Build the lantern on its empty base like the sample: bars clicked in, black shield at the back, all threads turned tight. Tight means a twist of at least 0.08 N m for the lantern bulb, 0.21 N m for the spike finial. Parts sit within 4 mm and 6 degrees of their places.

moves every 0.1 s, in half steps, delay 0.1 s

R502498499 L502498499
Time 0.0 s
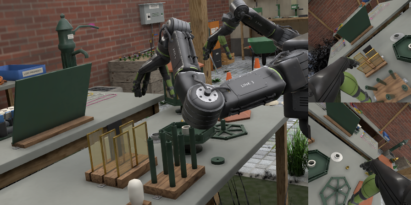C513 R566556670501600500418501558096t515488623i521606624m504606625r487607622l472604602e647545684 L497565555501600499581499442096t515512623i521394624m504394625r487393622l472396602e525558479

R502494499 L502494499
R502482501e500484500 L502482501e499484502
R502468501e500470500 L502466501e500468500
R502454501e500458500 L502454501e500456500
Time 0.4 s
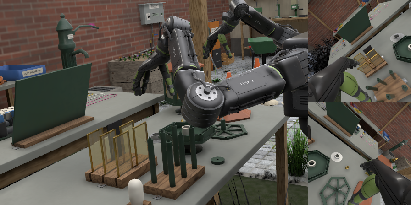C513 R566553670501600500418501558096t515488623i521606624m504606625r487607622l472604602e647544684 L497562555501600499581499442096t515512623i521394624m504394625r487393622l472396602e524557479

R502448499e498452499 L502446499e497454503
R502450499e498456499 L502450499e496460505
R502460499e498464499 L504460499e499466504
R502458499e498462499 L502460501e499462502
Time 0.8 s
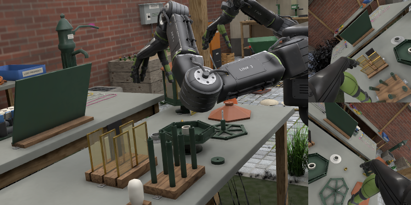C513 R566543670501600499418501558096t515488623i521606624m504606625r487607622l472604602e646534684 L497552555501600499581499442096t515512623i521394624m504394625r487393622l472396602e524548479

R502458499e500460500 L502458501e499460502
R504460499e500462500 L502460499e500462500
R504460499e500464500 L504460499e500462500
R502462501e500464500 L502460499e500464500
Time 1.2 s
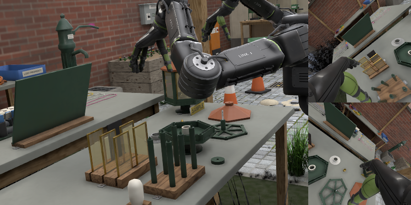C513 R566534670501600500418501558096t515488623i521606624m504606625r487607622l472604602e646526684 L497544555501600499581499442096t515512623i521394624m504394625r487393622l472396602e524539480

R502460501e500462500 L502460499e499462502
R502466499e500466500 L502466501e500464500
R502476499e504474501 L502476501e504470495
hold
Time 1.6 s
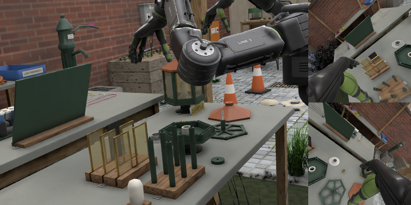C513 R566527670501600500418501558096t515488623i521606624m504606625r487607622l472604602e646518684 L497536555501600500581499442096t515512623i521394624m504394625r487393622l472396602e524531479

hold
hold
hold
L504496499
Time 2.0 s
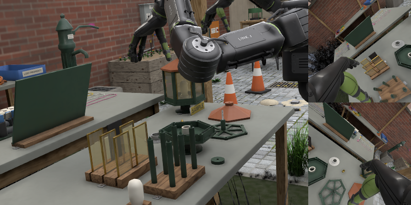C513 R566527670501600500418501558096t515488623i521606624m504606625r487607622l472604602e647517684 L497536555501600499581499442096t515512623i521394624m504394625r487393622l472396602e525529479

B502500503
B510499515
B522498533
B532498549
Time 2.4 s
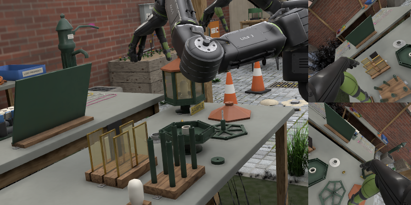C513 R562526669500600500417500555096t515488623i521606624m504606625r487607622l472604602e643516685 L496535552500600500583499444096t515512623i521394624m504394625r487393622l472396602e525529478

B537498556
B536497555
R501498498 B530497546
B519499529
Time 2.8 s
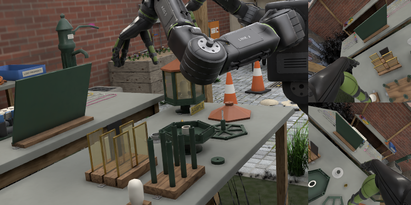C513 R530527667501600499409501541096t515488623i521606624m504606625r487607622l472604602e611517694 L484536541502600499591498458096t515512623i521394624m504394625r487393622l472396602e526529471

hold
hold
hold
hold
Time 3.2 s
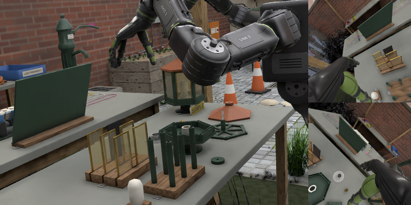C513 R526526664500600500408500538096t515488623i521606624m504606625r487607622l472604602e601516696 L484535536501600500592499462096t515512623i521394624m504394625r487393622l472396602e528529468

hold
hold
hold
hold
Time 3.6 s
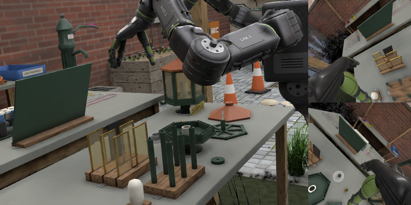C513 R525527665501600500408501538096t515488623i521606624m504606625r487607622l472604602e600517695 L483536537501600500592499461096t515512623i521394624m504394625r487393622l472396602e527529469

hold
hold
L502498501
Rr500497501
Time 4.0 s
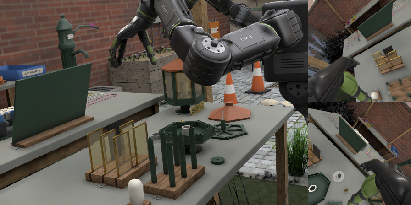C513 R525526665501600500408501538096t515488623i521606624m504606625r487607622l472604602e601516696 L484535537501600500592499461096t515512623i521394624m504394625r487393622l472396602e527529468

Ri501500500m501500500r500476499l501488505
Ri502500500m502500500r501442481l505457504
Rr502439455l507437481
Ri502500500r503460449l506449455
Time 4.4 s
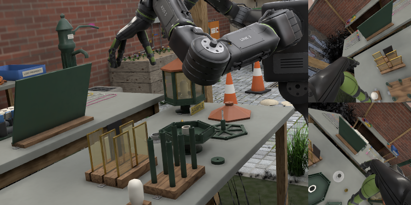C513 R525527665501600500408501538096t515488623i522605624m505606625r487565614l475577609e600516696 L483536537501600500592499461096t515512623i521394624m504394625r487393622l472396602e527529468

Rl502476457
Rr501499487l500498476
Rl501500494
R500504500t500508501i500489501m500492500r500500496l501500496
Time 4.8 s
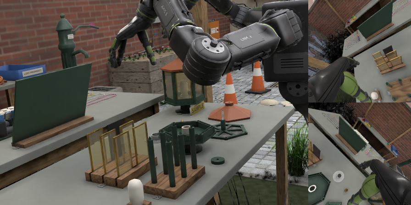C513 R525527665501600500408501538096t515488623i524605624m506606625r490540570l478539563e601516696 L483536537501600500592499461096t515512623i521394624m504394625r487393622l472396602e527529468

R496518501500502500500t500512501i500485501m500488500
R488536505t500513501m500488500
R481560509500504500500t500505500i500496500m500495500
R474580509500506500500t500505500i500499500m500495500
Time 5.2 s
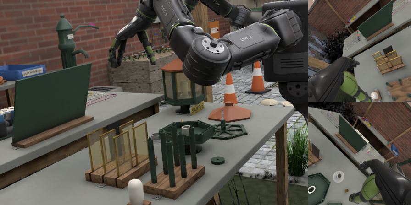C513 R523532665501600500408501539078t515500624i524591625m506595625r490540566l479539560e600518696 L483536537501600500592499461096t515512623i521394624m504394625r487393622l472396602e527529468

R470590510500508500500t500506500i500497500m500497500l500500499
R468594509499508502500t500502500i500499500m500499500
R468594511499508502500m501498500
R466594511499508502500t500499500
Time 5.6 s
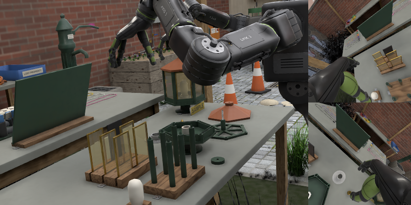C513 R516552667501600499410501545071t515504624i524589625m506592625r490540566l479539559e600527695 L483536537501600500592499461096t515512623i521394624m504394625r487393622l472396602e527529468

R466594509502506501500
R468594511502506501500
R468594511499506502500
R466592511499506502500
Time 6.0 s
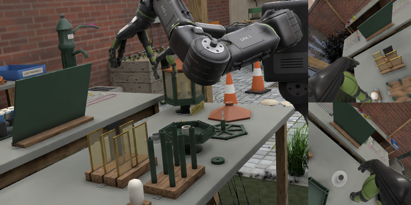C513 R508573670501600499413501549072t515503624i524590626m507590625r490540566l479539559e598535693 L483536537501600500592499461096t515512623i521394624m504394625r487393622l472396602e527529468

R466592511501506502500
R468592509501506502500
R468594509499506502500
R470594510500504500500
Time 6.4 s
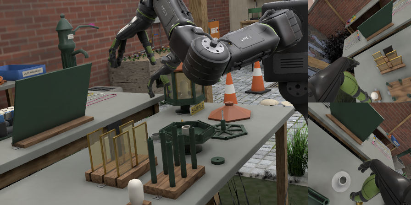C513 R499597672500600499415501553072t515504624i524590626m507590625r490540566l479539559e593546688 L483536537501600500592499461096t515512623i521394624m504394625r487393622l472396602e527529468

R472596511500504500500
R474594509501504502500
R479590507501504502500
R486578504
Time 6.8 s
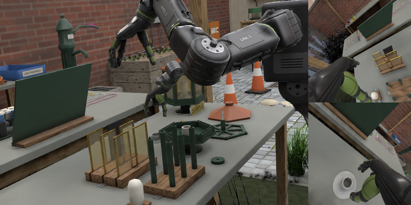C513 R493618674500600499417501555072t515504624i524590626m507590625r490540566l479539559e587554681 L483536537501600500592499461096t515512623i521394624m504394625r487393622l472396602e527529468

R495558503
R499536502
R502514501
hold
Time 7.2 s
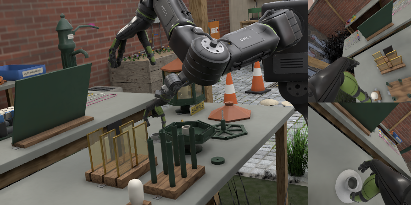C513 R492627674500600500417500556072t515504624i524590626m507590625r490540566l479539559e586557677 L483536537501600500592499461096t515512623i521394624m504394625r487393622l472396602e527529468

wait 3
R502496501
R504494501
hold
hold
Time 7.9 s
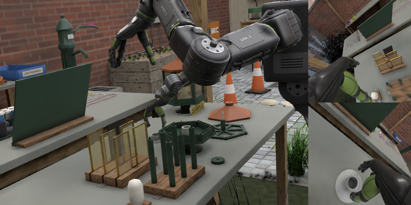C513 R492627674500600500417500556072t515504624i524590626m507590625r490540566l479539559e586558677 L483536537501600500592499461096t515512623i521394624m504394625r487393622l472396602e527529468

hold
R501512502
R501526502
R504538501
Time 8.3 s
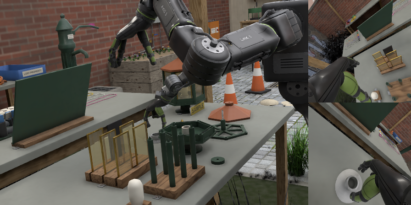C513 R492628675500600500417500556072t515504624i524590626m507590625r490540566l479539559e586558677 L483536537501600500592499461096t515512623i521394624m504394625r487393622l472396602e527529468

R504542501500502500500
R502538501
R502528501
R502512501
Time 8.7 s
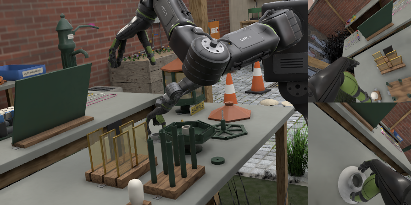C513 R492637675500600500418500557072t515504624i524590626m507590625r490540566l479539559e585561674 L483536537501600500592499461096t515512623i521394624m504394625r487393622l472396602e527529468

hold
hold
Rt500505500i500496500m500495500
hold
Rt500505500i500496500m500495500
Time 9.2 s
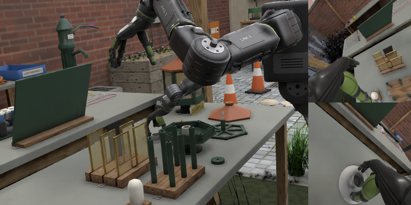C513 R492638675500600500418500557065t515507624i524587626m507587625r490540566l479539559e584562673 L483536537501600500592499461096t515512623i521394624m504394625r487393622l472396602e527529468

Rt500505500i500495500m500495500
Rt500505500m500495500
Ri500495500m500495500
Rt500504500i500495500m500495500
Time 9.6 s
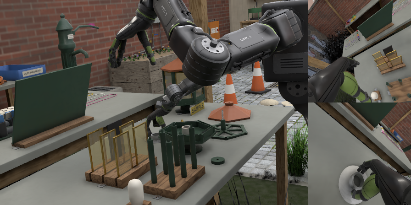C513 R492638675500600500418500557056t515511624i524583626m507582625r490540566l479539559e584562673 L483536537501600500592499461096t515512623i521394624m504394625r487393622l472396602e527529468

Rt500504500i500495500m500495500
Rt500504500i500495500m500495500
Rt500499500i500495500m499500500
Ri500498500
Rt500508499i500497499m500496499r500501499
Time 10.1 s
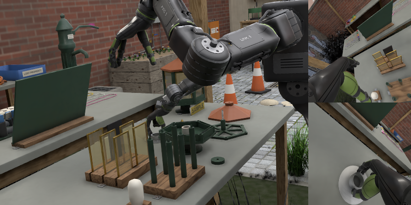C513 R492638675500600500418500557050t515513624i524577626m506578626r490540566l479539559e584562673 L483536537501600500592499461096t515512623i521394624m504394625r487393622l472396602e527529468

Rt501518498i499494499m500491498r500500497l500501498
Rt501524496i499490498m500488497l501500497
Rr500500497l501500497
Rt501523496i499489498m500488497r500500497l501501498
R502496501r500500497l500500498
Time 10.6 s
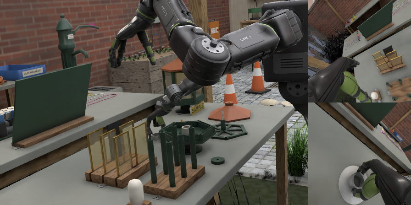C513 R492638675500600500418500557046t515516624i524576625m506577625r490540563l479539557e584562673 L483536537501600500592499461096t515512623i521394624m504394625r487393622l472396602e527529468

R502484501r500500497l500500498
R502466501r500500497l500500498
R502440499e509484519
R504418495t502522496r500501497l500501498
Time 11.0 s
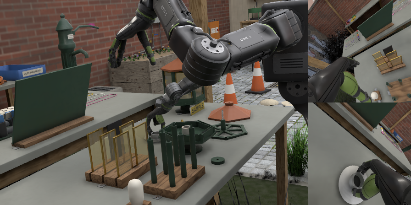C513 R492635675500600500418500557046t515516624i524576625m506577625r491540560l479539554e585561674 L483536537501600500592499461096t515512623i521394624m504394625r487393622l472396602e527529468

R506402487498502499500
R509398476498506499500
R520406458500510500500r499501499l500501499
R532416441500512500500
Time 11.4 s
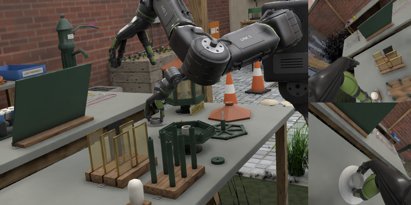C513 R493616672500600499419500558046t515516624i524576625m506577625r491541557l479540552e587554680 L483536537501600500592499461096t515512623i521394624m504394625r487393622l472396602e527529468

R541430429500514500500
R551444425500514500500r500502499l500501499
R560462422498514499500
R568480418499514498500
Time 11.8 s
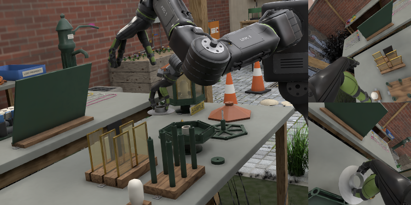C513 R503600656499600500426499567046t515516624i524576625m506577625r490542556l478542551e587552682 L483536537501600500592499461096t515512623i521394624m504394625r487393622l472396602e527529468

R570502416499512498500e485506485
R568516418500512500500e479492488
R563526425500510500500e470482487
R556532437499508498500e467480484
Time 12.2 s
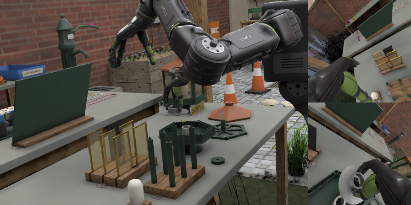C513 R516600640499600500431500573046t515516624i524576625m506577625r490543556l478542551e585552680 L483536537501600500592499461096t515512623i521394624m504394625r487393622l472396602e527529468

R539534457499506498500e473484486
R523530478e480484490
R510524493e489490495
R504516499e492492498
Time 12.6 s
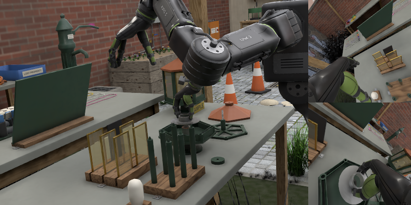C513 R524607630500600500435500576046t515516624i524576625m506577625r490543556l478542551e579548677 L483536537501600500592499461096t515512623i521394624m504394625r487393622l472396602e527529468

R502510501e492490498
R502504501e492488498
hold
hold
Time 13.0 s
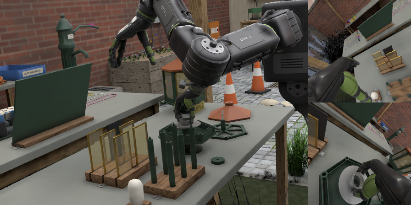C513 R524610630500600500435501576046t515516624i524576625m506577625r490543556l478542551e578546677 L483536537501600500592499461096t515512623i521394624m504394625r487393622l472396602e527529468

hold
R504510501
R504524501501500498500
R502534501
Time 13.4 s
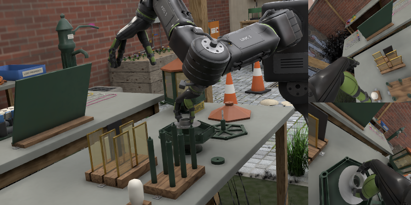C513 R524611630500600499435501576046t515516624i524576625m506577625r490543556l478542551e578546677 L483536537501600500592499461096t515512623i521394624m504394625r487393622l472396602e527529468

R501538502
R503532503
R504522501
R502510501
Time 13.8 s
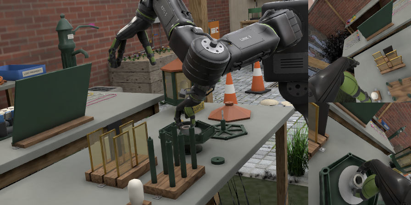C513 R524619631502600500435501576046t515516624i524576625m506577625r490543556l478542551e578550675 L483536537501600500592499461096t515512623i521394624m504394625r487393622l472396602e527529468

Rt503523496
hold
hold
hold
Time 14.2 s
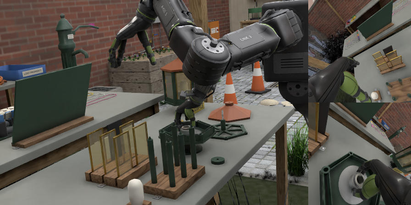C513 R524621630501600500435501576046t516516625i524576625m506577625r490543556l478542551e578550675 L483536537501600500592499461096t515512623i521394624m504394625r487393622l472396602e527529468

Li501500500r500508501l500501501
Li502500500m501500500r500538496l502520507
Lm502500500r502563471l505552499
Li502500500r502555450l507563472
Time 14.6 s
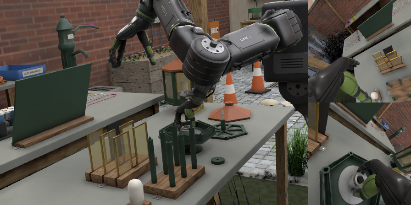C513 R524621630501600500435501576046t517516625i524576625m506577625r490543556l478542551e578550675 L483536537501600500592499461096t515512623i522395624m504394625r487405623l472400604e527529468

Rt501523495 Lr502529450l505544452
Lr501507474l502515459
Lr501501494l500500480
Lr501500498
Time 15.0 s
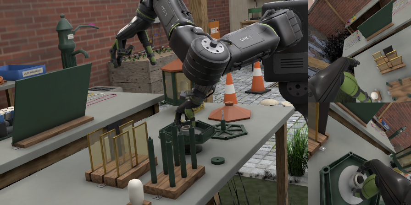C513 R524621630501600500435501576046t517516625i524576625m506577625r490543556l478542551e578550675 L483536537501600500592499461096t515512623i524395624m506394625r489460570l478462565e527529468

R502500501t500511499i499495500m500494499 L503508497t500489501i500515501m500512500r500499496l501500498
Rt500500501i500499500m500499500 L501524490t500488501
Rt500498500i500502500m500502500 L495548480500498500500t500487501i500513500m500512500
Rt500496500i500504500m500504500 L492574469t500489500i500503500m500511500
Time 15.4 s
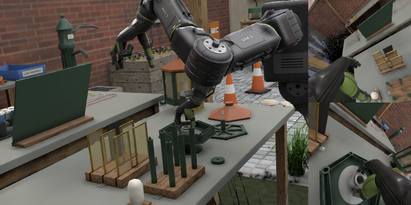C513 R524621631501600500435501576047t516514625i524576625m506577625r490543556l478542551e578550675 L483538536501600500592499461084t515504624i524407626m506403625r490460567l479461560e529530467

R504490501t500491499i500511500m500511500r500499502l500499501 L493590460500498500500t500494500i500504500m500505500
R504470501t499492499r500497503l501497503 L491596458500496500500t500495500m500505500
R506446508t499495500r500498506l500498504 L491598458t500495500
R510426524500498500500t499499500m500502500r500499504l501498506 L491600458499496502500t501484499i499507500m500508499r500500497l500500498
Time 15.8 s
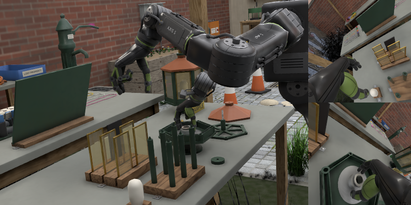C513 R525618630501600500435501576064t516507624i524585625m506586626r490542557l478541552e578549676 L481557528502600500593498463068t515495624i524412625m506411625r490460566l479461560e541529456

R517416540500494500500r500500503 L491600458t500494500i500503500m500503500r500500499l500500499
R524414555500490500500r500500502l501500504 L491600460502498501500t500503500i500499500m501500500l500500501
R529414567500490500500r500500502l500500502 L491600460502498501500r500500501l500500501
R530418569500488500500r500500502l500500502 L492600462499496502500m500498500r500500501
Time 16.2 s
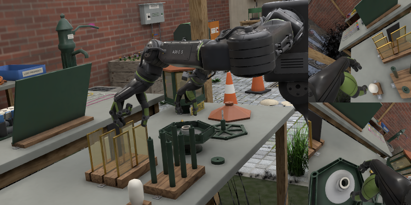C513 R527601638501600500431501573067t515506624i524588625m506588625r490541562l479539558e584539685 L478579518501600500594499465055t515486624i523416625m506416625r490460565l479461559e549525451

R531418572500486500500r500500502 L494602465
R533422574500486500500r500500502 L495598474
R534424576500486500500r500500502 L499582483
R534428578500484500500 L500560494
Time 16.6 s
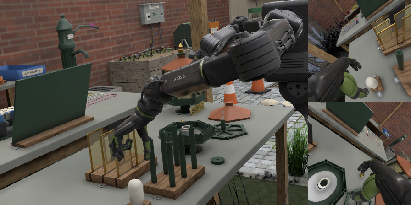C513 R534584653501600500425501566067t515506624i524588625m506588625r490541565l478539559e602527696 L476602511501600500594499467063t515492624i524414625m506414625r490460566l478461559e549528451

R534428578500482500500 L502532501
R535428579500480500500 L504510501
R535426579500480500500 L502500501
R534428578500482500500
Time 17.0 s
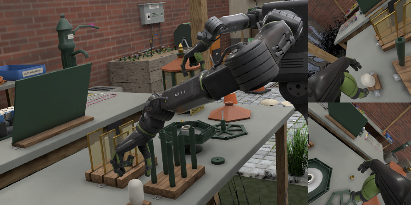C513 R542567672501600500416501554067t515506624i524588625m506588625r490540566l478539560e630519701 L476611510501600500594499467063t515492624i524414625m506414625r490460566l478461559e548532452

R532428576500482500500
R531432572500482500500
R526442560502486501500
R521458543502490501500
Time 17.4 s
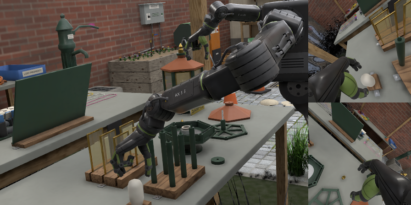C513 R547553686500600499410501543067t515506624i524588625m506588625r490540566l478539560e642518700 L476611510501600500594499467063t515492624i524414625m506414625r490460566l478461559e548532452

R512476524500494500500
R505488510
hold
hold
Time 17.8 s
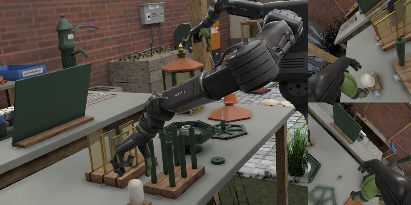C513 R550547693500600499408500539067t515506624i524588625m506588625r490540566l478539560e645518699 L476611510501600500594499467063t515492624i524414625m506414625r490460566l478461559e548532452

R502500499
hold
R502500499 L502496499
R502502499 L504496499
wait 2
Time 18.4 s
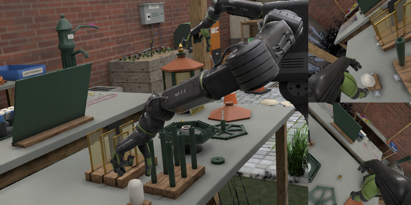C513 R550548693500600500408500539067t515506624i524588625m506588625r490540566l478539560e646518699 L476610510501600500594499467063t515492624i524414625m506414625r490460566l478461559e548532452

hold
L499512498
L499528496
L501546496
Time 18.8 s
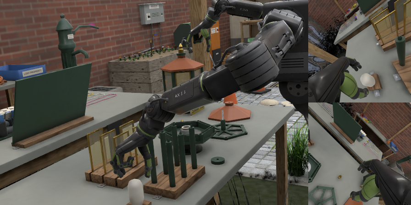C513 R550548693500600500408500539067t515506624i524588625m506588625r490540566l478539560e646518699 L476612510501600500594499467063t515492624i524414625m506414625r490460566l478461559e548533452

L501554496
L502546499
L502530501
L500516500500498500500e494506505
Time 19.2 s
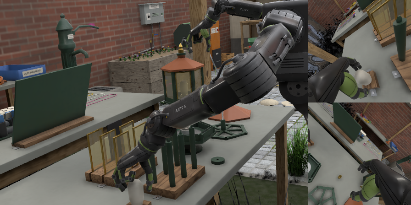C513 R550548693500600500408500539067t515506624i524588625m506588625r490540566l478539560e646518699 L476623509501600500594499467064t515492624i524414625m506414625r490460566l478461559e547539454

L502504501
hold
hold
Lt500494500i500505500m500505500
hold
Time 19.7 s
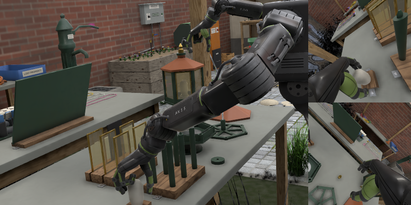C513 R550548693500600500408500539067t515506624i524588625m506588625r490540566l478539560e646518699 L476624509501600500595499468064t515492624i524414625m506414625r490460566l478461559e547539454

Lm500505500
Lt500496500i500505500m500505500
Lt500496500i500505500m500505500
Li500505500m500505500
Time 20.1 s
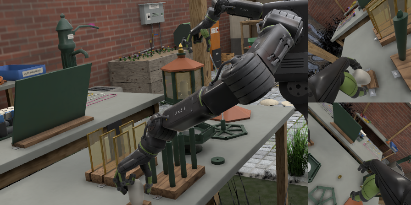C513 R550548693500600500408500539067t515506624i524588625m506588625r490540566l478539560e646518699 L476624509501600500595499468052t515486624i524419625m506420625r490460566l478461559e547539454

Lt500496500i500505500m500505500
Lt500496500i500505500m500505500
Lt500496500i500505500m500505500
Lt500496500i500505500m500505500
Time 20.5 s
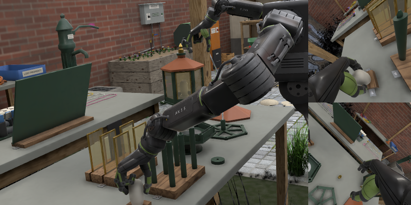C513 R550548693500600500408500539067t515506624i524588625m506588625r490540566l478539560e646518699 L476624509501600500595499468042t515482624i524425626m506426625r490460566l478461559e547539454

Lt500496499i500502499m500502499
Lt501488498i499505499m500504498r500499498l500500498
Lt501480496i499508498m500508497r500500497l501500497
Li499509498
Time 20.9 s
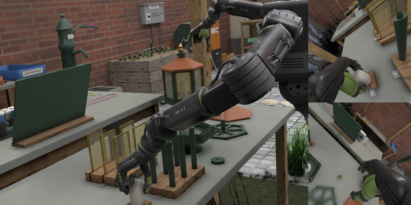C513 R550548693500600500408500539067t515506624i524588625m506588625r490540566l478539560e646518699 L476624509501600500595499468039t515481624i524427625m506427625r490460566l478461559e547539454

Lt501480495i499511498m500510497r500500497l501499497
Lr500500497
L500496500l501499498
L500482500r500500497l500500498
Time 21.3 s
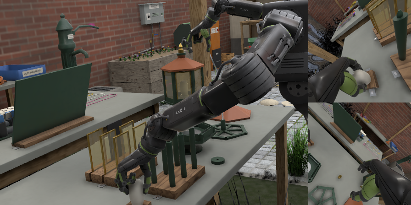C513 R550548693500600500408500539067t515506624i524588625m506588625r490540566l478539560e646518699 L476624509501600500595499468037t515479624i524427625m506428625r490460562l479460555e547539454

L502464501
L501438502r500499497l500500498
L501418511
L498410535
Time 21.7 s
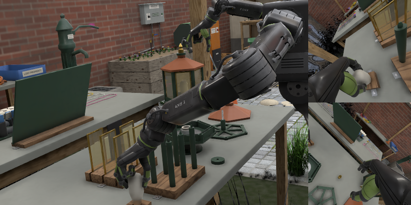C513 R550548693500600500408500539067t515506624i524588625m506588625r490540566l478539560e646518699 L476617509501600500595499468037t515479624i524427625m506428625r490460559l479460553e547535453

L495412559r500499498l500499499
L494422579501502498500
L495434590
L499446596i498511498r499499499l500499499
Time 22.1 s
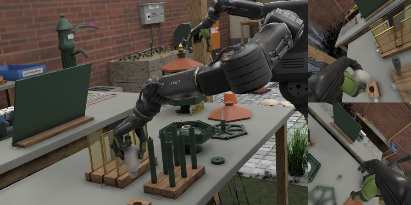C513 R550548693500600500408500539067t515506624i524588625m506588625r490540566l478539560e646518699 L475598523502600500594498467037t515479624i524427625m506428625r490458557l478459552e542537457

L505452599
L508456602
L512462601
L520466604e447532576
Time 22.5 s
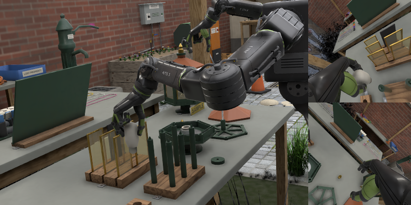C513 R550548693500600500408500539067t515506624i524588625m506588625r490540566l478539560e646518699 L475588545502600500594498467037t515479624i523427625m506428625r490458556l478458551e531548471

L527470601e449524581
L538474600e455522585
L545476596
L552478594
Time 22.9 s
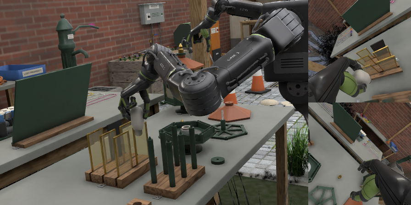C513 R550548693500600500408500539067t515506624i524588625m506588625r490540566l478539560e646518699 L481583565502600500594498467037t515479624i523427625m506428625r490458556l478458551e523552484

L559484592502498501500
L564492589
L566494588
L565500583
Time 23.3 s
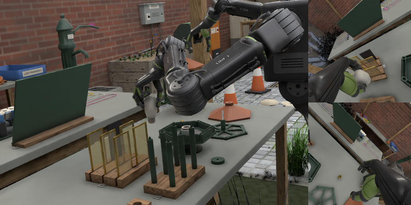C513 R550548693500600500408500539067t515506624i524588625m506588625r490540566l478539560e646518699 L493580585501600500595499468037t515479624i523427625m506428625r490458556l478458551e517556505

L565504583e497508595
L565510583e505508597
L565514585e513510598
L565522585e514500594
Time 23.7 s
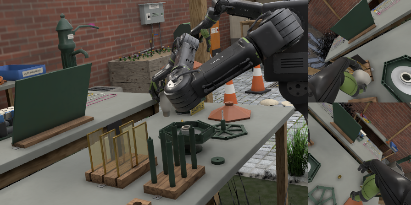C513 R550548693500600500408500539067t515506624i524588625m506588625r490540566l478539560e646518699 L508582607501600500595499468037t515479624i523427625m506428625r490458556l478458551e518559530

L563526585e507476585
L554536578e509476578
L547544568e520496566
L535548545
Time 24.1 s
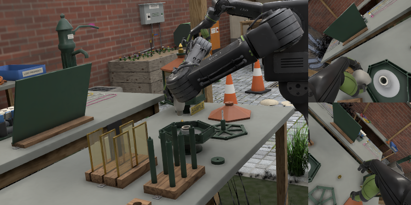C513 R550548693500600500408500539067t515506624i524588625m506588625r490540566l478539560e646518699 L520588623501600500595499468037t515479624i523427625m506428625r490458556l478458551e519556544

L520544525
L507532506
L502520499
L501510496
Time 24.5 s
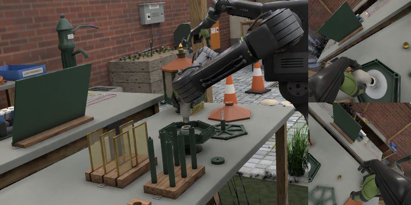C513 R550548693500600500408500539067t515506624i524588625m506588625r490540566l478539560e645518699 L525597630501600500595499468037t515479624i523427625m506428625r490458556l478458551e524559550

L501504498
L501500498
hold
hold
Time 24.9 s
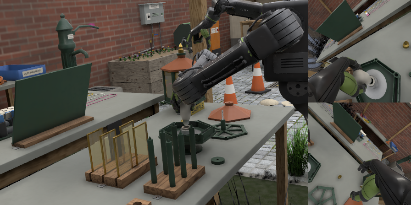C513 R550548693500600500408500539067t515506624i524588625m506588625r490540566l478539560e646518699 L525599630501600500595499468037t515479624i523427625m506428625r490458556l478458551e524560549

hold
hold
hold
L499498496
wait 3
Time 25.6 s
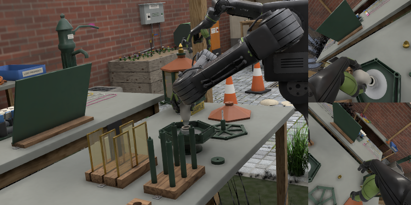C513 R550548693500600499408500539067t515506624i524588625m506588625r490540566l478539560e646518699 L524599630501600500595499468037t515479624i523427625m506428625r490458556l478458551e524560549

L501504498499500498500
L499512498499500496500
L499516498
L499514498501500498500
L501506498
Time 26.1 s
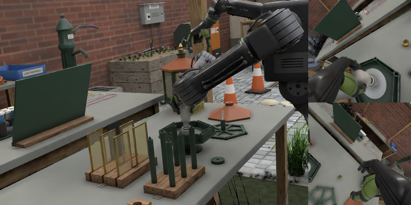C513 R550548693500600499408500539067t515506624i524588625m506588625r490540566l478539560e646518699 L524602630503600500595497468037t515479624i523427625m506428625r490458556l478458551e524562549

hold
hold
L501504498
L501510498500504500500
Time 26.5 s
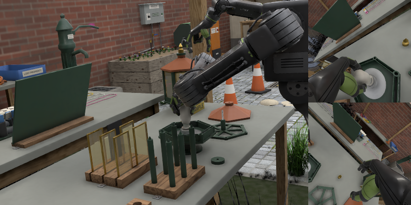C513 R550548693500600500408500539067t515506624i524588625m506588625r490540566l478539560e646518699 L524603630504600500595496468037t515479624i523427625m506428625r490458556l478458551e524562548

L502508499500524500500
L501502498500550500500e475484464
L502498499502582501500
R501496496 L502498499501604498500
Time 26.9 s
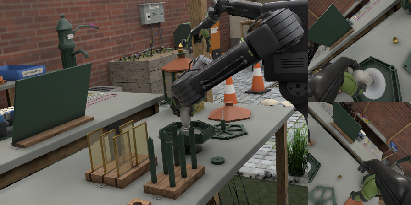C513 R550548693500600499408500539067t515506624i524588625m506588625r490540566l478539560e646518699 L524605630504600499583496444037t515479624i523427625m506428625r490458556l478458551e522561544

L504498499501608498500e467460449
L507498498502602501500e468446468
L507498498502592501500
L505496497501586498500
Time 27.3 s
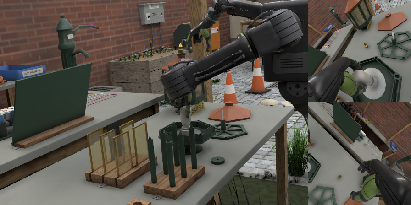C513 R550548693500600499408500539067t515506624i524588625m506588625r490540566l478539560e646518699 L524605630502600497512496401037t514479624i523427625m506427625r490458556l478458551e513550533

L505496497501582498500
L507496498501582498500
L507496498500584500500
L507496498502586501500t504481496r500499500
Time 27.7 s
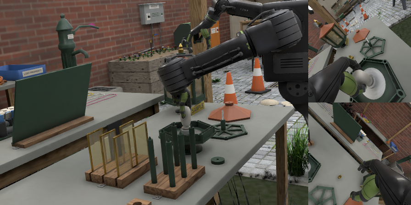C513 R550548693500600500408500539067t515506624i524588625m506588625r490540566l478539560e646518699 L524605630500600496453497412037t514479624i523427625m506428625r490458556l478458551e514547538

L507498496500594500500
L507498496500604500500
L507496496499596498500e536478598
L508496494499574498500
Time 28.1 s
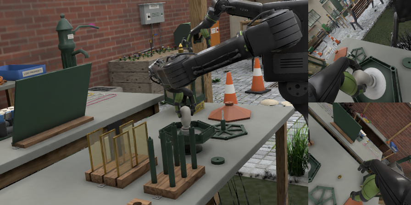C513 R550548693500600500408500539067t515506624i524588625m506588625r490540566l478539560e646518699 L524605631499600498410498456037t515480624i523428625m506429625r490457556l478458551e518547550

L508496494500542500500
L506496493500516500500
L506496493t501479495i500509498m500507498
hold
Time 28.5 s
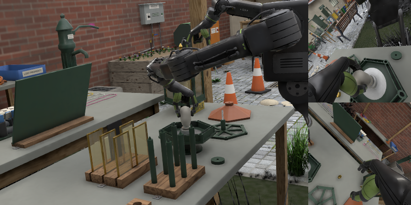C513 R550548693500600499408500539067t515506624i524588625m506588625r490540566l478539560e646518699 L524605631499600499402498480037t516481624i523428625m506429625r490457556l478458551e522544560

Lt501482496i500508498m500506498
Lt501492499i499503499m500503499
Lt501501500i499499500m500499500
Lt501503500i499497500m500497500
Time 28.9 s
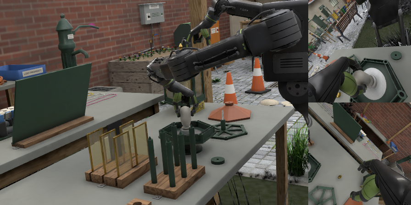C513 R550548693500600500408500539067t515506624i524588625m506588625r490540566l478539560e646518699 L524605631499600499402498480038t515482624i524429625m506429625r490457556l478458551e522544560

Lt501504500i500495500m500495500
Lt501507500i500490500m500490500r500502503l500501503
Lt501507500r500503504
Lt500504500i500494500r500502506l501502506
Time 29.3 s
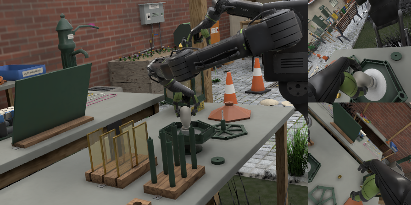C513 R550548693500600500408500539067t515506624i524588625m506588625r490540566l478539560e646518699 L525604630499600498402499481052t515488624i523421625m506421625r490458557l478459552e522544560

Lt500499500l500501503
Lr500500503l500500503
Lr500500502l500500502
Lm501500500r500500502
Lr500500502
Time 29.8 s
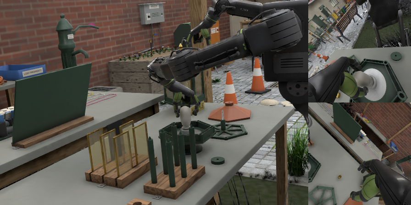C513 R550548693500600499408500539067t515506624i524588625m506588625r490540566l478539560e646518699 L525604630499600498402498480056t515489624i523418625m506418625r490460563l478460557e522544560

L501498496499482502500r500500502l501500501
L501498496501456504500r500500502e475504455
L499498496500430506500
L499496498498410508500l500501501
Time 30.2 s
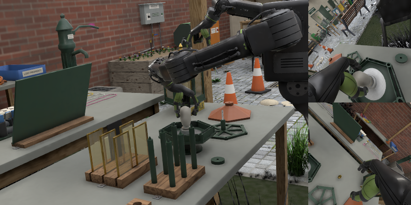C513 R550548693500600499408500539067t515506624i524588625m506588625r490540566l478539560e646518699 L525605630497600497409496459056t515489624i523418625m507418625r490460566l479460559e519545555

L501498498496404507500e473490434
L502496499496408505500
L502496501495414503500
L502498501494414500500e498508485
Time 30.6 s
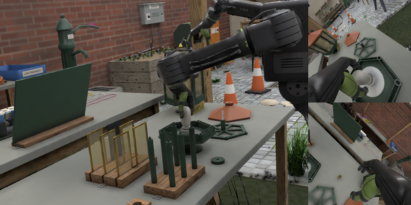C513 R550548693500600500408500539067t515506624i524588625m506588625r490540566l478539560e646518699 L525604630496599491455490412056t515489624i523418625m507418625r490460566l478461560e513543541

L500498500494412500500e505522491
L499498498494408500500
L497498497498406501500
L499498498500402500500
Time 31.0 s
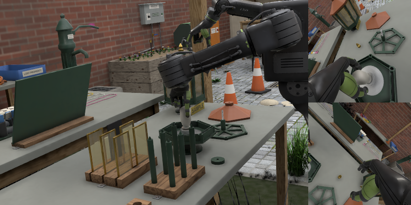C513 R550548693500600499408500539067t515506624i524588625m506588625r490540566l478539560e646518699 L525604630503599485518484403056t515489624i523418625m507418625r490460566l478461560e513545539

L499498498500394500500
L499498498500386500500
L499498498500384500500e531524559
L499498496500384500500
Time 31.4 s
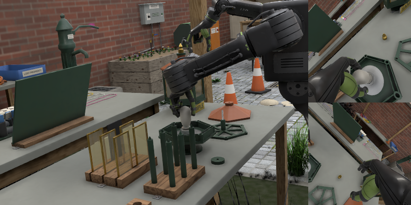C513 R550548693500600500408500539067t515506624i524588625m506588625r490540566l478539560e646518699 L524605630513599491582484445056t515489624i523418625m507418625r490460566l478461560e517550544

L500498494498386499500e534502570
L502500492498386499500e526470574
L502498494498384499500e524454576
L502498494500388500500e528464569
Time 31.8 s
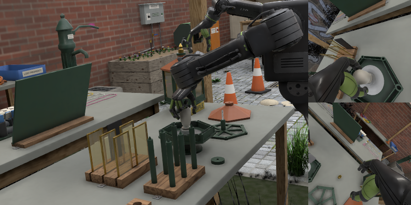C513 R550548693500600500408500539067t515506624i524588625m506588625r490540566l478539560e646518699 L524605630516599504595484526056t515489624i523418625m507418625r490460566l478461560e523550558

L502496494499408502500e529482550
L504496495500434500500e521486535
L504498495500464500500
L499498496
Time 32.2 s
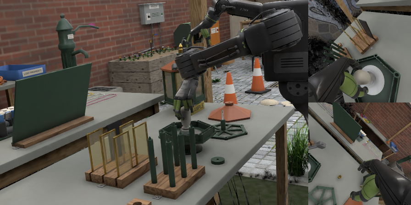C513 R550548693500600499408500539067t515506624i524588625m506588625r490540566l478539560e645518699 L524605630510599511562485577056t515489624i523418625m507418625r490460566l478461560e528545569

hold
hold
Lt500495500i501505500m500505500
hold
Li500505500m500505500
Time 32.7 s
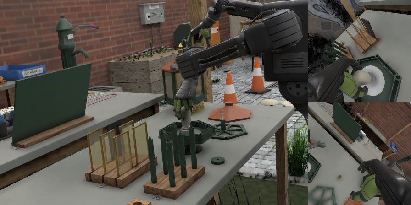C513 R550548693500600500408500539067t515506624i524588625m506588625r490540566l478539560e645518699 L524605630510599511562485577054t515488624i523418625m507419625r490460566l478461560e528545569

Lt500496500i500505500m500505500
Lt499496500i500505500m500505500
Li500505500m500505500
Lt500501500i500505500m500505500
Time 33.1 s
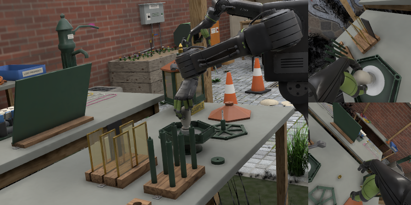C513 R550548693500600500408500539067t515506624i524588625m506588625r490540566l478539560e645518699 L524605630510599511562485577041t515482625i524426625m507426625r490460566l478461560e528545569

Lt500501500i499500500m500502500
Lt500492499i499503499m500502499r500500499l501500499
Lt501483497i499506499m499505498r500500497l501500497
L502498499500504500500t501477495i499509498m499508497
L501498498500524500500t501480495i499510498r500500497
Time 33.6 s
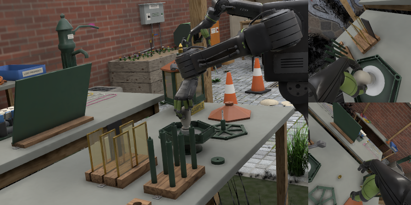C513 R550548693500600500408500539067t515506624i524588625m506588625r490540566l478539560e646518699 L524605630510599511562485577039t515481624i523427625m506428625r490460565l479461559e528545569

L499498498500550500500t501480496i499511498m500510498r500500497l501499497e482484484
L498498499501580498500i499512498
L500498500501604498500m500510497r500500497e464490452
L502498501500614500500r500499497l500500498e465510440
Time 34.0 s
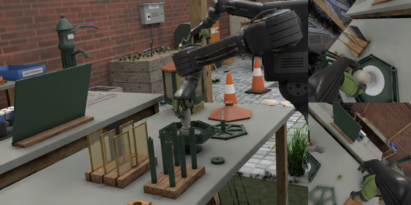C513 R550548693500600499408500539067t515506624i524588625m506588625r490540566l478539560e645518699 L524605630514599505590485542037t515480624i523427625m506429625r490460561l479460555e522542562

L504498501500618500500
L504498501501618498500r500499497l500500498
L506498502501618498500
L508498502501616498500
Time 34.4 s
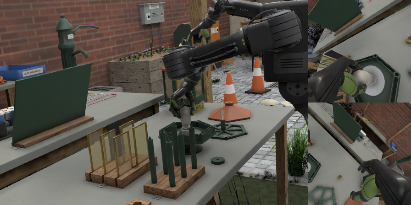C513 R550548693500600499408500539067t515506624i524588625m506588625r490540566l478539560e646518699 L524605630515599494593484468037t515480624i523427625m506428625r490459558l479460553e516541552

L508498500501614498500r500499499l500499499e480478455
L509498498501606498500e485476466
L509500498501598498500e491484481
L509498496501590498500t503481496r499499499l500499499e496492493
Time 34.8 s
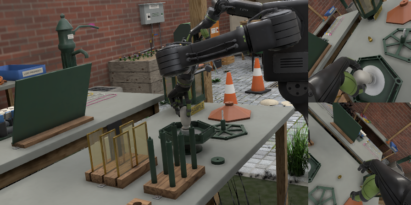C513 R550548693500600500408500539067t515506624i524588625m506588625r490540566l478539560e646518699 L524605630506599485538484409037t514479624i523426626m506428625r490458557l479459551e512537542

L509498496501586498500
L509500496499582498500
L510500495498584499500
L508498494498588499500
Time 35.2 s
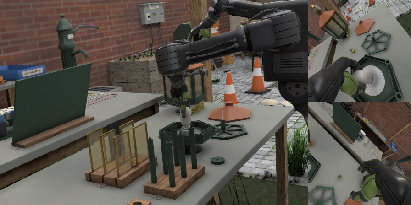C513 R550548693500600499408500539067t515506624i524588625m506588625r490540566l478539560e646518699 L524605631496599486476485404037t513479624i523427626m506428625r490457556l478458551e511536541

L508500494497592497500
L509500492497600497500t505481496
L507500490498608499500
L507500490498612499500e540494584
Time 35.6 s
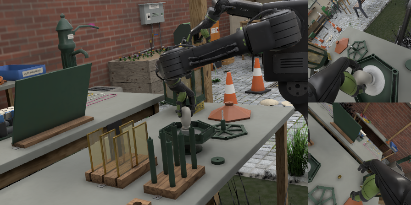C513 R550548693500600500408500539067t515506624i524588625m506588625r490540566l478539560e646518699 L524605631488599492420485442037t513480624i523427625m506428625r490457556l478458551e515541550

L505500489496612499500e549486591
L505498489496596499500e547486576
L503498490496572499500
L503498490498540501500
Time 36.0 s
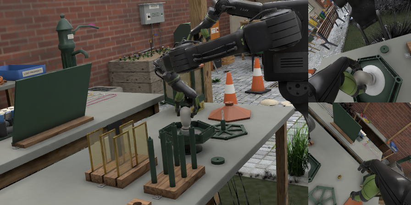C513 R550548693500600499408500539067t515506624i524588625m506588625r490540566l478539560e646518699 L525605631486599503402485515037t514481625i523428625m506429625r490457556l478458551e524539566

Lt504478495i499510498m500508498
L502498492498502499500
hold
L502498492
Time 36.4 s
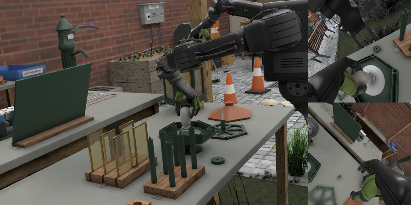C513 R550548693500600500408500539067t515506624i524588625m506588625r490540566l478539560e645518699 L525605631486599506407485533037t514481625i523428625m506429625r490457556l478458551e526538569

Lt503483496i500508498m500506498
Lt501493499i500503499m500502499
Lt500501500i500499500m500499500
Lt500503500i500497500m500497500
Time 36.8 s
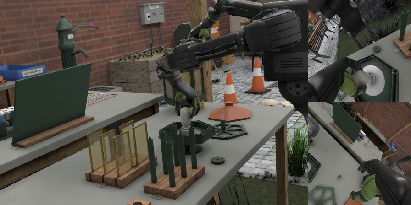C513 R550548693500600499408500539067t515506624i524588625m506588625r490540566l478539560e646518699 L525605631486599506407485533038t514482624i523428625m506429625r490457556l478458551e526538569

Lt501504500i500495500m500495500
Lt501508500i500490500m500488500r500502503l500501501
Lt501507500i500492500r500502506l501502505
Lt501503500i500495500m501494500r501502506l500501504
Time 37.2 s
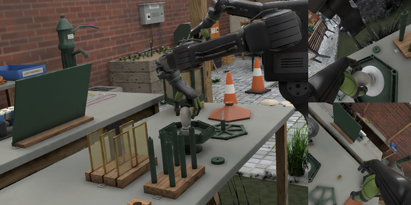C513 R550548693500600500408500539067t515506624i524588625m506588625r490540566l478539560e645518699 L524605630486599505407486533052t514488625i523420625m506421625r490459557l478459551e526538569

Lr500500503l501501506
Lr500500502
Lt500499500r500500502l501501504
Lr500501503l500500502
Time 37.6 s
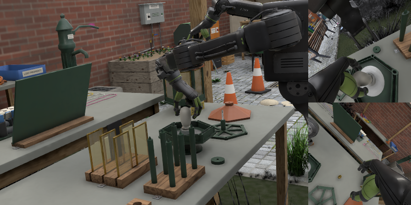C513 R550548693500600499408500539067t515506624i524588625m506588625r490540566l478539560e646518699 L525605630487599505407486533057t515490625i523418625m507417625r490460562l479461558e526538569

L501496496500498500500r500500502
L501496496500478500500r500500502l500500501
L501498498502454501500
L501500498502424501500
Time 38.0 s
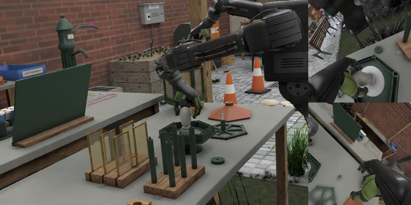C513 R550548693500600499408500539067t515506624i524588625m506588625r490540566l478539560e646518699 L525605630486599503404486522057t515489625i523418625m507417625r490460565l478461559e526539568

L500498500502398501500e458506430
L498498499500386500500
L498496499501386498500
L502498501502394499500
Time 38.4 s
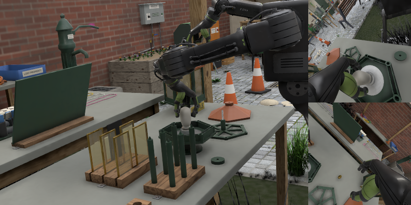C513 R550548693500600500408500539067t515506624i524588625m506588625r490540566l478539560e646518699 L524605630487599492414484451057t515489625i523418625m507417625r490460566l479461560e517540554

L502496501502404501500e478482454
L502496501500410500500
L501498498501412498500e490488476
L501498498501414498500e500524479
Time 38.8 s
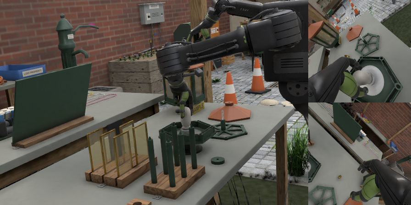C513 R550548693500600499408500539067t515506624i524588625m506588625r490540566l478539560e646518699 L524605630495599485467484407057t515489625i523418625m507417625r490460566l479461560e512537543

L499498498501412498500e511562482
L497498497500406500500e518566495
L495498496499398502500
L497496497501390502500
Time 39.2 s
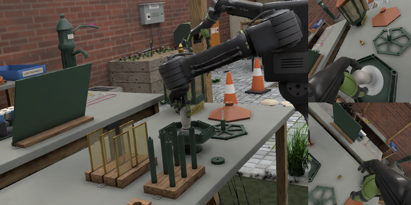C513 R550548693500600500408500539067t515506624i524588625m506588625r490540566l478539560e646518699 L524605630506599485533484407057t515489625i523418625m507417625r490460566l479461560e514546539

L499498498502384501500
L499498496500382500500e533526559
L500498494498382499500
L502500494498382499500e535498575
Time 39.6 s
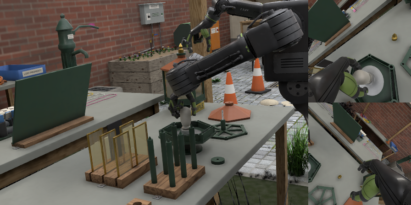C513 R550548693500600499408500539067t515506624i524588625m506588625r490540566l478539560e646518699 L524605630516599496595484474057t515489625i523418625m507417625r490460566l479461560e521554551

L504500493498382499500e525464580
L502496494498382501500e523446579
L500498494498388501500e528460569
L502496494498408499500e527474551
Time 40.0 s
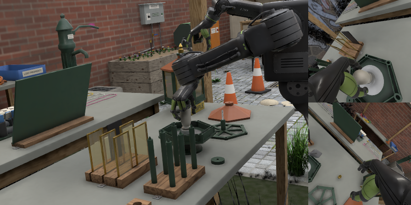C513 R550548693500600500408500539067t515506624i524588625m506588625r490540566l478539560e646518699 L524605630514599507587484547057t515489625i523418625m507417625r490460566l479461560e525548562

L504496495500436500500
L501496496500466500500
hold
hold
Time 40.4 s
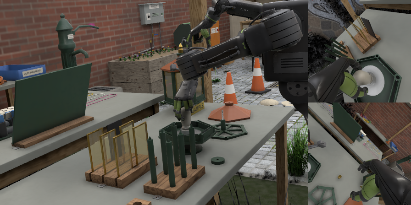C513 R550548693500600500408500539067t515506624i524588625m506588625r490540566l478539560e645518699 L524605630510599511561485578057t515489625i523418625m507417625r490460566l479461560e529546569

hold
Lt500495500i500505500m500505500
hold
Li500505500m500505500
Lt500496500i500505500m500505500
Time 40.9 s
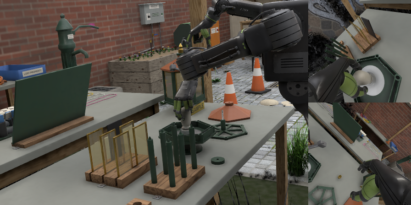C513 R550548693500600500408500539067t515506624i524588625m506588625r490540566l478539560e645518699 L524605630510599511561485578050t515486625i523421625m507421625r490460566l479461560e529546569

Lt500496500i500505500m500505500
Lt500496500i500505500m500505500
Lt500496500i500505500m500505500
Lt500501500i500499500m500505500
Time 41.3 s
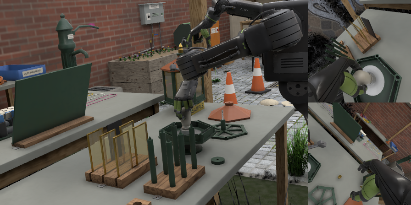C513 R550548693500600500408500539067t515506624i524588625m506588625r490540566l478539560e646518699 L524605630510599511561485578041t515482625i524426625m507427625r490460566l479461560e529546569

Lt500495499i500502499m500501499
Lt501487498i500506499m500504499r500500498l500500498
Lt501480496i499509498m499506497r500500497l501500497
Lt501485497i499507499m499506498
L501498496500506500500t501485497i499508499m500507498r500500497l501499497
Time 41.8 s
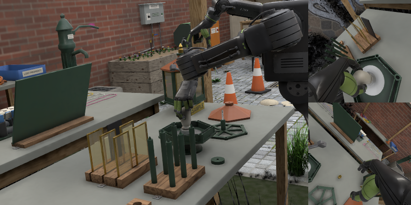C513 R550548693500600499408500539067t515506624i524588625m506588625r490540566l478539560e646518699 L524605630510599511561485578038t515480624i524427625m506428625r490460564l479461558e529546569

L501498498500526500500r500500497
L501498498502552501500t501485497m500507498l500500498e480484484
L498498499502584501500i499509498r500500497l500500498
L500498500500608500500t501484497m500508498l500500498e462488452
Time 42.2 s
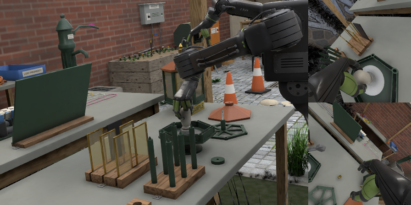C513 R550548693500600500408500539067t515506624i524588625m506588625r490540566l478539560e645518699 L524605630513599508580485558038t515480624i524427625m506428625r490460561l479460555e527544567

L502498501500616500500r500499497l500499498e465504442
L501498502500616500500t502482496i499510498m500509498l500499498e466508436
L503498503500616500500t502480495i499512498m500510497l500499498
L506498502500618500500r500499499
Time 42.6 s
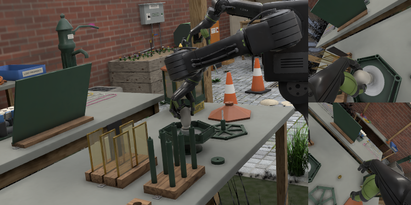C513 R550548693500600500408500539067t515506624i524588625m506588625r490540566l478539560e645518699 L524605630515599496596484477038t515480624i524427625m506428625r490459558l478459552e519544555

L506498502501618498500l500499499e472476444
L508498500501616498500t502481496
L509500498501604498500r499499499
L509500498501596498500
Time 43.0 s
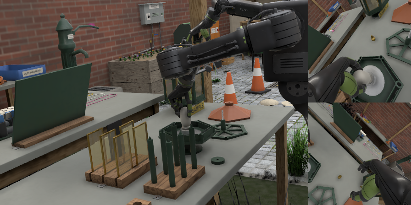C513 R550548693500600499408500539067t515506624i524588625m506588625r490540566l478539560e646518699 L524605630506599486537485408037t514479624i524427625m506427625r490458557l478458551e512538542

L509498498501588498500
L507498496498586499500
L507500496498584499500t505481496r500499499
L507500496499584498500
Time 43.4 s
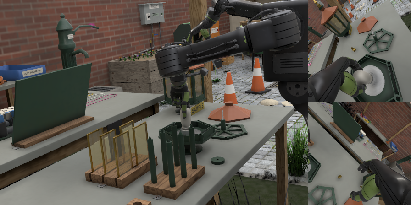C513 R550548693500600499408500539067t515506624i524588625m506588625r490540566l478539560e646518699 L524605631497599485482485403037t513480624i524427625m506428625r490458556l478458551e511537541

L508500494499588498500
L509500492498592499500
L509500492498600499500e525506564
L507500492496608499500
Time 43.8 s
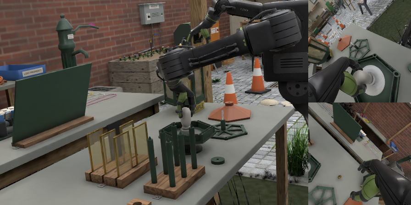C513 R550548693500600500408500539067t515506624i524588625m506588625r490540566l478539560e646518699 L524606631487599492420485442037t514480624i524427625m506428625r490457556l478458551e516541550

L505500489496614499500
L505500489496614499500
L505500489498596499500
L503498490498568499500t504479495
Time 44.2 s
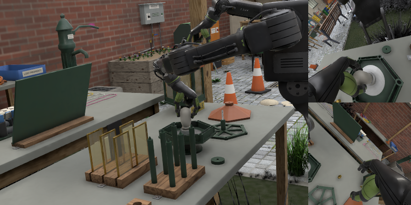C513 R550548693500600499408500539067t515506624i524588625m506588625r490540566l478539560e646518699 L525606631486599504402486517037t515481624i524428625m506429625r490457556l478458551e524540566

L503498490498536501500
L502498492498512501500
hold
hold
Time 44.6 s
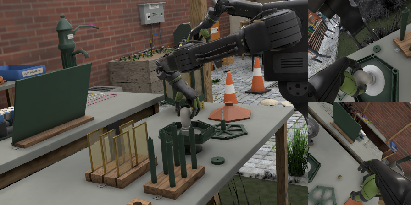C513 R550548693500600500408500539067t515506624i524588625m506588625r490540566l478539560e645518699 L525606631487599506407485533037t515481624i524428625m506429625r490457556l478458551e527540569

Lt503484497i499507498m500506498
Lt501494499i500502499m500502499
Lt500501500i500499500m500499500
Lt500503500i500497500m500497500
Lt500505500i500495500m500495500
Lt501508500i500490500m500489500r500502504l501502503
Li500492500r500501504l500501503
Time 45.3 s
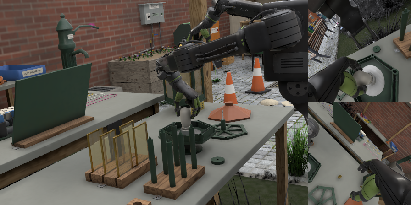C513 R550548693500600500408500539067t515506624i524588625m506588625r490540566l478539560e646518699 L525606630486599505407485533044t515485624i524425625m506426625r490457556l478458551e527540569

Lt500503500i500495500m500494500r500502507l501502506
Lt500499500i500499500r500501505l500501503
Lr500500504
Lr500500502l500500502
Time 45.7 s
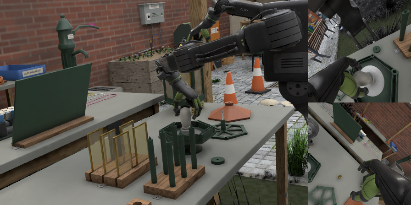C513 R550548693500600499408500539067t515506624i524588625m506588625r490540566l478539560e646518699 L525606630486599505406486532057t515490625i524417625m506417625r490460563l478460556e527540569

Lr500500502
L501496496500496500500r500500502
L501498496502478501500r500500502l501500502e488496490
L501498498502456501500
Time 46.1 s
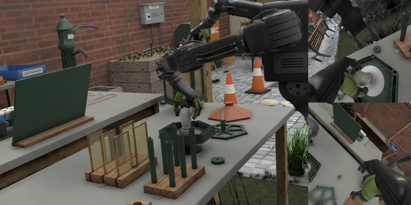C513 R550548693500600499408500539067t515506624i524588625m506588625r490540566l478539560e646518699 L525606630486599504405485526056t515489625i524417625m506417625r490459565l478460558e526539568

L499498498502428501500
L501498498502406499500
L501498498501394498500e461506426
L500496500500392500500
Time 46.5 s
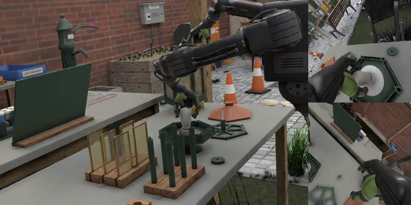C513 R550548693500600499408500539067t515506624i524588625m506588625r490540566l478539560e646518699 L524606630486599496405485473056t515489625i524417625m506417625r490459566l479461559e520541559

L500496500500398500500
L502496501501402498500
L500496500502406499500e481478463
L500498500502410499500
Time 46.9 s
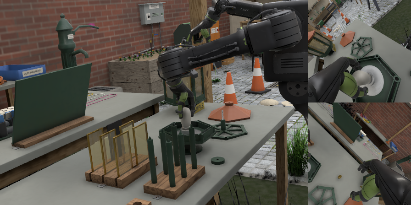C513 R550548693500600499408500539067t515506624i524588625m506588625r490540566l478539560e646518699 L524606630492599487449485415056t515489625i524417625m506417625r490459566l479461559e514540545

L501498498501412498500e497512480
L501498498501410498500e509550484
L499498498500406500500
L497496497499400502500
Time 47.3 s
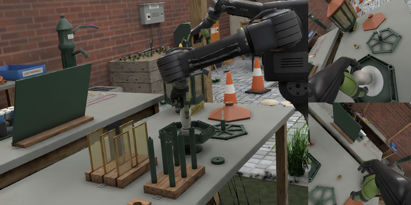C513 R550548693500600499408500539067t515506624i524588625m506588625r490540566l478539560e646518699 L525606630503599485512485402056t515489625i524417625m506417625r490459566l479461559e512542540

L497496497500394500500
L499498498500390500500
L497500495500390500500
L499498496499392502500
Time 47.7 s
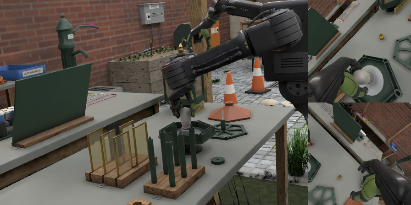C513 R550548693500600499408500539067t515506624i524588625m506588625r490540566l478539560e646518699 L524606630514599492583484447056t515489625i524417625m506417625r490459566l479461559e517549547

L500498494499392502500e535518564
L502498494498392499500e531494567
L502500492498392499500e528476569
L502498494498392499500e529472565
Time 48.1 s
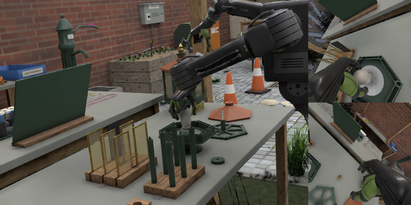C513 R550548693500600500408500539067t515506624i524588625m506588625r490540566l478539560e646518699 L524606630516599502598484514056t515489625i524417625m506417625r490459566l479461559e522551556

L502498494500396500500e532480561
L504498495500416500500e526484545
L504496495500440500500
L501498496500468500500e513494520
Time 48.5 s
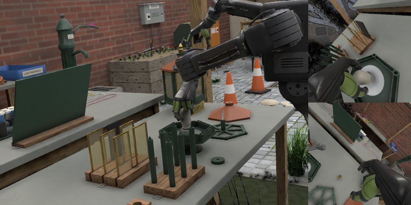C513 R550548693500600499408500539067t515506624i524588625m506588625r490540566l478539560e645518699 L524606630511599511567485573056t515489625i524417625m506417625r490459566l479461559e528547568

L503498497500488500500
hold
hold
Lt500495500i500505500m500505500
hold
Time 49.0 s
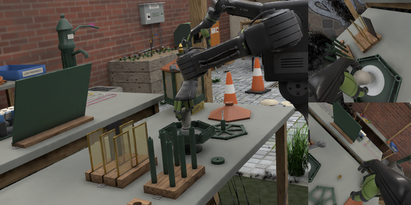C513 R550548693500600500408500539067t515506624i524588625m506588625r490540566l478539560e645518699 L524606630510599512559485579056t515489625i524417625m506417625r490459566l479461559e529546570

Li500505500
Lt500496500i500505500m500504500
Lt499496500i500505500m500504500
Li500505500m500504500
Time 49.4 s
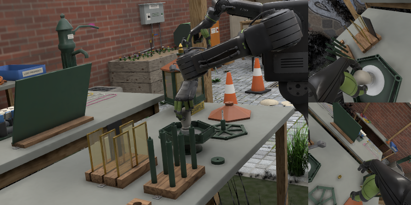C513 R550548693500600500408500539067t515506624i524588625m506588625r490540566l478539560e645518699 L524606630510599511559485579046t516484625i524423625m506423625r490459566l479461559e529546570

Lt500496500i500504500m500504500
Lt500501500i500499500m500504500
Lm500504501
Lt500498499i500501500m500499500
Lt501490498i499506499m500503499r500500499l500500499
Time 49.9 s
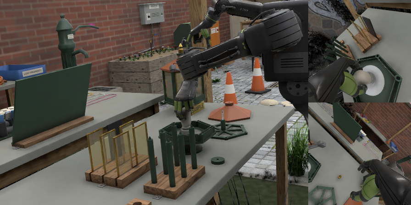C513 R550548693500600500408500539067t515506624i524588625m506588625r490540566l478539560e645518699 L524606630510599511559485579041t515482624i524426625m506427625r490459566l479461559e529546570

Lt501482497i499509499m500506498r500500497l500500497
L501498498500504500500t501479496i499511498m500510497
L499498498500522500500r500500497
L499498498500546500500t501480496i499512498r500500497l501499498
L498498499502574501500t502480496l501499498
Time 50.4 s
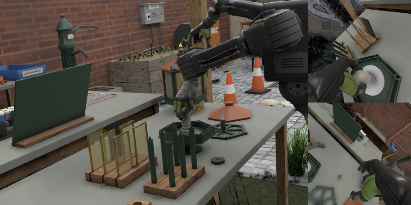C513 R550548693500600499408500539067t515506624i524588625m506588625r490540566l478539560e646518699 L524606630511599511564485575037t515480624i524427625m506428625r490459563l479461557e529546569

L498498501502596501500r500500497l501499498
L499500502500606500500r500500497l500500498e464488452
L501500502500608500500e469506443
L503500503500606500500t504480495r500499497l500500498
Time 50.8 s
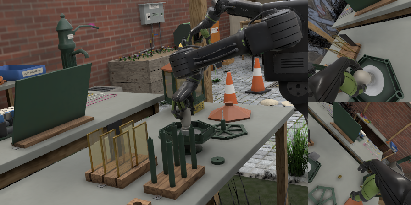C513 R550548693500600500408500539067t515506624i524588625m506588625r490540566l478539560e645518699 L524606630515599502597485520037t514480624i524427625m506428625r490459560l479459554e521543560

L504500501500606500500
L506500502500606500500
L508500502501606498500r500499498l500499499
L508500500501606498500
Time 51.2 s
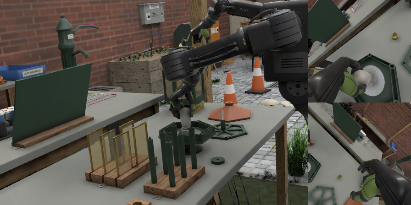C513 R550548693500600500408500539067t515506624i524588625m506588625r490540566l478539560e646518699 L524606630512599491582485445037t514480624i524427626m506428625r490459557l479459552e515542548

L508500500501604498500
L509500498500596500500
L509500498500590500500
L509500496499586498500
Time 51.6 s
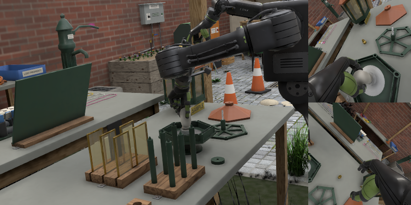C513 R550548693500600499408500539067t515506624i524588625m506588625r490540566l478539560e646518699 L524606630503599485521485403037t514479624i524427626m506428625r490458556l478459551e512538541

L509500496499584498500
L510500495498582499500
L510500495498588499500
L509500492496594499500t505480495r499499500l500500499
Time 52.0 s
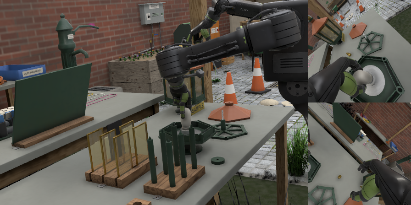C513 R550548693500600499408500539067t515506624i524588625m506588625r490540566l478539560e646518699 L524606631492599487453485413037t514480624i524427626m506428625r490458556l478459551e513540544

L509500492496600499500e526506560
L509500490496604499500e533500574
L507500490496608499500e541496581
L505500489496608499500e548492585
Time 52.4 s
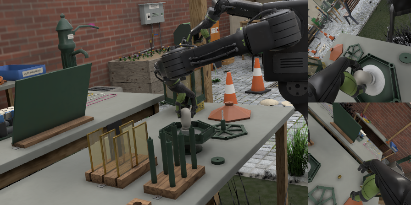C513 R550548693500600500408500539067t515506624i524588625m506588625r490540566l478539560e646518699 L524606631486599495410485459037t514480624i524427626m506428625r490457556l478459551e517541554

L505500489496594499500
L503500488498572499500
L503500488498544501500
hold
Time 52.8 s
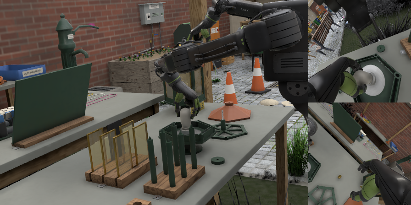C513 R550548693500600499408500539067t515506624i524588625m506588625r490540566l478539560e646518699 L525606631486599505404485524037t515481624i524428625m506429625r490457556l478459551e525540568

L501498490496504501500
hold
L502498492498500499500t505478495m499507498
hold
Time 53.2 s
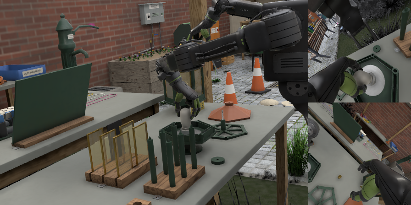C513 R550548693500600499408500539067t515506624i524588625m506588625r490540566l478539560e645518699 L525606631486599505407485533037t514481624i524428625m506429625r490457556l478459551e527539570

Lt505479496i498510498
Lt502490499i499505499m500503499
Lt500501500i501500500m501500500
Lt500502500i501498500m501497500
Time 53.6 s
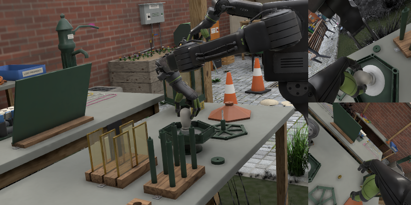C513 R550548693500600500408500539067t515506624i524588625m506588625r490540566l478539560e646518699 L525606631487599506407486533038t515481624i523428625m505430625r490457556l478459551e527539570

Lt500504500i500495500m501495500
Lt501508500i500489500m500489500r500501502l500501502
L502498494t501508500i500491500m500490500r501503504l500501503
Lt501503500i500495500m500493500r500502506l501502506
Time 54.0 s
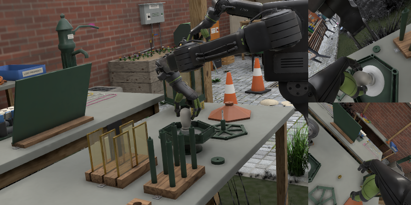C513 R550548693500600500408500539067t515506624i524588625m506588625r490540566l478539560e646518699 L525606630487599505407486533048t514486624i524423626m506424625r490457556l478459551e527539570

Lm500498500r500501504l501500504
Lt500498500r500500502l501500502
Lr500500502l500500502
L501498496500486500500r500500502
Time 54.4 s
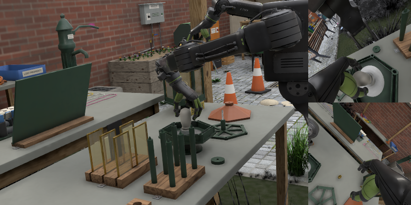C513 R550548693500600499408500539067t515506624i524588625m506588625r490540566l478539560e646518699 L525606630487599505407486533057t515489624i524418625m506417625r490459562l478460556e527539570

L501498498502466501500r500500502
L501498498502438501500r500500502l500500502
L499498498502412501500r500500502e460506443
L498496499500396500500r500500502l501500501
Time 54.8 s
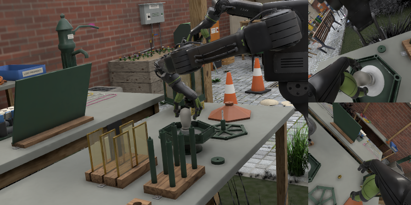C513 R550548693500600499408500539067t515506624i524588625m506588625r490540566l478539560e646518699 L525607630485599501401485508056t515489624i524418625m506418625r490460564l478460558e523541564

L498496499500390500500l501500501
L502496501502394499500e468496432
L502496501502402499500
L500496500500406500500
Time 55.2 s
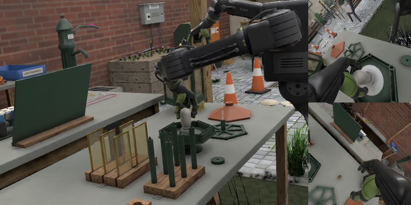C513 R550548693500600500408500539067t515506624i524588625m506588625r490540566l478539560e646518699 L524606630488599490424485437056t515489624i524418625m506418625r490460566l479460559e515541549

L501498498501410498500
L501498498501412498500e495508476
L501498498501410498500e506542481
L499498498500406500500
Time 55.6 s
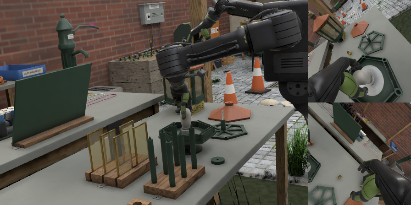C513 R550548693500600499408500539067t515506624i524588625m506588625r490540566l478539560e646518699 L525606630499599484488484402056t515489624i524418625m506418625r490460566l479460560e512542540

L497496497500402500500
L497498497500396500500
L499498498502392501500
L499498498499390502500
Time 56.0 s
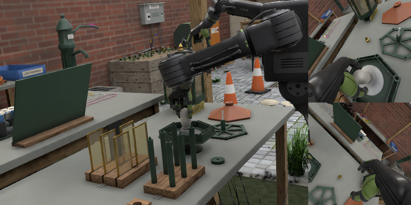C513 R550548693500600500408500539067t515506624i524588625m506588625r490540566l478539560e646518699 L524606630509599486549484414056t515489624i524418625m506418625r490460566l479460560e514546541

L499498496499390502500
L499498496500390500500
L502500494498390499500e535508564
L502500492498390499500e529482571
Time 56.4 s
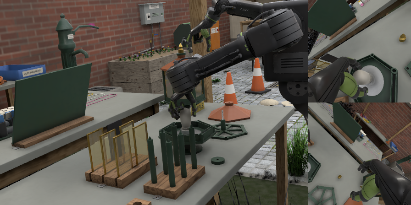C513 R550548693500600499408500539067t515506624i524588625m506588625r490540566l478539560e646518699 L524606630515599497596484477056t515489624i524418625m506418625r490460566l479460560e520552551

L502498494498392499500e527468570
L502498494498390499500e531472565
L504498495500402500500e529476556
L504498495500426500500
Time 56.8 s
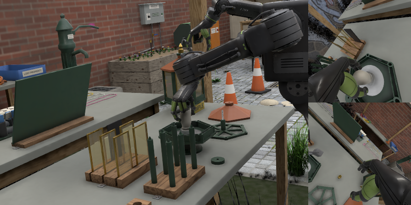C513 R550548693500600500408500539067t515506624i524588625m506588625r490540566l478539560e645518699 L524606630514599508582484554056t515489624i524418625m506418625r490460566l479460560e526548565

L502496494500454500500
L502498494500480500500
hold
L501498498
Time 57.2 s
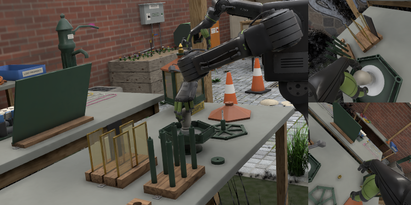C513 R550548693500600500408500539067t515506624i524588625m506588625r490540566l478539560e645518699 L524606630509599512556485581056t515489624i524418625m506418625r490460566l479460560e530547570

hold
Lt500495500i500505500m500505500
hold
Lt500495500i500505500
Lt500496500i500505500m500504500
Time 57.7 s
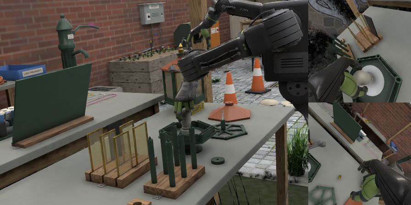C513 R550548693500600499408500539067t515506624i524588625m506588625r490540566l478539560e645518699 L524606630509599512556485581050t515486624i524421626m506421625r490460566l479460560e530547570

Lt500496500i500505500m500504500
Lt500496500i500506500m500504500
Lt500501500i500506500m500504500
Li500501500m500504501
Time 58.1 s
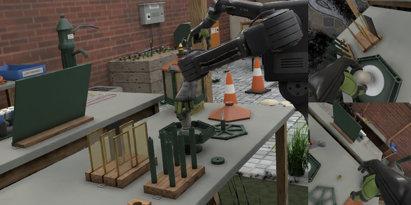C513 R550548693500600499408500539067t515506624i524588625m506588625r490540566l478539560e646518699 L524606630509599512557485581042t515483625i524426626m506426625r490460566l479460560e530547570

Lm500504501
Lm500505500
Lt500495499i499504499m500501499
Lt500490499i499507499m500503498r500500498l500500498
Lt501486498i499509499m500505498r500500497
Lt501490499i499507499l501500497
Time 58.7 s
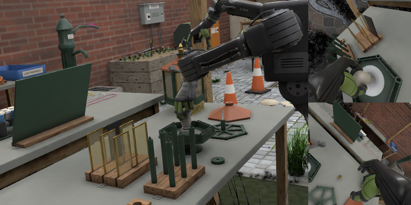C513 R550548693500600500408500539067t515506624i524588625m506588625r490540566l478539560e646518699 L524606630509599512557485581039t515483624i524428626m506429625r490460565l479460559e530547570

L502498499500512500500r500500497
L501498498500534500500r500500497l501499498e488488492
L500498500500564500500l500500498
L500498500500592500500t500491499r500500497l500500498
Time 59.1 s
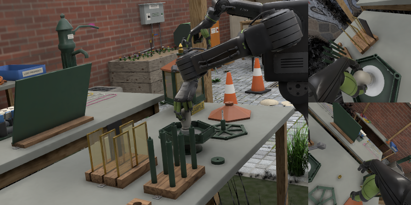C513 R550548693500600499408500539067t515506624i524588625m506588625r490540566l478539560e646518699 L524606630511599510570485570039t515482624i524428626m506429625r490460562l479460556e529546569

L502498501501608498500t500490498l500500498
L502500501501612498500t500489498i499508498r500499497l500499498e467508442
L503498503500614500500t500487498i499509498m500506498r500499497l500499498
L504498501502614501500i499510498m500507498l500499498
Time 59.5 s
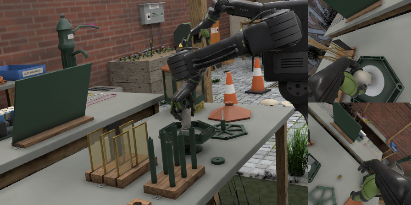C513 R550548693500600499408500539067t515506624i524588625m506588625r490540566l478539560e646518699 L524607630516599499599484500038t515481624i524428626m506429625r490459559l479459553e521544559

L506500502502612501500r500499498l500499498
L506498500501614498500
L508498500501610498500r500499499
L509500498501604498500e484478468
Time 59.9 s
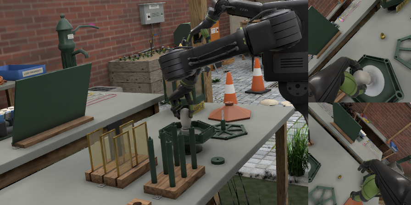C513 R550548693500600499408500539067t515506624i524588625m506588625r490540566l478539560e646518699 L524607630510599488565484426038t514481624i524427626m506428625r490458556l478458551e514542546

L507500496501596498500
L507500496501590498500
L507500496500586500500t503488498r499499499
L506500495500584500500
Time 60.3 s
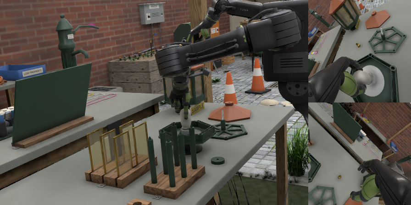C513 R550548693500600499408500539067t515506624i524588625m506588625r490540566l478539560e646518699 L524607631500599485501485401038t513481624i524428626m506428625r490458556l478458551e512537541

L506500493499582498500
L506500493499584498500
L507500492498590499500
L507500492498600499500
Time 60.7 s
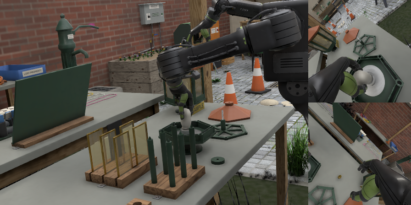C513 R550548693500600499408500539067t515506624i524588625m506588625r490540566l478539560e646518699 L524607631491599488444485419038t516481624i523427626m506429625r490457556l478458551e513540544

L507500490496592499500
L503500490499574498500t495487498
L500500494499546498500t492487498i500507499
L499500498498520499500t490488498
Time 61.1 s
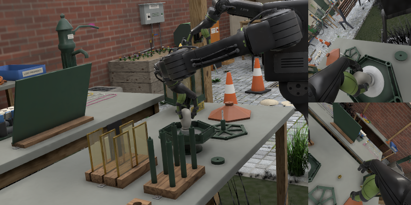C513 R550548693500600500408500539067t515506624i524588625m506588625r490540566l478539560e646518699 L525607630487599495407486465036t522480624i523431625m506429625r490457556l478458551e518542554

Lt488488498
hold
Rt500502500i500498500m500499500 Lt491490498i500505499
Rt500512500i500488500m500488500 Lt494495499i500502499m500504499
Rt500512500i500488500 Lt500501500i500499500m500499500
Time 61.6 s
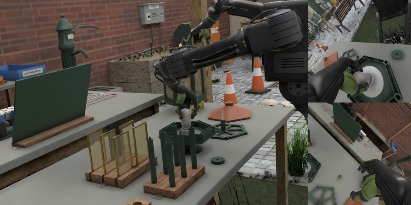C513 R550548693500600500408500539067t515506624i524587625m506588625r490540566l478539560e645518699 L525607630487599495406486469035t522480625i524431625m506429625r490457556l478458551e519542556

Rt500512500i499488500m500488500 Lt500502500i500497500m500498500
Rt500508500i499495500 L498498499t500504500i500496500m500496500
Rt500502500i500495500m500495500 Lt497510500i499487500m500490500r500501502l500501502
Rt500502500 Lt494509500i499487500m500489500r500501503l501502503
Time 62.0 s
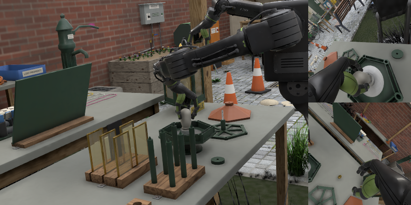C513 R550548693500600499408500539040t515519624i524574625m506574626r490540566l478539560e646518699 L525607630486599495406486469040t523482625i524428625m506426625r490457556l478458551e519542557

Ri500498500 Lt494505500i499491500m501493500r500502507l501502506
Rt500509498i499496499m500495498r500500498l500500498 Lt495500500i500498500m501498500r500500505l500501503
Rt500504499i500498499m500498499r500499500l501500500 Li500501500r500501503
Rt499500500i500501500m500501500 Lm500501500r500500502l500500502
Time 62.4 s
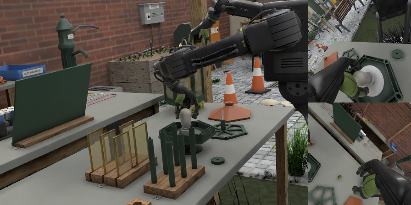C513 R550548693500600500408500539034t515522624i524571625m506571625r490540566l478539559e646518699 L525607630486599495406485469059t517490625i523416625m506417625r490459562l478460556e519542557

Rr500500501l500500501 L501486496i500501500r500500502e497486503
Rt500497501m500502501 L503468497t499500500r500500502
L501452496r500500502l501500502
L504444495r500500502
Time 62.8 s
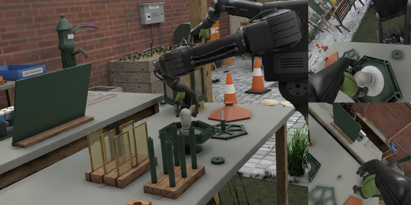C513 R550548693500600499408500539034t515522624i524571625m506572625r490540566l478539560e646518699 L525603630486599495406485469057t515489625i524417625m506417625r490459564l478460558e518539556

R498500485500498500500 L500440492500496500500
R492506469500494500500 L498440487500488500500r500501501
R485512446500492500500 L493432479501478498500
R477516422500488500500 L491422472501468498500e476462453
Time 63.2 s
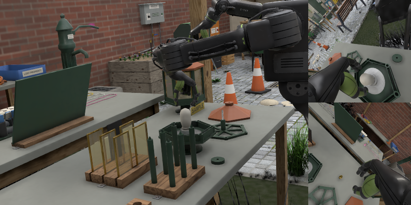C513 R549549690500600499407500537034t515522624i524571625m506572625r490540566l478539560e645518699 L525592629486599494407485465057t515489625i524417625m506417625r490459566l479461559e515534553

R470520404500486500500 L487418467502464499500e475456449
R467522397500484500500 L485420465503462497500e478456446
R468522395500484500500e429490502 L483424464503460497500
R469522397500484500500 L482432461501462498500
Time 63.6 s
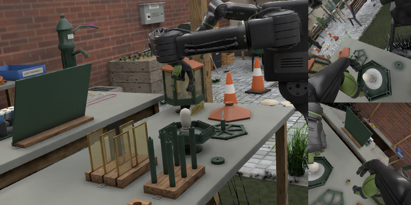C513 R543553671500600499404500528034t515522624i524571625m506572625r490540566l478539560e634517701 L522575623490599493419487443057t515489625i524417625m506417625r490460566l479461559e510525541

R469520399499482502500 L479440458501462498500
R467522397499482502500 L475446455502462499500
R465522396500482500500 L471456450503460497500
R465522396500484500500 L468466445503462497500e498480427
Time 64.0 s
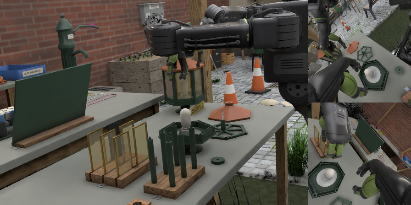C513 R536559650500600500401500515034t515522624i524571625m506572625r490540566l478539560e616516700 L517562615493599491439489422057t515489625i524417625m506417625r490460566l479461559e507519528

R465522398500484500500 L463480441502462499500e502482428
R467522397500484500500 L458490438504462499500
R469526397500486500500 L454504430505462497500
R467522397499488502500 L448508427504462499500
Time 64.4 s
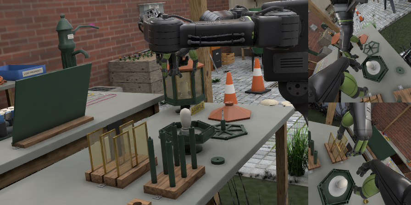C513 R528564628501600500400501503034t515522624i524571625m506572625r490540566l478539560e594517693 L509558603497600492464492407057t515489625i524417625m506417625r490460566l479461559e508516511

R469526397499488502500 L445518424504462499500
R469528399499488502500 L442522421504462499500e525508420
R468530401500488500500 L442524421504462499500
R470532404500488500500 L441522425504462501500
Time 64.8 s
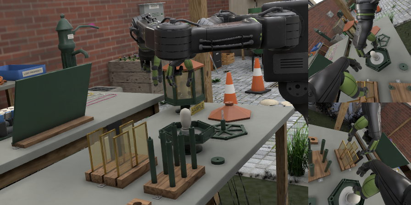C513 R521570606500600500400500494034t515522624i524571625m506572625r490540566l478539560e575520679 L496561586500600496492496400057t515489625i524417625m506417625r490460566l479461559e512518493

R471534406499488502500 L440518426504462501500
R472542409499488502500 L440516426502462501500
R475550420498490501500 L441514431501462502500
R479556436498492501500 L446512434501464502500
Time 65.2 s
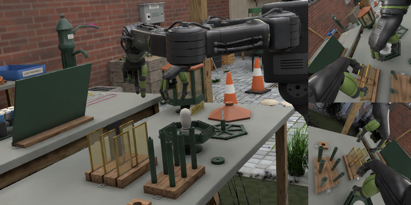C513 R513579585501600500401501484034t515522624i524571625m506572625r490540566l478539560e561525663 L483566570501600499521499402057t515489625i524417625m506417625r490460566l479461559e519521479

R488554461 L457506448501472502500e518496474
R498546485 L471502464500480500500
R502528499 L485500481500488500500
R503512503500500500500 L495500494
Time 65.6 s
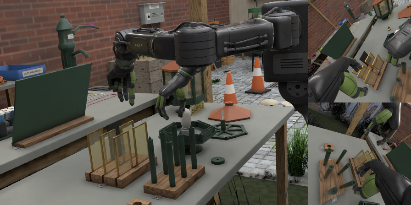C513 R510591575501600500402501481034t515522624i524571625m506572625r490540566l478539560e557533654 L472568557501600500543500410057t515489625i524417625m506417625r490460566l479461559e523521473

hold
L504498501
hold
hold
hold
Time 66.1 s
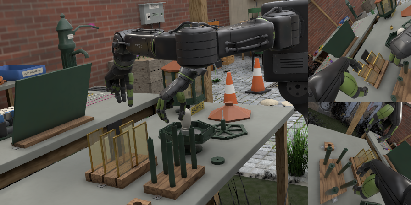C513 R510592575501600500402501481034t515522624i524571625m506572625r490540566l478539560e557533654 L472569557501600500543500410057t515489625i524417625m506417625r490460566l479461559e523521473

R503496505 L505498506
hold
hold
R502496501
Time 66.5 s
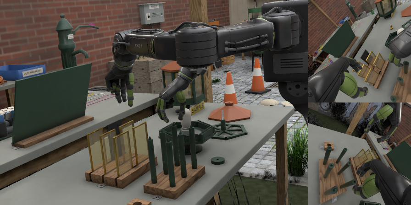C513 R510592576501600500402500481034t515522624i524571625m506572625r490540566l478539560e557533654 L472569557501600500543500410057t515489625i524417625m506417625r490460566l479461559e523521473

L504496501
R502500501
R502514501
R502532501
R504554501
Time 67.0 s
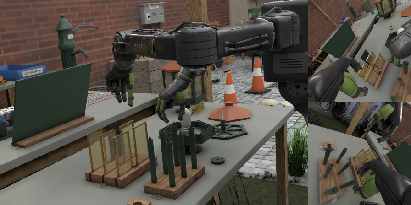C513 R510593575501600500402500481034t515522624i524571625m506572625r490540566l478539560e557533654 L472569557501600500543500410057t515489625i524417625m506417625r490460566l479461559e523521473

R504574501
R504580501
R501574502
R502558501
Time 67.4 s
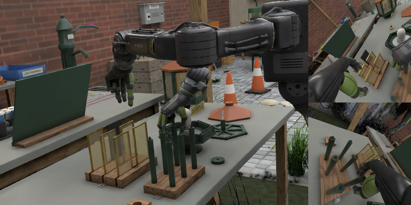C513 R510607575501600500402501481034t515522624i524571625m506572625r490540566l478539560e559542652 L472569557501600500543500410057t515489625i524417625m506417625r490460566l479461559e523521473

R504540501
R504520501
hold
hold
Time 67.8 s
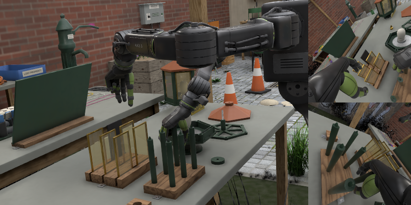C513 R510617575501600500402500481034t515522624i524571625m506572625r490540566l478539560e560547650 L472568557501600500543500410057t515489625i524417625m506417625r490460566l479461559e523521473

Rt500505500i500496500m500495500
Rt500506500
Ri500496500m500494500
Rt500505500i500496500m500494500
Rt500504500i500496500m500494500
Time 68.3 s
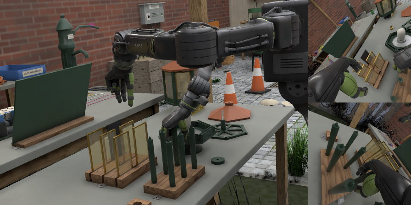C513 R510617575501600500402500481024t515528624i524567625m506566626r490540566l478539560e560547650 L472568557501600500543500410057t515489625i524417625m506417625r490460566l479461559e523521473

Rt500504500i500496500m500494500
Rt500504500i500496500m500494500
Rt500504500i500496500m500497500
Rt499500500i500495500m500500499
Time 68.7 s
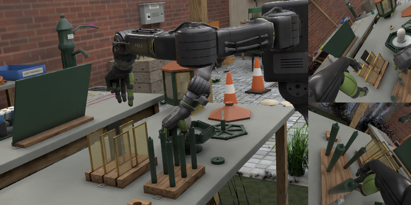C513 R510617575501600500402500481016t516531625i524563625m506561626r490540566l478539560e560547651 L472568557501600500543500410057t515489625i524417625m506417625r490460566l479461559e523521473

Ri500495500
Ri500495500
Ri500495500
Rt501506498i500499499m500498499
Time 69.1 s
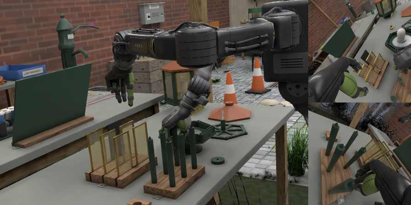C513 R510617575501600500402500481014t515530625i524557626m506561625r490540566l478539560e560547651 L472569557501600500543500410057t515489625i524417625m506417625r490460566l479461559e523521473

Rt502511497i499498498m500496498r500500498l501500498
Rr500500497
Rt501510498i499496499m500496499l501501497
R502496501t501510498i499495499m499495499r500500497
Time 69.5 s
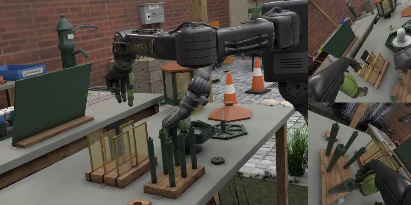C513 R510617575501600500402500481012t515532624i524558625m507560625r490540564l479539558e560547651 L472569557501600500543500410057t515489625i524417625m506417625r490460566l479461559e523521473

R502484501r500500497l501500497
R502468501l500500498
R502446509m500495498r500500497l500500498
R503428520t501510497l500500498
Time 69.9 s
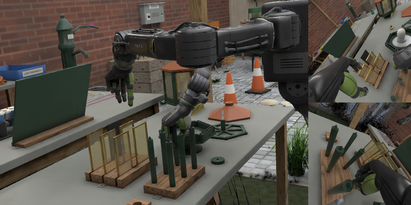C513 R510613576501600500402501481011t515533625i524558625m506560625r490540561l479540555e559544652 L472569557501600500543500410057t515489625i524417625m506417625r490460566l479461559e523521473

R500422544500502500500t501512496i499494498m500494497r500501497l500501498
R499424568500506500500t501513496i499493498l500501498
R498432587500508500500t501514495i499493497l500501498
R498438593500506500500m500493497r499501498e538466569
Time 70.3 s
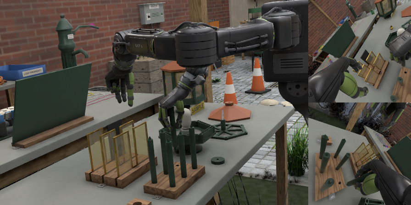C513 R509599584500600500401500483011t515533624i524558625m506560625r491541558l479540553e561535660 L472569557501600500543500410057t515489625i524417625m506417625r490460566l479461559e523521473

R499448598500506500500l500501499e545472567
R500452602500508500500r499501499e548466564
R500456602500510500500
R501460604501512498500r500502499
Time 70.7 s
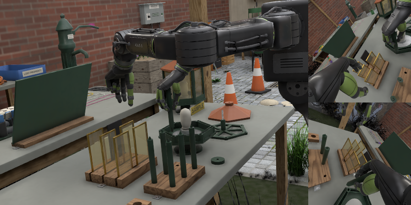C513 R509588605500600499401500488011t515533624i524557625m506560625r490542556l478542551e571528675 L472568558501600500543500410057t515489625i524417625m506417625r490460566l479461559e523521473

R503468605500512500500
R504478607502512501500
R510490609502512501500
R513500608500512500500
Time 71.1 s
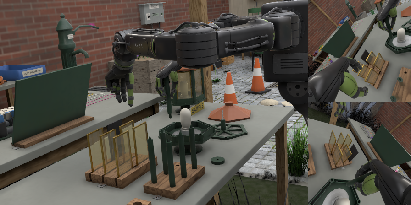C513 R509581628500600500400500497011t515533624i524557625m506560625r490543556l478542551e584523687 L472568557501600500543500410057t515489625i524417625m506417625r490460566l479461559e523521473

R517520601500512500500
R519534591500510500500
R517542563
R511540534
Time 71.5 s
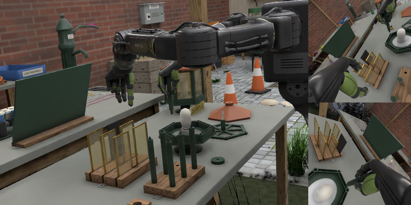C513 R512585649500600499400500506011t515533624i524557625m506560625r490543556l478542551e597524694 L472568558501600500543500410057t515489625i524417625m506417625r490460566l479461559e523521473

R505532512
R501520502
R502510499
R502504499
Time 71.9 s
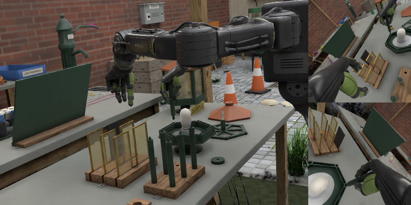C513 R513593654500600499400500506011t515533624i524557625m506560625r490543556l478542551e600528695 L472569558501600500543500410057t515489625i524417625m506417625r490460566l479461559e523521473

hold
hold
hold
R502510499502502501500
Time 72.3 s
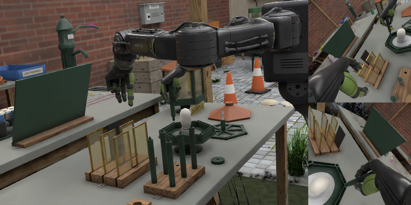C513 R513593654500600500400500506011t515533624i524557625m506560625r490543556l478542551e600528695 L472568558501600500543500410057t515489625i524417625m506417625r490460566l479461559e523521473

R503522497504502501500t500513496
R505532497
R502534499
R502536501
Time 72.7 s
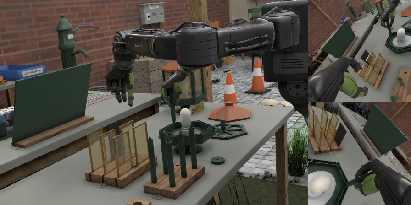C513 R513599654500600501400500507011t515533624i524557625m506560625r490543556l478542551e599530695 L472568558501600500543500410057t515489625i524417625m506417625r490460566l479461559e523521473

R502534501
R506544502
R508550502501500498500t502516496i499496499
R508540502
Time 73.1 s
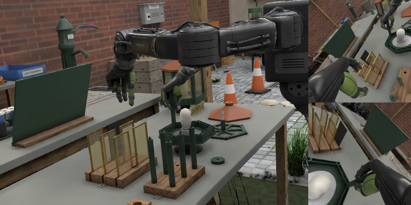C513 R512602654498600501400498507011t515530624i524555624m506557624r490543556l478542551e598533694 L473568557500600500543500410057t515489625i524417625m506417625r490460566l479461559e523521473

R508522500e498498499
R508506500e496494499
R506492500
R506490500
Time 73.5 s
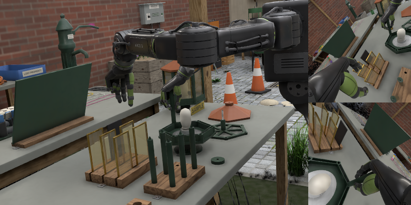C513 R513602654500600501400500507011t515531625i524556625m506558624r490543556l478542551e598532694 L472569558501600500543500410057t515489625i524417625m506417625r490460566l479461559e523521473

hold
hold
hold
Rt500511496m500496498
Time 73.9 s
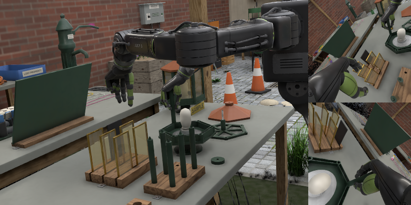C513 R513602654500600501400500507011t516532625i524557625m506559625r490543556l478542551e598531694 L472569558501600500543500410057t515489625i524417625m506417625r490460566l479461559e523521473

R502494499t500504499i500498499m500498499
R502496499t500499500i500501500m500501500
R504494499t500497500i500503500m500503500
R504478499t500495500i500505500m500505500
R504456499t500489499i500514500m500513500r500498504l501498502
R502430501t500492499l501497503
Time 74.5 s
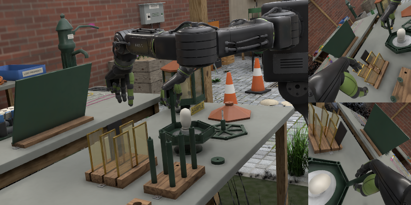C513 R513599654500600501400500507019t515528625i524561625m507563625r490543556l478542551e599531694 L472568558500600500543500410057t515489625i524417625m506417625r490460566l479461559e523521473

R500414500500500500500t500496499i500509500m500507500r500498507l501498506
R500412500m500501500r500500504l500499504
R503424497r500500503
R506432479r500500502l500500502
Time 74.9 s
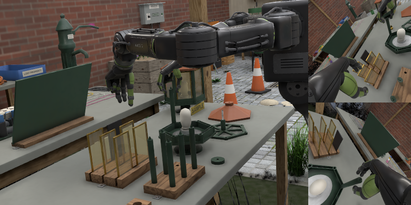C513 R513582654499600501400499507035t515522624i524572625m507572625r490541562l479539557e600523696 L472568558501600500543500410057t515489625i524417625m506417625r490460566l479461559e523521473

R511440455498498499500r500500502
R515452427498494499500r500500502
R517466407501492498500r500500502l500500502e454476478
R515480396500490500500e442480469
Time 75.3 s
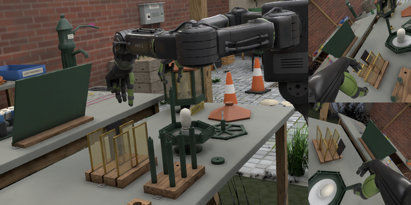C513 R515570642500600501400500504035t515522624i524572625m507572625r490541564l478539558e597518694 L472568558501600500543500410057t515489625i524417625m506417625r490460566l479461559e523521473

R516494394500488500500r500499501
R518504395498490499500r500499501
R518508395498490499500
R516512394500490500500
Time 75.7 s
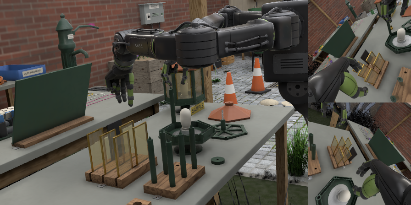C513 R518570619500600501400500497035t515522624i524572625m507572625r490540566l478539560e585515687 L472569557501600500543500410057t515489625i524417625m506417625r490460566l479461559e523521473

R516514394500490500500
R516518394500490500500
R515520396498492499500
R515522398498492499500
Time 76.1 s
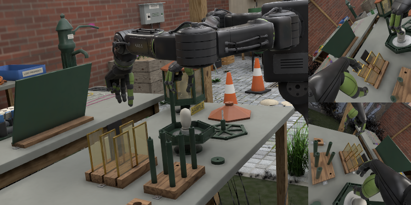C513 R521573596500600501401501489035t515522624i524572625m507572625r490540566l478539560e570517674 L472569557501600500543500410057t515489625i524417625m506417625r490460566l479461559e523521473

R514526400500492500500
R516532403499492502500
R514540408499494502500
R512546431498494499500
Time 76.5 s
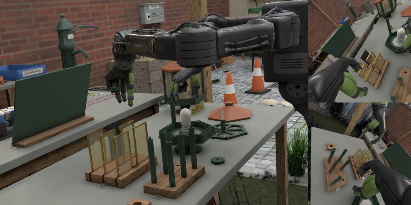C513 R523580575500600501401500484035t515522624i524572625m507572625r490540566l478539560e558521657 L472569557501600500543500410057t515489625i524417625m506417625r490460566l479461559e523521473

R508546457
R506540481
R504534495
R502518501
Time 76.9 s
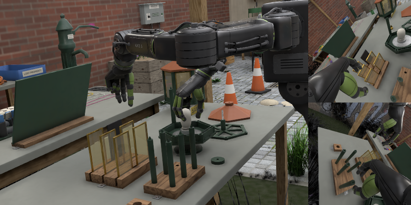C513 R524590566501600500402501482035t515522624i524572625m507572625r490540566l478539560e554528647 L472569557501600500543500410057t515489625i524417625m506417625r490460566l479461559e523521473

hold
hold
R504516501499498502500
R504536501
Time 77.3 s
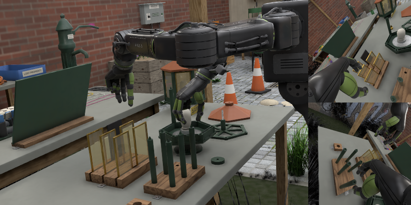C513 R524593566500600500402500481035t515522624i524572625m507572625r490540566l478539560e554530647 L472568557501600500543500410057t515489625i524417625m506417625r490460566l479461559e523521473

R503560503
R501574502
R502580501
R504576501e513560491
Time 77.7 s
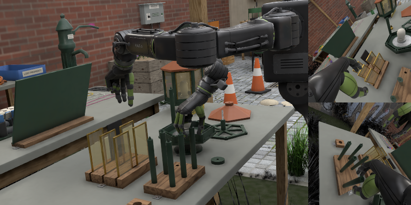C513 R524606566500600500402500481035t515522624i524572625m507572625r490540566l478539560e555536646 L472569557501600500543500410057t515489625i524417625m506417625r490460566l479461559e523521473

R504558501e514552496
R503538503e510532495
R501518502e504514495
Re501504496
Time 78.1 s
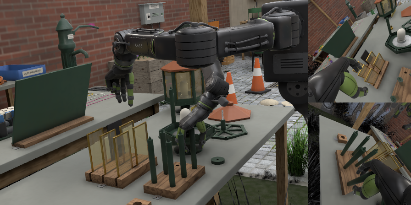C513 R524617566500600500402500481035t515522624i524572625m507572625r490540566l478539560e557546645 L472568557501600500543500410057t515489625i524417625m506417625r490460566l479461559e523521473

hold
hold
hold
Rt500504500i499496500m500496500
hold
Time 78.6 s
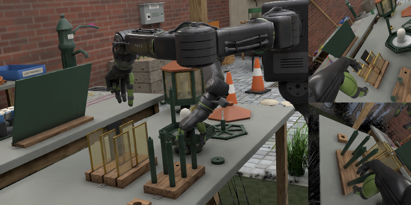C513 R524618566500600500402500481035t515522624i524572625m507572625r490540566l478539560e558547644 L472569557501600500543500410057t515489625i524417625m506417625r490460566l479461559e523521473

Rm500496500
Rt499503500i500496500m500496500
Rm500496500
Rt500503500i500496500m500496500
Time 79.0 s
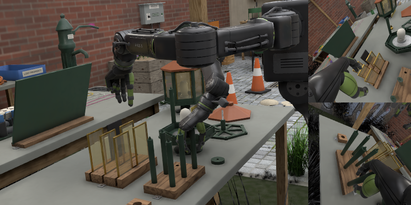C513 R524618566500600500402500481025t515526624i523567625m507566625r490540566l478539560e558547645 L472569557501600500543500410057t515489625i524417625m506417625r490460566l479461559e523521473

Rt500503500i500496500m500496500
Ri500496500m500496500
Rt500503500i500496500m500496500
Rt500503500i500496500m500496500
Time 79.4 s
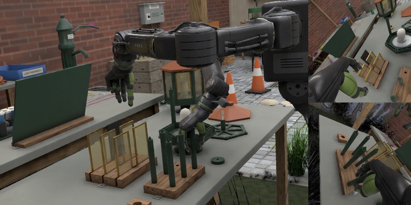C513 R524618566500600500402500481017t515529624i524562625m506561625r490540566l478539560e558547645 L472568557501600500543500410057t515489625i524417625m506417625r490460566l479461559e523521473

Rt500503500i500496500m500496500
Rt500499500i500496500m500501500
Ri500496500m500501500
Rt500502500i500501500m500499500
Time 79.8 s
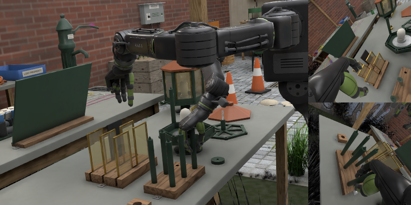C513 R524618566500600500402500481015t515529624i524558625m507560625r490540566l478539560e558547645 L472568557501600500543500410057t515489625i524417625m506417625r490460566l479461559e523521473

Rt501508498i500499499m500495498r500500499l501500499
Rt501510498i499498499r500500497l501500497
Rt501508498
Rt500508498i499496499m499496499r500500497
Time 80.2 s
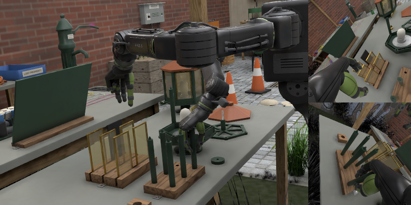C513 R524618566500600500402500481012t515531624i524558625m507559625r490540564l479539558e558547645 L472569557501600500543500410057t515489625i524417625m506417625r490460566l479461559e523521473

R504496501t501509497m499495498r500500497l501501497
R504484501
R502468501t501510498i499496499m500494498r500500497
R504450507r500500497l500500498
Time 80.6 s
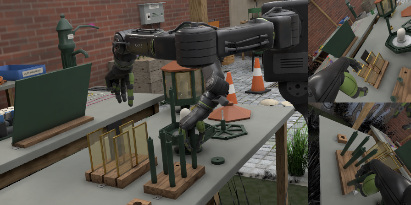C513 R524616566500600500402500481012t515531624i523558625m506559625r490540561l479540555e557546645 L472569557501600500543500410057t515489625i524417625m506417625r490460566l479461559e523521473

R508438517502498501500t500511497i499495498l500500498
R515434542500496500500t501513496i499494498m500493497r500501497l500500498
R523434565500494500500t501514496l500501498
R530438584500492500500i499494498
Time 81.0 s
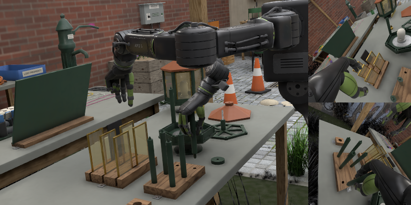C513 R526603572500600500402500479011t515532624i523557625m507559626r490540558l479540553e557538650 L472569557501600500543500410057t515489625i524417625m506417625r490460566l479461559e523521473

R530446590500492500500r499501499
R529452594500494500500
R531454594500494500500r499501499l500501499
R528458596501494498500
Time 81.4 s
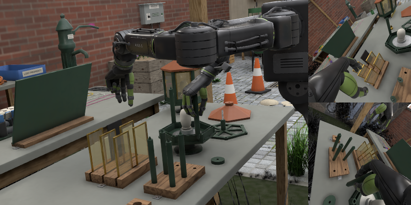C513 R532592592499600500403499474011t516532624i523557625m507559626r490541557l479541552e567528670 L472568558501600500543500410057t515489625i524417625m506417625r490460566l479461559e523521473

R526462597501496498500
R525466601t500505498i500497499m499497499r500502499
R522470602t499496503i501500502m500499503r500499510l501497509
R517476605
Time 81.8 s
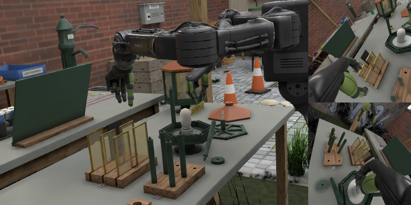C513 R538583616500600500404500472000t516542622i523553624m506552623r490542557l478541552e592517692 L472568557501600500543500410057t515489625i524417625m506417625r490460566l479461559e523521473

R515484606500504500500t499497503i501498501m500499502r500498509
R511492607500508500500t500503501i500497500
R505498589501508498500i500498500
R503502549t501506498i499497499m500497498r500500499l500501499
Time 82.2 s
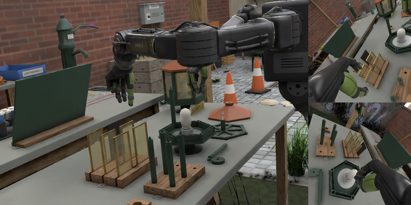C513 R540581635500600499403499475000t515540625i524551626m506551626r490540566l479539560e610516699 L472568558501600500543500410057t515489625i524417625m506417625r490460566l479461559e523521473

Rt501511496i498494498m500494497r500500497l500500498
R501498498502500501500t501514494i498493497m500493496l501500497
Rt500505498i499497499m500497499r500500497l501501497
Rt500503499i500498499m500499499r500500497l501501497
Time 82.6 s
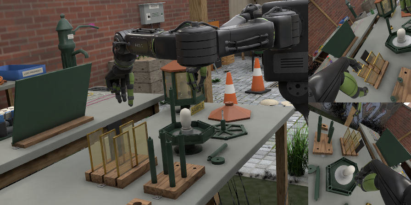C513 R540582639500600500403500476000t515543624i523550625m507550625r490540564l479539557e615516700 L472569558501600500543500410057t515489625i524417625m506417625r490460566l479461559e523521473

Rl500500498
R501502498500508500500t500501500i500501500m500502500
R497506497500522500500t500491500i501511501m501511501r500500502l500500502
R492512493502542501500t500481501i501520501m501521501l500500502
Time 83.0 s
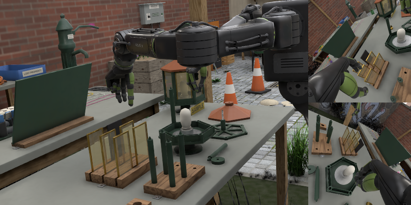C513 R539583639500600500401500483000t515541624i524552626m507553625r490540561l479539555e613517699 L472568558500600500543500410057t515489625i524417625m506417625r490460566l479461559e523521473

R487518488502560499500t500479500i500519500m499522500r500500502
R485520487504574499500i499515499r500500502l500500502
R485520494506580500500r500500502
R489516503509582498500t500497500r500500502l500500502e401516453
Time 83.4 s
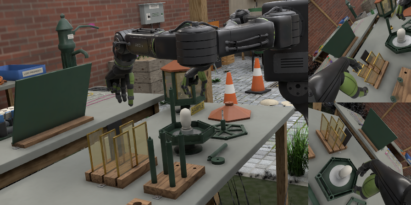C513 R536587637502600503406501534038t515521624i524573625m506574625r490540564l478539558e595522694 L472569558501600500543500410057t515489625i524417625m506417625r490460566l479461559e523521473

R497514516510582495500r500500502
R508506536511582491500
R519500556510580488500e465484477
R532496576508580486500e483448487
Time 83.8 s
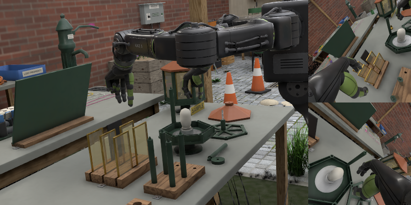C513 R537589642510599506436501577040t515519624i523574625m506575625r490540566l478539559e584524687 L472569557501600500543500410057t515489625i524417625m506417625r490460566l479461559e523521473

R543490589507580483500e504428501
R548490585503580482500e510432501
R553496576501582484500e517462507
R550504556498582485500e518494511
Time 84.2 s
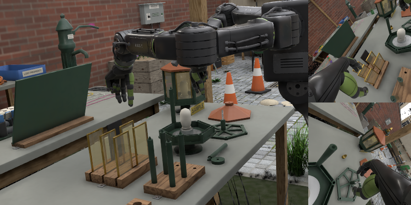C513 R546588659524597501491502600040t515519624i523574625m506575625r490540566l478539559e583512686 L472569557501600500543500410057t515489625i524417625m506417625r490460566l479461559e523521473

R548514537496582486500e510500507
R544522515495582490500e505506504
R538526497496582493500
R537532480494580492500
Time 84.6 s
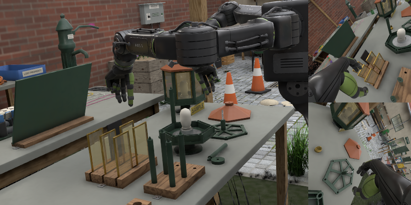C513 R556591665527595481551503586040t515519624i523574625m506575625r490540566l478539559e587511688 L472569558501600500543500410057t515489625i524417625m506417625r490460566l479461559e523521473

R534536468493580494500
R532540461495580496500
R530542455494580498500
R528544448494580500500
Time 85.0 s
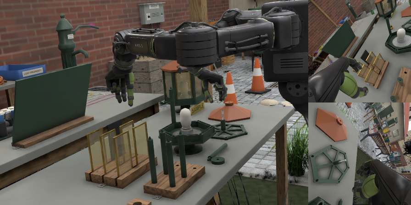C513 R562600657514593465591502542040t515519624i523574625m506575625r490540566l478539559e590519691 L472568558501600500543500410057t515489625i524417625m506417625r490460566l479461559e523521473

R527546443494578500500
R527548437494578500500
R526550433493578502500
R523548436495570503500
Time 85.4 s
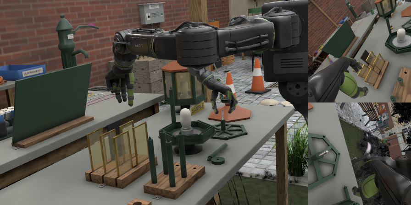C513 R567612642488591460597502476040t515519624i523574625m506575625r490540566l478539559e602529696 L472568558501600500543500410057t515489625i524417625m506417625r490460566l479461559e523521473

R517544440497560503500
R511536455497544503500
R505530470497524503500
R499524483499510502500
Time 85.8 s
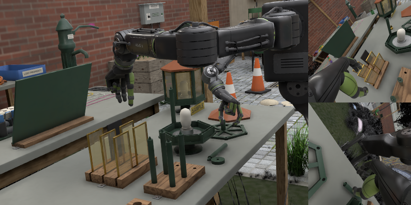C513 R568619633475590465584502446040t515519624i523574625m506575625r490540566l478539559e607533697 L472568558501600500543500410057t515489625i524417625m506417625r490460566l479461559e523521473

R497516489499502502500
R498510493
R501506498
hold
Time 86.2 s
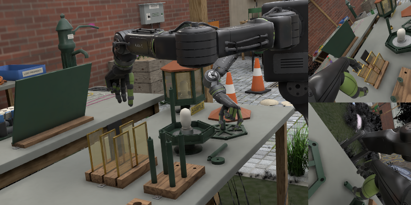C513 R567623630474590465583502444040t515519624i523574625m506575625r490540566l478539559e606536696 L472569558501600500543500410057t515489625i524417625m506417625r490460566l479461559e523521473

hold
R501500498
R497510495
R495522490
R491530487
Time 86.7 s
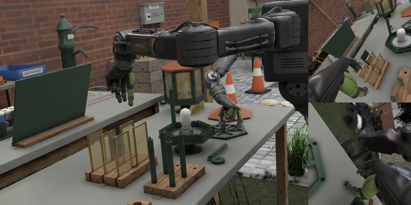C513 R567624630474590465583503444040t515519624i523574625m506575625r490540566l478539559e605537696 L472568558501600500543500410057t515489625i524417625m506417625r490460566l479461559e523521473

R492532485e471514485
R492534485e471518483
R491532487
R493532488
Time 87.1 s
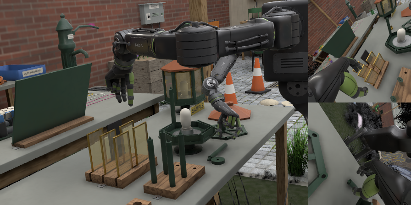C513 R565633627474590465583503445040t515519624i523574625m506575625r490540566l478539559e599542692 L472568558501600500543500410057t515489625i524417625m506417625r490460566l479461559e523521473

R493528488
R495522490
R496516493
R499508496
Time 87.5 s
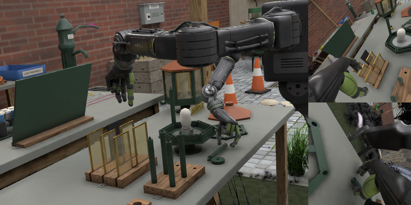C513 R563638625474590465583503445040t515519624i523574625m506575625r490540566l478539559e597545690 L472568558501600500543500410057t515489625i524417625m506417625r490460566l479461559e523521473

hold
Ri501501501
Ri501502501
Rt500506500i501497501m500496500
R502502501502500501500i500496500
Rm500496500
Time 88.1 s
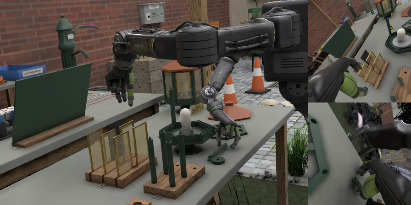C513 R563639624474590465583502445039t515520624i523573625m506574625r490540566l478539559e596546689 L472568557501600500543500410057t515489625i524417625m506417625r490460566l479461559e523521473

Rt500505500i500495500m500496500
Rt500499500m500496500
Rm500496500
Ri500494500m500496500
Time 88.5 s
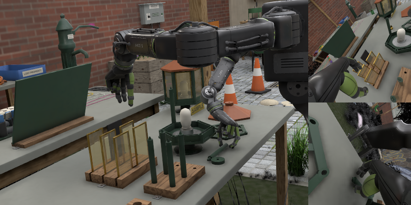C513 R563639624475590465583502445029t515525625i523571626m506569625r490540566l478539559e596546689 L472568557501600500543500410057t515489625i524417625m506417625r490460566l479461559e523521473

Rm500496501
Ri501494500m500496501
Ri501493499m500495500
Ri501493499m500494499
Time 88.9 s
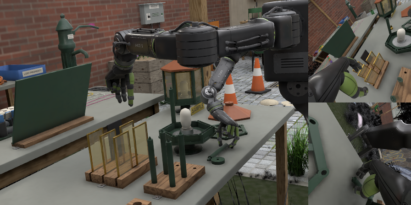C513 R563638624475590465583502445028t515523624i523568626m506564626r490540566l478539559e596546689 L472568557501600500543500410057t515489625i524417625m506417625r490460566l479461559e523521473

R499504504i500493499m500494499
Ri500495500m500495500
Ri500495500m500496500
Ri500495500m500496500
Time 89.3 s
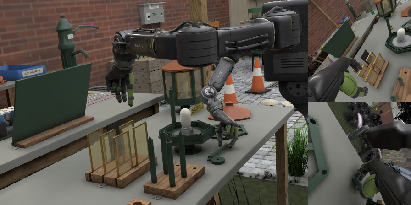C513 R563639624475590465583502445021t515523624i524561625m506557625r490540566l478539559e596546689 L472568557501600500543500410057t515489625i524417625m506417625r490460566l479461559e523521473

Ri500494500m500495500
Ri500494500m500495500
Ri500494500m500501500
Rt500504499i500497499m500500499
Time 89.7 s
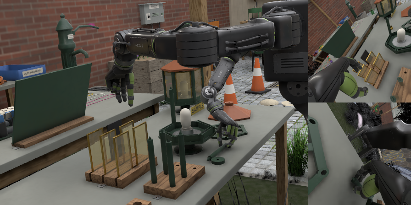C513 R563639624475590465583502445016t515523625i524556626m506552625r490540566l478539559e596546689 L472568557501600500543500410057t515489625i524417625m506417625r490460566l479461559e523521473

Rt501511498i499496498m500497498r500500499l501500499
Rt501511498r500500497l501500498
Rt501511498i499494497m500495498
Rt501511498m500494498r500500497l500500498
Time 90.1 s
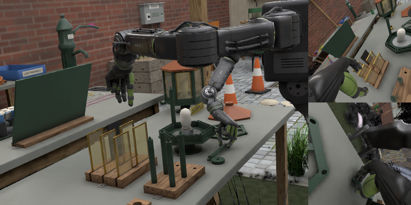C513 R563639624474590465583502445013t515526624i523555626m506552625r490540565l479539558e596546689 L472568557501600500543500410057t515489625i524417625m506417625r490460566l479461559e523521473

Rt501512498i499493498r500501498l500500498
Rt501514497i499493498m499493497r500501498
Rt502515496r500501498l500501498
Rt502516496i498492497m499492496r500501498
hold
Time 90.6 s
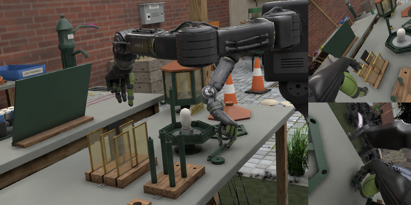C513 R563639624474590465583503445012t515526624i524554625m506552625r490541562l479540556e596546689 L472568557501600500543500410057t515489625i524417625m506417625r490460566l479461559e523521473

Rt502518495i498491496m500491495r500501498l500500499
R503494505
R506484508500500500500t502520494m499490494l500500499
R509470511t502521494i498491496m498489494r500500499l500501499
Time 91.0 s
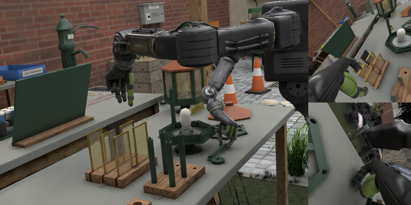C513 R563638624474590466583503445012t515526624i524554625m507552625r490542559l478540554e596546689 L472568557501600500543500410057t515489625i524417625m506417625r490460566l479461559e523521473

R513460514r500501498l500501498
R518452518t503522493m498488493
R522446519t503524492i497489495m497487492r500501498l500501498
R527440516t504525492m497486492
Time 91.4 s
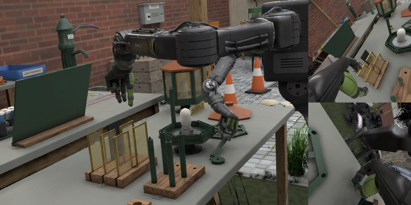C513 R565631627474590465583503445011t514526624i524553625m508552625r490543558l478541552e600541693 L472568558501600500543500410057t515489625i524417625m506417625r490460566l479461559e523521473

R529436515t504526492m496485491
R528444512498500499500t505527491
R522458509t505527490i496483493m500491495
R515474506t506523492i495479492m500496499r499500499
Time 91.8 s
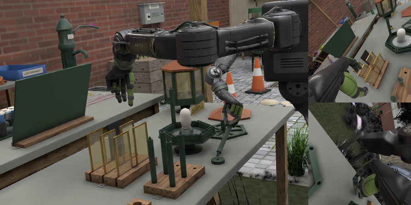C513 R571618630474590465583502445002t513532623i525557626m505541619r490543557l478542551e609533697 L472568558501600500543500410057t515489625i524417625m506417625r490460566l479461559e523521473

R509484505
R506488502t507524491i494478491m499495498
hold
Rt502521491i500489495m500498498
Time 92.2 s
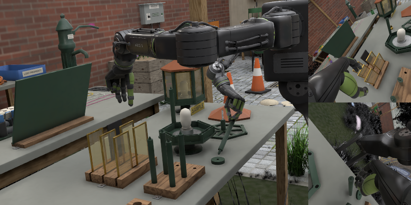C513 R573614631474590465583502445000t516538622i520547624m505540620r490543556l478542551e613531699 L472568558501600500543500410057t515489625i524417625m506417625r490460566l479461559e523521473

Ri498490495
Ri497490496m500499499
Ri495492496
Ri496489495
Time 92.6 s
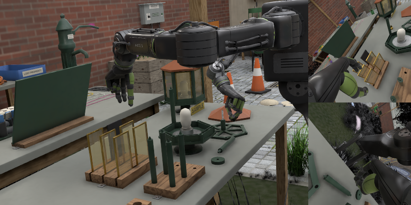C513 R573614631474590465583502445000t516543621i524548624m505540619r489543556l478542551e613531699 L472568558501600500543500410057t515489625i524417625m506417625r490460566l479461559e523521473

hold
Rt501509497i497492497m501501501r500501498l500501498
R502500499t499500500i499496499m501505503
Rt499492502i501500500m501508504r500501498
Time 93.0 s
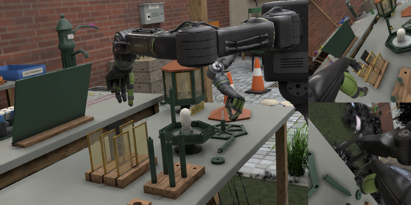C513 R573614631474590465583502445000t516544621i523549625m505541620r489543556l478542551e613531699 L472568558501600500543500410057t515489625i524417625m506417625r490460566l479461559e523521473

Rm500507504r500500501l501499501
hold
R496500499502500499500t498494501i500502500m500508503
R490502499507498496500t499491501i501511501m501514502r500498506l501498505
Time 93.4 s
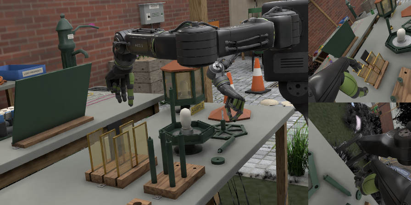C513 R573614631474590465583502445000t516537622i524550625m505547624r490543555l478542550e613531699 L472568558501600500543500410057t515489625i524417625m506417625r490460566l479461559e523521473

R484504497514498489500t499486501i501519501m501521501r500499506l501497506
R482504497521498485500t500487502i501519501m500521501r500498506l501498505
R480504496526498483500t500491501i499514500
R483508495529498479500t500497501m500506500r500500502l500500502
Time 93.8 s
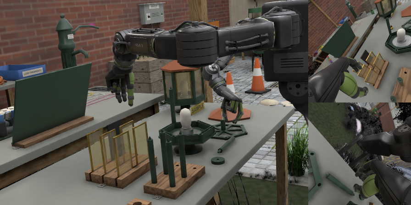C513 R570616631482595473584501446026t515525624i525566626m506567626r490542561l479539556e604531696 L472568558501600500543500410057t515489625i524417625m506417625r490460566l479461559e523521473

R485512496526500481500t500499500r500500502
R487516496523500486500r500500502l500500502
R490524497515498490500r500500502
R496532499508498494500r500500502l501500502
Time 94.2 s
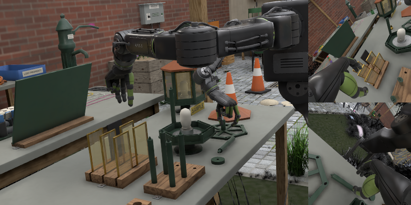C513 R566619631496600494585500447036t515521624i524572626m506573626r490541564l478539558e587532688 L472569557501600500543500410057t515489625i524417625m506417625r490460566l479461559e523521473

R500528500
R502520499502500501500r500499501
R502512499
R500506500
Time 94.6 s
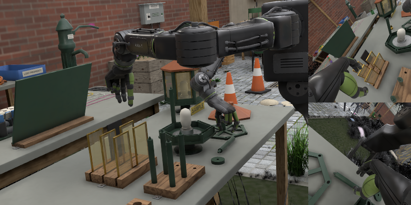C513 R566625631498600496585499447036t515521624i524572626m506573626r490541566l479539560e585534687 L472568557501600500543500410057t515489625i524417625m506417625r490460566l479461559e523521473

R500502500
R502500501
hold
hold
R502500501
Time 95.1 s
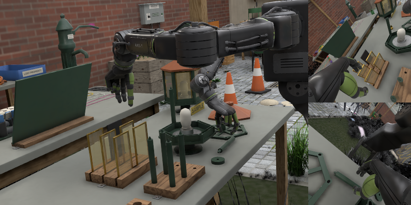C513 R565626631498600496585500447036t515521624i524573626m506573626r490540566l479539560e585535686 L472568557501600500543500410057t515489625i524417625m506417625r490460566l479461559e523521473

R502512501
R502526499
R504534499
R502538499
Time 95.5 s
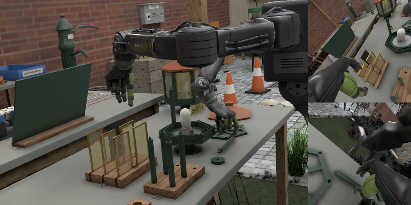C513 R566631631498600496585500447036t515521624i524573626m506573626r490540566l479539560e584538685 L472568557501600500543500410057t515489625i524417625m506417625r490460566l479461559e523521473

R502538499
R500534500
R502526501
R502518499
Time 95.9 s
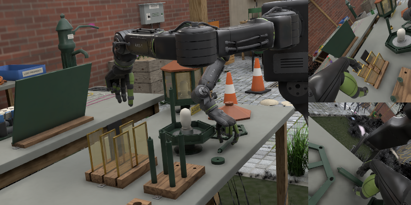C513 R565638630498600496585500447036t515521624i524573626m506573626r490540566l479539560e583543683 L472568557501600500543500410057t515489625i524417625m506417625r490460566l479461559e523521473

R502510501
R502502501
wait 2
Rt500505500i500494500m500494500
hold
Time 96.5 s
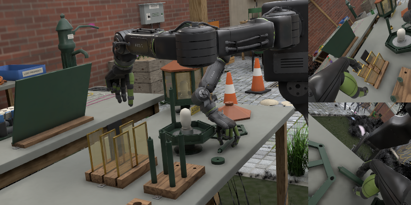C513 R566640630498600496585499447036t515521624i524572626m506573626r490540566l479539560e583544682 L472568557501600500543500410057t515489625i524417625m506417625r490460566l479461559e523521473

Rt500505500i500493500m500494500
Rt500504500i500492499m500494499
Rt500504500i500492499m500494500
Rt500504500i500493499m500495500
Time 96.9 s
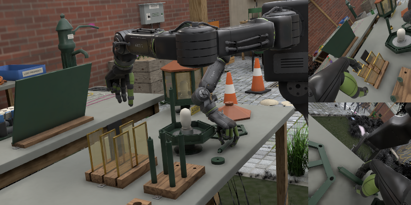C513 R566640630499600496585499447021t515528624i524565626m506563625r490540566l479539560e583544682 L472568557501600500543500410057t515489625i524417625m506417625r490460566l479461559e523521473

Rt500504500i500494500m500495500
Rt500504500i500495500m500494500
Rt500500499i500495500m500499500
Rt500505499i499498499m500498499
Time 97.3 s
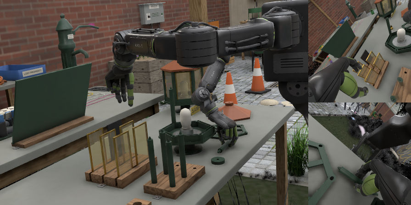C513 R566640630498600496585500447016t515529625i524560626m506560626r490540566l479539560e583544682 L472568557501600500543500410057t515489625i524417625m506417625r490460566l479461559e523521473

Rt501513496i498495498m500495497r500500498l500500498
Rt502521494i498492497m499491496r500500497
Rt502521493i498491497m499491496l501500497
Ri499490496m499490495r500500497
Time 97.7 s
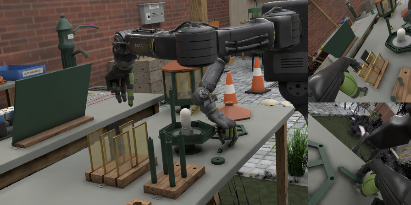C513 R566640630498600496585499447014t515531624i524560625m506560626r490540564l479539558e583544682 L472568557501600500543500410057t515489625i524417625m506417625r490460566l479461559e523521473

Rr500500497l501501497
hold
Ri498490497r500500497l500500498
Rr500501497l500500498
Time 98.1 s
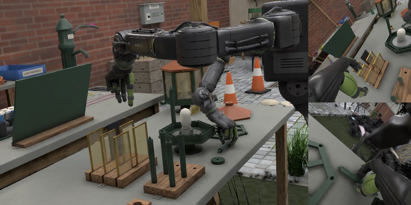C513 R566640630498600496585500447013t515531624i524559625m506559625r490540561l479540555e583544682 L472568557501600500543500410057t515489625i524417625m506417625r490460566l479461559e523521473

R501494502
R502486501r500501497l500501498
R502470499e496478505
R502452501
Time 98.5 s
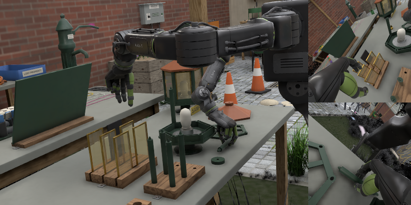C513 R566638630498600496585500447013t515531624i524560625m506559625r490541558l479540553e583543683 L472569558501600500543500410057t515489625i524417625m506417625r490460566l479461559e523521473

R504434499r500501499l500501499
R507422496
R510414493498500499500
R515408490497502497500r499501499
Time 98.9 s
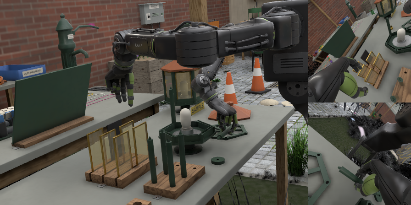C513 R566623630498600496585500447013t515531624i524560625m506559625r490542556l478542551e585535686 L472568557501600500543500410057t515489625i524417625m506417625r490460566l479461559e523521473

R512414487487504494500
R503430482475510493500
R494442477460518488500
R486448471445524482500
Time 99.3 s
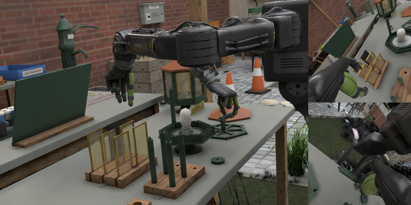C513 R567605625503598478580485442013t515531624i524560625m506559625r490542556l478542551e592528692 L472568557501600500543500410057t515489625i524417625m506417625r490460566l479461559e523521473

R481450465440532478500
R480448463440538476500
R480448461444544471500
R479450457449548468500
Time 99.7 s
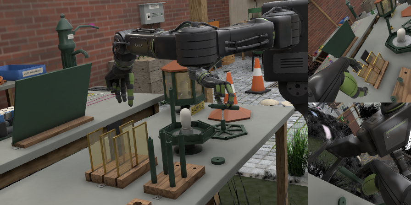C513 R563595617507581442561451438013t515531624i524559625m506559625r490542556l478542551e598535693 L472569558501600500543500410057t515489625i524417625m506417625r490460566l479461559e523521473

R478454454454548464500
R478456452460548459500e523534498
R475462451463546454500
R473468449467542449500
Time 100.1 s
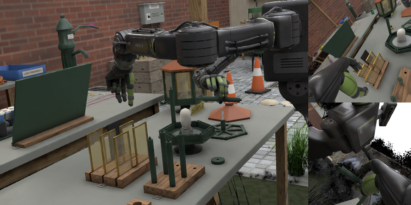C513 R557584606501557418520419445013t515531624i524559625m506559625r490542556l478542551e604543694 L472568558501600500543500410057t515489625i524417625m506417625r490460566l479461559e523521473

R471476448470538445500
R469482447469534441500
R468492447468530439500
R466502446468528439500
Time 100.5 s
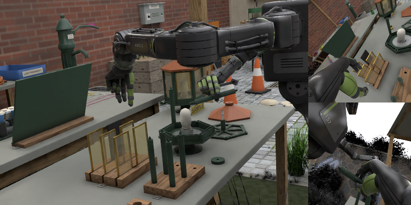C513 R550579595496537407471411466013t515531624i524559625m506559625r490542556l478542551e607552691 L472568558501600500543500410057t515489625i524417625m506417625r490460566l479461559e523521473

R465510448465526442500
R464518450462526443500
R464528450462528443500
R466534451462530443500e527586435
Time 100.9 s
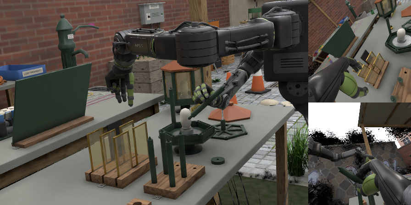C513 R541582584489514402430428498013t515531624i524559625m506559625r490542556l478542551e609566684 L472568557501600500543500410057t515489625i524417625m506417625r490460566l479461559e523521473

R466538451466534446500e544590419
R466542451468538447500e567598397
R471540456475538449500e583592380
R476534466483532458500e583572380
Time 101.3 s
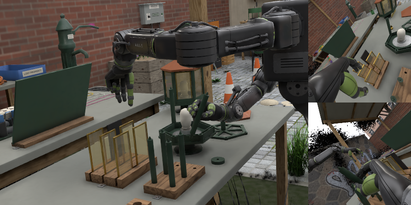C513 R532591574466498406412465532013t515531624i524559625m506559625r490542556l478542551e618585666 L472568557501600500543500410057t515489625i524417625m506417625r490460566l479461559e523521473

R481526472488526463500e583558364
R484524477491524468500e585544343
R489526482493520475500e560526372
R490528485495516480500e515508442
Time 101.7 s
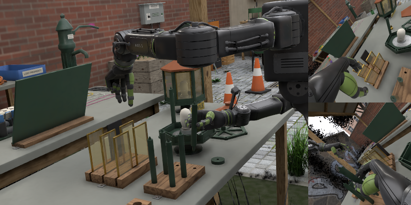C513 R527597569449501414414492551013t515531624i524559625m506559625r490542556l478542551e635598638 L472569557501600500543500410057t515489625i524417625m506417625r490460566l479461559e523521473

R493536490498510485500e493502481
R497542497e495502490
R502536501e495502496
R504524499e492500506
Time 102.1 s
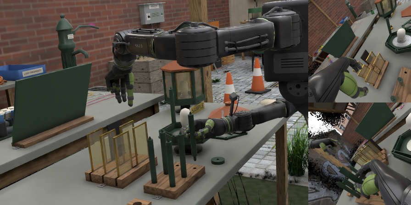C513 R525606567444505417417500556013t515531624i524559625m506559625r490542556l478542551e637599629 L472569558501600500543500410057t515489625i524417625m506417625r490460566l479461559e523521473

R504514499
R502508501
R501502502500502500500
hold
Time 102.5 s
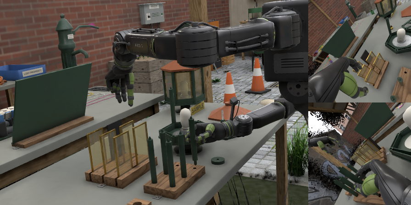C513 R525609567444505417417500556013t515531624i524559625m506559625r490542556l478542551e636599631 L472568557501600500543500410057t515489625i524417625m506417625r490460566l479461559e523521473

hold
R502496501
hold
R502498501
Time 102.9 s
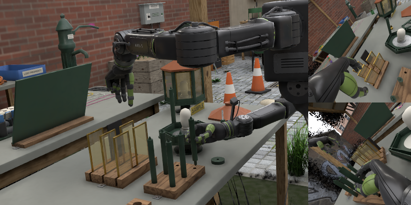C513 R525609567443505418418500557013t515531624i524559625m506559625r490542556l478542551e636599631 L472568557501600500543500410057t515489625i524417625m506417625r490460566l479461559e523521473

R499502502498500501500
R499506502497500503500
R499506502497500503500
R501502502497498503500
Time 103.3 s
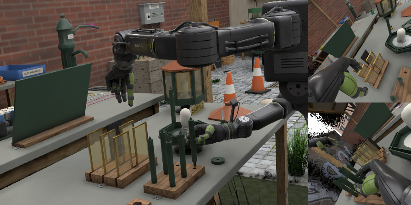C513 R524610567443503418418500557013t515531624i524559625m506559625r490542556l478542551e633599634 L472569557501600500543500410057t515489625i524417625m506417625r490460566l479461559e523521473

R501500502
hold
hold
R502500499
R504506501
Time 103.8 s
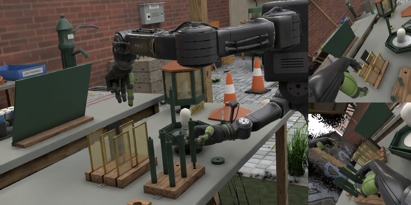C513 R524610567444502417417500556013t515531624i524559625m506559625r490542556l478542551e631599636 L472568557501600500543500410057t515489625i524417625m506417625r490460566l479461559e523521473

R504512501499502502500
R503518503
R501518502
R501518502t501520493i498489496m500491496r500501500
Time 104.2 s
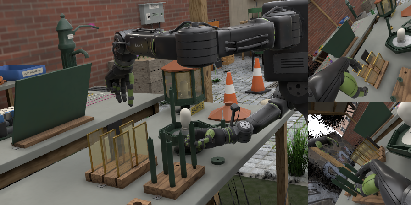C513 R524614567443501418418499557013t515531624i524559625m506559625r490542556l478542551e630598637 L472569557501600500543500410057t515489625i524417625m506417625r490460566l479461559e523521473

R502514501
R502508501
R502502501
hold
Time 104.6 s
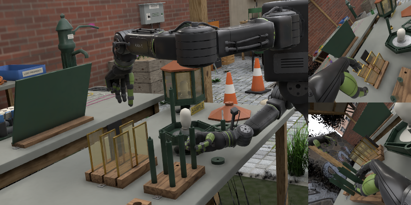C513 R524616567443501418418499557013t514531624i524559625m506559625r490543556l478542551e628598638 L472568557501600500543500410057t515489625i524417625m506417625r490460566l479461559e523521473

hold
Rt501510497i499495498m500495498
Rt499500500i500499500m500499500
Rt500498500i500502500m500502500
Rt500496500i500504500m500504500
Rt500491500i500512500m500512500r500499502l500499501
Rt500490500i500512500m500512500r500500504l500498504
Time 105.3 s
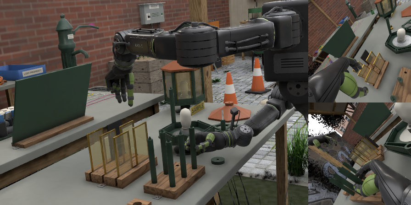C513 R524617567443501418418499557020t515528624i524562625m507562625r490543556l478542551e627598638 L472569557501600500543500410057t515489625i524417625m506417625r490460566l479461559e523521473

Rt500495500i500509500m500509500r500499505l500499503
Ri500503500m500503500r500499503l501498504
Rr500497504l501499504
Rr500498504l501499504
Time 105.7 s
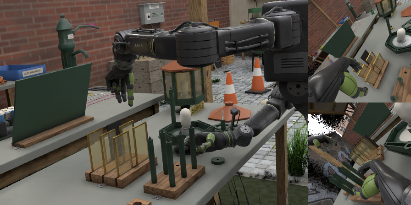C513 R524617567443501418418499557037t515521624i524573626m507573625r490542561l478540555e627598638 L472569557501600500543500410057t515489625i524417625m506417625r490460566l479461559e523521473

Rr500499504
hold
Rr500500502l500500501
hold
Re510502488
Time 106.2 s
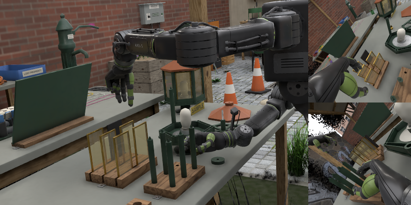C513 R524617567443501418418499557037t515521624i524573626m507573625r490540566l478539559e627598638 L472568557501600500543500410057t515489625i524417625m506417625r490460566l479461559e523521473

Re523506471
Re530506463
Re528506460
Re523504463
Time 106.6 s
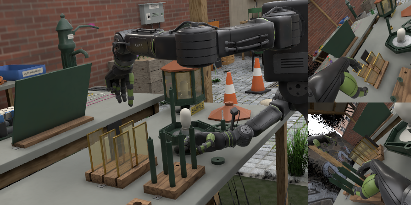C513 R524617567443501418418499557037t515521624i524573626m507573625r490540566l478539560e631599633 L472569557501600500543500410057t515489625i524417625m506417625r490460566l479461559e523521473

R502498501e520502466
Re517500470
Re514500473
R504500501e512500474
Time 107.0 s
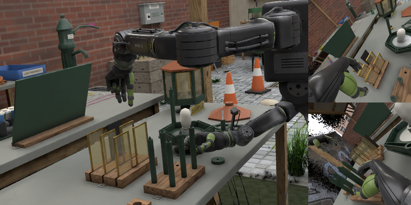C513 R524616567443501418418499557037t515521624i524573626m507573625r490540566l478539560e636600626 L472568557501600500543500410057t515489625i524417625m506417625r490460566l479461559e523521473

R504498501500500500500e511498476
Re509498478
Re508500479
R509498511
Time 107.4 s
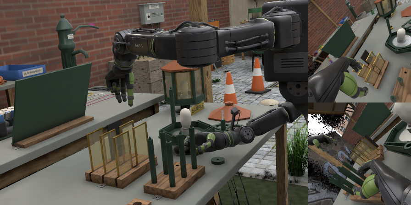C513 R524617567443501418418500557037t515521624i524573626m507573625r490540566l478539560e639599620 L472568557501600500543500410057t515489625i524417625m506417625r490460566l479461559e523521473

R518498524
R528496539
R536494550
R531488544502496501500
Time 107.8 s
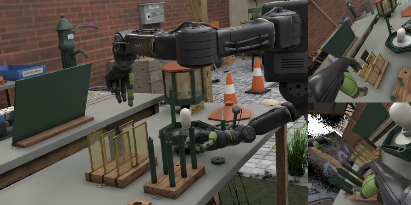C513 R528616573443501418418500557037t515521624i524573626m507573625r490540566l478539560e644598626 L472569557501600500543500410057t515489625i524417625m506417625r490460566l479461559e523521473

R517474526505492497500
R500446508510484493500
R489416495519474491500
R483396487529466487500e428486598
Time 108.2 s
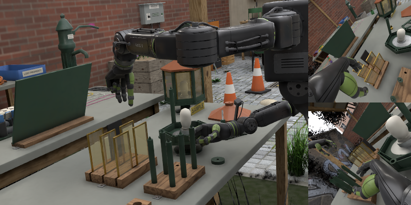C513 R531611578449506414414500551037t515521624i524573626m507573625r490540566l478539560e645597634 L472568558501600500543500410057t515489625i524417625m506417625r490460566l479461559e523521473

R480388482535460485500e383472616
R478390481546462486500e348456608
R479396477556462487500e324438582
R484414477566466488500e318424547
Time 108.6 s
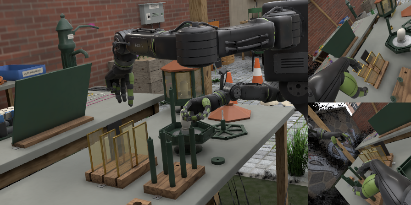C513 R528589574475534409403499526037t515521624i524573626m507573625r490540566l478539560e623592656 L472569558501600500543500410057t515489625i524417625m506417625r490460566l479461559e523521473

R488432478576468491500e318410516
R492458479583474495500e331404486
R493480479584478497500
R494500477583480501500
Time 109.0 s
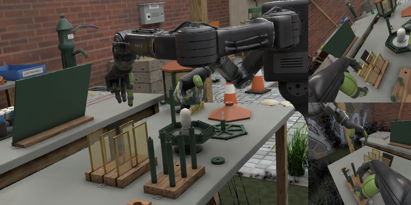C513 R525577570498578437400499502037t515521624i524573626m507573625r490540566l478539560e585574660 L472569557501600500543500410057t515489625i524417625m506417625r490460566l479461559e523521473

R495514476576480505500
R497530476563482506500
R499546483544486505500
R501552490526490503500
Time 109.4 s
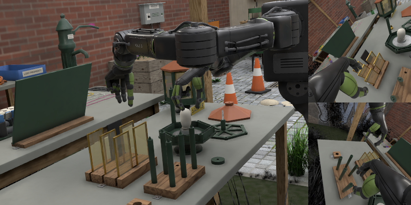C513 R524583566501600492401500485037t515521624i524573626m507573625r490540566l478539560e563558645 L472569557501600500543500410057t515489625i524417625m506417625r490460566l479461559e523521473

R503546497
R504530501e504506501
Re501500502
R502500501
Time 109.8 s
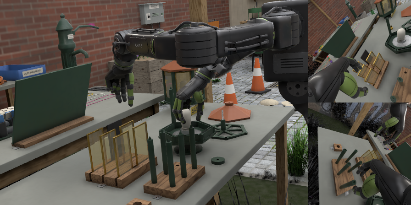C513 R524591565500600500402500482037t515521624i524573626m507573625r490540566l478539560e563559644 L472569557501600500543500410057t515489625i524417625m506417625r490460566l479461559e523521473

hold
hold
R504508501
R504526501502500501500
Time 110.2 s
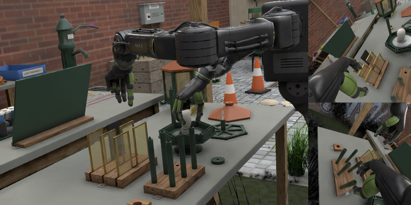C513 R524591565500600499402500482037t515521624i524573626m507573625r490540566l478539560e564559644 L472568557501600500543500410057t515489625i524417625m506417625r490460566l479461559e523521473

R504550501
R504570501
R503578503
R504578501e520528502
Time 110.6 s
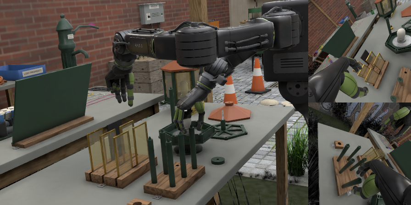C513 R524602565500600500402500482037t515521624i524573626m507573625r490540566l478539560e567564644 L472569557501600500543500410057t515489625i524417625m506417625r490460566l479461559e523521473

R504564501e515520500
R502548501
R502526501
hold
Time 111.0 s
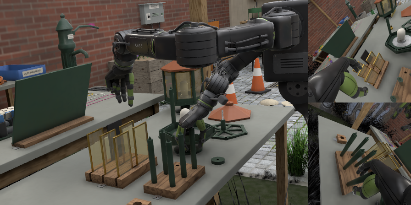C513 R524617565500600500402500482037t515521624i524573626m507573625r490540566l478539560e571570644 L472569557501600500543500410057t515489625i524417625m506417625r490460566l479461559e523521473

hold
hold
hold
hold
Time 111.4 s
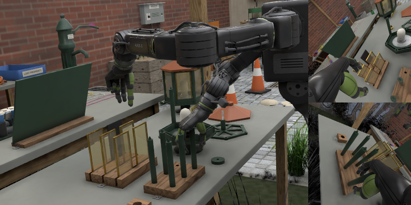C513 R524618565500600500402500482037t515521624i524573626m507573625r490540566l478539560e571570644 L472568557501600500543500410057t515489625i524417625m506417625r490460566l479461559e523521473

R501496502
hold
hold
R501496502t500501500i500499500m500499500
R497486512500504500500
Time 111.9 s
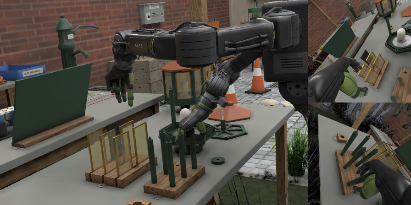C513 R524617566500600500402500482037t515521624i524573626m507573625r490540566l478539560e571570644 L472568557501600500543500410057t515489625i524417625m506417625r490460566l479461559e523521473

R492472521500510500500
R492450533500512500500
R497432545500512500500
R503418549500512500500e490466535
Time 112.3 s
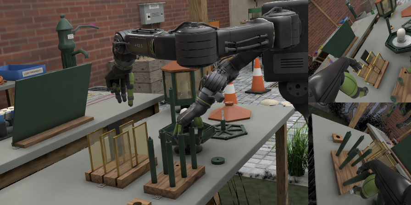C513 R522610571500600500401500489035t515522624i524572626m507572625r490540566l478539560e570566649 L472569557501600500543500410057t515489625i524417625m506417625r490460566l479461559e523521473

R509416542500508500500e487462530
R510422522e483466516
R511436499500498500500e480472496
R507448469500492500500
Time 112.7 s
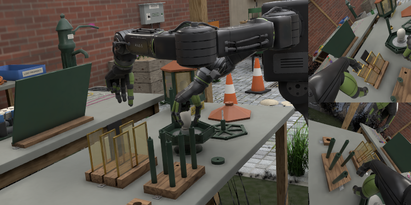C513 R523595578500600500400500494035t515522624i524572626m507572625r490540566l478539560e568561653 L472569558501600500543500410057t515489625i524417625m506417625r490460566l479461559e523521473

R505462447500486500500
R505484445500484500500
R504504457500488500500
R503518476500494500500
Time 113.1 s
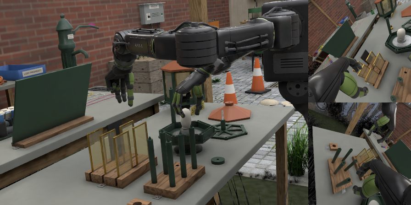C513 R524587569500600500401500485035t515522624i524572626m507572625r490540566l478539560e563557646 L472569557501600500543500410057t515489625i524417625m506417625r490460566l479461559e523521473

R502524492
R504516501
hold
hold
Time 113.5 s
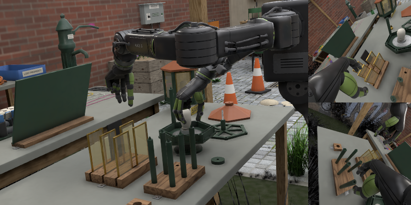C513 R524591566500600500402500482035t515522624i524572626m507572625r490540566l478539560e563559644 L472569557501600500543500410057t515489625i524417625m506417625r490460566l479461559e523521473

hold
R502516501
R502536501
R501558502
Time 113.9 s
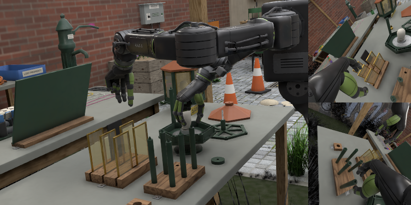C513 R524594565500600500402500482035t515522624i524572626m507572625r490540566l478539560e564560644 L472568557501600500543500410057t515489625i524417625m506417625r490460566l479461559e523521473

R501574502e520526504
R503580503e520528504
R504576501e519528499
R504558499
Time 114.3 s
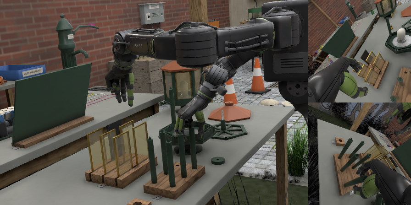C513 R524612566501600500402501482035t515522624i524572626m507572625r490540566l478539560e569567645 L472569557501600500543500410057t515489625i524417625m506417625r490460566l479461559e523521473

R502538501
R502518501
R502504501
hold
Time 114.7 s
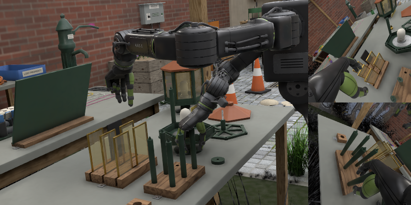C513 R524617565500600500402500482035t515522624i524572626m507572625r490540566l478539560e571569644 L472568557501600500543500410057t515489625i524417625m506417625r490460566l479461559e523521473

hold
Rt500505500i500494500m500495500
hold
Ri500494500m500495500
R503498503500498500500t500504500i500494500m500494500
Rt500504500i500494500m500495500
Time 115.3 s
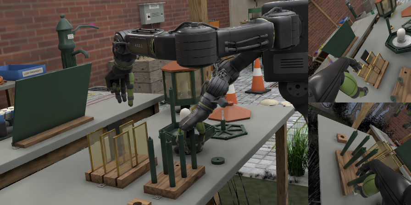C513 R524617565500600500402500483025t515526624i524566626m507567625r490540566l478539560e571569644 L472568557501600500543500410057t515489625i524417625m506417625r490460566l479461559e523521473

Rt500504500i500494500m500494500
R502498501t500504500i500494500m500494500
Rt500504500i500494500m500494500
Rt500499500i500493500m500499500
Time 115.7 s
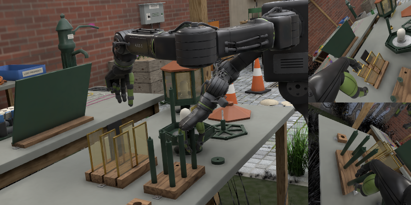C513 R524617566500600500402500482015t515530624i524559626m507561626r490540566l478539560e571569645 L472568557501600500543500410057t515489625i524417625m506417625r490460566l479461559e523521473

Rt500502499i499498499m500498499
Rt501509498i499497498m499496498r500500499l501500499
Rt501515496i499496498m499494497r500500497l501500497
Rt501513497
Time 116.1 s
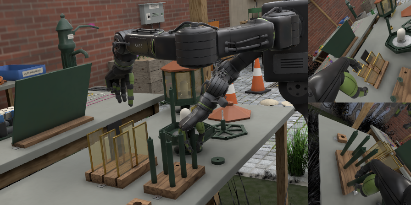C513 R524617566500600500402500482013t515530625i524556626m507559626r490540566l478539559e571569645 L472569557501600500543500410057t515489625i524417625m506417625r490460566l479461559e523521473

Rr500500497
R502490501i498494498r500500497l501501497
R502476501m500494498
R503454503r500500497
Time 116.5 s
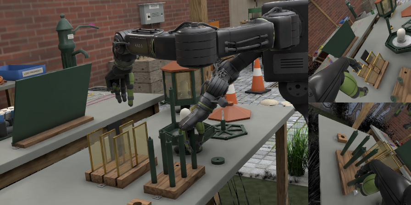C513 R524617566501600500402501482011t515531624i524556626m506559625r490540562l479539556e570569645 L472569557501600500543500410057t515489625i524417625m506417625r490460566l479461559e523521473

R504434509t501512497r500500497l500500498
R506426529t501513496l500500498e488466528
R513426556500498500500t501514496i499493498m500493497r500501497l500500498e498464551
R517434578t501515495i499492497m500492496l500501498e512466572
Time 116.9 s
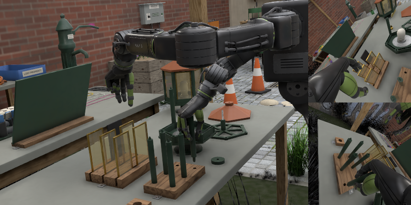C513 R525605568500600500402500482011t515531625i524556626m506559626r490540559l479540553e568565648 L472568557501600500543500410057t515489625i524417625m506417625r490460566l479461559e523521473

R519446591500496500500e528468583
R522454598500496500500i498493497r500501499e539466588
R525460599500496500500l500501499e551468590
R528464598500496500500e560466586
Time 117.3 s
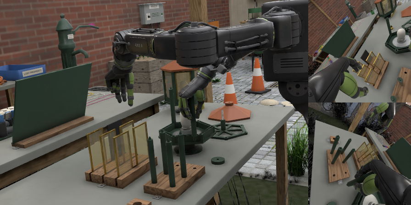C513 R528593587500600500402500479010t515531624i524556626m507558625r490541557l479541551e574557666 L472568558501600500543500410057t515489625i524417625m506417625r490460566l479461559e523521473

R530464598500496500500m499493497r499501499e569462585
R532468599500496500500e579458581
R534470599e589460574
R531474601e596460563
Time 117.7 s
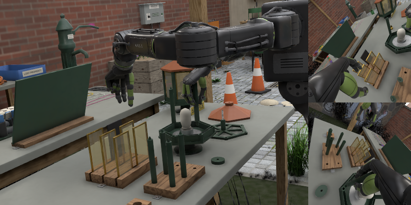C513 R534586608500600499403500476011t515532624i524556626m506558626r490542556l478542551e590550684 L472569557501600500543500410057t515489625i524417625m506417625r490460566l479461559e523521473

R524480603
R515488606501502498500
R508498609500504500500
R502510602500506500500
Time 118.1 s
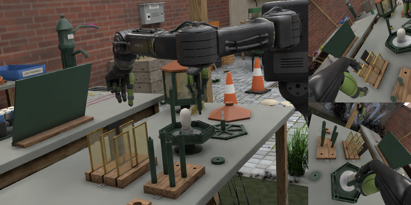C513 R539582630500600499403500477010t515532624i524556626m506558626r490542556l478542551e611541696 L472568558501600500543500410057t515489625i524417625m506417625r490460566l479461559e523521473

R497522595
R496532570502504501500
R499540539
R502536515
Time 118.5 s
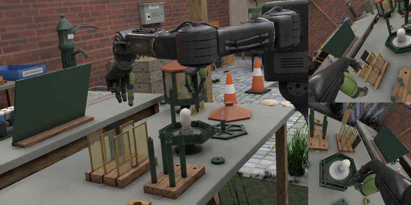C513 R539588651500600499402500480010t515532624i524556626m506558626r490542556l478542551e626538699 L472568558501600500543500410057t515489625i524417625m506417625r490460566l479461559e523521473

R501524502
R502514499
R502506499
R502502501
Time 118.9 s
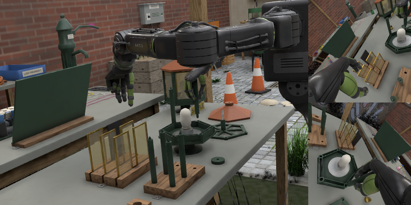C513 R539593652500600500402500480010t515532624i524556626m506558626r490542556l478542551e627539699 L472568558501600500543500410057t515489625i524417625m506417625r490460566l479461559e523521473

Rt500515495r500501500
hold
hold
hold
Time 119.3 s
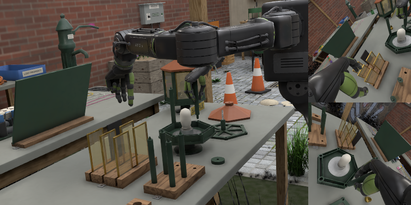C513 R539594652500600500402500480010t515532624i524556626m506558626r490542556l478542551e627539699 L472568558501600500543500410057t515489625i524417625m506417625r490460566l479461559e523521473

hold
R503498497
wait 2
R501496498
hold
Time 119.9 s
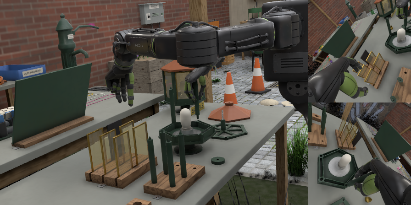C513 R539594652500600500402500480010t515532624i524556626m506558626r490543556l478542551e627539699 L472568558501600500543500410057t515489625i524417625m506417625r490460566l479461559e523521473

R502498501
R502510499498500499500
R502522499
R502530499
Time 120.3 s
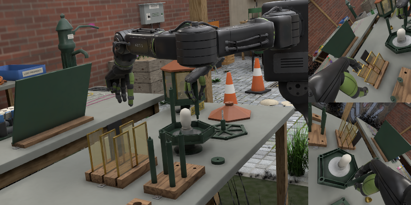C513 R539595652500600499402500480010t515532624i524556626m506558626r490543556l478542551e627540698 L472568558501600500543500410057t515489625i524417625m506417625r490460566l479461559e523521473

R502532499
R502532499
R502532499
R504538499e494506498
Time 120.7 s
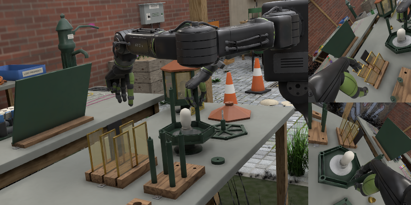C513 R539601652500600499402499480010t514531624i523555625m506558625r490543556l478542551e627542698 L472568558501600500543500410057t515489625i524417625m506417625r490460566l479461559e523521473

R506544502e495510496
R506532502
R506518502
R506504502
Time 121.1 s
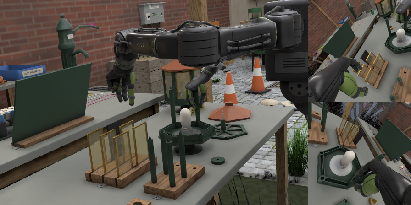C513 R538602651498600499402498480010t514530624i523553625m506556624r490543556l478542551e626542698 L473568557500600500543500410057t515489625i524417625m506417625r490460566l479461559e523521473

R506492502
R504490501
Rt502515496i499494498m500493497
hold
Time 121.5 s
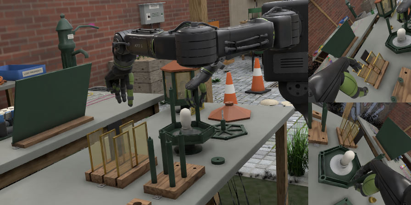C513 R539602652500600499402500480011t514531624i523555625m506558625r490543556l478542551e626542698 L472569558501600500543499410057t515489625i524417625m506417625r490460566l479461559e523521473

hold
R502494499t501512497i499495498m500494497 L518504501t500495500i500506500m500506500
Rt500504499i499498499m500498499 L536514504t500499500i500501500m500501500
R502496499t500499500i500501500m500501500 L559526505t500494499i500503499m500503499r500499499l500500499
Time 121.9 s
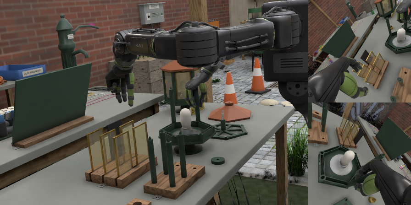C513 R539601652500600499402500480011t515530625i524555625m506558625r490543556l478542551e626542698 L473569558501600500543500410055t515488625i524418626m506418625r490460566l479461559e523521472

R502494499t500497500i500504500m500503500 L576534505t500496500i500505500m500505500r500499500l500500501
R502480499t500495500i500505500m500505500 L584546506t500496500i500505500m500505500
R502462499t500489500i500516500m500514500r500500503l500499504 L581556507t500496500i500505500m500504500r500500501
R502440501t500494500i500513500m500512500r500499504l500499503 L567560507t500496500i500505500m500505500
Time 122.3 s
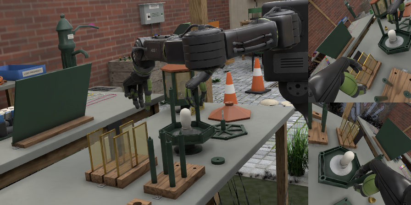C513 R539599651500600499402500480019t514526625i524559625m507562625r490543556l478542551e627540698 L490578559500600500543500410043t515483624i524425625m506425625r490459566l478461560e528524467

R502422501m500508500r500498507l501498506 L553560505t500496500m500504500
R502416501t501501500m500501500l500499503 L531550501t500498500i500501500m500501500l500500499
R503420503r500501503 L513538499t500492499i500503500m500503499r500500498l500500498
R511430514r500500502l500500502 L502520499t500498500i500501500m500501500r500500499l501500500
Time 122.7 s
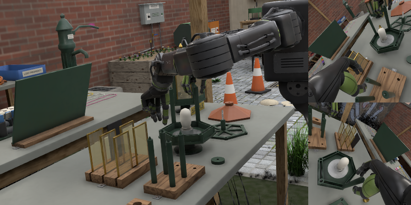C513 R539583652500600499402500480035t515521625i524571625m507572625r490541563l478539556e627535700 L499590560501600500543499410036t515479624i524428625m506428625r490460566l478461560e529528466

R520440531r500500502 Lt500493499i500504499m500504499r500500498l501500499
R537460550500502500500r500499503 Lt500503500i500499500m500499500r500500501l500500501
R551480563l501500502
R559506569 Lm500498501
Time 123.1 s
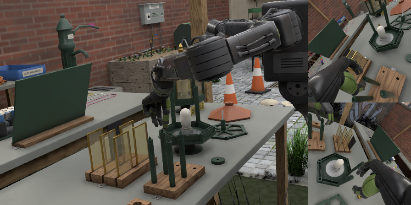C513 R543572658500600499402500481034t515522625i524571625m507571625r490541565l478539558e634530700 L499592560501600500543499410028t515474624i524431625m506431624r490460565l479461559e529528466

R561526570 L502498501
R562542566501502498500
R561548561
R559548557500500500500
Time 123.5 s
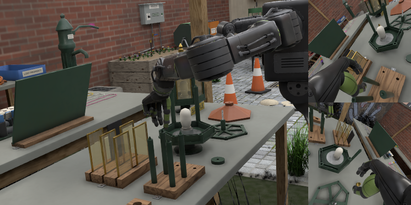C513 R556577673500600499402500482034t515522625i524571625m507571625r490541566l479539559e652523698 L499592560501600500543500410034t515478624i524429625m506429625r490460566l478461560e529528467

R553544549500498500500
R542534535
R529522523
R514510510
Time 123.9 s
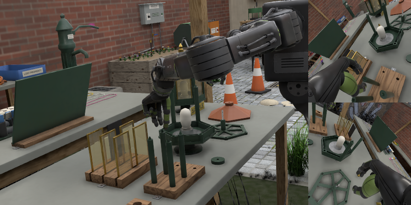C513 R567587683500600499402500481034t515522625i524571625m507571625r490541566l479539559e662517694 L499592560501600500543499410034t515478624i524429625m506429625r490460566l478461560e529528467

hold
hold
hold
hold
hold
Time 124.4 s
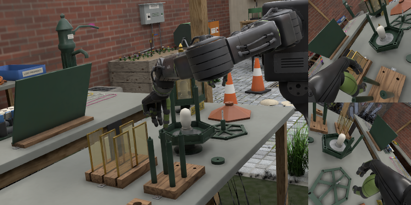C513 R568588685500600499402500481034t515522625i524571625m507571625r490541566l479539559e663516693 L499592560501600500543499410034t515478624i524429625m506429625r490460566l478461560e529528467

L501498496
hold
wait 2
L501516498
L501536498500498500500
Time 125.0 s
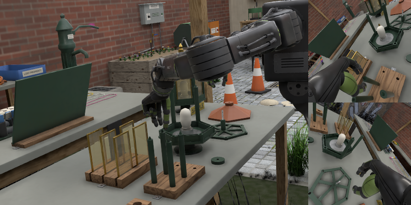C513 R568588685500600499402500481034t515522625i524571625m507571625r490541566l479539559e663516693 L499592560501600500543499410034t515478624i524429625m506429625r490460566l478461560e529528466

L501558498e493514508
L501574498
L501580498
L502576499
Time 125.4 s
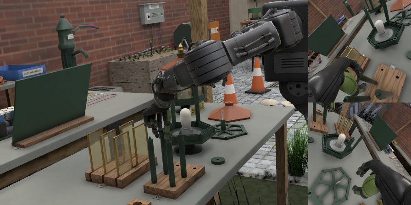C513 R568588685500600499402500481034t515522625i524571625m507571625r490541566l479539559e663516693 L499604560501600499544499410034t515478624i524429625m506429625r490460566l478461560e528532468

L502558499
L502538499
L501518498
hold
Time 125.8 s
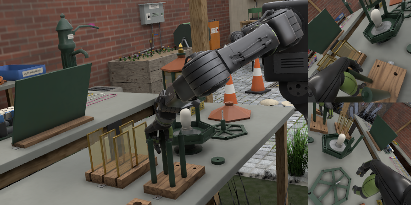C513 R568588685500600499402500481034t515522625i524571625m507571625r490541566l479539559e663516693 L499617560501600499544499410034t515478624i524429625m506429625r490460566l478461560e527538471

hold
hold
Lt500496500i500505500m500505500
hold
Lm500505500
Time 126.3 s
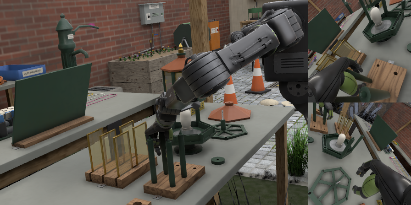C513 R568588685500600499402500481034t515522625i524571625m507571625r490541566l479539559e663516693 L499618560501600499544499410028t515475624i524432625m506432625r490460566l478461560e527538471

Lt500497500i500505500m500505500
Lt500497500i500505500m500505500
Lm500505500
Lt500497500i500505500m500506500
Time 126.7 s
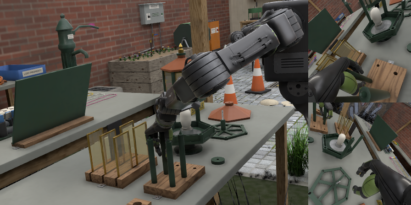C513 R568588685500600499402500481034t515522625i524571625m507571625r490541566l479539559e663516693 L499618560501600499544499410020t515472624i524437625m506437626r490460566l478461560e527538471

Lt499497500i500505500m500505500
Lt499496500i500505500m500506500
Lt500499501i500505500m500506500
Lt500497500i500501500m500502499
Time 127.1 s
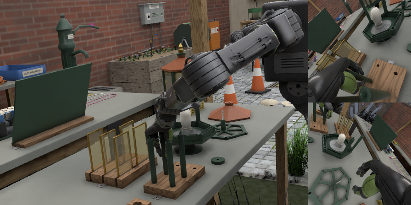C513 R568588685500600499402500481034t515522625i524571625m507571625r490541566l479539559e663516693 L499618560501600500544499410014t515471624i524442626m506442626r490460566l478461560e527538471

Lt501491497i499503498m500503497r500500498l501500498
Lt501484495i499504497m500504496r500500497
Li499506497m499506496l501500497
Lt501486496i499507498m499508497r500500497
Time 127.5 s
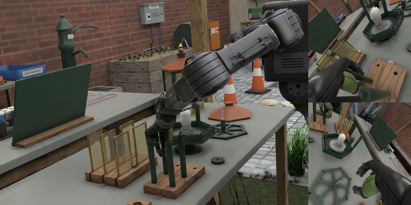C513 R568588685500600499402500481034t515522625i524571625m507571625r490541566l479539559e663516693 L499618560501600499544499410012t515469624i524442625m507443625r490460564l479460558e527538471

Lr500500497l501500498
L501490498l501500498
L501476498i498507498m500507497r500500497l500500498
L502462501
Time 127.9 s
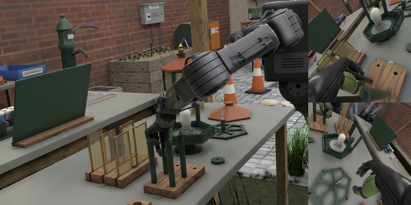C513 R568588685500600499402500481034t515522625i524571625m507571625r490541566l479539559e663516693 L499616560501600499544499410011t515469624i524443625m506443625r490460561l479460555e527537471

L501456504r500499497l500500498
L499454518500496500500
L496452543500492500500r500499498l500499498
L495452567500488500500e463498548
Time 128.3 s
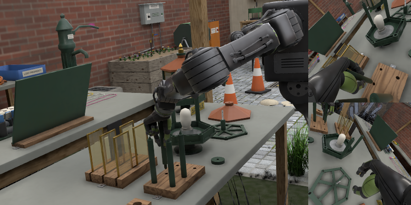C513 R568588685500600499402500481034t515522625i524571625m507571625r490541566l479539559e663516693 L499608563501600500546499411011t515469624i524443625m506443625r490459558l479460553e526535471

L493450583500484500500r500499498l500499498e456502564
L492448591500482500500e453500576
L494450594502480501500
L496450594502480501500r499499499l500499499
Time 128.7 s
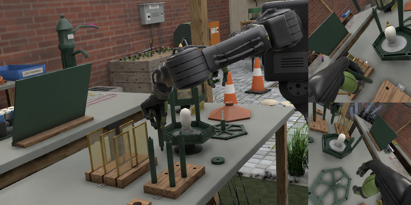C513 R568588685500600499402500481034t515522625i524571625m507571625r490541566l479539559e663516693 L497598581501600499556499417011t515469624i524443625m506443625r490458556l478459551e518535484

L496452593500480500500
L496454594499480502500
L499458596499478502500
L503466597502476501500e485488610
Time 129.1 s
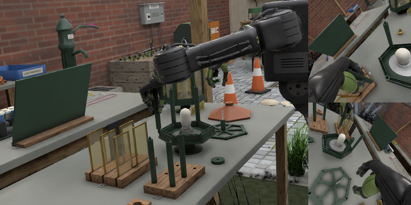C513 R568588685500600499402500481034t515522625i524571625m507571625r490541566l479539559e663516693 L496588602501600499568499427011t515469624i524443625m506443625r490458556l478458551e510535505

L507476600502474501500
L510492596500476500500
L511512591500482500500
L509528569501488502500
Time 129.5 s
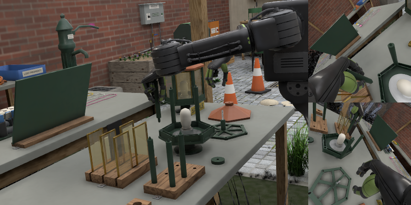C513 R568588685500600499402500481034t515522625i524571625m507571625r490541566l479539559e663516693 L497586627501600499581498442011t515469624i524443625m506443625r490458556l478458551e510535535

L504536537501494502500
R501496496 L501532511
L501522498
L501512496
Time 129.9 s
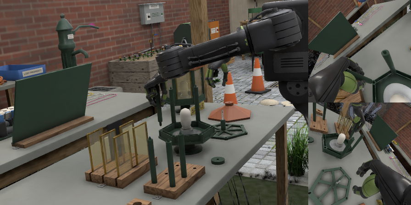C513 R568588685500600499402500481034t515522625i524571625m507571625r490541566l479539559e663516693 L498593632501600500583499444011t515469624i524443625m506443625r490458556l478458551e512539541

L501506498
L502502499
hold
hold
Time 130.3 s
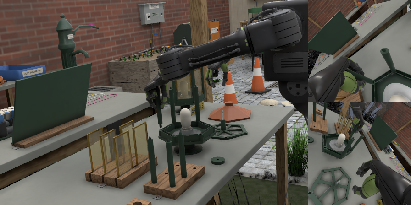C513 R568588685500600499402500481034t515522625i524571625m507571625r490541566l479539559e663516693 L498594632500600500583499444011t515469624i524443625m506443625r490458556l478458551e512540541

L499496496500498500500
hold
L501496498
L502504501e501496504
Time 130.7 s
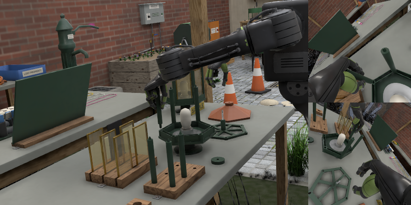C513 R568588685500600499402500481034t515522625i524571625m507571625r490541566l479539559e663516693 L497594632500600500583499444011t515469624i524443625m506443625r490458556l478458551e512540541

L501516502498500499500
L500526500m500506498r500499500
L501534498
L501534498
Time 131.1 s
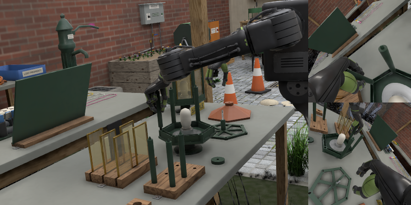C513 R568588685500600499402500481034t515522625i524571625m507571625r490541566l479539559e663516693 L497599633501600498583498444011t515469624i524443625m506443626r490457556l478458551e513541542

L501534498
L504538495
L504550495m499506497
L501542496499500498500
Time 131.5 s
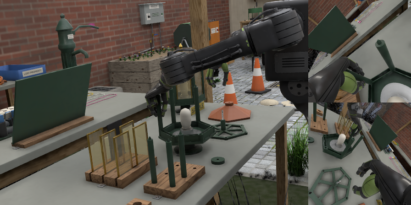C513 R569588685500600499402500481034t515522625i524571625m507571625r490541566l479539559e663516693 L497603633499600499583500444011t514470624i523444625m506444625r490457556l478458551e514544543

L502528494
L502512494
L502496494e496490499
L502490494
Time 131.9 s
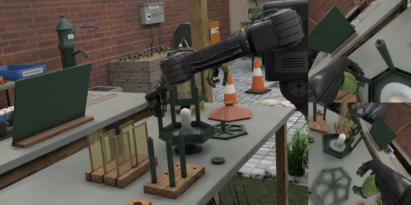C513 R568588685500600499402500481034t515522625i524571625m507571625r490541566l479539559e663516693 L497603633501600498583499444011t514470624i523444625m506444625r490457556l478458551e514543543

L501490496
L501490496
hold
hold
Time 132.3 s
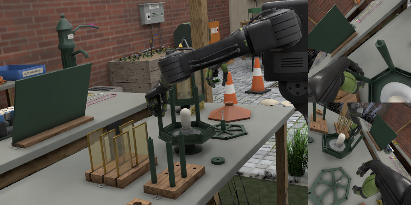C513 R568588685500600499402500481034t515522625i524571625m507571625r490541566l479539559e663516693 L497602633501600498583499444011t514470624i523444625m506444625r490457556l478458551e514543543

L501492496t501493498i499503498m500504498
L501494496t499500500i500501500m500501500
L501496496t500502500i500498500m500498500
L501494496t500504500i500496500m500496500
L501478496t501510500i501487500m500486500r500501502l500501501
L501456498i500486500m500485500r500504504l501502505
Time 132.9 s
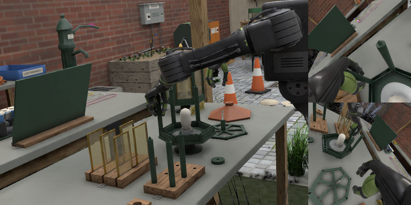C513 R568588685500600499402500481034t515522625i524571625m507571625r490541566l479539559e663516693 L497601633501600498583498444017t514473624i523441625m506441625r490457556l478458551e513543543

L502430499t501504500i500490500m500490500r500501505l500501504
L502410499t500499500r500501503l501502504
L501408496m501500500r500499505l501501504e490450499
L503420490500502500500l501501504e491456495
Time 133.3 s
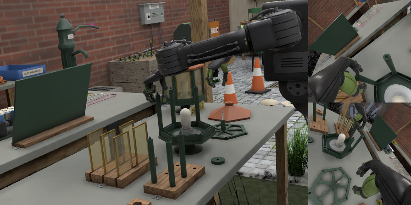C513 R568588685500600499402500481034t515522625i524571625m507571625r490541566l479539559e663516693 L497586633501600499583499444035t515479624i524429625m506428625r490459561l478461555e512536542

L507428469500506500500l500500504e487462471
L513436441500510500500r500500502l500500502
L517454413500516500500
L521476398500524500500
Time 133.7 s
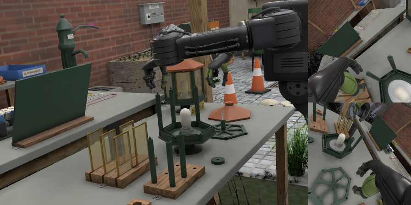C513 R568588685500600499402500481034t515522625i524571625m507571625r490541566l479539559e663516693 L499571625500600499580499440034t515478625i524429625m507428625r490459565l478461559e509528536

L523494392501528498500r500501501
L522506390501530498500e508504373
L522512390500532500500e519504370
L523516390500532500500e531506372
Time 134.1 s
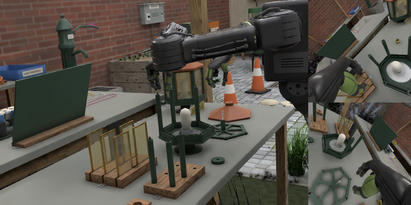C513 R568588685500600499402500481034t515522625i524571625m507571625r490541566l479539559e663516693 L503570601500600500566500424034t515478625i524429625m507428625r490460566l478461560e508528510

L523518390501532498500e543502373
L522518390499532498500
L522522390498532499500
L520524393500532500500
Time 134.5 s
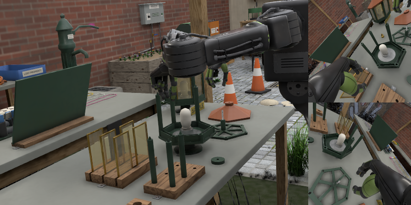C513 R568588685500600499402500481034t515522625i524571625m507571625r490541566l479539559e663516693 L508574578500600500546499411034t515478625i524429625m507428625r490460566l478461560e517528483

L520532393501530498500
L519538399501528498500
L516548417498524499500
L511552439498518501500
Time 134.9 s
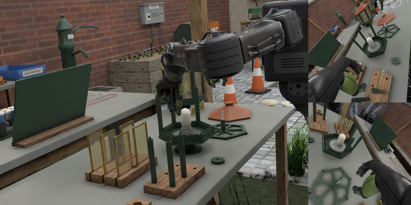C513 R568588685500600499402500481034t515522625i524571625m507571625r490541566l479539559e663516693 L512582556501600500526500403034t515478625i524429625m507428625r490460566l478461560e534527461

L508548467500512500500
L504540487
L501524498
hold
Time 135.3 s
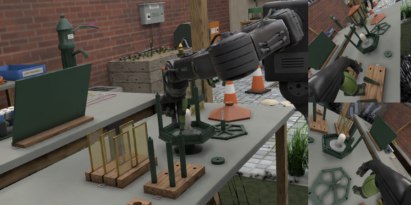C513 R568588685500600499402500481034t515522625i524571625m507571625r490541566l479539559e663516693 L514591550501600500519500402034t515478625i524429625m507428625r490460566l478461560e540527456

hold
L502498499
L502500499
L502516499498500501500
L502536499
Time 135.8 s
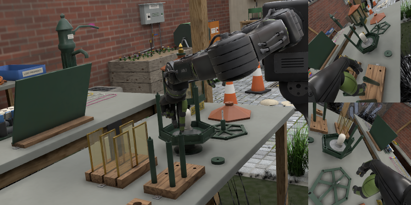C513 R568588685500600499402500481034t515522625i524571625m507571625r490541566l479539559e663516693 L514592550501600500519500402034t515478625i524429625m507428625r490460566l478461560e540527457

L500558500
L500574500500498500500
L501580498
L501574498e487524515
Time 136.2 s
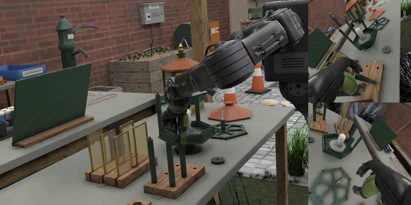C513 R568588685500600499402500481034t515522625i524571625m507571625r490541566l479539559e663516693 L514606550501600499519499402034t515478625i524429625m507428625r490460566l478461560e538531459

L502558499e488516513
L501538498
L501518498
hold
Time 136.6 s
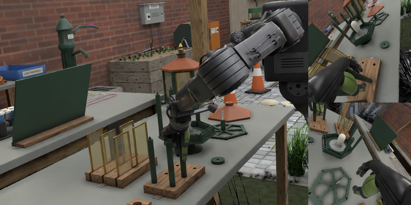C513 R568588685500600499402500481034t515522625i524571625m507571625r490541566l479539559e663516693 L514618550501600499520499402034t515478625i524429625m507428625r490460566l478461560e535535462

hold
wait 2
Lt500495500i500505500m500505500
hold
Lt500495500m500505500
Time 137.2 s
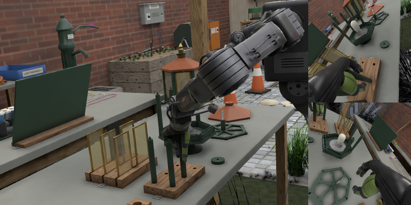C513 R568588685500600499402500481034t515522625i524571625m507571625r490541566l479539559e663516693 L514618550501600499520499402030t515476625i524431625m507431625r490460566l478461560e535536462

Lt500495500i500505500m500505500
Lt500495500i500505500m500505500
Li500505500m500505500
Lt500496500i500505500m500506500
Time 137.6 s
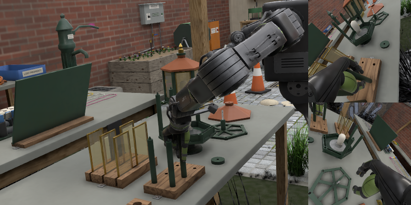C513 R568588685500600499402500481034t515522625i524571625m507571625r490541566l479539559e663516693 L514618550501600499520499402018t515470625i524437625m507437626r490460566l478461560e535536462

Lt500495500i500505500m500506500
Lt500500499i500505500m500501500
Lt500497499i500501500m500502499
Lt501491498i499502499m499504498r500500499l500500499
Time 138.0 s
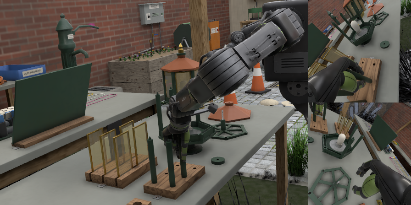C513 R568588685500600499402500481034t515522625i524571625m507571625r490541566l479539559e663516693 L514618550501600499520499402014t515469625i524441626m507440626r490460566l478461560e535536462

Lt501486496i499504498m499507497r500500497l501500497
Lt501488496m499506497
Li499505498r500500497l501499497
L502496499t501489497r500500497l501499497
L502484499
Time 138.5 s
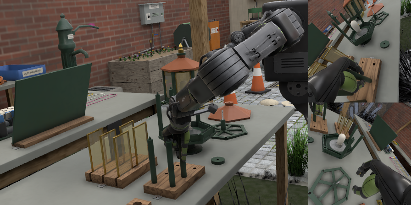C513 R568588685500600499402500481034t515522625i524571625m507571625r490541566l479539559e663516693 L514618550501600499520499402012t515467624i524441625m506441625r490460563l479461557e535536462

L502468501m500505498r500500497l500500498
L503460505t500489497r500499497l500500498
L505456510500496500500
L514456531500490500500t500487496i499506498m500507497r500499497l500499498
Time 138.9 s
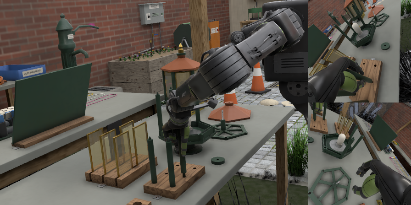C513 R568588685500600499402500481034t515522625i524571625m507571625r490541566l479539559e663516693 L514612551501600499520499402012t515467624i523441625m506441625r490459559l479460553e536534461

L522458554500486500500t501485496i499507498
L530458577500482500500t501485495m500508497r500499498
L535454589500478500500l500499499
L537452596500476500500r499499499
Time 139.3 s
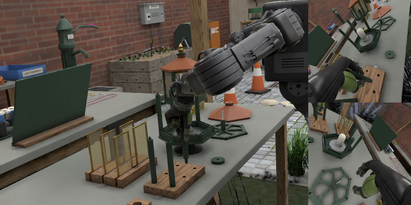C513 R568588685500600499402500481034t515522625i524571625m507571625r490541566l479539559e663516693 L518604561501600499529498404011t515467624i524441625m506441625r490459557l479459552e531536466

L537454596500474500500r499499499e438534599
L539454597500474500500
L539454595500474500500
L540456593502474501500
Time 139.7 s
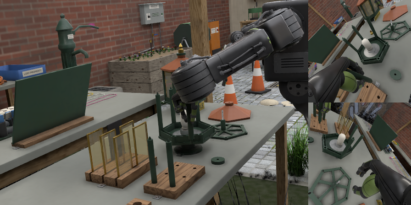C513 R568588685500600499402500481034t515522625i524571625m507571625r490541566l479539559e663516693 L526594582501600498546498411011t515467624i524441625m506441626r490458556l478458551e519544487

L540456593502474501500
L542458591500472500500e481506653
L547462591500472500500e495498655
L554474588500470500500
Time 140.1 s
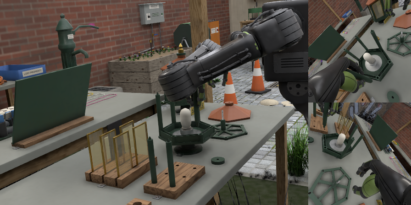C513 R568588685500600499402500481034t515522625i524571625m507571625r490541566l479539559e663516693 L534586603501600499563498422011t515467624i524441625m506441626r490458556l478458551e512548518

L559490584500470500500e531506644
L557512577502472501500e535492625
L549528568501476502500e537492602
L531538544501484502500
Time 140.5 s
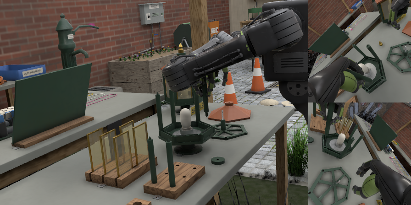C513 R568588685500600499402500481034t515522625i524571625m507571625r490541566l479539559e663516693 L546584622501600499578498438011t515467624i524441625m506441626r490458556l478458551e517548548

L517540520502492501500
L505532504
L502518499
L501510498
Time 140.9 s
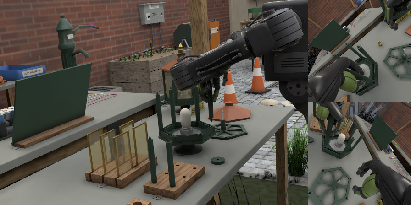C513 R568588685500600499402500481034t515522625i524571625m507571625r490541566l479539559e663516693 L550592629500600499583499444011t515467624i524441625m506441626r490458556l478458551e522551556

L502506499
hold
hold
hold
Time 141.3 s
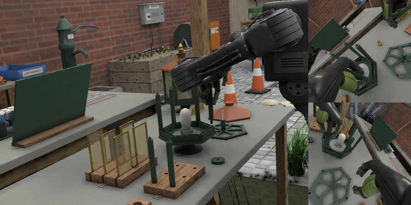C513 R568588685500600499402500481034t515522625i524571625m507571625r490541566l479539559e663516693 L550594629500600499583499444011t515467624i524441625m506441626r490458556l478458551e523552555

hold
hold
L499496496
hold
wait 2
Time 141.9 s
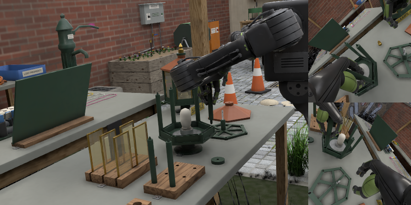C513 R568588685500600499402500481034t515522625i524571625m507571625r490541566l479539559e663516693 L550594629501600499583499444011t515467624i524441625m506441626r490458556l478458551e522552555

L503506497498500499500
L503516497496500499500
L502526499
L502532499
L501532496
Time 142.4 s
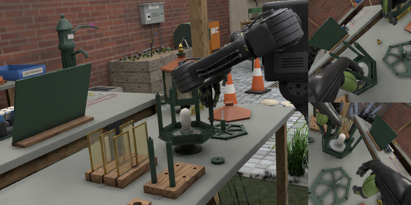C513 R568588685500600499402500481034t515522625i524571625m507571625r490541566l479539559e663516693 L550598629501600497583498444011t515467624i524441625m506441626r490458556l478458551e523554555

L501530496
L501532496e504508499
L501538496
L501528496
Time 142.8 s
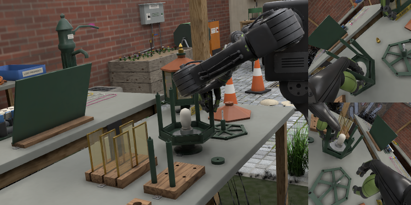C513 R569588685500600499402500481034t515522625i524571625m507571625r490541566l479539559e663516693 L550602629500600498583499444011t515468624i523443625m506442625r490458556l478458551e524556554

L502518494
L502504494
L502494494
L501492496
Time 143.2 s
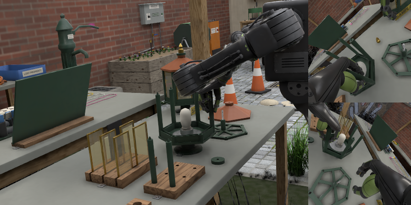C513 R568588685500600499402500481034t515522625i524571625m507571625r490541566l479539559e663516693 L550602629501600498583498444011t515468624i523442625m506442625r490458556l478458551e524556555

hold
hold
L501494496t500492498i499503499m500504498
Lt500501500i500501500m500501500
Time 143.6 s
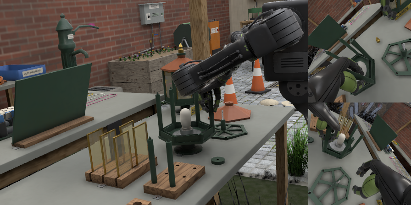C513 R568588685500600499402500481034t515522625i524571625m507571625r490541566l479539559e663516693 L550602629501600497583498444012t515468624i524442625m506441625r490458556l478458551e524556555

L501496496t500502500i500498500m500498500
Lt500504500i500496500m500496500
Lt500510500i500488500m500488500r500501502l500501501
Li500487500m500488500r501503503l501502503
Lt500505500i500491500m500492500r500502506l501502505
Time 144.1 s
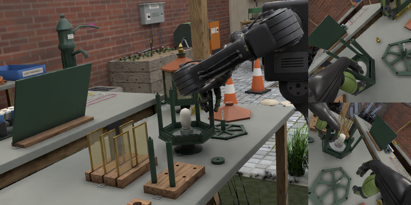C513 R568588685500600499402500481034t515522625i524571625m507571625r490541566l479539559e663516693 L550602629501600497583498444026t515475625i524434625m506434626r490458557l478459552e524555554

Li500497500r500501504
Lr500500503
Lr500500502l500500502
Lr500500502
Lr500500502l500500502
L501488498r500500502
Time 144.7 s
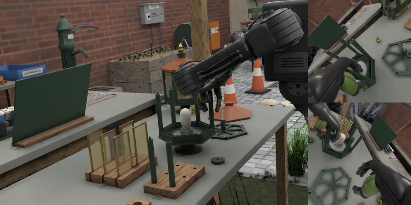C513 R568588685500600499402500481034t515522625i524571625m507571625r490541566l479539559e663516693 L550602629501600497583497444034t515478625i524428625m506429626r490460563l478461557e524555555

L501470498500500500500r500500502l500500502
L501444498r500500502
L502420499e486446521
L502412499l501500501e478414525
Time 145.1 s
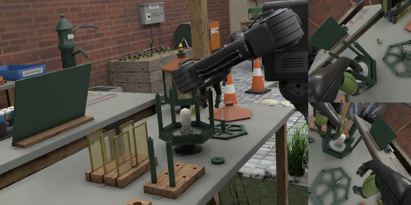C513 R568588685500600499402500481034t515522625i524571625m507571625r490541566l479539559e663516693 L550593629501600497583497444034t515478625i524428625m506429626r490460565l478461559e522549557

L501418496e479404521
L491428487e478406504
L480434469500502500500e471412477
L463442448500508500500e464428444
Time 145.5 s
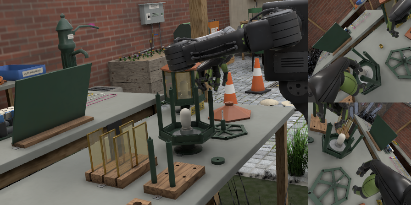C513 R568588685500600499402500481034t515522625i524571625m507571625r490541566l479539559e663516693 L549577627501600497583498444034t515478625i524428625m506429626r490460566l479461560e516529557

L450454429500514500500e458454409
L439470416501516498500e459476382
L436486413501518498500
L436496411500520500500
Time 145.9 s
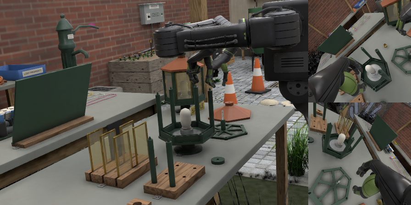C513 R568588685500600499402500481034t515522625i524571625m507571625r490541566l479539559e663516693 L539569615501600498578498437034t515478625i524428625m506429626r490460566l479461560e509523540

L438502411502520501500
L438510411502518501500
L436512411500516500500
L439514409500516500500
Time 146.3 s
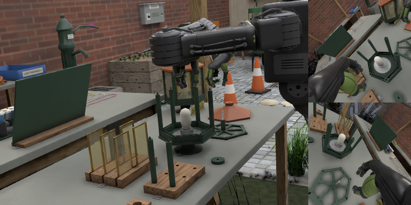C513 R568588685500600499402500481034t515522625i524571625m507571625r490541566l479539559e663517693 L525569596501600499568498427034t515478625i524428625m506429626r490460566l479461560e508525509

L439516409500516500500
L438516411500514500500
L438518411499514502500
L438520411499514502500e560490413
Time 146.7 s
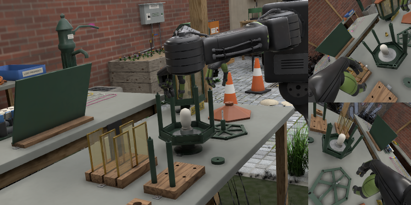C513 R568588685500600499402500481034t515522625i524571625m507571625r490541566l479539559e663517693 L512573577501600499559498419034t515478625i524428625m506429626r490460566l479461560e518527481

L438524411500514500500
L440526414500514500500
L442534414500514500500
L449538423500512500500
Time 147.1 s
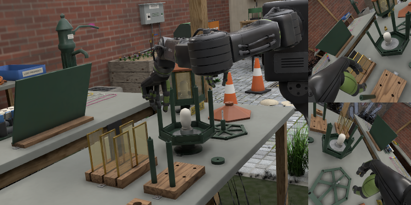C513 R568588685500600499402500481034t515522625i524571625m507571625r490541566l479539559e663516693 L498578558501600499550499414034t515478625i524428625m506429626r490460566l479461560e530525465

L460546438499510502500
L474546459499506502500
L489542480
L498528493
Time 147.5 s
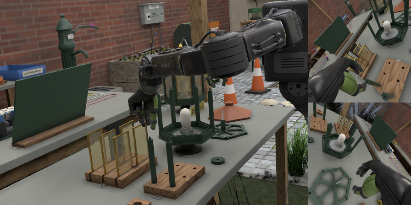C513 R568588685500600499402500481034t515522625i524571625m507571625r490541566l479539559e663516693 L489588545501600499544499410034t515478625i524428625m506429626r490460566l479461560e536526460

L502512501
hold
hold
hold
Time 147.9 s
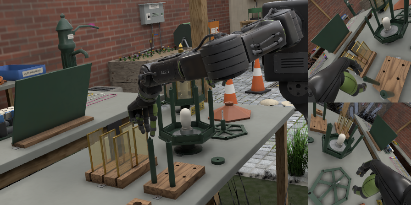C513 R568588685500600499402500481034t515522625i524571625m507571625r490541566l479539559e663516693 L488592544501600499544499410034t515478625i524428625m506429626r490460566l479461560e536527460

hold
hold
L502498501
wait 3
L502514499
L503536497502502501500
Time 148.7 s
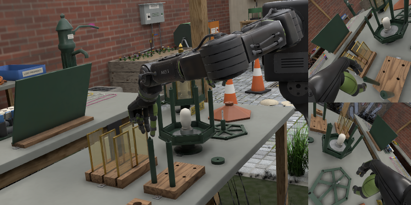C513 R568588685500600499402500481034t515522625i524571625m507571625r490541566l479539559e663516693 L488592545500600499544499410034t515478625i524428625m506429626r490460566l479461560e536527460

L503560497
L502574499
L501580498
L500574500e484520518
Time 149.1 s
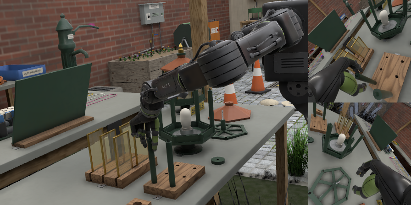C513 R568588685500600499402500481034t515522625i524571625m507571625r490541566l479539559e663516693 L489606544501600500543500410034t515478625i524428625m506429626r490460566l479461560e535531461

L502560499
L502538499
L502518499
hold
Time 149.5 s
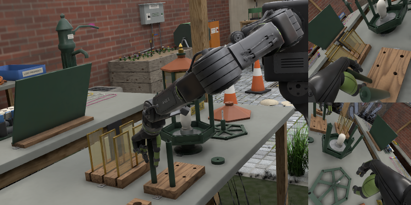C513 R568588685500600499402500481034t515522625i524571625m507571625r490541566l479539559e663516693 L489618544501600500543499410034t515478625i524428625m506429626r490460566l479461560e532535464

L501498498
hold
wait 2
Lt500495500i500505500m500506500
hold
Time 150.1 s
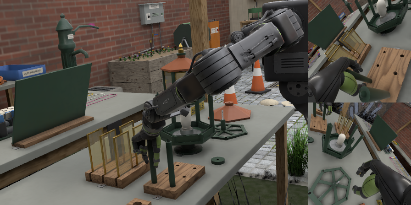C513 R568588685500600499402500481034t515522625i524571625m507571625r490541566l479539559e663516693 L489618544500600500543500410034t515478625i524428625m506429626r490460566l479461560e532535465

Lt500495500i500505500m500506500
Lt500495500i500505500m500506500
Lt500495500i500505500m500506500
Li500505500m500506500
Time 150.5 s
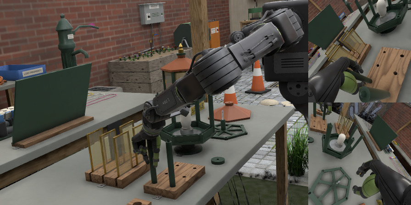C513 R568588685500600499402500481034t515522625i524571625m507571625r490541566l479539559e663516693 L489618544500600500543500410022t515472625i524434625m506435626r490460566l479461560e532535465

Lt500496500i500506500m500506500
Lt499500500i500505500m500503500
Li500506500m500501499
Lt500497499i500501499m500503498
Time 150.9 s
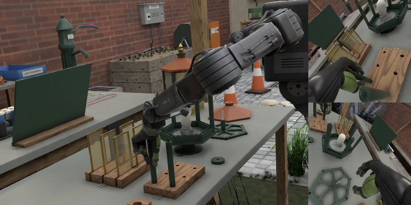C513 R568588685500600499402500481034t515522625i524571625m507571625r490541566l479539559e663516693 L489618544500600500543500410014t515470625i524441626m506441626r490460566l479461560e532535465

Lt501490498i499502499m500505498r500500499l500500499
Lt502485496i499504498m500507498r500500497l500500497
Lt501487497
Lr500500497l501500497
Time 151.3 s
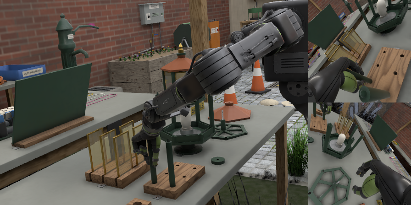C513 R568588685500600499402500481034t515522625i524571625m507571625r490541566l479539559e663516693 L489618544500600500543500410012t515468625i524441625m506442626r490460565l479461559e532535465

L502490501r500500497l501499497
L502478499t501488496i499506498m499507497
L502464501r500500497l500500498
L503454503r500500497l500500498
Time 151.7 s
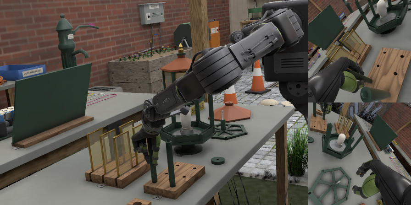C513 R568588685500600499402500481034t515522625i524571625m507571625r490541566l479539559e663516693 L489616544500600500544500410011t516468625i524442625m507442626r490460561l479460555e532535464

L508448517500496500500t501487496i498506498l500500498
L514446537500490500500t501485496m500508497r500499498l500499498
L521444558500484500500t501485495i498507497m500508496r500499498l500499498
L525440572501480498500
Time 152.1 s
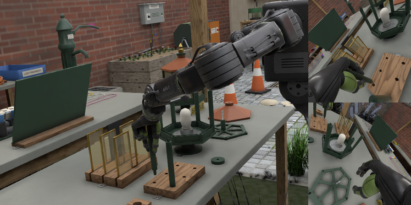C513 R568588685500600499402500481034t515522625i524571625m507571625r490541566l479539559e663516693 L490606548500600500547500412011t516468624i524442625m506442626r490460558l479460553e532532463

L529438579500478500500r499499499l500499499
L530442582500478500500
L530446584502478501500e452506565
L531448586500476500500i499506498r500498499e447502576
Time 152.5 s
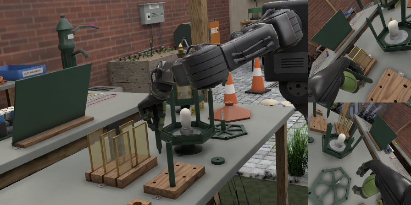C513 R568588685500600499402500481034t515522625i524571625m507571625r490541566l479539559e663516693 L496594565500600499559499420011t516468624i524442625m506442626r490459557l478459551e525534472

L531454588500476500500e447506591
L532462592501476498500e450508602
L533474593501478498500e457510612
L533484595500478500500e466512619
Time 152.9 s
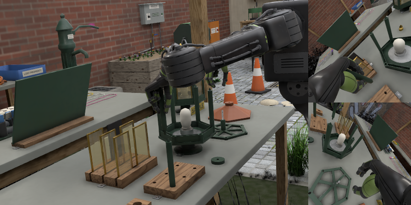C513 R568588685500600499402500481034t515522625i524571625m507571625r490541566l479539559e663516693 L503584587501600499574499433011t516468624i524442625m506442626r490457556l478458551e512535497

L528504589500480500500e479518617
L525526580500486500500e491524602
L521538558500492500500e500526573
L510538530501496502500
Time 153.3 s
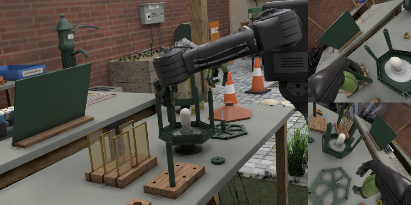C513 R568588685500600499402500481034t515522625i524571625m507571625r490541566l479539559e663516693 L508586604501600499581498442011t516468624i524442625m506442626r490457556l478458551e509539515

L504532509
L502522499
L503512497
L501506498t500485495
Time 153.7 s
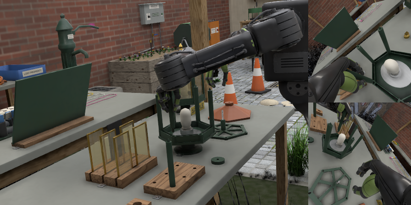C513 R568588685500600499402500481034t515522625i524571625m507571625r490541566l479539559e663516693 L509593609500600499583499444011t516468624i524442625m506442626r490457556l478458551e510543520

hold
hold
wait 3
L501498496
L502498494
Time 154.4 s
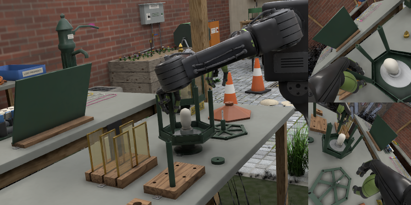C513 R568588685500600499402500481034t515522625i524571625m507571625r490541566l479539559e663516693 L509594609500600499582499443011t516468624i524442625m506442626r490457556l478458551e511544520

hold
hold
hold
L500506500498498499500
L500516500496498501500
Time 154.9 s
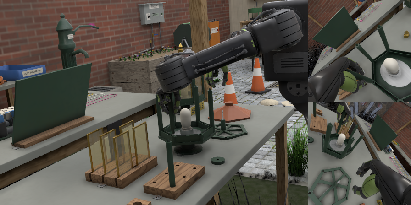C513 R568588685500600499402500481034t515522625i524571625m507571625r490541566l479539559e663516693 L509594608500600499583499444011t516468624i524442625m506442626r490457556l478458551e511544520

L500526500
L501532498
L502534499
L501532498
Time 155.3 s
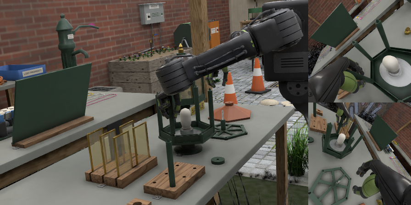C513 R568588685500600499402500481034t515522625i524571625m507571625r490541566l479539559e663516693 L509600609500600497583498444011t516468624i524442625m506442626r490457556l478458551e511546521

L501534496
L502542494e504514499
L502532494
L502520494497500497500
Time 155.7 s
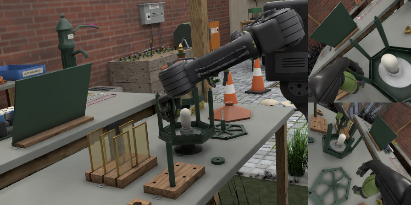C513 R569588685500600499402500481034t515522625i524571625m507571625r490541566l479539559e663516693 L509603609499600499583500444011t515470624i523444624m506444624r490457556l478458551e512548521

L502506494
L502492494
L502490494
hold
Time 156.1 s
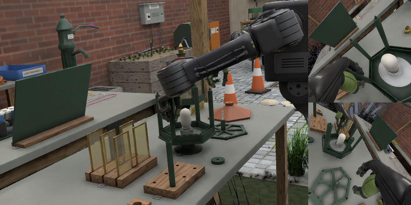C513 R568588685500600499402500481034t515522625i524571625m507571625r490541566l479539559e663516693 L509602609500600497583498444011t515469624i524443625m506443625r490457556l478458551e512547521

hold
Lt501488497m500506498
L501494496t500496499i500502499m500502499
Lt500501500i500499500m500499500
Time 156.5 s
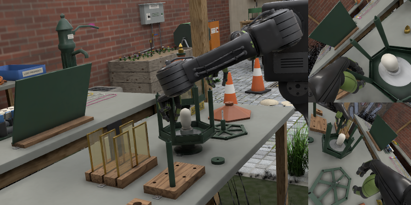C513 R568588685500600499402500481034t515522625i524571625m507571625r490541566l479539559e663516693 L509602609500600497583498444011t516469624i524442625m506443625r490457556l478458551e512547521

Lt500503500i500497500m500497500
Lt500505500i500495500m500495500
L501498498t500511500i500487500m500486500r500500503l501502502
Lt500507500m500488500r500501504l501503503
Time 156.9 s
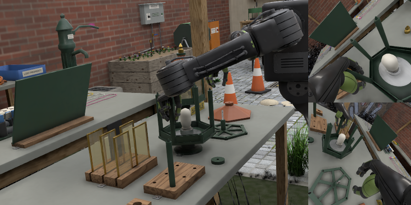C513 R568588685500600499402500481034t515522625i524571625m507571625r490541566l479539559e663516693 L509601609500600497583498444019t515473625i524438625m506439625r490457556l478458551e512547521

Lt500504500i499492500m500492500r500502507l500502506
Lr500501504l500500504
Lt500499500r500499504l500500503
Lr500500502l501500502
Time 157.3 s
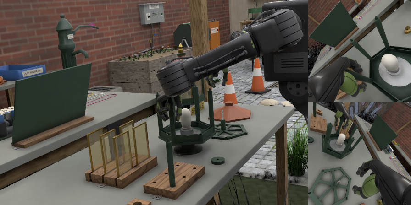C513 R568588685500600499402500481034t515522625i524571625m507571625r490541566l479539559e663516693 L509602609500600497583498444035t515479625i523428625m506428625r490459562l478461557e512547521

Lr500500502l500500502
L501496496l500500502
L501482496r500501501
L501462498r500501501
L501436498e490466505
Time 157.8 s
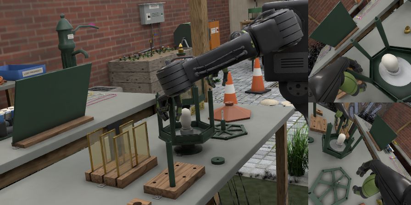C513 R568588685500600499402500481034t515522625i524571625m507571625r490541566l479539559e663516693 L509600609500600497583498444034t515478625i523428625m506428625r490459565l478461559e511547521

L501418498r500500501e488454507
L501414498r500500501e489454509
L501420496e491460504
L499432481501502498500e493464488
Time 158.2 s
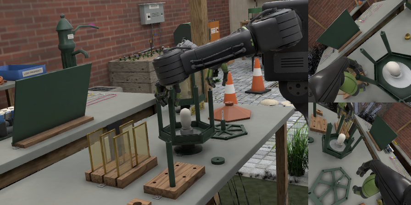C513 R568588685500600499402500481034t515522625i524571625m507571625r490541566l479539559e663516693 L509585609500600497583499444034t515478625i523428625m506428625r490459566l478461559e509538521

L495442459501506498500
L493454431500512500500
L493462410502516501500
L492478400502522499500
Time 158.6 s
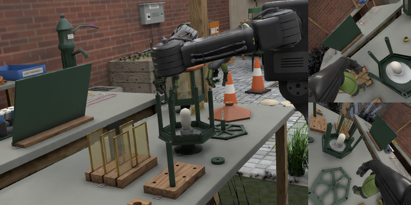C513 R568588685500600499402500481034t515522625i524571625m507571625r490541566l479539559e663516693 L508572601500600498580498440034t515478625i523428625m506428625r490460566l478461559e508532513

L493494396501526498500
L493506396500526500500
L495512396500524500500
L494516398501524498500
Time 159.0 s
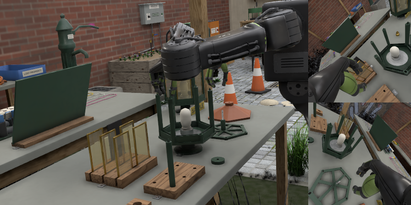C513 R568588685500600499402500481034t515522625i524571625m507571625r490541566l479539559e663516693 L506570579500600499568499427034t515478625i523428625m506428625r490460566l478461559e516530486

L494522398501522498500
L494526398500520500500
L493528400500518500500
L493534402500518500500
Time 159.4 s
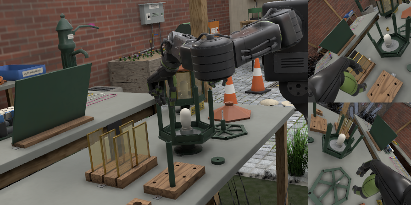C513 R568588685500600499402500481034t515522625i524571625m507571625r490541566l479539559e663516693 L505575557501600499555499417034t515478625i523428625m506428625r490460566l478461559e533528463

L493540408500516500500
L496546426500512500500
L497552445498508499500
L498548470498506499500
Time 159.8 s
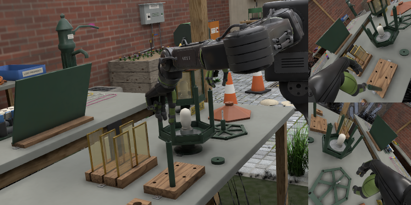C513 R568588685500600499402500481034t515522625i524571625m507571625r490541566l479539559e663516693 L503583539501600500546500411034t515478625i523428625m506428625r490460566l478461559e548523451

L499536489
L501520498
hold
L502498501
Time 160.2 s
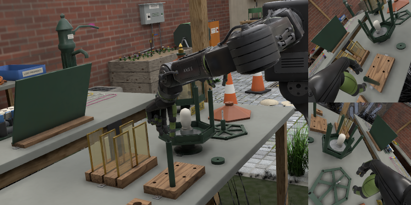C513 R568588685500600499402500481034t515522625i524571625m507571625r490541566l479539559e663516693 L503592534501600499544499410034t515478625i523428625m506428625r490460566l478461559e549523451

hold
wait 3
L501500502
hold
hold
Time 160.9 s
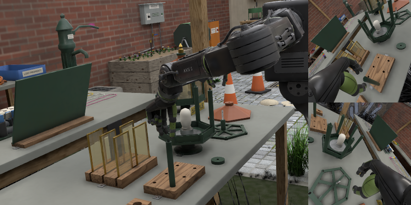C513 R568588685500600499402500481034t515522625i524571625m507571625r490541566l479539559e663516693 L503592535501600499544499410034t515478625i523428625m506428625r490460566l478461559e549524451

hold
L501516496502500501500
L501536496
L503560497
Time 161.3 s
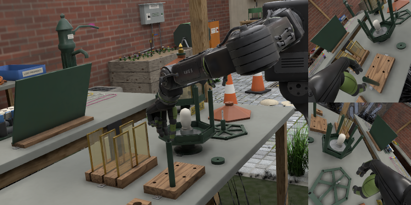C513 R568588685500600499402500481034t515522625i524571625m507571625r490541566l479539559e663516693 L503594535501600500544499410034t515478625i523428625m506428625r490460566l478461559e549524451

L501574498501498502500
L500580500
L502576499500500500500
L502558499e479514515
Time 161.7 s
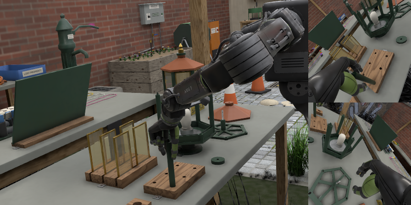C513 R568588685500600499402500481034t515522625i524571625m507571625r490541566l479539559e663516693 L503610535500600500544500410034t515478625i523428625m506428625r490460566l478461559e546528453

L500538500e484510512
L498516499
L502506499
hold
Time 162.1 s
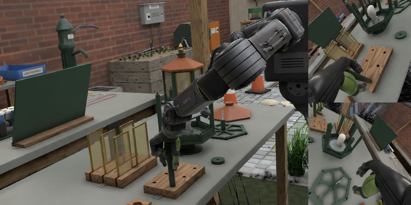C513 R568588685500600499402500481034t515522625i524571625m507571625r490541566l479539559e663516693 L503618535501600500544500410034t515478625i523428625m506428625r490460566l478461559e542531455

hold
Lt500495500i500504500m500505500
hold
Lt500495500m500505500
Lt499495500i500504500m500506500
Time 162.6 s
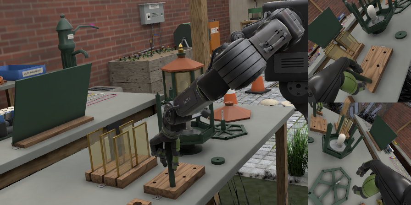C513 R568588685500600499402500481034t515522625i524571625m507571625r490541566l479539559e663516693 L503618535501600500544500410027t516474625i523432625m506433626r490460566l478461559e543531455

Lt499496500i500504500m500505500
Lt500496500m500506500
Lt500495500i500504501m500506500
Lt500495500i500504501m500506500
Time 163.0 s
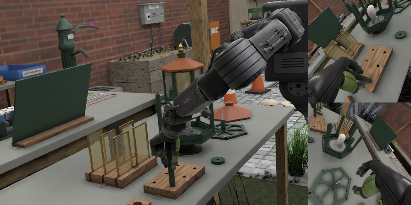C513 R568588685500600499402500481034t515522625i524571625m507571625r490541566l479539559e663516693 L503618534501600500544500410017t515470625i523436625m506439626r490460566l478461559e543531455

Lt500500499i500505500m500501500
Lt500501499i500507499m500500499
Li500507499
Lt500498500i500501500m500502499
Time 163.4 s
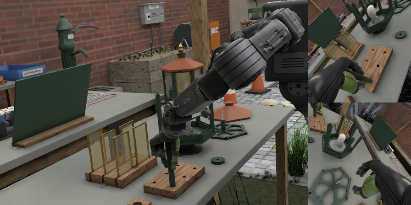C513 R568588685500600499402500481034t515522625i524571625m507571625r490541566l479539559e663516693 L503618534501600500544500410015t515470624i524441626m506440626r490460566l478461559e543531455

Lt501491498i500501499m500504498r500500499l501500499
Lt501486497i499502499m499506498r500500497l501500497
Li499504498
Lt501490497r500500497
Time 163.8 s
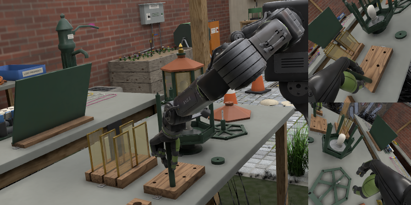C513 R568588685500600499402500481034t515522625i524571625m507571625r490541566l479539559e663516693 L503618534501600500544500410012t515468624i524441626m506441625r490460564l479461557e543531455

Li499505498m500506498r500500497l501500498
Ll501499498
L502490499r500500497l501499498
L502474499m500505498r500500497l500500498
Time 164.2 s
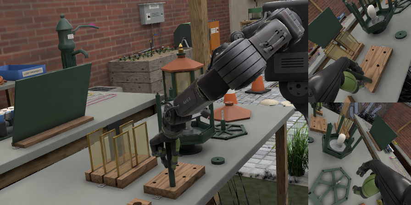C513 R568588685500600499402500481034t515522625i524571625m507571625r490541566l479539559e663516693 L503618534501600500544500410012t515468624i524441625m506442625r490460561l479460555e543531455

L501456504
L503440511502498501500t500490497r500499497l500500498
L509432532502496501500t500488497
L517432557500492500500t500487496i499506498m500506497
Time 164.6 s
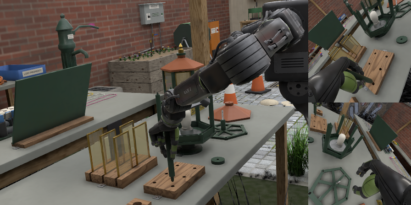C513 R568588685500600499402500481034t515522625i524571625m507571625r490541566l479539559e663516693 L503608536500600501545501411012t515468624i524441625m506442625r491459558l479460553e544528454

L522436581500488500500t500486496m500507497r499499499l500499499
L525444593500486500500r499499499
L526450597500486500500
L528452598500484500500r500499499l500499499
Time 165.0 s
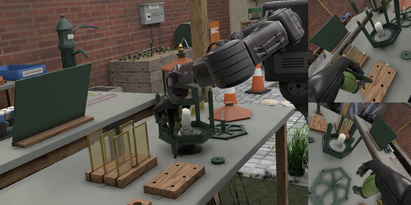C513 R568588685500600499402500481034t515522625i524571625m507571625r490541566l479539559e663516693 L508595554500600501552500415011t515468624i524442625m506442625r490458557l479459552e538531459

L532454597500480500500e426528585
L537456596500478500500e425526601
L541462595500476500500e429528617
L547470595500474500500e436530634
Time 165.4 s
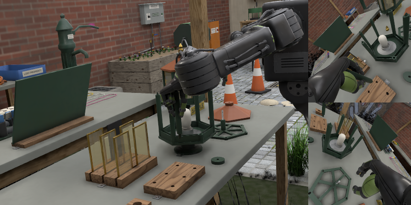C513 R568588685500600499402500481034t515522625i524571625m507571625r490541566l479539559e663516693 L515586575500600500564500423011t515468624i524442625m506442625r490458556l478458551e523538477

L554480593500474500500e451530648
L561490591500476500500e466528653
L563504585500478500500
L559518577500480500500
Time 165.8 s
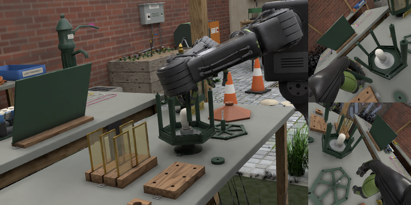C513 R568588685500600499402500481034t515522625i524571625m507571625r490541566l479539559e663516693 L527583596500600500577500437011t515468624i524442625m506442625r490458556l478458551e512544508

L548530558500486500500
L530538532500492500500
L513536512
L502526501
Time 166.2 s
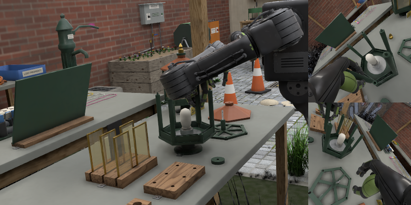C513 R568588685500600499402500481034t515522625i524571625m507571625r490541566l479539559e663516693 L535591607500600499583499444011t515468624i524442625m506442625r490458556l478458551e514551529

L501516496
L501508496
hold
hold
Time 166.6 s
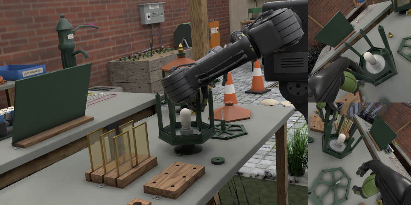C513 R568588685500600499402500481034t515522625i524571625m507571625r490541566l479539559e663516693 L535594607500600499583499444011t515468624i524442625m506442625r490458556l478458551e515554529

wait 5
L501498496
hold
hold
hold
L501504498498498499500
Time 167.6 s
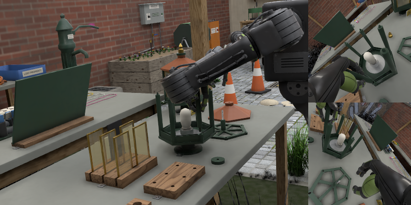C513 R568588685500600499402500481034t515522625i524571625m507571625r490541566l479539559e663516693 L535594607500600499583499444011t515468624i524442625m506442625r490458556l478458551e515554528

L501514498496498499500
L502524499e503504505
L502530499
L501532498
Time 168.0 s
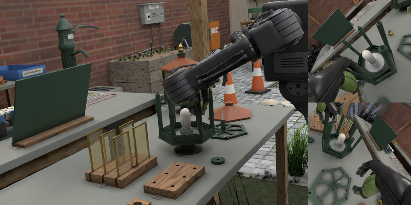C513 R568588685500600499402500481034t515522625i524571625m507571625r490541566l479539559e663516693 L535598607501600497583498445011t515468624i524442625m506442625r490458556l478458551e515555529

L501532496
L501528498
L501536496
L501528496
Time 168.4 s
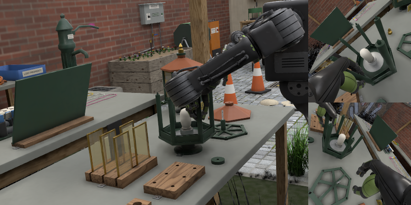C513 R569588685500600499402500481034t515522625i524571625m507571625r490541566l479539559e663516693 L535603607500600499583499445011t514469624i523444624m506443624r490458556l478458551e517557528

L502516494
L502502494
L502492494
L501490496
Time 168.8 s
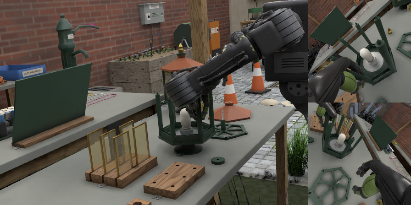C513 R568588685500600499402500481034t515522625i524571625m507571625r490541566l479539559e663516693 L535602607501600498583498445011t514469624i524443625m506442625r490458556l478458551e516557528

hold
hold
L501494496t501493498i499503499m500504499
Lt500501500i500501500m500501500
Lt500502500i500498500m500498500
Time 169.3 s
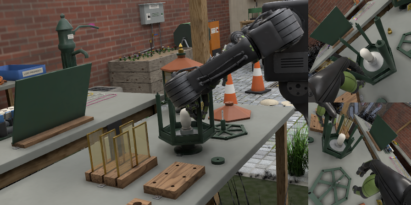C513 R568588685500600499402500481034t515522625i524571625m507571625r490541566l479539559e663516693 L535602607501600497583498445011t515469624i524442625m506442625r490458556l478458551e516557528

Lt500504500i500496500m500496500
Lt500510500i500489500m500488500r500501502l500501501
Lt500509500i500488500m500487500r500503503l501503503
Lt500505500i500491500m500491500r500502506l501502505
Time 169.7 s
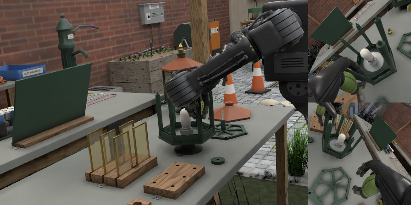C513 R568588685500600499402500481034t515522625i524571625m507571625r490541566l479539559e663516693 L535601607501600498583498445021t515473625i524437625m507437626r490458556l478458551e516557528

L501500498r500501504
Lt500499500r500500503l500500502
Lr500500502l500500503
Lr500500502
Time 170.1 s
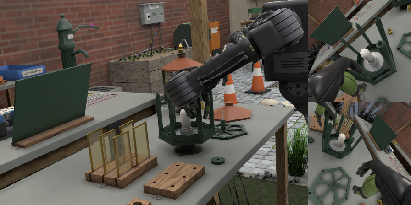C513 R568588685500600499402500481034t515522625i524571625m507571625r490541566l479539559e663516693 L535601607501600498583498445035t515478625i524429625m507428626r490460562l479461556e516557528

Lr500500502l500500503
L501490496r500500502
L501472498r500500502e491482508
L501444498r500500502e488470513
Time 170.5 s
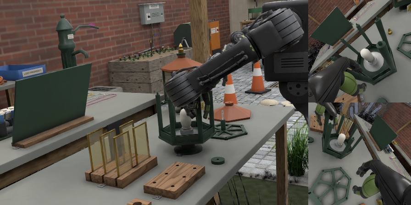C513 R568588685500600499402500481034t515522625i524571625m507571625r490541566l479539559e663516693 L535600607501600497583498445035t515478625i524429625m507428626r490460564l478461559e516557528

L502418499e486462519
L501406498e484456520
L499406498e479436521
L481418494e478428504
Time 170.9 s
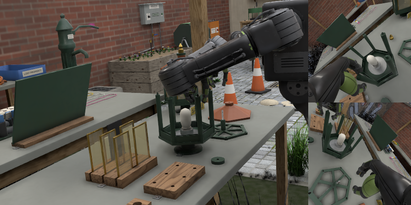C513 R568588685500600499402500481034t515522625i524571625m507571625r490541566l479539559e663516693 L535583607501600498583498445035t515478625i524429625m507428626r490460566l478461559e513549531

L454430493e479442477
L426452489502500499500e486464454
L406472485e491478443
L398492487e497490447
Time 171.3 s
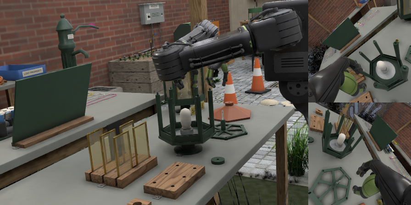C513 R568588685500600499402500481034t515522625i524571625m507571625r490541566l479539559e663516693 L523570606501600499583498445035t515478625i524429625m507428626r490460566l478461559e509537527

L394506492e500500456
L395518497e504516466
L394526499
L396528501
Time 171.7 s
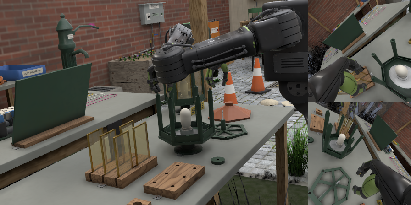C513 R568588685500600499402500481034t515522625i524571625m507571625r490541566l479539559e663516693 L500573605502600499583498444035t515478625i524429625m507428626r490460566l478461559e509537517

L398530502
L400532500503500503500
L399534502
L399536502
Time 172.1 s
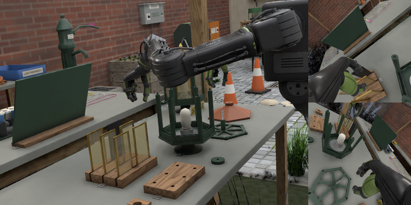C513 R568588685500600499402500481034t515522625i524571625m507571625r490541566l479539559e663516693 L478580606501600499583499444035t515478625i524429625m507428626r490460566l478461559e509539516

L403538503e499500533
L416538503
L433532501
L458532502
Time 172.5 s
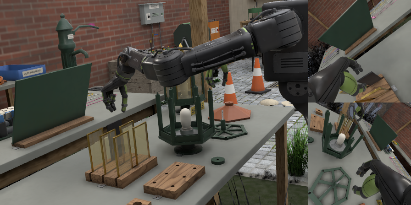C513 R568588685500600499402500481034t515522625i524571625m507571625r490541566l479539559e663516693 L456589606501600500583499444035t515478625i524429625m507428626r490460566l478461559e510540524

L483530501
L498524499
hold
hold
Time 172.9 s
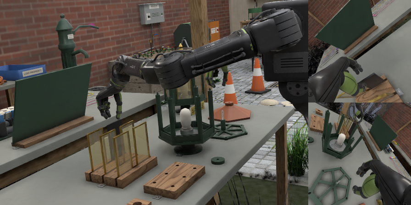C513 R568588685500600499402500481034t515522625i524571625m507571625r490541566l479539559e663516693 L453594607500600500583500444035t515478625i524429625m507428626r490460566l478461559e510542526

hold
hold
L503512497t500497500i500503500m500503500
L502528499t501495499i500502500m500503499
L502542499t500497500i500503500m500503500
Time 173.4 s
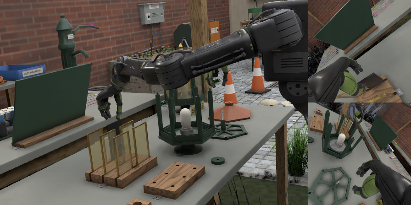C513 R568588685500600499402500481034t515522625i524571625m507571625r490541566l479539559e663516693 L453595607500600500583500445034t515478625i524429625m507429626r490460566l478461559e511543526

L501548498500502500500t500495499m500502499
L501542496t500501500i500499500m500499500
L503528497500500500500t500501500i500501500m499500500
L502514499m500500501
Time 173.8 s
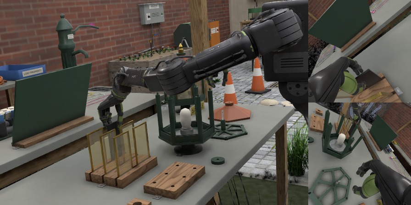C513 R568588685500600499402500481034t515522625i524571625m507571625r490541566l479539559e663516693 L453604607501600500583499444026t515473624i524431625m506432625r490460566l478461559e512547528

Li500501500
hold
L501496496
Lt500496500i500504500m500506499
hold
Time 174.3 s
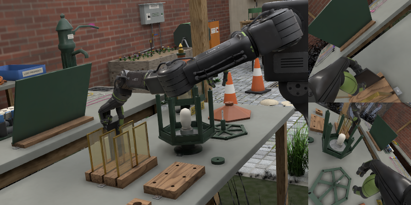C513 R568588685500600499402500481034t515522625i524571625m507571625r490541566l479539559e663516693 L454606607501600500583499444027t515474624i524432625m506433626r490460566l478461559e512548528

Lt500496500i500504500m500506500
Lt500496500i500505500m500505500
Lm500504500
Lt500497500i500505500m500505500
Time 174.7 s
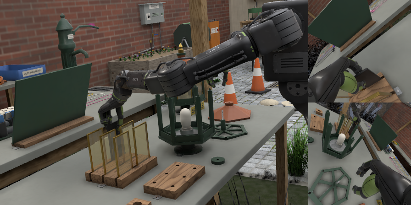C513 R568588685500600499402500481034t515522625i524571625m507571625r490541566l479539559e663516693 L454606607501600500583499444016t515470624i524438625m506439625r490460566l478461559e512548528

Lt500496500i500505500m500505500
Lt500496500i500505500m500505500
Lt500496500i500505500m500505500
Lt500496500i500505500m500505500
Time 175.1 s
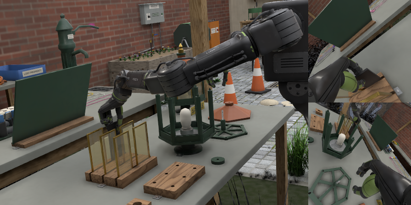C513 R568588685500600499402500481034t515522625i524571625m507571625r490541566l479539559e663516693 L454606607501600500583499444006t515466624i524443625m506445625r490460566l478461559e512548528

Lt499500500i500505500m500501500
Lt501491497i499504498m499504497
Lt503472487i497512494m498513492r500500498l501500498
Lt506457475i495519489m498520487r500500497
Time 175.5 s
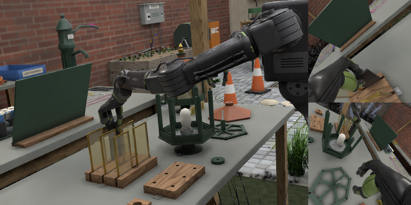C513 R568588685500600499402500481034t515522625i524571625m507571625r490541566l479539559e663516693 L454606607501600500583499444002t515465624i524447625m506447625r490460566l478461559e512548528

Lt507455471i494522488m499522485l501499497
Lr500500497
L502494499i495522488r500500497l501500498
L501482496t507457473l500500498
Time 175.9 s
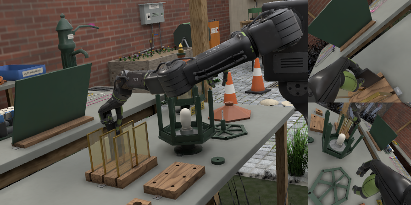C513 R568588685500600499402500481034t515522625i524571625m507571625r490541566l479539559e663516693 L454607607501600500583499444000t515462623i524447625m506447625r490460562l479460556e512548528

L501466498r500500497l500500498
L502448499
L508436502r500499497l500499498
L523428515e488464505
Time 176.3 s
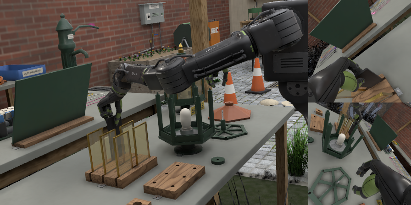C513 R568588685500600499402500481034t515522625i524571625m507571625r490541566l479539559e663516693 L454599607500600500583500444000t516462623i524447625m506448624r490460559l479460554e512546527

L539426532
L553428547r499499498l500499498
L561432557502502501500
L565438565501502502500
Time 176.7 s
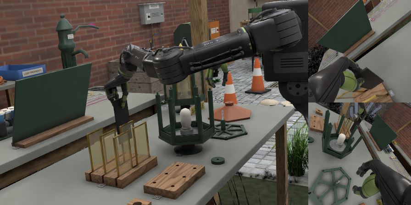C513 R568588685500600499402500481034t515522625i524571625m507571625r490541566l479539559e663516693 L463584615500600500583500444000t516462623i524447625m506448625r490459557l478459552e510539529

L566446567501500502500r500498499
L571454571501500502500
L572462569501500502500e511478562
L578474568501502502500e515482563
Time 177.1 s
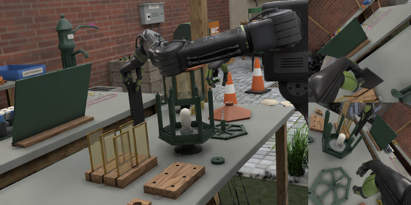C513 R568588685500600499402500481034t515522625i524571625m507571625r490541566l479539559e663516693 L477573631498600501583502444000t516462623i524447625m506448625r490457556l478458551e511535539

L584484564503502503500e518492559
L586504550e519506549
L581522536501498502500e520516539
L561534520
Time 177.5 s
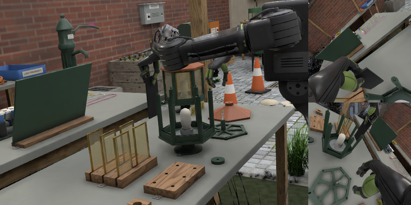C513 R568588685500600499402500481034t515522625i524571625m507571625r490541566l479539559e663516693 L494572644497600502582504443000t516462623i524447625m506448625r490457556l478458551e514533551

L534536506502498501500
L511530497
L504520495
L501508496
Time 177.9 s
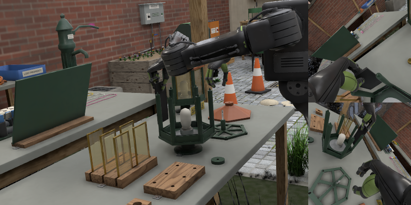C513 R568588685500600499402500481034t515522625i524571625m507571625r490541566l479539559e663516693 L501580646496600503583505444000t516462623i524447625m506448625r490457556l478458551e517538554

L502504499
hold
hold
Lt505458473m498522486
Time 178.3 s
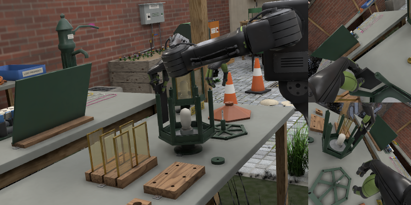C513 R568588685500600499402500481034t515522625i524571625m507571625r490541566l479539559e663516693 L501581646496600503583505444000t516462623i524447625m506448625r490457556l478458551e517539554

hold
L502496494
L509498490500502500500
L517500486501504498500
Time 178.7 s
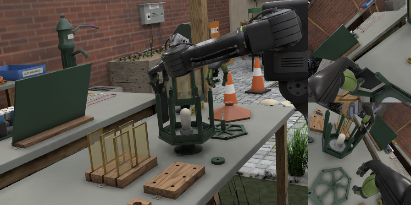C513 R568588685500600499402500481034t515522625i524571625m507571625r490541566l479539559e663516693 L501581646496600503583505444000t515462623i523447625m506448625r490457556l478458551e517539553

L517502486499504498500
L512500489
L507498492500502500500
L506498493500502500500
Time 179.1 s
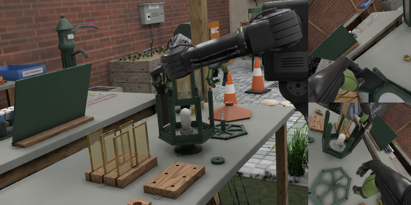C513 R568588685500600499402500481034t515522625i524571625m507571625r490541566l479539559e663516693 L504582644497600502582504442000t515462623i523447625m506448625r490457556l478458551e516540552

hold
hold
hold
L503506497
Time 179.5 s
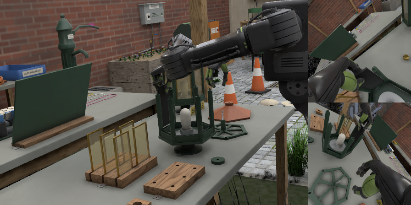C513 R568588685500600499402500481034t515522625i524571625m507571625r490541566l479539559e663516693 L505582643497600502581504442000t515462623i523447625m506448625r490457556l478458551e516540551

L503516497499498502500
L503526497
L502530499
L501528498
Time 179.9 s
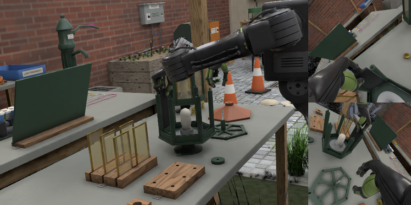C513 R568588685500600499402500481034t515522625i524571625m507571625r490541566l479539559e663516693 L505586643496600502582504442000t515462623i523447625m506447625r490457556l478458551e517542551

L501520496e502506501
L501510496
hold
hold
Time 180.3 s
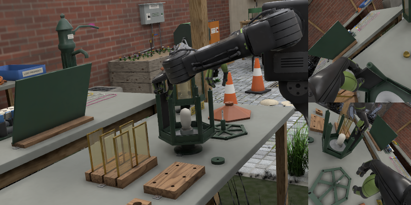C513 R568588685500600499402500481034t515522625i524571625m507571625r490541566l479539559e663516693 L505590643496600502582504442000t515462623i523447625m506447625r490457556l478458551e517544551

hold
Lt502476490i497512495m499512494
Lt500501500i500501500m500501500
Lt500502500i500498500m500498500
Lt500504500i500496500m501496500
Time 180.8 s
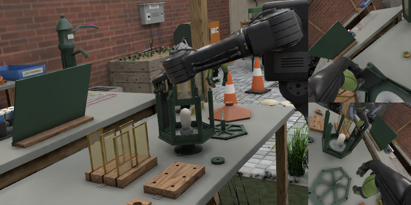C513 R568588685500600499402500481034t515522625i524571625m507571625r490541566l479539559e663516693 L505590643496600502582504442002t515464624i524446625m505447625r490457556l478458551e517544551

Lt500509500i501489500m500488500r500501502l500501501
Lt500512501i500486500m501485500r500503503l501503503
Lt500508501i500490500m501490500r500502506l501502505
Lt500503500r500501504
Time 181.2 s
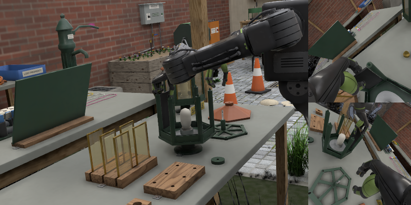C513 R568588685500600499402500481034t515522625i524571625m507571625r490541566l479539559e663516693 L505590643496600502582504442026t515474624i524433625m506433625r490460559l479461554e517544551

Lr500500503l500500502
Lt500499500r500500502l500500503
Lr500500502
Lr500500502l500500503
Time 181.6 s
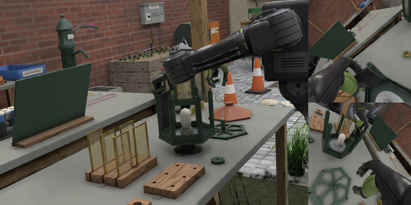C513 R568588685500600499402500481034t515522625i524571625m507571625r490541566l479539559e663516693 L505590643496600502582504442027t515474624i524433625m507432625r490460562l478461557e517544551

L501488496r500500502
L501472496r500500502
L501452496r500500502l501500501
L501436498
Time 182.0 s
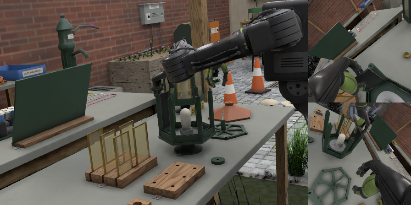C513 R568588685500600499402500481034t515522625i524571625m507571625r490541566l479539559e663516693 L505585643496600502582504442026t515474624i524433625m507432625r490460565l478461559e516542551

L496430493
L487436480e486462490
L470446460499498498500
L453456440
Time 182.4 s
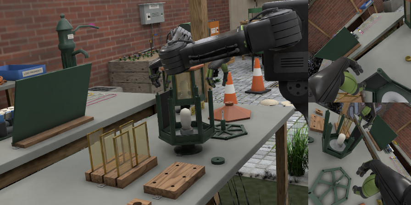C513 R568588685500600499402500481034t515522625i524571625m507571625r490541566l479539559e663516693 L503573641496600502582504442026t515474624i524433625m507432625r490460566l479461560e514536550

L442474427499498498500
L435492421499498498500
L435510423499498498500
L436522425e491506431
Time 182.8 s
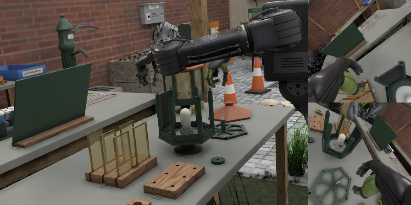C513 R568588685500600499402500481034t515522625i524571625m507571625r490541566l479539559e663516693 L489569625498600501583502444026t515474624i524433625m507432625r490460566l479461560e510534537

L440532428
L441540429499498498500
L443548431
L444554434
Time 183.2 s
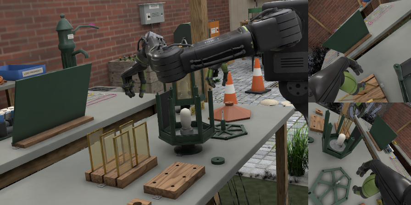C513 R568588685500600499402500481034t515522625i524571625m507571625r490541566l479539559e663516693 L476577610500600500583500445026t515474624i524433625m507432625r490460566l479461560e509537522

L453556440500502500500
L465552455
L477544471
L491536487500500500500
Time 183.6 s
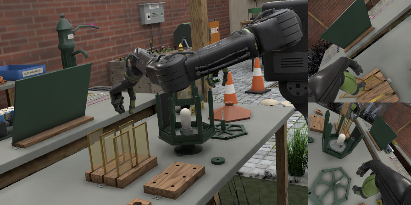C513 R568588685500600499402500481034t515522625i524571625m507571625r490541566l479539559e663516693 L467589599500600500583500444026t515474624i524433625m507432625r490460566l479461560e510542513

L499526496
L502510499
hold
hold
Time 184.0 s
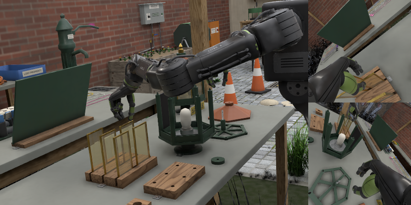C513 R568588685500600499402500481034t515522625i524571625m507571625r490541566l479539559e663516693 L466594599501600500583499444026t515474624i524433625m507432625r490460566l479461560e511545512

L501512496
L501526498
L501542498e502512507
L501546498
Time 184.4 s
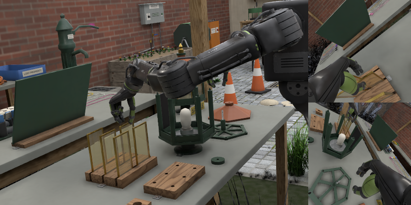C513 R568588685500600499402500481034t515522625i524571625m507571625r490541566l479539559e663516693 L466598598501600500583499444026t515474624i524432625m507432625r490460566l479461560e512546512

L502540499500500500500
L502528499
L501514498
L501504496
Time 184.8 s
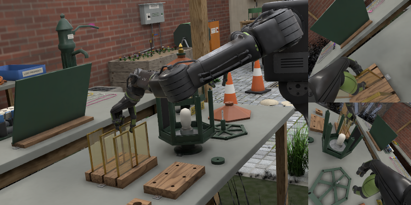C513 R568588685500600499402500481034t515522625i524571625m507571625r490541566l479539559e663516693 L466606599501600500583499444026t515474624i524432625m507432625r490460566l479461560e513549513

hold
hold
Lt500495500i500504500m500505500
hold
Li500504500m500505500
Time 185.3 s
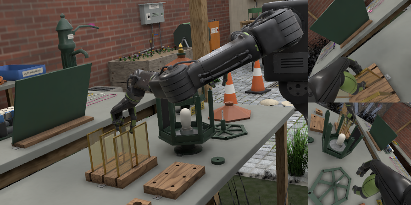C513 R568588685500600499402500481034t515522625i524571625m507571625r490541566l479539559e663516693 L466606598501600500583499444022t515472624i524434625m507435625r490460566l479461560e513550513

Lt500496500i500504500m500505500
Lt500496500i500504500m500505500
Lt500496500i500504500m500505500
Lt500496500i500505500m500505500
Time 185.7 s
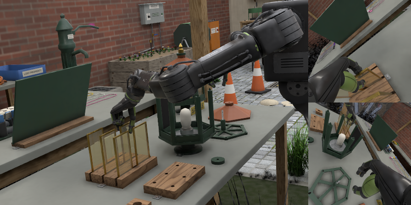C513 R568588685500600499402500481034t515522625i524571625m507571625r490541566l479539559e663516693 L466606598501600500583499444012t515467624i524439625m507441625r490460566l479461560e513550513

Lt500496500i500505500m500505500
Lt500496500i500505500m500505500
Li500505500m500503500
Lt500501500i500505500m500500499
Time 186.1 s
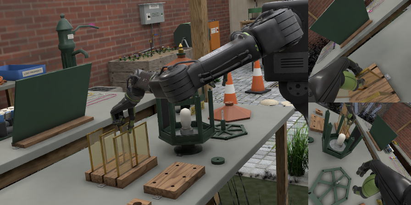C513 R568588685500600499402500481034t515522625i524571625m507571625r490541566l479539559e663516693 L466606598501600500583499444004t515464625i524444626m507445626r490460566l479461560e513550513

Lt501490497i499504499m499505498
Lt503471487i497512494m498514492r500500498l500500498
Lt506455474i495519489m498521487r500500497
Lt508453469i495522487m499523485l501500497
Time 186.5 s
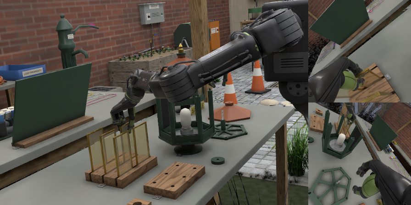C513 R568588685500600499402500481034t515522625i524571625m507571625r490541566l479539559e663516693 L466606598501600500583499444000t515462624i524447625m504447625r490459565l479461559e513549513

Lt508454470r500500497
L502496499m499523485r500500497l501500497
L502482499i495523488
L501466498r500500497l500500498
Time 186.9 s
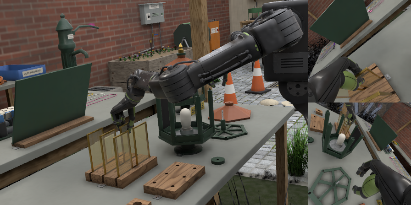C513 R568588685500600499402500481034t515522625i524571625m507571625r490541566l479539559e663516693 L466606598501600499583499444000t515461624i523446625m506447625r490460561l479461556e513550513

L501442498l500500498
L503428503
L506424523500506500500r500499498l500499498
L511432547500514500500
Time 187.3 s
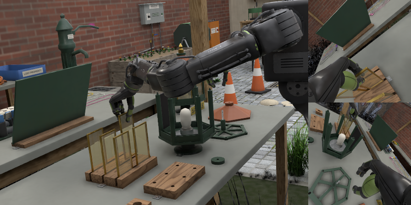C513 R568588685500600499402500481034t515522625i524571625m507571625r490541566l479539559e663516693 L466594599500600500583499444000t516461624i524446625m506447625r491460559l479461553e511546513

L517442570500520500500e490472557
L525452586500524500500t506456471i494523487r499499498l500499499e493470567
L531460594501528502500
L533464595501528502500
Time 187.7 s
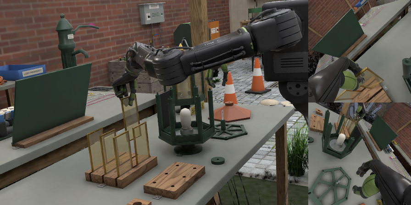C513 R568588685500600499402500481034t515522625i524571625m507571625r490541566l479539559e663516693 L470583616500600500573499431000t516461624i524446625m506447625r490459557l479459552e509539524

L538466592502528501500
L543468589502530501500r500498499l500499499
L547468589504532501500
L552468588504532501500
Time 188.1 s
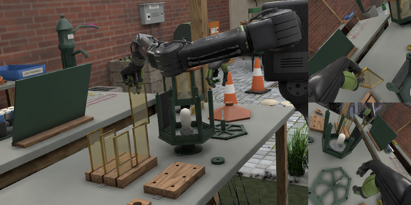C513 R568588685500600499402500481034t515522625i524571625m507571625r490541566l479539559e663516693 L478576637500600500555501417000t516461624i524446625m506447625r490457556l478458551e511536541

L557468583502532501500
L563468579502532501500e527468570
L570470574504534501500e525454564
L576470568504534501500e528450556
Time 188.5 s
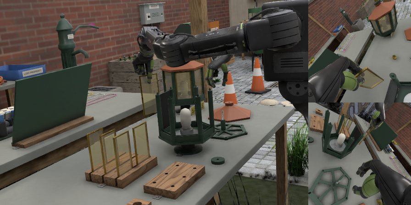C513 R568588685500600499402500481034t515522625i524571625m507571625r490541566l479539559e663516693 L491570656500600502533502406000t516461624i524446625m506447625r490457555l478458551e517531557

L584478554504534501500e524460547
Re500508500 L589486536504536501500e521474529
L591504510504532501500e501496504
L586518483502526501500e489514482
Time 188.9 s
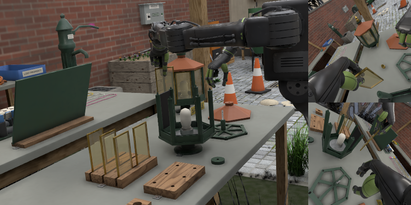C513 R568588685500600499402500481034t515522625i524571625m507571625r490541566l479539559e663516693 L509567667500600504508504400000t516461624i524446625m506447625r490457555l478458551e521522565

L576530462502520499500e479522465
L561538453502514499500e479532458
L540540462501508498500e487536471
L521532479
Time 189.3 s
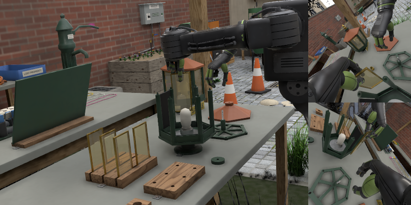C513 R568588685500600499402500481034t515522625i524571625m507571625r490541566l479539559e663517693 L524575659500600506494506400000t516461624i524446625m506447625r490457555l478458551e517527558

L509524490
L503516497
L501508498
L501502496
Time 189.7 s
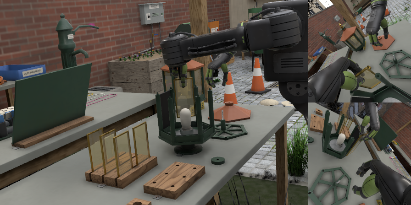C513 R568588685500600499402500481034t515522625i524571625m507571625r490541566l479539559e663517693 L526580658501600505494506400000t516461624i524446625m506447625r490457555l478458551e516531556

hold
L501498496
hold
hold
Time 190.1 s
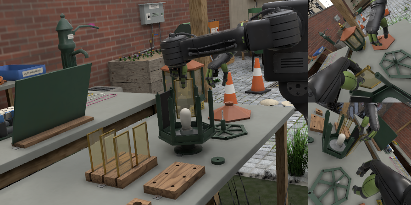C513 R568588685500600499402500481034t515522625i524571625m507571625r490541566l479539559e663517693 L526580658501600505494506400000t516461624i524446625m506447625r490457555l478458551e516532556

L499498487499504502500
L498500477498506501500t505456472
L498500477498506501500
L501500484
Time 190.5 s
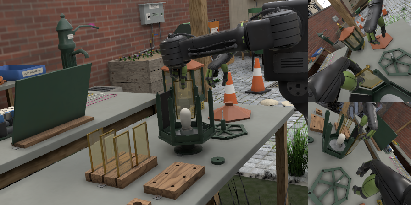C513 R568588685500600499402500481034t515522625i524571625m507571625r490541566l479539559e663517693 L525581655500600504491504401000t516461624i524446625m506447625r490457555l478458551e515532554

L501498490499502502500
L500498492498502499500
hold
L501498496500500500500
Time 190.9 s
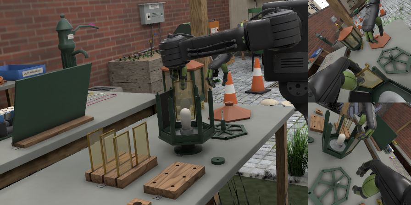C513 R568588685500600499402500481034t515522625i524571625m507571625r490541566l479539559e663517693 L525581654500600503489503401000t515461624i524446625m506447625r490457555l478458551e515532553

hold
hold
L501504496
L501514496500498500500
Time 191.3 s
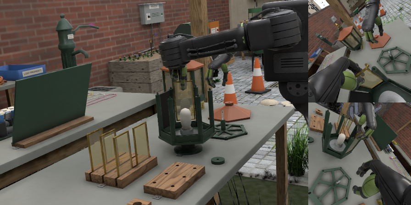C513 R568588685500600499402500481034t515522625i524571625m507571625r490541566l479539559e663517693 L525582654500600503489503401000t515461624i524446625m506447625r490457555l478458551e515532553

L501524498
L501528498
L501526496
L501520496
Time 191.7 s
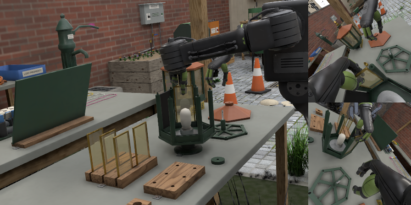C513 R568588685500600499402500481034t515522625i524571625m507571625r490541566l479539559e663517693 L525587654500600503490503401000t515461624i524446625m506447625r490457555l478458551e515535553

L501508496
L502500499
hold
hold
Lt503465481i496518491m498518489
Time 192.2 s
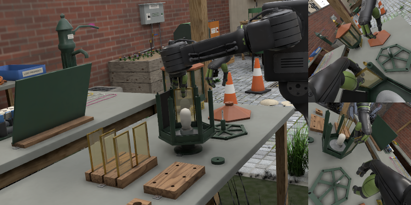C513 R568588685500600499402500481034t515522625i524571625m507571625r490541566l479539559e663517693 L525590654500600503490503401000t515461624i524446625m506447625r490457555l478458551e516537553

L501498496t500487496i498506498m500507497
Lt500501500i501499500m500499500
Lt500503500i502497500m500497500
Lt500504500i501495500m500495500
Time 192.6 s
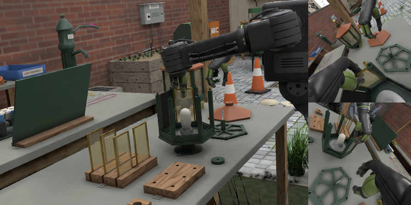C513 R568588685500600499402500481034t515522625i524571625m507571625r490541566l479539559e663517693 L525590653500600503490503401001t515462624i523446625m507446625r490457555l478458551e516537553

Lt500512500i501487500m500486500r500502504l500502504
Li500489500l500501503
Lt500507500m499492500r500502507l501502506
Li500498500
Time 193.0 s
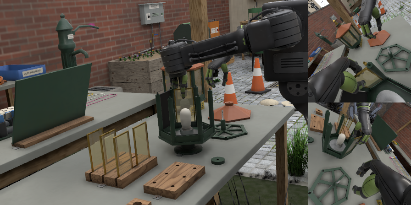C513 R568588685500600499402500481034t515522625i524571625m507571625r490541566l479539559e663517693 L525590653500600503490503401022t515472624i524435625m507434625r490458558l478459553e516537553

Lr500500503l500500503
Lr500500502l500500502
Lr500500502l500500502
L501494498r500500502
L501478498r500500502
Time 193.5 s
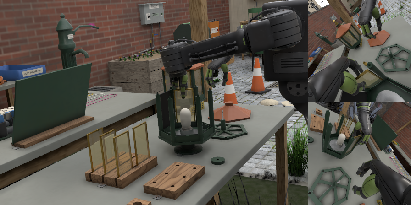C513 R568588685500600499402500481034t515522625i524571625m507571625r490541566l479539559e663517693 L525590653500600503490503401026t515474624i524433625m506432625r490459564l478460558e516537553

L502460499
L503444497r500501501l501501501e495464503
L502432494500498500500
L493428488500492500500
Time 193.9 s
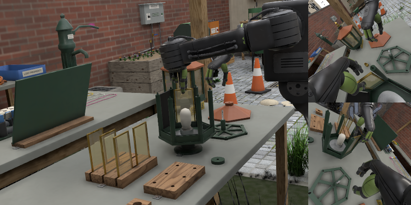C513 R568588685500600499402500481034t515522625i524571625m507571625r490541566l479539559e663517693 L525583654500600503490503401026t515474624i524433625m506433625r490459566l478461559e515532553

L486432477500486500500
L471440456498478501500
L459448434498470499500
L449464418498464499500e479468429
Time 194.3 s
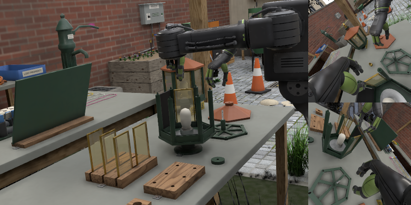C513 R568588685500600499402500481034t515522625i524571625m507571625r490541566l479539559e663517693 L522568649499600503500503400026t515474624i524433625m506433625r490460566l479461560e512524548

L444480413498462499500e482476426
L442496412498464499500e486492425
L440508412498464499500e491498424
L442520414498464499500
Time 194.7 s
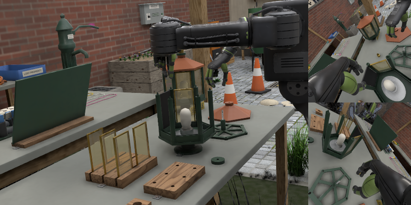C513 R568588685500600499402500481034t515522625i524571625m507571625r490541566l479539559e663517693 L510564631499600501527502404026t515474624i524433625m506433625r490460566l479461560e508519531

L441526416498462499500
L442532419498462499500
L444540421500464500500
L445546424500464500500e506516450
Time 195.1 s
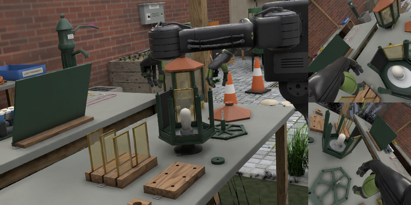C513 R568588685500600499402500481034t515522625i524571625m507571625r490541566l479539559e664517693 L495571611500600500556500417026t515474624i524433625m506433625r490460566l479461560e508523512

L445552426498464499500
L447554431498464499500
L452560436500466500500
L464552452500474500500
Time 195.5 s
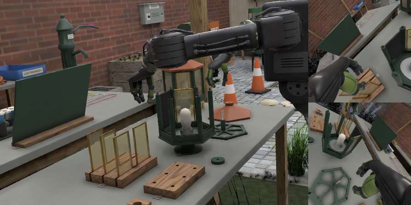C513 R568588685500600499402500481034t515522625i524571625m507571625r490541566l479539559e663517693 L483583596500600499576499435026t515474624i524433625m506433625r490460566l479461560e509528503

L476542466500482500500
L487534482
L496528493
L501516498500500500500
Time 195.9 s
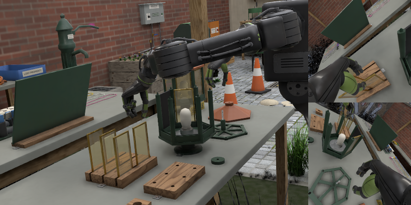C513 R568588685500600499402500481034t515522625i524571625m507571625r490541566l479539559e663517693 L479591590501600499583499444026t515474624i524433625m506433625r490460566l479461560e510532501

hold
hold
hold
L501510498
L501526498
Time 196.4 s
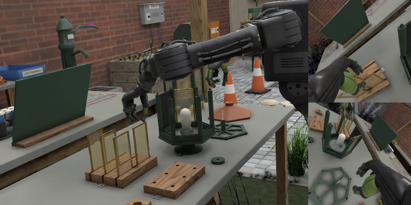C513 R568588685500600499402500481034t515522625i524571625m507571625r490541566l479539559e663517693 L478594590501600499583499444026t515474624i524433625m506433625r490460566l479461560e510533501

L501544498e502518509
L502550499e502520509
L502542499e502518507
L501530496
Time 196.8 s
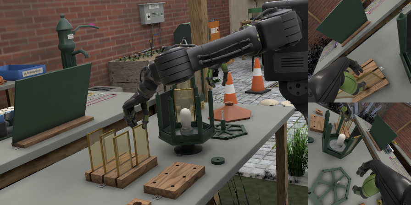C513 R568588685500600499402500481034t515522625i524571625m507571625r490541566l479539559e663517693 L478602590501600499583499444026t515474624i524433625m506433625r490460566l479461560e511536502

L501512496
hold
hold
Lt500495500i500505500m500505500
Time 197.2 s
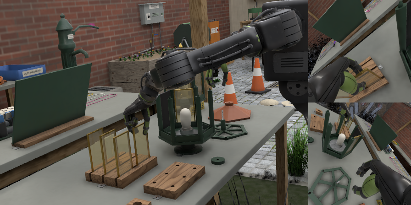C513 R568588685500600499402500481034t515522625i524571625m507571625r490541566l479539559e663517693 L479606590501600499583499444026t515474624i524433625m506433625r490460566l479461560e511538503

L501498498
Lt500495500i500505500m500505500
Lt500496500i500505500m500505500
Lt500496500i500505500m500505500
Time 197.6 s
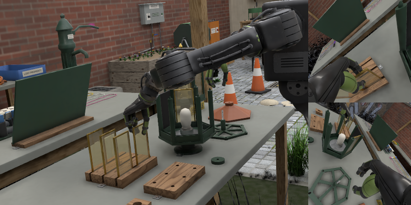C513 R568588685500600499402500481034t515522625i524571625m507571625r490541566l479539559e663517693 L479606590501600499583499444016t515469624i524438625m506438625r490460566l479461560e511538503

Lt500496500i500505500m500505500
Lt500496500i500505500m500505500
Lt499496500i500505500m500505500
Lt499496500i500505500m500505500
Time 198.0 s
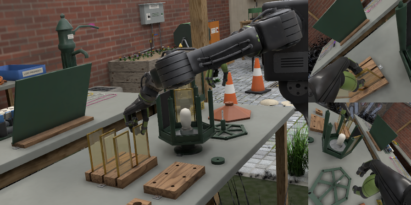C513 R568588685500600499402500481034t515522625i524571625m507571625r490541566l479539559e663517693 L479606590501600499583499444006t516464624i524444626m506444626r490460566l479461560e511538503

Lt500499500
Lt502481492i497508496m500508495r500500499l500499499
Lt505464481i495516492m499516490r500500497l500500497
Lt508453469i494522487m498521485l501500497
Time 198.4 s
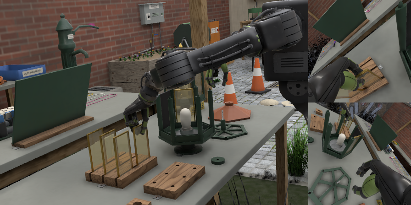C513 R568588685500600499402500481034t515522625i524571625m507571625r490541566l479539559e663517693 L479606590501600499583499444001t515463624i523447625m506447625r490460566l479461559e511538503

Lt507456471i496523487r500500497l501500497
L501494498t508456471i497525487m498522485r500500497l501499497
L501482498i495524487
L501466498r500500497l500500498
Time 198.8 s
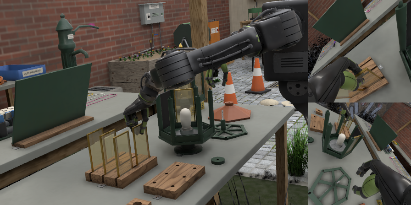C513 R568588685500600499402500481034t515522625i524571625m507571625r490541566l479539559e663517693 L478606590501600499583499444000t515461623i523446625m506447625r490460562l479460555e511538503

L503452497r500500497l500500498
L503442497500498500500
L504436501500492500500
L507432506500484500500r500499498l500499498
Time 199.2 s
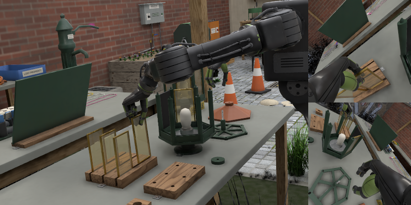C513 R568588685500600499402500481034t515522625i524571625m507571625r490541566l479539559e663517693 L479596590500600499584499445000t516461624i524447625m507447625r490460559l479460553e511535502

L511422512499474502500e489462524
L514412517499466502500
L515406519499464502500r499499499l500499499
L517410521502464501500
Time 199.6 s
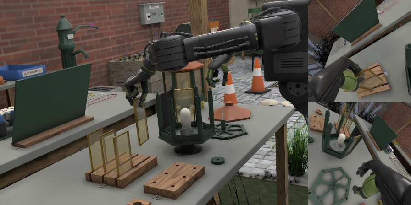C513 R568588685500600499402500481034t515522625i524571625m507571625r490541566l479539559e663517693 L481579593499600499593500463000t516461623i524447625m507447625r490459557l479459551e509527506

L518418524501462502500
Re496502501 L519426528499462502500r500498499e495458569
L522442533499462502500e499464577
L524462538499462504500e503478582
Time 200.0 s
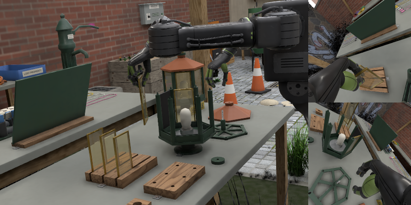C513 R568588685500600499402500481034t515522625i524571625m507571625r490541566l479539559e663517693 L484562600498600499600502491000t516461623i524447625m507447625r490458556l478458551e507519518

L530490542499464504500e508484586
L533512543499464502500e513482583
L538532542499462502500e519480585
L540546541501464504500e524486588
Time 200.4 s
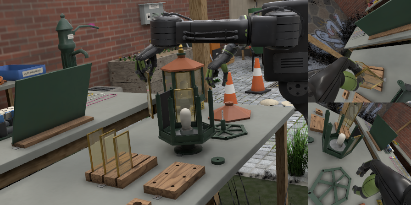C513 R568588685500600499402500481034t515522625i524571625m507571625r490541566l479539559e663517693 L490562609496600498598504518000t516461623i524447625m507447625r490457556l478458551e509515536

L539556538499466504500e528500583
L534558533499470502500e528512575
L524550519500480500500e522506552
L512538508502490501500
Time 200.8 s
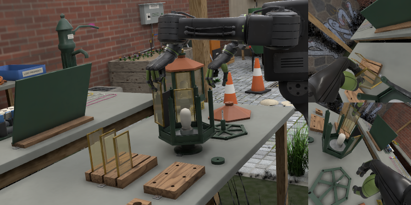C513 R568588685500600499402500481034t515522625i524571625m507571625r490541566l479539559e663517693 L498574617495600496591507541000t516461623i524447625m507447625r490457556l478458551e514514553

L504524499502496501500
L503516497
L501508498
L501504498
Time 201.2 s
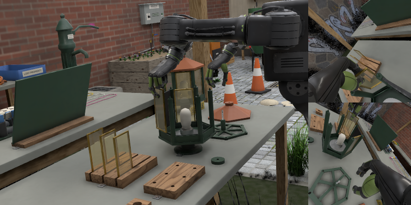C513 R568588685500600499402500481034t515522625i524571625m507571625r490541566l479539559e663517693 L499580618495600496590506544000t516461623i524447625m507447625r490457556l478458551e516516557

hold
hold
hold
L512498501501500498500
L521502506
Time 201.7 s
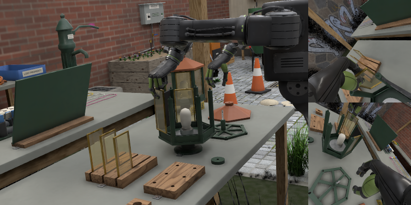C513 R568588685500600499402500481034t515522625i524571625m507571625r490541566l479539559e663517693 L499580618495600496590506544000t516461623i524447625m507447625r490457556l478458551e516517557

L523502507502502499500
L517500505502502499500
L510498501e500516500
L507498498501500498500e499522502
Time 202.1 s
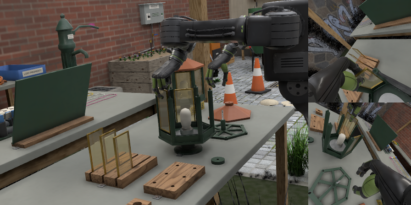C513 R568588685500600499402500481034t515522625i524571625m507571625r490541566l479539559e663517693 L503581620496600497590505543000t516461623i524447625m507447625r490457556l478458551e517518558

hold
hold
hold
L502508499
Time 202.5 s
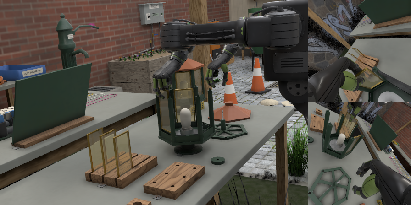C513 R568588685500600499402500481034t515522625i524571625m507571625r490541566l479539559e663517693 L503581620497600497590504543000t516461623i524447625m507447625r490457556l478458551e516521558

L502520501502500501500e502526501
L501528498e502540501
L499528496
L501526496
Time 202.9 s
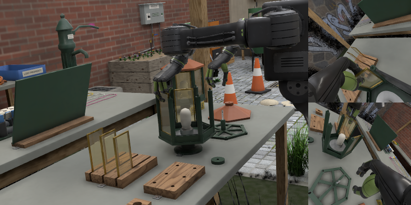C513 R568588685500600499402500481034t515522625i524571625m507571625r490541566l479539559e663517693 L504585620497600498590504543000t516461623i524447625m507447625r490457556l478458551e516525558

L502518499
L502508499
hold
Lt506457472i494523488m498523485
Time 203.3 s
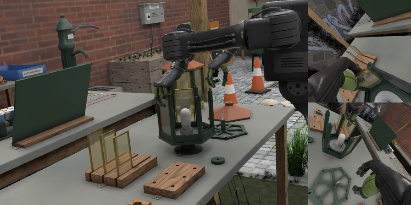C513 R568588685500600499402500481034t515522625i524571625m507571625r490541566l479539559e663517693 L504590620497600498590504543000t516461623i524447625m507447625r490457556l478458551e517528558

hold
L501500496t504466482i496518492m498518490
Lt501487496i498506498m500506497
Lt500501500i501499500m501499500
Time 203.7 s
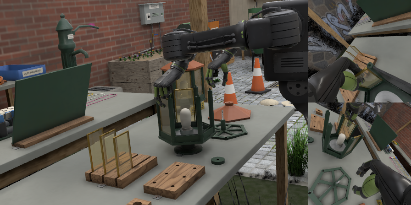C513 R568588685500600499402500481034t515522625i524571625m507571625r490541566l479539559e663517693 L503590620497600498590504543000t515461623i521446625m506446625r490457556l478458551e517528558

Lt501503500i503497500m500497500
Lt501504499i502495499m500495499
Lt500512500i501487500m500486500r500502504l500501504
Lt500512500i501488500m500488500r500501504l500501503
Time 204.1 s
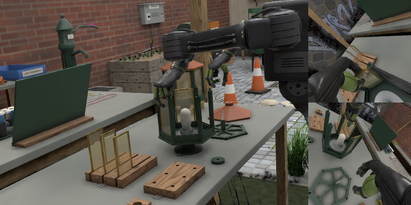C513 R568588685500600499402500481034t515522625i524571625m507571625r490541566l479539559e663517693 L504590620497600498590504543007t516465623i523442625m507442625r490457556l478459551e517528558

Lt499508501i500492501m500492501r500502507l501502506
Li500498500l500500503
Lt500499500r500500504l500500503
Lt500499500r500500502l500500502
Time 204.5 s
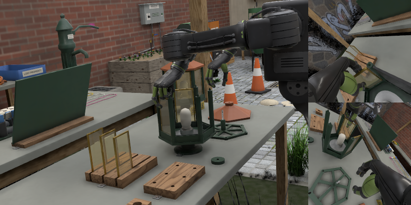C513 R568588685500600499402500481034t515522625i524571625m507571625r490541566l479539559e663517693 L504590620497600498590504543027t515475624i524432626m507432626r490459563l478460556e517528558

Lr500500502
L501494498
L501480498r500500502l501500501
L501462498r500501501
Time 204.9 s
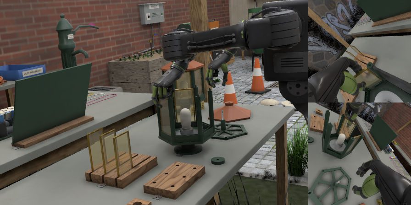C513 R568588685500600499402500481034t515522625i524571625m507571625r490541566l479539559e663517693 L503589620497600498590504543027t515474624i524433625m507432626r490459565l478460558e517528558

L501444496
L501432496l500501501e498452501
L491434495500504500500e498428493
L478438489500512500500e496422484
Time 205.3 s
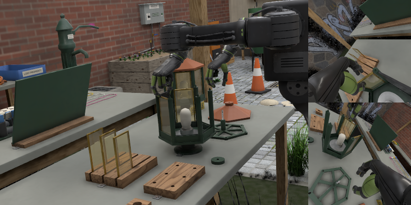C513 R568588685500600499402500481034t515522625i524571625m507571625r490541566l479539559e663517693 L503577620497600498590504543026t515474624i524433625m507432626r490460566l479461559e516522557

L454440478501522498500e487438459
L434444468501528498500
L419456458501534498500
L412474452501536498500
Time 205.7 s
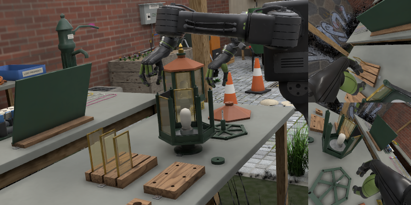C513 R568588685500600499402500481034t515522625i524571625m507571625r490541566l479539559e663517693 L492566616497600499596503527026t515474624i524433625m507432626r490460566l479461560e513508549

L411490447501536498500
L413502448501536498500
L413514448500536500500
L416524446502536501500
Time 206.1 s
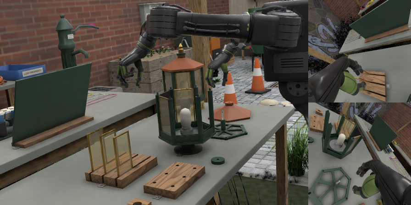C513 R568588685500600499402500481034t515522625i524571625m507571625r490541566l479539559e664517693 L470565604499600500600501496026t515474624i524433625m507432626r490460566l479461560e508509527

L419534448500536500500
L421540448500536500500
L427548452501538498500
L430554453501536498500
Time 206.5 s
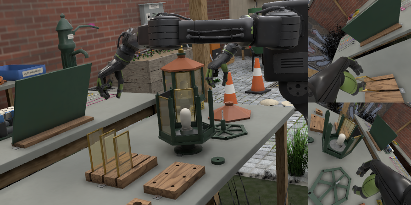C513 R568588685500600499402500481034t515522625i524571625m507571625r490541566l479539559e664517693 L453574594501600500595499469026t515474624i524433625m507432626r490460566l479461560e507517516

L434560456500536500500
L441562460502534501500e502536494
L455556468502526501500e501534504
L471546479499516502500
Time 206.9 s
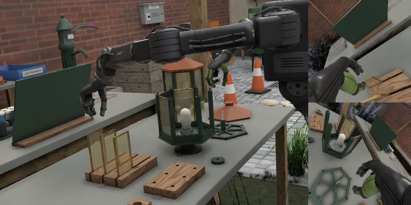C513 R568588685500600499402500481034t515522625i524571625m507571625r490541566l479539559e664517693 L441586586501600500586499449026t515474624i524433625m507432626r490460566l479461560e507523513

L488540490499508502500
L497526495
L503516497500502500500
hold
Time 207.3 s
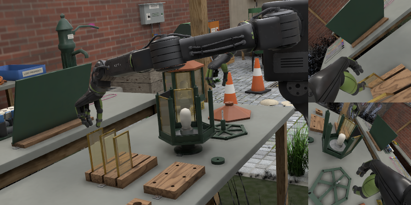C513 R568588685500600499402500481034t515522625i524571625m507571625r490541566l479539559e664517693 L438594584501600500583499444026t515474624i524433625m507432626r490460566l479461560e508529515

hold
hold
L501510498
L501526498
L502542499
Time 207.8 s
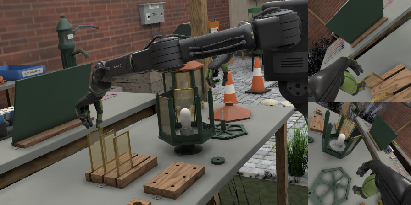C513 R568588685500600499402500481034t515522625i524571625m507571625r490541566l479539559e664517693 L438595584501600500583499444026t515474624i524433625m507432626r490460566l479461560e508530515

L503546497
L503542497
L501528498
L501514498
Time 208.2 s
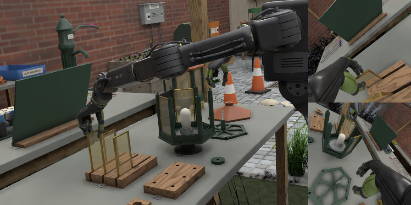C513 R568588685500600499402500481034t515522625i524571625m507571625r490541566l479539559e664517693 L438604584501600500583499444026t515474624i524433625m507432626r490460566l479461560e509535517

hold
hold
hold
Lt500496500i500505500m500506500
hold
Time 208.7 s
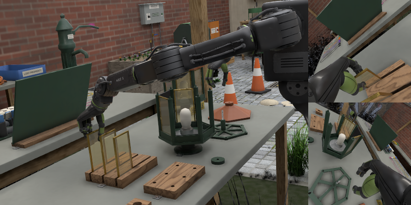C513 R568588685500600499402500481034t515522625i524571625m507571625r490541566l479539559e664517693 L438606584501600500583499444026t515474624i524433625m507432626r490460566l479461560e509536518

Lt500496500i500505500m500506500
Lt500496500i500505500m500506500
Lt500496500i500505500m500506500
Lt500496500i500505500m500506500
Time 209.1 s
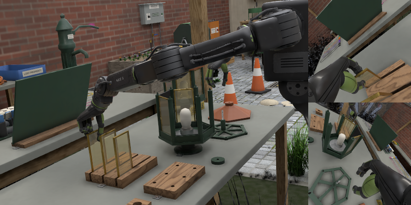C513 R568588685500600499402500481034t515522625i524571625m507571625r490541566l479539559e664517693 L438606584501600500583499444014t515469624i524439626m507440626r490460566l479461560e509536518

Lt500496500i499506500m500506499
Lt500496500i500506500m500506500
Lt500496500i500506500
Lt500492498i499504498m499504498
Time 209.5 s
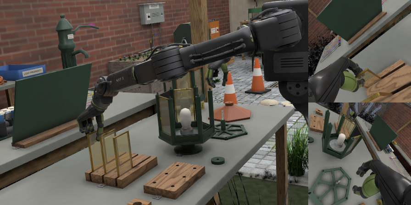C513 R568588685500600499402500481034t515522625i524571625m507571625r490541566l479539559e664517693 L438606584501600500583499444004t515465625i524446626m507447626r490460566l479461560e509536518

Lt503473488i497512494m498512492r500499498l500499498
Lt506458475i495519489m498519486r500500497l501500497
Lt507455471i494522488m498522485l501499497
Li494523487m499523484r500500497l501499497
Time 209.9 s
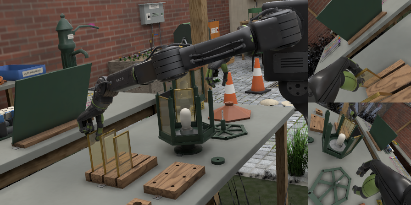C513 R568588685500600499402500481034t515522625i524571625m507571625r490541566l479539559e664517693 L438606584501600500583499444000t515462624i523447625m505447625r490460564l479461557e509536518

L502488499r500500497
L502474499m498523485l500500498
L503450497r500500497l500500498
L503428497e493458490
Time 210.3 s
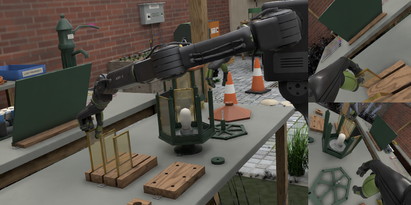C513 R568588685500600499402500481034t515522625i524571625m507571625r490541566l479539559e664517693 L438603584501600500583499444000t515462623i524447625m506447625r490460561l479460555e509535517

L504408499r500499497l500499498
L508394500500502500500
L514390502500506500500
L521390506500508500500m498524484r499499498l500499498
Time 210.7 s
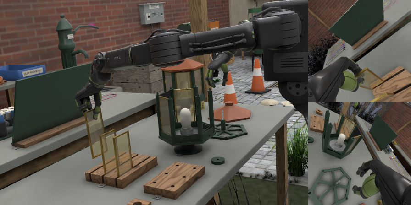C513 R568588685500600499402500481034t515522625i524571625m507571625r490541566l479539559e664517693 L439584585500600500582500443000t515461623i524447625m506447625r490459558l479459552e508525513

L527392508500510500500e500448492
L534392512500512500500e502450494
L540396512501514498500r500498499e504454495
L547400516501516498500e505456497
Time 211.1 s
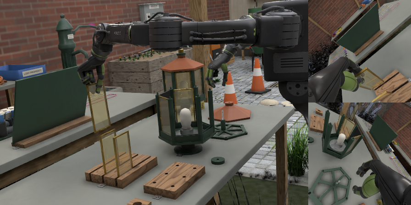C513 R568588685500600499402500481034t515522625i524571625m507571625r490541566l479539559e664517693 L445561587500600500578500437000t515461623i524447625m506447625r490459556l478458551e508515510

L553402519500518500500e507458498
L560410522500518500500e506462500
L566414525500520500500e508462502
L571418529502522501500
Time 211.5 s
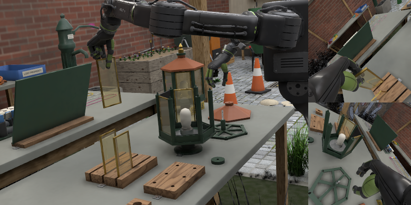C513 R568588685500600499402500481034t515522625i524571625m507571625r490541566l479539559e664517693 L457541592500600500568500427000t515461623i524447625m506447625r490457556l478458551e509506509

L577426530502524501500
L582432532500524500500
L586442535501524498500
L589448538501524498500
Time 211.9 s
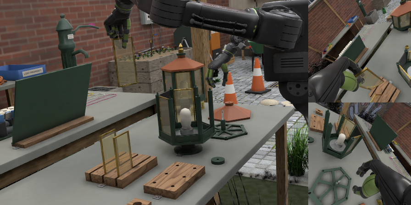C513 R568588685500600499402500481034t515522625i524571625m507571625r490541566l479539559e664517693 L473525600500600501555501416000t515461623i524447625m506447625r490457556l478458551e511499510

L592458541500524500500e507474521
L594466542502522501500e506476523
L595476544502522499500e505482526
L597486545502522499500
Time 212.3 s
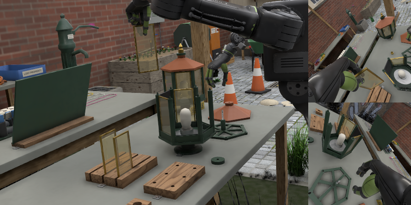C513 R568588685500600499402500481034t515522625i524571625m507571625r490541566l479539559e663517693 L493517609500600502539502408000t515461623i524447625m506447625r490457556l478458551e512493514

L599494547500520500500
L597500547500520500500
L597506547502520501500
L596512549502520499500e505492547
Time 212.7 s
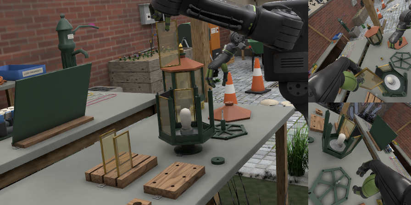C513 R568588685500600499402500481034t515522625i524571625m507571625r490541566l479539559e663517693 L514517620500600502524502403000t515461623i524447625m506447625r490457556l478458551e513490522

L594518548502520499500e508492552
L594524548502520501500
L591530545502520501500
L590532547502522501500
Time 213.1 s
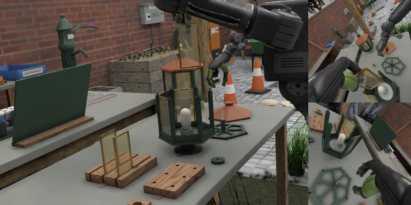C513 R568588685500600499402500481034t515522625i524571625m507571625r490541566l479539559e663517693 L537523633500600503507503400000t515461623i524447625m506447625r490457556l478458551e515490536

L587538546501522498500
L587546546502526499500e515516565
L581552542502530501500
L576556541502532501500
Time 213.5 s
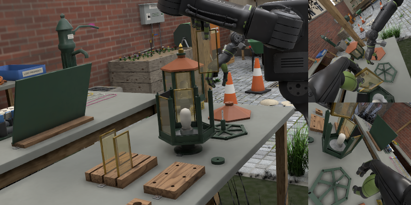C513 R568588685500600499402500481034t515522625i524571625m507571625r490541566l479539559e663517693 L556533643501600503488503401000t515461623i524447625m506447625r490457556l478458551e518493550

L563558535502536499500e511540555
L543556525502538499500e509532540
L523552513502538499500e502540528
L509550505502538499500
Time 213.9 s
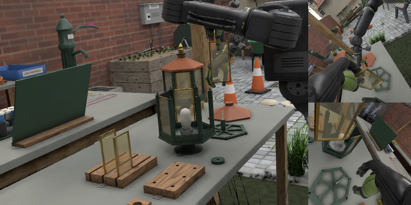C513 R568588685500600499402500481034t515522625i524571625m507571625r490541566l479539559e663517693 L565544650502600504464504407000t515461623i524447625m506447625r490457556l478458551e520499557

L496546499502538499500
L487542494502538501500t506458473
L478540489502538501500e496550505
L471540485500538500500e497534497
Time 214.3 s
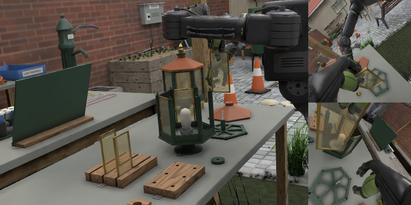C513 R568588685500600499402500481034t515522625i524571625m507571625r490541566l479539559e663517693 L564555650504600504440506421000t515461623i524447625m506447625r490457556l478458551e518512560

L464542481500538500500e498534499
L461544478502538501500
L457548477502538501500
L453556474500536500500
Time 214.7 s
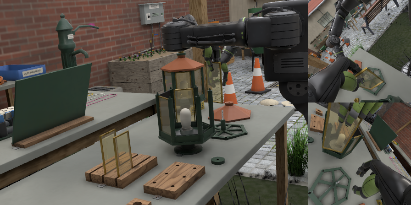C513 R568588685500600499402500481034t515522625i524571625m507571625r490541566l479539559e663517693 L556565646506600504420507440000t515461623i524447625m506447625r490457556l478458551e517521559

L462554479500528500500
L477550485500516500500
L490538491499508502500
L497526495
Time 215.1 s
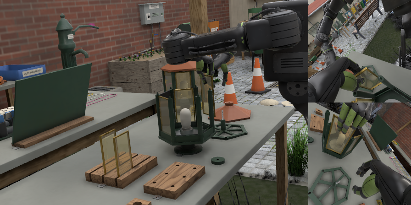C513 R568588685500600499402500481034t515522625i524571625m507571625r490541566l479539559e663517693 L549577643507600503411507455000t515461623i524447625m506447625r490457556l478458551e518530559

L501514498
L502506499i494523488m498524483
hold
L501498496
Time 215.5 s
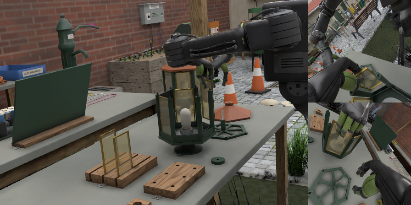C513 R568588685500600499402500481034t515522625i524571625m507571625r490541566l479539559e664517693 L549580643506600502410506456000t515461623i524447625m506447625r490457556l478458551e518533560

hold
hold
hold
L492498493501500498500
L482500489501502498500e499500498
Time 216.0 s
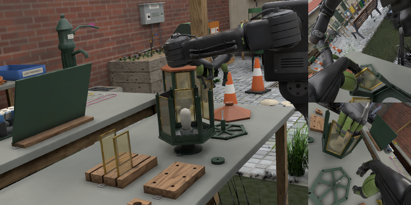C513 R568588685500600499402500481034t515522625i524571625m507571625r490541566l479539559e663517693 L549580643506600502410507456000t515461623i524447625m506447625r490457556l478458551e518533560

L482502489e499498498
L486500490500502500500e500500500
L492500491e501502504
L497498495e501498504
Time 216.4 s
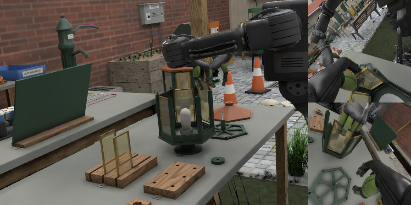C513 R568588685500600499402500481034t515522625i524571625m507571625r490541566l479539559e663517693 L545581641507600502410507457000t515461623i524447625m506447625r490457556l478458551e518533558

hold
L501496498500500500500
hold
hold
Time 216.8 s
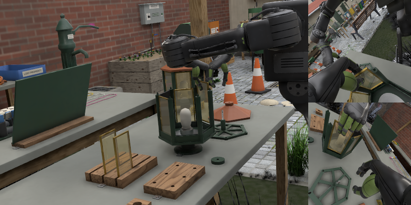C513 R568588685500600499402500481034t515522625i524571625m507571625r490541566l479539559e663517693 L545581641507600502410507457000t515461623i524447625m506447625r490457556l478458551e518533558

L501506496
L499516496498500499500
L499526496
L501530496
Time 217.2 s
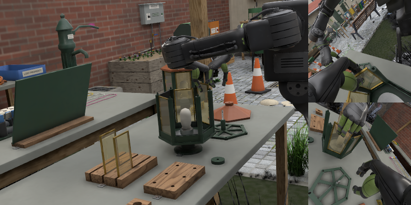C513 R568588685500600499402500481034t515522625i524571625m507571625r490541566l479539559e663517693 L544584641508600501410507457000t515461623i524447625m506447625r490457556l478458551e518534558

L503528497
L501518496
L501508496
hold
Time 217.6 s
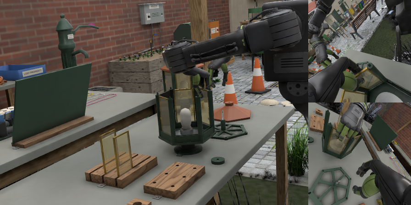C513 R568588685500600499402500481034t515522625i524571625m507571625r490541566l479539559e663517693 L545590641508600501410507457000t515461623i524447625m506447625r490457556l478458551e519538559

L501498498
hold
Lt503467483i495518491m498519488
Lt501488496i498506498m500507497
Lt500501500i500499500m500499500
Lt500503500i500497500m500497500
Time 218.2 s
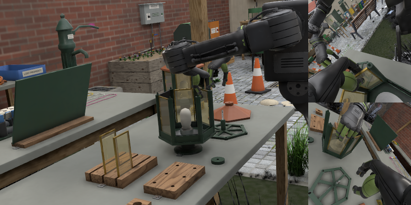C513 R568588685500600499402500481034t515522625i524571625m507571625r490541566l479539559e663517693 L545590641508600501410507457000t515462624i524447625m507447625r490457556l478458551e519538559

Lt500504500i500495500m500495500
Lt500512500i501486500m500485500r500502504l500502504
Li500487500m499487500l500501503
Lt500507500i500491500m499491500r500502507l501502506
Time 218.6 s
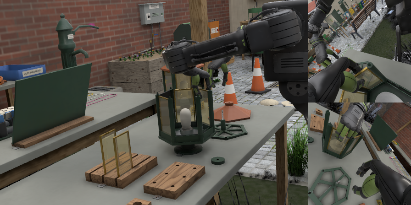C513 R568588685500600499402500481034t515522625i524571625m507571625r490541566l479539559e663517693 L544590641508600501410507457012t515467624i524441625m507441625r490457556l478459551e519538559

Lt500501500i499498500m500498500l500500504
Lr500500504
Lr500500502l500500502
Lr500500502
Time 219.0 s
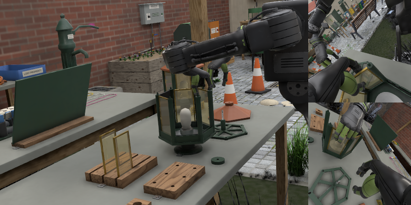C513 R568588685500600499402500481034t515522625i524571625m507571625r490541566l479539559e663517693 L545590641508600501410507457027t515474624i524432625m506432625r490459563l478460557e519538559

L501494496r500500502
L501478496l501500501
L501460496
L501446496e495468503
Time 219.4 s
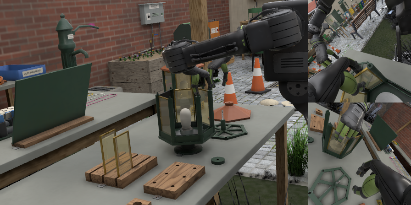C513 R568588685500600499402500481034t515522625i524571625m507571625r490541566l479539559e663517693 L544588641508600501410507457026t515474624i524433625m507432625r490459565l478460558e519537559

L501440496l500501501e495464503
L494446492500496500500e492470491
L484456485500490500500
L465450471500480500500
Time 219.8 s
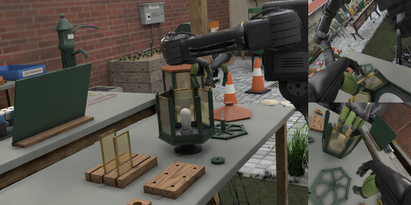C513 R568588685500600499402500481034t515522625i524571625m507571625r490541566l479539559e663517693 L544577640508600501410507456026t515474624i524433625m507432625r490459566l479461559e517531558

L449442460500470500500
L439436453500464500500
L435434450500462500500e475458428
L435434450500462500500
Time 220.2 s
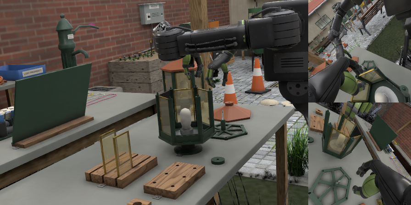C513 R568588685500600499402500481034t515522625i524571625m507571625r490541566l479539559e663517693 L534565633507600502421507439026t515474624i524433625m507432625r490459566l478461560e511525545

L435434450499462502500
L436436448499462502500
L436436448499462502500
L436438446498462499500e500458442
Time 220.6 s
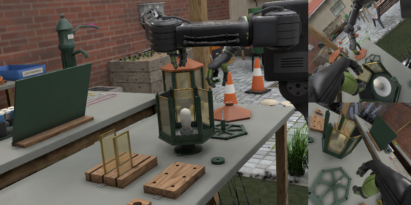C513 R568588685500600499402500481034t515522625i524571625m507571625r490541566l479539559e663517693 L519551623505600504442506419026t515474624i524433625m507432625r490459566l478461560e508516530

L437438444498462499500
L438442442498462501500
L438448440498462501500
L440464441498462501500
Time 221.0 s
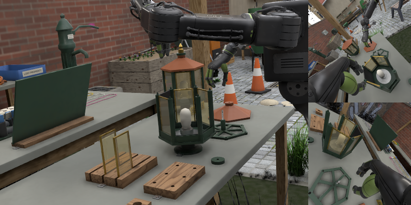C513 R568588685500600499402500481034t515522625i524571625m507571625r490541566l479539559e664517693 L505538611504600504467505406026t515474624i524433625m507432625r490459566l478461560e508508516

L442482442498462501500
L445508447498464501500e510492453
L446528451498462501500
L448546456498462501500
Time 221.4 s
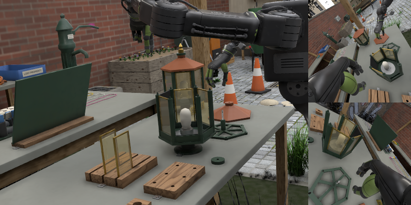C513 R568588685500600499402500481034t515522625i524571625m507571625r490541566l479539559e664517693 L492535599502600503495503400026t515474624i524433625m507432625r490459566l478461560e510505505

L449556460498462501500
L448562464498462501500
L447566466499462502500
L449568468500462500500
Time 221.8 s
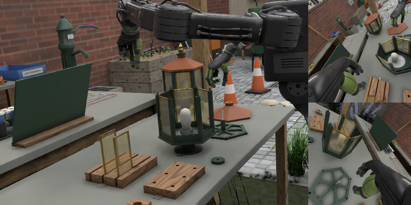C513 R568588685500600499402500481034t515522625i524571625m507571625r490541566l479539559e663517693 L480547591501600501524501403026t515474624i524433625m507432625r490459566l478461560e511508498

L449570468500462500500e501516490
L447572468499462502500
L448572470499462502500
L448574470498462499500
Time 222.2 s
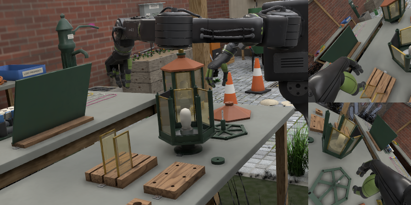C513 R568588685500600499402500481034t515522625i524571625m507571625r490541566l479539559e663517693 L467564584500600501553500416026t515474624i524433625m507432625r490459566l478461560e512514494

L448576472500462500500
L450578473499462502500
L453576474499464502500e493524519
L462564479499472502500
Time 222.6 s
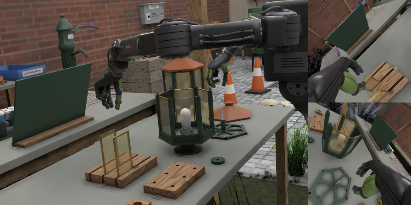C513 R568588685500600499402500481034t515522625i524571625m507571625r490541566l479539559e663517693 L457579579501600500573499432026t515474624i524433625m507432625r490459566l478461560e511519496

L473550486500480500500
L486538492500490500500
L495530494
L501516496
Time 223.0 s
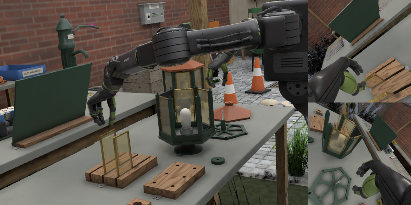C513 R568588685500600499402500481034t515522625i524571625m507571625r490541566l479539559e663517693 L450591576501600500583499444026t515474624i524433625m507432625r490459566l478461560e510524499

hold
L502498499
L502498499500498500500
hold
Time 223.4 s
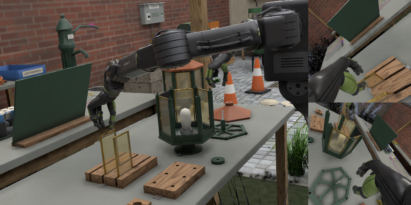C513 R568588685500600499402500481034t515522625i524571625m507571625r490541566l479539559e663517693 L450594575501600500583499444026t515474624i524433625m507432625r490459566l478461560e510525500

hold
L501510498
L500526500
L502542501
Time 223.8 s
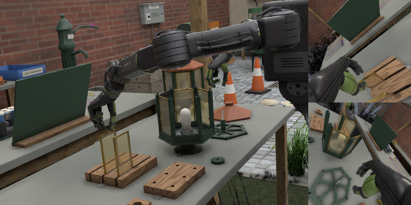C513 R568588685500600499402500481034t515522625i524571625m507571625r490541566l479539559e663517693 L450596576501600500583499444026t515474624i524433625m507432625r490459566l478461560e510525500

L502548499
L501542496
L501528498e500510508
L501512498e498500508
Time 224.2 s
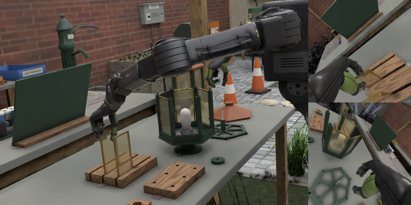C513 R568588685500600499402500481034t515522625i524571625m507571625r490541566l479539559e663517693 L450605576501600499583499444026t515474624i524433625m507432625r490459566l478461560e510530502

hold
hold
hold
Lt500496500i500505500m500505500
hold
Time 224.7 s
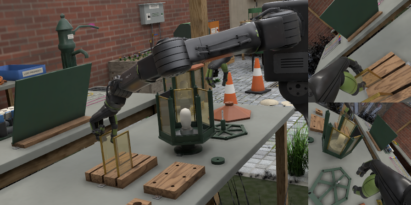C513 R568588685500600499402500481034t515522625i524571625m507571625r490541566l479539559e664517693 L450606576501600499583499444026t515474624i524433625m507432625r490459566l478461560e510530503

Li500506500m500505500
Lt500497500i500506500m500505500
Lt500497500i500506500m500505500
Li500506500m500505500
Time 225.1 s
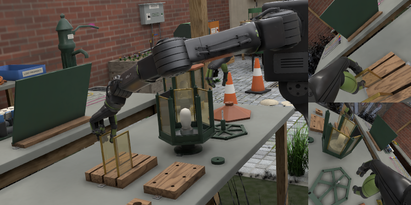C513 R568588685500600499402500481034t515522625i524571625m507571625r490541566l479539559e664517693 L450606576501600499583499444015t516469624i524440626m507439626r490459566l478461560e510530503

Lt499497501i500506500m500506500
Lt499497501i500506500m500505500
Lt500496500i500505500m500506500
Lt500494500m500505500
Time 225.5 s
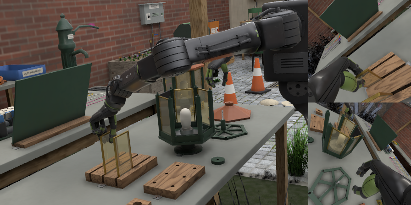C513 R568588685500600499402500481034t515522625i524571625m507571625r490541566l479539559e664517693 L450606576501600499583499444005t515466625i524447626m507446626r490459566l478461560e510530503

Lt501489497i498506498m499504498
Lt503471487i496515493m499512492r500500498l501499498
Lt506456473i493523487m498519486r500500497
Lt508453469i492525485m497522484l501500497
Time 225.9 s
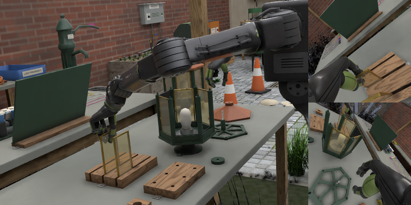C513 R568588685500600499402500481034t515522625i524571625m507571625r490541566l479539559e664517693 L450606576501600499583499445000t515464625i525449626m508448625r490459565l479461559e510530503

L502498499502502501500t507453469i490525486m495522485r500500497l501500497
Lt508453470r500500497
L503494497500500500500l500500498
L502482499t508454470r500500497l500500498
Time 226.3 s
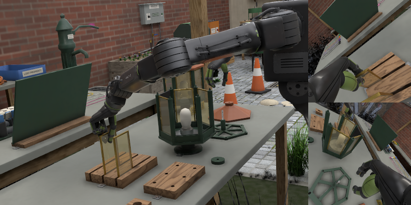C513 R568588685500600499402500481034t515522625i524571625m507571625r490541566l479539559e664517693 L450606576500600500583500444000t515463624i525449626m506448625r490459561l479461555e510530502

L501464498
L501438498i491526486r500499497l500499498
L502416499
L505398504500502500500
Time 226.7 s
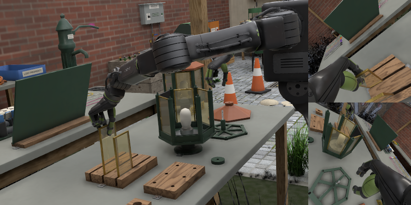C513 R568588685500600499402500481034t515522625i524571625m507571625r490541566l479539559e664517693 L450597576500600500583500444000t514463624i525449626m507448625r490459558l479460553e510527501

L510392507500506500500r499499498l500499498e502450494
L519388514500512500500e501448496
L527394520500516500500e502454499
L544406529500524500500
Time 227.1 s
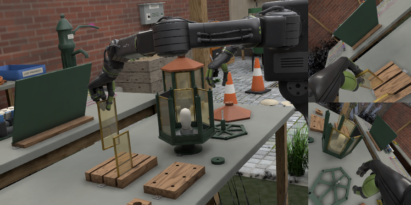C513 R568588685500600499402500481034t515522625i524571625m507571625r490541566l479539559e664517693 L453574579500600500579500439000t514463624i524449626m507448625r490458556l478459551e510517498

L559418532502532501500
L574430524502536501500
L588442513501536502500
L598462501503536503500e515490463
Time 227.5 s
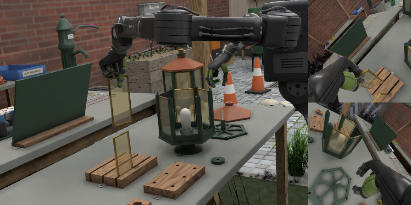C513 R568588685500600499402500481034t515522625i524571625m507571625r490541566l479539559e664517693 L467558585499600501563501422000t514463624i524449626m507448625r490458556l478459551e512511496

L606480495504538501500e516498459
L607504504504538499500e513504470
L605524518504538499500
L599538531502538499500
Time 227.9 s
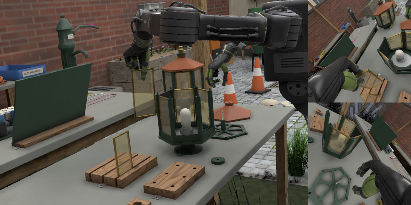C513 R568588685500600499402500481034t515522625i524571625m507571625r490541566l479539559e663517693 L489556586498600504539505408000t514463624i524449626m507448625r490458556l478459551e515509488

L595544540502538499500
L587550544501536498500t509453470i491526485m497522486r500499500l500499500
L585552545500534500500
L579552544502532501500
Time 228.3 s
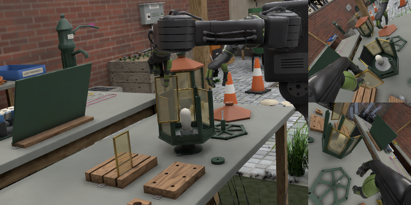C513 R568588685500600499402500481034t515522625i524571625m507571625r490541566l479539559e663517693 L508566595500600505512505401000t514463624i524449626m507448625r490458556l478458551e513514492

L569550537502528499500e485520544
L547542524502520499500
L528532512502512501500
L512524503t510454470m497523485
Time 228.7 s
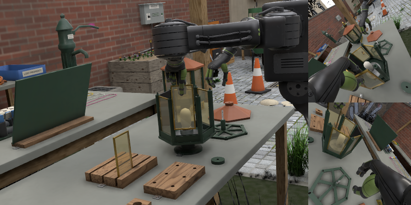C513 R568588685500600499402500481034t515522625i524571625m507571625r490541566l479539559e664517693 L521576603501600506494506400000t514463624i524450626m507448625r490457556l478458551e510519500

L504518499
L501510498
L501504498
hold
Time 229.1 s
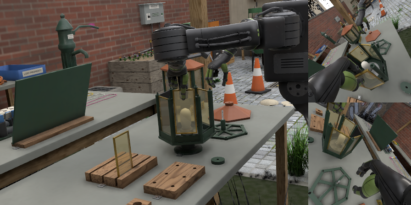C513 R568588685500600499402500481034t515522625i524571625m507571625r490541566l479539559e664517693 L522580603501600506493507400000t514463624i524450626m506448625r490457556l478458551e509521502

L501498496
L501498496
hold
L501498498
L500498506500496500500
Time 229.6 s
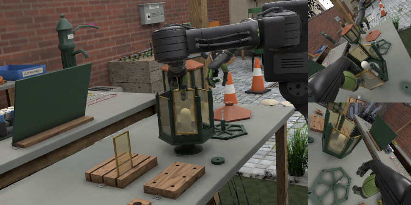C513 R568588685500600499402500481034t515522625i524571625m507571625r490541566l479539559e664517693 L522580603501600507493507400000t514463624i524450626m506448625r490457556l478458551e509522502

L502500515501492498500
L503500518499490498500
L503500518498490499500
L502500513500492500500
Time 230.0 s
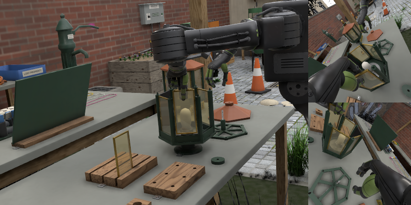C513 R568588685500600499402500481034t515522625i524571625m507571625r490541566l479539559e664517693 L522581606502600506499506400000t514463624i524450626m506448625r490457556l478458551e508522506

L500500506500494500500
L500498500500496500500
L502498499
L502498499t511454470i491527484
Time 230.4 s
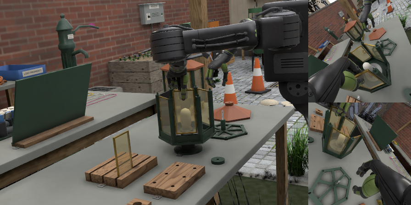C513 R568588685500600499402500481034t515522625i524571625m507571625r490541566l479539559e664517693 L522581608502600505503505400000t514463624i524450626m506448625r490457556l478458551e508523507

hold
hold
L501506498502500501500
L501516498
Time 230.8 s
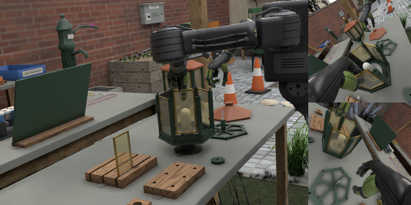C513 R568588685500600499402500481034t515522625i524571625m507571625r490541566l479539559e664517693 L522581608502600505503505400000t514463624i524450626m506448625r490457556l478458551e508523508

L501526496
L501530498
L502526499
L503518497
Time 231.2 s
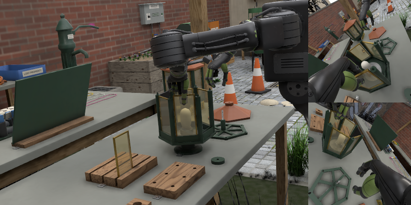C513 R568588685500600499402500481034t515522625i524571625m507571625r490541566l479539559e664517693 L522588609502600506503506400000t514463624i524450626m506448625r490457556l478458551e508527508

hold
L501500496
hold
L501498498
L501500498t508463481i493521489m498518489
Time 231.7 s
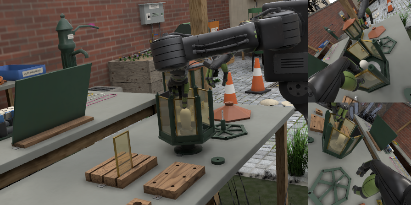C513 R568588685500600499402500481034t515522625i524571625m507571625r490541566l479539559e664517693 L522589608501600506503506400000t514463624i524450626m506448625r490457556l478458551e508528508

Lt503486496i498507497m499507497
Lt500501500i500499500m500499500
Lt500503500i499497500m500497500
Lt500504499i500495500m500495499
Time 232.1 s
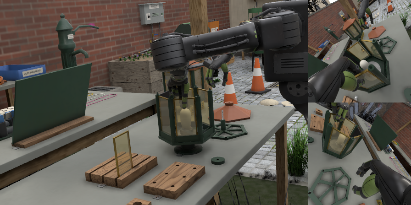C513 R568588685500600499402500481034t515522625i524571625m507571625r490541566l479539559e663517693 L522589609501600506503506400003t514465625i524448626m506447626r490457556l478458551e508528508

L501498498t501513499i501483499m500485499r500501502l501502502
Li500483500r500502506l500501503
Lt501506501i499489500m500491501r500501504l500501504
Lt500500501r500501503l500501503
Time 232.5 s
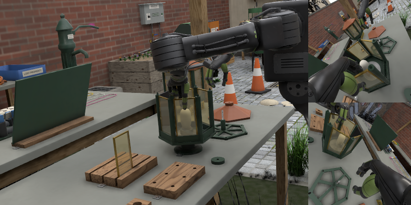C513 R568588685500600499402500481034t515522625i524571625m507571625r490541566l479539559e663517693 L522590609502600506503506400028t515476624i524433626m506433625r490459560l478459553e508528508

Lr500500502l501503504
Lt500498500i500501500l501502503
Lr500500502l501500504
L501496496r500500502l501500502
L501480496r500500502
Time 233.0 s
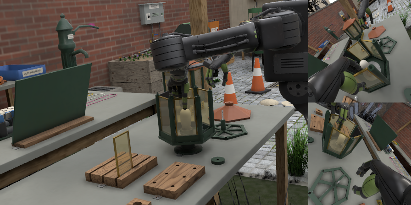C513 R568588685500600499402500481034t515522625i524571625m507571625r490541566l479539559e663517693 L522589609501600506503506400027t515474625i523432626m506432626r490459563l478461558e508528508

L501462498r500500502l500500501e498472499
L501442498
L499432496500498500500
L489434488500494500500r500501501
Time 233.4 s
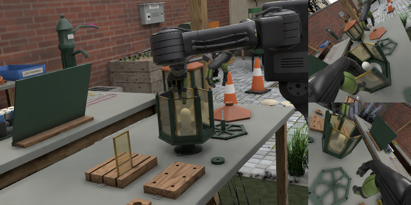C513 R568588685500600499402500481034t515522625i524571625m507571625r490541566l479539559e663517693 L522582609501600506503506400027t515474625i524433626m506432626r490459565l479461560e508523508

L473442478500488500500
L448452462498476499500
L428460448498468499500
L418474439498464499500e517480449
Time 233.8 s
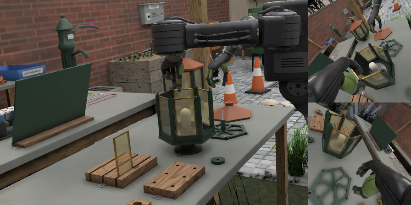C513 R568588685500600499402500481034t515522625i524571625m507571625r490541566l479539559e663517693 L516570604501600506513506401027t515474625i524433626m506432626r490460566l478461560e509517502

L415488434498462499500
L415500434496462499500
L415508434496462501500
L418522437496464501500
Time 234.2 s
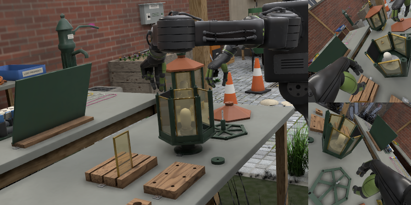C513 R568588685500600499402500481034t515522625i524571625m507571625r490541566l479539559e664517693 L495567589500600503543503410027t515474625i524433626m506432626r490460566l478461560e514515489

L418532439498464499500
L421540442498462499500e507512483
L424548445498462499500e503514490
L429554450498464499500e501520498
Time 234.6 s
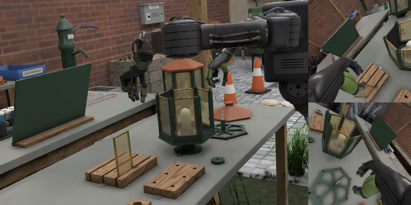C513 R568588685500600499402500481034t515522625i524571625m507571625r490541566l479539559e664517693 L479574578500600502564501423027t515474625i524433626m506432626r490460566l478461560e515517485

L434562456498466499500e496522507
L449560467498472499500
L467546478499480502500
L483538487
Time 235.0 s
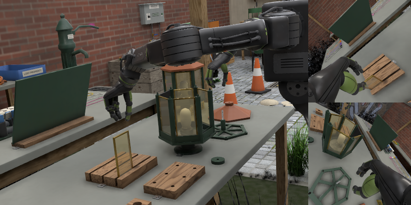C513 R568588685500600499402500481034t515522625i524571625m507571625r490541566l479539559e663517693 L465587569501600500580499441027t515474625i524433626m506432626r490460566l478461560e515522486

L495530494
L501516498
hold
hold
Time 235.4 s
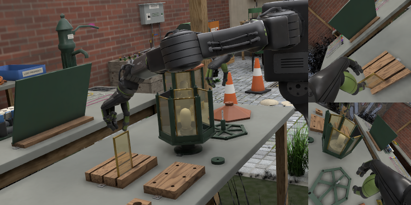C513 R568588685500600499402500481034t515522625i524571625m507571625r490541566l479539559e664517693 L463594567500600500583500444027t515474625i524433626m506432626r490460566l478461560e515525487

hold
L502510499500498500500
L502526499
L502542499
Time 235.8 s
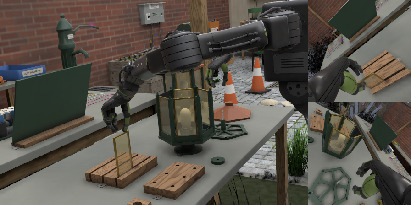C513 R568588685500600499402500481034t515522625i524571625m507571625r490541566l479539559e664517693 L463596567500600500583499445027t515474625i524433626m506432626r490460566l478461560e515526487

L500548500
L500540500
L502528499
L503514497
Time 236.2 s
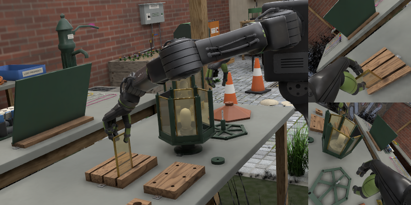C513 R568588685500600499402500481034t515522625i524571625m507571625r490541566l479539559e663517693 L463605568501600500583499445027t515474625i524433626m506432626r490460566l478461560e514530489

hold
L501498498
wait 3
Lt500494500i500506500m500506500
hold
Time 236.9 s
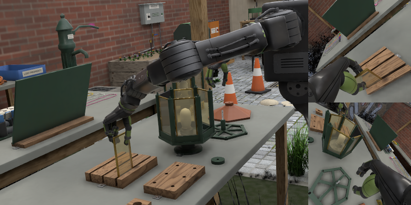C513 R568588685500600499402500481034t515522625i524571625m507571625r490541566l479539559e664517693 L463606567500600500583499445026t515474625i524433626m506432626r490460566l478461560e514531489

Li500506500m500506500
Lt500495500i500506500m500506500
Lt500495500i500506500m500506500
Lt500495500i500506500m500506500
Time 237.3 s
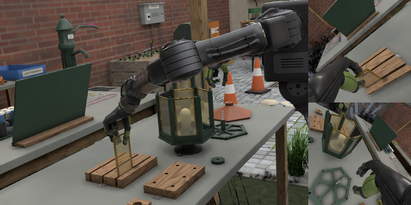C513 R568588685500600499402500481034t515522625i524571625m507571625r490541566l479539559e663517693 L463606568500600500583499445012t515467625i524441626m506440626r490460566l478461560e514531489

Lt500495500i500507500m500506500
Lt500495500i500506500m500506500
Lt501491497i499505498m500505498
Lt503472487i497513493m499512492r500499498l501500498
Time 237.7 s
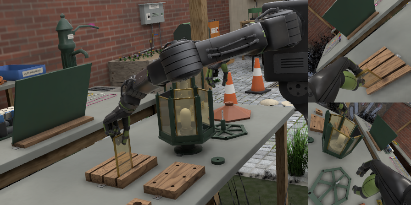C513 R568588685500600499402500481034t515522625i524571625m507571625r490541566l479539559e663517693 L463606568500600500583500445003t515464625i524446627m506446627r490460566l478461560e514531489

Lt506457473i495520488m498519486r500500497l501500497
Lt507454469i494523486m497522484
Li493525487m497523485r500500497l501500497
Lt508456471r500500497
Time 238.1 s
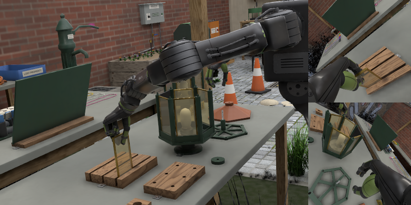C513 R568588685500600499402500481034t515522625i524571625m507571625r490541566l479539559e663517693 L463606567500600500583499445000t515460624i523446625m507446625r490460563l479461557e514531489

L502488499l501499497
L502474499i493525486r500500497
L501452498e500472494
L501430498r500499497l500500498e501460490
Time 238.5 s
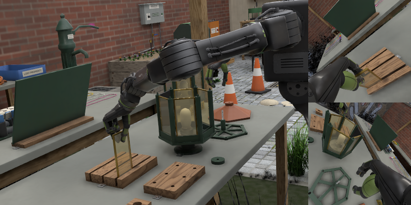C513 R568588685500600499402500481034t515522625i524571625m507571625r490541566l479539559e664517693 L463603568500600500583500445000t515461624i524447626m506446625r490460560l479460554e514531489

L502412501
L505398506
L506390514500502500500r500499498l500499499
L512392522500504500500
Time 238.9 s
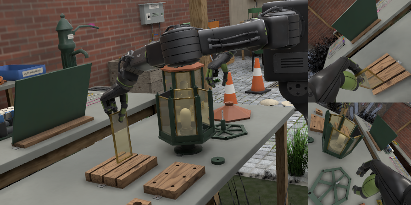C513 R568588685500600499402500481034t515522625i524571625m507571625r490541566l479539559e663517693 L463584569500600500583500445000t515461624i524447625m506446625r490459558l479460553e515522486

L524398532500506500500e497454512
L541406539502510501500r499499499l500499499
L559416540502512501500
L575430536500514500500
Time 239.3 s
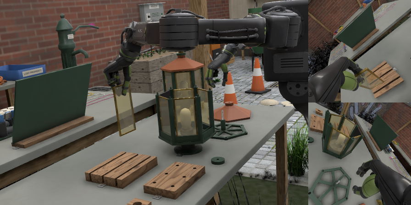C513 R568588685500600499402500481034t515522625i524571625m507571625r490541566l479539559e663517693 L469563576500600501580501440000t515461624i524447625m506446625r490458556l478459551e514513488

L585442531500516500500
L593450525502516501500
L598454520502516501500e504476499
L601460517502514501500e505470504
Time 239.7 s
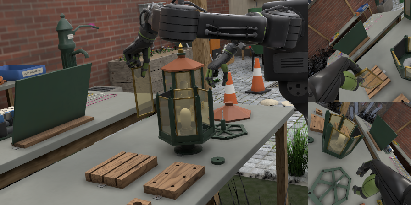C513 R568588685500600499402500481034t515522625i524571625m507571625r490541566l479539559e663517693 L491550584499600502571502430000t515461624i524447625m506446625r490458556l478459551e515506489

L602464515502512501500
L604468515500512500500
L606472516500512500500
L606478516500512500500
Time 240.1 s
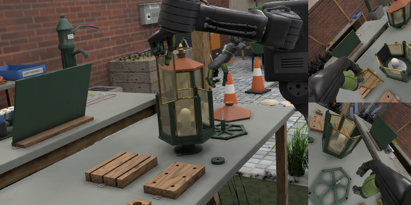C513 R568588685500600499402500481034t515522625i524571625m507571625r490541566l479539559e663517693 L510544587498600502566503425000t515461624i524447625m506446625r490458556l478459551e515502490

L605486518501510498500e495466540
L606494522502506499500e496460557
L600506527
L594522536502496501500
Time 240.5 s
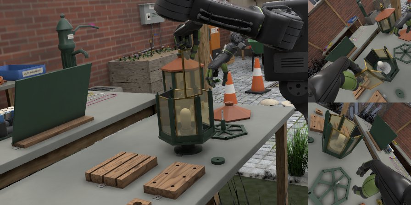C513 R568588685500600499402500481034t515522625i524571625m507571625r490541566l479539559e663517693 L533542592498600503561504421000t515461624i524447625m506446625r490458556l478459551e514495499

L577540543502490501500
L556562552500484500500
L534578554500478500500
L517586555502474501500
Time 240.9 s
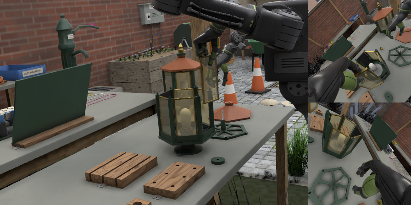C513 R568588685500600499402500481034t515522625i524571625m507571625r490541566l479539559e663517693 L547553602497600503568504427000t515461624i524447625m506446625r490458556l478459551e513491524

L504586549502472501500e509542605
L494584542502474501500e514544587
L491570533502480501500e509546561
L493552519502488501500
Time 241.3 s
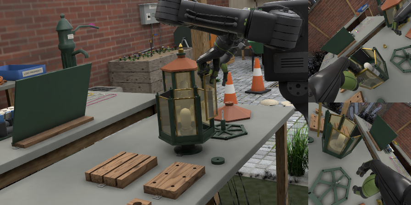C513 R568588685500600499402500481034t515522625i524571625m507571625r490541566l479539559e663517693 L547573614496600503581505442000t515461624i524447625m506446625r490458556l478459551e515502550

L496536507502494501500
L500524500
L501512498
L501506496
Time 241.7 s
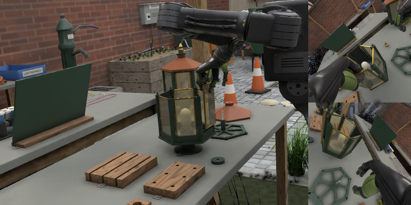C513 R568588685500600499402500481034t515522625i524571625m507571625r490541566l479539559e663517693 L547579615496600503583505445000t515461624i524447625m506446625r490458556l478459551e515507552

L501502496
Li493526485r500499500
hold
hold
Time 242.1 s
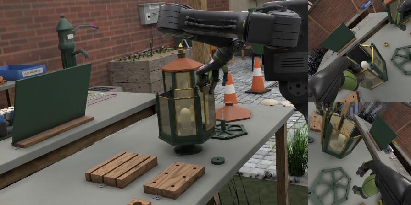C513 R568588685500600499402500481034t515522625i524571625m507571625r490541566l479539559e663517693 L547580615496600503583505444000t515461624i524447626m506446625r490458556l478459551e515508552

L491498504500498500500
L481500509500496500500
L481502509
L488500505502498501500
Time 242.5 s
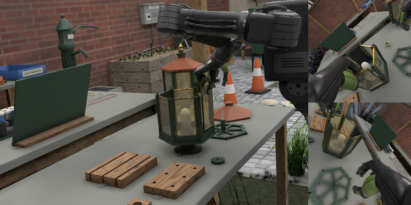C513 R568588685500600499402500481034t515522625i524571625m507571625r490541566l479539559e663517693 L544581617496600503584505446000t515461624i523447626m506446625r490457556l478459551e515508552

L493500502
L496498501500498500500
hold
hold
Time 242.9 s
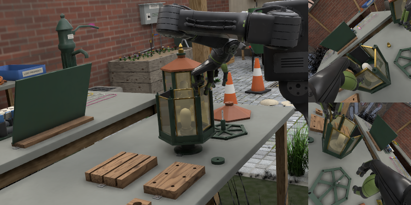C513 R568588685500600499402500481034t515522625i524571625m507571625r490541566l479539559e663517693 L542581618496600503585505447000t515461624i523447626m506446625r490457556l478459551e514509552

hold
L503504497502502501500
L503512497502504499500
L501524496e499512502
L501532496e502514509
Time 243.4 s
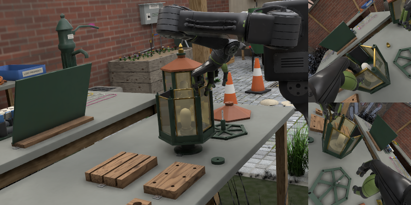C513 R568588685500600499402500481034t515522625i524571625m507571625r490541566l479539559e663517693 L543583618496600504584505446000t515461624i523447626m506446625r490457556l478459551e514510551

L503530497
L501522498
L501512498
hold
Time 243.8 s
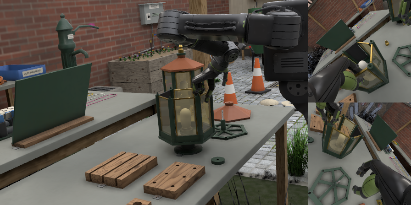C513 R568588685500600499402500481034t515522625i524571625m507571625r490541566l479539559e663517693 L543589618496600504584505445000t515461624i523447626m506446625r490457556l478459551e514513553

hold
R501510488500506500500 Lt504475489i497514494m499512494
R502526478500512500500 Lt499500500i500501500m500501500
R503546470500520500500 Lt500502500i500498500m500498500
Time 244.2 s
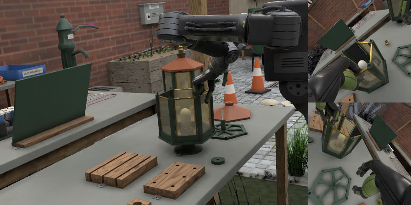C513 R568589684500600499401500483034t515522625i524571625m507571625r490541566l479539559e663517693 L543590618496600504584505446000t515461624i523447626m507446625r490457556l478459551e514513553

R504562466502528501500 L501498496t500504500i500496500m500496500
R505570468502528501500 L501484496t500509499i501487500m500489499r500501502l500501501
R505568476500524500500 L501464498t500513500i500485499m499486499r500503503l501503503
R504554487499516502500 L501446498t500509500i500490499m499490500r500502506l500502505
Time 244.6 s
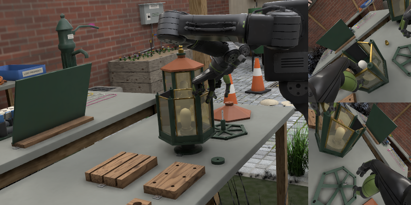C513 R569604678501600499400501503034t515522625i524571625m507571625r490541566l479539559e658522696 L543587618496600504584505446014t515468624i524439626m507439625r490458557l478459552e514511552

R502540494 L501434496t500504501i500497500m500496501l500501503
R501520498 L492436483500502500500r500500503l500500502e496454470
R502506499 L480446467500504500500m500501500r500500502l501499503
L462462445499506498500t500499500r500500502
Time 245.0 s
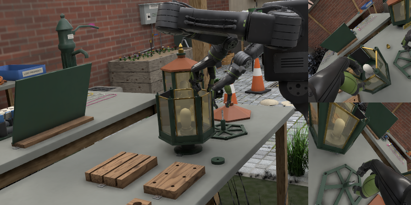C513 R569612677500600499400500508034t515522625i524571625m507571625r490541566l479539559e656524696 L541575616496600504583505445027t515475625i524432626m507432626r490460562l478461556e513503545

L446476428499508498500r500500502
L435502421499512498500r500500502l500500502e482500376
L435530423496512499500r500500502e488516384
L437548430496512499500r500500502e495530394
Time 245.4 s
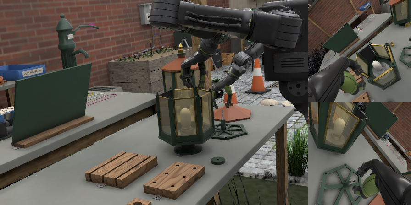C513 R570612677500600499400500508034t515522625i524571625m507571625r490541566l479539559e656524696 L531572603498600504580504440026t515474625i524433626m506433625r490460564l479460558e510502526

L442558435496512499500l500501501e501538402
L443566440498514499500e507540410
L444568442498514499500
L445572445498512499500l501500500
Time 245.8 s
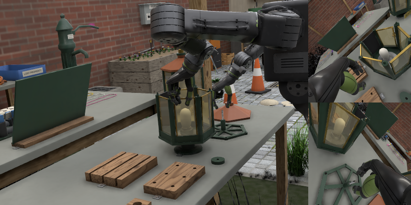C513 R570611677500600499400500508034t515522625i524571625m507571625r490541566l479539559e656524696 L516586588500600501573501431026t515474625i524433626m506433625r490460566l478461560e510511500

L445574447498512499500
L447570451498512499500
L453566455500512500500
L464550465500510500500e511528470
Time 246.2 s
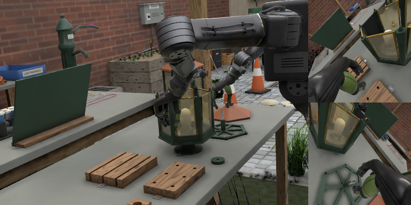C513 R570612677500600499400500508034t515522625i524571625m507571625r490541566l479539559e656524696 L506600578501600500567499426026t515474625i524433626m506433625r490460566l479461560e513517492

L476532476500506500500e507520481
L489516488e505514491
L497504495
R501498498
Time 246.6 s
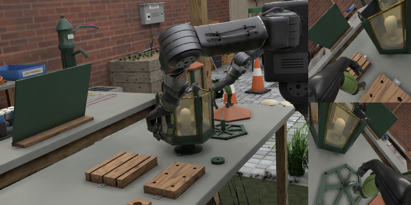C513 R570611677500600499400500508034t515522625i524571625m507571625r490541566l479539559e656524696 L500609573501600500563499422026t515474625i524433626m506433625r490460566l479461560e515522487

hold
hold
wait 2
L502498501
hold
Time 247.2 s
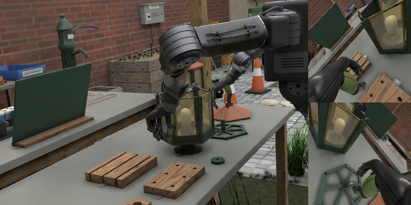C513 R569612677500600499400500508034t515522625i524571625m507571625r490541566l479539559e656524696 L500609573501600500563499422026t515474625i524433626m506433625r490460566l479461560e515522487

L502498499
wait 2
R501512498501500498500
R501530498
R501552498
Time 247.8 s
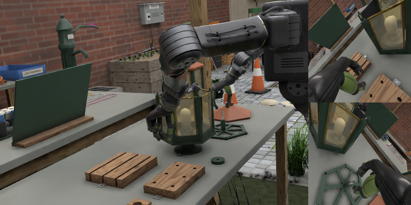C513 R569614677501600499400501508034t515522625i524571625m507571625r490541566l479539559e654525697 L501609573501600500563499422026t515474625i524433626m506433625r490460566l479461560e514522487

R501566498
R501568498
R503562497
R503548497
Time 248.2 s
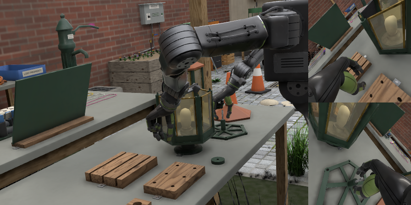C513 R569626677501600499400501508034t515522625i524571625m507571625r490541566l479539559e650531698 L500609573501600500563499422026t515474625i524433626m506433625r490460566l479461560e514522487

R501532498
R501514498
hold
R501498498
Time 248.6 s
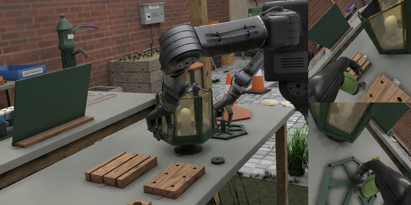C513 R570634677501600499400501508034t515522625i524571625m507571625r490541566l479539559e647536697 L500609573501600500563499422026t515474625i524433626m506433625r490460566l479461560e514522487

hold
Rt500506500i500496500m500495500
hold
Rt500506500i500496500m500494500
Rt500506500i500496500m500494500
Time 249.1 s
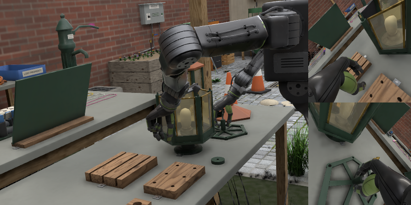C513 R569634676501600499400501508026t515527625i524568625m507567626r490541566l479539559e647536697 L500609573501600500563499422026t515474625i524433626m506433625r490460566l479461560e514522487

Rt500505500i500496500m500494500
Rt500500499i500496500m500494499
Ri500496500m500494500
Ri500496500m500499499
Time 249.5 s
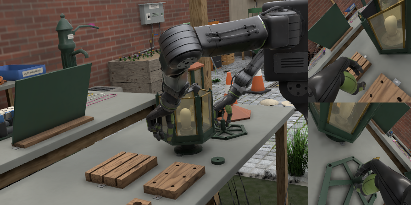C513 R569634677501600499400501508019t515528624i524563625m507561626r490541566l479539559e647536697 L500609573501600500563499422026t515474625i524433626m506433625r490460566l479461560e514522487

Ri500495500
Ri500495500
Ri500495500
Rt500505499i499498499m499497499r500500499
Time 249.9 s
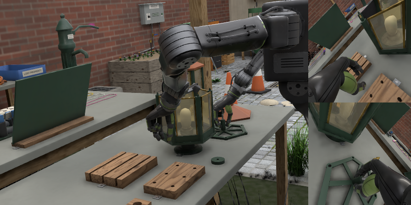C513 R569634676501600499400501508018t515527624i524559626m507561625r490541566l479539559e647536697 L500609573501600500563499422026t515474625i524433626m506433625r490460566l479461560e514522487

Rt501511498i499496498m499495498r500500497l500500497
Rt501515496i498495497m499493497
Rt501511497i499495498m500495498r500500497l501500497
Ri499494498m500494498r500500497l501501498
Rl501501498
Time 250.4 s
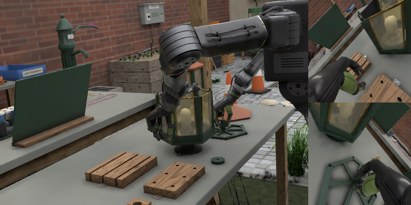C513 R570634676501600499400501508015t515530624i524559625m506560625r490540563l479540556e647536697 L500609573501600500563499422026t515474625i524433626m506433625r490460566l479461560e514522487

Rr500500497l500500498
R501494498r500500497l500500498
R501482498
R501462498t501511497r500501497l500501498
R501434498t501513497i499494498m500493498l500501498
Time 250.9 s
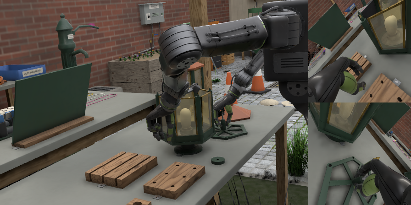C513 R569633676501600499400501508015t515529624i524558625m506560625r490540559l479540554e647535697 L500609573501600500563499422026t515474625i524433626m506433625r490460566l479461560e514522487

R502408501500502500500t501515496i498493498m500493497r500501498
R501394502m500492497r500501498l500501499
R499386502500502500500i498492497l500501499
R497384503501504498500r499501499
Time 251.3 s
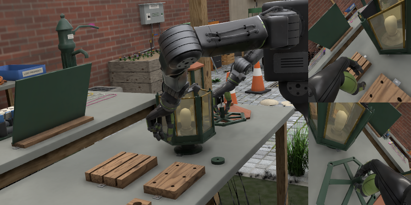C513 R569616677501600499400501509014t516530624i524559625m506560625r490541557l478541552e654526697 L500609573501600500563499422026t515474625i524433626m506433625r490460566l479461560e515522487

R494384505
R492386506498504499500
R490386505498508499500
R482388503500510500500
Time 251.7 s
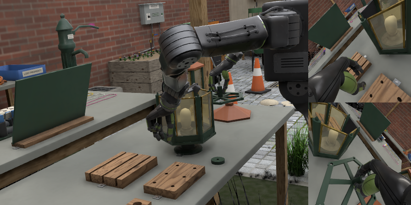C513 R568592679501600499401501511014t516530624i524558625m506560625r490542556l478542551e662518694 L500609573501600500563499422026t515474625i524433626m506433625r490460566l479461560e515522487

R473392499500512500500
R459398484500516500500
R446408470500520500500
R437422451500520500500e392534533 Le498500499
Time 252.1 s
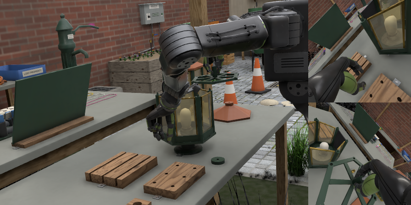C513 R562569678501600499402502520014t516530624i524558625m506560625r489542556l478542551e659518695 L501609573501600500563499422026t515474625i524433626m506433625r490460566l479461560e514522487

R433436435500520500500e369528529 Le498500499
R432448424500518500500e351518517
R435460417500518500500
R436472413502518501500t499515496i499493498m500492496r500501500
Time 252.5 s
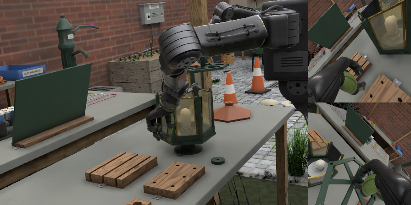C513 R548556666501600499406502534014t516530624i524558625m506560625r489542556l478542551e632524701 L500609573501600499563499422026t515474625i524433626m506433625r490460566l479461560e514522487

R437484409502518501500
R439500407500518500500
R444516407500516500500e375492449
R450534413500516500500e395486447
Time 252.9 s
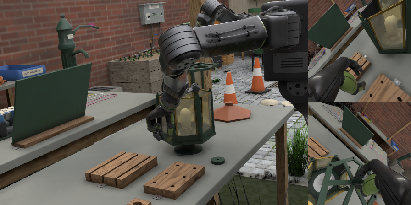C513 R534553647501600499412502547014t515530624i524558625m507560625r490543556l478542551e600526695 L500609573501600500563499422026t515474625i524433626m506433625r490460566l479461560e515522487

R461544426499516502500e420482452
R478546452499510502500e453496468
R491540474499504502500e476512481
R500534492500502500500e492518493
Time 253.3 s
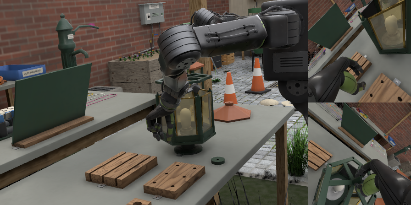C513 R525562632501600500417501556014t515530624i524558625m507560625r490543556l478542551e582523685 L500608572501600500563499422026t515474625i524433626m506433625r490460566l479461560e515522487

R501518498
R502508501
R502500501t501515495
hold
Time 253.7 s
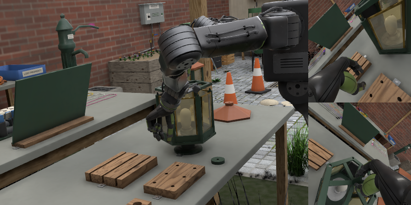C513 R524568631501600500417501556014t515530624i524558625m507560625r490543556l478542551e581526684 L500609573501600500563499422026t515474625i524433626m506433625r490460566l479461560e515522487

hold
hold
R504496499
hold
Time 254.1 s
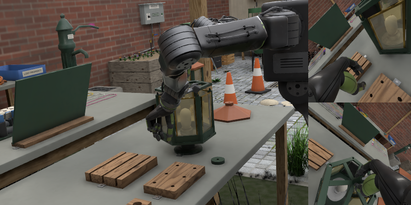C513 R524568631501600500417501556014t515530624i524558625m507560625r490543556l478542551e581526684 L500609573501600500563499422026t515474625i524433626m506433625r490460566l479461560e515522487

R504500499502498501500
R502504499503496503500
R502508499503496503500
R504510499
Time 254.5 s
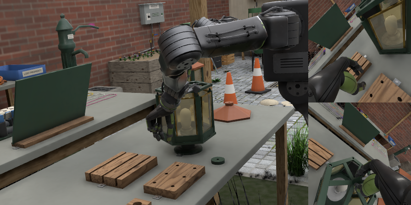C513 R524569631500600501417500555014t515530624i524558625m507560625r490543556l478542551e581527684 L500609573501600500563499422026t515474625i524433626m506433625r490460566l479461560e515522487

R504512499
R502512501
R502508501
hold
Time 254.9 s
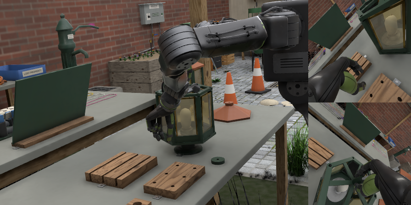C513 R524572631500600502416499554014t515530624i524558625m507560625r490543556l478542551e581529684 L500609573501600500563499422026t515474625i524433626m506433625r490460566l479461560e515522487

Rt502515496m499491496
hold
R502500499t502511497i499495498m499493497
Rt500504499i500498499m500498499
Rt500499500i500501500m501501500
Rt500497500i500503500m501503500
Rt500495500i500505500m500505500
R504498501t500483500i500521500m500519500r500499502l501498502
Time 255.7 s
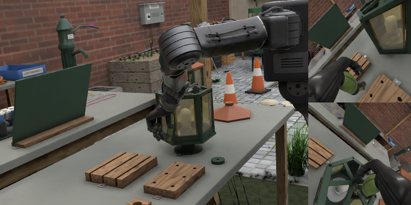C513 R524573631500600502416499554017t515528624i524559625m507562626r490543556l478542551e581529684 L500609573501600500563499422026t515474625i524433626m506433625r490460566l479461560e515522487

Rt500481500i499525500m499524499r500498506l500499503
Rt500486500i499520500m500518500r500499504l500499504
Ri499508500m499507500r500499503l500499503
Rr500500502l501498504
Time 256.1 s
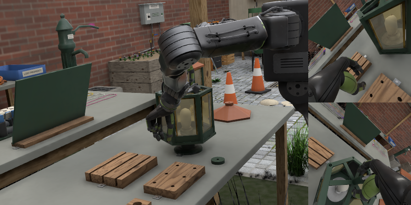C513 R524573631500600502416499554058t515511624i524583625m507584625r490541561l478541554e581529684 L500609573501600500563499422026t515474625i524433626m506433625r490460566l479461560e515522487

hold
Rr500500502l501499504
Rr500500502l500500502
Rr500500502
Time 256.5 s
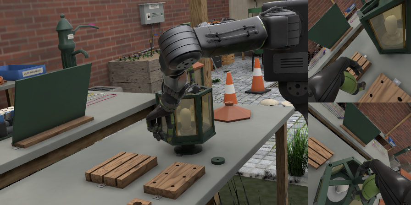C513 R524573631500600502416499554060t515509624i523584626m506584626r490541563l479539558e581529684 L500609573501600500563499422026t515474625i524433626m506433625r490460566l479461560e515522487

R502494499r500500502l500500501
R502480499
R502460501
R502432501r500499501e494458498
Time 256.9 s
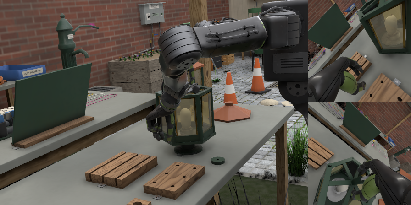C513 R524570631500600502416499555060t515509624i523584626m506584626r490541565l478539560e581528684 L500609573501600500563499422026t515474625i524433626m506433625r490460566l479461560e515522487

R504412501e499426502
R506410502e504418501
R509418511e517426507
R519436535500498500500e539450522
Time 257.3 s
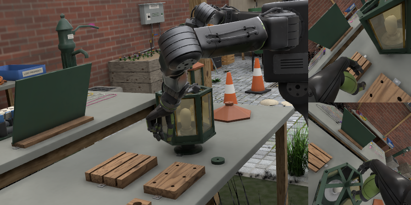C513 R525551631499600502416498554060t515509624i523584626m506584626r490540566l478539560e582511685 L500608572501600500563499422026t515474625i524433626m506433625r490460566l479461560e515522487

R533454559498496499500e567476540
R546476580498494499500
R553498590500494500500
R554516593500494500500
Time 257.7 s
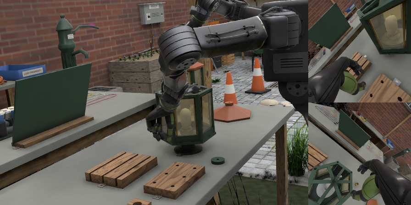C513 R533545647500600501414499551060t515509624i523584626m506584626r490540566l478539560e600510695 L500609573501600500563499422026t515474625i524433626m506433625r490460566l479461560e515522487

R553528590500494500500
R552536586500494500500
R551542583500494500500
R551546582500494500500
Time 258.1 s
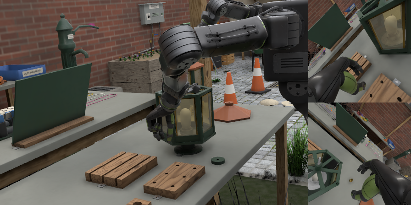C513 R543552664500600501412499548060t515509624i523584626m506584626r490540566l478539560e620516700 L500609573501600500563499422026t515474625i524433626m506433625r490460566l479461560e515522487

R551548582500496500500
R552550580500496500500
R550552579501494498500
R548554578500494500500
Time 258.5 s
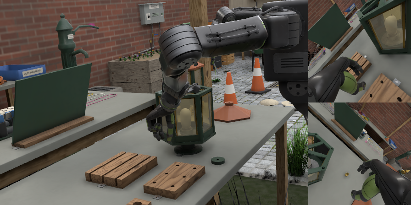C513 R555564684500600500410500543060t515509624i523584626m506584626r490540566l478539560e650520698 L501609573501600500563499422026t515474625i524433626m506433625r490460566l479461560e515522487

R548554578500494500500
R551554577500494500500
R549554577500494500500
R549554575500494500500
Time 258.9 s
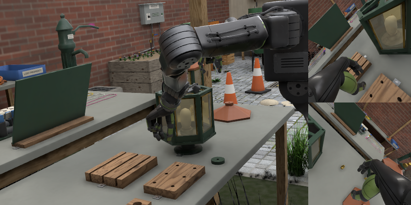C513 R564575699500600499408500540060t515509624i523584626m506584626r490540566l478539560e662520694 L500609573501600500563499422026t515474625i524433626m506433625r490460566l479461560e515522487

R549554575500494500500
R549556577500494500500e517500492
R547556574500494500500e507504496
R545556574502494501500e500504500
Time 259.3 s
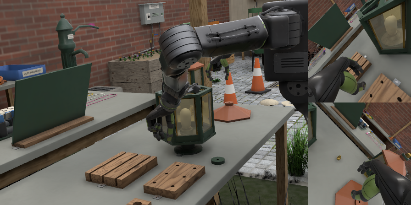C513 R575588716500600498407501536060t515509624i523584626m506584626r490540566l478539560e668518691 L500609573501600500563499422026t515474625i524433626m506433625r490460566l479461560e515522487

R548560572502494501500
R546562572502494501500
R543560567502494501500
R538558555501494498500
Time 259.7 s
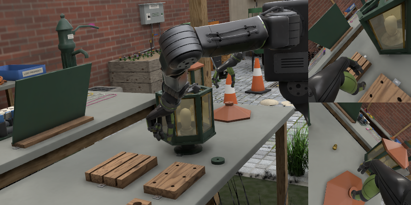C513 R585602732500600499405500532060t515509624i523584626m506584626r490540566l478539560e667519691 L501609573501600500563499422026t515474625i524433626m506433625r490460566l479461560e515522487

R528554541500494500500
R514544523502496501500
R506534508
R502518499
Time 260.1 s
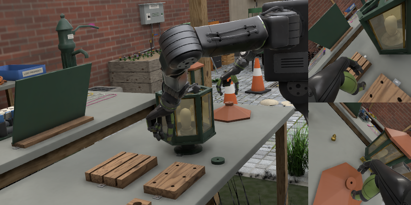C513 R590613740500600499404500529060t515509624i523584626m506584626r490540566l478539560e661522694 L500609573501600500563499422026t515474625i524433626m506433625r490460566l479461560e515522487

hold
R501496496
hold
R501498496
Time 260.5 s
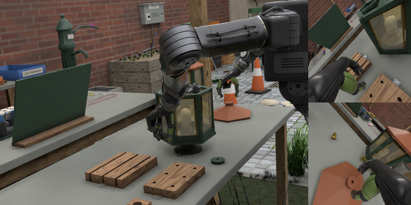C513 R590615740500600499404500529060t515509624i523584626m506584626r490540566l478539560e659523695 L501609573501600500563499422026t515474625i524433626m506433625r490460566l479461560e515522487

R499510496
R499522498
R501534498
R501540498
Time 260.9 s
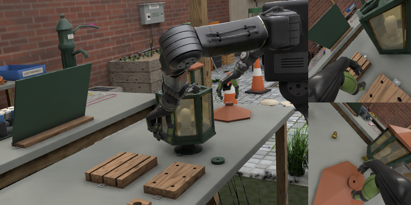C513 R590618740500600499404500529060t515509624i523584626m506584626r490540566l478539560e658523696 L500609573501600500563499422026t515474625i524433626m506433625r490460566l479461560e515522487

R501536498
R501526498
hold
R503500497
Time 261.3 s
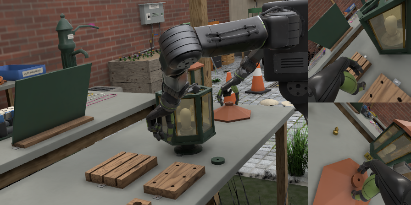C513 R590626740500600499404500529060t515509624i523584626m506584626r490540566l478539560e653526697 L500609573501600500563499422026t515474625i524433626m506433625r490460566l479461560e515522487

hold
R501496498
Rt500505500i500496500m500495500
hold
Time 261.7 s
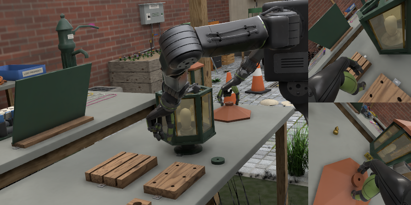C513 R590626740500600499404500529060t515509624i523584626m506584626r490540566l478539560e652526697 L501609573501600500563499422026t515474625i524433626m506433625r490460566l479461560e515522487

Rt500505500i500495500m500495500
Rt500504500i500495500m500494500
Rt500504500i500495500m500494500
Rt500504500i500495500m500494500
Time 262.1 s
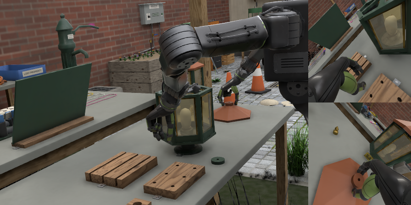C513 R590626740500600499404500529047t515515624i523578626m506577626r490540566l478539560e652526697 L500609573501600500563499422026t515474625i524433626m506433625r490460566l479461560e515522487

Rt500504500i500494500m500494500
Rt500504500i500494500m500494500
Rt500504500i500494500m500494500
Rt500499500i500499499m500494499
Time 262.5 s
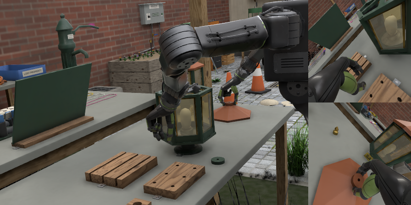C513 R589626740500600499404500529038t515519624i524572626m506571626r490540566l478539560e652526697 L500609573501600500563499422026t515474625i524433626m506433625r490460566l479461560e515522487

Rm500493499
Rm500493499
Rt501507499i500497500m500497499
Rt501517497i499492499m500494497r500501498l501501498
Rt502526495i499489498m500491496r500500497
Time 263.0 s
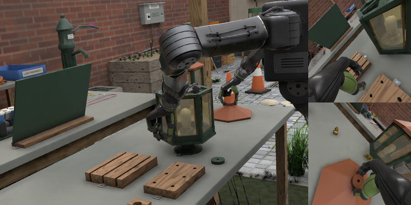C513 R590626740500600499404500529038t515516624i524571625m506568626r490540566l478539560e652526697 L500609573501600500563499422026t515474625i524433626m506433625r490460566l479461560e515522487

Rt502526494i499489498m500489496l501501497
Rr500500497l501500497
Ri499489497m500489496r500500497
Rl500500498
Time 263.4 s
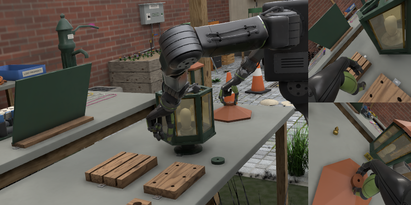C513 R590626740500600499404500529034t515519624i524569625m506568625r490540563l479540557e653526697 L501609573501600500563499422026t515474625i524433626m506433625r490460566l479461560e515522487

Ri498489497r500500497l500500498
R501496498
R501484498r500501497l500501498
R501466496
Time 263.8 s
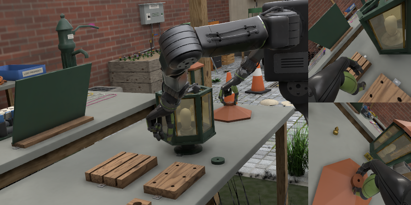C513 R590626740500600499404500529034t515519624i524569625m507568625r490540559l479540554e653526697 L500609573501600500563499422026t515474625i524433626m506433625r490460566l479461560e515522487

R495440488500502500500
R488420478500504500500r500501498l500501498
R477412464500506500500
R469410456500508500500
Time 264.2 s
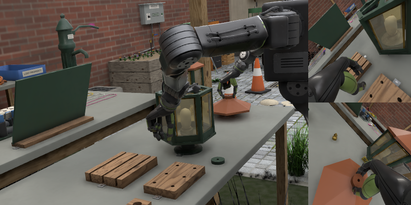C513 R588613737500600499405500530034t515520624i524569625m507568625r490541557l478541552e660523695 L501609573501600500563499422026t515474625i524433626m506433625r490460566l479461560e515522487

R462412445498510499500r500501499
R457416440500512500500
R454418437500512500500
R452420434500510500500
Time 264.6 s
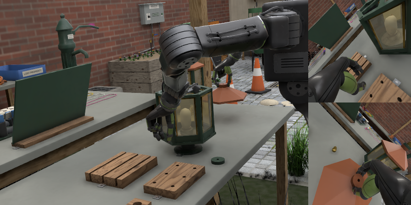C513 R579596725500600499407501537034t515520624i524569625m507568625r490542556l478541551e667519692 L500609573501600500563499422026t515474625i524433626m506433625r490460566l479461560e515522487

R452420430500510500500
R452422428500512500500
R454426430499510502500
R452426428498510501500
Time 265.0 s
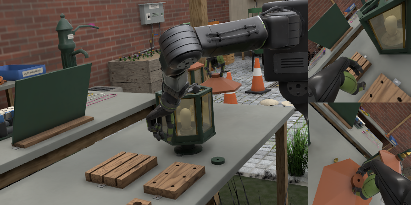C513 R567578709500600500411500545034t515520624i524569625m507568625r490542556l478541551e665519692 L500609573501600500563499422026t515474625i524433626m506433625r490460566l479461560e515522487

R455424426498508499500
R455422426500508500500
R457424427500508500500
R457424425500506500500
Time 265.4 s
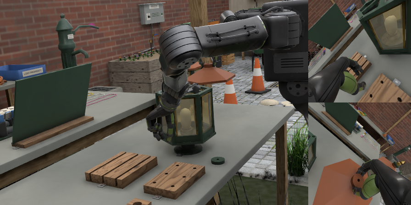C513 R557562694500600499414501551034t515520624i524569625m507568625r490542556l478541551e654520697 L500609573501600500563499422026t515474625i524433626m506433625r490460566l479461560e515522487

R458424423500506500500
R458426423498506499500t501524494i499488497m499490497r499501500e406488516
R460428422498504499500e400478508
R459430419500502500500e397468503
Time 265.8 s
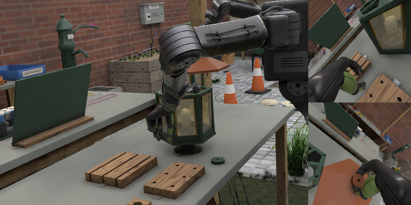C513 R549549680500600499416501554034t515520624i524569625m506568625r490543556l478541551e639520700 L500608573501600500563499422026t515474625i524433626m506433625r490460566l479461560e515522487

R460436416500502500500e393468496
R459438413500504500500e387462486
R456454406e384460475
R454466401
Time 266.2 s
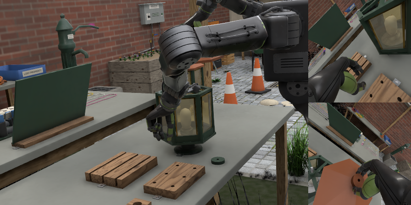C513 R540536662501600499417501556034t515520624i525569625m506569626r490543556l478541551e617513700 L500609573501600500563499422026t515474625i524433626m506433625r490460566l479461560e515522487

R454490399e395470459
R456512400500500500500e405470454
R461530412e424472455
R466544424e433488458
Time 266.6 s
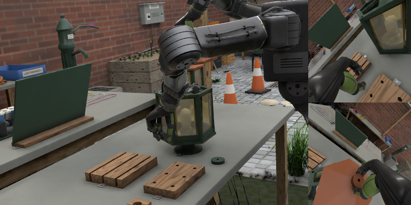C513 R528538639501600500417501556034t515520624i525569625m506569626r490543556l478541551e590503689 L500609573501600500563499422026t515474625i524433626m506433625r490460566l479461560e515522487

R478546446e451506469
R490540470e470512481
R497528489
R501518498
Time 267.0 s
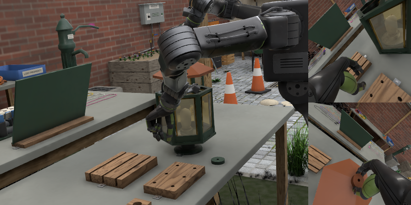C513 R525547631501600500417501556034t515520624i525569625m506569626r490543556l478541551e583505684 L500609573501600500563499422026t515474625i524433626m506433625r490460566l479461560e515522487

R504510501
R504504501t503523494
hold
hold
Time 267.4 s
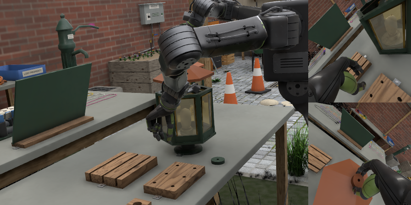C513 R525550631501600500417501556034t515520624i525569625m506569626r490543556l478541551e582506684 L500609573501600500563499422026t515474625i524433626m506433625r490460566l479461560e515522487

hold
R502498501501498502500
R501502502
R504506501501498502500i497487496
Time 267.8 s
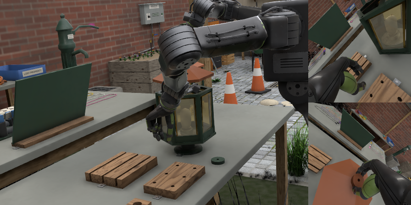C513 R524550631500600500417500555034t515520624i525569625m506569626r490543556l478541551e582507684 L500609573501600500563499422026t515474625i524433626m506433625r490460566l479461560e515522487

R504506501501498504500
R502508501501498502500
R502506501
R502502499
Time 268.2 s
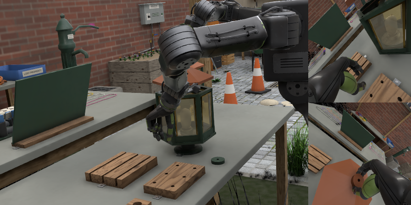C513 R524553631498600501416498554034t516520624i524569625m506569626r490543556l478541551e583508685 L500609573501600500563499422026t515474625i524433626m506433625r490460566l479461560e515522487

hold
hold
hold
R504510501
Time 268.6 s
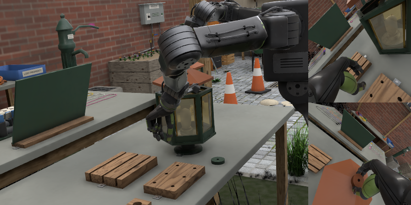C513 R524553631498600501416498554034t516520624i524569625m506569626r490543556l478541551e583509685 L500609573501600500563499422026t515474625i524433626m506433625r490460566l479461560e515522487

R504526501500498500500
R502534501500496500500
R502532501
R504528501500498500500
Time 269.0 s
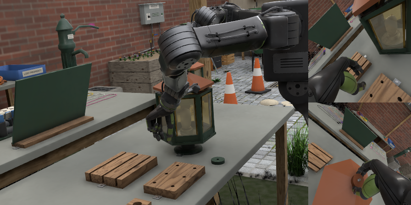C513 R524559631499600501415498553034t516520624i524569625m506569626r490543556l478541551e583512686 L500609573501600500563499422026t515474625i524433626m506433625r490460566l479461560e515522487

R502518499
R502506499
Rt501523494
hold
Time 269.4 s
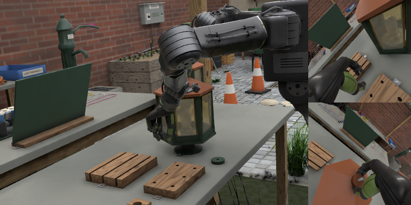C513 R524563631499600501415498552034t516520624i524569625m506569626r490543556l478541551e583515686 L500609573501600500563499422026t515474625i524433626m506433625r490460566l479461560e515522487

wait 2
R502498501t500517496i499490497m501493498 L518496501500506500500t500505500i500495500m500495500
Rt500506499i500497499m500497499 L539494501500514500500t500517500i500483500m500483500
Rt500499500i500501500m500501500 L564490502500522500500t500520500i500480500m500480500
R504496499t500497500i499503500m499503500 L584488504500528500500e501492498
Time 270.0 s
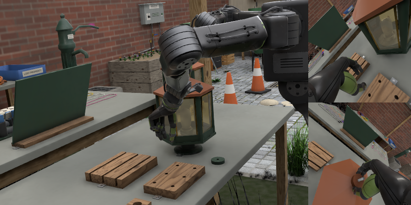C513 R524563631499600501415498552034t515520624i524569625m506569626r490543556l478541551e583515686 L504608573501600500559499419037t515479625i524427626m506427625r490460566l479461560e515522486

R504482501t500495500i499505500m500505500 L598488506500532500500
R504464501t500489500i500513500m500515499r500498503l500500503 L603490511500536500500
R502446501t500493500m501512499r501497504l500499503e504466499 L601502517500536500500
R501440502t500497500i500507500m501508499r500498506l501497504 L593512525500536500500
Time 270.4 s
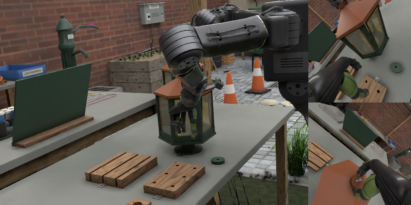C513 R524560631499600501415498552046t515514624i523575625m505575626r490543557l478541552e583513686 L524606574501600500538500408067t515494625i524412626m506412625r490460566l479461560e515522486

R504444516500496500500m501501500l501498505 L580528534501536498500
R506456535500492500500r500500503l500500503 L564542544501536498500
R509478561500486500500r500500502l500500503 L554556551500536500500e478534583
R511504578500482500500r500500502 L546562551500534500500
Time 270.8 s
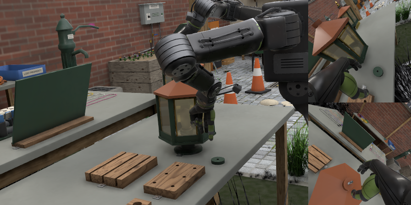C513 R525548636499600501413498549057t515511624i523583625m507583625r490540563l478539557e591508690 L542613582501600500509500400067t515495625i524412626m506412625r490460566l479461560e510530502

R513532585498478499500r500500502 L534560541500526500500
R513554583499476498500r500500502l501500501 L523552528500518500500
R511564576501478498500 L513540512500510500500
R509570571502478501500r500500501 L506530502
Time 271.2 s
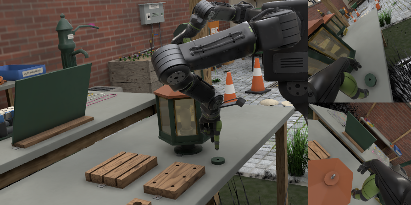C513 R527555652500600499407500536057t515511624i523583625m507583625r490540565l478539559e605514697 L548625590501600499492499400067t515494625i524412626m506412625r490460566l479461560e509536512

R507572569502478501500 L501516498
R508574567500480500500
R508576567500480500500e550522506
R508576567500480500500e539516503
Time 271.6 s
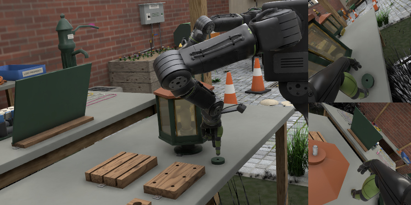C513 R528571668500600500402500520057t515511624i523583625m507583625r490540566l479539559e620522700 L549629591501600499490499400067t515494625i524412626m506412625r490460566l479461560e510540513

R508576565500482500500e527514501
R509576563500482500500
R508576565502480501500
R506574564502482501500
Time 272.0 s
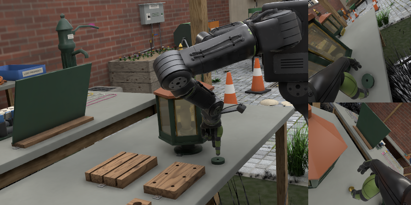C513 R530590684501600499400501504057t515511624i523582625m507583625r490540566l479539559e627526701 L549629591501600499491499400067t515494625i524412626m506412625r490460566l479461560e510540513

R507570562500484500500
R507562556500484500500 L501500498
R504546543502488501500
R503530526501492502500
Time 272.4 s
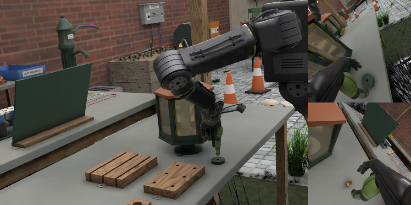C513 R531604697501600499400501493057t515511624i523582625m507583625r490540566l479539559e626530701 L549629591501600499491499400067t515494625i524412626m506412625r490460566l479461560e510540513

R503512511
hold
hold
hold
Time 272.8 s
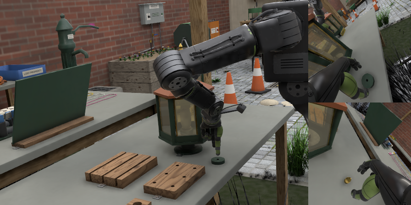C513 R532608701500600499401500490057t515511624i523582625m507583625r490540566l479539559e625532700 L549629591501600499491499400067t515494625i524412626m506412625r490460566l479461560e510540513

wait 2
R501498496
L499498498
hold
R501496496
hold
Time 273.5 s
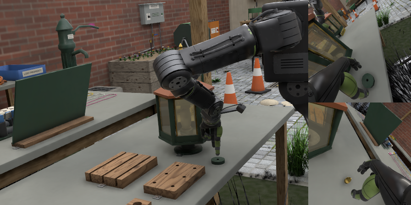C513 R532608700500600499401500490057t515511624i523582625m507583625r490540566l479539559e625532700 L548629591501600499491499400067t515494625i524412626m506412625r490460566l479461560e510540513

L502502499
L501512496
L501522496
L501534496
L503542497
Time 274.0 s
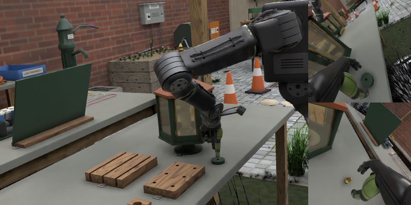C513 R532608700500600499401500490057t515511624i523582625m507583625r490540566l479539559e625532700 L548632590501600499491499400067t515494625i524412626m506412625r490460566l479461560e510542513

L501538498
L501526498502500501500
L501512498e503506503
hold
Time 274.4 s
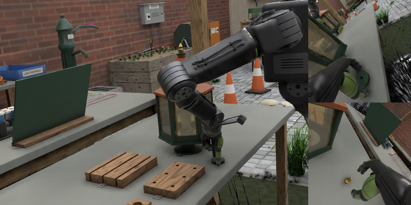C513 R532608700500600499401500490057t515511624i523582625m507583625r490540566l479539559e625531700 L549640590501600500490500400067t515495625i524412626m506412625r490460566l479461560e512548513

hold
hold
Lt500495500i500504500m500505501
hold
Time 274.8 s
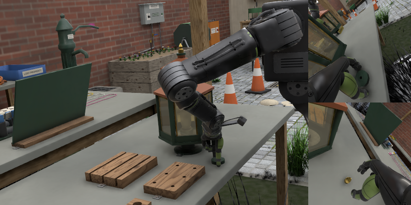C513 R532608700500600499401500490057t515511624i523582625m507583625r490540566l479539559e625531700 L549640590501600500490500400068t515495625i524412626m506412625r490460566l479461560e512548513

Lm500505500
Lt500496500i500504500m500505500
Lt500496500i500504500m500505500
Lt500496500i500504500m500505500
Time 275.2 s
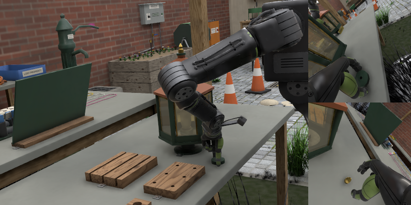C513 R532608700500600499401500490057t515511624i523582625m507583625r490540566l479539559e625531700 L549640590501600500490500400058t515490624i524417626m506417625r490460566l479461560e512548513

Lt500496500i500505500m500505500
Lt500496500i500505500m500505500
Lt500496500i500506500m500505500
Lt500495500i500506500m500505500
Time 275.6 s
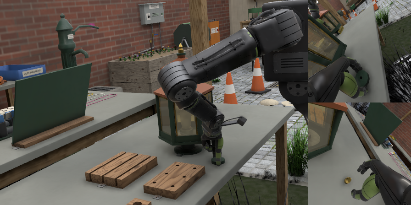C513 R532608700500600499401500490057t515511624i523582625m507583625r490540566l479539559e625531700 L549640590501600500490500400051t515488624i524422626m506422625r490460566l479461560e512548513

Li500507500m500505500
Lt500495500i499507500m500502500
Lt501500500i499507500m500500499
Lt501496499i499503499m500502499
Lt501491499i499505499m500505499r500500498l500500498
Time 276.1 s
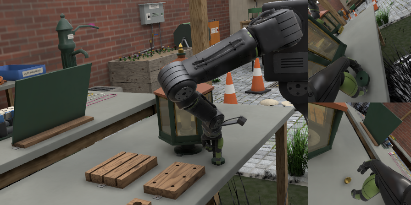C513 R532608700500600499401500490057t515511624i523582625m507583625r490540566l479539559e625531700 L549640591501600500490500400046t515487625i524427626m506425626r490460566l479461560e512548513

Lt501484498i499508498m500507499r500500497l500500497
Lt501484498i499509498m500507498l501500497
Lt500484498i499510498m500508498r500500497l501500497
L499498496r500500497
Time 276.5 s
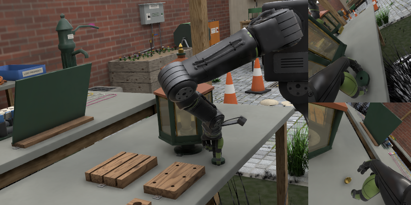C513 R532608700500600499401500490057t515511624i523582625m507583625r490540566l479539559e625531700 L549640590501600500490500400043t515485624i524427626m506426625r490460564l479461557e512548513

L499486496l500500498
L501468498r500500497l500500498
L501442498
L499420496500502500500i499508498r500499497l500499498
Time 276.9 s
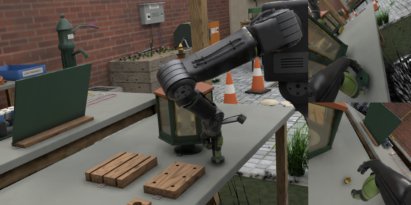C513 R531608700500600499401500490057t515511624i523582625m507583625r490540566l479539559e625531700 L548637590501600500491500400043t514486624i524428626m506427625r490460561l479461555e512546513

L498402491500504500500
L498396487500504500500e486404492
L495394482500504500500t502484498m500506499r500499498l500499498e490388491
L490394476500508500500
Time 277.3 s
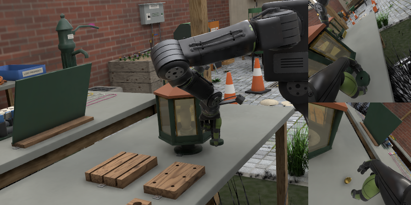C513 R532608700500600499401500490057t515511624i523582625m507583625r490540566l479539559e625531700 L547615589501600500488500401042t514485624i524428625m506428625r490459558l479460553e508523510

L486398471501510498500
L482404468501510498500m500506498r499499499l500499499
L484428470500508500500
L486452477498506499500
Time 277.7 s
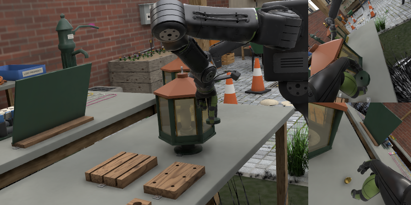C513 R532608700500600499401500490057t515511624i523582625m507583625r490540566l479539559e625531700 L545596584501600501482501402042t514485624i524428625m506428625r490458556l478459551e511503506

L487464480498506499500e525434499
L487466480e525450486
L487466480500504500500e522468475
L485464479500506500500e521478464
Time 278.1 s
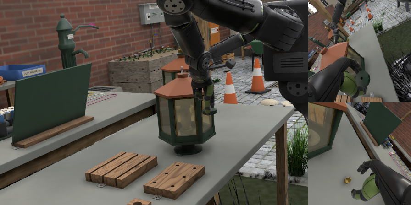C513 R532608700500600499401500490057t515511624i523582625m507583625r490540566l479539559e625531700 L541587579501600500479501402042t514485624i524428625m506428625r490458556l478458551e516488503

L483464479e519490456
L483466479500504500500
R501498498 L483466479500506500500
L483466479
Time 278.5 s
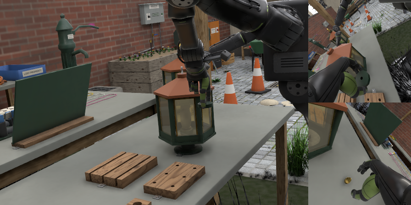C513 R532608700500600499401500490057t515511624i523582625m507583625r490540566l479539559e625531700 L537580575501600501476501403042t514485624i524428625m506428625r490458556l478458551e521486493

L475456480e516542436
L461442483500496500500e519544441
L456432500500486500500e512528466
L458430521500476500500e502496501
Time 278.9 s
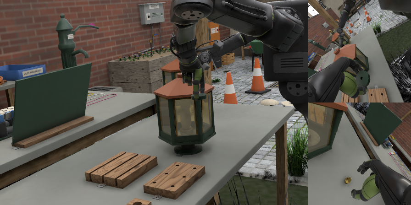C513 R531608700500600499401500490057t515511624i523582625m507583625r490540566l479539559e625531700 L530568572501600501476501403042t514485624i524428625m506428625r490458556l478458551e525495477

L465434542498468499500
L471438556498464501500
L477444564499464502500
L481450565502464501500
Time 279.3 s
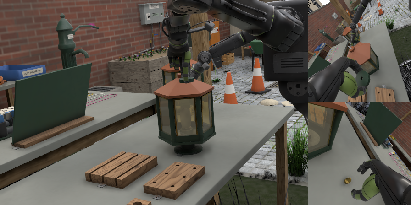C513 R531608700500600499401500490057t515511624i523582625m507583625r490540566l479539559e625531700 L522555582501600500500500400042t514485624i524428625m506428625r490458556l478458551e524485486

L485454566502462501500e502442571
L489458568500462500500e504448578
L490462570500462500500
L491464572502462501500
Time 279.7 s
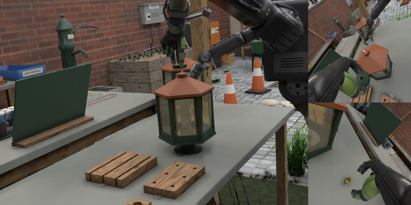C513 R531608700500600499401500490057t515511624i523582625m507583625r490540566l479539559e625531700 L519547595501600500524500403042t514485624i524428625m506428625r490458556l478458551e525475498

L497466576501462502500
L501472577500464500500
L507482583500464500500
L515494584502468501500e521486606
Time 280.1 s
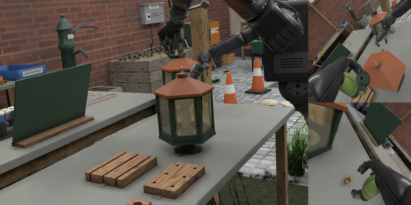C513 R532608700500600499401500490057t515511624i523582625m507583625r490540566l479539559e625531700 L517540612501600500550499413042t514485624i524428625m506428625r490458556l478458551e530465518

L523512573502476501500e501512590
L527528558500486500500e483534572
L524538534500494500500e475540549
L515538515502498501500e481532530
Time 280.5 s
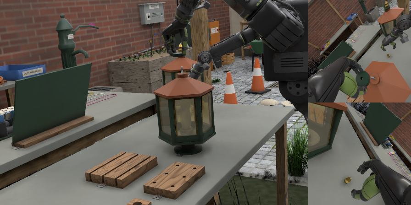C513 R532608701500600499400500490057t515511624i523582625m507583625r490540566l479539559e625531700 L522542629501600499565499424042t514485624i524428625m506428625r490458556l478458551e531466537

L508528502
L505520497
L503510497
L501506496
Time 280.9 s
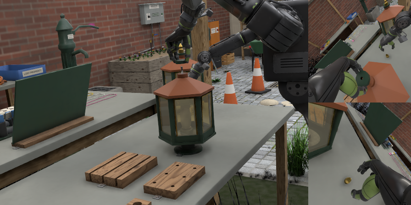C513 R531608700500600499401500490057t515511624i523582625m507583625r490540566l479539559e625531700 L524549631501600500566499424042t514485624i524428625m506428625r490458556l478458551e528471542

hold
hold
hold
hold
hold
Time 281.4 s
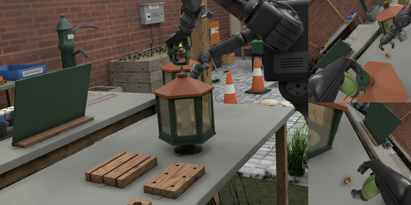C513 R531608700500600499401500490057t515511624i523582625m507583625r490540566l479539559e625531700 L524550631501600500565499424042t514485624i524428625m506428625r490458556l478458551e528471542

hold
L503496497
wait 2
L499504496501500502500
L497512497t503484498i499508499r500499500e488516505
L499514498501500502500e482524503
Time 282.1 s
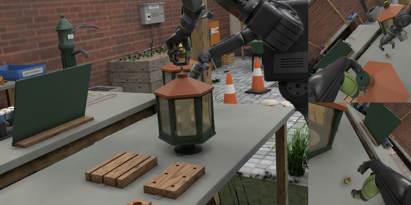C513 R531608700500600499401500490057t515511624i523582625m507583625r490540566l479539559e625531700 L523551631500600500566500424042t514485624i524428625m506428625r490458556l478458551e528471542

L499512496e484522504
L501506496e491512504
hold
hold
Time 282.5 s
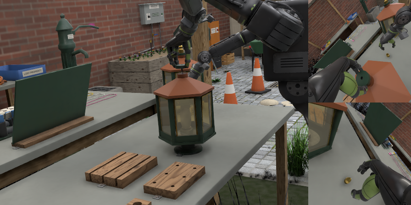C513 R531608700500600499401500490057t515511624i523582625m507583625r490540566l479539559e625531700 L523554631499600501566501424042t516485624i524428626m506428625r490457556l478458551e525475542

hold
L501512496
L501524496t500484498
L501526496
L501520498e488522507
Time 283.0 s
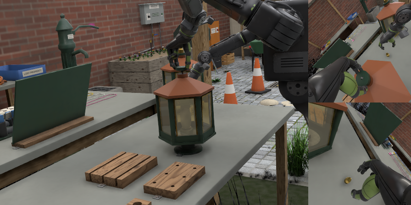C513 R532608700500600499401500490057t515511624i523582625m507583625r490540566l479539559e625531700 L523556631499600501566501425042t516485625i524428626m506428625r490457556l478458551e525476543

hold
L501502496
hold
hold
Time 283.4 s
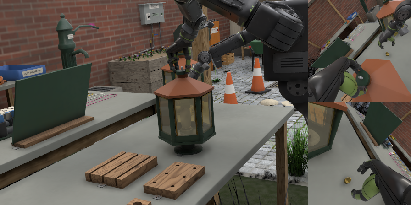C513 R531608700500600499401500490057t515511624i523582625m507583625r490540566l479539559e625531700 L523559631499600501566501425042t515485625i524428626m506428625r490457556l478458551e523479543

hold
hold
L501500498
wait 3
R490506497501498496500t500505500i500495500m500495500 Lt501492499i500504499m500503499
R480516498502498492500 Lt501500500i500501500m500501500
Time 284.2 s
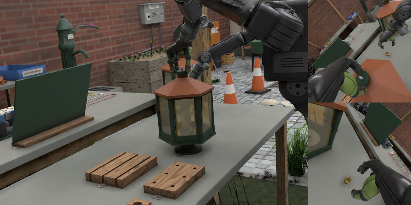C513 R531608700500600499401500490056t515511624i523582625m507583625r490540566l479539559e625531700 L523559631499600501566501425042t515485625i524428626m506428625r490457556l478458551e523479543

R472528496502498486500t500501500i500499500m500499500 Lt500502500i500498500m500498500
R470536497503498482500t500507499i500497500m500497499r500500499 L499496498t500504500i500496500m500496500
R476542497502498486500t500499500i501500500m500499500r500500501 L501482496t500509500i499486500m500488500r500501502l500501501
R484544497502498492500t501509499i500495500m500495499r500500499l500500499 L501466496m500488500r500503503l501503503
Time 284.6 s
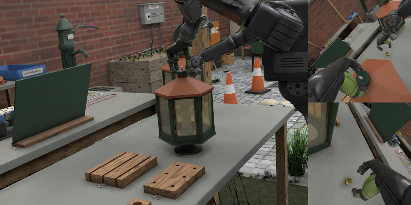C513 R525616701511599501401511488047t515517624i523578625m507578625r490540565l479539559e615534698 L523559631499600500566501425048t515488625i525425626m506425625r490457556l478458551e523479543

R495540496t500499500i500499500m500500501r500500501l500500501 L500452492t500503500i499492500m500492500r500502506l500501504
R499528498 L497448482t500499500r500501504l501501503
R502514499l500500501 L486454456r500500503l501500506
Ri500501500 L474464432500502500500t500498500r500500502e494486427
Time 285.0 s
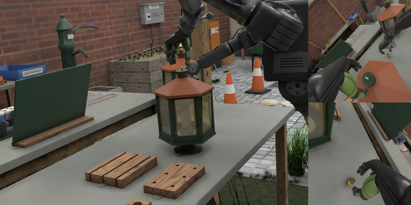C513 R524624701513599501402513487044t515518624i524576625m507577626r490540566l479539560e609539696 L522550629499600501565501424064t515493625i524414626m506415625r490460561l478460555e524475539

L466486415r500500502e491496416
L465506406499502498500r500500502e486510413
L466524409499502498500r500500502e485522415
L465534411r500500502e487528417
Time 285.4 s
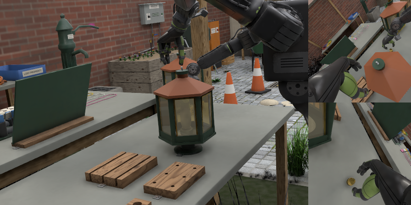C513 R524624700513599501402513487046t515517624i524577625m507577626r490540566l479539560e609539696 L515548611500600501564501424062t515492625i524414626m506415625r490460564l479460559e522474521

L467542413498502499500r500500502e490534420
L468544416e494538421
L469546414500502500500
L469544414500502500500e496564412
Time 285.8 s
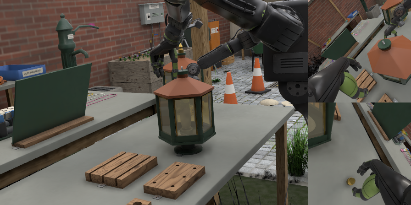C513 R524624701513599501402513487046t515517624i524577625m507577626r490540566l479539560e609540696 L507558592500600500563500423062t515492625i524414626m506415625r490460566l479460559e520481503

L471542421498502499500
L474540430e506554435
L482530447e508546450
L489518466e506536466
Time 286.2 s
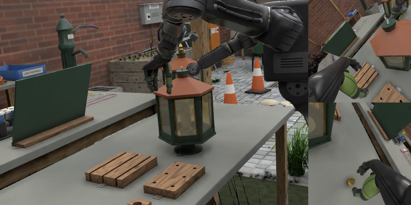C513 R524624700513599501402513487046t515517624i524577625m507577626r490540566l479539560e609539696 L501567576501600500562499422062t515492625i524414626m506415625r490460566l479460559e520494486

L495508482e504514487
Le501502498
hold
hold
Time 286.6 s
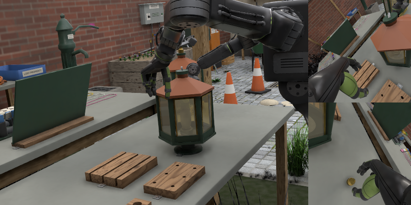C513 R524624700513599501402513487046t515517624i524577625m507577626r490540566l479539560e609540696 L500569573500600500562499422062t515492625i524414626m506415625r490460566l479460559e522498481

hold
hold
L502496499
hold
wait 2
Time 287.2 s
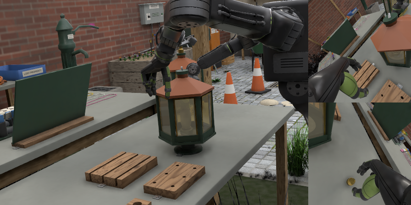C513 R524624700513599501402513487046t515517624i524577625m507577626r490540566l479539560e609540696 L500569573500600500563499422062t515492625i524414626m506415625r490460566l479460559e522498481

R501514498
R501532498
R501548496498500499500
R501554498
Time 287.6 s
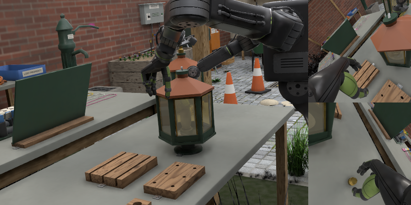C513 R524629701513599501402513487046t515517624i524577625m507577626r490540566l479539560e608542695 L500569573500600500563499422062t515492625i524414626m506415625r490460566l479460559e522498481

R501548498e480526484
R502534499 L502498499
R502514499
L502498499
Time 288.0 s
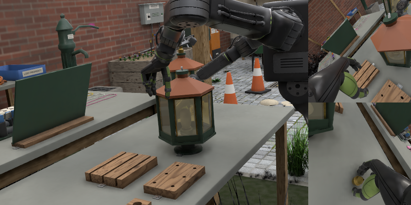C513 R524639700513599500402513487046t515517624i524577625m507577626r490540566l479539560e604547692 L500569573501600500563499422062t515492625i524414626m506415625r490460566l479460559e522498481

R501496498
hold
Rt500505500i500495500m500494499
hold
hold
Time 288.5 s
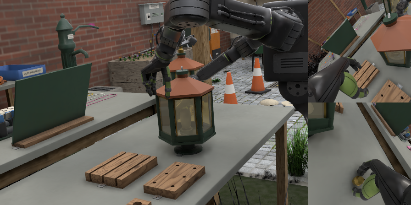C513 R524639700513599500402513487041t515518624i524575625m507575625r490540566l479539560e604548692 L500569573500600500563499422062t515492625i524414626m506415625r490460566l479460559e521498481

Rt500503500i500495500m500495500
Rt500503500
Ri500496500m500496500
Rt500503500i500495500m500495500
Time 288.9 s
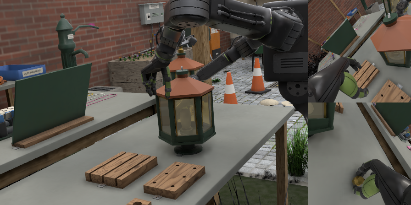C513 R524639700513599500402513487031t515523624i524569625m507569625r490540566l479539560e604548692 L500569573500600500563499422062t515492625i524414626m506415625r490460566l479460559e521498481

Rt500503500
Rt500503500i500495500m500496500
Rt500504500i500495500m499500500
Rt500499500i500495500m500501500
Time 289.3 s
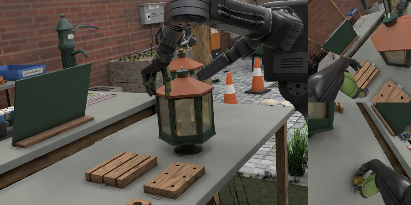C513 R524639700513599500402513487025t515525624i524564625m507565625r490540566l479539560e604548692 L500569573500600500563499422062t515492625i524414626m506415625r490460566l479460559e521498481

Rt500502500i500499500m500498500
Rt500509498i499497498m500495498r500500498l500500498
Rt501511497r500500497l501500497
Rt501509498i499497499
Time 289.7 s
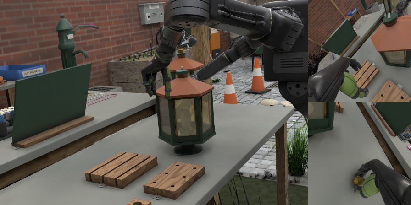C513 R524639700513599500402513487023t515526624i524563625m506564625r490540565l479539558e604548692 L500569573500600500563499422062t515492625i524414626m506415625r490460566l479460559e521498481

Rt501509498i499496499m500496499r500500497l501501497
R501494498t500510498i499495499m500494499r500500497
R501482498t500511497m500494498l501500498
R502468499t500512498i500494499m500493498r500500497l500500498
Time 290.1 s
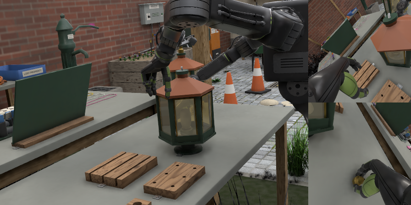C513 R524638700513599500402513487022t516527624i523563625m506565625r490540562l479540556e604548692 L500569573500600500563499422062t515492625i524414626m506415625r490460566l479460559e521498481

R504454495500494500500t500512497i499493498l500500498
R504442485500486500500t500513497m499492497r500501497l500500498
R505420476500476500500t501515496i499492498r500501497l500501498
R509404467500468500500t501516495m499491496l500501498
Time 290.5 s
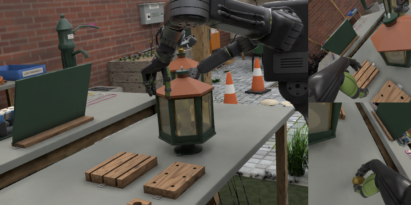C513 R525625698513599502403513478021t515527624i523562625m506564625r490541558l479540553e608541696 L500569573500600500563499422062t515492625i524414626m506415625r490460566l479460559e522498481

R509396463500464500500r500501498e516456515
R508394459498462499500l500501499e511454512
R506396456498460499500t501516496r499501499
R507396454501460498500
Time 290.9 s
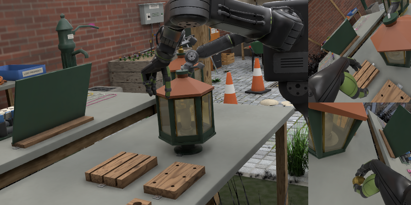C513 R526606691512599505412513455021t515527624i524562626m506564625r490541557l478541551e612534698 L500569573500600500563499422062t515492625i524414626m506415625r490460566l479460559e522498481

R504396449501460498500
R503398447498460499500
R502398444498460499500
R500400442500462500500e472466496
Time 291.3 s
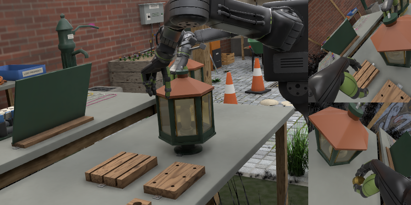C513 R527585681510599508429513431021t515527624i524562625m506564625r490542556l478542551e612527699 L500569573501600500563499422062t515492625i524414626m506415625r490460566l479460559e521498481

R499400439500462500500e467462492
R499402437501462498500
R497402437500462500500
R498410435498462499500
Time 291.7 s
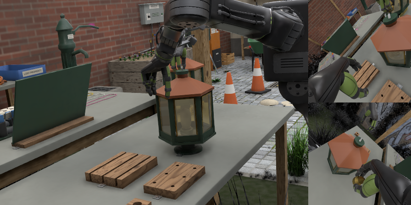C513 R526564668507599511452513414021t515527624i524562626m506564625r490542556l478542551e606519698 L500569573500600500563499422062t515492625i524414626m506415625r490460566l479460559e522498481

R497412430498462499500
R498414429500462500500e447464474
R498424429500462500500e444462469
R498434427500460500500e444466465
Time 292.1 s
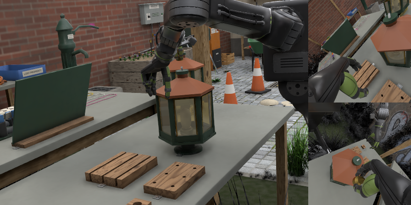C513 R525545653503599512478513403021t515527624i524562626m506564625r490542556l478542551e596513693 L500569573500600500563499422062t515492625i524414626m506415625r490460566l479460559e521498481

R499454425500462500500e444476463
R499472423500462500500
R503504432500466500500
R504530443500472500500
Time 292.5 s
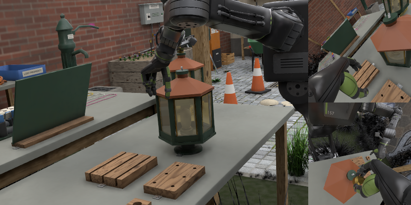C513 R524537637500599513507513401021t515527624i524562626m506564625r490542556l478542551e585507686 L500569573501600500562499422062t515492625i524414626m506415625r490460566l479460559e522498481

R504544464500482500500
R506542481500492500500
R504532493
R502520499
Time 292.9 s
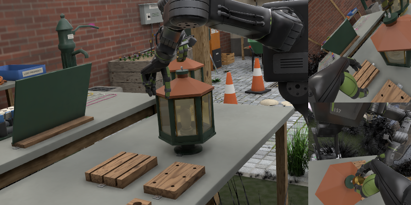C513 R524547630499599513519513403021t515527624i524562626m506564625r490542556l478542551e580512683 L500569573501600500563499422062t515492625i524414626m506415625r490460566l479460559e522498481

R504510501i498492497r500501499
R504504501
R502500501
hold
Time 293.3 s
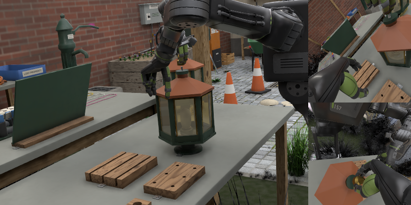C513 R524549630499599513518513403021t515527624i523562625m506564625r490543556l478542551e580513684 L500569573501600500563499422062t515492625i524414626m506415625r490460566l479460559e522498481

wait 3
R504498501
R506498502
Re502494501
hold
hold
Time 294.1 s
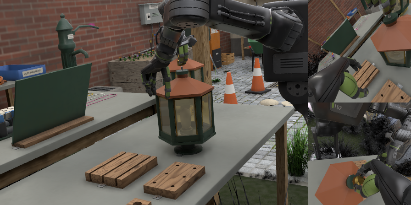C513 R525549630499599513518513403021t515527624i523562625m506564625r490543556l478542551e580512684 L500569573501600500563499422062t515492625i524414626m506415625r490460566l479460559e522498481

hold
R502498501496498499500
R504500501494498498500
R504500501494500498500
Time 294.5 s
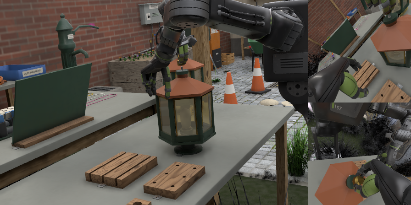C513 R525549630499599512519512402021t515527624i523562625m506564625r490543556l478542551e580513684 L500569573501600500563499422062t515492625i524414626m506415625r490460566l479460559e522498481

R504500501
R504498501498500499500
R504498501t500516496
hold
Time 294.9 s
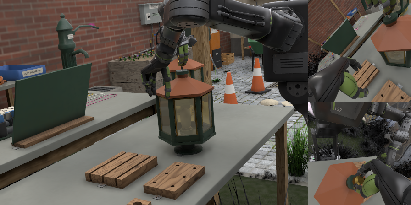C513 R525550630500600509519509402021t515527624i523562625m506564625r490543556l478542551e581514684 L500569573501600500563499422062t515492625i524414626m506415625r490460566l479460559e522498481

hold
hold
R504502499
R504506499499500502500
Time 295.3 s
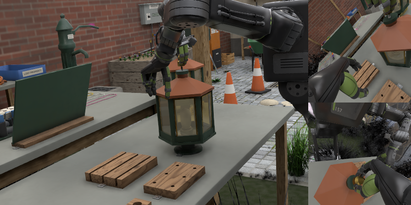C513 R525550631500600509519508402021t515527624i523562625m506564625r490543556l478542551e581514684 L500569573501600500563499422062t515492625i524414626m506415625r490460566l479460559e522498481

R504508499
R504506501
hold
hold
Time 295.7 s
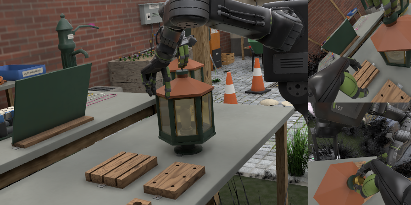C513 R525552630499600508519508402021t515527624i523562625m506564625r490543556l478542551e581515685 L500569573501600500563499422062t515492625i524414626m506415625r490460566l479460559e522498481

R502498499
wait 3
R502502501
R502508501500504500500
R502506499500524500500
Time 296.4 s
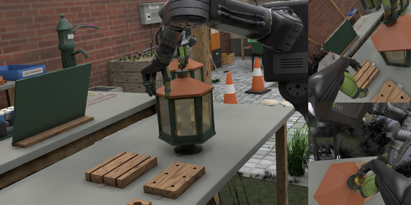C513 R525553630499600508519508402021t515527624i523562625m506564625r490543556l478542551e581515685 L500569573501600500563499422062t515492625i524414626m506415625r490460566l479460559e522498481

R502500499501548502500
R502498499501576502500e545488530
R501498498500596500500
R500498500498602499500e549472525
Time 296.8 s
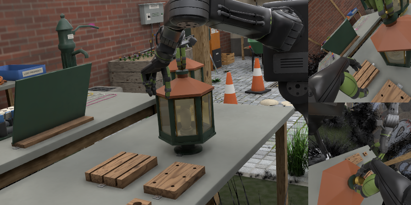C513 R525553630503600509476510403021t513527624i523562625m506564625r490543556l478542551e587515689 L500569573500600500563499422062t515492625i524414626m506415625r490460566l479460559e522498481

R500498500500602500500
R500498500500598500500
R500498500499596502500
R500498500500596500500t503516496
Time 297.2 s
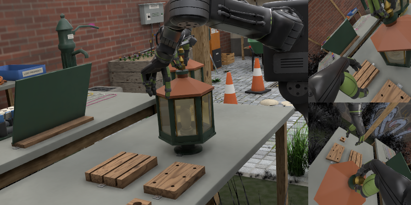C513 R525554630509599505417510445021t513527624i523562625m506565625r490543556l478542551e596508693 L500569573501600500563499422062t515492625i524414626m506415625r490460566l479460559e522498481

R500498500500598500500
R500498500500602500500e466462474
R501498502500606500500
R501498502500608500500
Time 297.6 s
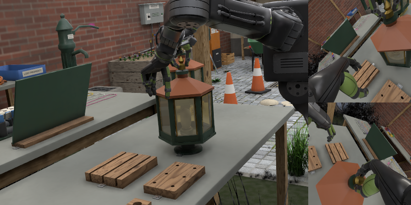C513 R524554630510599498402510515021t514527624i523562625m506565625r490543556l478542551e593502690 L500569573501600500563499422062t515492625i524414626m506415625r490460566l479460559e521498481

R501498502500610500500e435470444
R501498502501610498500
R504498501501612498500e439466430
R504498501501612498500e454442422
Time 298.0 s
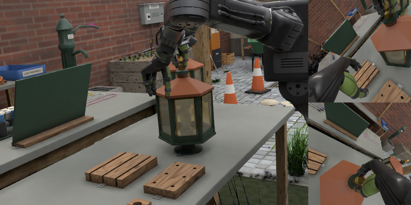C513 R524554631506599492443510582021t514527624i523562625m506565625r490543556l478542551e580495679 L500569573500600500563499422062t515492625i524414626m506415625r490460566l479460559e521498481

R504498501501610498500t504516495e466432417
R506498502501602498500e475440422
R504498501501580498500
R504498499500556500500
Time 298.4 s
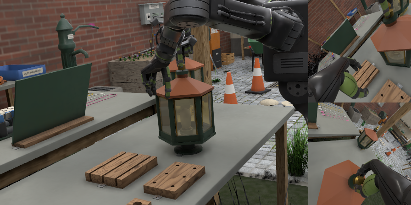C513 R524554631499600491516509598021t514527624i523562625m506565625r490543556l478542551e573483663 L500569573500600500563499422062t515492625i524414626m506415625r490460566l479460559e521498481

R504498501498528499500
hold
hold
R502498499t503514496i499494498m500492497
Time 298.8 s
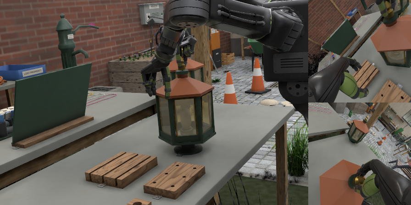C513 R524554631497600491533509594021t515527624i523562625m506565625r490543556l478542551e571483660 L500569573501600500563499422062t515492625i524414626m506415625r490460566l479460559e521498481

Rt501506499i499497499m500497499
Rt500499500i500501500m500501500
Rt500497500i500502500m500503500
Rt500495500i500504500m500504500
Rt500492500i500510500m500508500r500500503l500499502
Rt500495500i500510500r500499503l501498505
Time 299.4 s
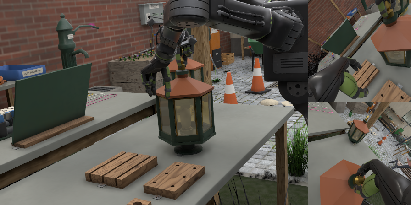C513 R524554631498600491533509594027t515525624i523565625m506568625r490543556l478542551e571483660 L500569573501600500563499422062t515492625i524414626m506415625r490460566l479460559e521498481

Ri500506500m501504500r500498507l500499504
Rr500499504
Rl500500502
R504498501500498500500t501501500r500500502
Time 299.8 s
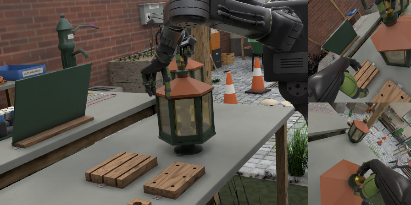C513 R524554631498600491533509594039t514520624i523574625m506574625r490541562l478540555e571483660 L500569573501600500563499422062t515492625i524414626m506415625r490460566l479460559e521498481

R502498501500482500500
R502498501500458500500r500500502l500500502e512490508
R502498501502428501500r500500502
R504498501502402501500r500500502
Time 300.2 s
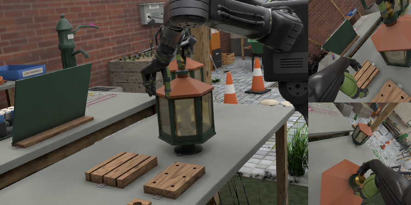C513 R524554631499600491519509598038t515520624i523573625m507574625r490541563l478540557e572482661 L500569573501600500563499422062t515492625i524414626m506415625r490460566l479460559e521498481

R504498499500388500500l501500501e546500557
R504498499500384500500r500499501
R504498501500384500500
R504498501500386500500l500499501e563530570
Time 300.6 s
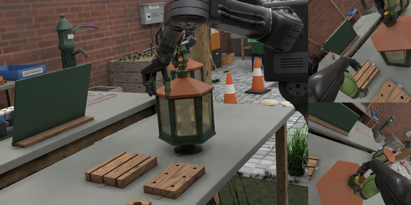C513 R524554631506600493444509582038t515521624i523573625m507574625r490541565l478540559e581482672 L500569573500600500562500422062t515492625i524414626m506415625r490460566l479460559e521498481

R502498499499388502500l500499501
R502496499499392502500e557538556
R502498501499400502500
R502498501499408502500
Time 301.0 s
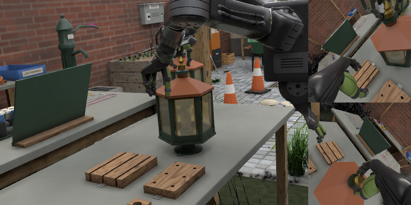C513 R524554631509600499401509513038t515521624i523573625m507574625r490540566l478539560e594489686 L500569573500600500563499422062t515492625i524414626m506415625r490460566l479460559e521498481

R502500499500412500500
R502498499500412500500
R502498499500410500500e486566513
R502498499500408500500
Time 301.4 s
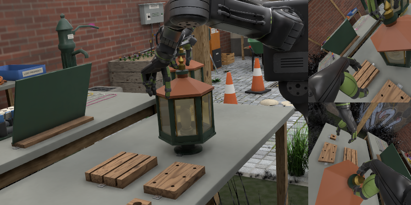C513 R524554631508600504415509448038t515521624i523573625m507574625r490540566l478539560e598498691 L500569573500600500563499422062t515492625i524414626m506415625r490460566l479460559e521498481

R504500499500404500500
R504498499499400502500
R504498499499392502500
R504498499500388500500e429516457
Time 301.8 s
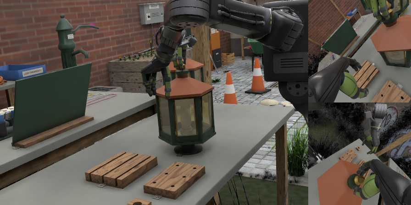C513 R525553631503600507469508405038t515521624i523573625m507574625r490540566l478539560e591509690 L500569573500600500562499422062t515492625i524414626m506415625r490460566l479460559e521498481

R504498499502386501500
R504498499502384501500
R504500499502384501500e431500436
R504500501502390501500e445472438
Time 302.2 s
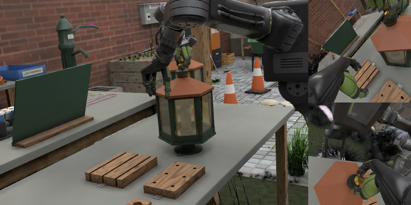C513 R525553631496600506550507414038t515521624i523573625m507574625r490540566l478539560e576513680 L500569573500600500563499422062t515492625i524414626m506415625r490460566l479460559e522498481

R504498501502410501500e463450448
R503496503502436501500e478450460
R503496503500468500500
R503498503500490500500
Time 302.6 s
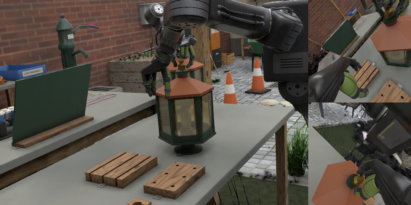C513 R525553630493600502593507464038t515521624i523573625m507574625r490540566l478539560e568505670 L500569573501600500563499422062t515492625i524414626m506415625r490460566l479460559e522498481

hold
hold
hold
Rm500498500
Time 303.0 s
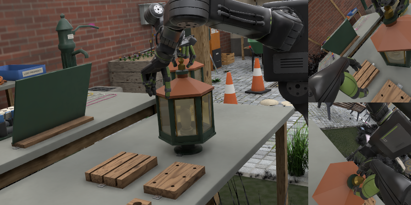C513 R525553631493600502595507468038t515521624i523573625m507574625r490540566l478539560e568504669 L500569573501600500562499422062t515492625i524414626m506415625r490460566l479460559e522498481

Rt500504500i500496500m500495500
Rm500495500
Ri500496500m500495500
Rt500503500i500496500m500495500
Rt500503500i500496500m500495500
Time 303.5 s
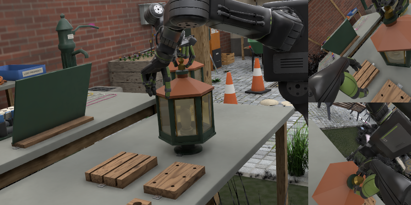C513 R525553631493600502595507468030t515524624i523570625m507569625r490540566l478539560e568504669 L500569573501600500563499422062t515492625i524414626m506415625r490460566l479460559e522498481

Ri500496500m500494500
Rt500499500i500495500m500497500
Ri500495500m500500499
Ri500498500
Rt500507499i500498499m499495498l501500499
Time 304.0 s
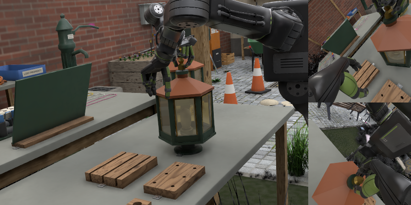C513 R525553631493600502594507468026t515524624i524564626m507565625r490540566l478539560e568504669 L500569573500600500563499422062t515492625i524414626m506415625r490460566l479460559e522498481

Rt501512498i499496498m499492498r500500497l501500497
Rt500508499i499497499m500494499
R502498501500514500500t500508498i499496499m500494498r500500497
R502500499499538502500t500510498i499495499m500493498r500500497l501501497e514498517
R502500499499568502500t501511497
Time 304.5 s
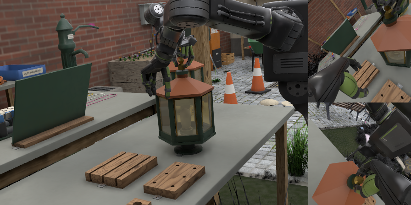C513 R525553631494600502593507465023t515526624i523564625m506564626r490540563l479539557e568504670 L500569573501600500563499422062t515492625i524414626m506415625r490460566l479460559e522498481

R502498501500596500500t501512497m500492497r500500497e541496545
R500500500500612500500t500511497m500493497r500500497l500500498
R500500500500616500500t500512497l500500498e565492556
R499498502500614500500t501513497i499494498m499492497r500501497l500500498
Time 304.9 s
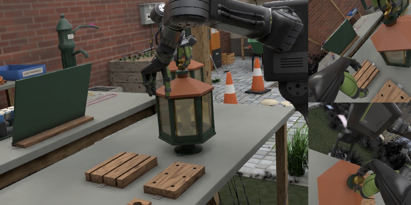C513 R525553630496600507553508415022t515526624i523564625m507563625r490540560l479540554e577503679 L500569573501600500562499422062t515492625i524414626m506415625r490460566l479460559e521498481

R499498502499614502500t501515496m499491497l500501498e571472541
R499500502499612502500t501516496i499493498
R501500502499606502500r500501499e560454517
R501498502500598500500l500501499
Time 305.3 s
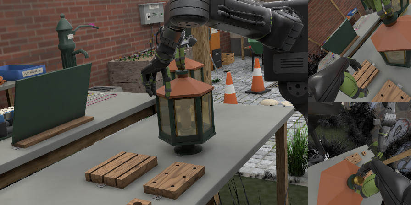C513 R524553630503600508472508404022t515526624i523563625m506563625r490540557l479541552e592498688 L500569573501600500563499422062t515492625i524414626m506415625r490460566l479460559e522498481

R501498502500590500500
R502500501500582500500m500490496r499502499e523422471
R502500501500578500500t501513497i500494499m500491497
R504498501500578500500t501510498i500496499m500492497e502414442
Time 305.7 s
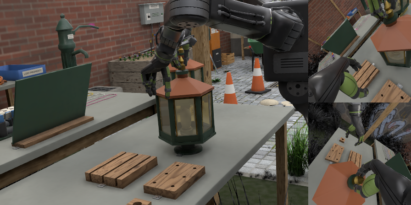C513 R524554631507600504414508450022t515527624i523563625m506564625r490542556l478542551e600480683 L500569573501600500563499422062t515492625i524414626m506415625r490460566l479460559e521498481

R504500501500578500500t501512497i499495498e493432444
R504500501501580498500t501514496m499490496e481470465
R506500502501588498500t502516496i499494498e464510488
R504500501500598500500e452508478
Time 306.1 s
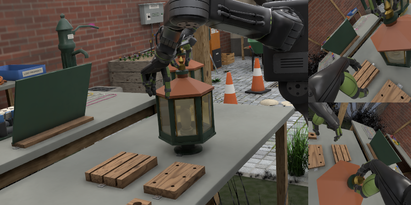C513 R524554631509600499401509506022t515527624i523563625m506564625r490543556l478542551e597472676 L500569573501600500563499422062t515492625i524414626m506415625r490460566l479460559e521498481

R504500501500606500500i499493498
R504500501501612498500e439474422
R504500499501616498500
R506500500500616500500e438500432
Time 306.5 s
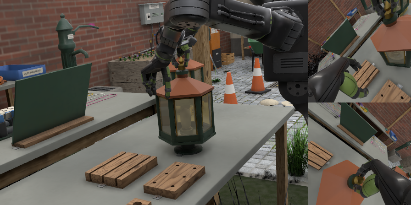C513 R524554631507600494427509568022t515527624i524563625m506564625r490543556l478542551e588469666 L500569573500600500563499422062t515492625i524414626m506415625r490460566l479460559e521498481

R506500500500614500500e435536467
R506500500500610500500e434562491
R504500499498592499500
R504500499498566499500
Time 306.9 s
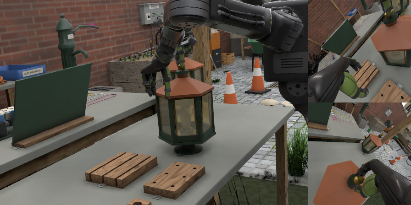C513 R525554631500600492503507600022t515527624i524563625m506564625r490543556l478542551e575474658 L500569573501600500563499422062t515492625i524414626m506415625r490460566l479460559e521498481

R504500499498536499500
R504500499500512500500
hold
hold
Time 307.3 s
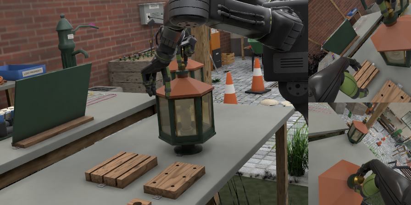C513 R525554631498600493533507594022t516527624i524563625m506564625r490543556l478542551e572477656 L500569573501600500563499422062t515492625i524414626m506415625r490460566l479460559e521498481

Rt500512497i499495499m500492497
Rt500504499i500498500m500497499
R502498499t500499500i500501500m500501500
Rt500497500i500503500m500503500
Rt500495500i500505500m500505500
Rt500492500i500508500m500509500r500500503l500499504
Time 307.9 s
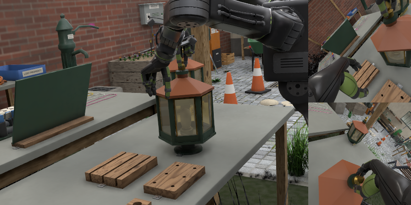C513 R525554631499600493533507594026t516525624i524566625m506566626r490543556l478542551e572477656 L500569573501600500563499422062t515492625i524414626m506415625r490460566l479460559e521498481

Rt500496500i500508500r500499504l500499503
Rt499498500i500504500m500504500r500498507l501498506
R503498503r500499504l500500503
Rr500501504l500500503
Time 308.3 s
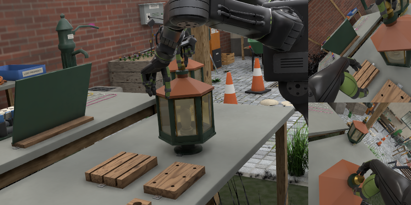C513 R525554631499600493533507594039t515520624i524574625m506574626r490541561l478540555e572477655 L500569573501600500563499422062t515492625i524414626m506415625r490460566l479460559e521498481

R503498503500496500500r500500502l500500502
R502498501500478500500r500500502
R502498501500452500500
R501498502500422500500r500499501l501500501
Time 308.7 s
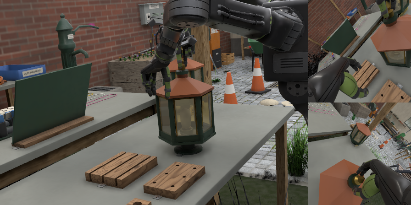C513 R524554631500600492522508597039t515520624i524573625m506574626r490541564l478540558e572477656 L500569573501600500563499422062t515492625i524414626m506415625r490460566l479460559e521498481

R501498502500398500500r500499501
R502498501500388500500e548500558
R502498501500386500500r500500501l500499501
R502498501498386499500e560520574
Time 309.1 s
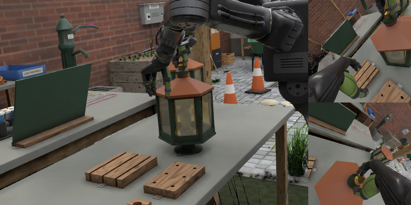C513 R524554631506600494440508580039t515520624i524573625m506574626r490540565l479540559e583477670 L500569573501600500562499422062t515492625i524414626m506415625r490460566l479460559e521498481

R502498499498386499500
R502498499499392502500
R502498499499398502500e550544558
R502498501500404500500
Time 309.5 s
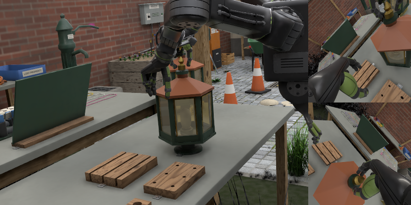C513 R524554631509600499402509520039t515520624i524573625m506574626r490540566l478539560e593483681 L500569573500600500563499422062t515492625i524414626m506415625r490460566l479460559e521498481

R502498501500412500500
R502498499500414500500
R502498499500414500500e500558523
R502500499500416500500e484584520
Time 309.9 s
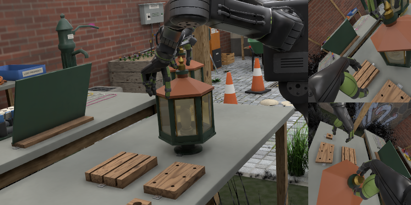C513 R524553631508600504411509455039t515520624i524573625m506574626r490540566l478539560e599492689 L500569573500600500563499422062t515492625i524414626m506415625r490460566l479460559e521498481

R502500501500414500500
R504500501500406500500
R505498497499400502500
R505500497500392500500
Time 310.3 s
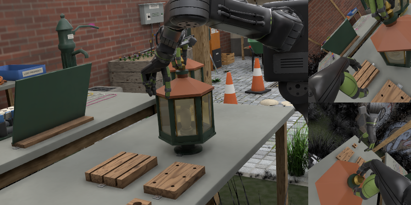C513 R525554631503600507466508406039t515520624i524573625m506574626r490540566l478539560e592508691 L500569573500600500562499422062t515492625i524414626m506415625r490460566l479460559e522498481

R502498499500386500500
R502498499500384500500e427516450
R504500499500384500500
R506500500502384501500e431496436
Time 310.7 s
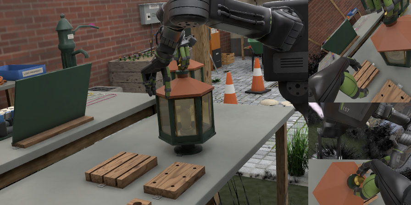C513 R525553631497600506539507408039t515520624i524573625m506574626r490540566l478539560e580512684 L500569573500600500563499422062t515492625i524414626m506415625r490460566l479460559e521498481

R506500502502388501500e445474438
R504496501502408501500e463454448
R504494501502434501500e477446458
R503498503502464501500
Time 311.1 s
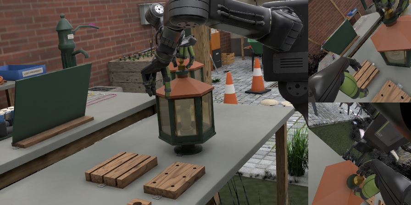C513 R525553630494600502591506458039t515520624i524573625m506574626r490540566l478539560e569508672 L500569573500600500563499422062t515492625i524414626m506415625r490460566l479460559e522498481

hold
hold
R501500502499500502500
hold
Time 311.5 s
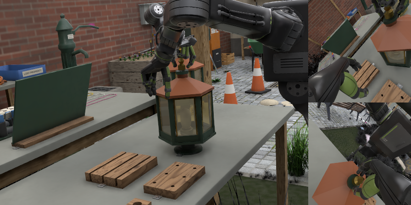C513 R525553631493600502594507468039t515520624i524573625m506574626r490540566l478539560e568504669 L500569573501600500563499422062t515492625i524414626m506415625r490460566l479460559e522498481

R504498499
hold
Rt500505500i500495500m500494500
hold
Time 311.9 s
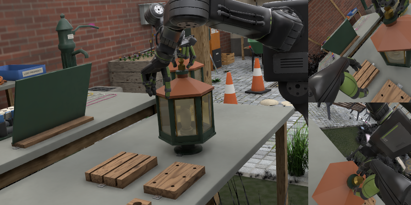C513 R525554630493600502594507468037t515520624i524572625m506573626r490540566l478539560e568504669 L500569573501600500563499422062t515492625i524414626m506415625r490460566l479460559e522498481

Ri500495500m500494500
Rt500504500i500495500m500494500
Ri500495500m500494500
Rt500504500i500495500m500494500
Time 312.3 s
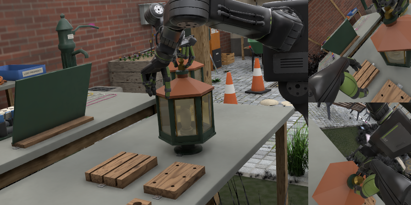C513 R525554631493600502594507468025t515525624i524566626m506565626r490540566l478539560e568504669 L500569573501600500563499422062t515492625i524414626m506415625r490460566l479460559e522498481

Rt500499500i500495500m500499499
Rt500504499i500498499m500497498
Rt501511497i499496498m500494497r500500498l501501498
Rt501517496i499494498m500492497r500500497
R502498501500504500500t501513497i499495499m500494498l501501497
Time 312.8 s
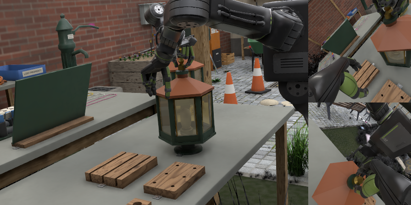C513 R525554630493600502594507468023t515526624i524564625m506564625r490540565l479539559e568504670 L500569573501600500563499422062t515492625i524414626m506415625r490460566l479460559e522498481

R502498501500524500500m499493498r500500497
R502498501500550500500r500500497l501500498e515498519
R502498501500580500500t501511497l500500498
R502498501499602502500r500500497l500500498e550496552
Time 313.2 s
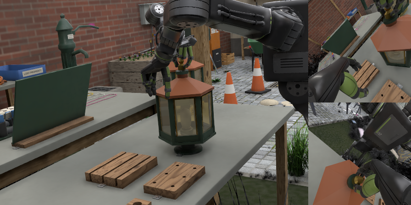C513 R525554630494600504583507445022t515526624i524564625m506564626r490540562l479540556e570504672 L500569573501600500562499422062t515492625i524414626m506415625r490460566l479460559e522498481

R502498501499612502500t501512497i499494498l500500498
R500498500500616500500t501514497i499493498m500492497r500501497l500501498e568486553
R500498500500616500500t501516496m500491497r500501497l500501498
R499498502499614502500l500501498e572470540
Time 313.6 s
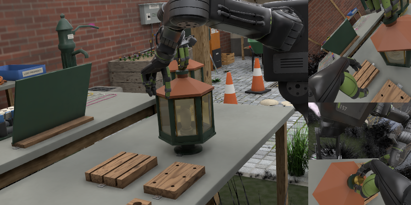C513 R524554630500600508515508401022t515527624i524563625m506564626r490541559l478540553e582502683 L500569573501600500562499422062t515492625i524414626m506415625r490460566l479460559e522498481

R501498502499610502500i498493498r500501498l500501498
R501498502499604502500t502516496e557450512
R502498501499594502500
R502498501499584502500m500490496r499502499e529428479
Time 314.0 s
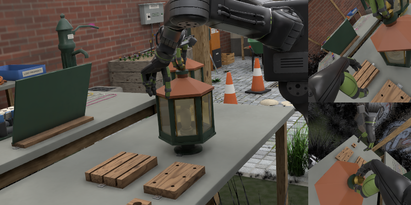C513 R524554631506600506440508421022t515527624i524564625m506564626r490542556l478542551e596494689 L500569573501600500563499422062t515492625i524414626m506415625r490460566l479460559e521498481

R502498501500580500500e516414461
R502498501500578500500
R502498501500576500500e497418437
R504498501501578498500e489442445
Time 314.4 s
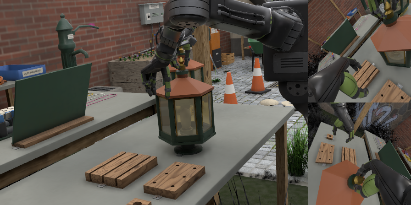C513 R524554631508600502404508474022t515527624i523563625m506564626r489543556l478542551e600473678 L500569573501600500563499422062t515492625i524414626m506415625r490460566l479460559e521498481

R504500501501584498500e475484470
R504500501500588500500e460518493
R504498501500596500500e448522487
R504498501500606500500
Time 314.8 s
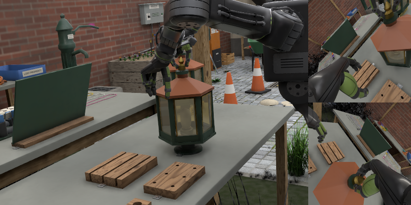C513 R524554631508600498405509529022t515527624i523564625m506564626r489543556l478542551e596471675 L500569573500600500562499422062t515492625i524414626m506415625r490460566l479460559e521498481

R504500501500614500500
R504498499500616500500e439482422
R504498499500616500500
R504500499498614499500e437536465
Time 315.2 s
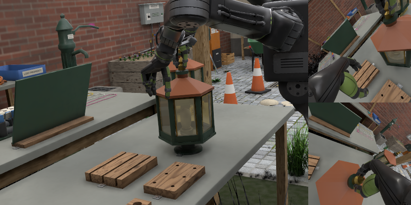C513 R524554631504600493458508591022t515527624i523564625m506564626r489543556l478542551e584469662 L500569573500600500563499422062t515492625i524414626m506415625r490460566l479460559e521498481

R506500500498606499500e444552486
R506500502498584499500
R504498499498558499500
R504498499500528500500
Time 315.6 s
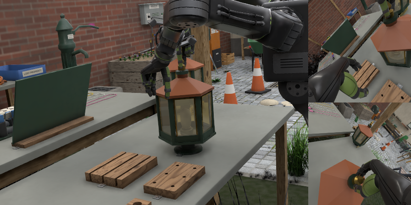C513 R525554631499600492526508596022t515527624i523563625m506564626r489543556l478542551e573476656 L500569573501600500562499422062t515492625i524414626m506415625r490460566l479460559e521498481

hold
hold
Rt502514496i499494498m499492497
R502498501498500499500t501506499i500497499m500497499
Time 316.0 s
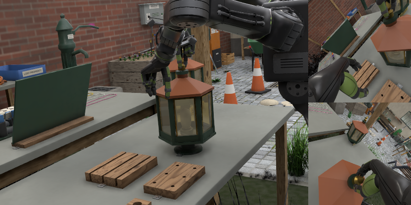C513 R525554631498600493533507594022t515527624i523563625m506564626r489543556l478542551e572476655 L500569573501600500562499422062t515492625i524414626m506415625r490460566l479460559e522498481

Rt500499500i500501500m500501500
Rt500497500i500503500m500503500
Rt500495500i500505500m500504500
Rt500492500i500509500m500509500r500498504l501498502
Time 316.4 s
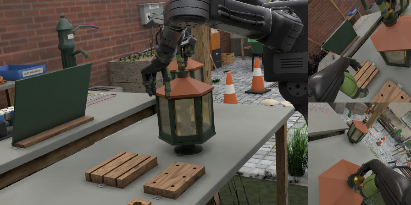C513 R525554631499600492533508594026t515525624i524566625m506566626r489543556l478542551e572477655 L500569573501600500563499422062t515492625i524414626m506415625r490460566l479460559e522498481

R504498501t500496500r500499503l501498503
Ri500504500m500505500r500498507l501498504
Rm500501499r500500504l501498504
Rr500500504l500499505
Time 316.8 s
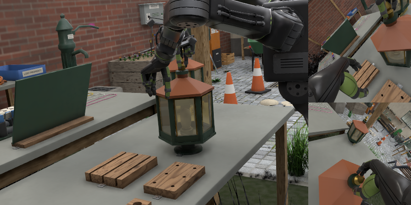C513 R525554631499600492533508594039t515520624i524574625m506574626r490541561l479540554e572477655 L500569573501600500563499422062t515492625i524414626m506415625r490460566l479460559e522498481

R504498501500498500500r500500502
R502498501500482500500r500500502l500501503
R502498501502458501500r500500502
R501498502502426501500
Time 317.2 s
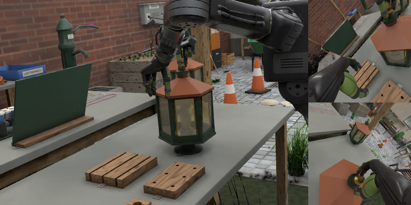C513 R525554631500600492524508597039t515520624i524573625m506574625r490541564l478539559e572476655 L500569573501600500563499422062t515492625i524414626m506415625r490460566l479460559e522498481

R501498502500400500500r500499501e537490544
R502498501498388501500
R502498501498386501500r500499501
R502498501500386500500e556520572
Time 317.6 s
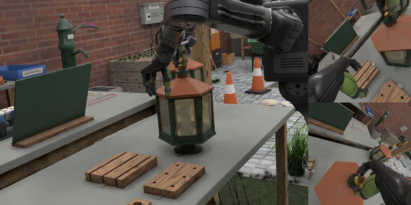C513 R524554631505600493453508588039t515520624i524573625m506574625r490541565l478539560e580475664 L500569573501600500562499422062t515492625i524414626m506415625r490460566l479460559e521498481

R500498500500386500500
R502498499500390500500e559536569
R502498499500396500500
R502498499500404500500
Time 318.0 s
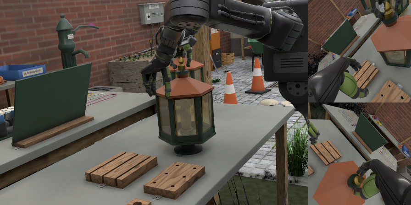C513 R524554631509600498403509524039t515520624i524573625m506574625r490540566l478539560e592481680 L500569573501600500563499422062t515492625i524414626m506415625r490460566l479460559e521498481

R502500501499410502500
R502498501499414502500
R502498499500414500500e502564528
R502498499500412500500e486588525
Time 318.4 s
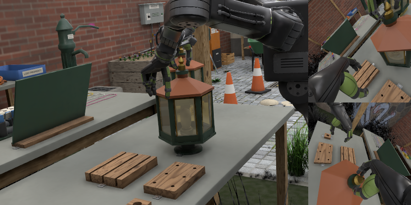C513 R524554631508600504410509458039t515520624i524573625m506574625r490540566l478539560e599491689 L500569573500600500563499422062t515492625i524414626m506415625r490460566l479460559e521498481

R504500501500410500500
R504500501500406500500
R505498497500400500500
R505498497500394500500
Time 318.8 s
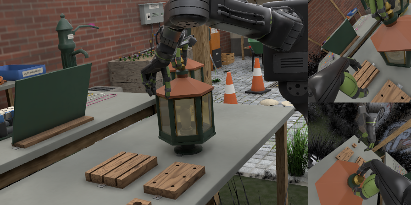C513 R524554631504600507456508411039t515520624i524573625m506574625r490540566l478539560e594506692 L500569573500600500563499422062t515492625i524414626m506415625r490460566l479460559e521498481

R505498497499386502500
R502500499499384502500e427512450
R504500499502384501500
R504498499502384501500
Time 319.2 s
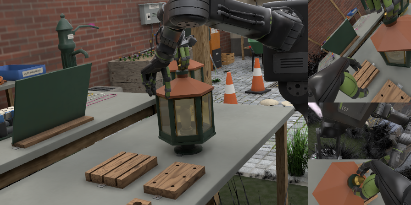C513 R524554631497600506537507407039t515520624i524573625m506574625r490540566l478539560e581511684 L500569573501600500563499422062t515492625i524414626m506415625r490460566l479460559e521498481

R504498501502386501500e439490437
R504498501502406501500e459462447
R503496503502430501500e478452460
R503498503502460501500e490468476
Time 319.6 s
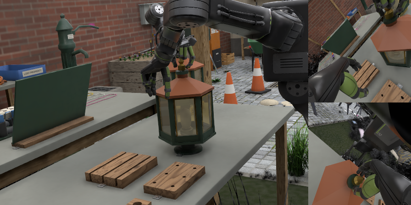C513 R525554630494600502592507462039t515520624i524573625m506574625r490540566l478539560e568506670 L500569573501600500563499422062t515492625i524414626m506415625r490460566l479460559e522498481

hold
hold
hold
hold
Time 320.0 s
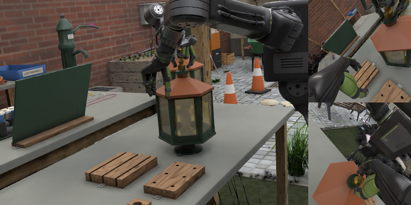C513 R525554631493600502595507468039t515520624i524573625m506574625r490540566l478539560e568504669 L500569573500600500563499422062t515492625i524414626m506415625r490460566l479460559e522498481

hold
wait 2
Rt500505500i500495500m500496500
hold
Ri500495500m500496500
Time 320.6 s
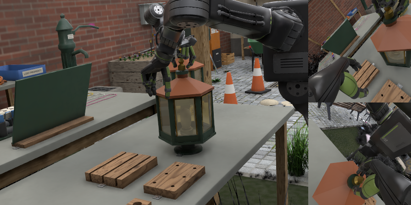C513 R525554631493600502594507468035t515522624i524571625m506572625r490540566l478539560e568504669 L500569573501600500563499422062t515492625i524414626m506415625r490460566l479460559e522498481

Rt500504500i500495500m500496500
Rt500504500i500495500m500496500
Rt500504500i500495500m500496500
Rt500499500i500494500m500496500
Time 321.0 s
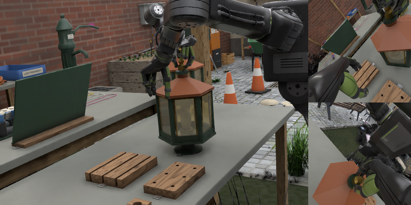C513 R525554631493600502594507468025t515526625i524565626m506566625r490540566l478539560e568504669 L500569573501600500563499422062t515492625i524414626m506415625r490460566l479460559e522498481

Ri500499500m500496501
Rt500502499i500498499m500501500
Rt501510498i499496498m500499499r500500499l500500499
Rt501516497i499493498m500496498r500500497l501500497
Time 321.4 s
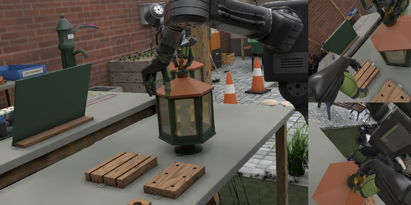C513 R525554631493600502594507468025t515525624i524564626m506565626r490540566l478539560e568504669 L500569573500600500563499422062t515492625i524414626m506415625r490460566l479460559e522498481

Rt501514497m500495498
R504498501500510500500i499493498m500495498r500500497
R504498499500532500500r500500497l501500498
R502500499499562502500l501500498e521500527
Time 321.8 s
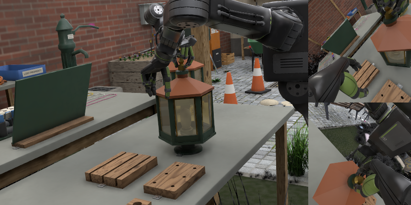C513 R525554631493600503592507462022t515528624i524564625m507565625r490540563l479539557e568504670 L500569573501600500562499422062t515492625i524414626m506415625r490460566l479460559e522498481

R502500499499590502500r500500497l500500498
R502498501499608502500t501513497m499495498r500501497l500500498e551494552
R500498500498614499500l500500498
R500498500498616499500t502515496i498492498m500494498r500501497l500501498e570486554
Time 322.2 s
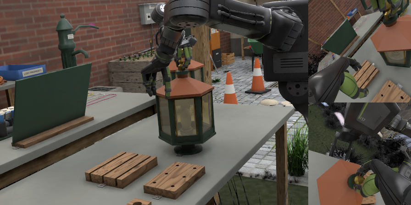C513 R525554631497600507537508408022t514528624i524563625m506565625r490541559l479540554e580503681 L500569573501600500562499422062t515492625i524414626m506415625r490460566l479460559e522498481

R500500500499614502500t502513497i498493498m500494498l500501498
R498498501499612502500r500501498e569468535
R499498502499606502500t503514496i499492498l500501499
R499498502500602500500t502516495i499491497m500492497r500501499l500501499e550450508
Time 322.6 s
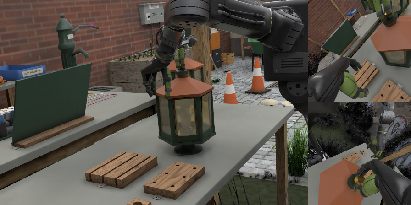C513 R525554631503600508466508406022t515528624i524564625m506565625r490542557l478541552e591499688 L500569573501600500563499422062t515492625i524414626m506415625r490460566l479460559e521498481

R499500502498592499500i498490497r500501499e536438492
R500500500499582502500t502516495i498490497e524424476
R500498500499578502500t502512497i498493498m499494498
R499498502500578500500t502513497i499492498e502420451
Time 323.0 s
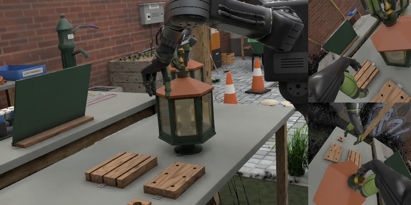C513 R524554631507600504412508453021t515528624i524563625m507565625r490542556l478542551e600482685 L500569573500600500563499422062t515492625i524414626m506415625r490460566l479460559e521498481

R501498502500578500500t502512497i499493498m499495498e493438452
R501500502500580500500e481480474
R501500502500588500500t501512497e465514490
R501498502500594500500t501513497
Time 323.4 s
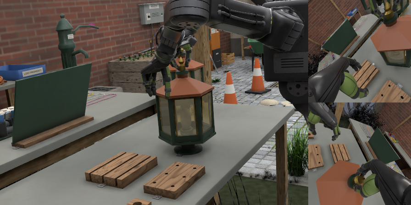C513 R524554631509600500400509503022t515528624i524563625m506565625r490542556l478542551e599474679 L500569573501600500563499422062t515492625i524414626m506415625r490460566l479460559e521498481

R503498503500604500500t502515496i498492498m500494498
R503500503500612500500t502516496i498491498m500493498
R503500503500616500500t501512497i498493498m500495498
R503500503500616500500t501513496e441486423
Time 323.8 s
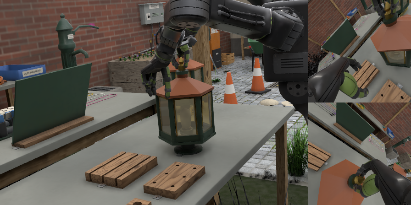C513 R524554631506600494432508572021t515527624i524563626m506564625r490542556l478542551e588472669 L500569573501600500563499422062t515492625i524414626m506415625r490460566l479460559e521498481

R504500501500616500500t502515496i499493498m500495498e439514445
R506500502500614500500t502517496i499492498m500494498e438546476
R506500502498594499500t503518495
R506500502500570500500t503517495i498491497m500493497
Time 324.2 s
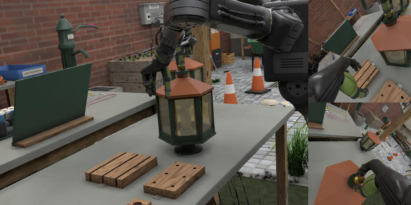C513 R524554631500600492515508599021t515528624i524563626m506565625r490543556l478542551e573476657 L500569573501600500563499422062t515492625i524414626m506415625r490460566l479460559e521498481

R506500502500542500500
hold
hold
Rt502515496i499492498m500494498
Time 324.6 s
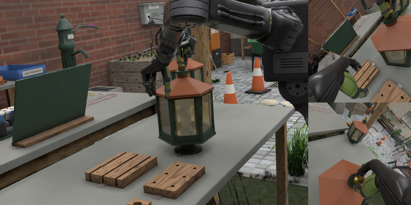C513 R524554631499600493533507594021t515528624i524563625m506565624r490543556l478542551e572477655 L500569573501600500563499422062t515492625i524414626m506415625r490460566l479460559e521498481

R504498501t500506498i499497499m500498499
Rt500499500i500501500m500501500
Rt500497500i500503500m500503500
Rt500496500i500505500m500505500
Rt500493500i500510500m500508500r500500503l500499503
Rt500495500m500505501r500499504
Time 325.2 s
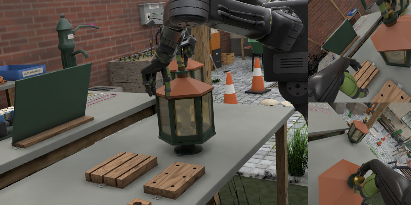C513 R525554631499600492533508594029t515524624i524567625m506569624r490542556l478542551e572477656 L500569573501600500562499422062t515492625i524414626m506415625r490460566l479460559e521498481

Rt500497500i500505500m500503501r500498507l501498506
hold
Ri500499500r500500504l500500503
Rr500500502l500500502
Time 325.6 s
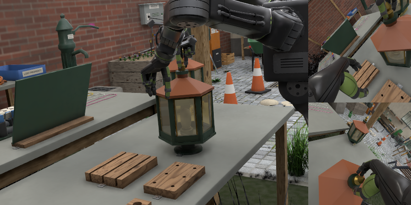C513 R525554631499600492533508594039t515520624i524574626m506573625r490541563l479539557e572477656 L500569573501600500563499422062t515492625i524414626m506415625r490460566l479460559e521498481

R502498501500482500500r500500502l500500502
R502498501500458500500
R501498502500426500500r500500502
R501498502500400500500e536492542
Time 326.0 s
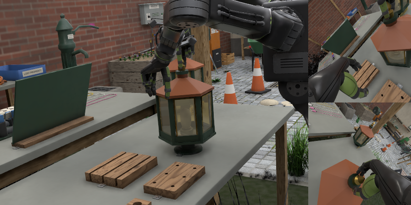C513 R524554631501600492512508599038t515520624i524573626m506573625r490541565l478539559e573477657 L500569573501600500563499422062t515492625i524414626m506415625r490460566l479460559e521498481

R502498501500388500500
R502498499499386502500
R502498501499386502500e559520575
R502498501500386500500
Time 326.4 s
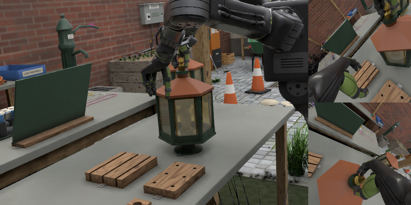C513 R524554631506600494435508575038t515520624i524573626m506573625r490541566l478539559e582477669 L500569573500600500562499422062t515492625i524414626m506415625r490460566l479460559e521498481

R502498499500390500500e559536569
R502498499498394499500
R502498499498402499500
R502498501499410502500
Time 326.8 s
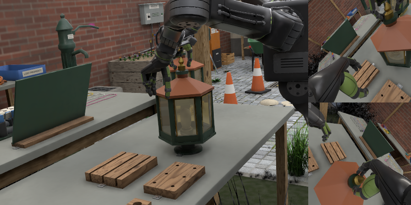C513 R524554631509600500401509505038t515520624i524573626m506573625r490541566l478539559e595484683 L500569573501600500563499422062t515492625i524414626m506415625r490460566l479460559e521498481

R502498501499414502500
R502498499500414500500e499564525
R502500499500412500500e485586523
R502500501500408500500
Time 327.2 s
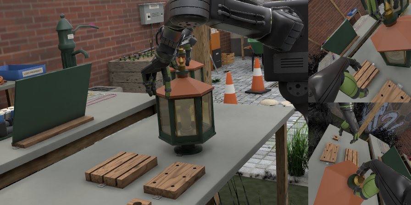C513 R524554631507600505418509444038t515520624i524573626m506573625r490541566l478539559e599495691 L500569573500600500563499422062t515492625i524414626m506415625r490460566l479460559e521498481

R504500501500404500500
R505498497500400500500
R505498497500394500500
R505498497499386502500
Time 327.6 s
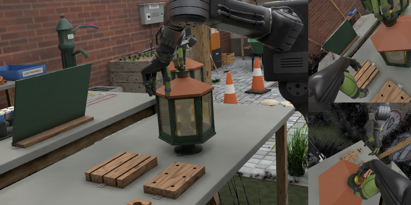C513 R525554631503600507476508403038t515520624i524573626m506573625r490541566l478539559e592508691 L500569573500600500563499422062t515492625i524414626m506415625r490460566l479460559e521498481

R504500499499384502500e427512450
R504500499502384501500
R504498501502384501500
R504498501502386501500e443482438
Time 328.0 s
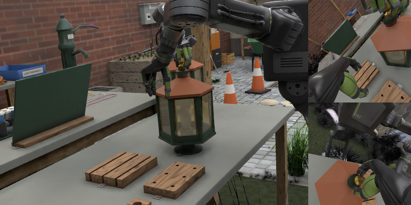C513 R525554631496600505558507419038t515520624i524573626m506573625r490541566l478539559e577512681 L500569573500600500563499422062t515492625i524414626m506415625r490460566l479460559e521498481

R504498501502406501500e460450445
R504496501502430501500e479446458
R503498503502462501500
Re493488488
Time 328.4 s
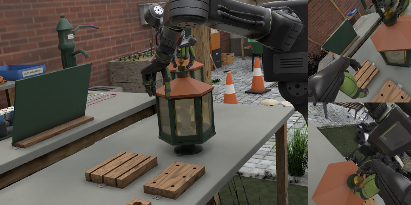C513 R525554630493600502594507468038t515520624i524573626m506573625r490541566l478539559e568505670 L500569573501600500563499422062t515492625i524414626m506415625r490460566l479460559e522498481

R501500502500498500500
hold
hold
R504498501t500504500i500495500m500495500
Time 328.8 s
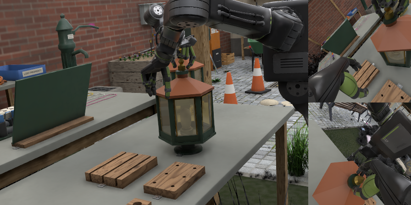C513 R525554631494600502595507470038t515520624i524573626m506573625r490541566l478539559e567503669 L500569573501600500562499422062t515492625i524414626m506415625r490460566l479460559e522498481

Rt500505500
Ri500494500m500495500
Rt500504500i500494500m500495500
Rt500504500i500494500m500495500
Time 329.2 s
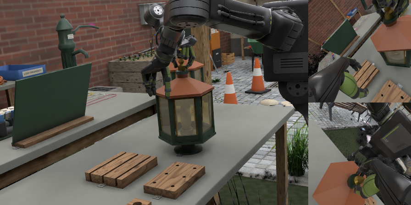C513 R525554631493600502595507470028t515524624i524568626m506568625r490541566l478539559e567503669 L500569573501600500563499422062t515492625i524414626m506415625r490460566l479460559e522498481

Ri500494500m500495500
Rt500499500i500498500m500499500
Rt500506499i499497499m500497499r500500499
Rt501513497i498494498m500494497r500500497l501500498
Rt501518495i498492497m499492496
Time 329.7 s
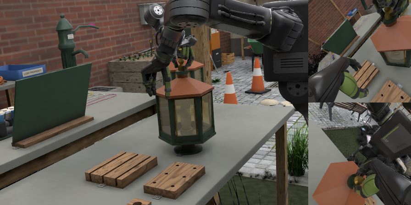C513 R525554631493600502595507470023t515526624i524564626m506565626r490541566l478539559e568503669 L500569573500600500563499422062t515492625i524414626m506415625r490460566l479460559e522498481

R502498501499504502500r500500497l501500497
R502498499499522502500t501517495i499490497m499491497r500500497
R502498499500546500500m500490497l500500498
R502498499500576500500r499500497l500500498e528498533
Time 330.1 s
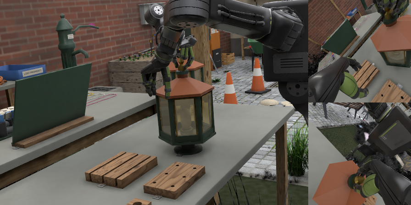C513 R525554631493600503591507459021t515528624i524563625m506564625r491541562l479539556e568503670 L500569573501600500562499422062t515492625i524414626m506415625r490460566l479460559e522498481

R501498498500600500500l500500498
R500498500499614502500r500500497l500501498e561492557
R500498500499616502500
R500498500500616500500r500501497l500501498e573480550
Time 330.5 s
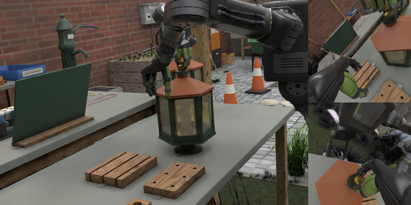C513 R525554630497600507539508408021t515527624i524563625m506564625r490540559l479540554e577503679 L500569573501600500562499422062t515492625i524414626m506415625r490460566l479460559e522498481

R499498502500616500500
R499498502499610502500e567460528
R499498502499604502500r500501499l500501499
R499498502499596502500e543438496
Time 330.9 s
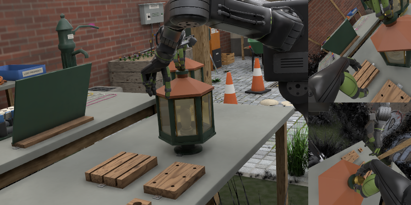C513 R524554630504600507459508409021t515527624i524563625m506564625r490541557l478541552e592497688 L500569573501600500563499422062t515492625i524414626m506415625r490460566l479460559e522498481

R499498502500588500500
R499498502500582500500r500501499e517416461
R501498502500580500500
R501498502500578500500
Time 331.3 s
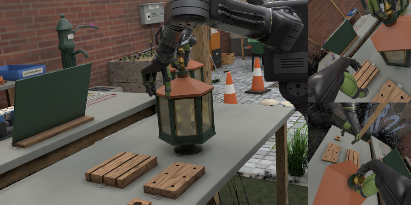C513 R524554631507600504412508453021t515527624i524562625m506564625r490542556l478542551e600481684 L500569573501600500563499422062t515492625i524414626m506415625r490460566l479460559e521498481

R503498503500578500500e489434436
R503498503500582500500e480472463
R503498503500586500500e466510488
R503498503500592500500e453522490
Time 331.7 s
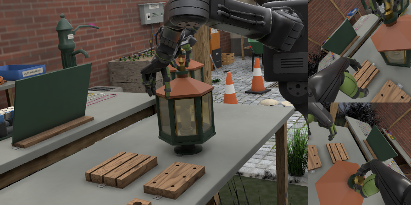C513 R524555631509600500401509510021t515527624i524562625m506564626r490543556l478542551e598468673 L500569573501600500563499422062t515492625i524414626m506415625r490460566l479460559e521498481

R503498503498602499500
R503498503498610499500
R506498502500614500500e440482418
R506498502500618500500e437506436
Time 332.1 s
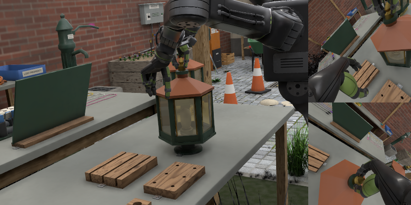C513 R524555631506600494435509576021t515527624i524562625m506564626r490543556l478542551e588469666 L500569573501600500563499422062t515492625i524414626m506415625r490460566l479460559e521498481

R506498502500618500500e432544470
R506498502500610500500e436562492
R506498502498588499500
R506498500498562499500
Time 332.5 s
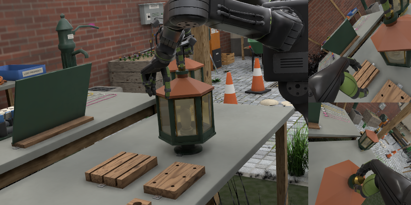C513 R524554631500600492513508599021t515527624i524562625m506564626r490543556l478542551e575475658 L500569573501600500563499422062t515492625i524414626m506415625r490460566l479460559e521498481

R504498499500532500500
R504498499500510500500
hold
Rt503517495
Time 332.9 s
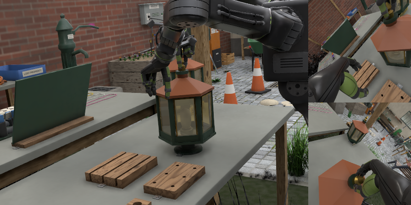C513 R525554631498600493534507594021t515527624i524562625m506564626r490543556l478542551e571478656 L500569573501600500563499422062t515492625i524414626m506415625r490460566l479460559e522498481

Rt502512497i499494498m500493497
Rt500504499i500498499m500498499
Rt499499500i500501500m500501500
Rt499496500i500503500m500503500
Rt499495500i500506500m500506500r500500501
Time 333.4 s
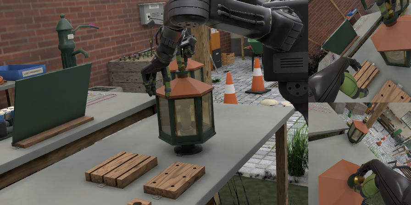C513 R525554631499600492533508594024t516526624i525564626m507566626r490543556l478542551e571478656 L500569573501600500563499422062t515492625i524414626m506415625r490460566l479460559e522498481

Rt499491500i500511500m500509500r500497503l500500503
Rt500496500i499509500r500498506l501498505
Ri499504500m500503500r500499504l500499503
Rr500500503l501498505
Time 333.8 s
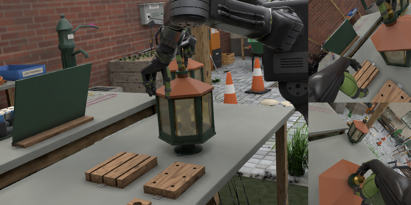C513 R525554631499600492533508594039t515519624i525573626m507574626r490540559l478541554e571478656 L500569573501600500563499422062t515492625i524414626m506415625r490460566l479460559e521498481

Rt500501500r500500502
R502498501500496500500
R502498501500476500500r500500502l500500502
R502498501500448500500r500500502
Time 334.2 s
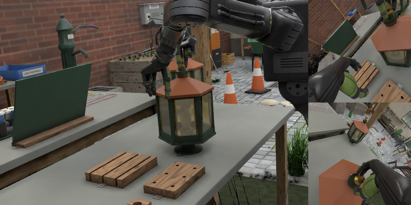C513 R525554631499600492532508594039t515520624i524573626m507574626r490540563l479539558e572478656 L500569573501600500563499422062t515492625i524414626m506415625r490460566l479460559e521498481

R501498502500418500500
R499498502500396500500r500500502e539492545
R500498500499386502500
R501498498499386502500
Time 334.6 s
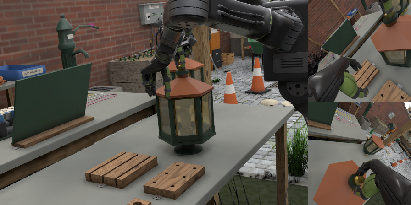C513 R524555631504600492476508597038t515520624i524573626m507574626r490540565l478539559e577476663 L500569573501600500563499422062t515492625i524414626m506415625r490460566l479460559e521498481

R502496499500384500500e558522573
R502498499500384500500
R502498499500392500500
R504500499500398500500e550542556
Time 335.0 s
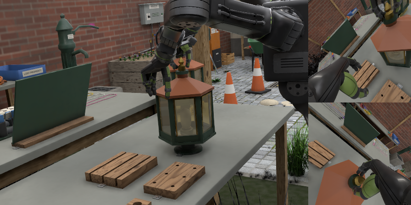C513 R524555630509600498407509536038t515520624i524573626m507574626r490540566l479539559e592483681 L500569573500600500562499422062t515492625i524414626m506415625r490460566l479460559e521498481

R504498499499404502500
R504498499498412501500
R504498499500416500500
R502498499500416500500e496560522
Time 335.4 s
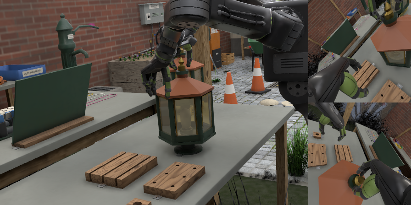C513 R525554630508600502404509475038t515520624i524573626m507574626r490540566l479539559e598490688 L500569573500600500563499422062t515492625i524414626m506415625r490460566l479460559e522498481

R502498499500416500500e482584520
R506500502500414500500
R505500504500408500500
R504498499499400502500
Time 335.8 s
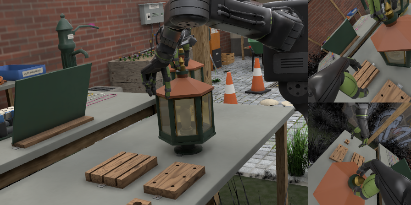C513 R525554630506600506436508423038t515520624i524573626m507574626r490540566l479539559e596504692 L500569573500600500563499422062t515492625i524414626m506415625r490460566l479460559e522498481

R504500499500392500500
R504500499502386501500
R504498501500384500500e424510447
R504498501500384500500
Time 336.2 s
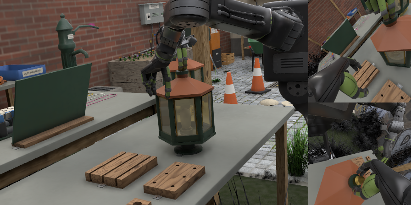C513 R525554631500600507510507401038t515520624i524573626m507574626r490540566l479539559e584512686 L500569573500600500563499422062t515492625i524414626m506415625r490460566l479460559e522498481

R504498501501382502500
R503498503501386502500e443474438
R503498503502408501500e461450447
R503496503502434501500e475446457
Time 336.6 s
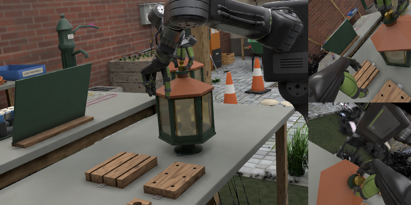C513 R525554631494600502586507450038t515520624i524573626m507574626r490540566l479539559e569507672 L500569573501600500563499422062t515492625i524414626m506415625r490460566l479460559e522498481

R503498503502464501500
hold
hold
hold
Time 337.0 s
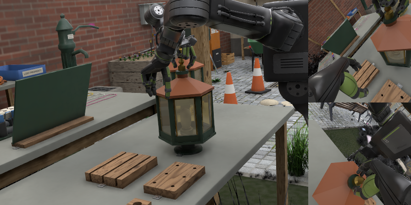C513 R525554631493600501595507471038t515520624i524573626m507574626r490540566l479539559e568504669 L500569573501600500563499422062t515492625i524414626m506415625r490460566l479460559e522498481

Rt500504500i500495500m500494500
hold
Rt500504500i500494500m500494500
Rt500504500i500494500m500494499
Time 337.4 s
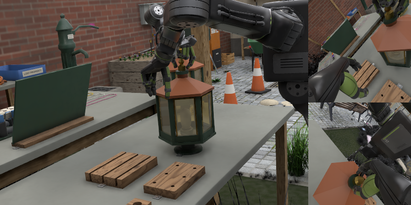C513 R525554631493600502595507471031t515523624i524569626m507569626r490540566l479539559e568504669 L500569573501600500563499422062t515492625i524414626m506415625r490460566l479460559e522498481

Rt500504500i500494500m500494500
Rt500504500i500494500m500494500
Rt500499500i500494500m499500500
Rt500501500i500498500m500498499
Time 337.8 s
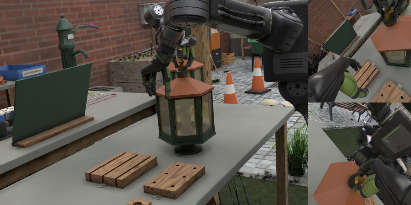C513 R525554631493600502595507471023t515525625i524563626m507564626r490540566l479539559e568504669 L500569573501600500563499422062t515492625i524414626m506415625r490460566l479460559e522498481

Rt501512497i499495498m499493497r500500499l500500499
Rt502521495i498492497m500489496r500500497l501500497
R502500501500504500500t502521494i498491497m499489496
R502498501500524500500i498490497m500488496r500500497
R502498499500550500500t501520494r500500497l501500498e517498520
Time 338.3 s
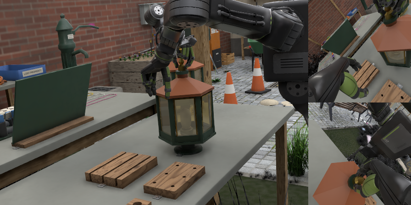C513 R525554631493600502595507469021t515527624i524562625m506564626r490540563l479539557e568504669 L500569573501600500563499422062t515492625i524414626m506415625r490460566l479460559e522498481

R502498499499580502500t501522493i498488496m499486495l500500498
R502498499499602502500t501521493i498489496m499487494r500500497l500500498e548498551
R502500499500612500500r500500497l500500498e559492555
R501500498500616500500t502524492i498488496m500486494l500501498
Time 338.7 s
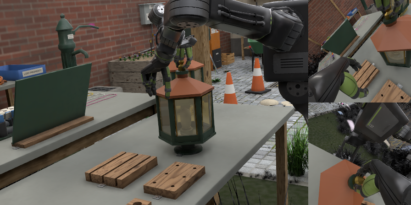C513 R525554631495600506565507424020t515527624i524561625m506564626r491540560l479539555e575503677 L500569573501600500562499422062t515492625i524414626m506415625r490460566l479460559e522498481

R500498500499616502500t503527491m499485494r499501498l500501498e573480550
R500498500499614502500t503528490i498487495l500501498
R500498500499610502500r499501499e564460525
R498498501499604502500r500501499l500501499
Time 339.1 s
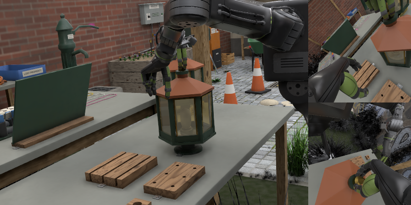C513 R525554630502600508486508401020t515527624i524561625m506564626r490541558l479540552e590499687 L500568573500600500563499422062t515492625i524414626m506415625r490460566l479460559e521498481

R499498502500594500500e541440495
R500498500500586500500
R500498500500582500500t502527490m500484493r500501499l500501499e516414461
R500498500500580500500t502526491i498488496m500485494
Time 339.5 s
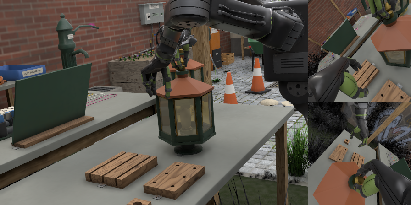C513 R525555630507600505424508435020t515528624i524561625m505564626r490542557l478541552e599487687 L500569573501600500563499422062t515492625i524414626m506415625r490460566l479460559e521498481

R500498500500578500500t501519494i498491497m500488495r500501499e495410430
R502500501500578500500e488438440
R501500502501584498500e476482468
R501500502501590498500t503521494i499490497e462518493
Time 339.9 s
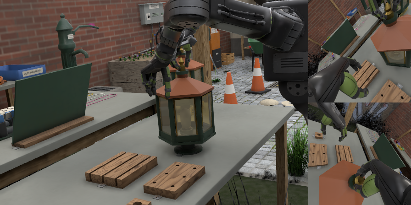C513 R524555630508600501401508488020t514527624i523561625m506564626r490542556l478542551e599469675 L500569573501600500563499422062t515492625i524414626m506415625r490460566l479460559e521498481

R501500504500598500500t505524492i499489496m499485494e449522487
R503498505500606500500t505527491i498488496m499484494
R503500503500612500500t505528490m499484493
R503500503500618500500e440482420
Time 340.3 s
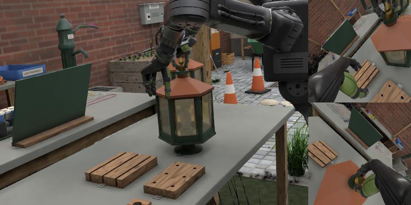C513 R524555631508600496417509555020t514527624i524560625m506564626r490543556l478542551e590471670 L500569573501600500563499422062t515492625i524414626m506415625r490460566l479460559e521498481

R505498504500616500500m500484493e441506437
R507498504500616500500e437542471
R509500505498608499500t511528490m499482492e445546482
R512500503498586499500
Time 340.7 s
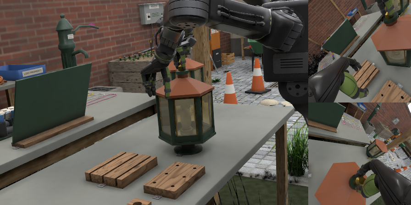C513 R523555631501600493488508599019t507528623i524558625m507566626r490543556l478542551e577473658 L500569573501600500563499422062t515492625i524414626m506415625r490460566l479460559e522498481

R512500501500560500500t517528490m498480491
R510498501501530498500t520527490m499480491
R511498499499510498500
Rt522527491m498479491
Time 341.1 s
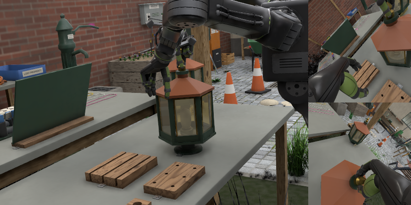C513 R523555631498600493532507594017t504530622i524557624m507566626r490543556l478542551e572476654 L500569573501600500563499422062t515492625i524414626m506415625r490460566l479460559e522498481

Rt523527490
Rt515517496i498495498m499487495
R510498501t502503500i500499500m501498500
Rt499498500i500501500m501502500
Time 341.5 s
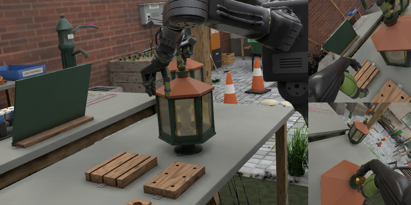C513 R523555631498600493532507594017t505529623i525557625m506566626r490543556l478542551e572476654 L500569573501600500563499422062t515492625i524414626m506415625r490460566l479460559e522498481

Rt499496500i500504500m500504500
Rt502493500i501511500m500507499r500499502l500499501
Rt507490501i499517500m500509499r500497503l501497503
Rt509494501i499515500m500504499r500498506l501497504
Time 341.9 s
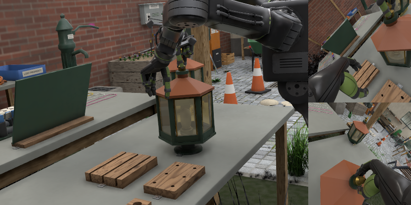C513 R524555631499600493533507594026t503526623i526563625m507571626r490542556l478542551e572476654 L500569573501600500563499422062t515492625i524414626m506415625r490460566l479460559e522498481

Rt508498501i498507500m500500499r500499504l501498505
Rt505501501i499500501r500500503
Rt503501501r500501504
Ri499498500r500500504l500500502
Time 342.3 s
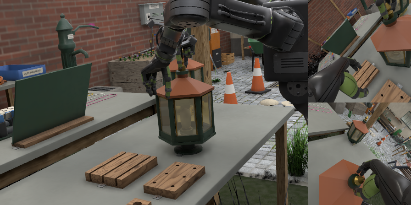C513 R524555631499600493533507594040t513520624i524575625m507574625r490540561l479539556e572476654 L500569573500600500562499422062t515492625i524414626m506415625r490460566l479460559e522498481

hold
R504490501t501500500r500500502l500500502
R502476501
R499460502l500500502
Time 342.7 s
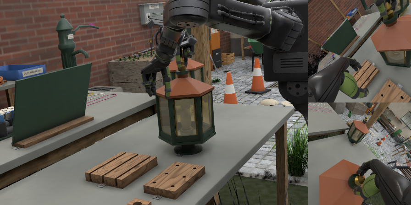C513 R524553631499600493533507594038t515521625i523573625m507574625r490540566l478539558e572475654 L500569573501600500562499422062t515492625i524414626m506415625r490460566l479460559e521498481

R501446502
R507442506500498500500
R516452517502494501500
R530464534502490501500
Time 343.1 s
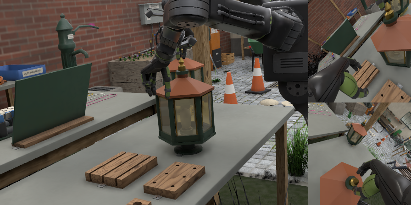C513 R524544632499600493533507594038t515520625i523573625m507574625r490540566l478539560e575472654 L500569573501600500562499422062t515492625i524414626m506415625r490460566l479460559e521498481

R547472553500486500500e556480545
R561474570500484500500e572482560
R572478575500484500500e581490567
R574486576500490500500e581500565
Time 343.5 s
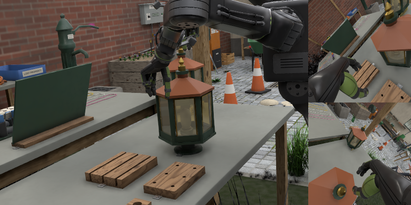C513 R535537644499600493522507597038t515520625i523573625m507574625r490540566l478539560e592467668 L500569573501600500562499422062t515492625i524414626m506415625r490460566l479460559e521498481

R576498574
R574506567501506498500
R570514562501516498500
R560520551500520500500
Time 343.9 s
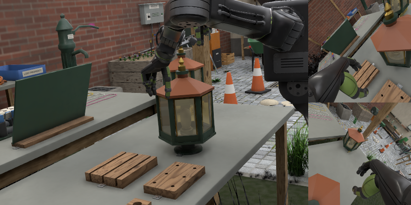C513 R549537658500600493521507598038t515520625i523573625m507574625r490540566l478539560e605470678 L500569573500600500563499422062t515492625i524414626m506415625r490460566l479460559e521498481

R546518536502516501500
R529510521502512499500
R514504508
hold
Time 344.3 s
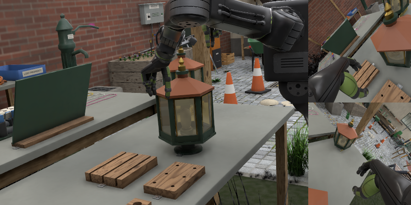C513 R559540666499600493532507594038t515520625i523573625m507574625r490540566l478539560e614474684 L500569573500600500563499422062t515492625i524414626m506415625r490460566l479460559e521498481

hold
hold
hold
hold
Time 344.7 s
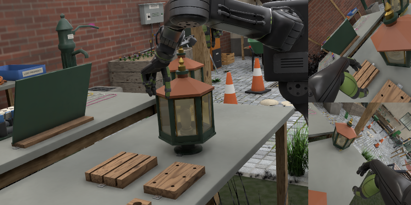C513 R559541666499600493533506594038t515520625i523573625m507574625r490540566l478539560e614474684 L500569573501600500563499422062t515492625i524414626m506415625r490460566l479460559e521498481

hold
hold
hold
hold
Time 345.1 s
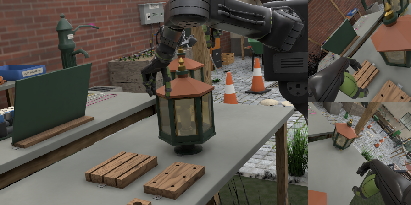C513 R559541666499600493533506594038t515520625i523573625m507574625r490540566l478539560e614474684 L500569573500600500562499422062t515492625i524414626m506415625r490460566l479460559e521498481

hold
hold
hold
hold
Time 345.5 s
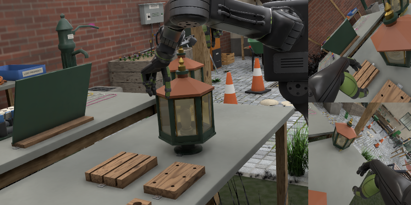C513 R559541666499600493533506594038t515520625i523573625m507574625r490540566l478539560e614474684 L500569573500600500563499422062t515492625i524414626m506415625r490460566l479460559e521498481

done
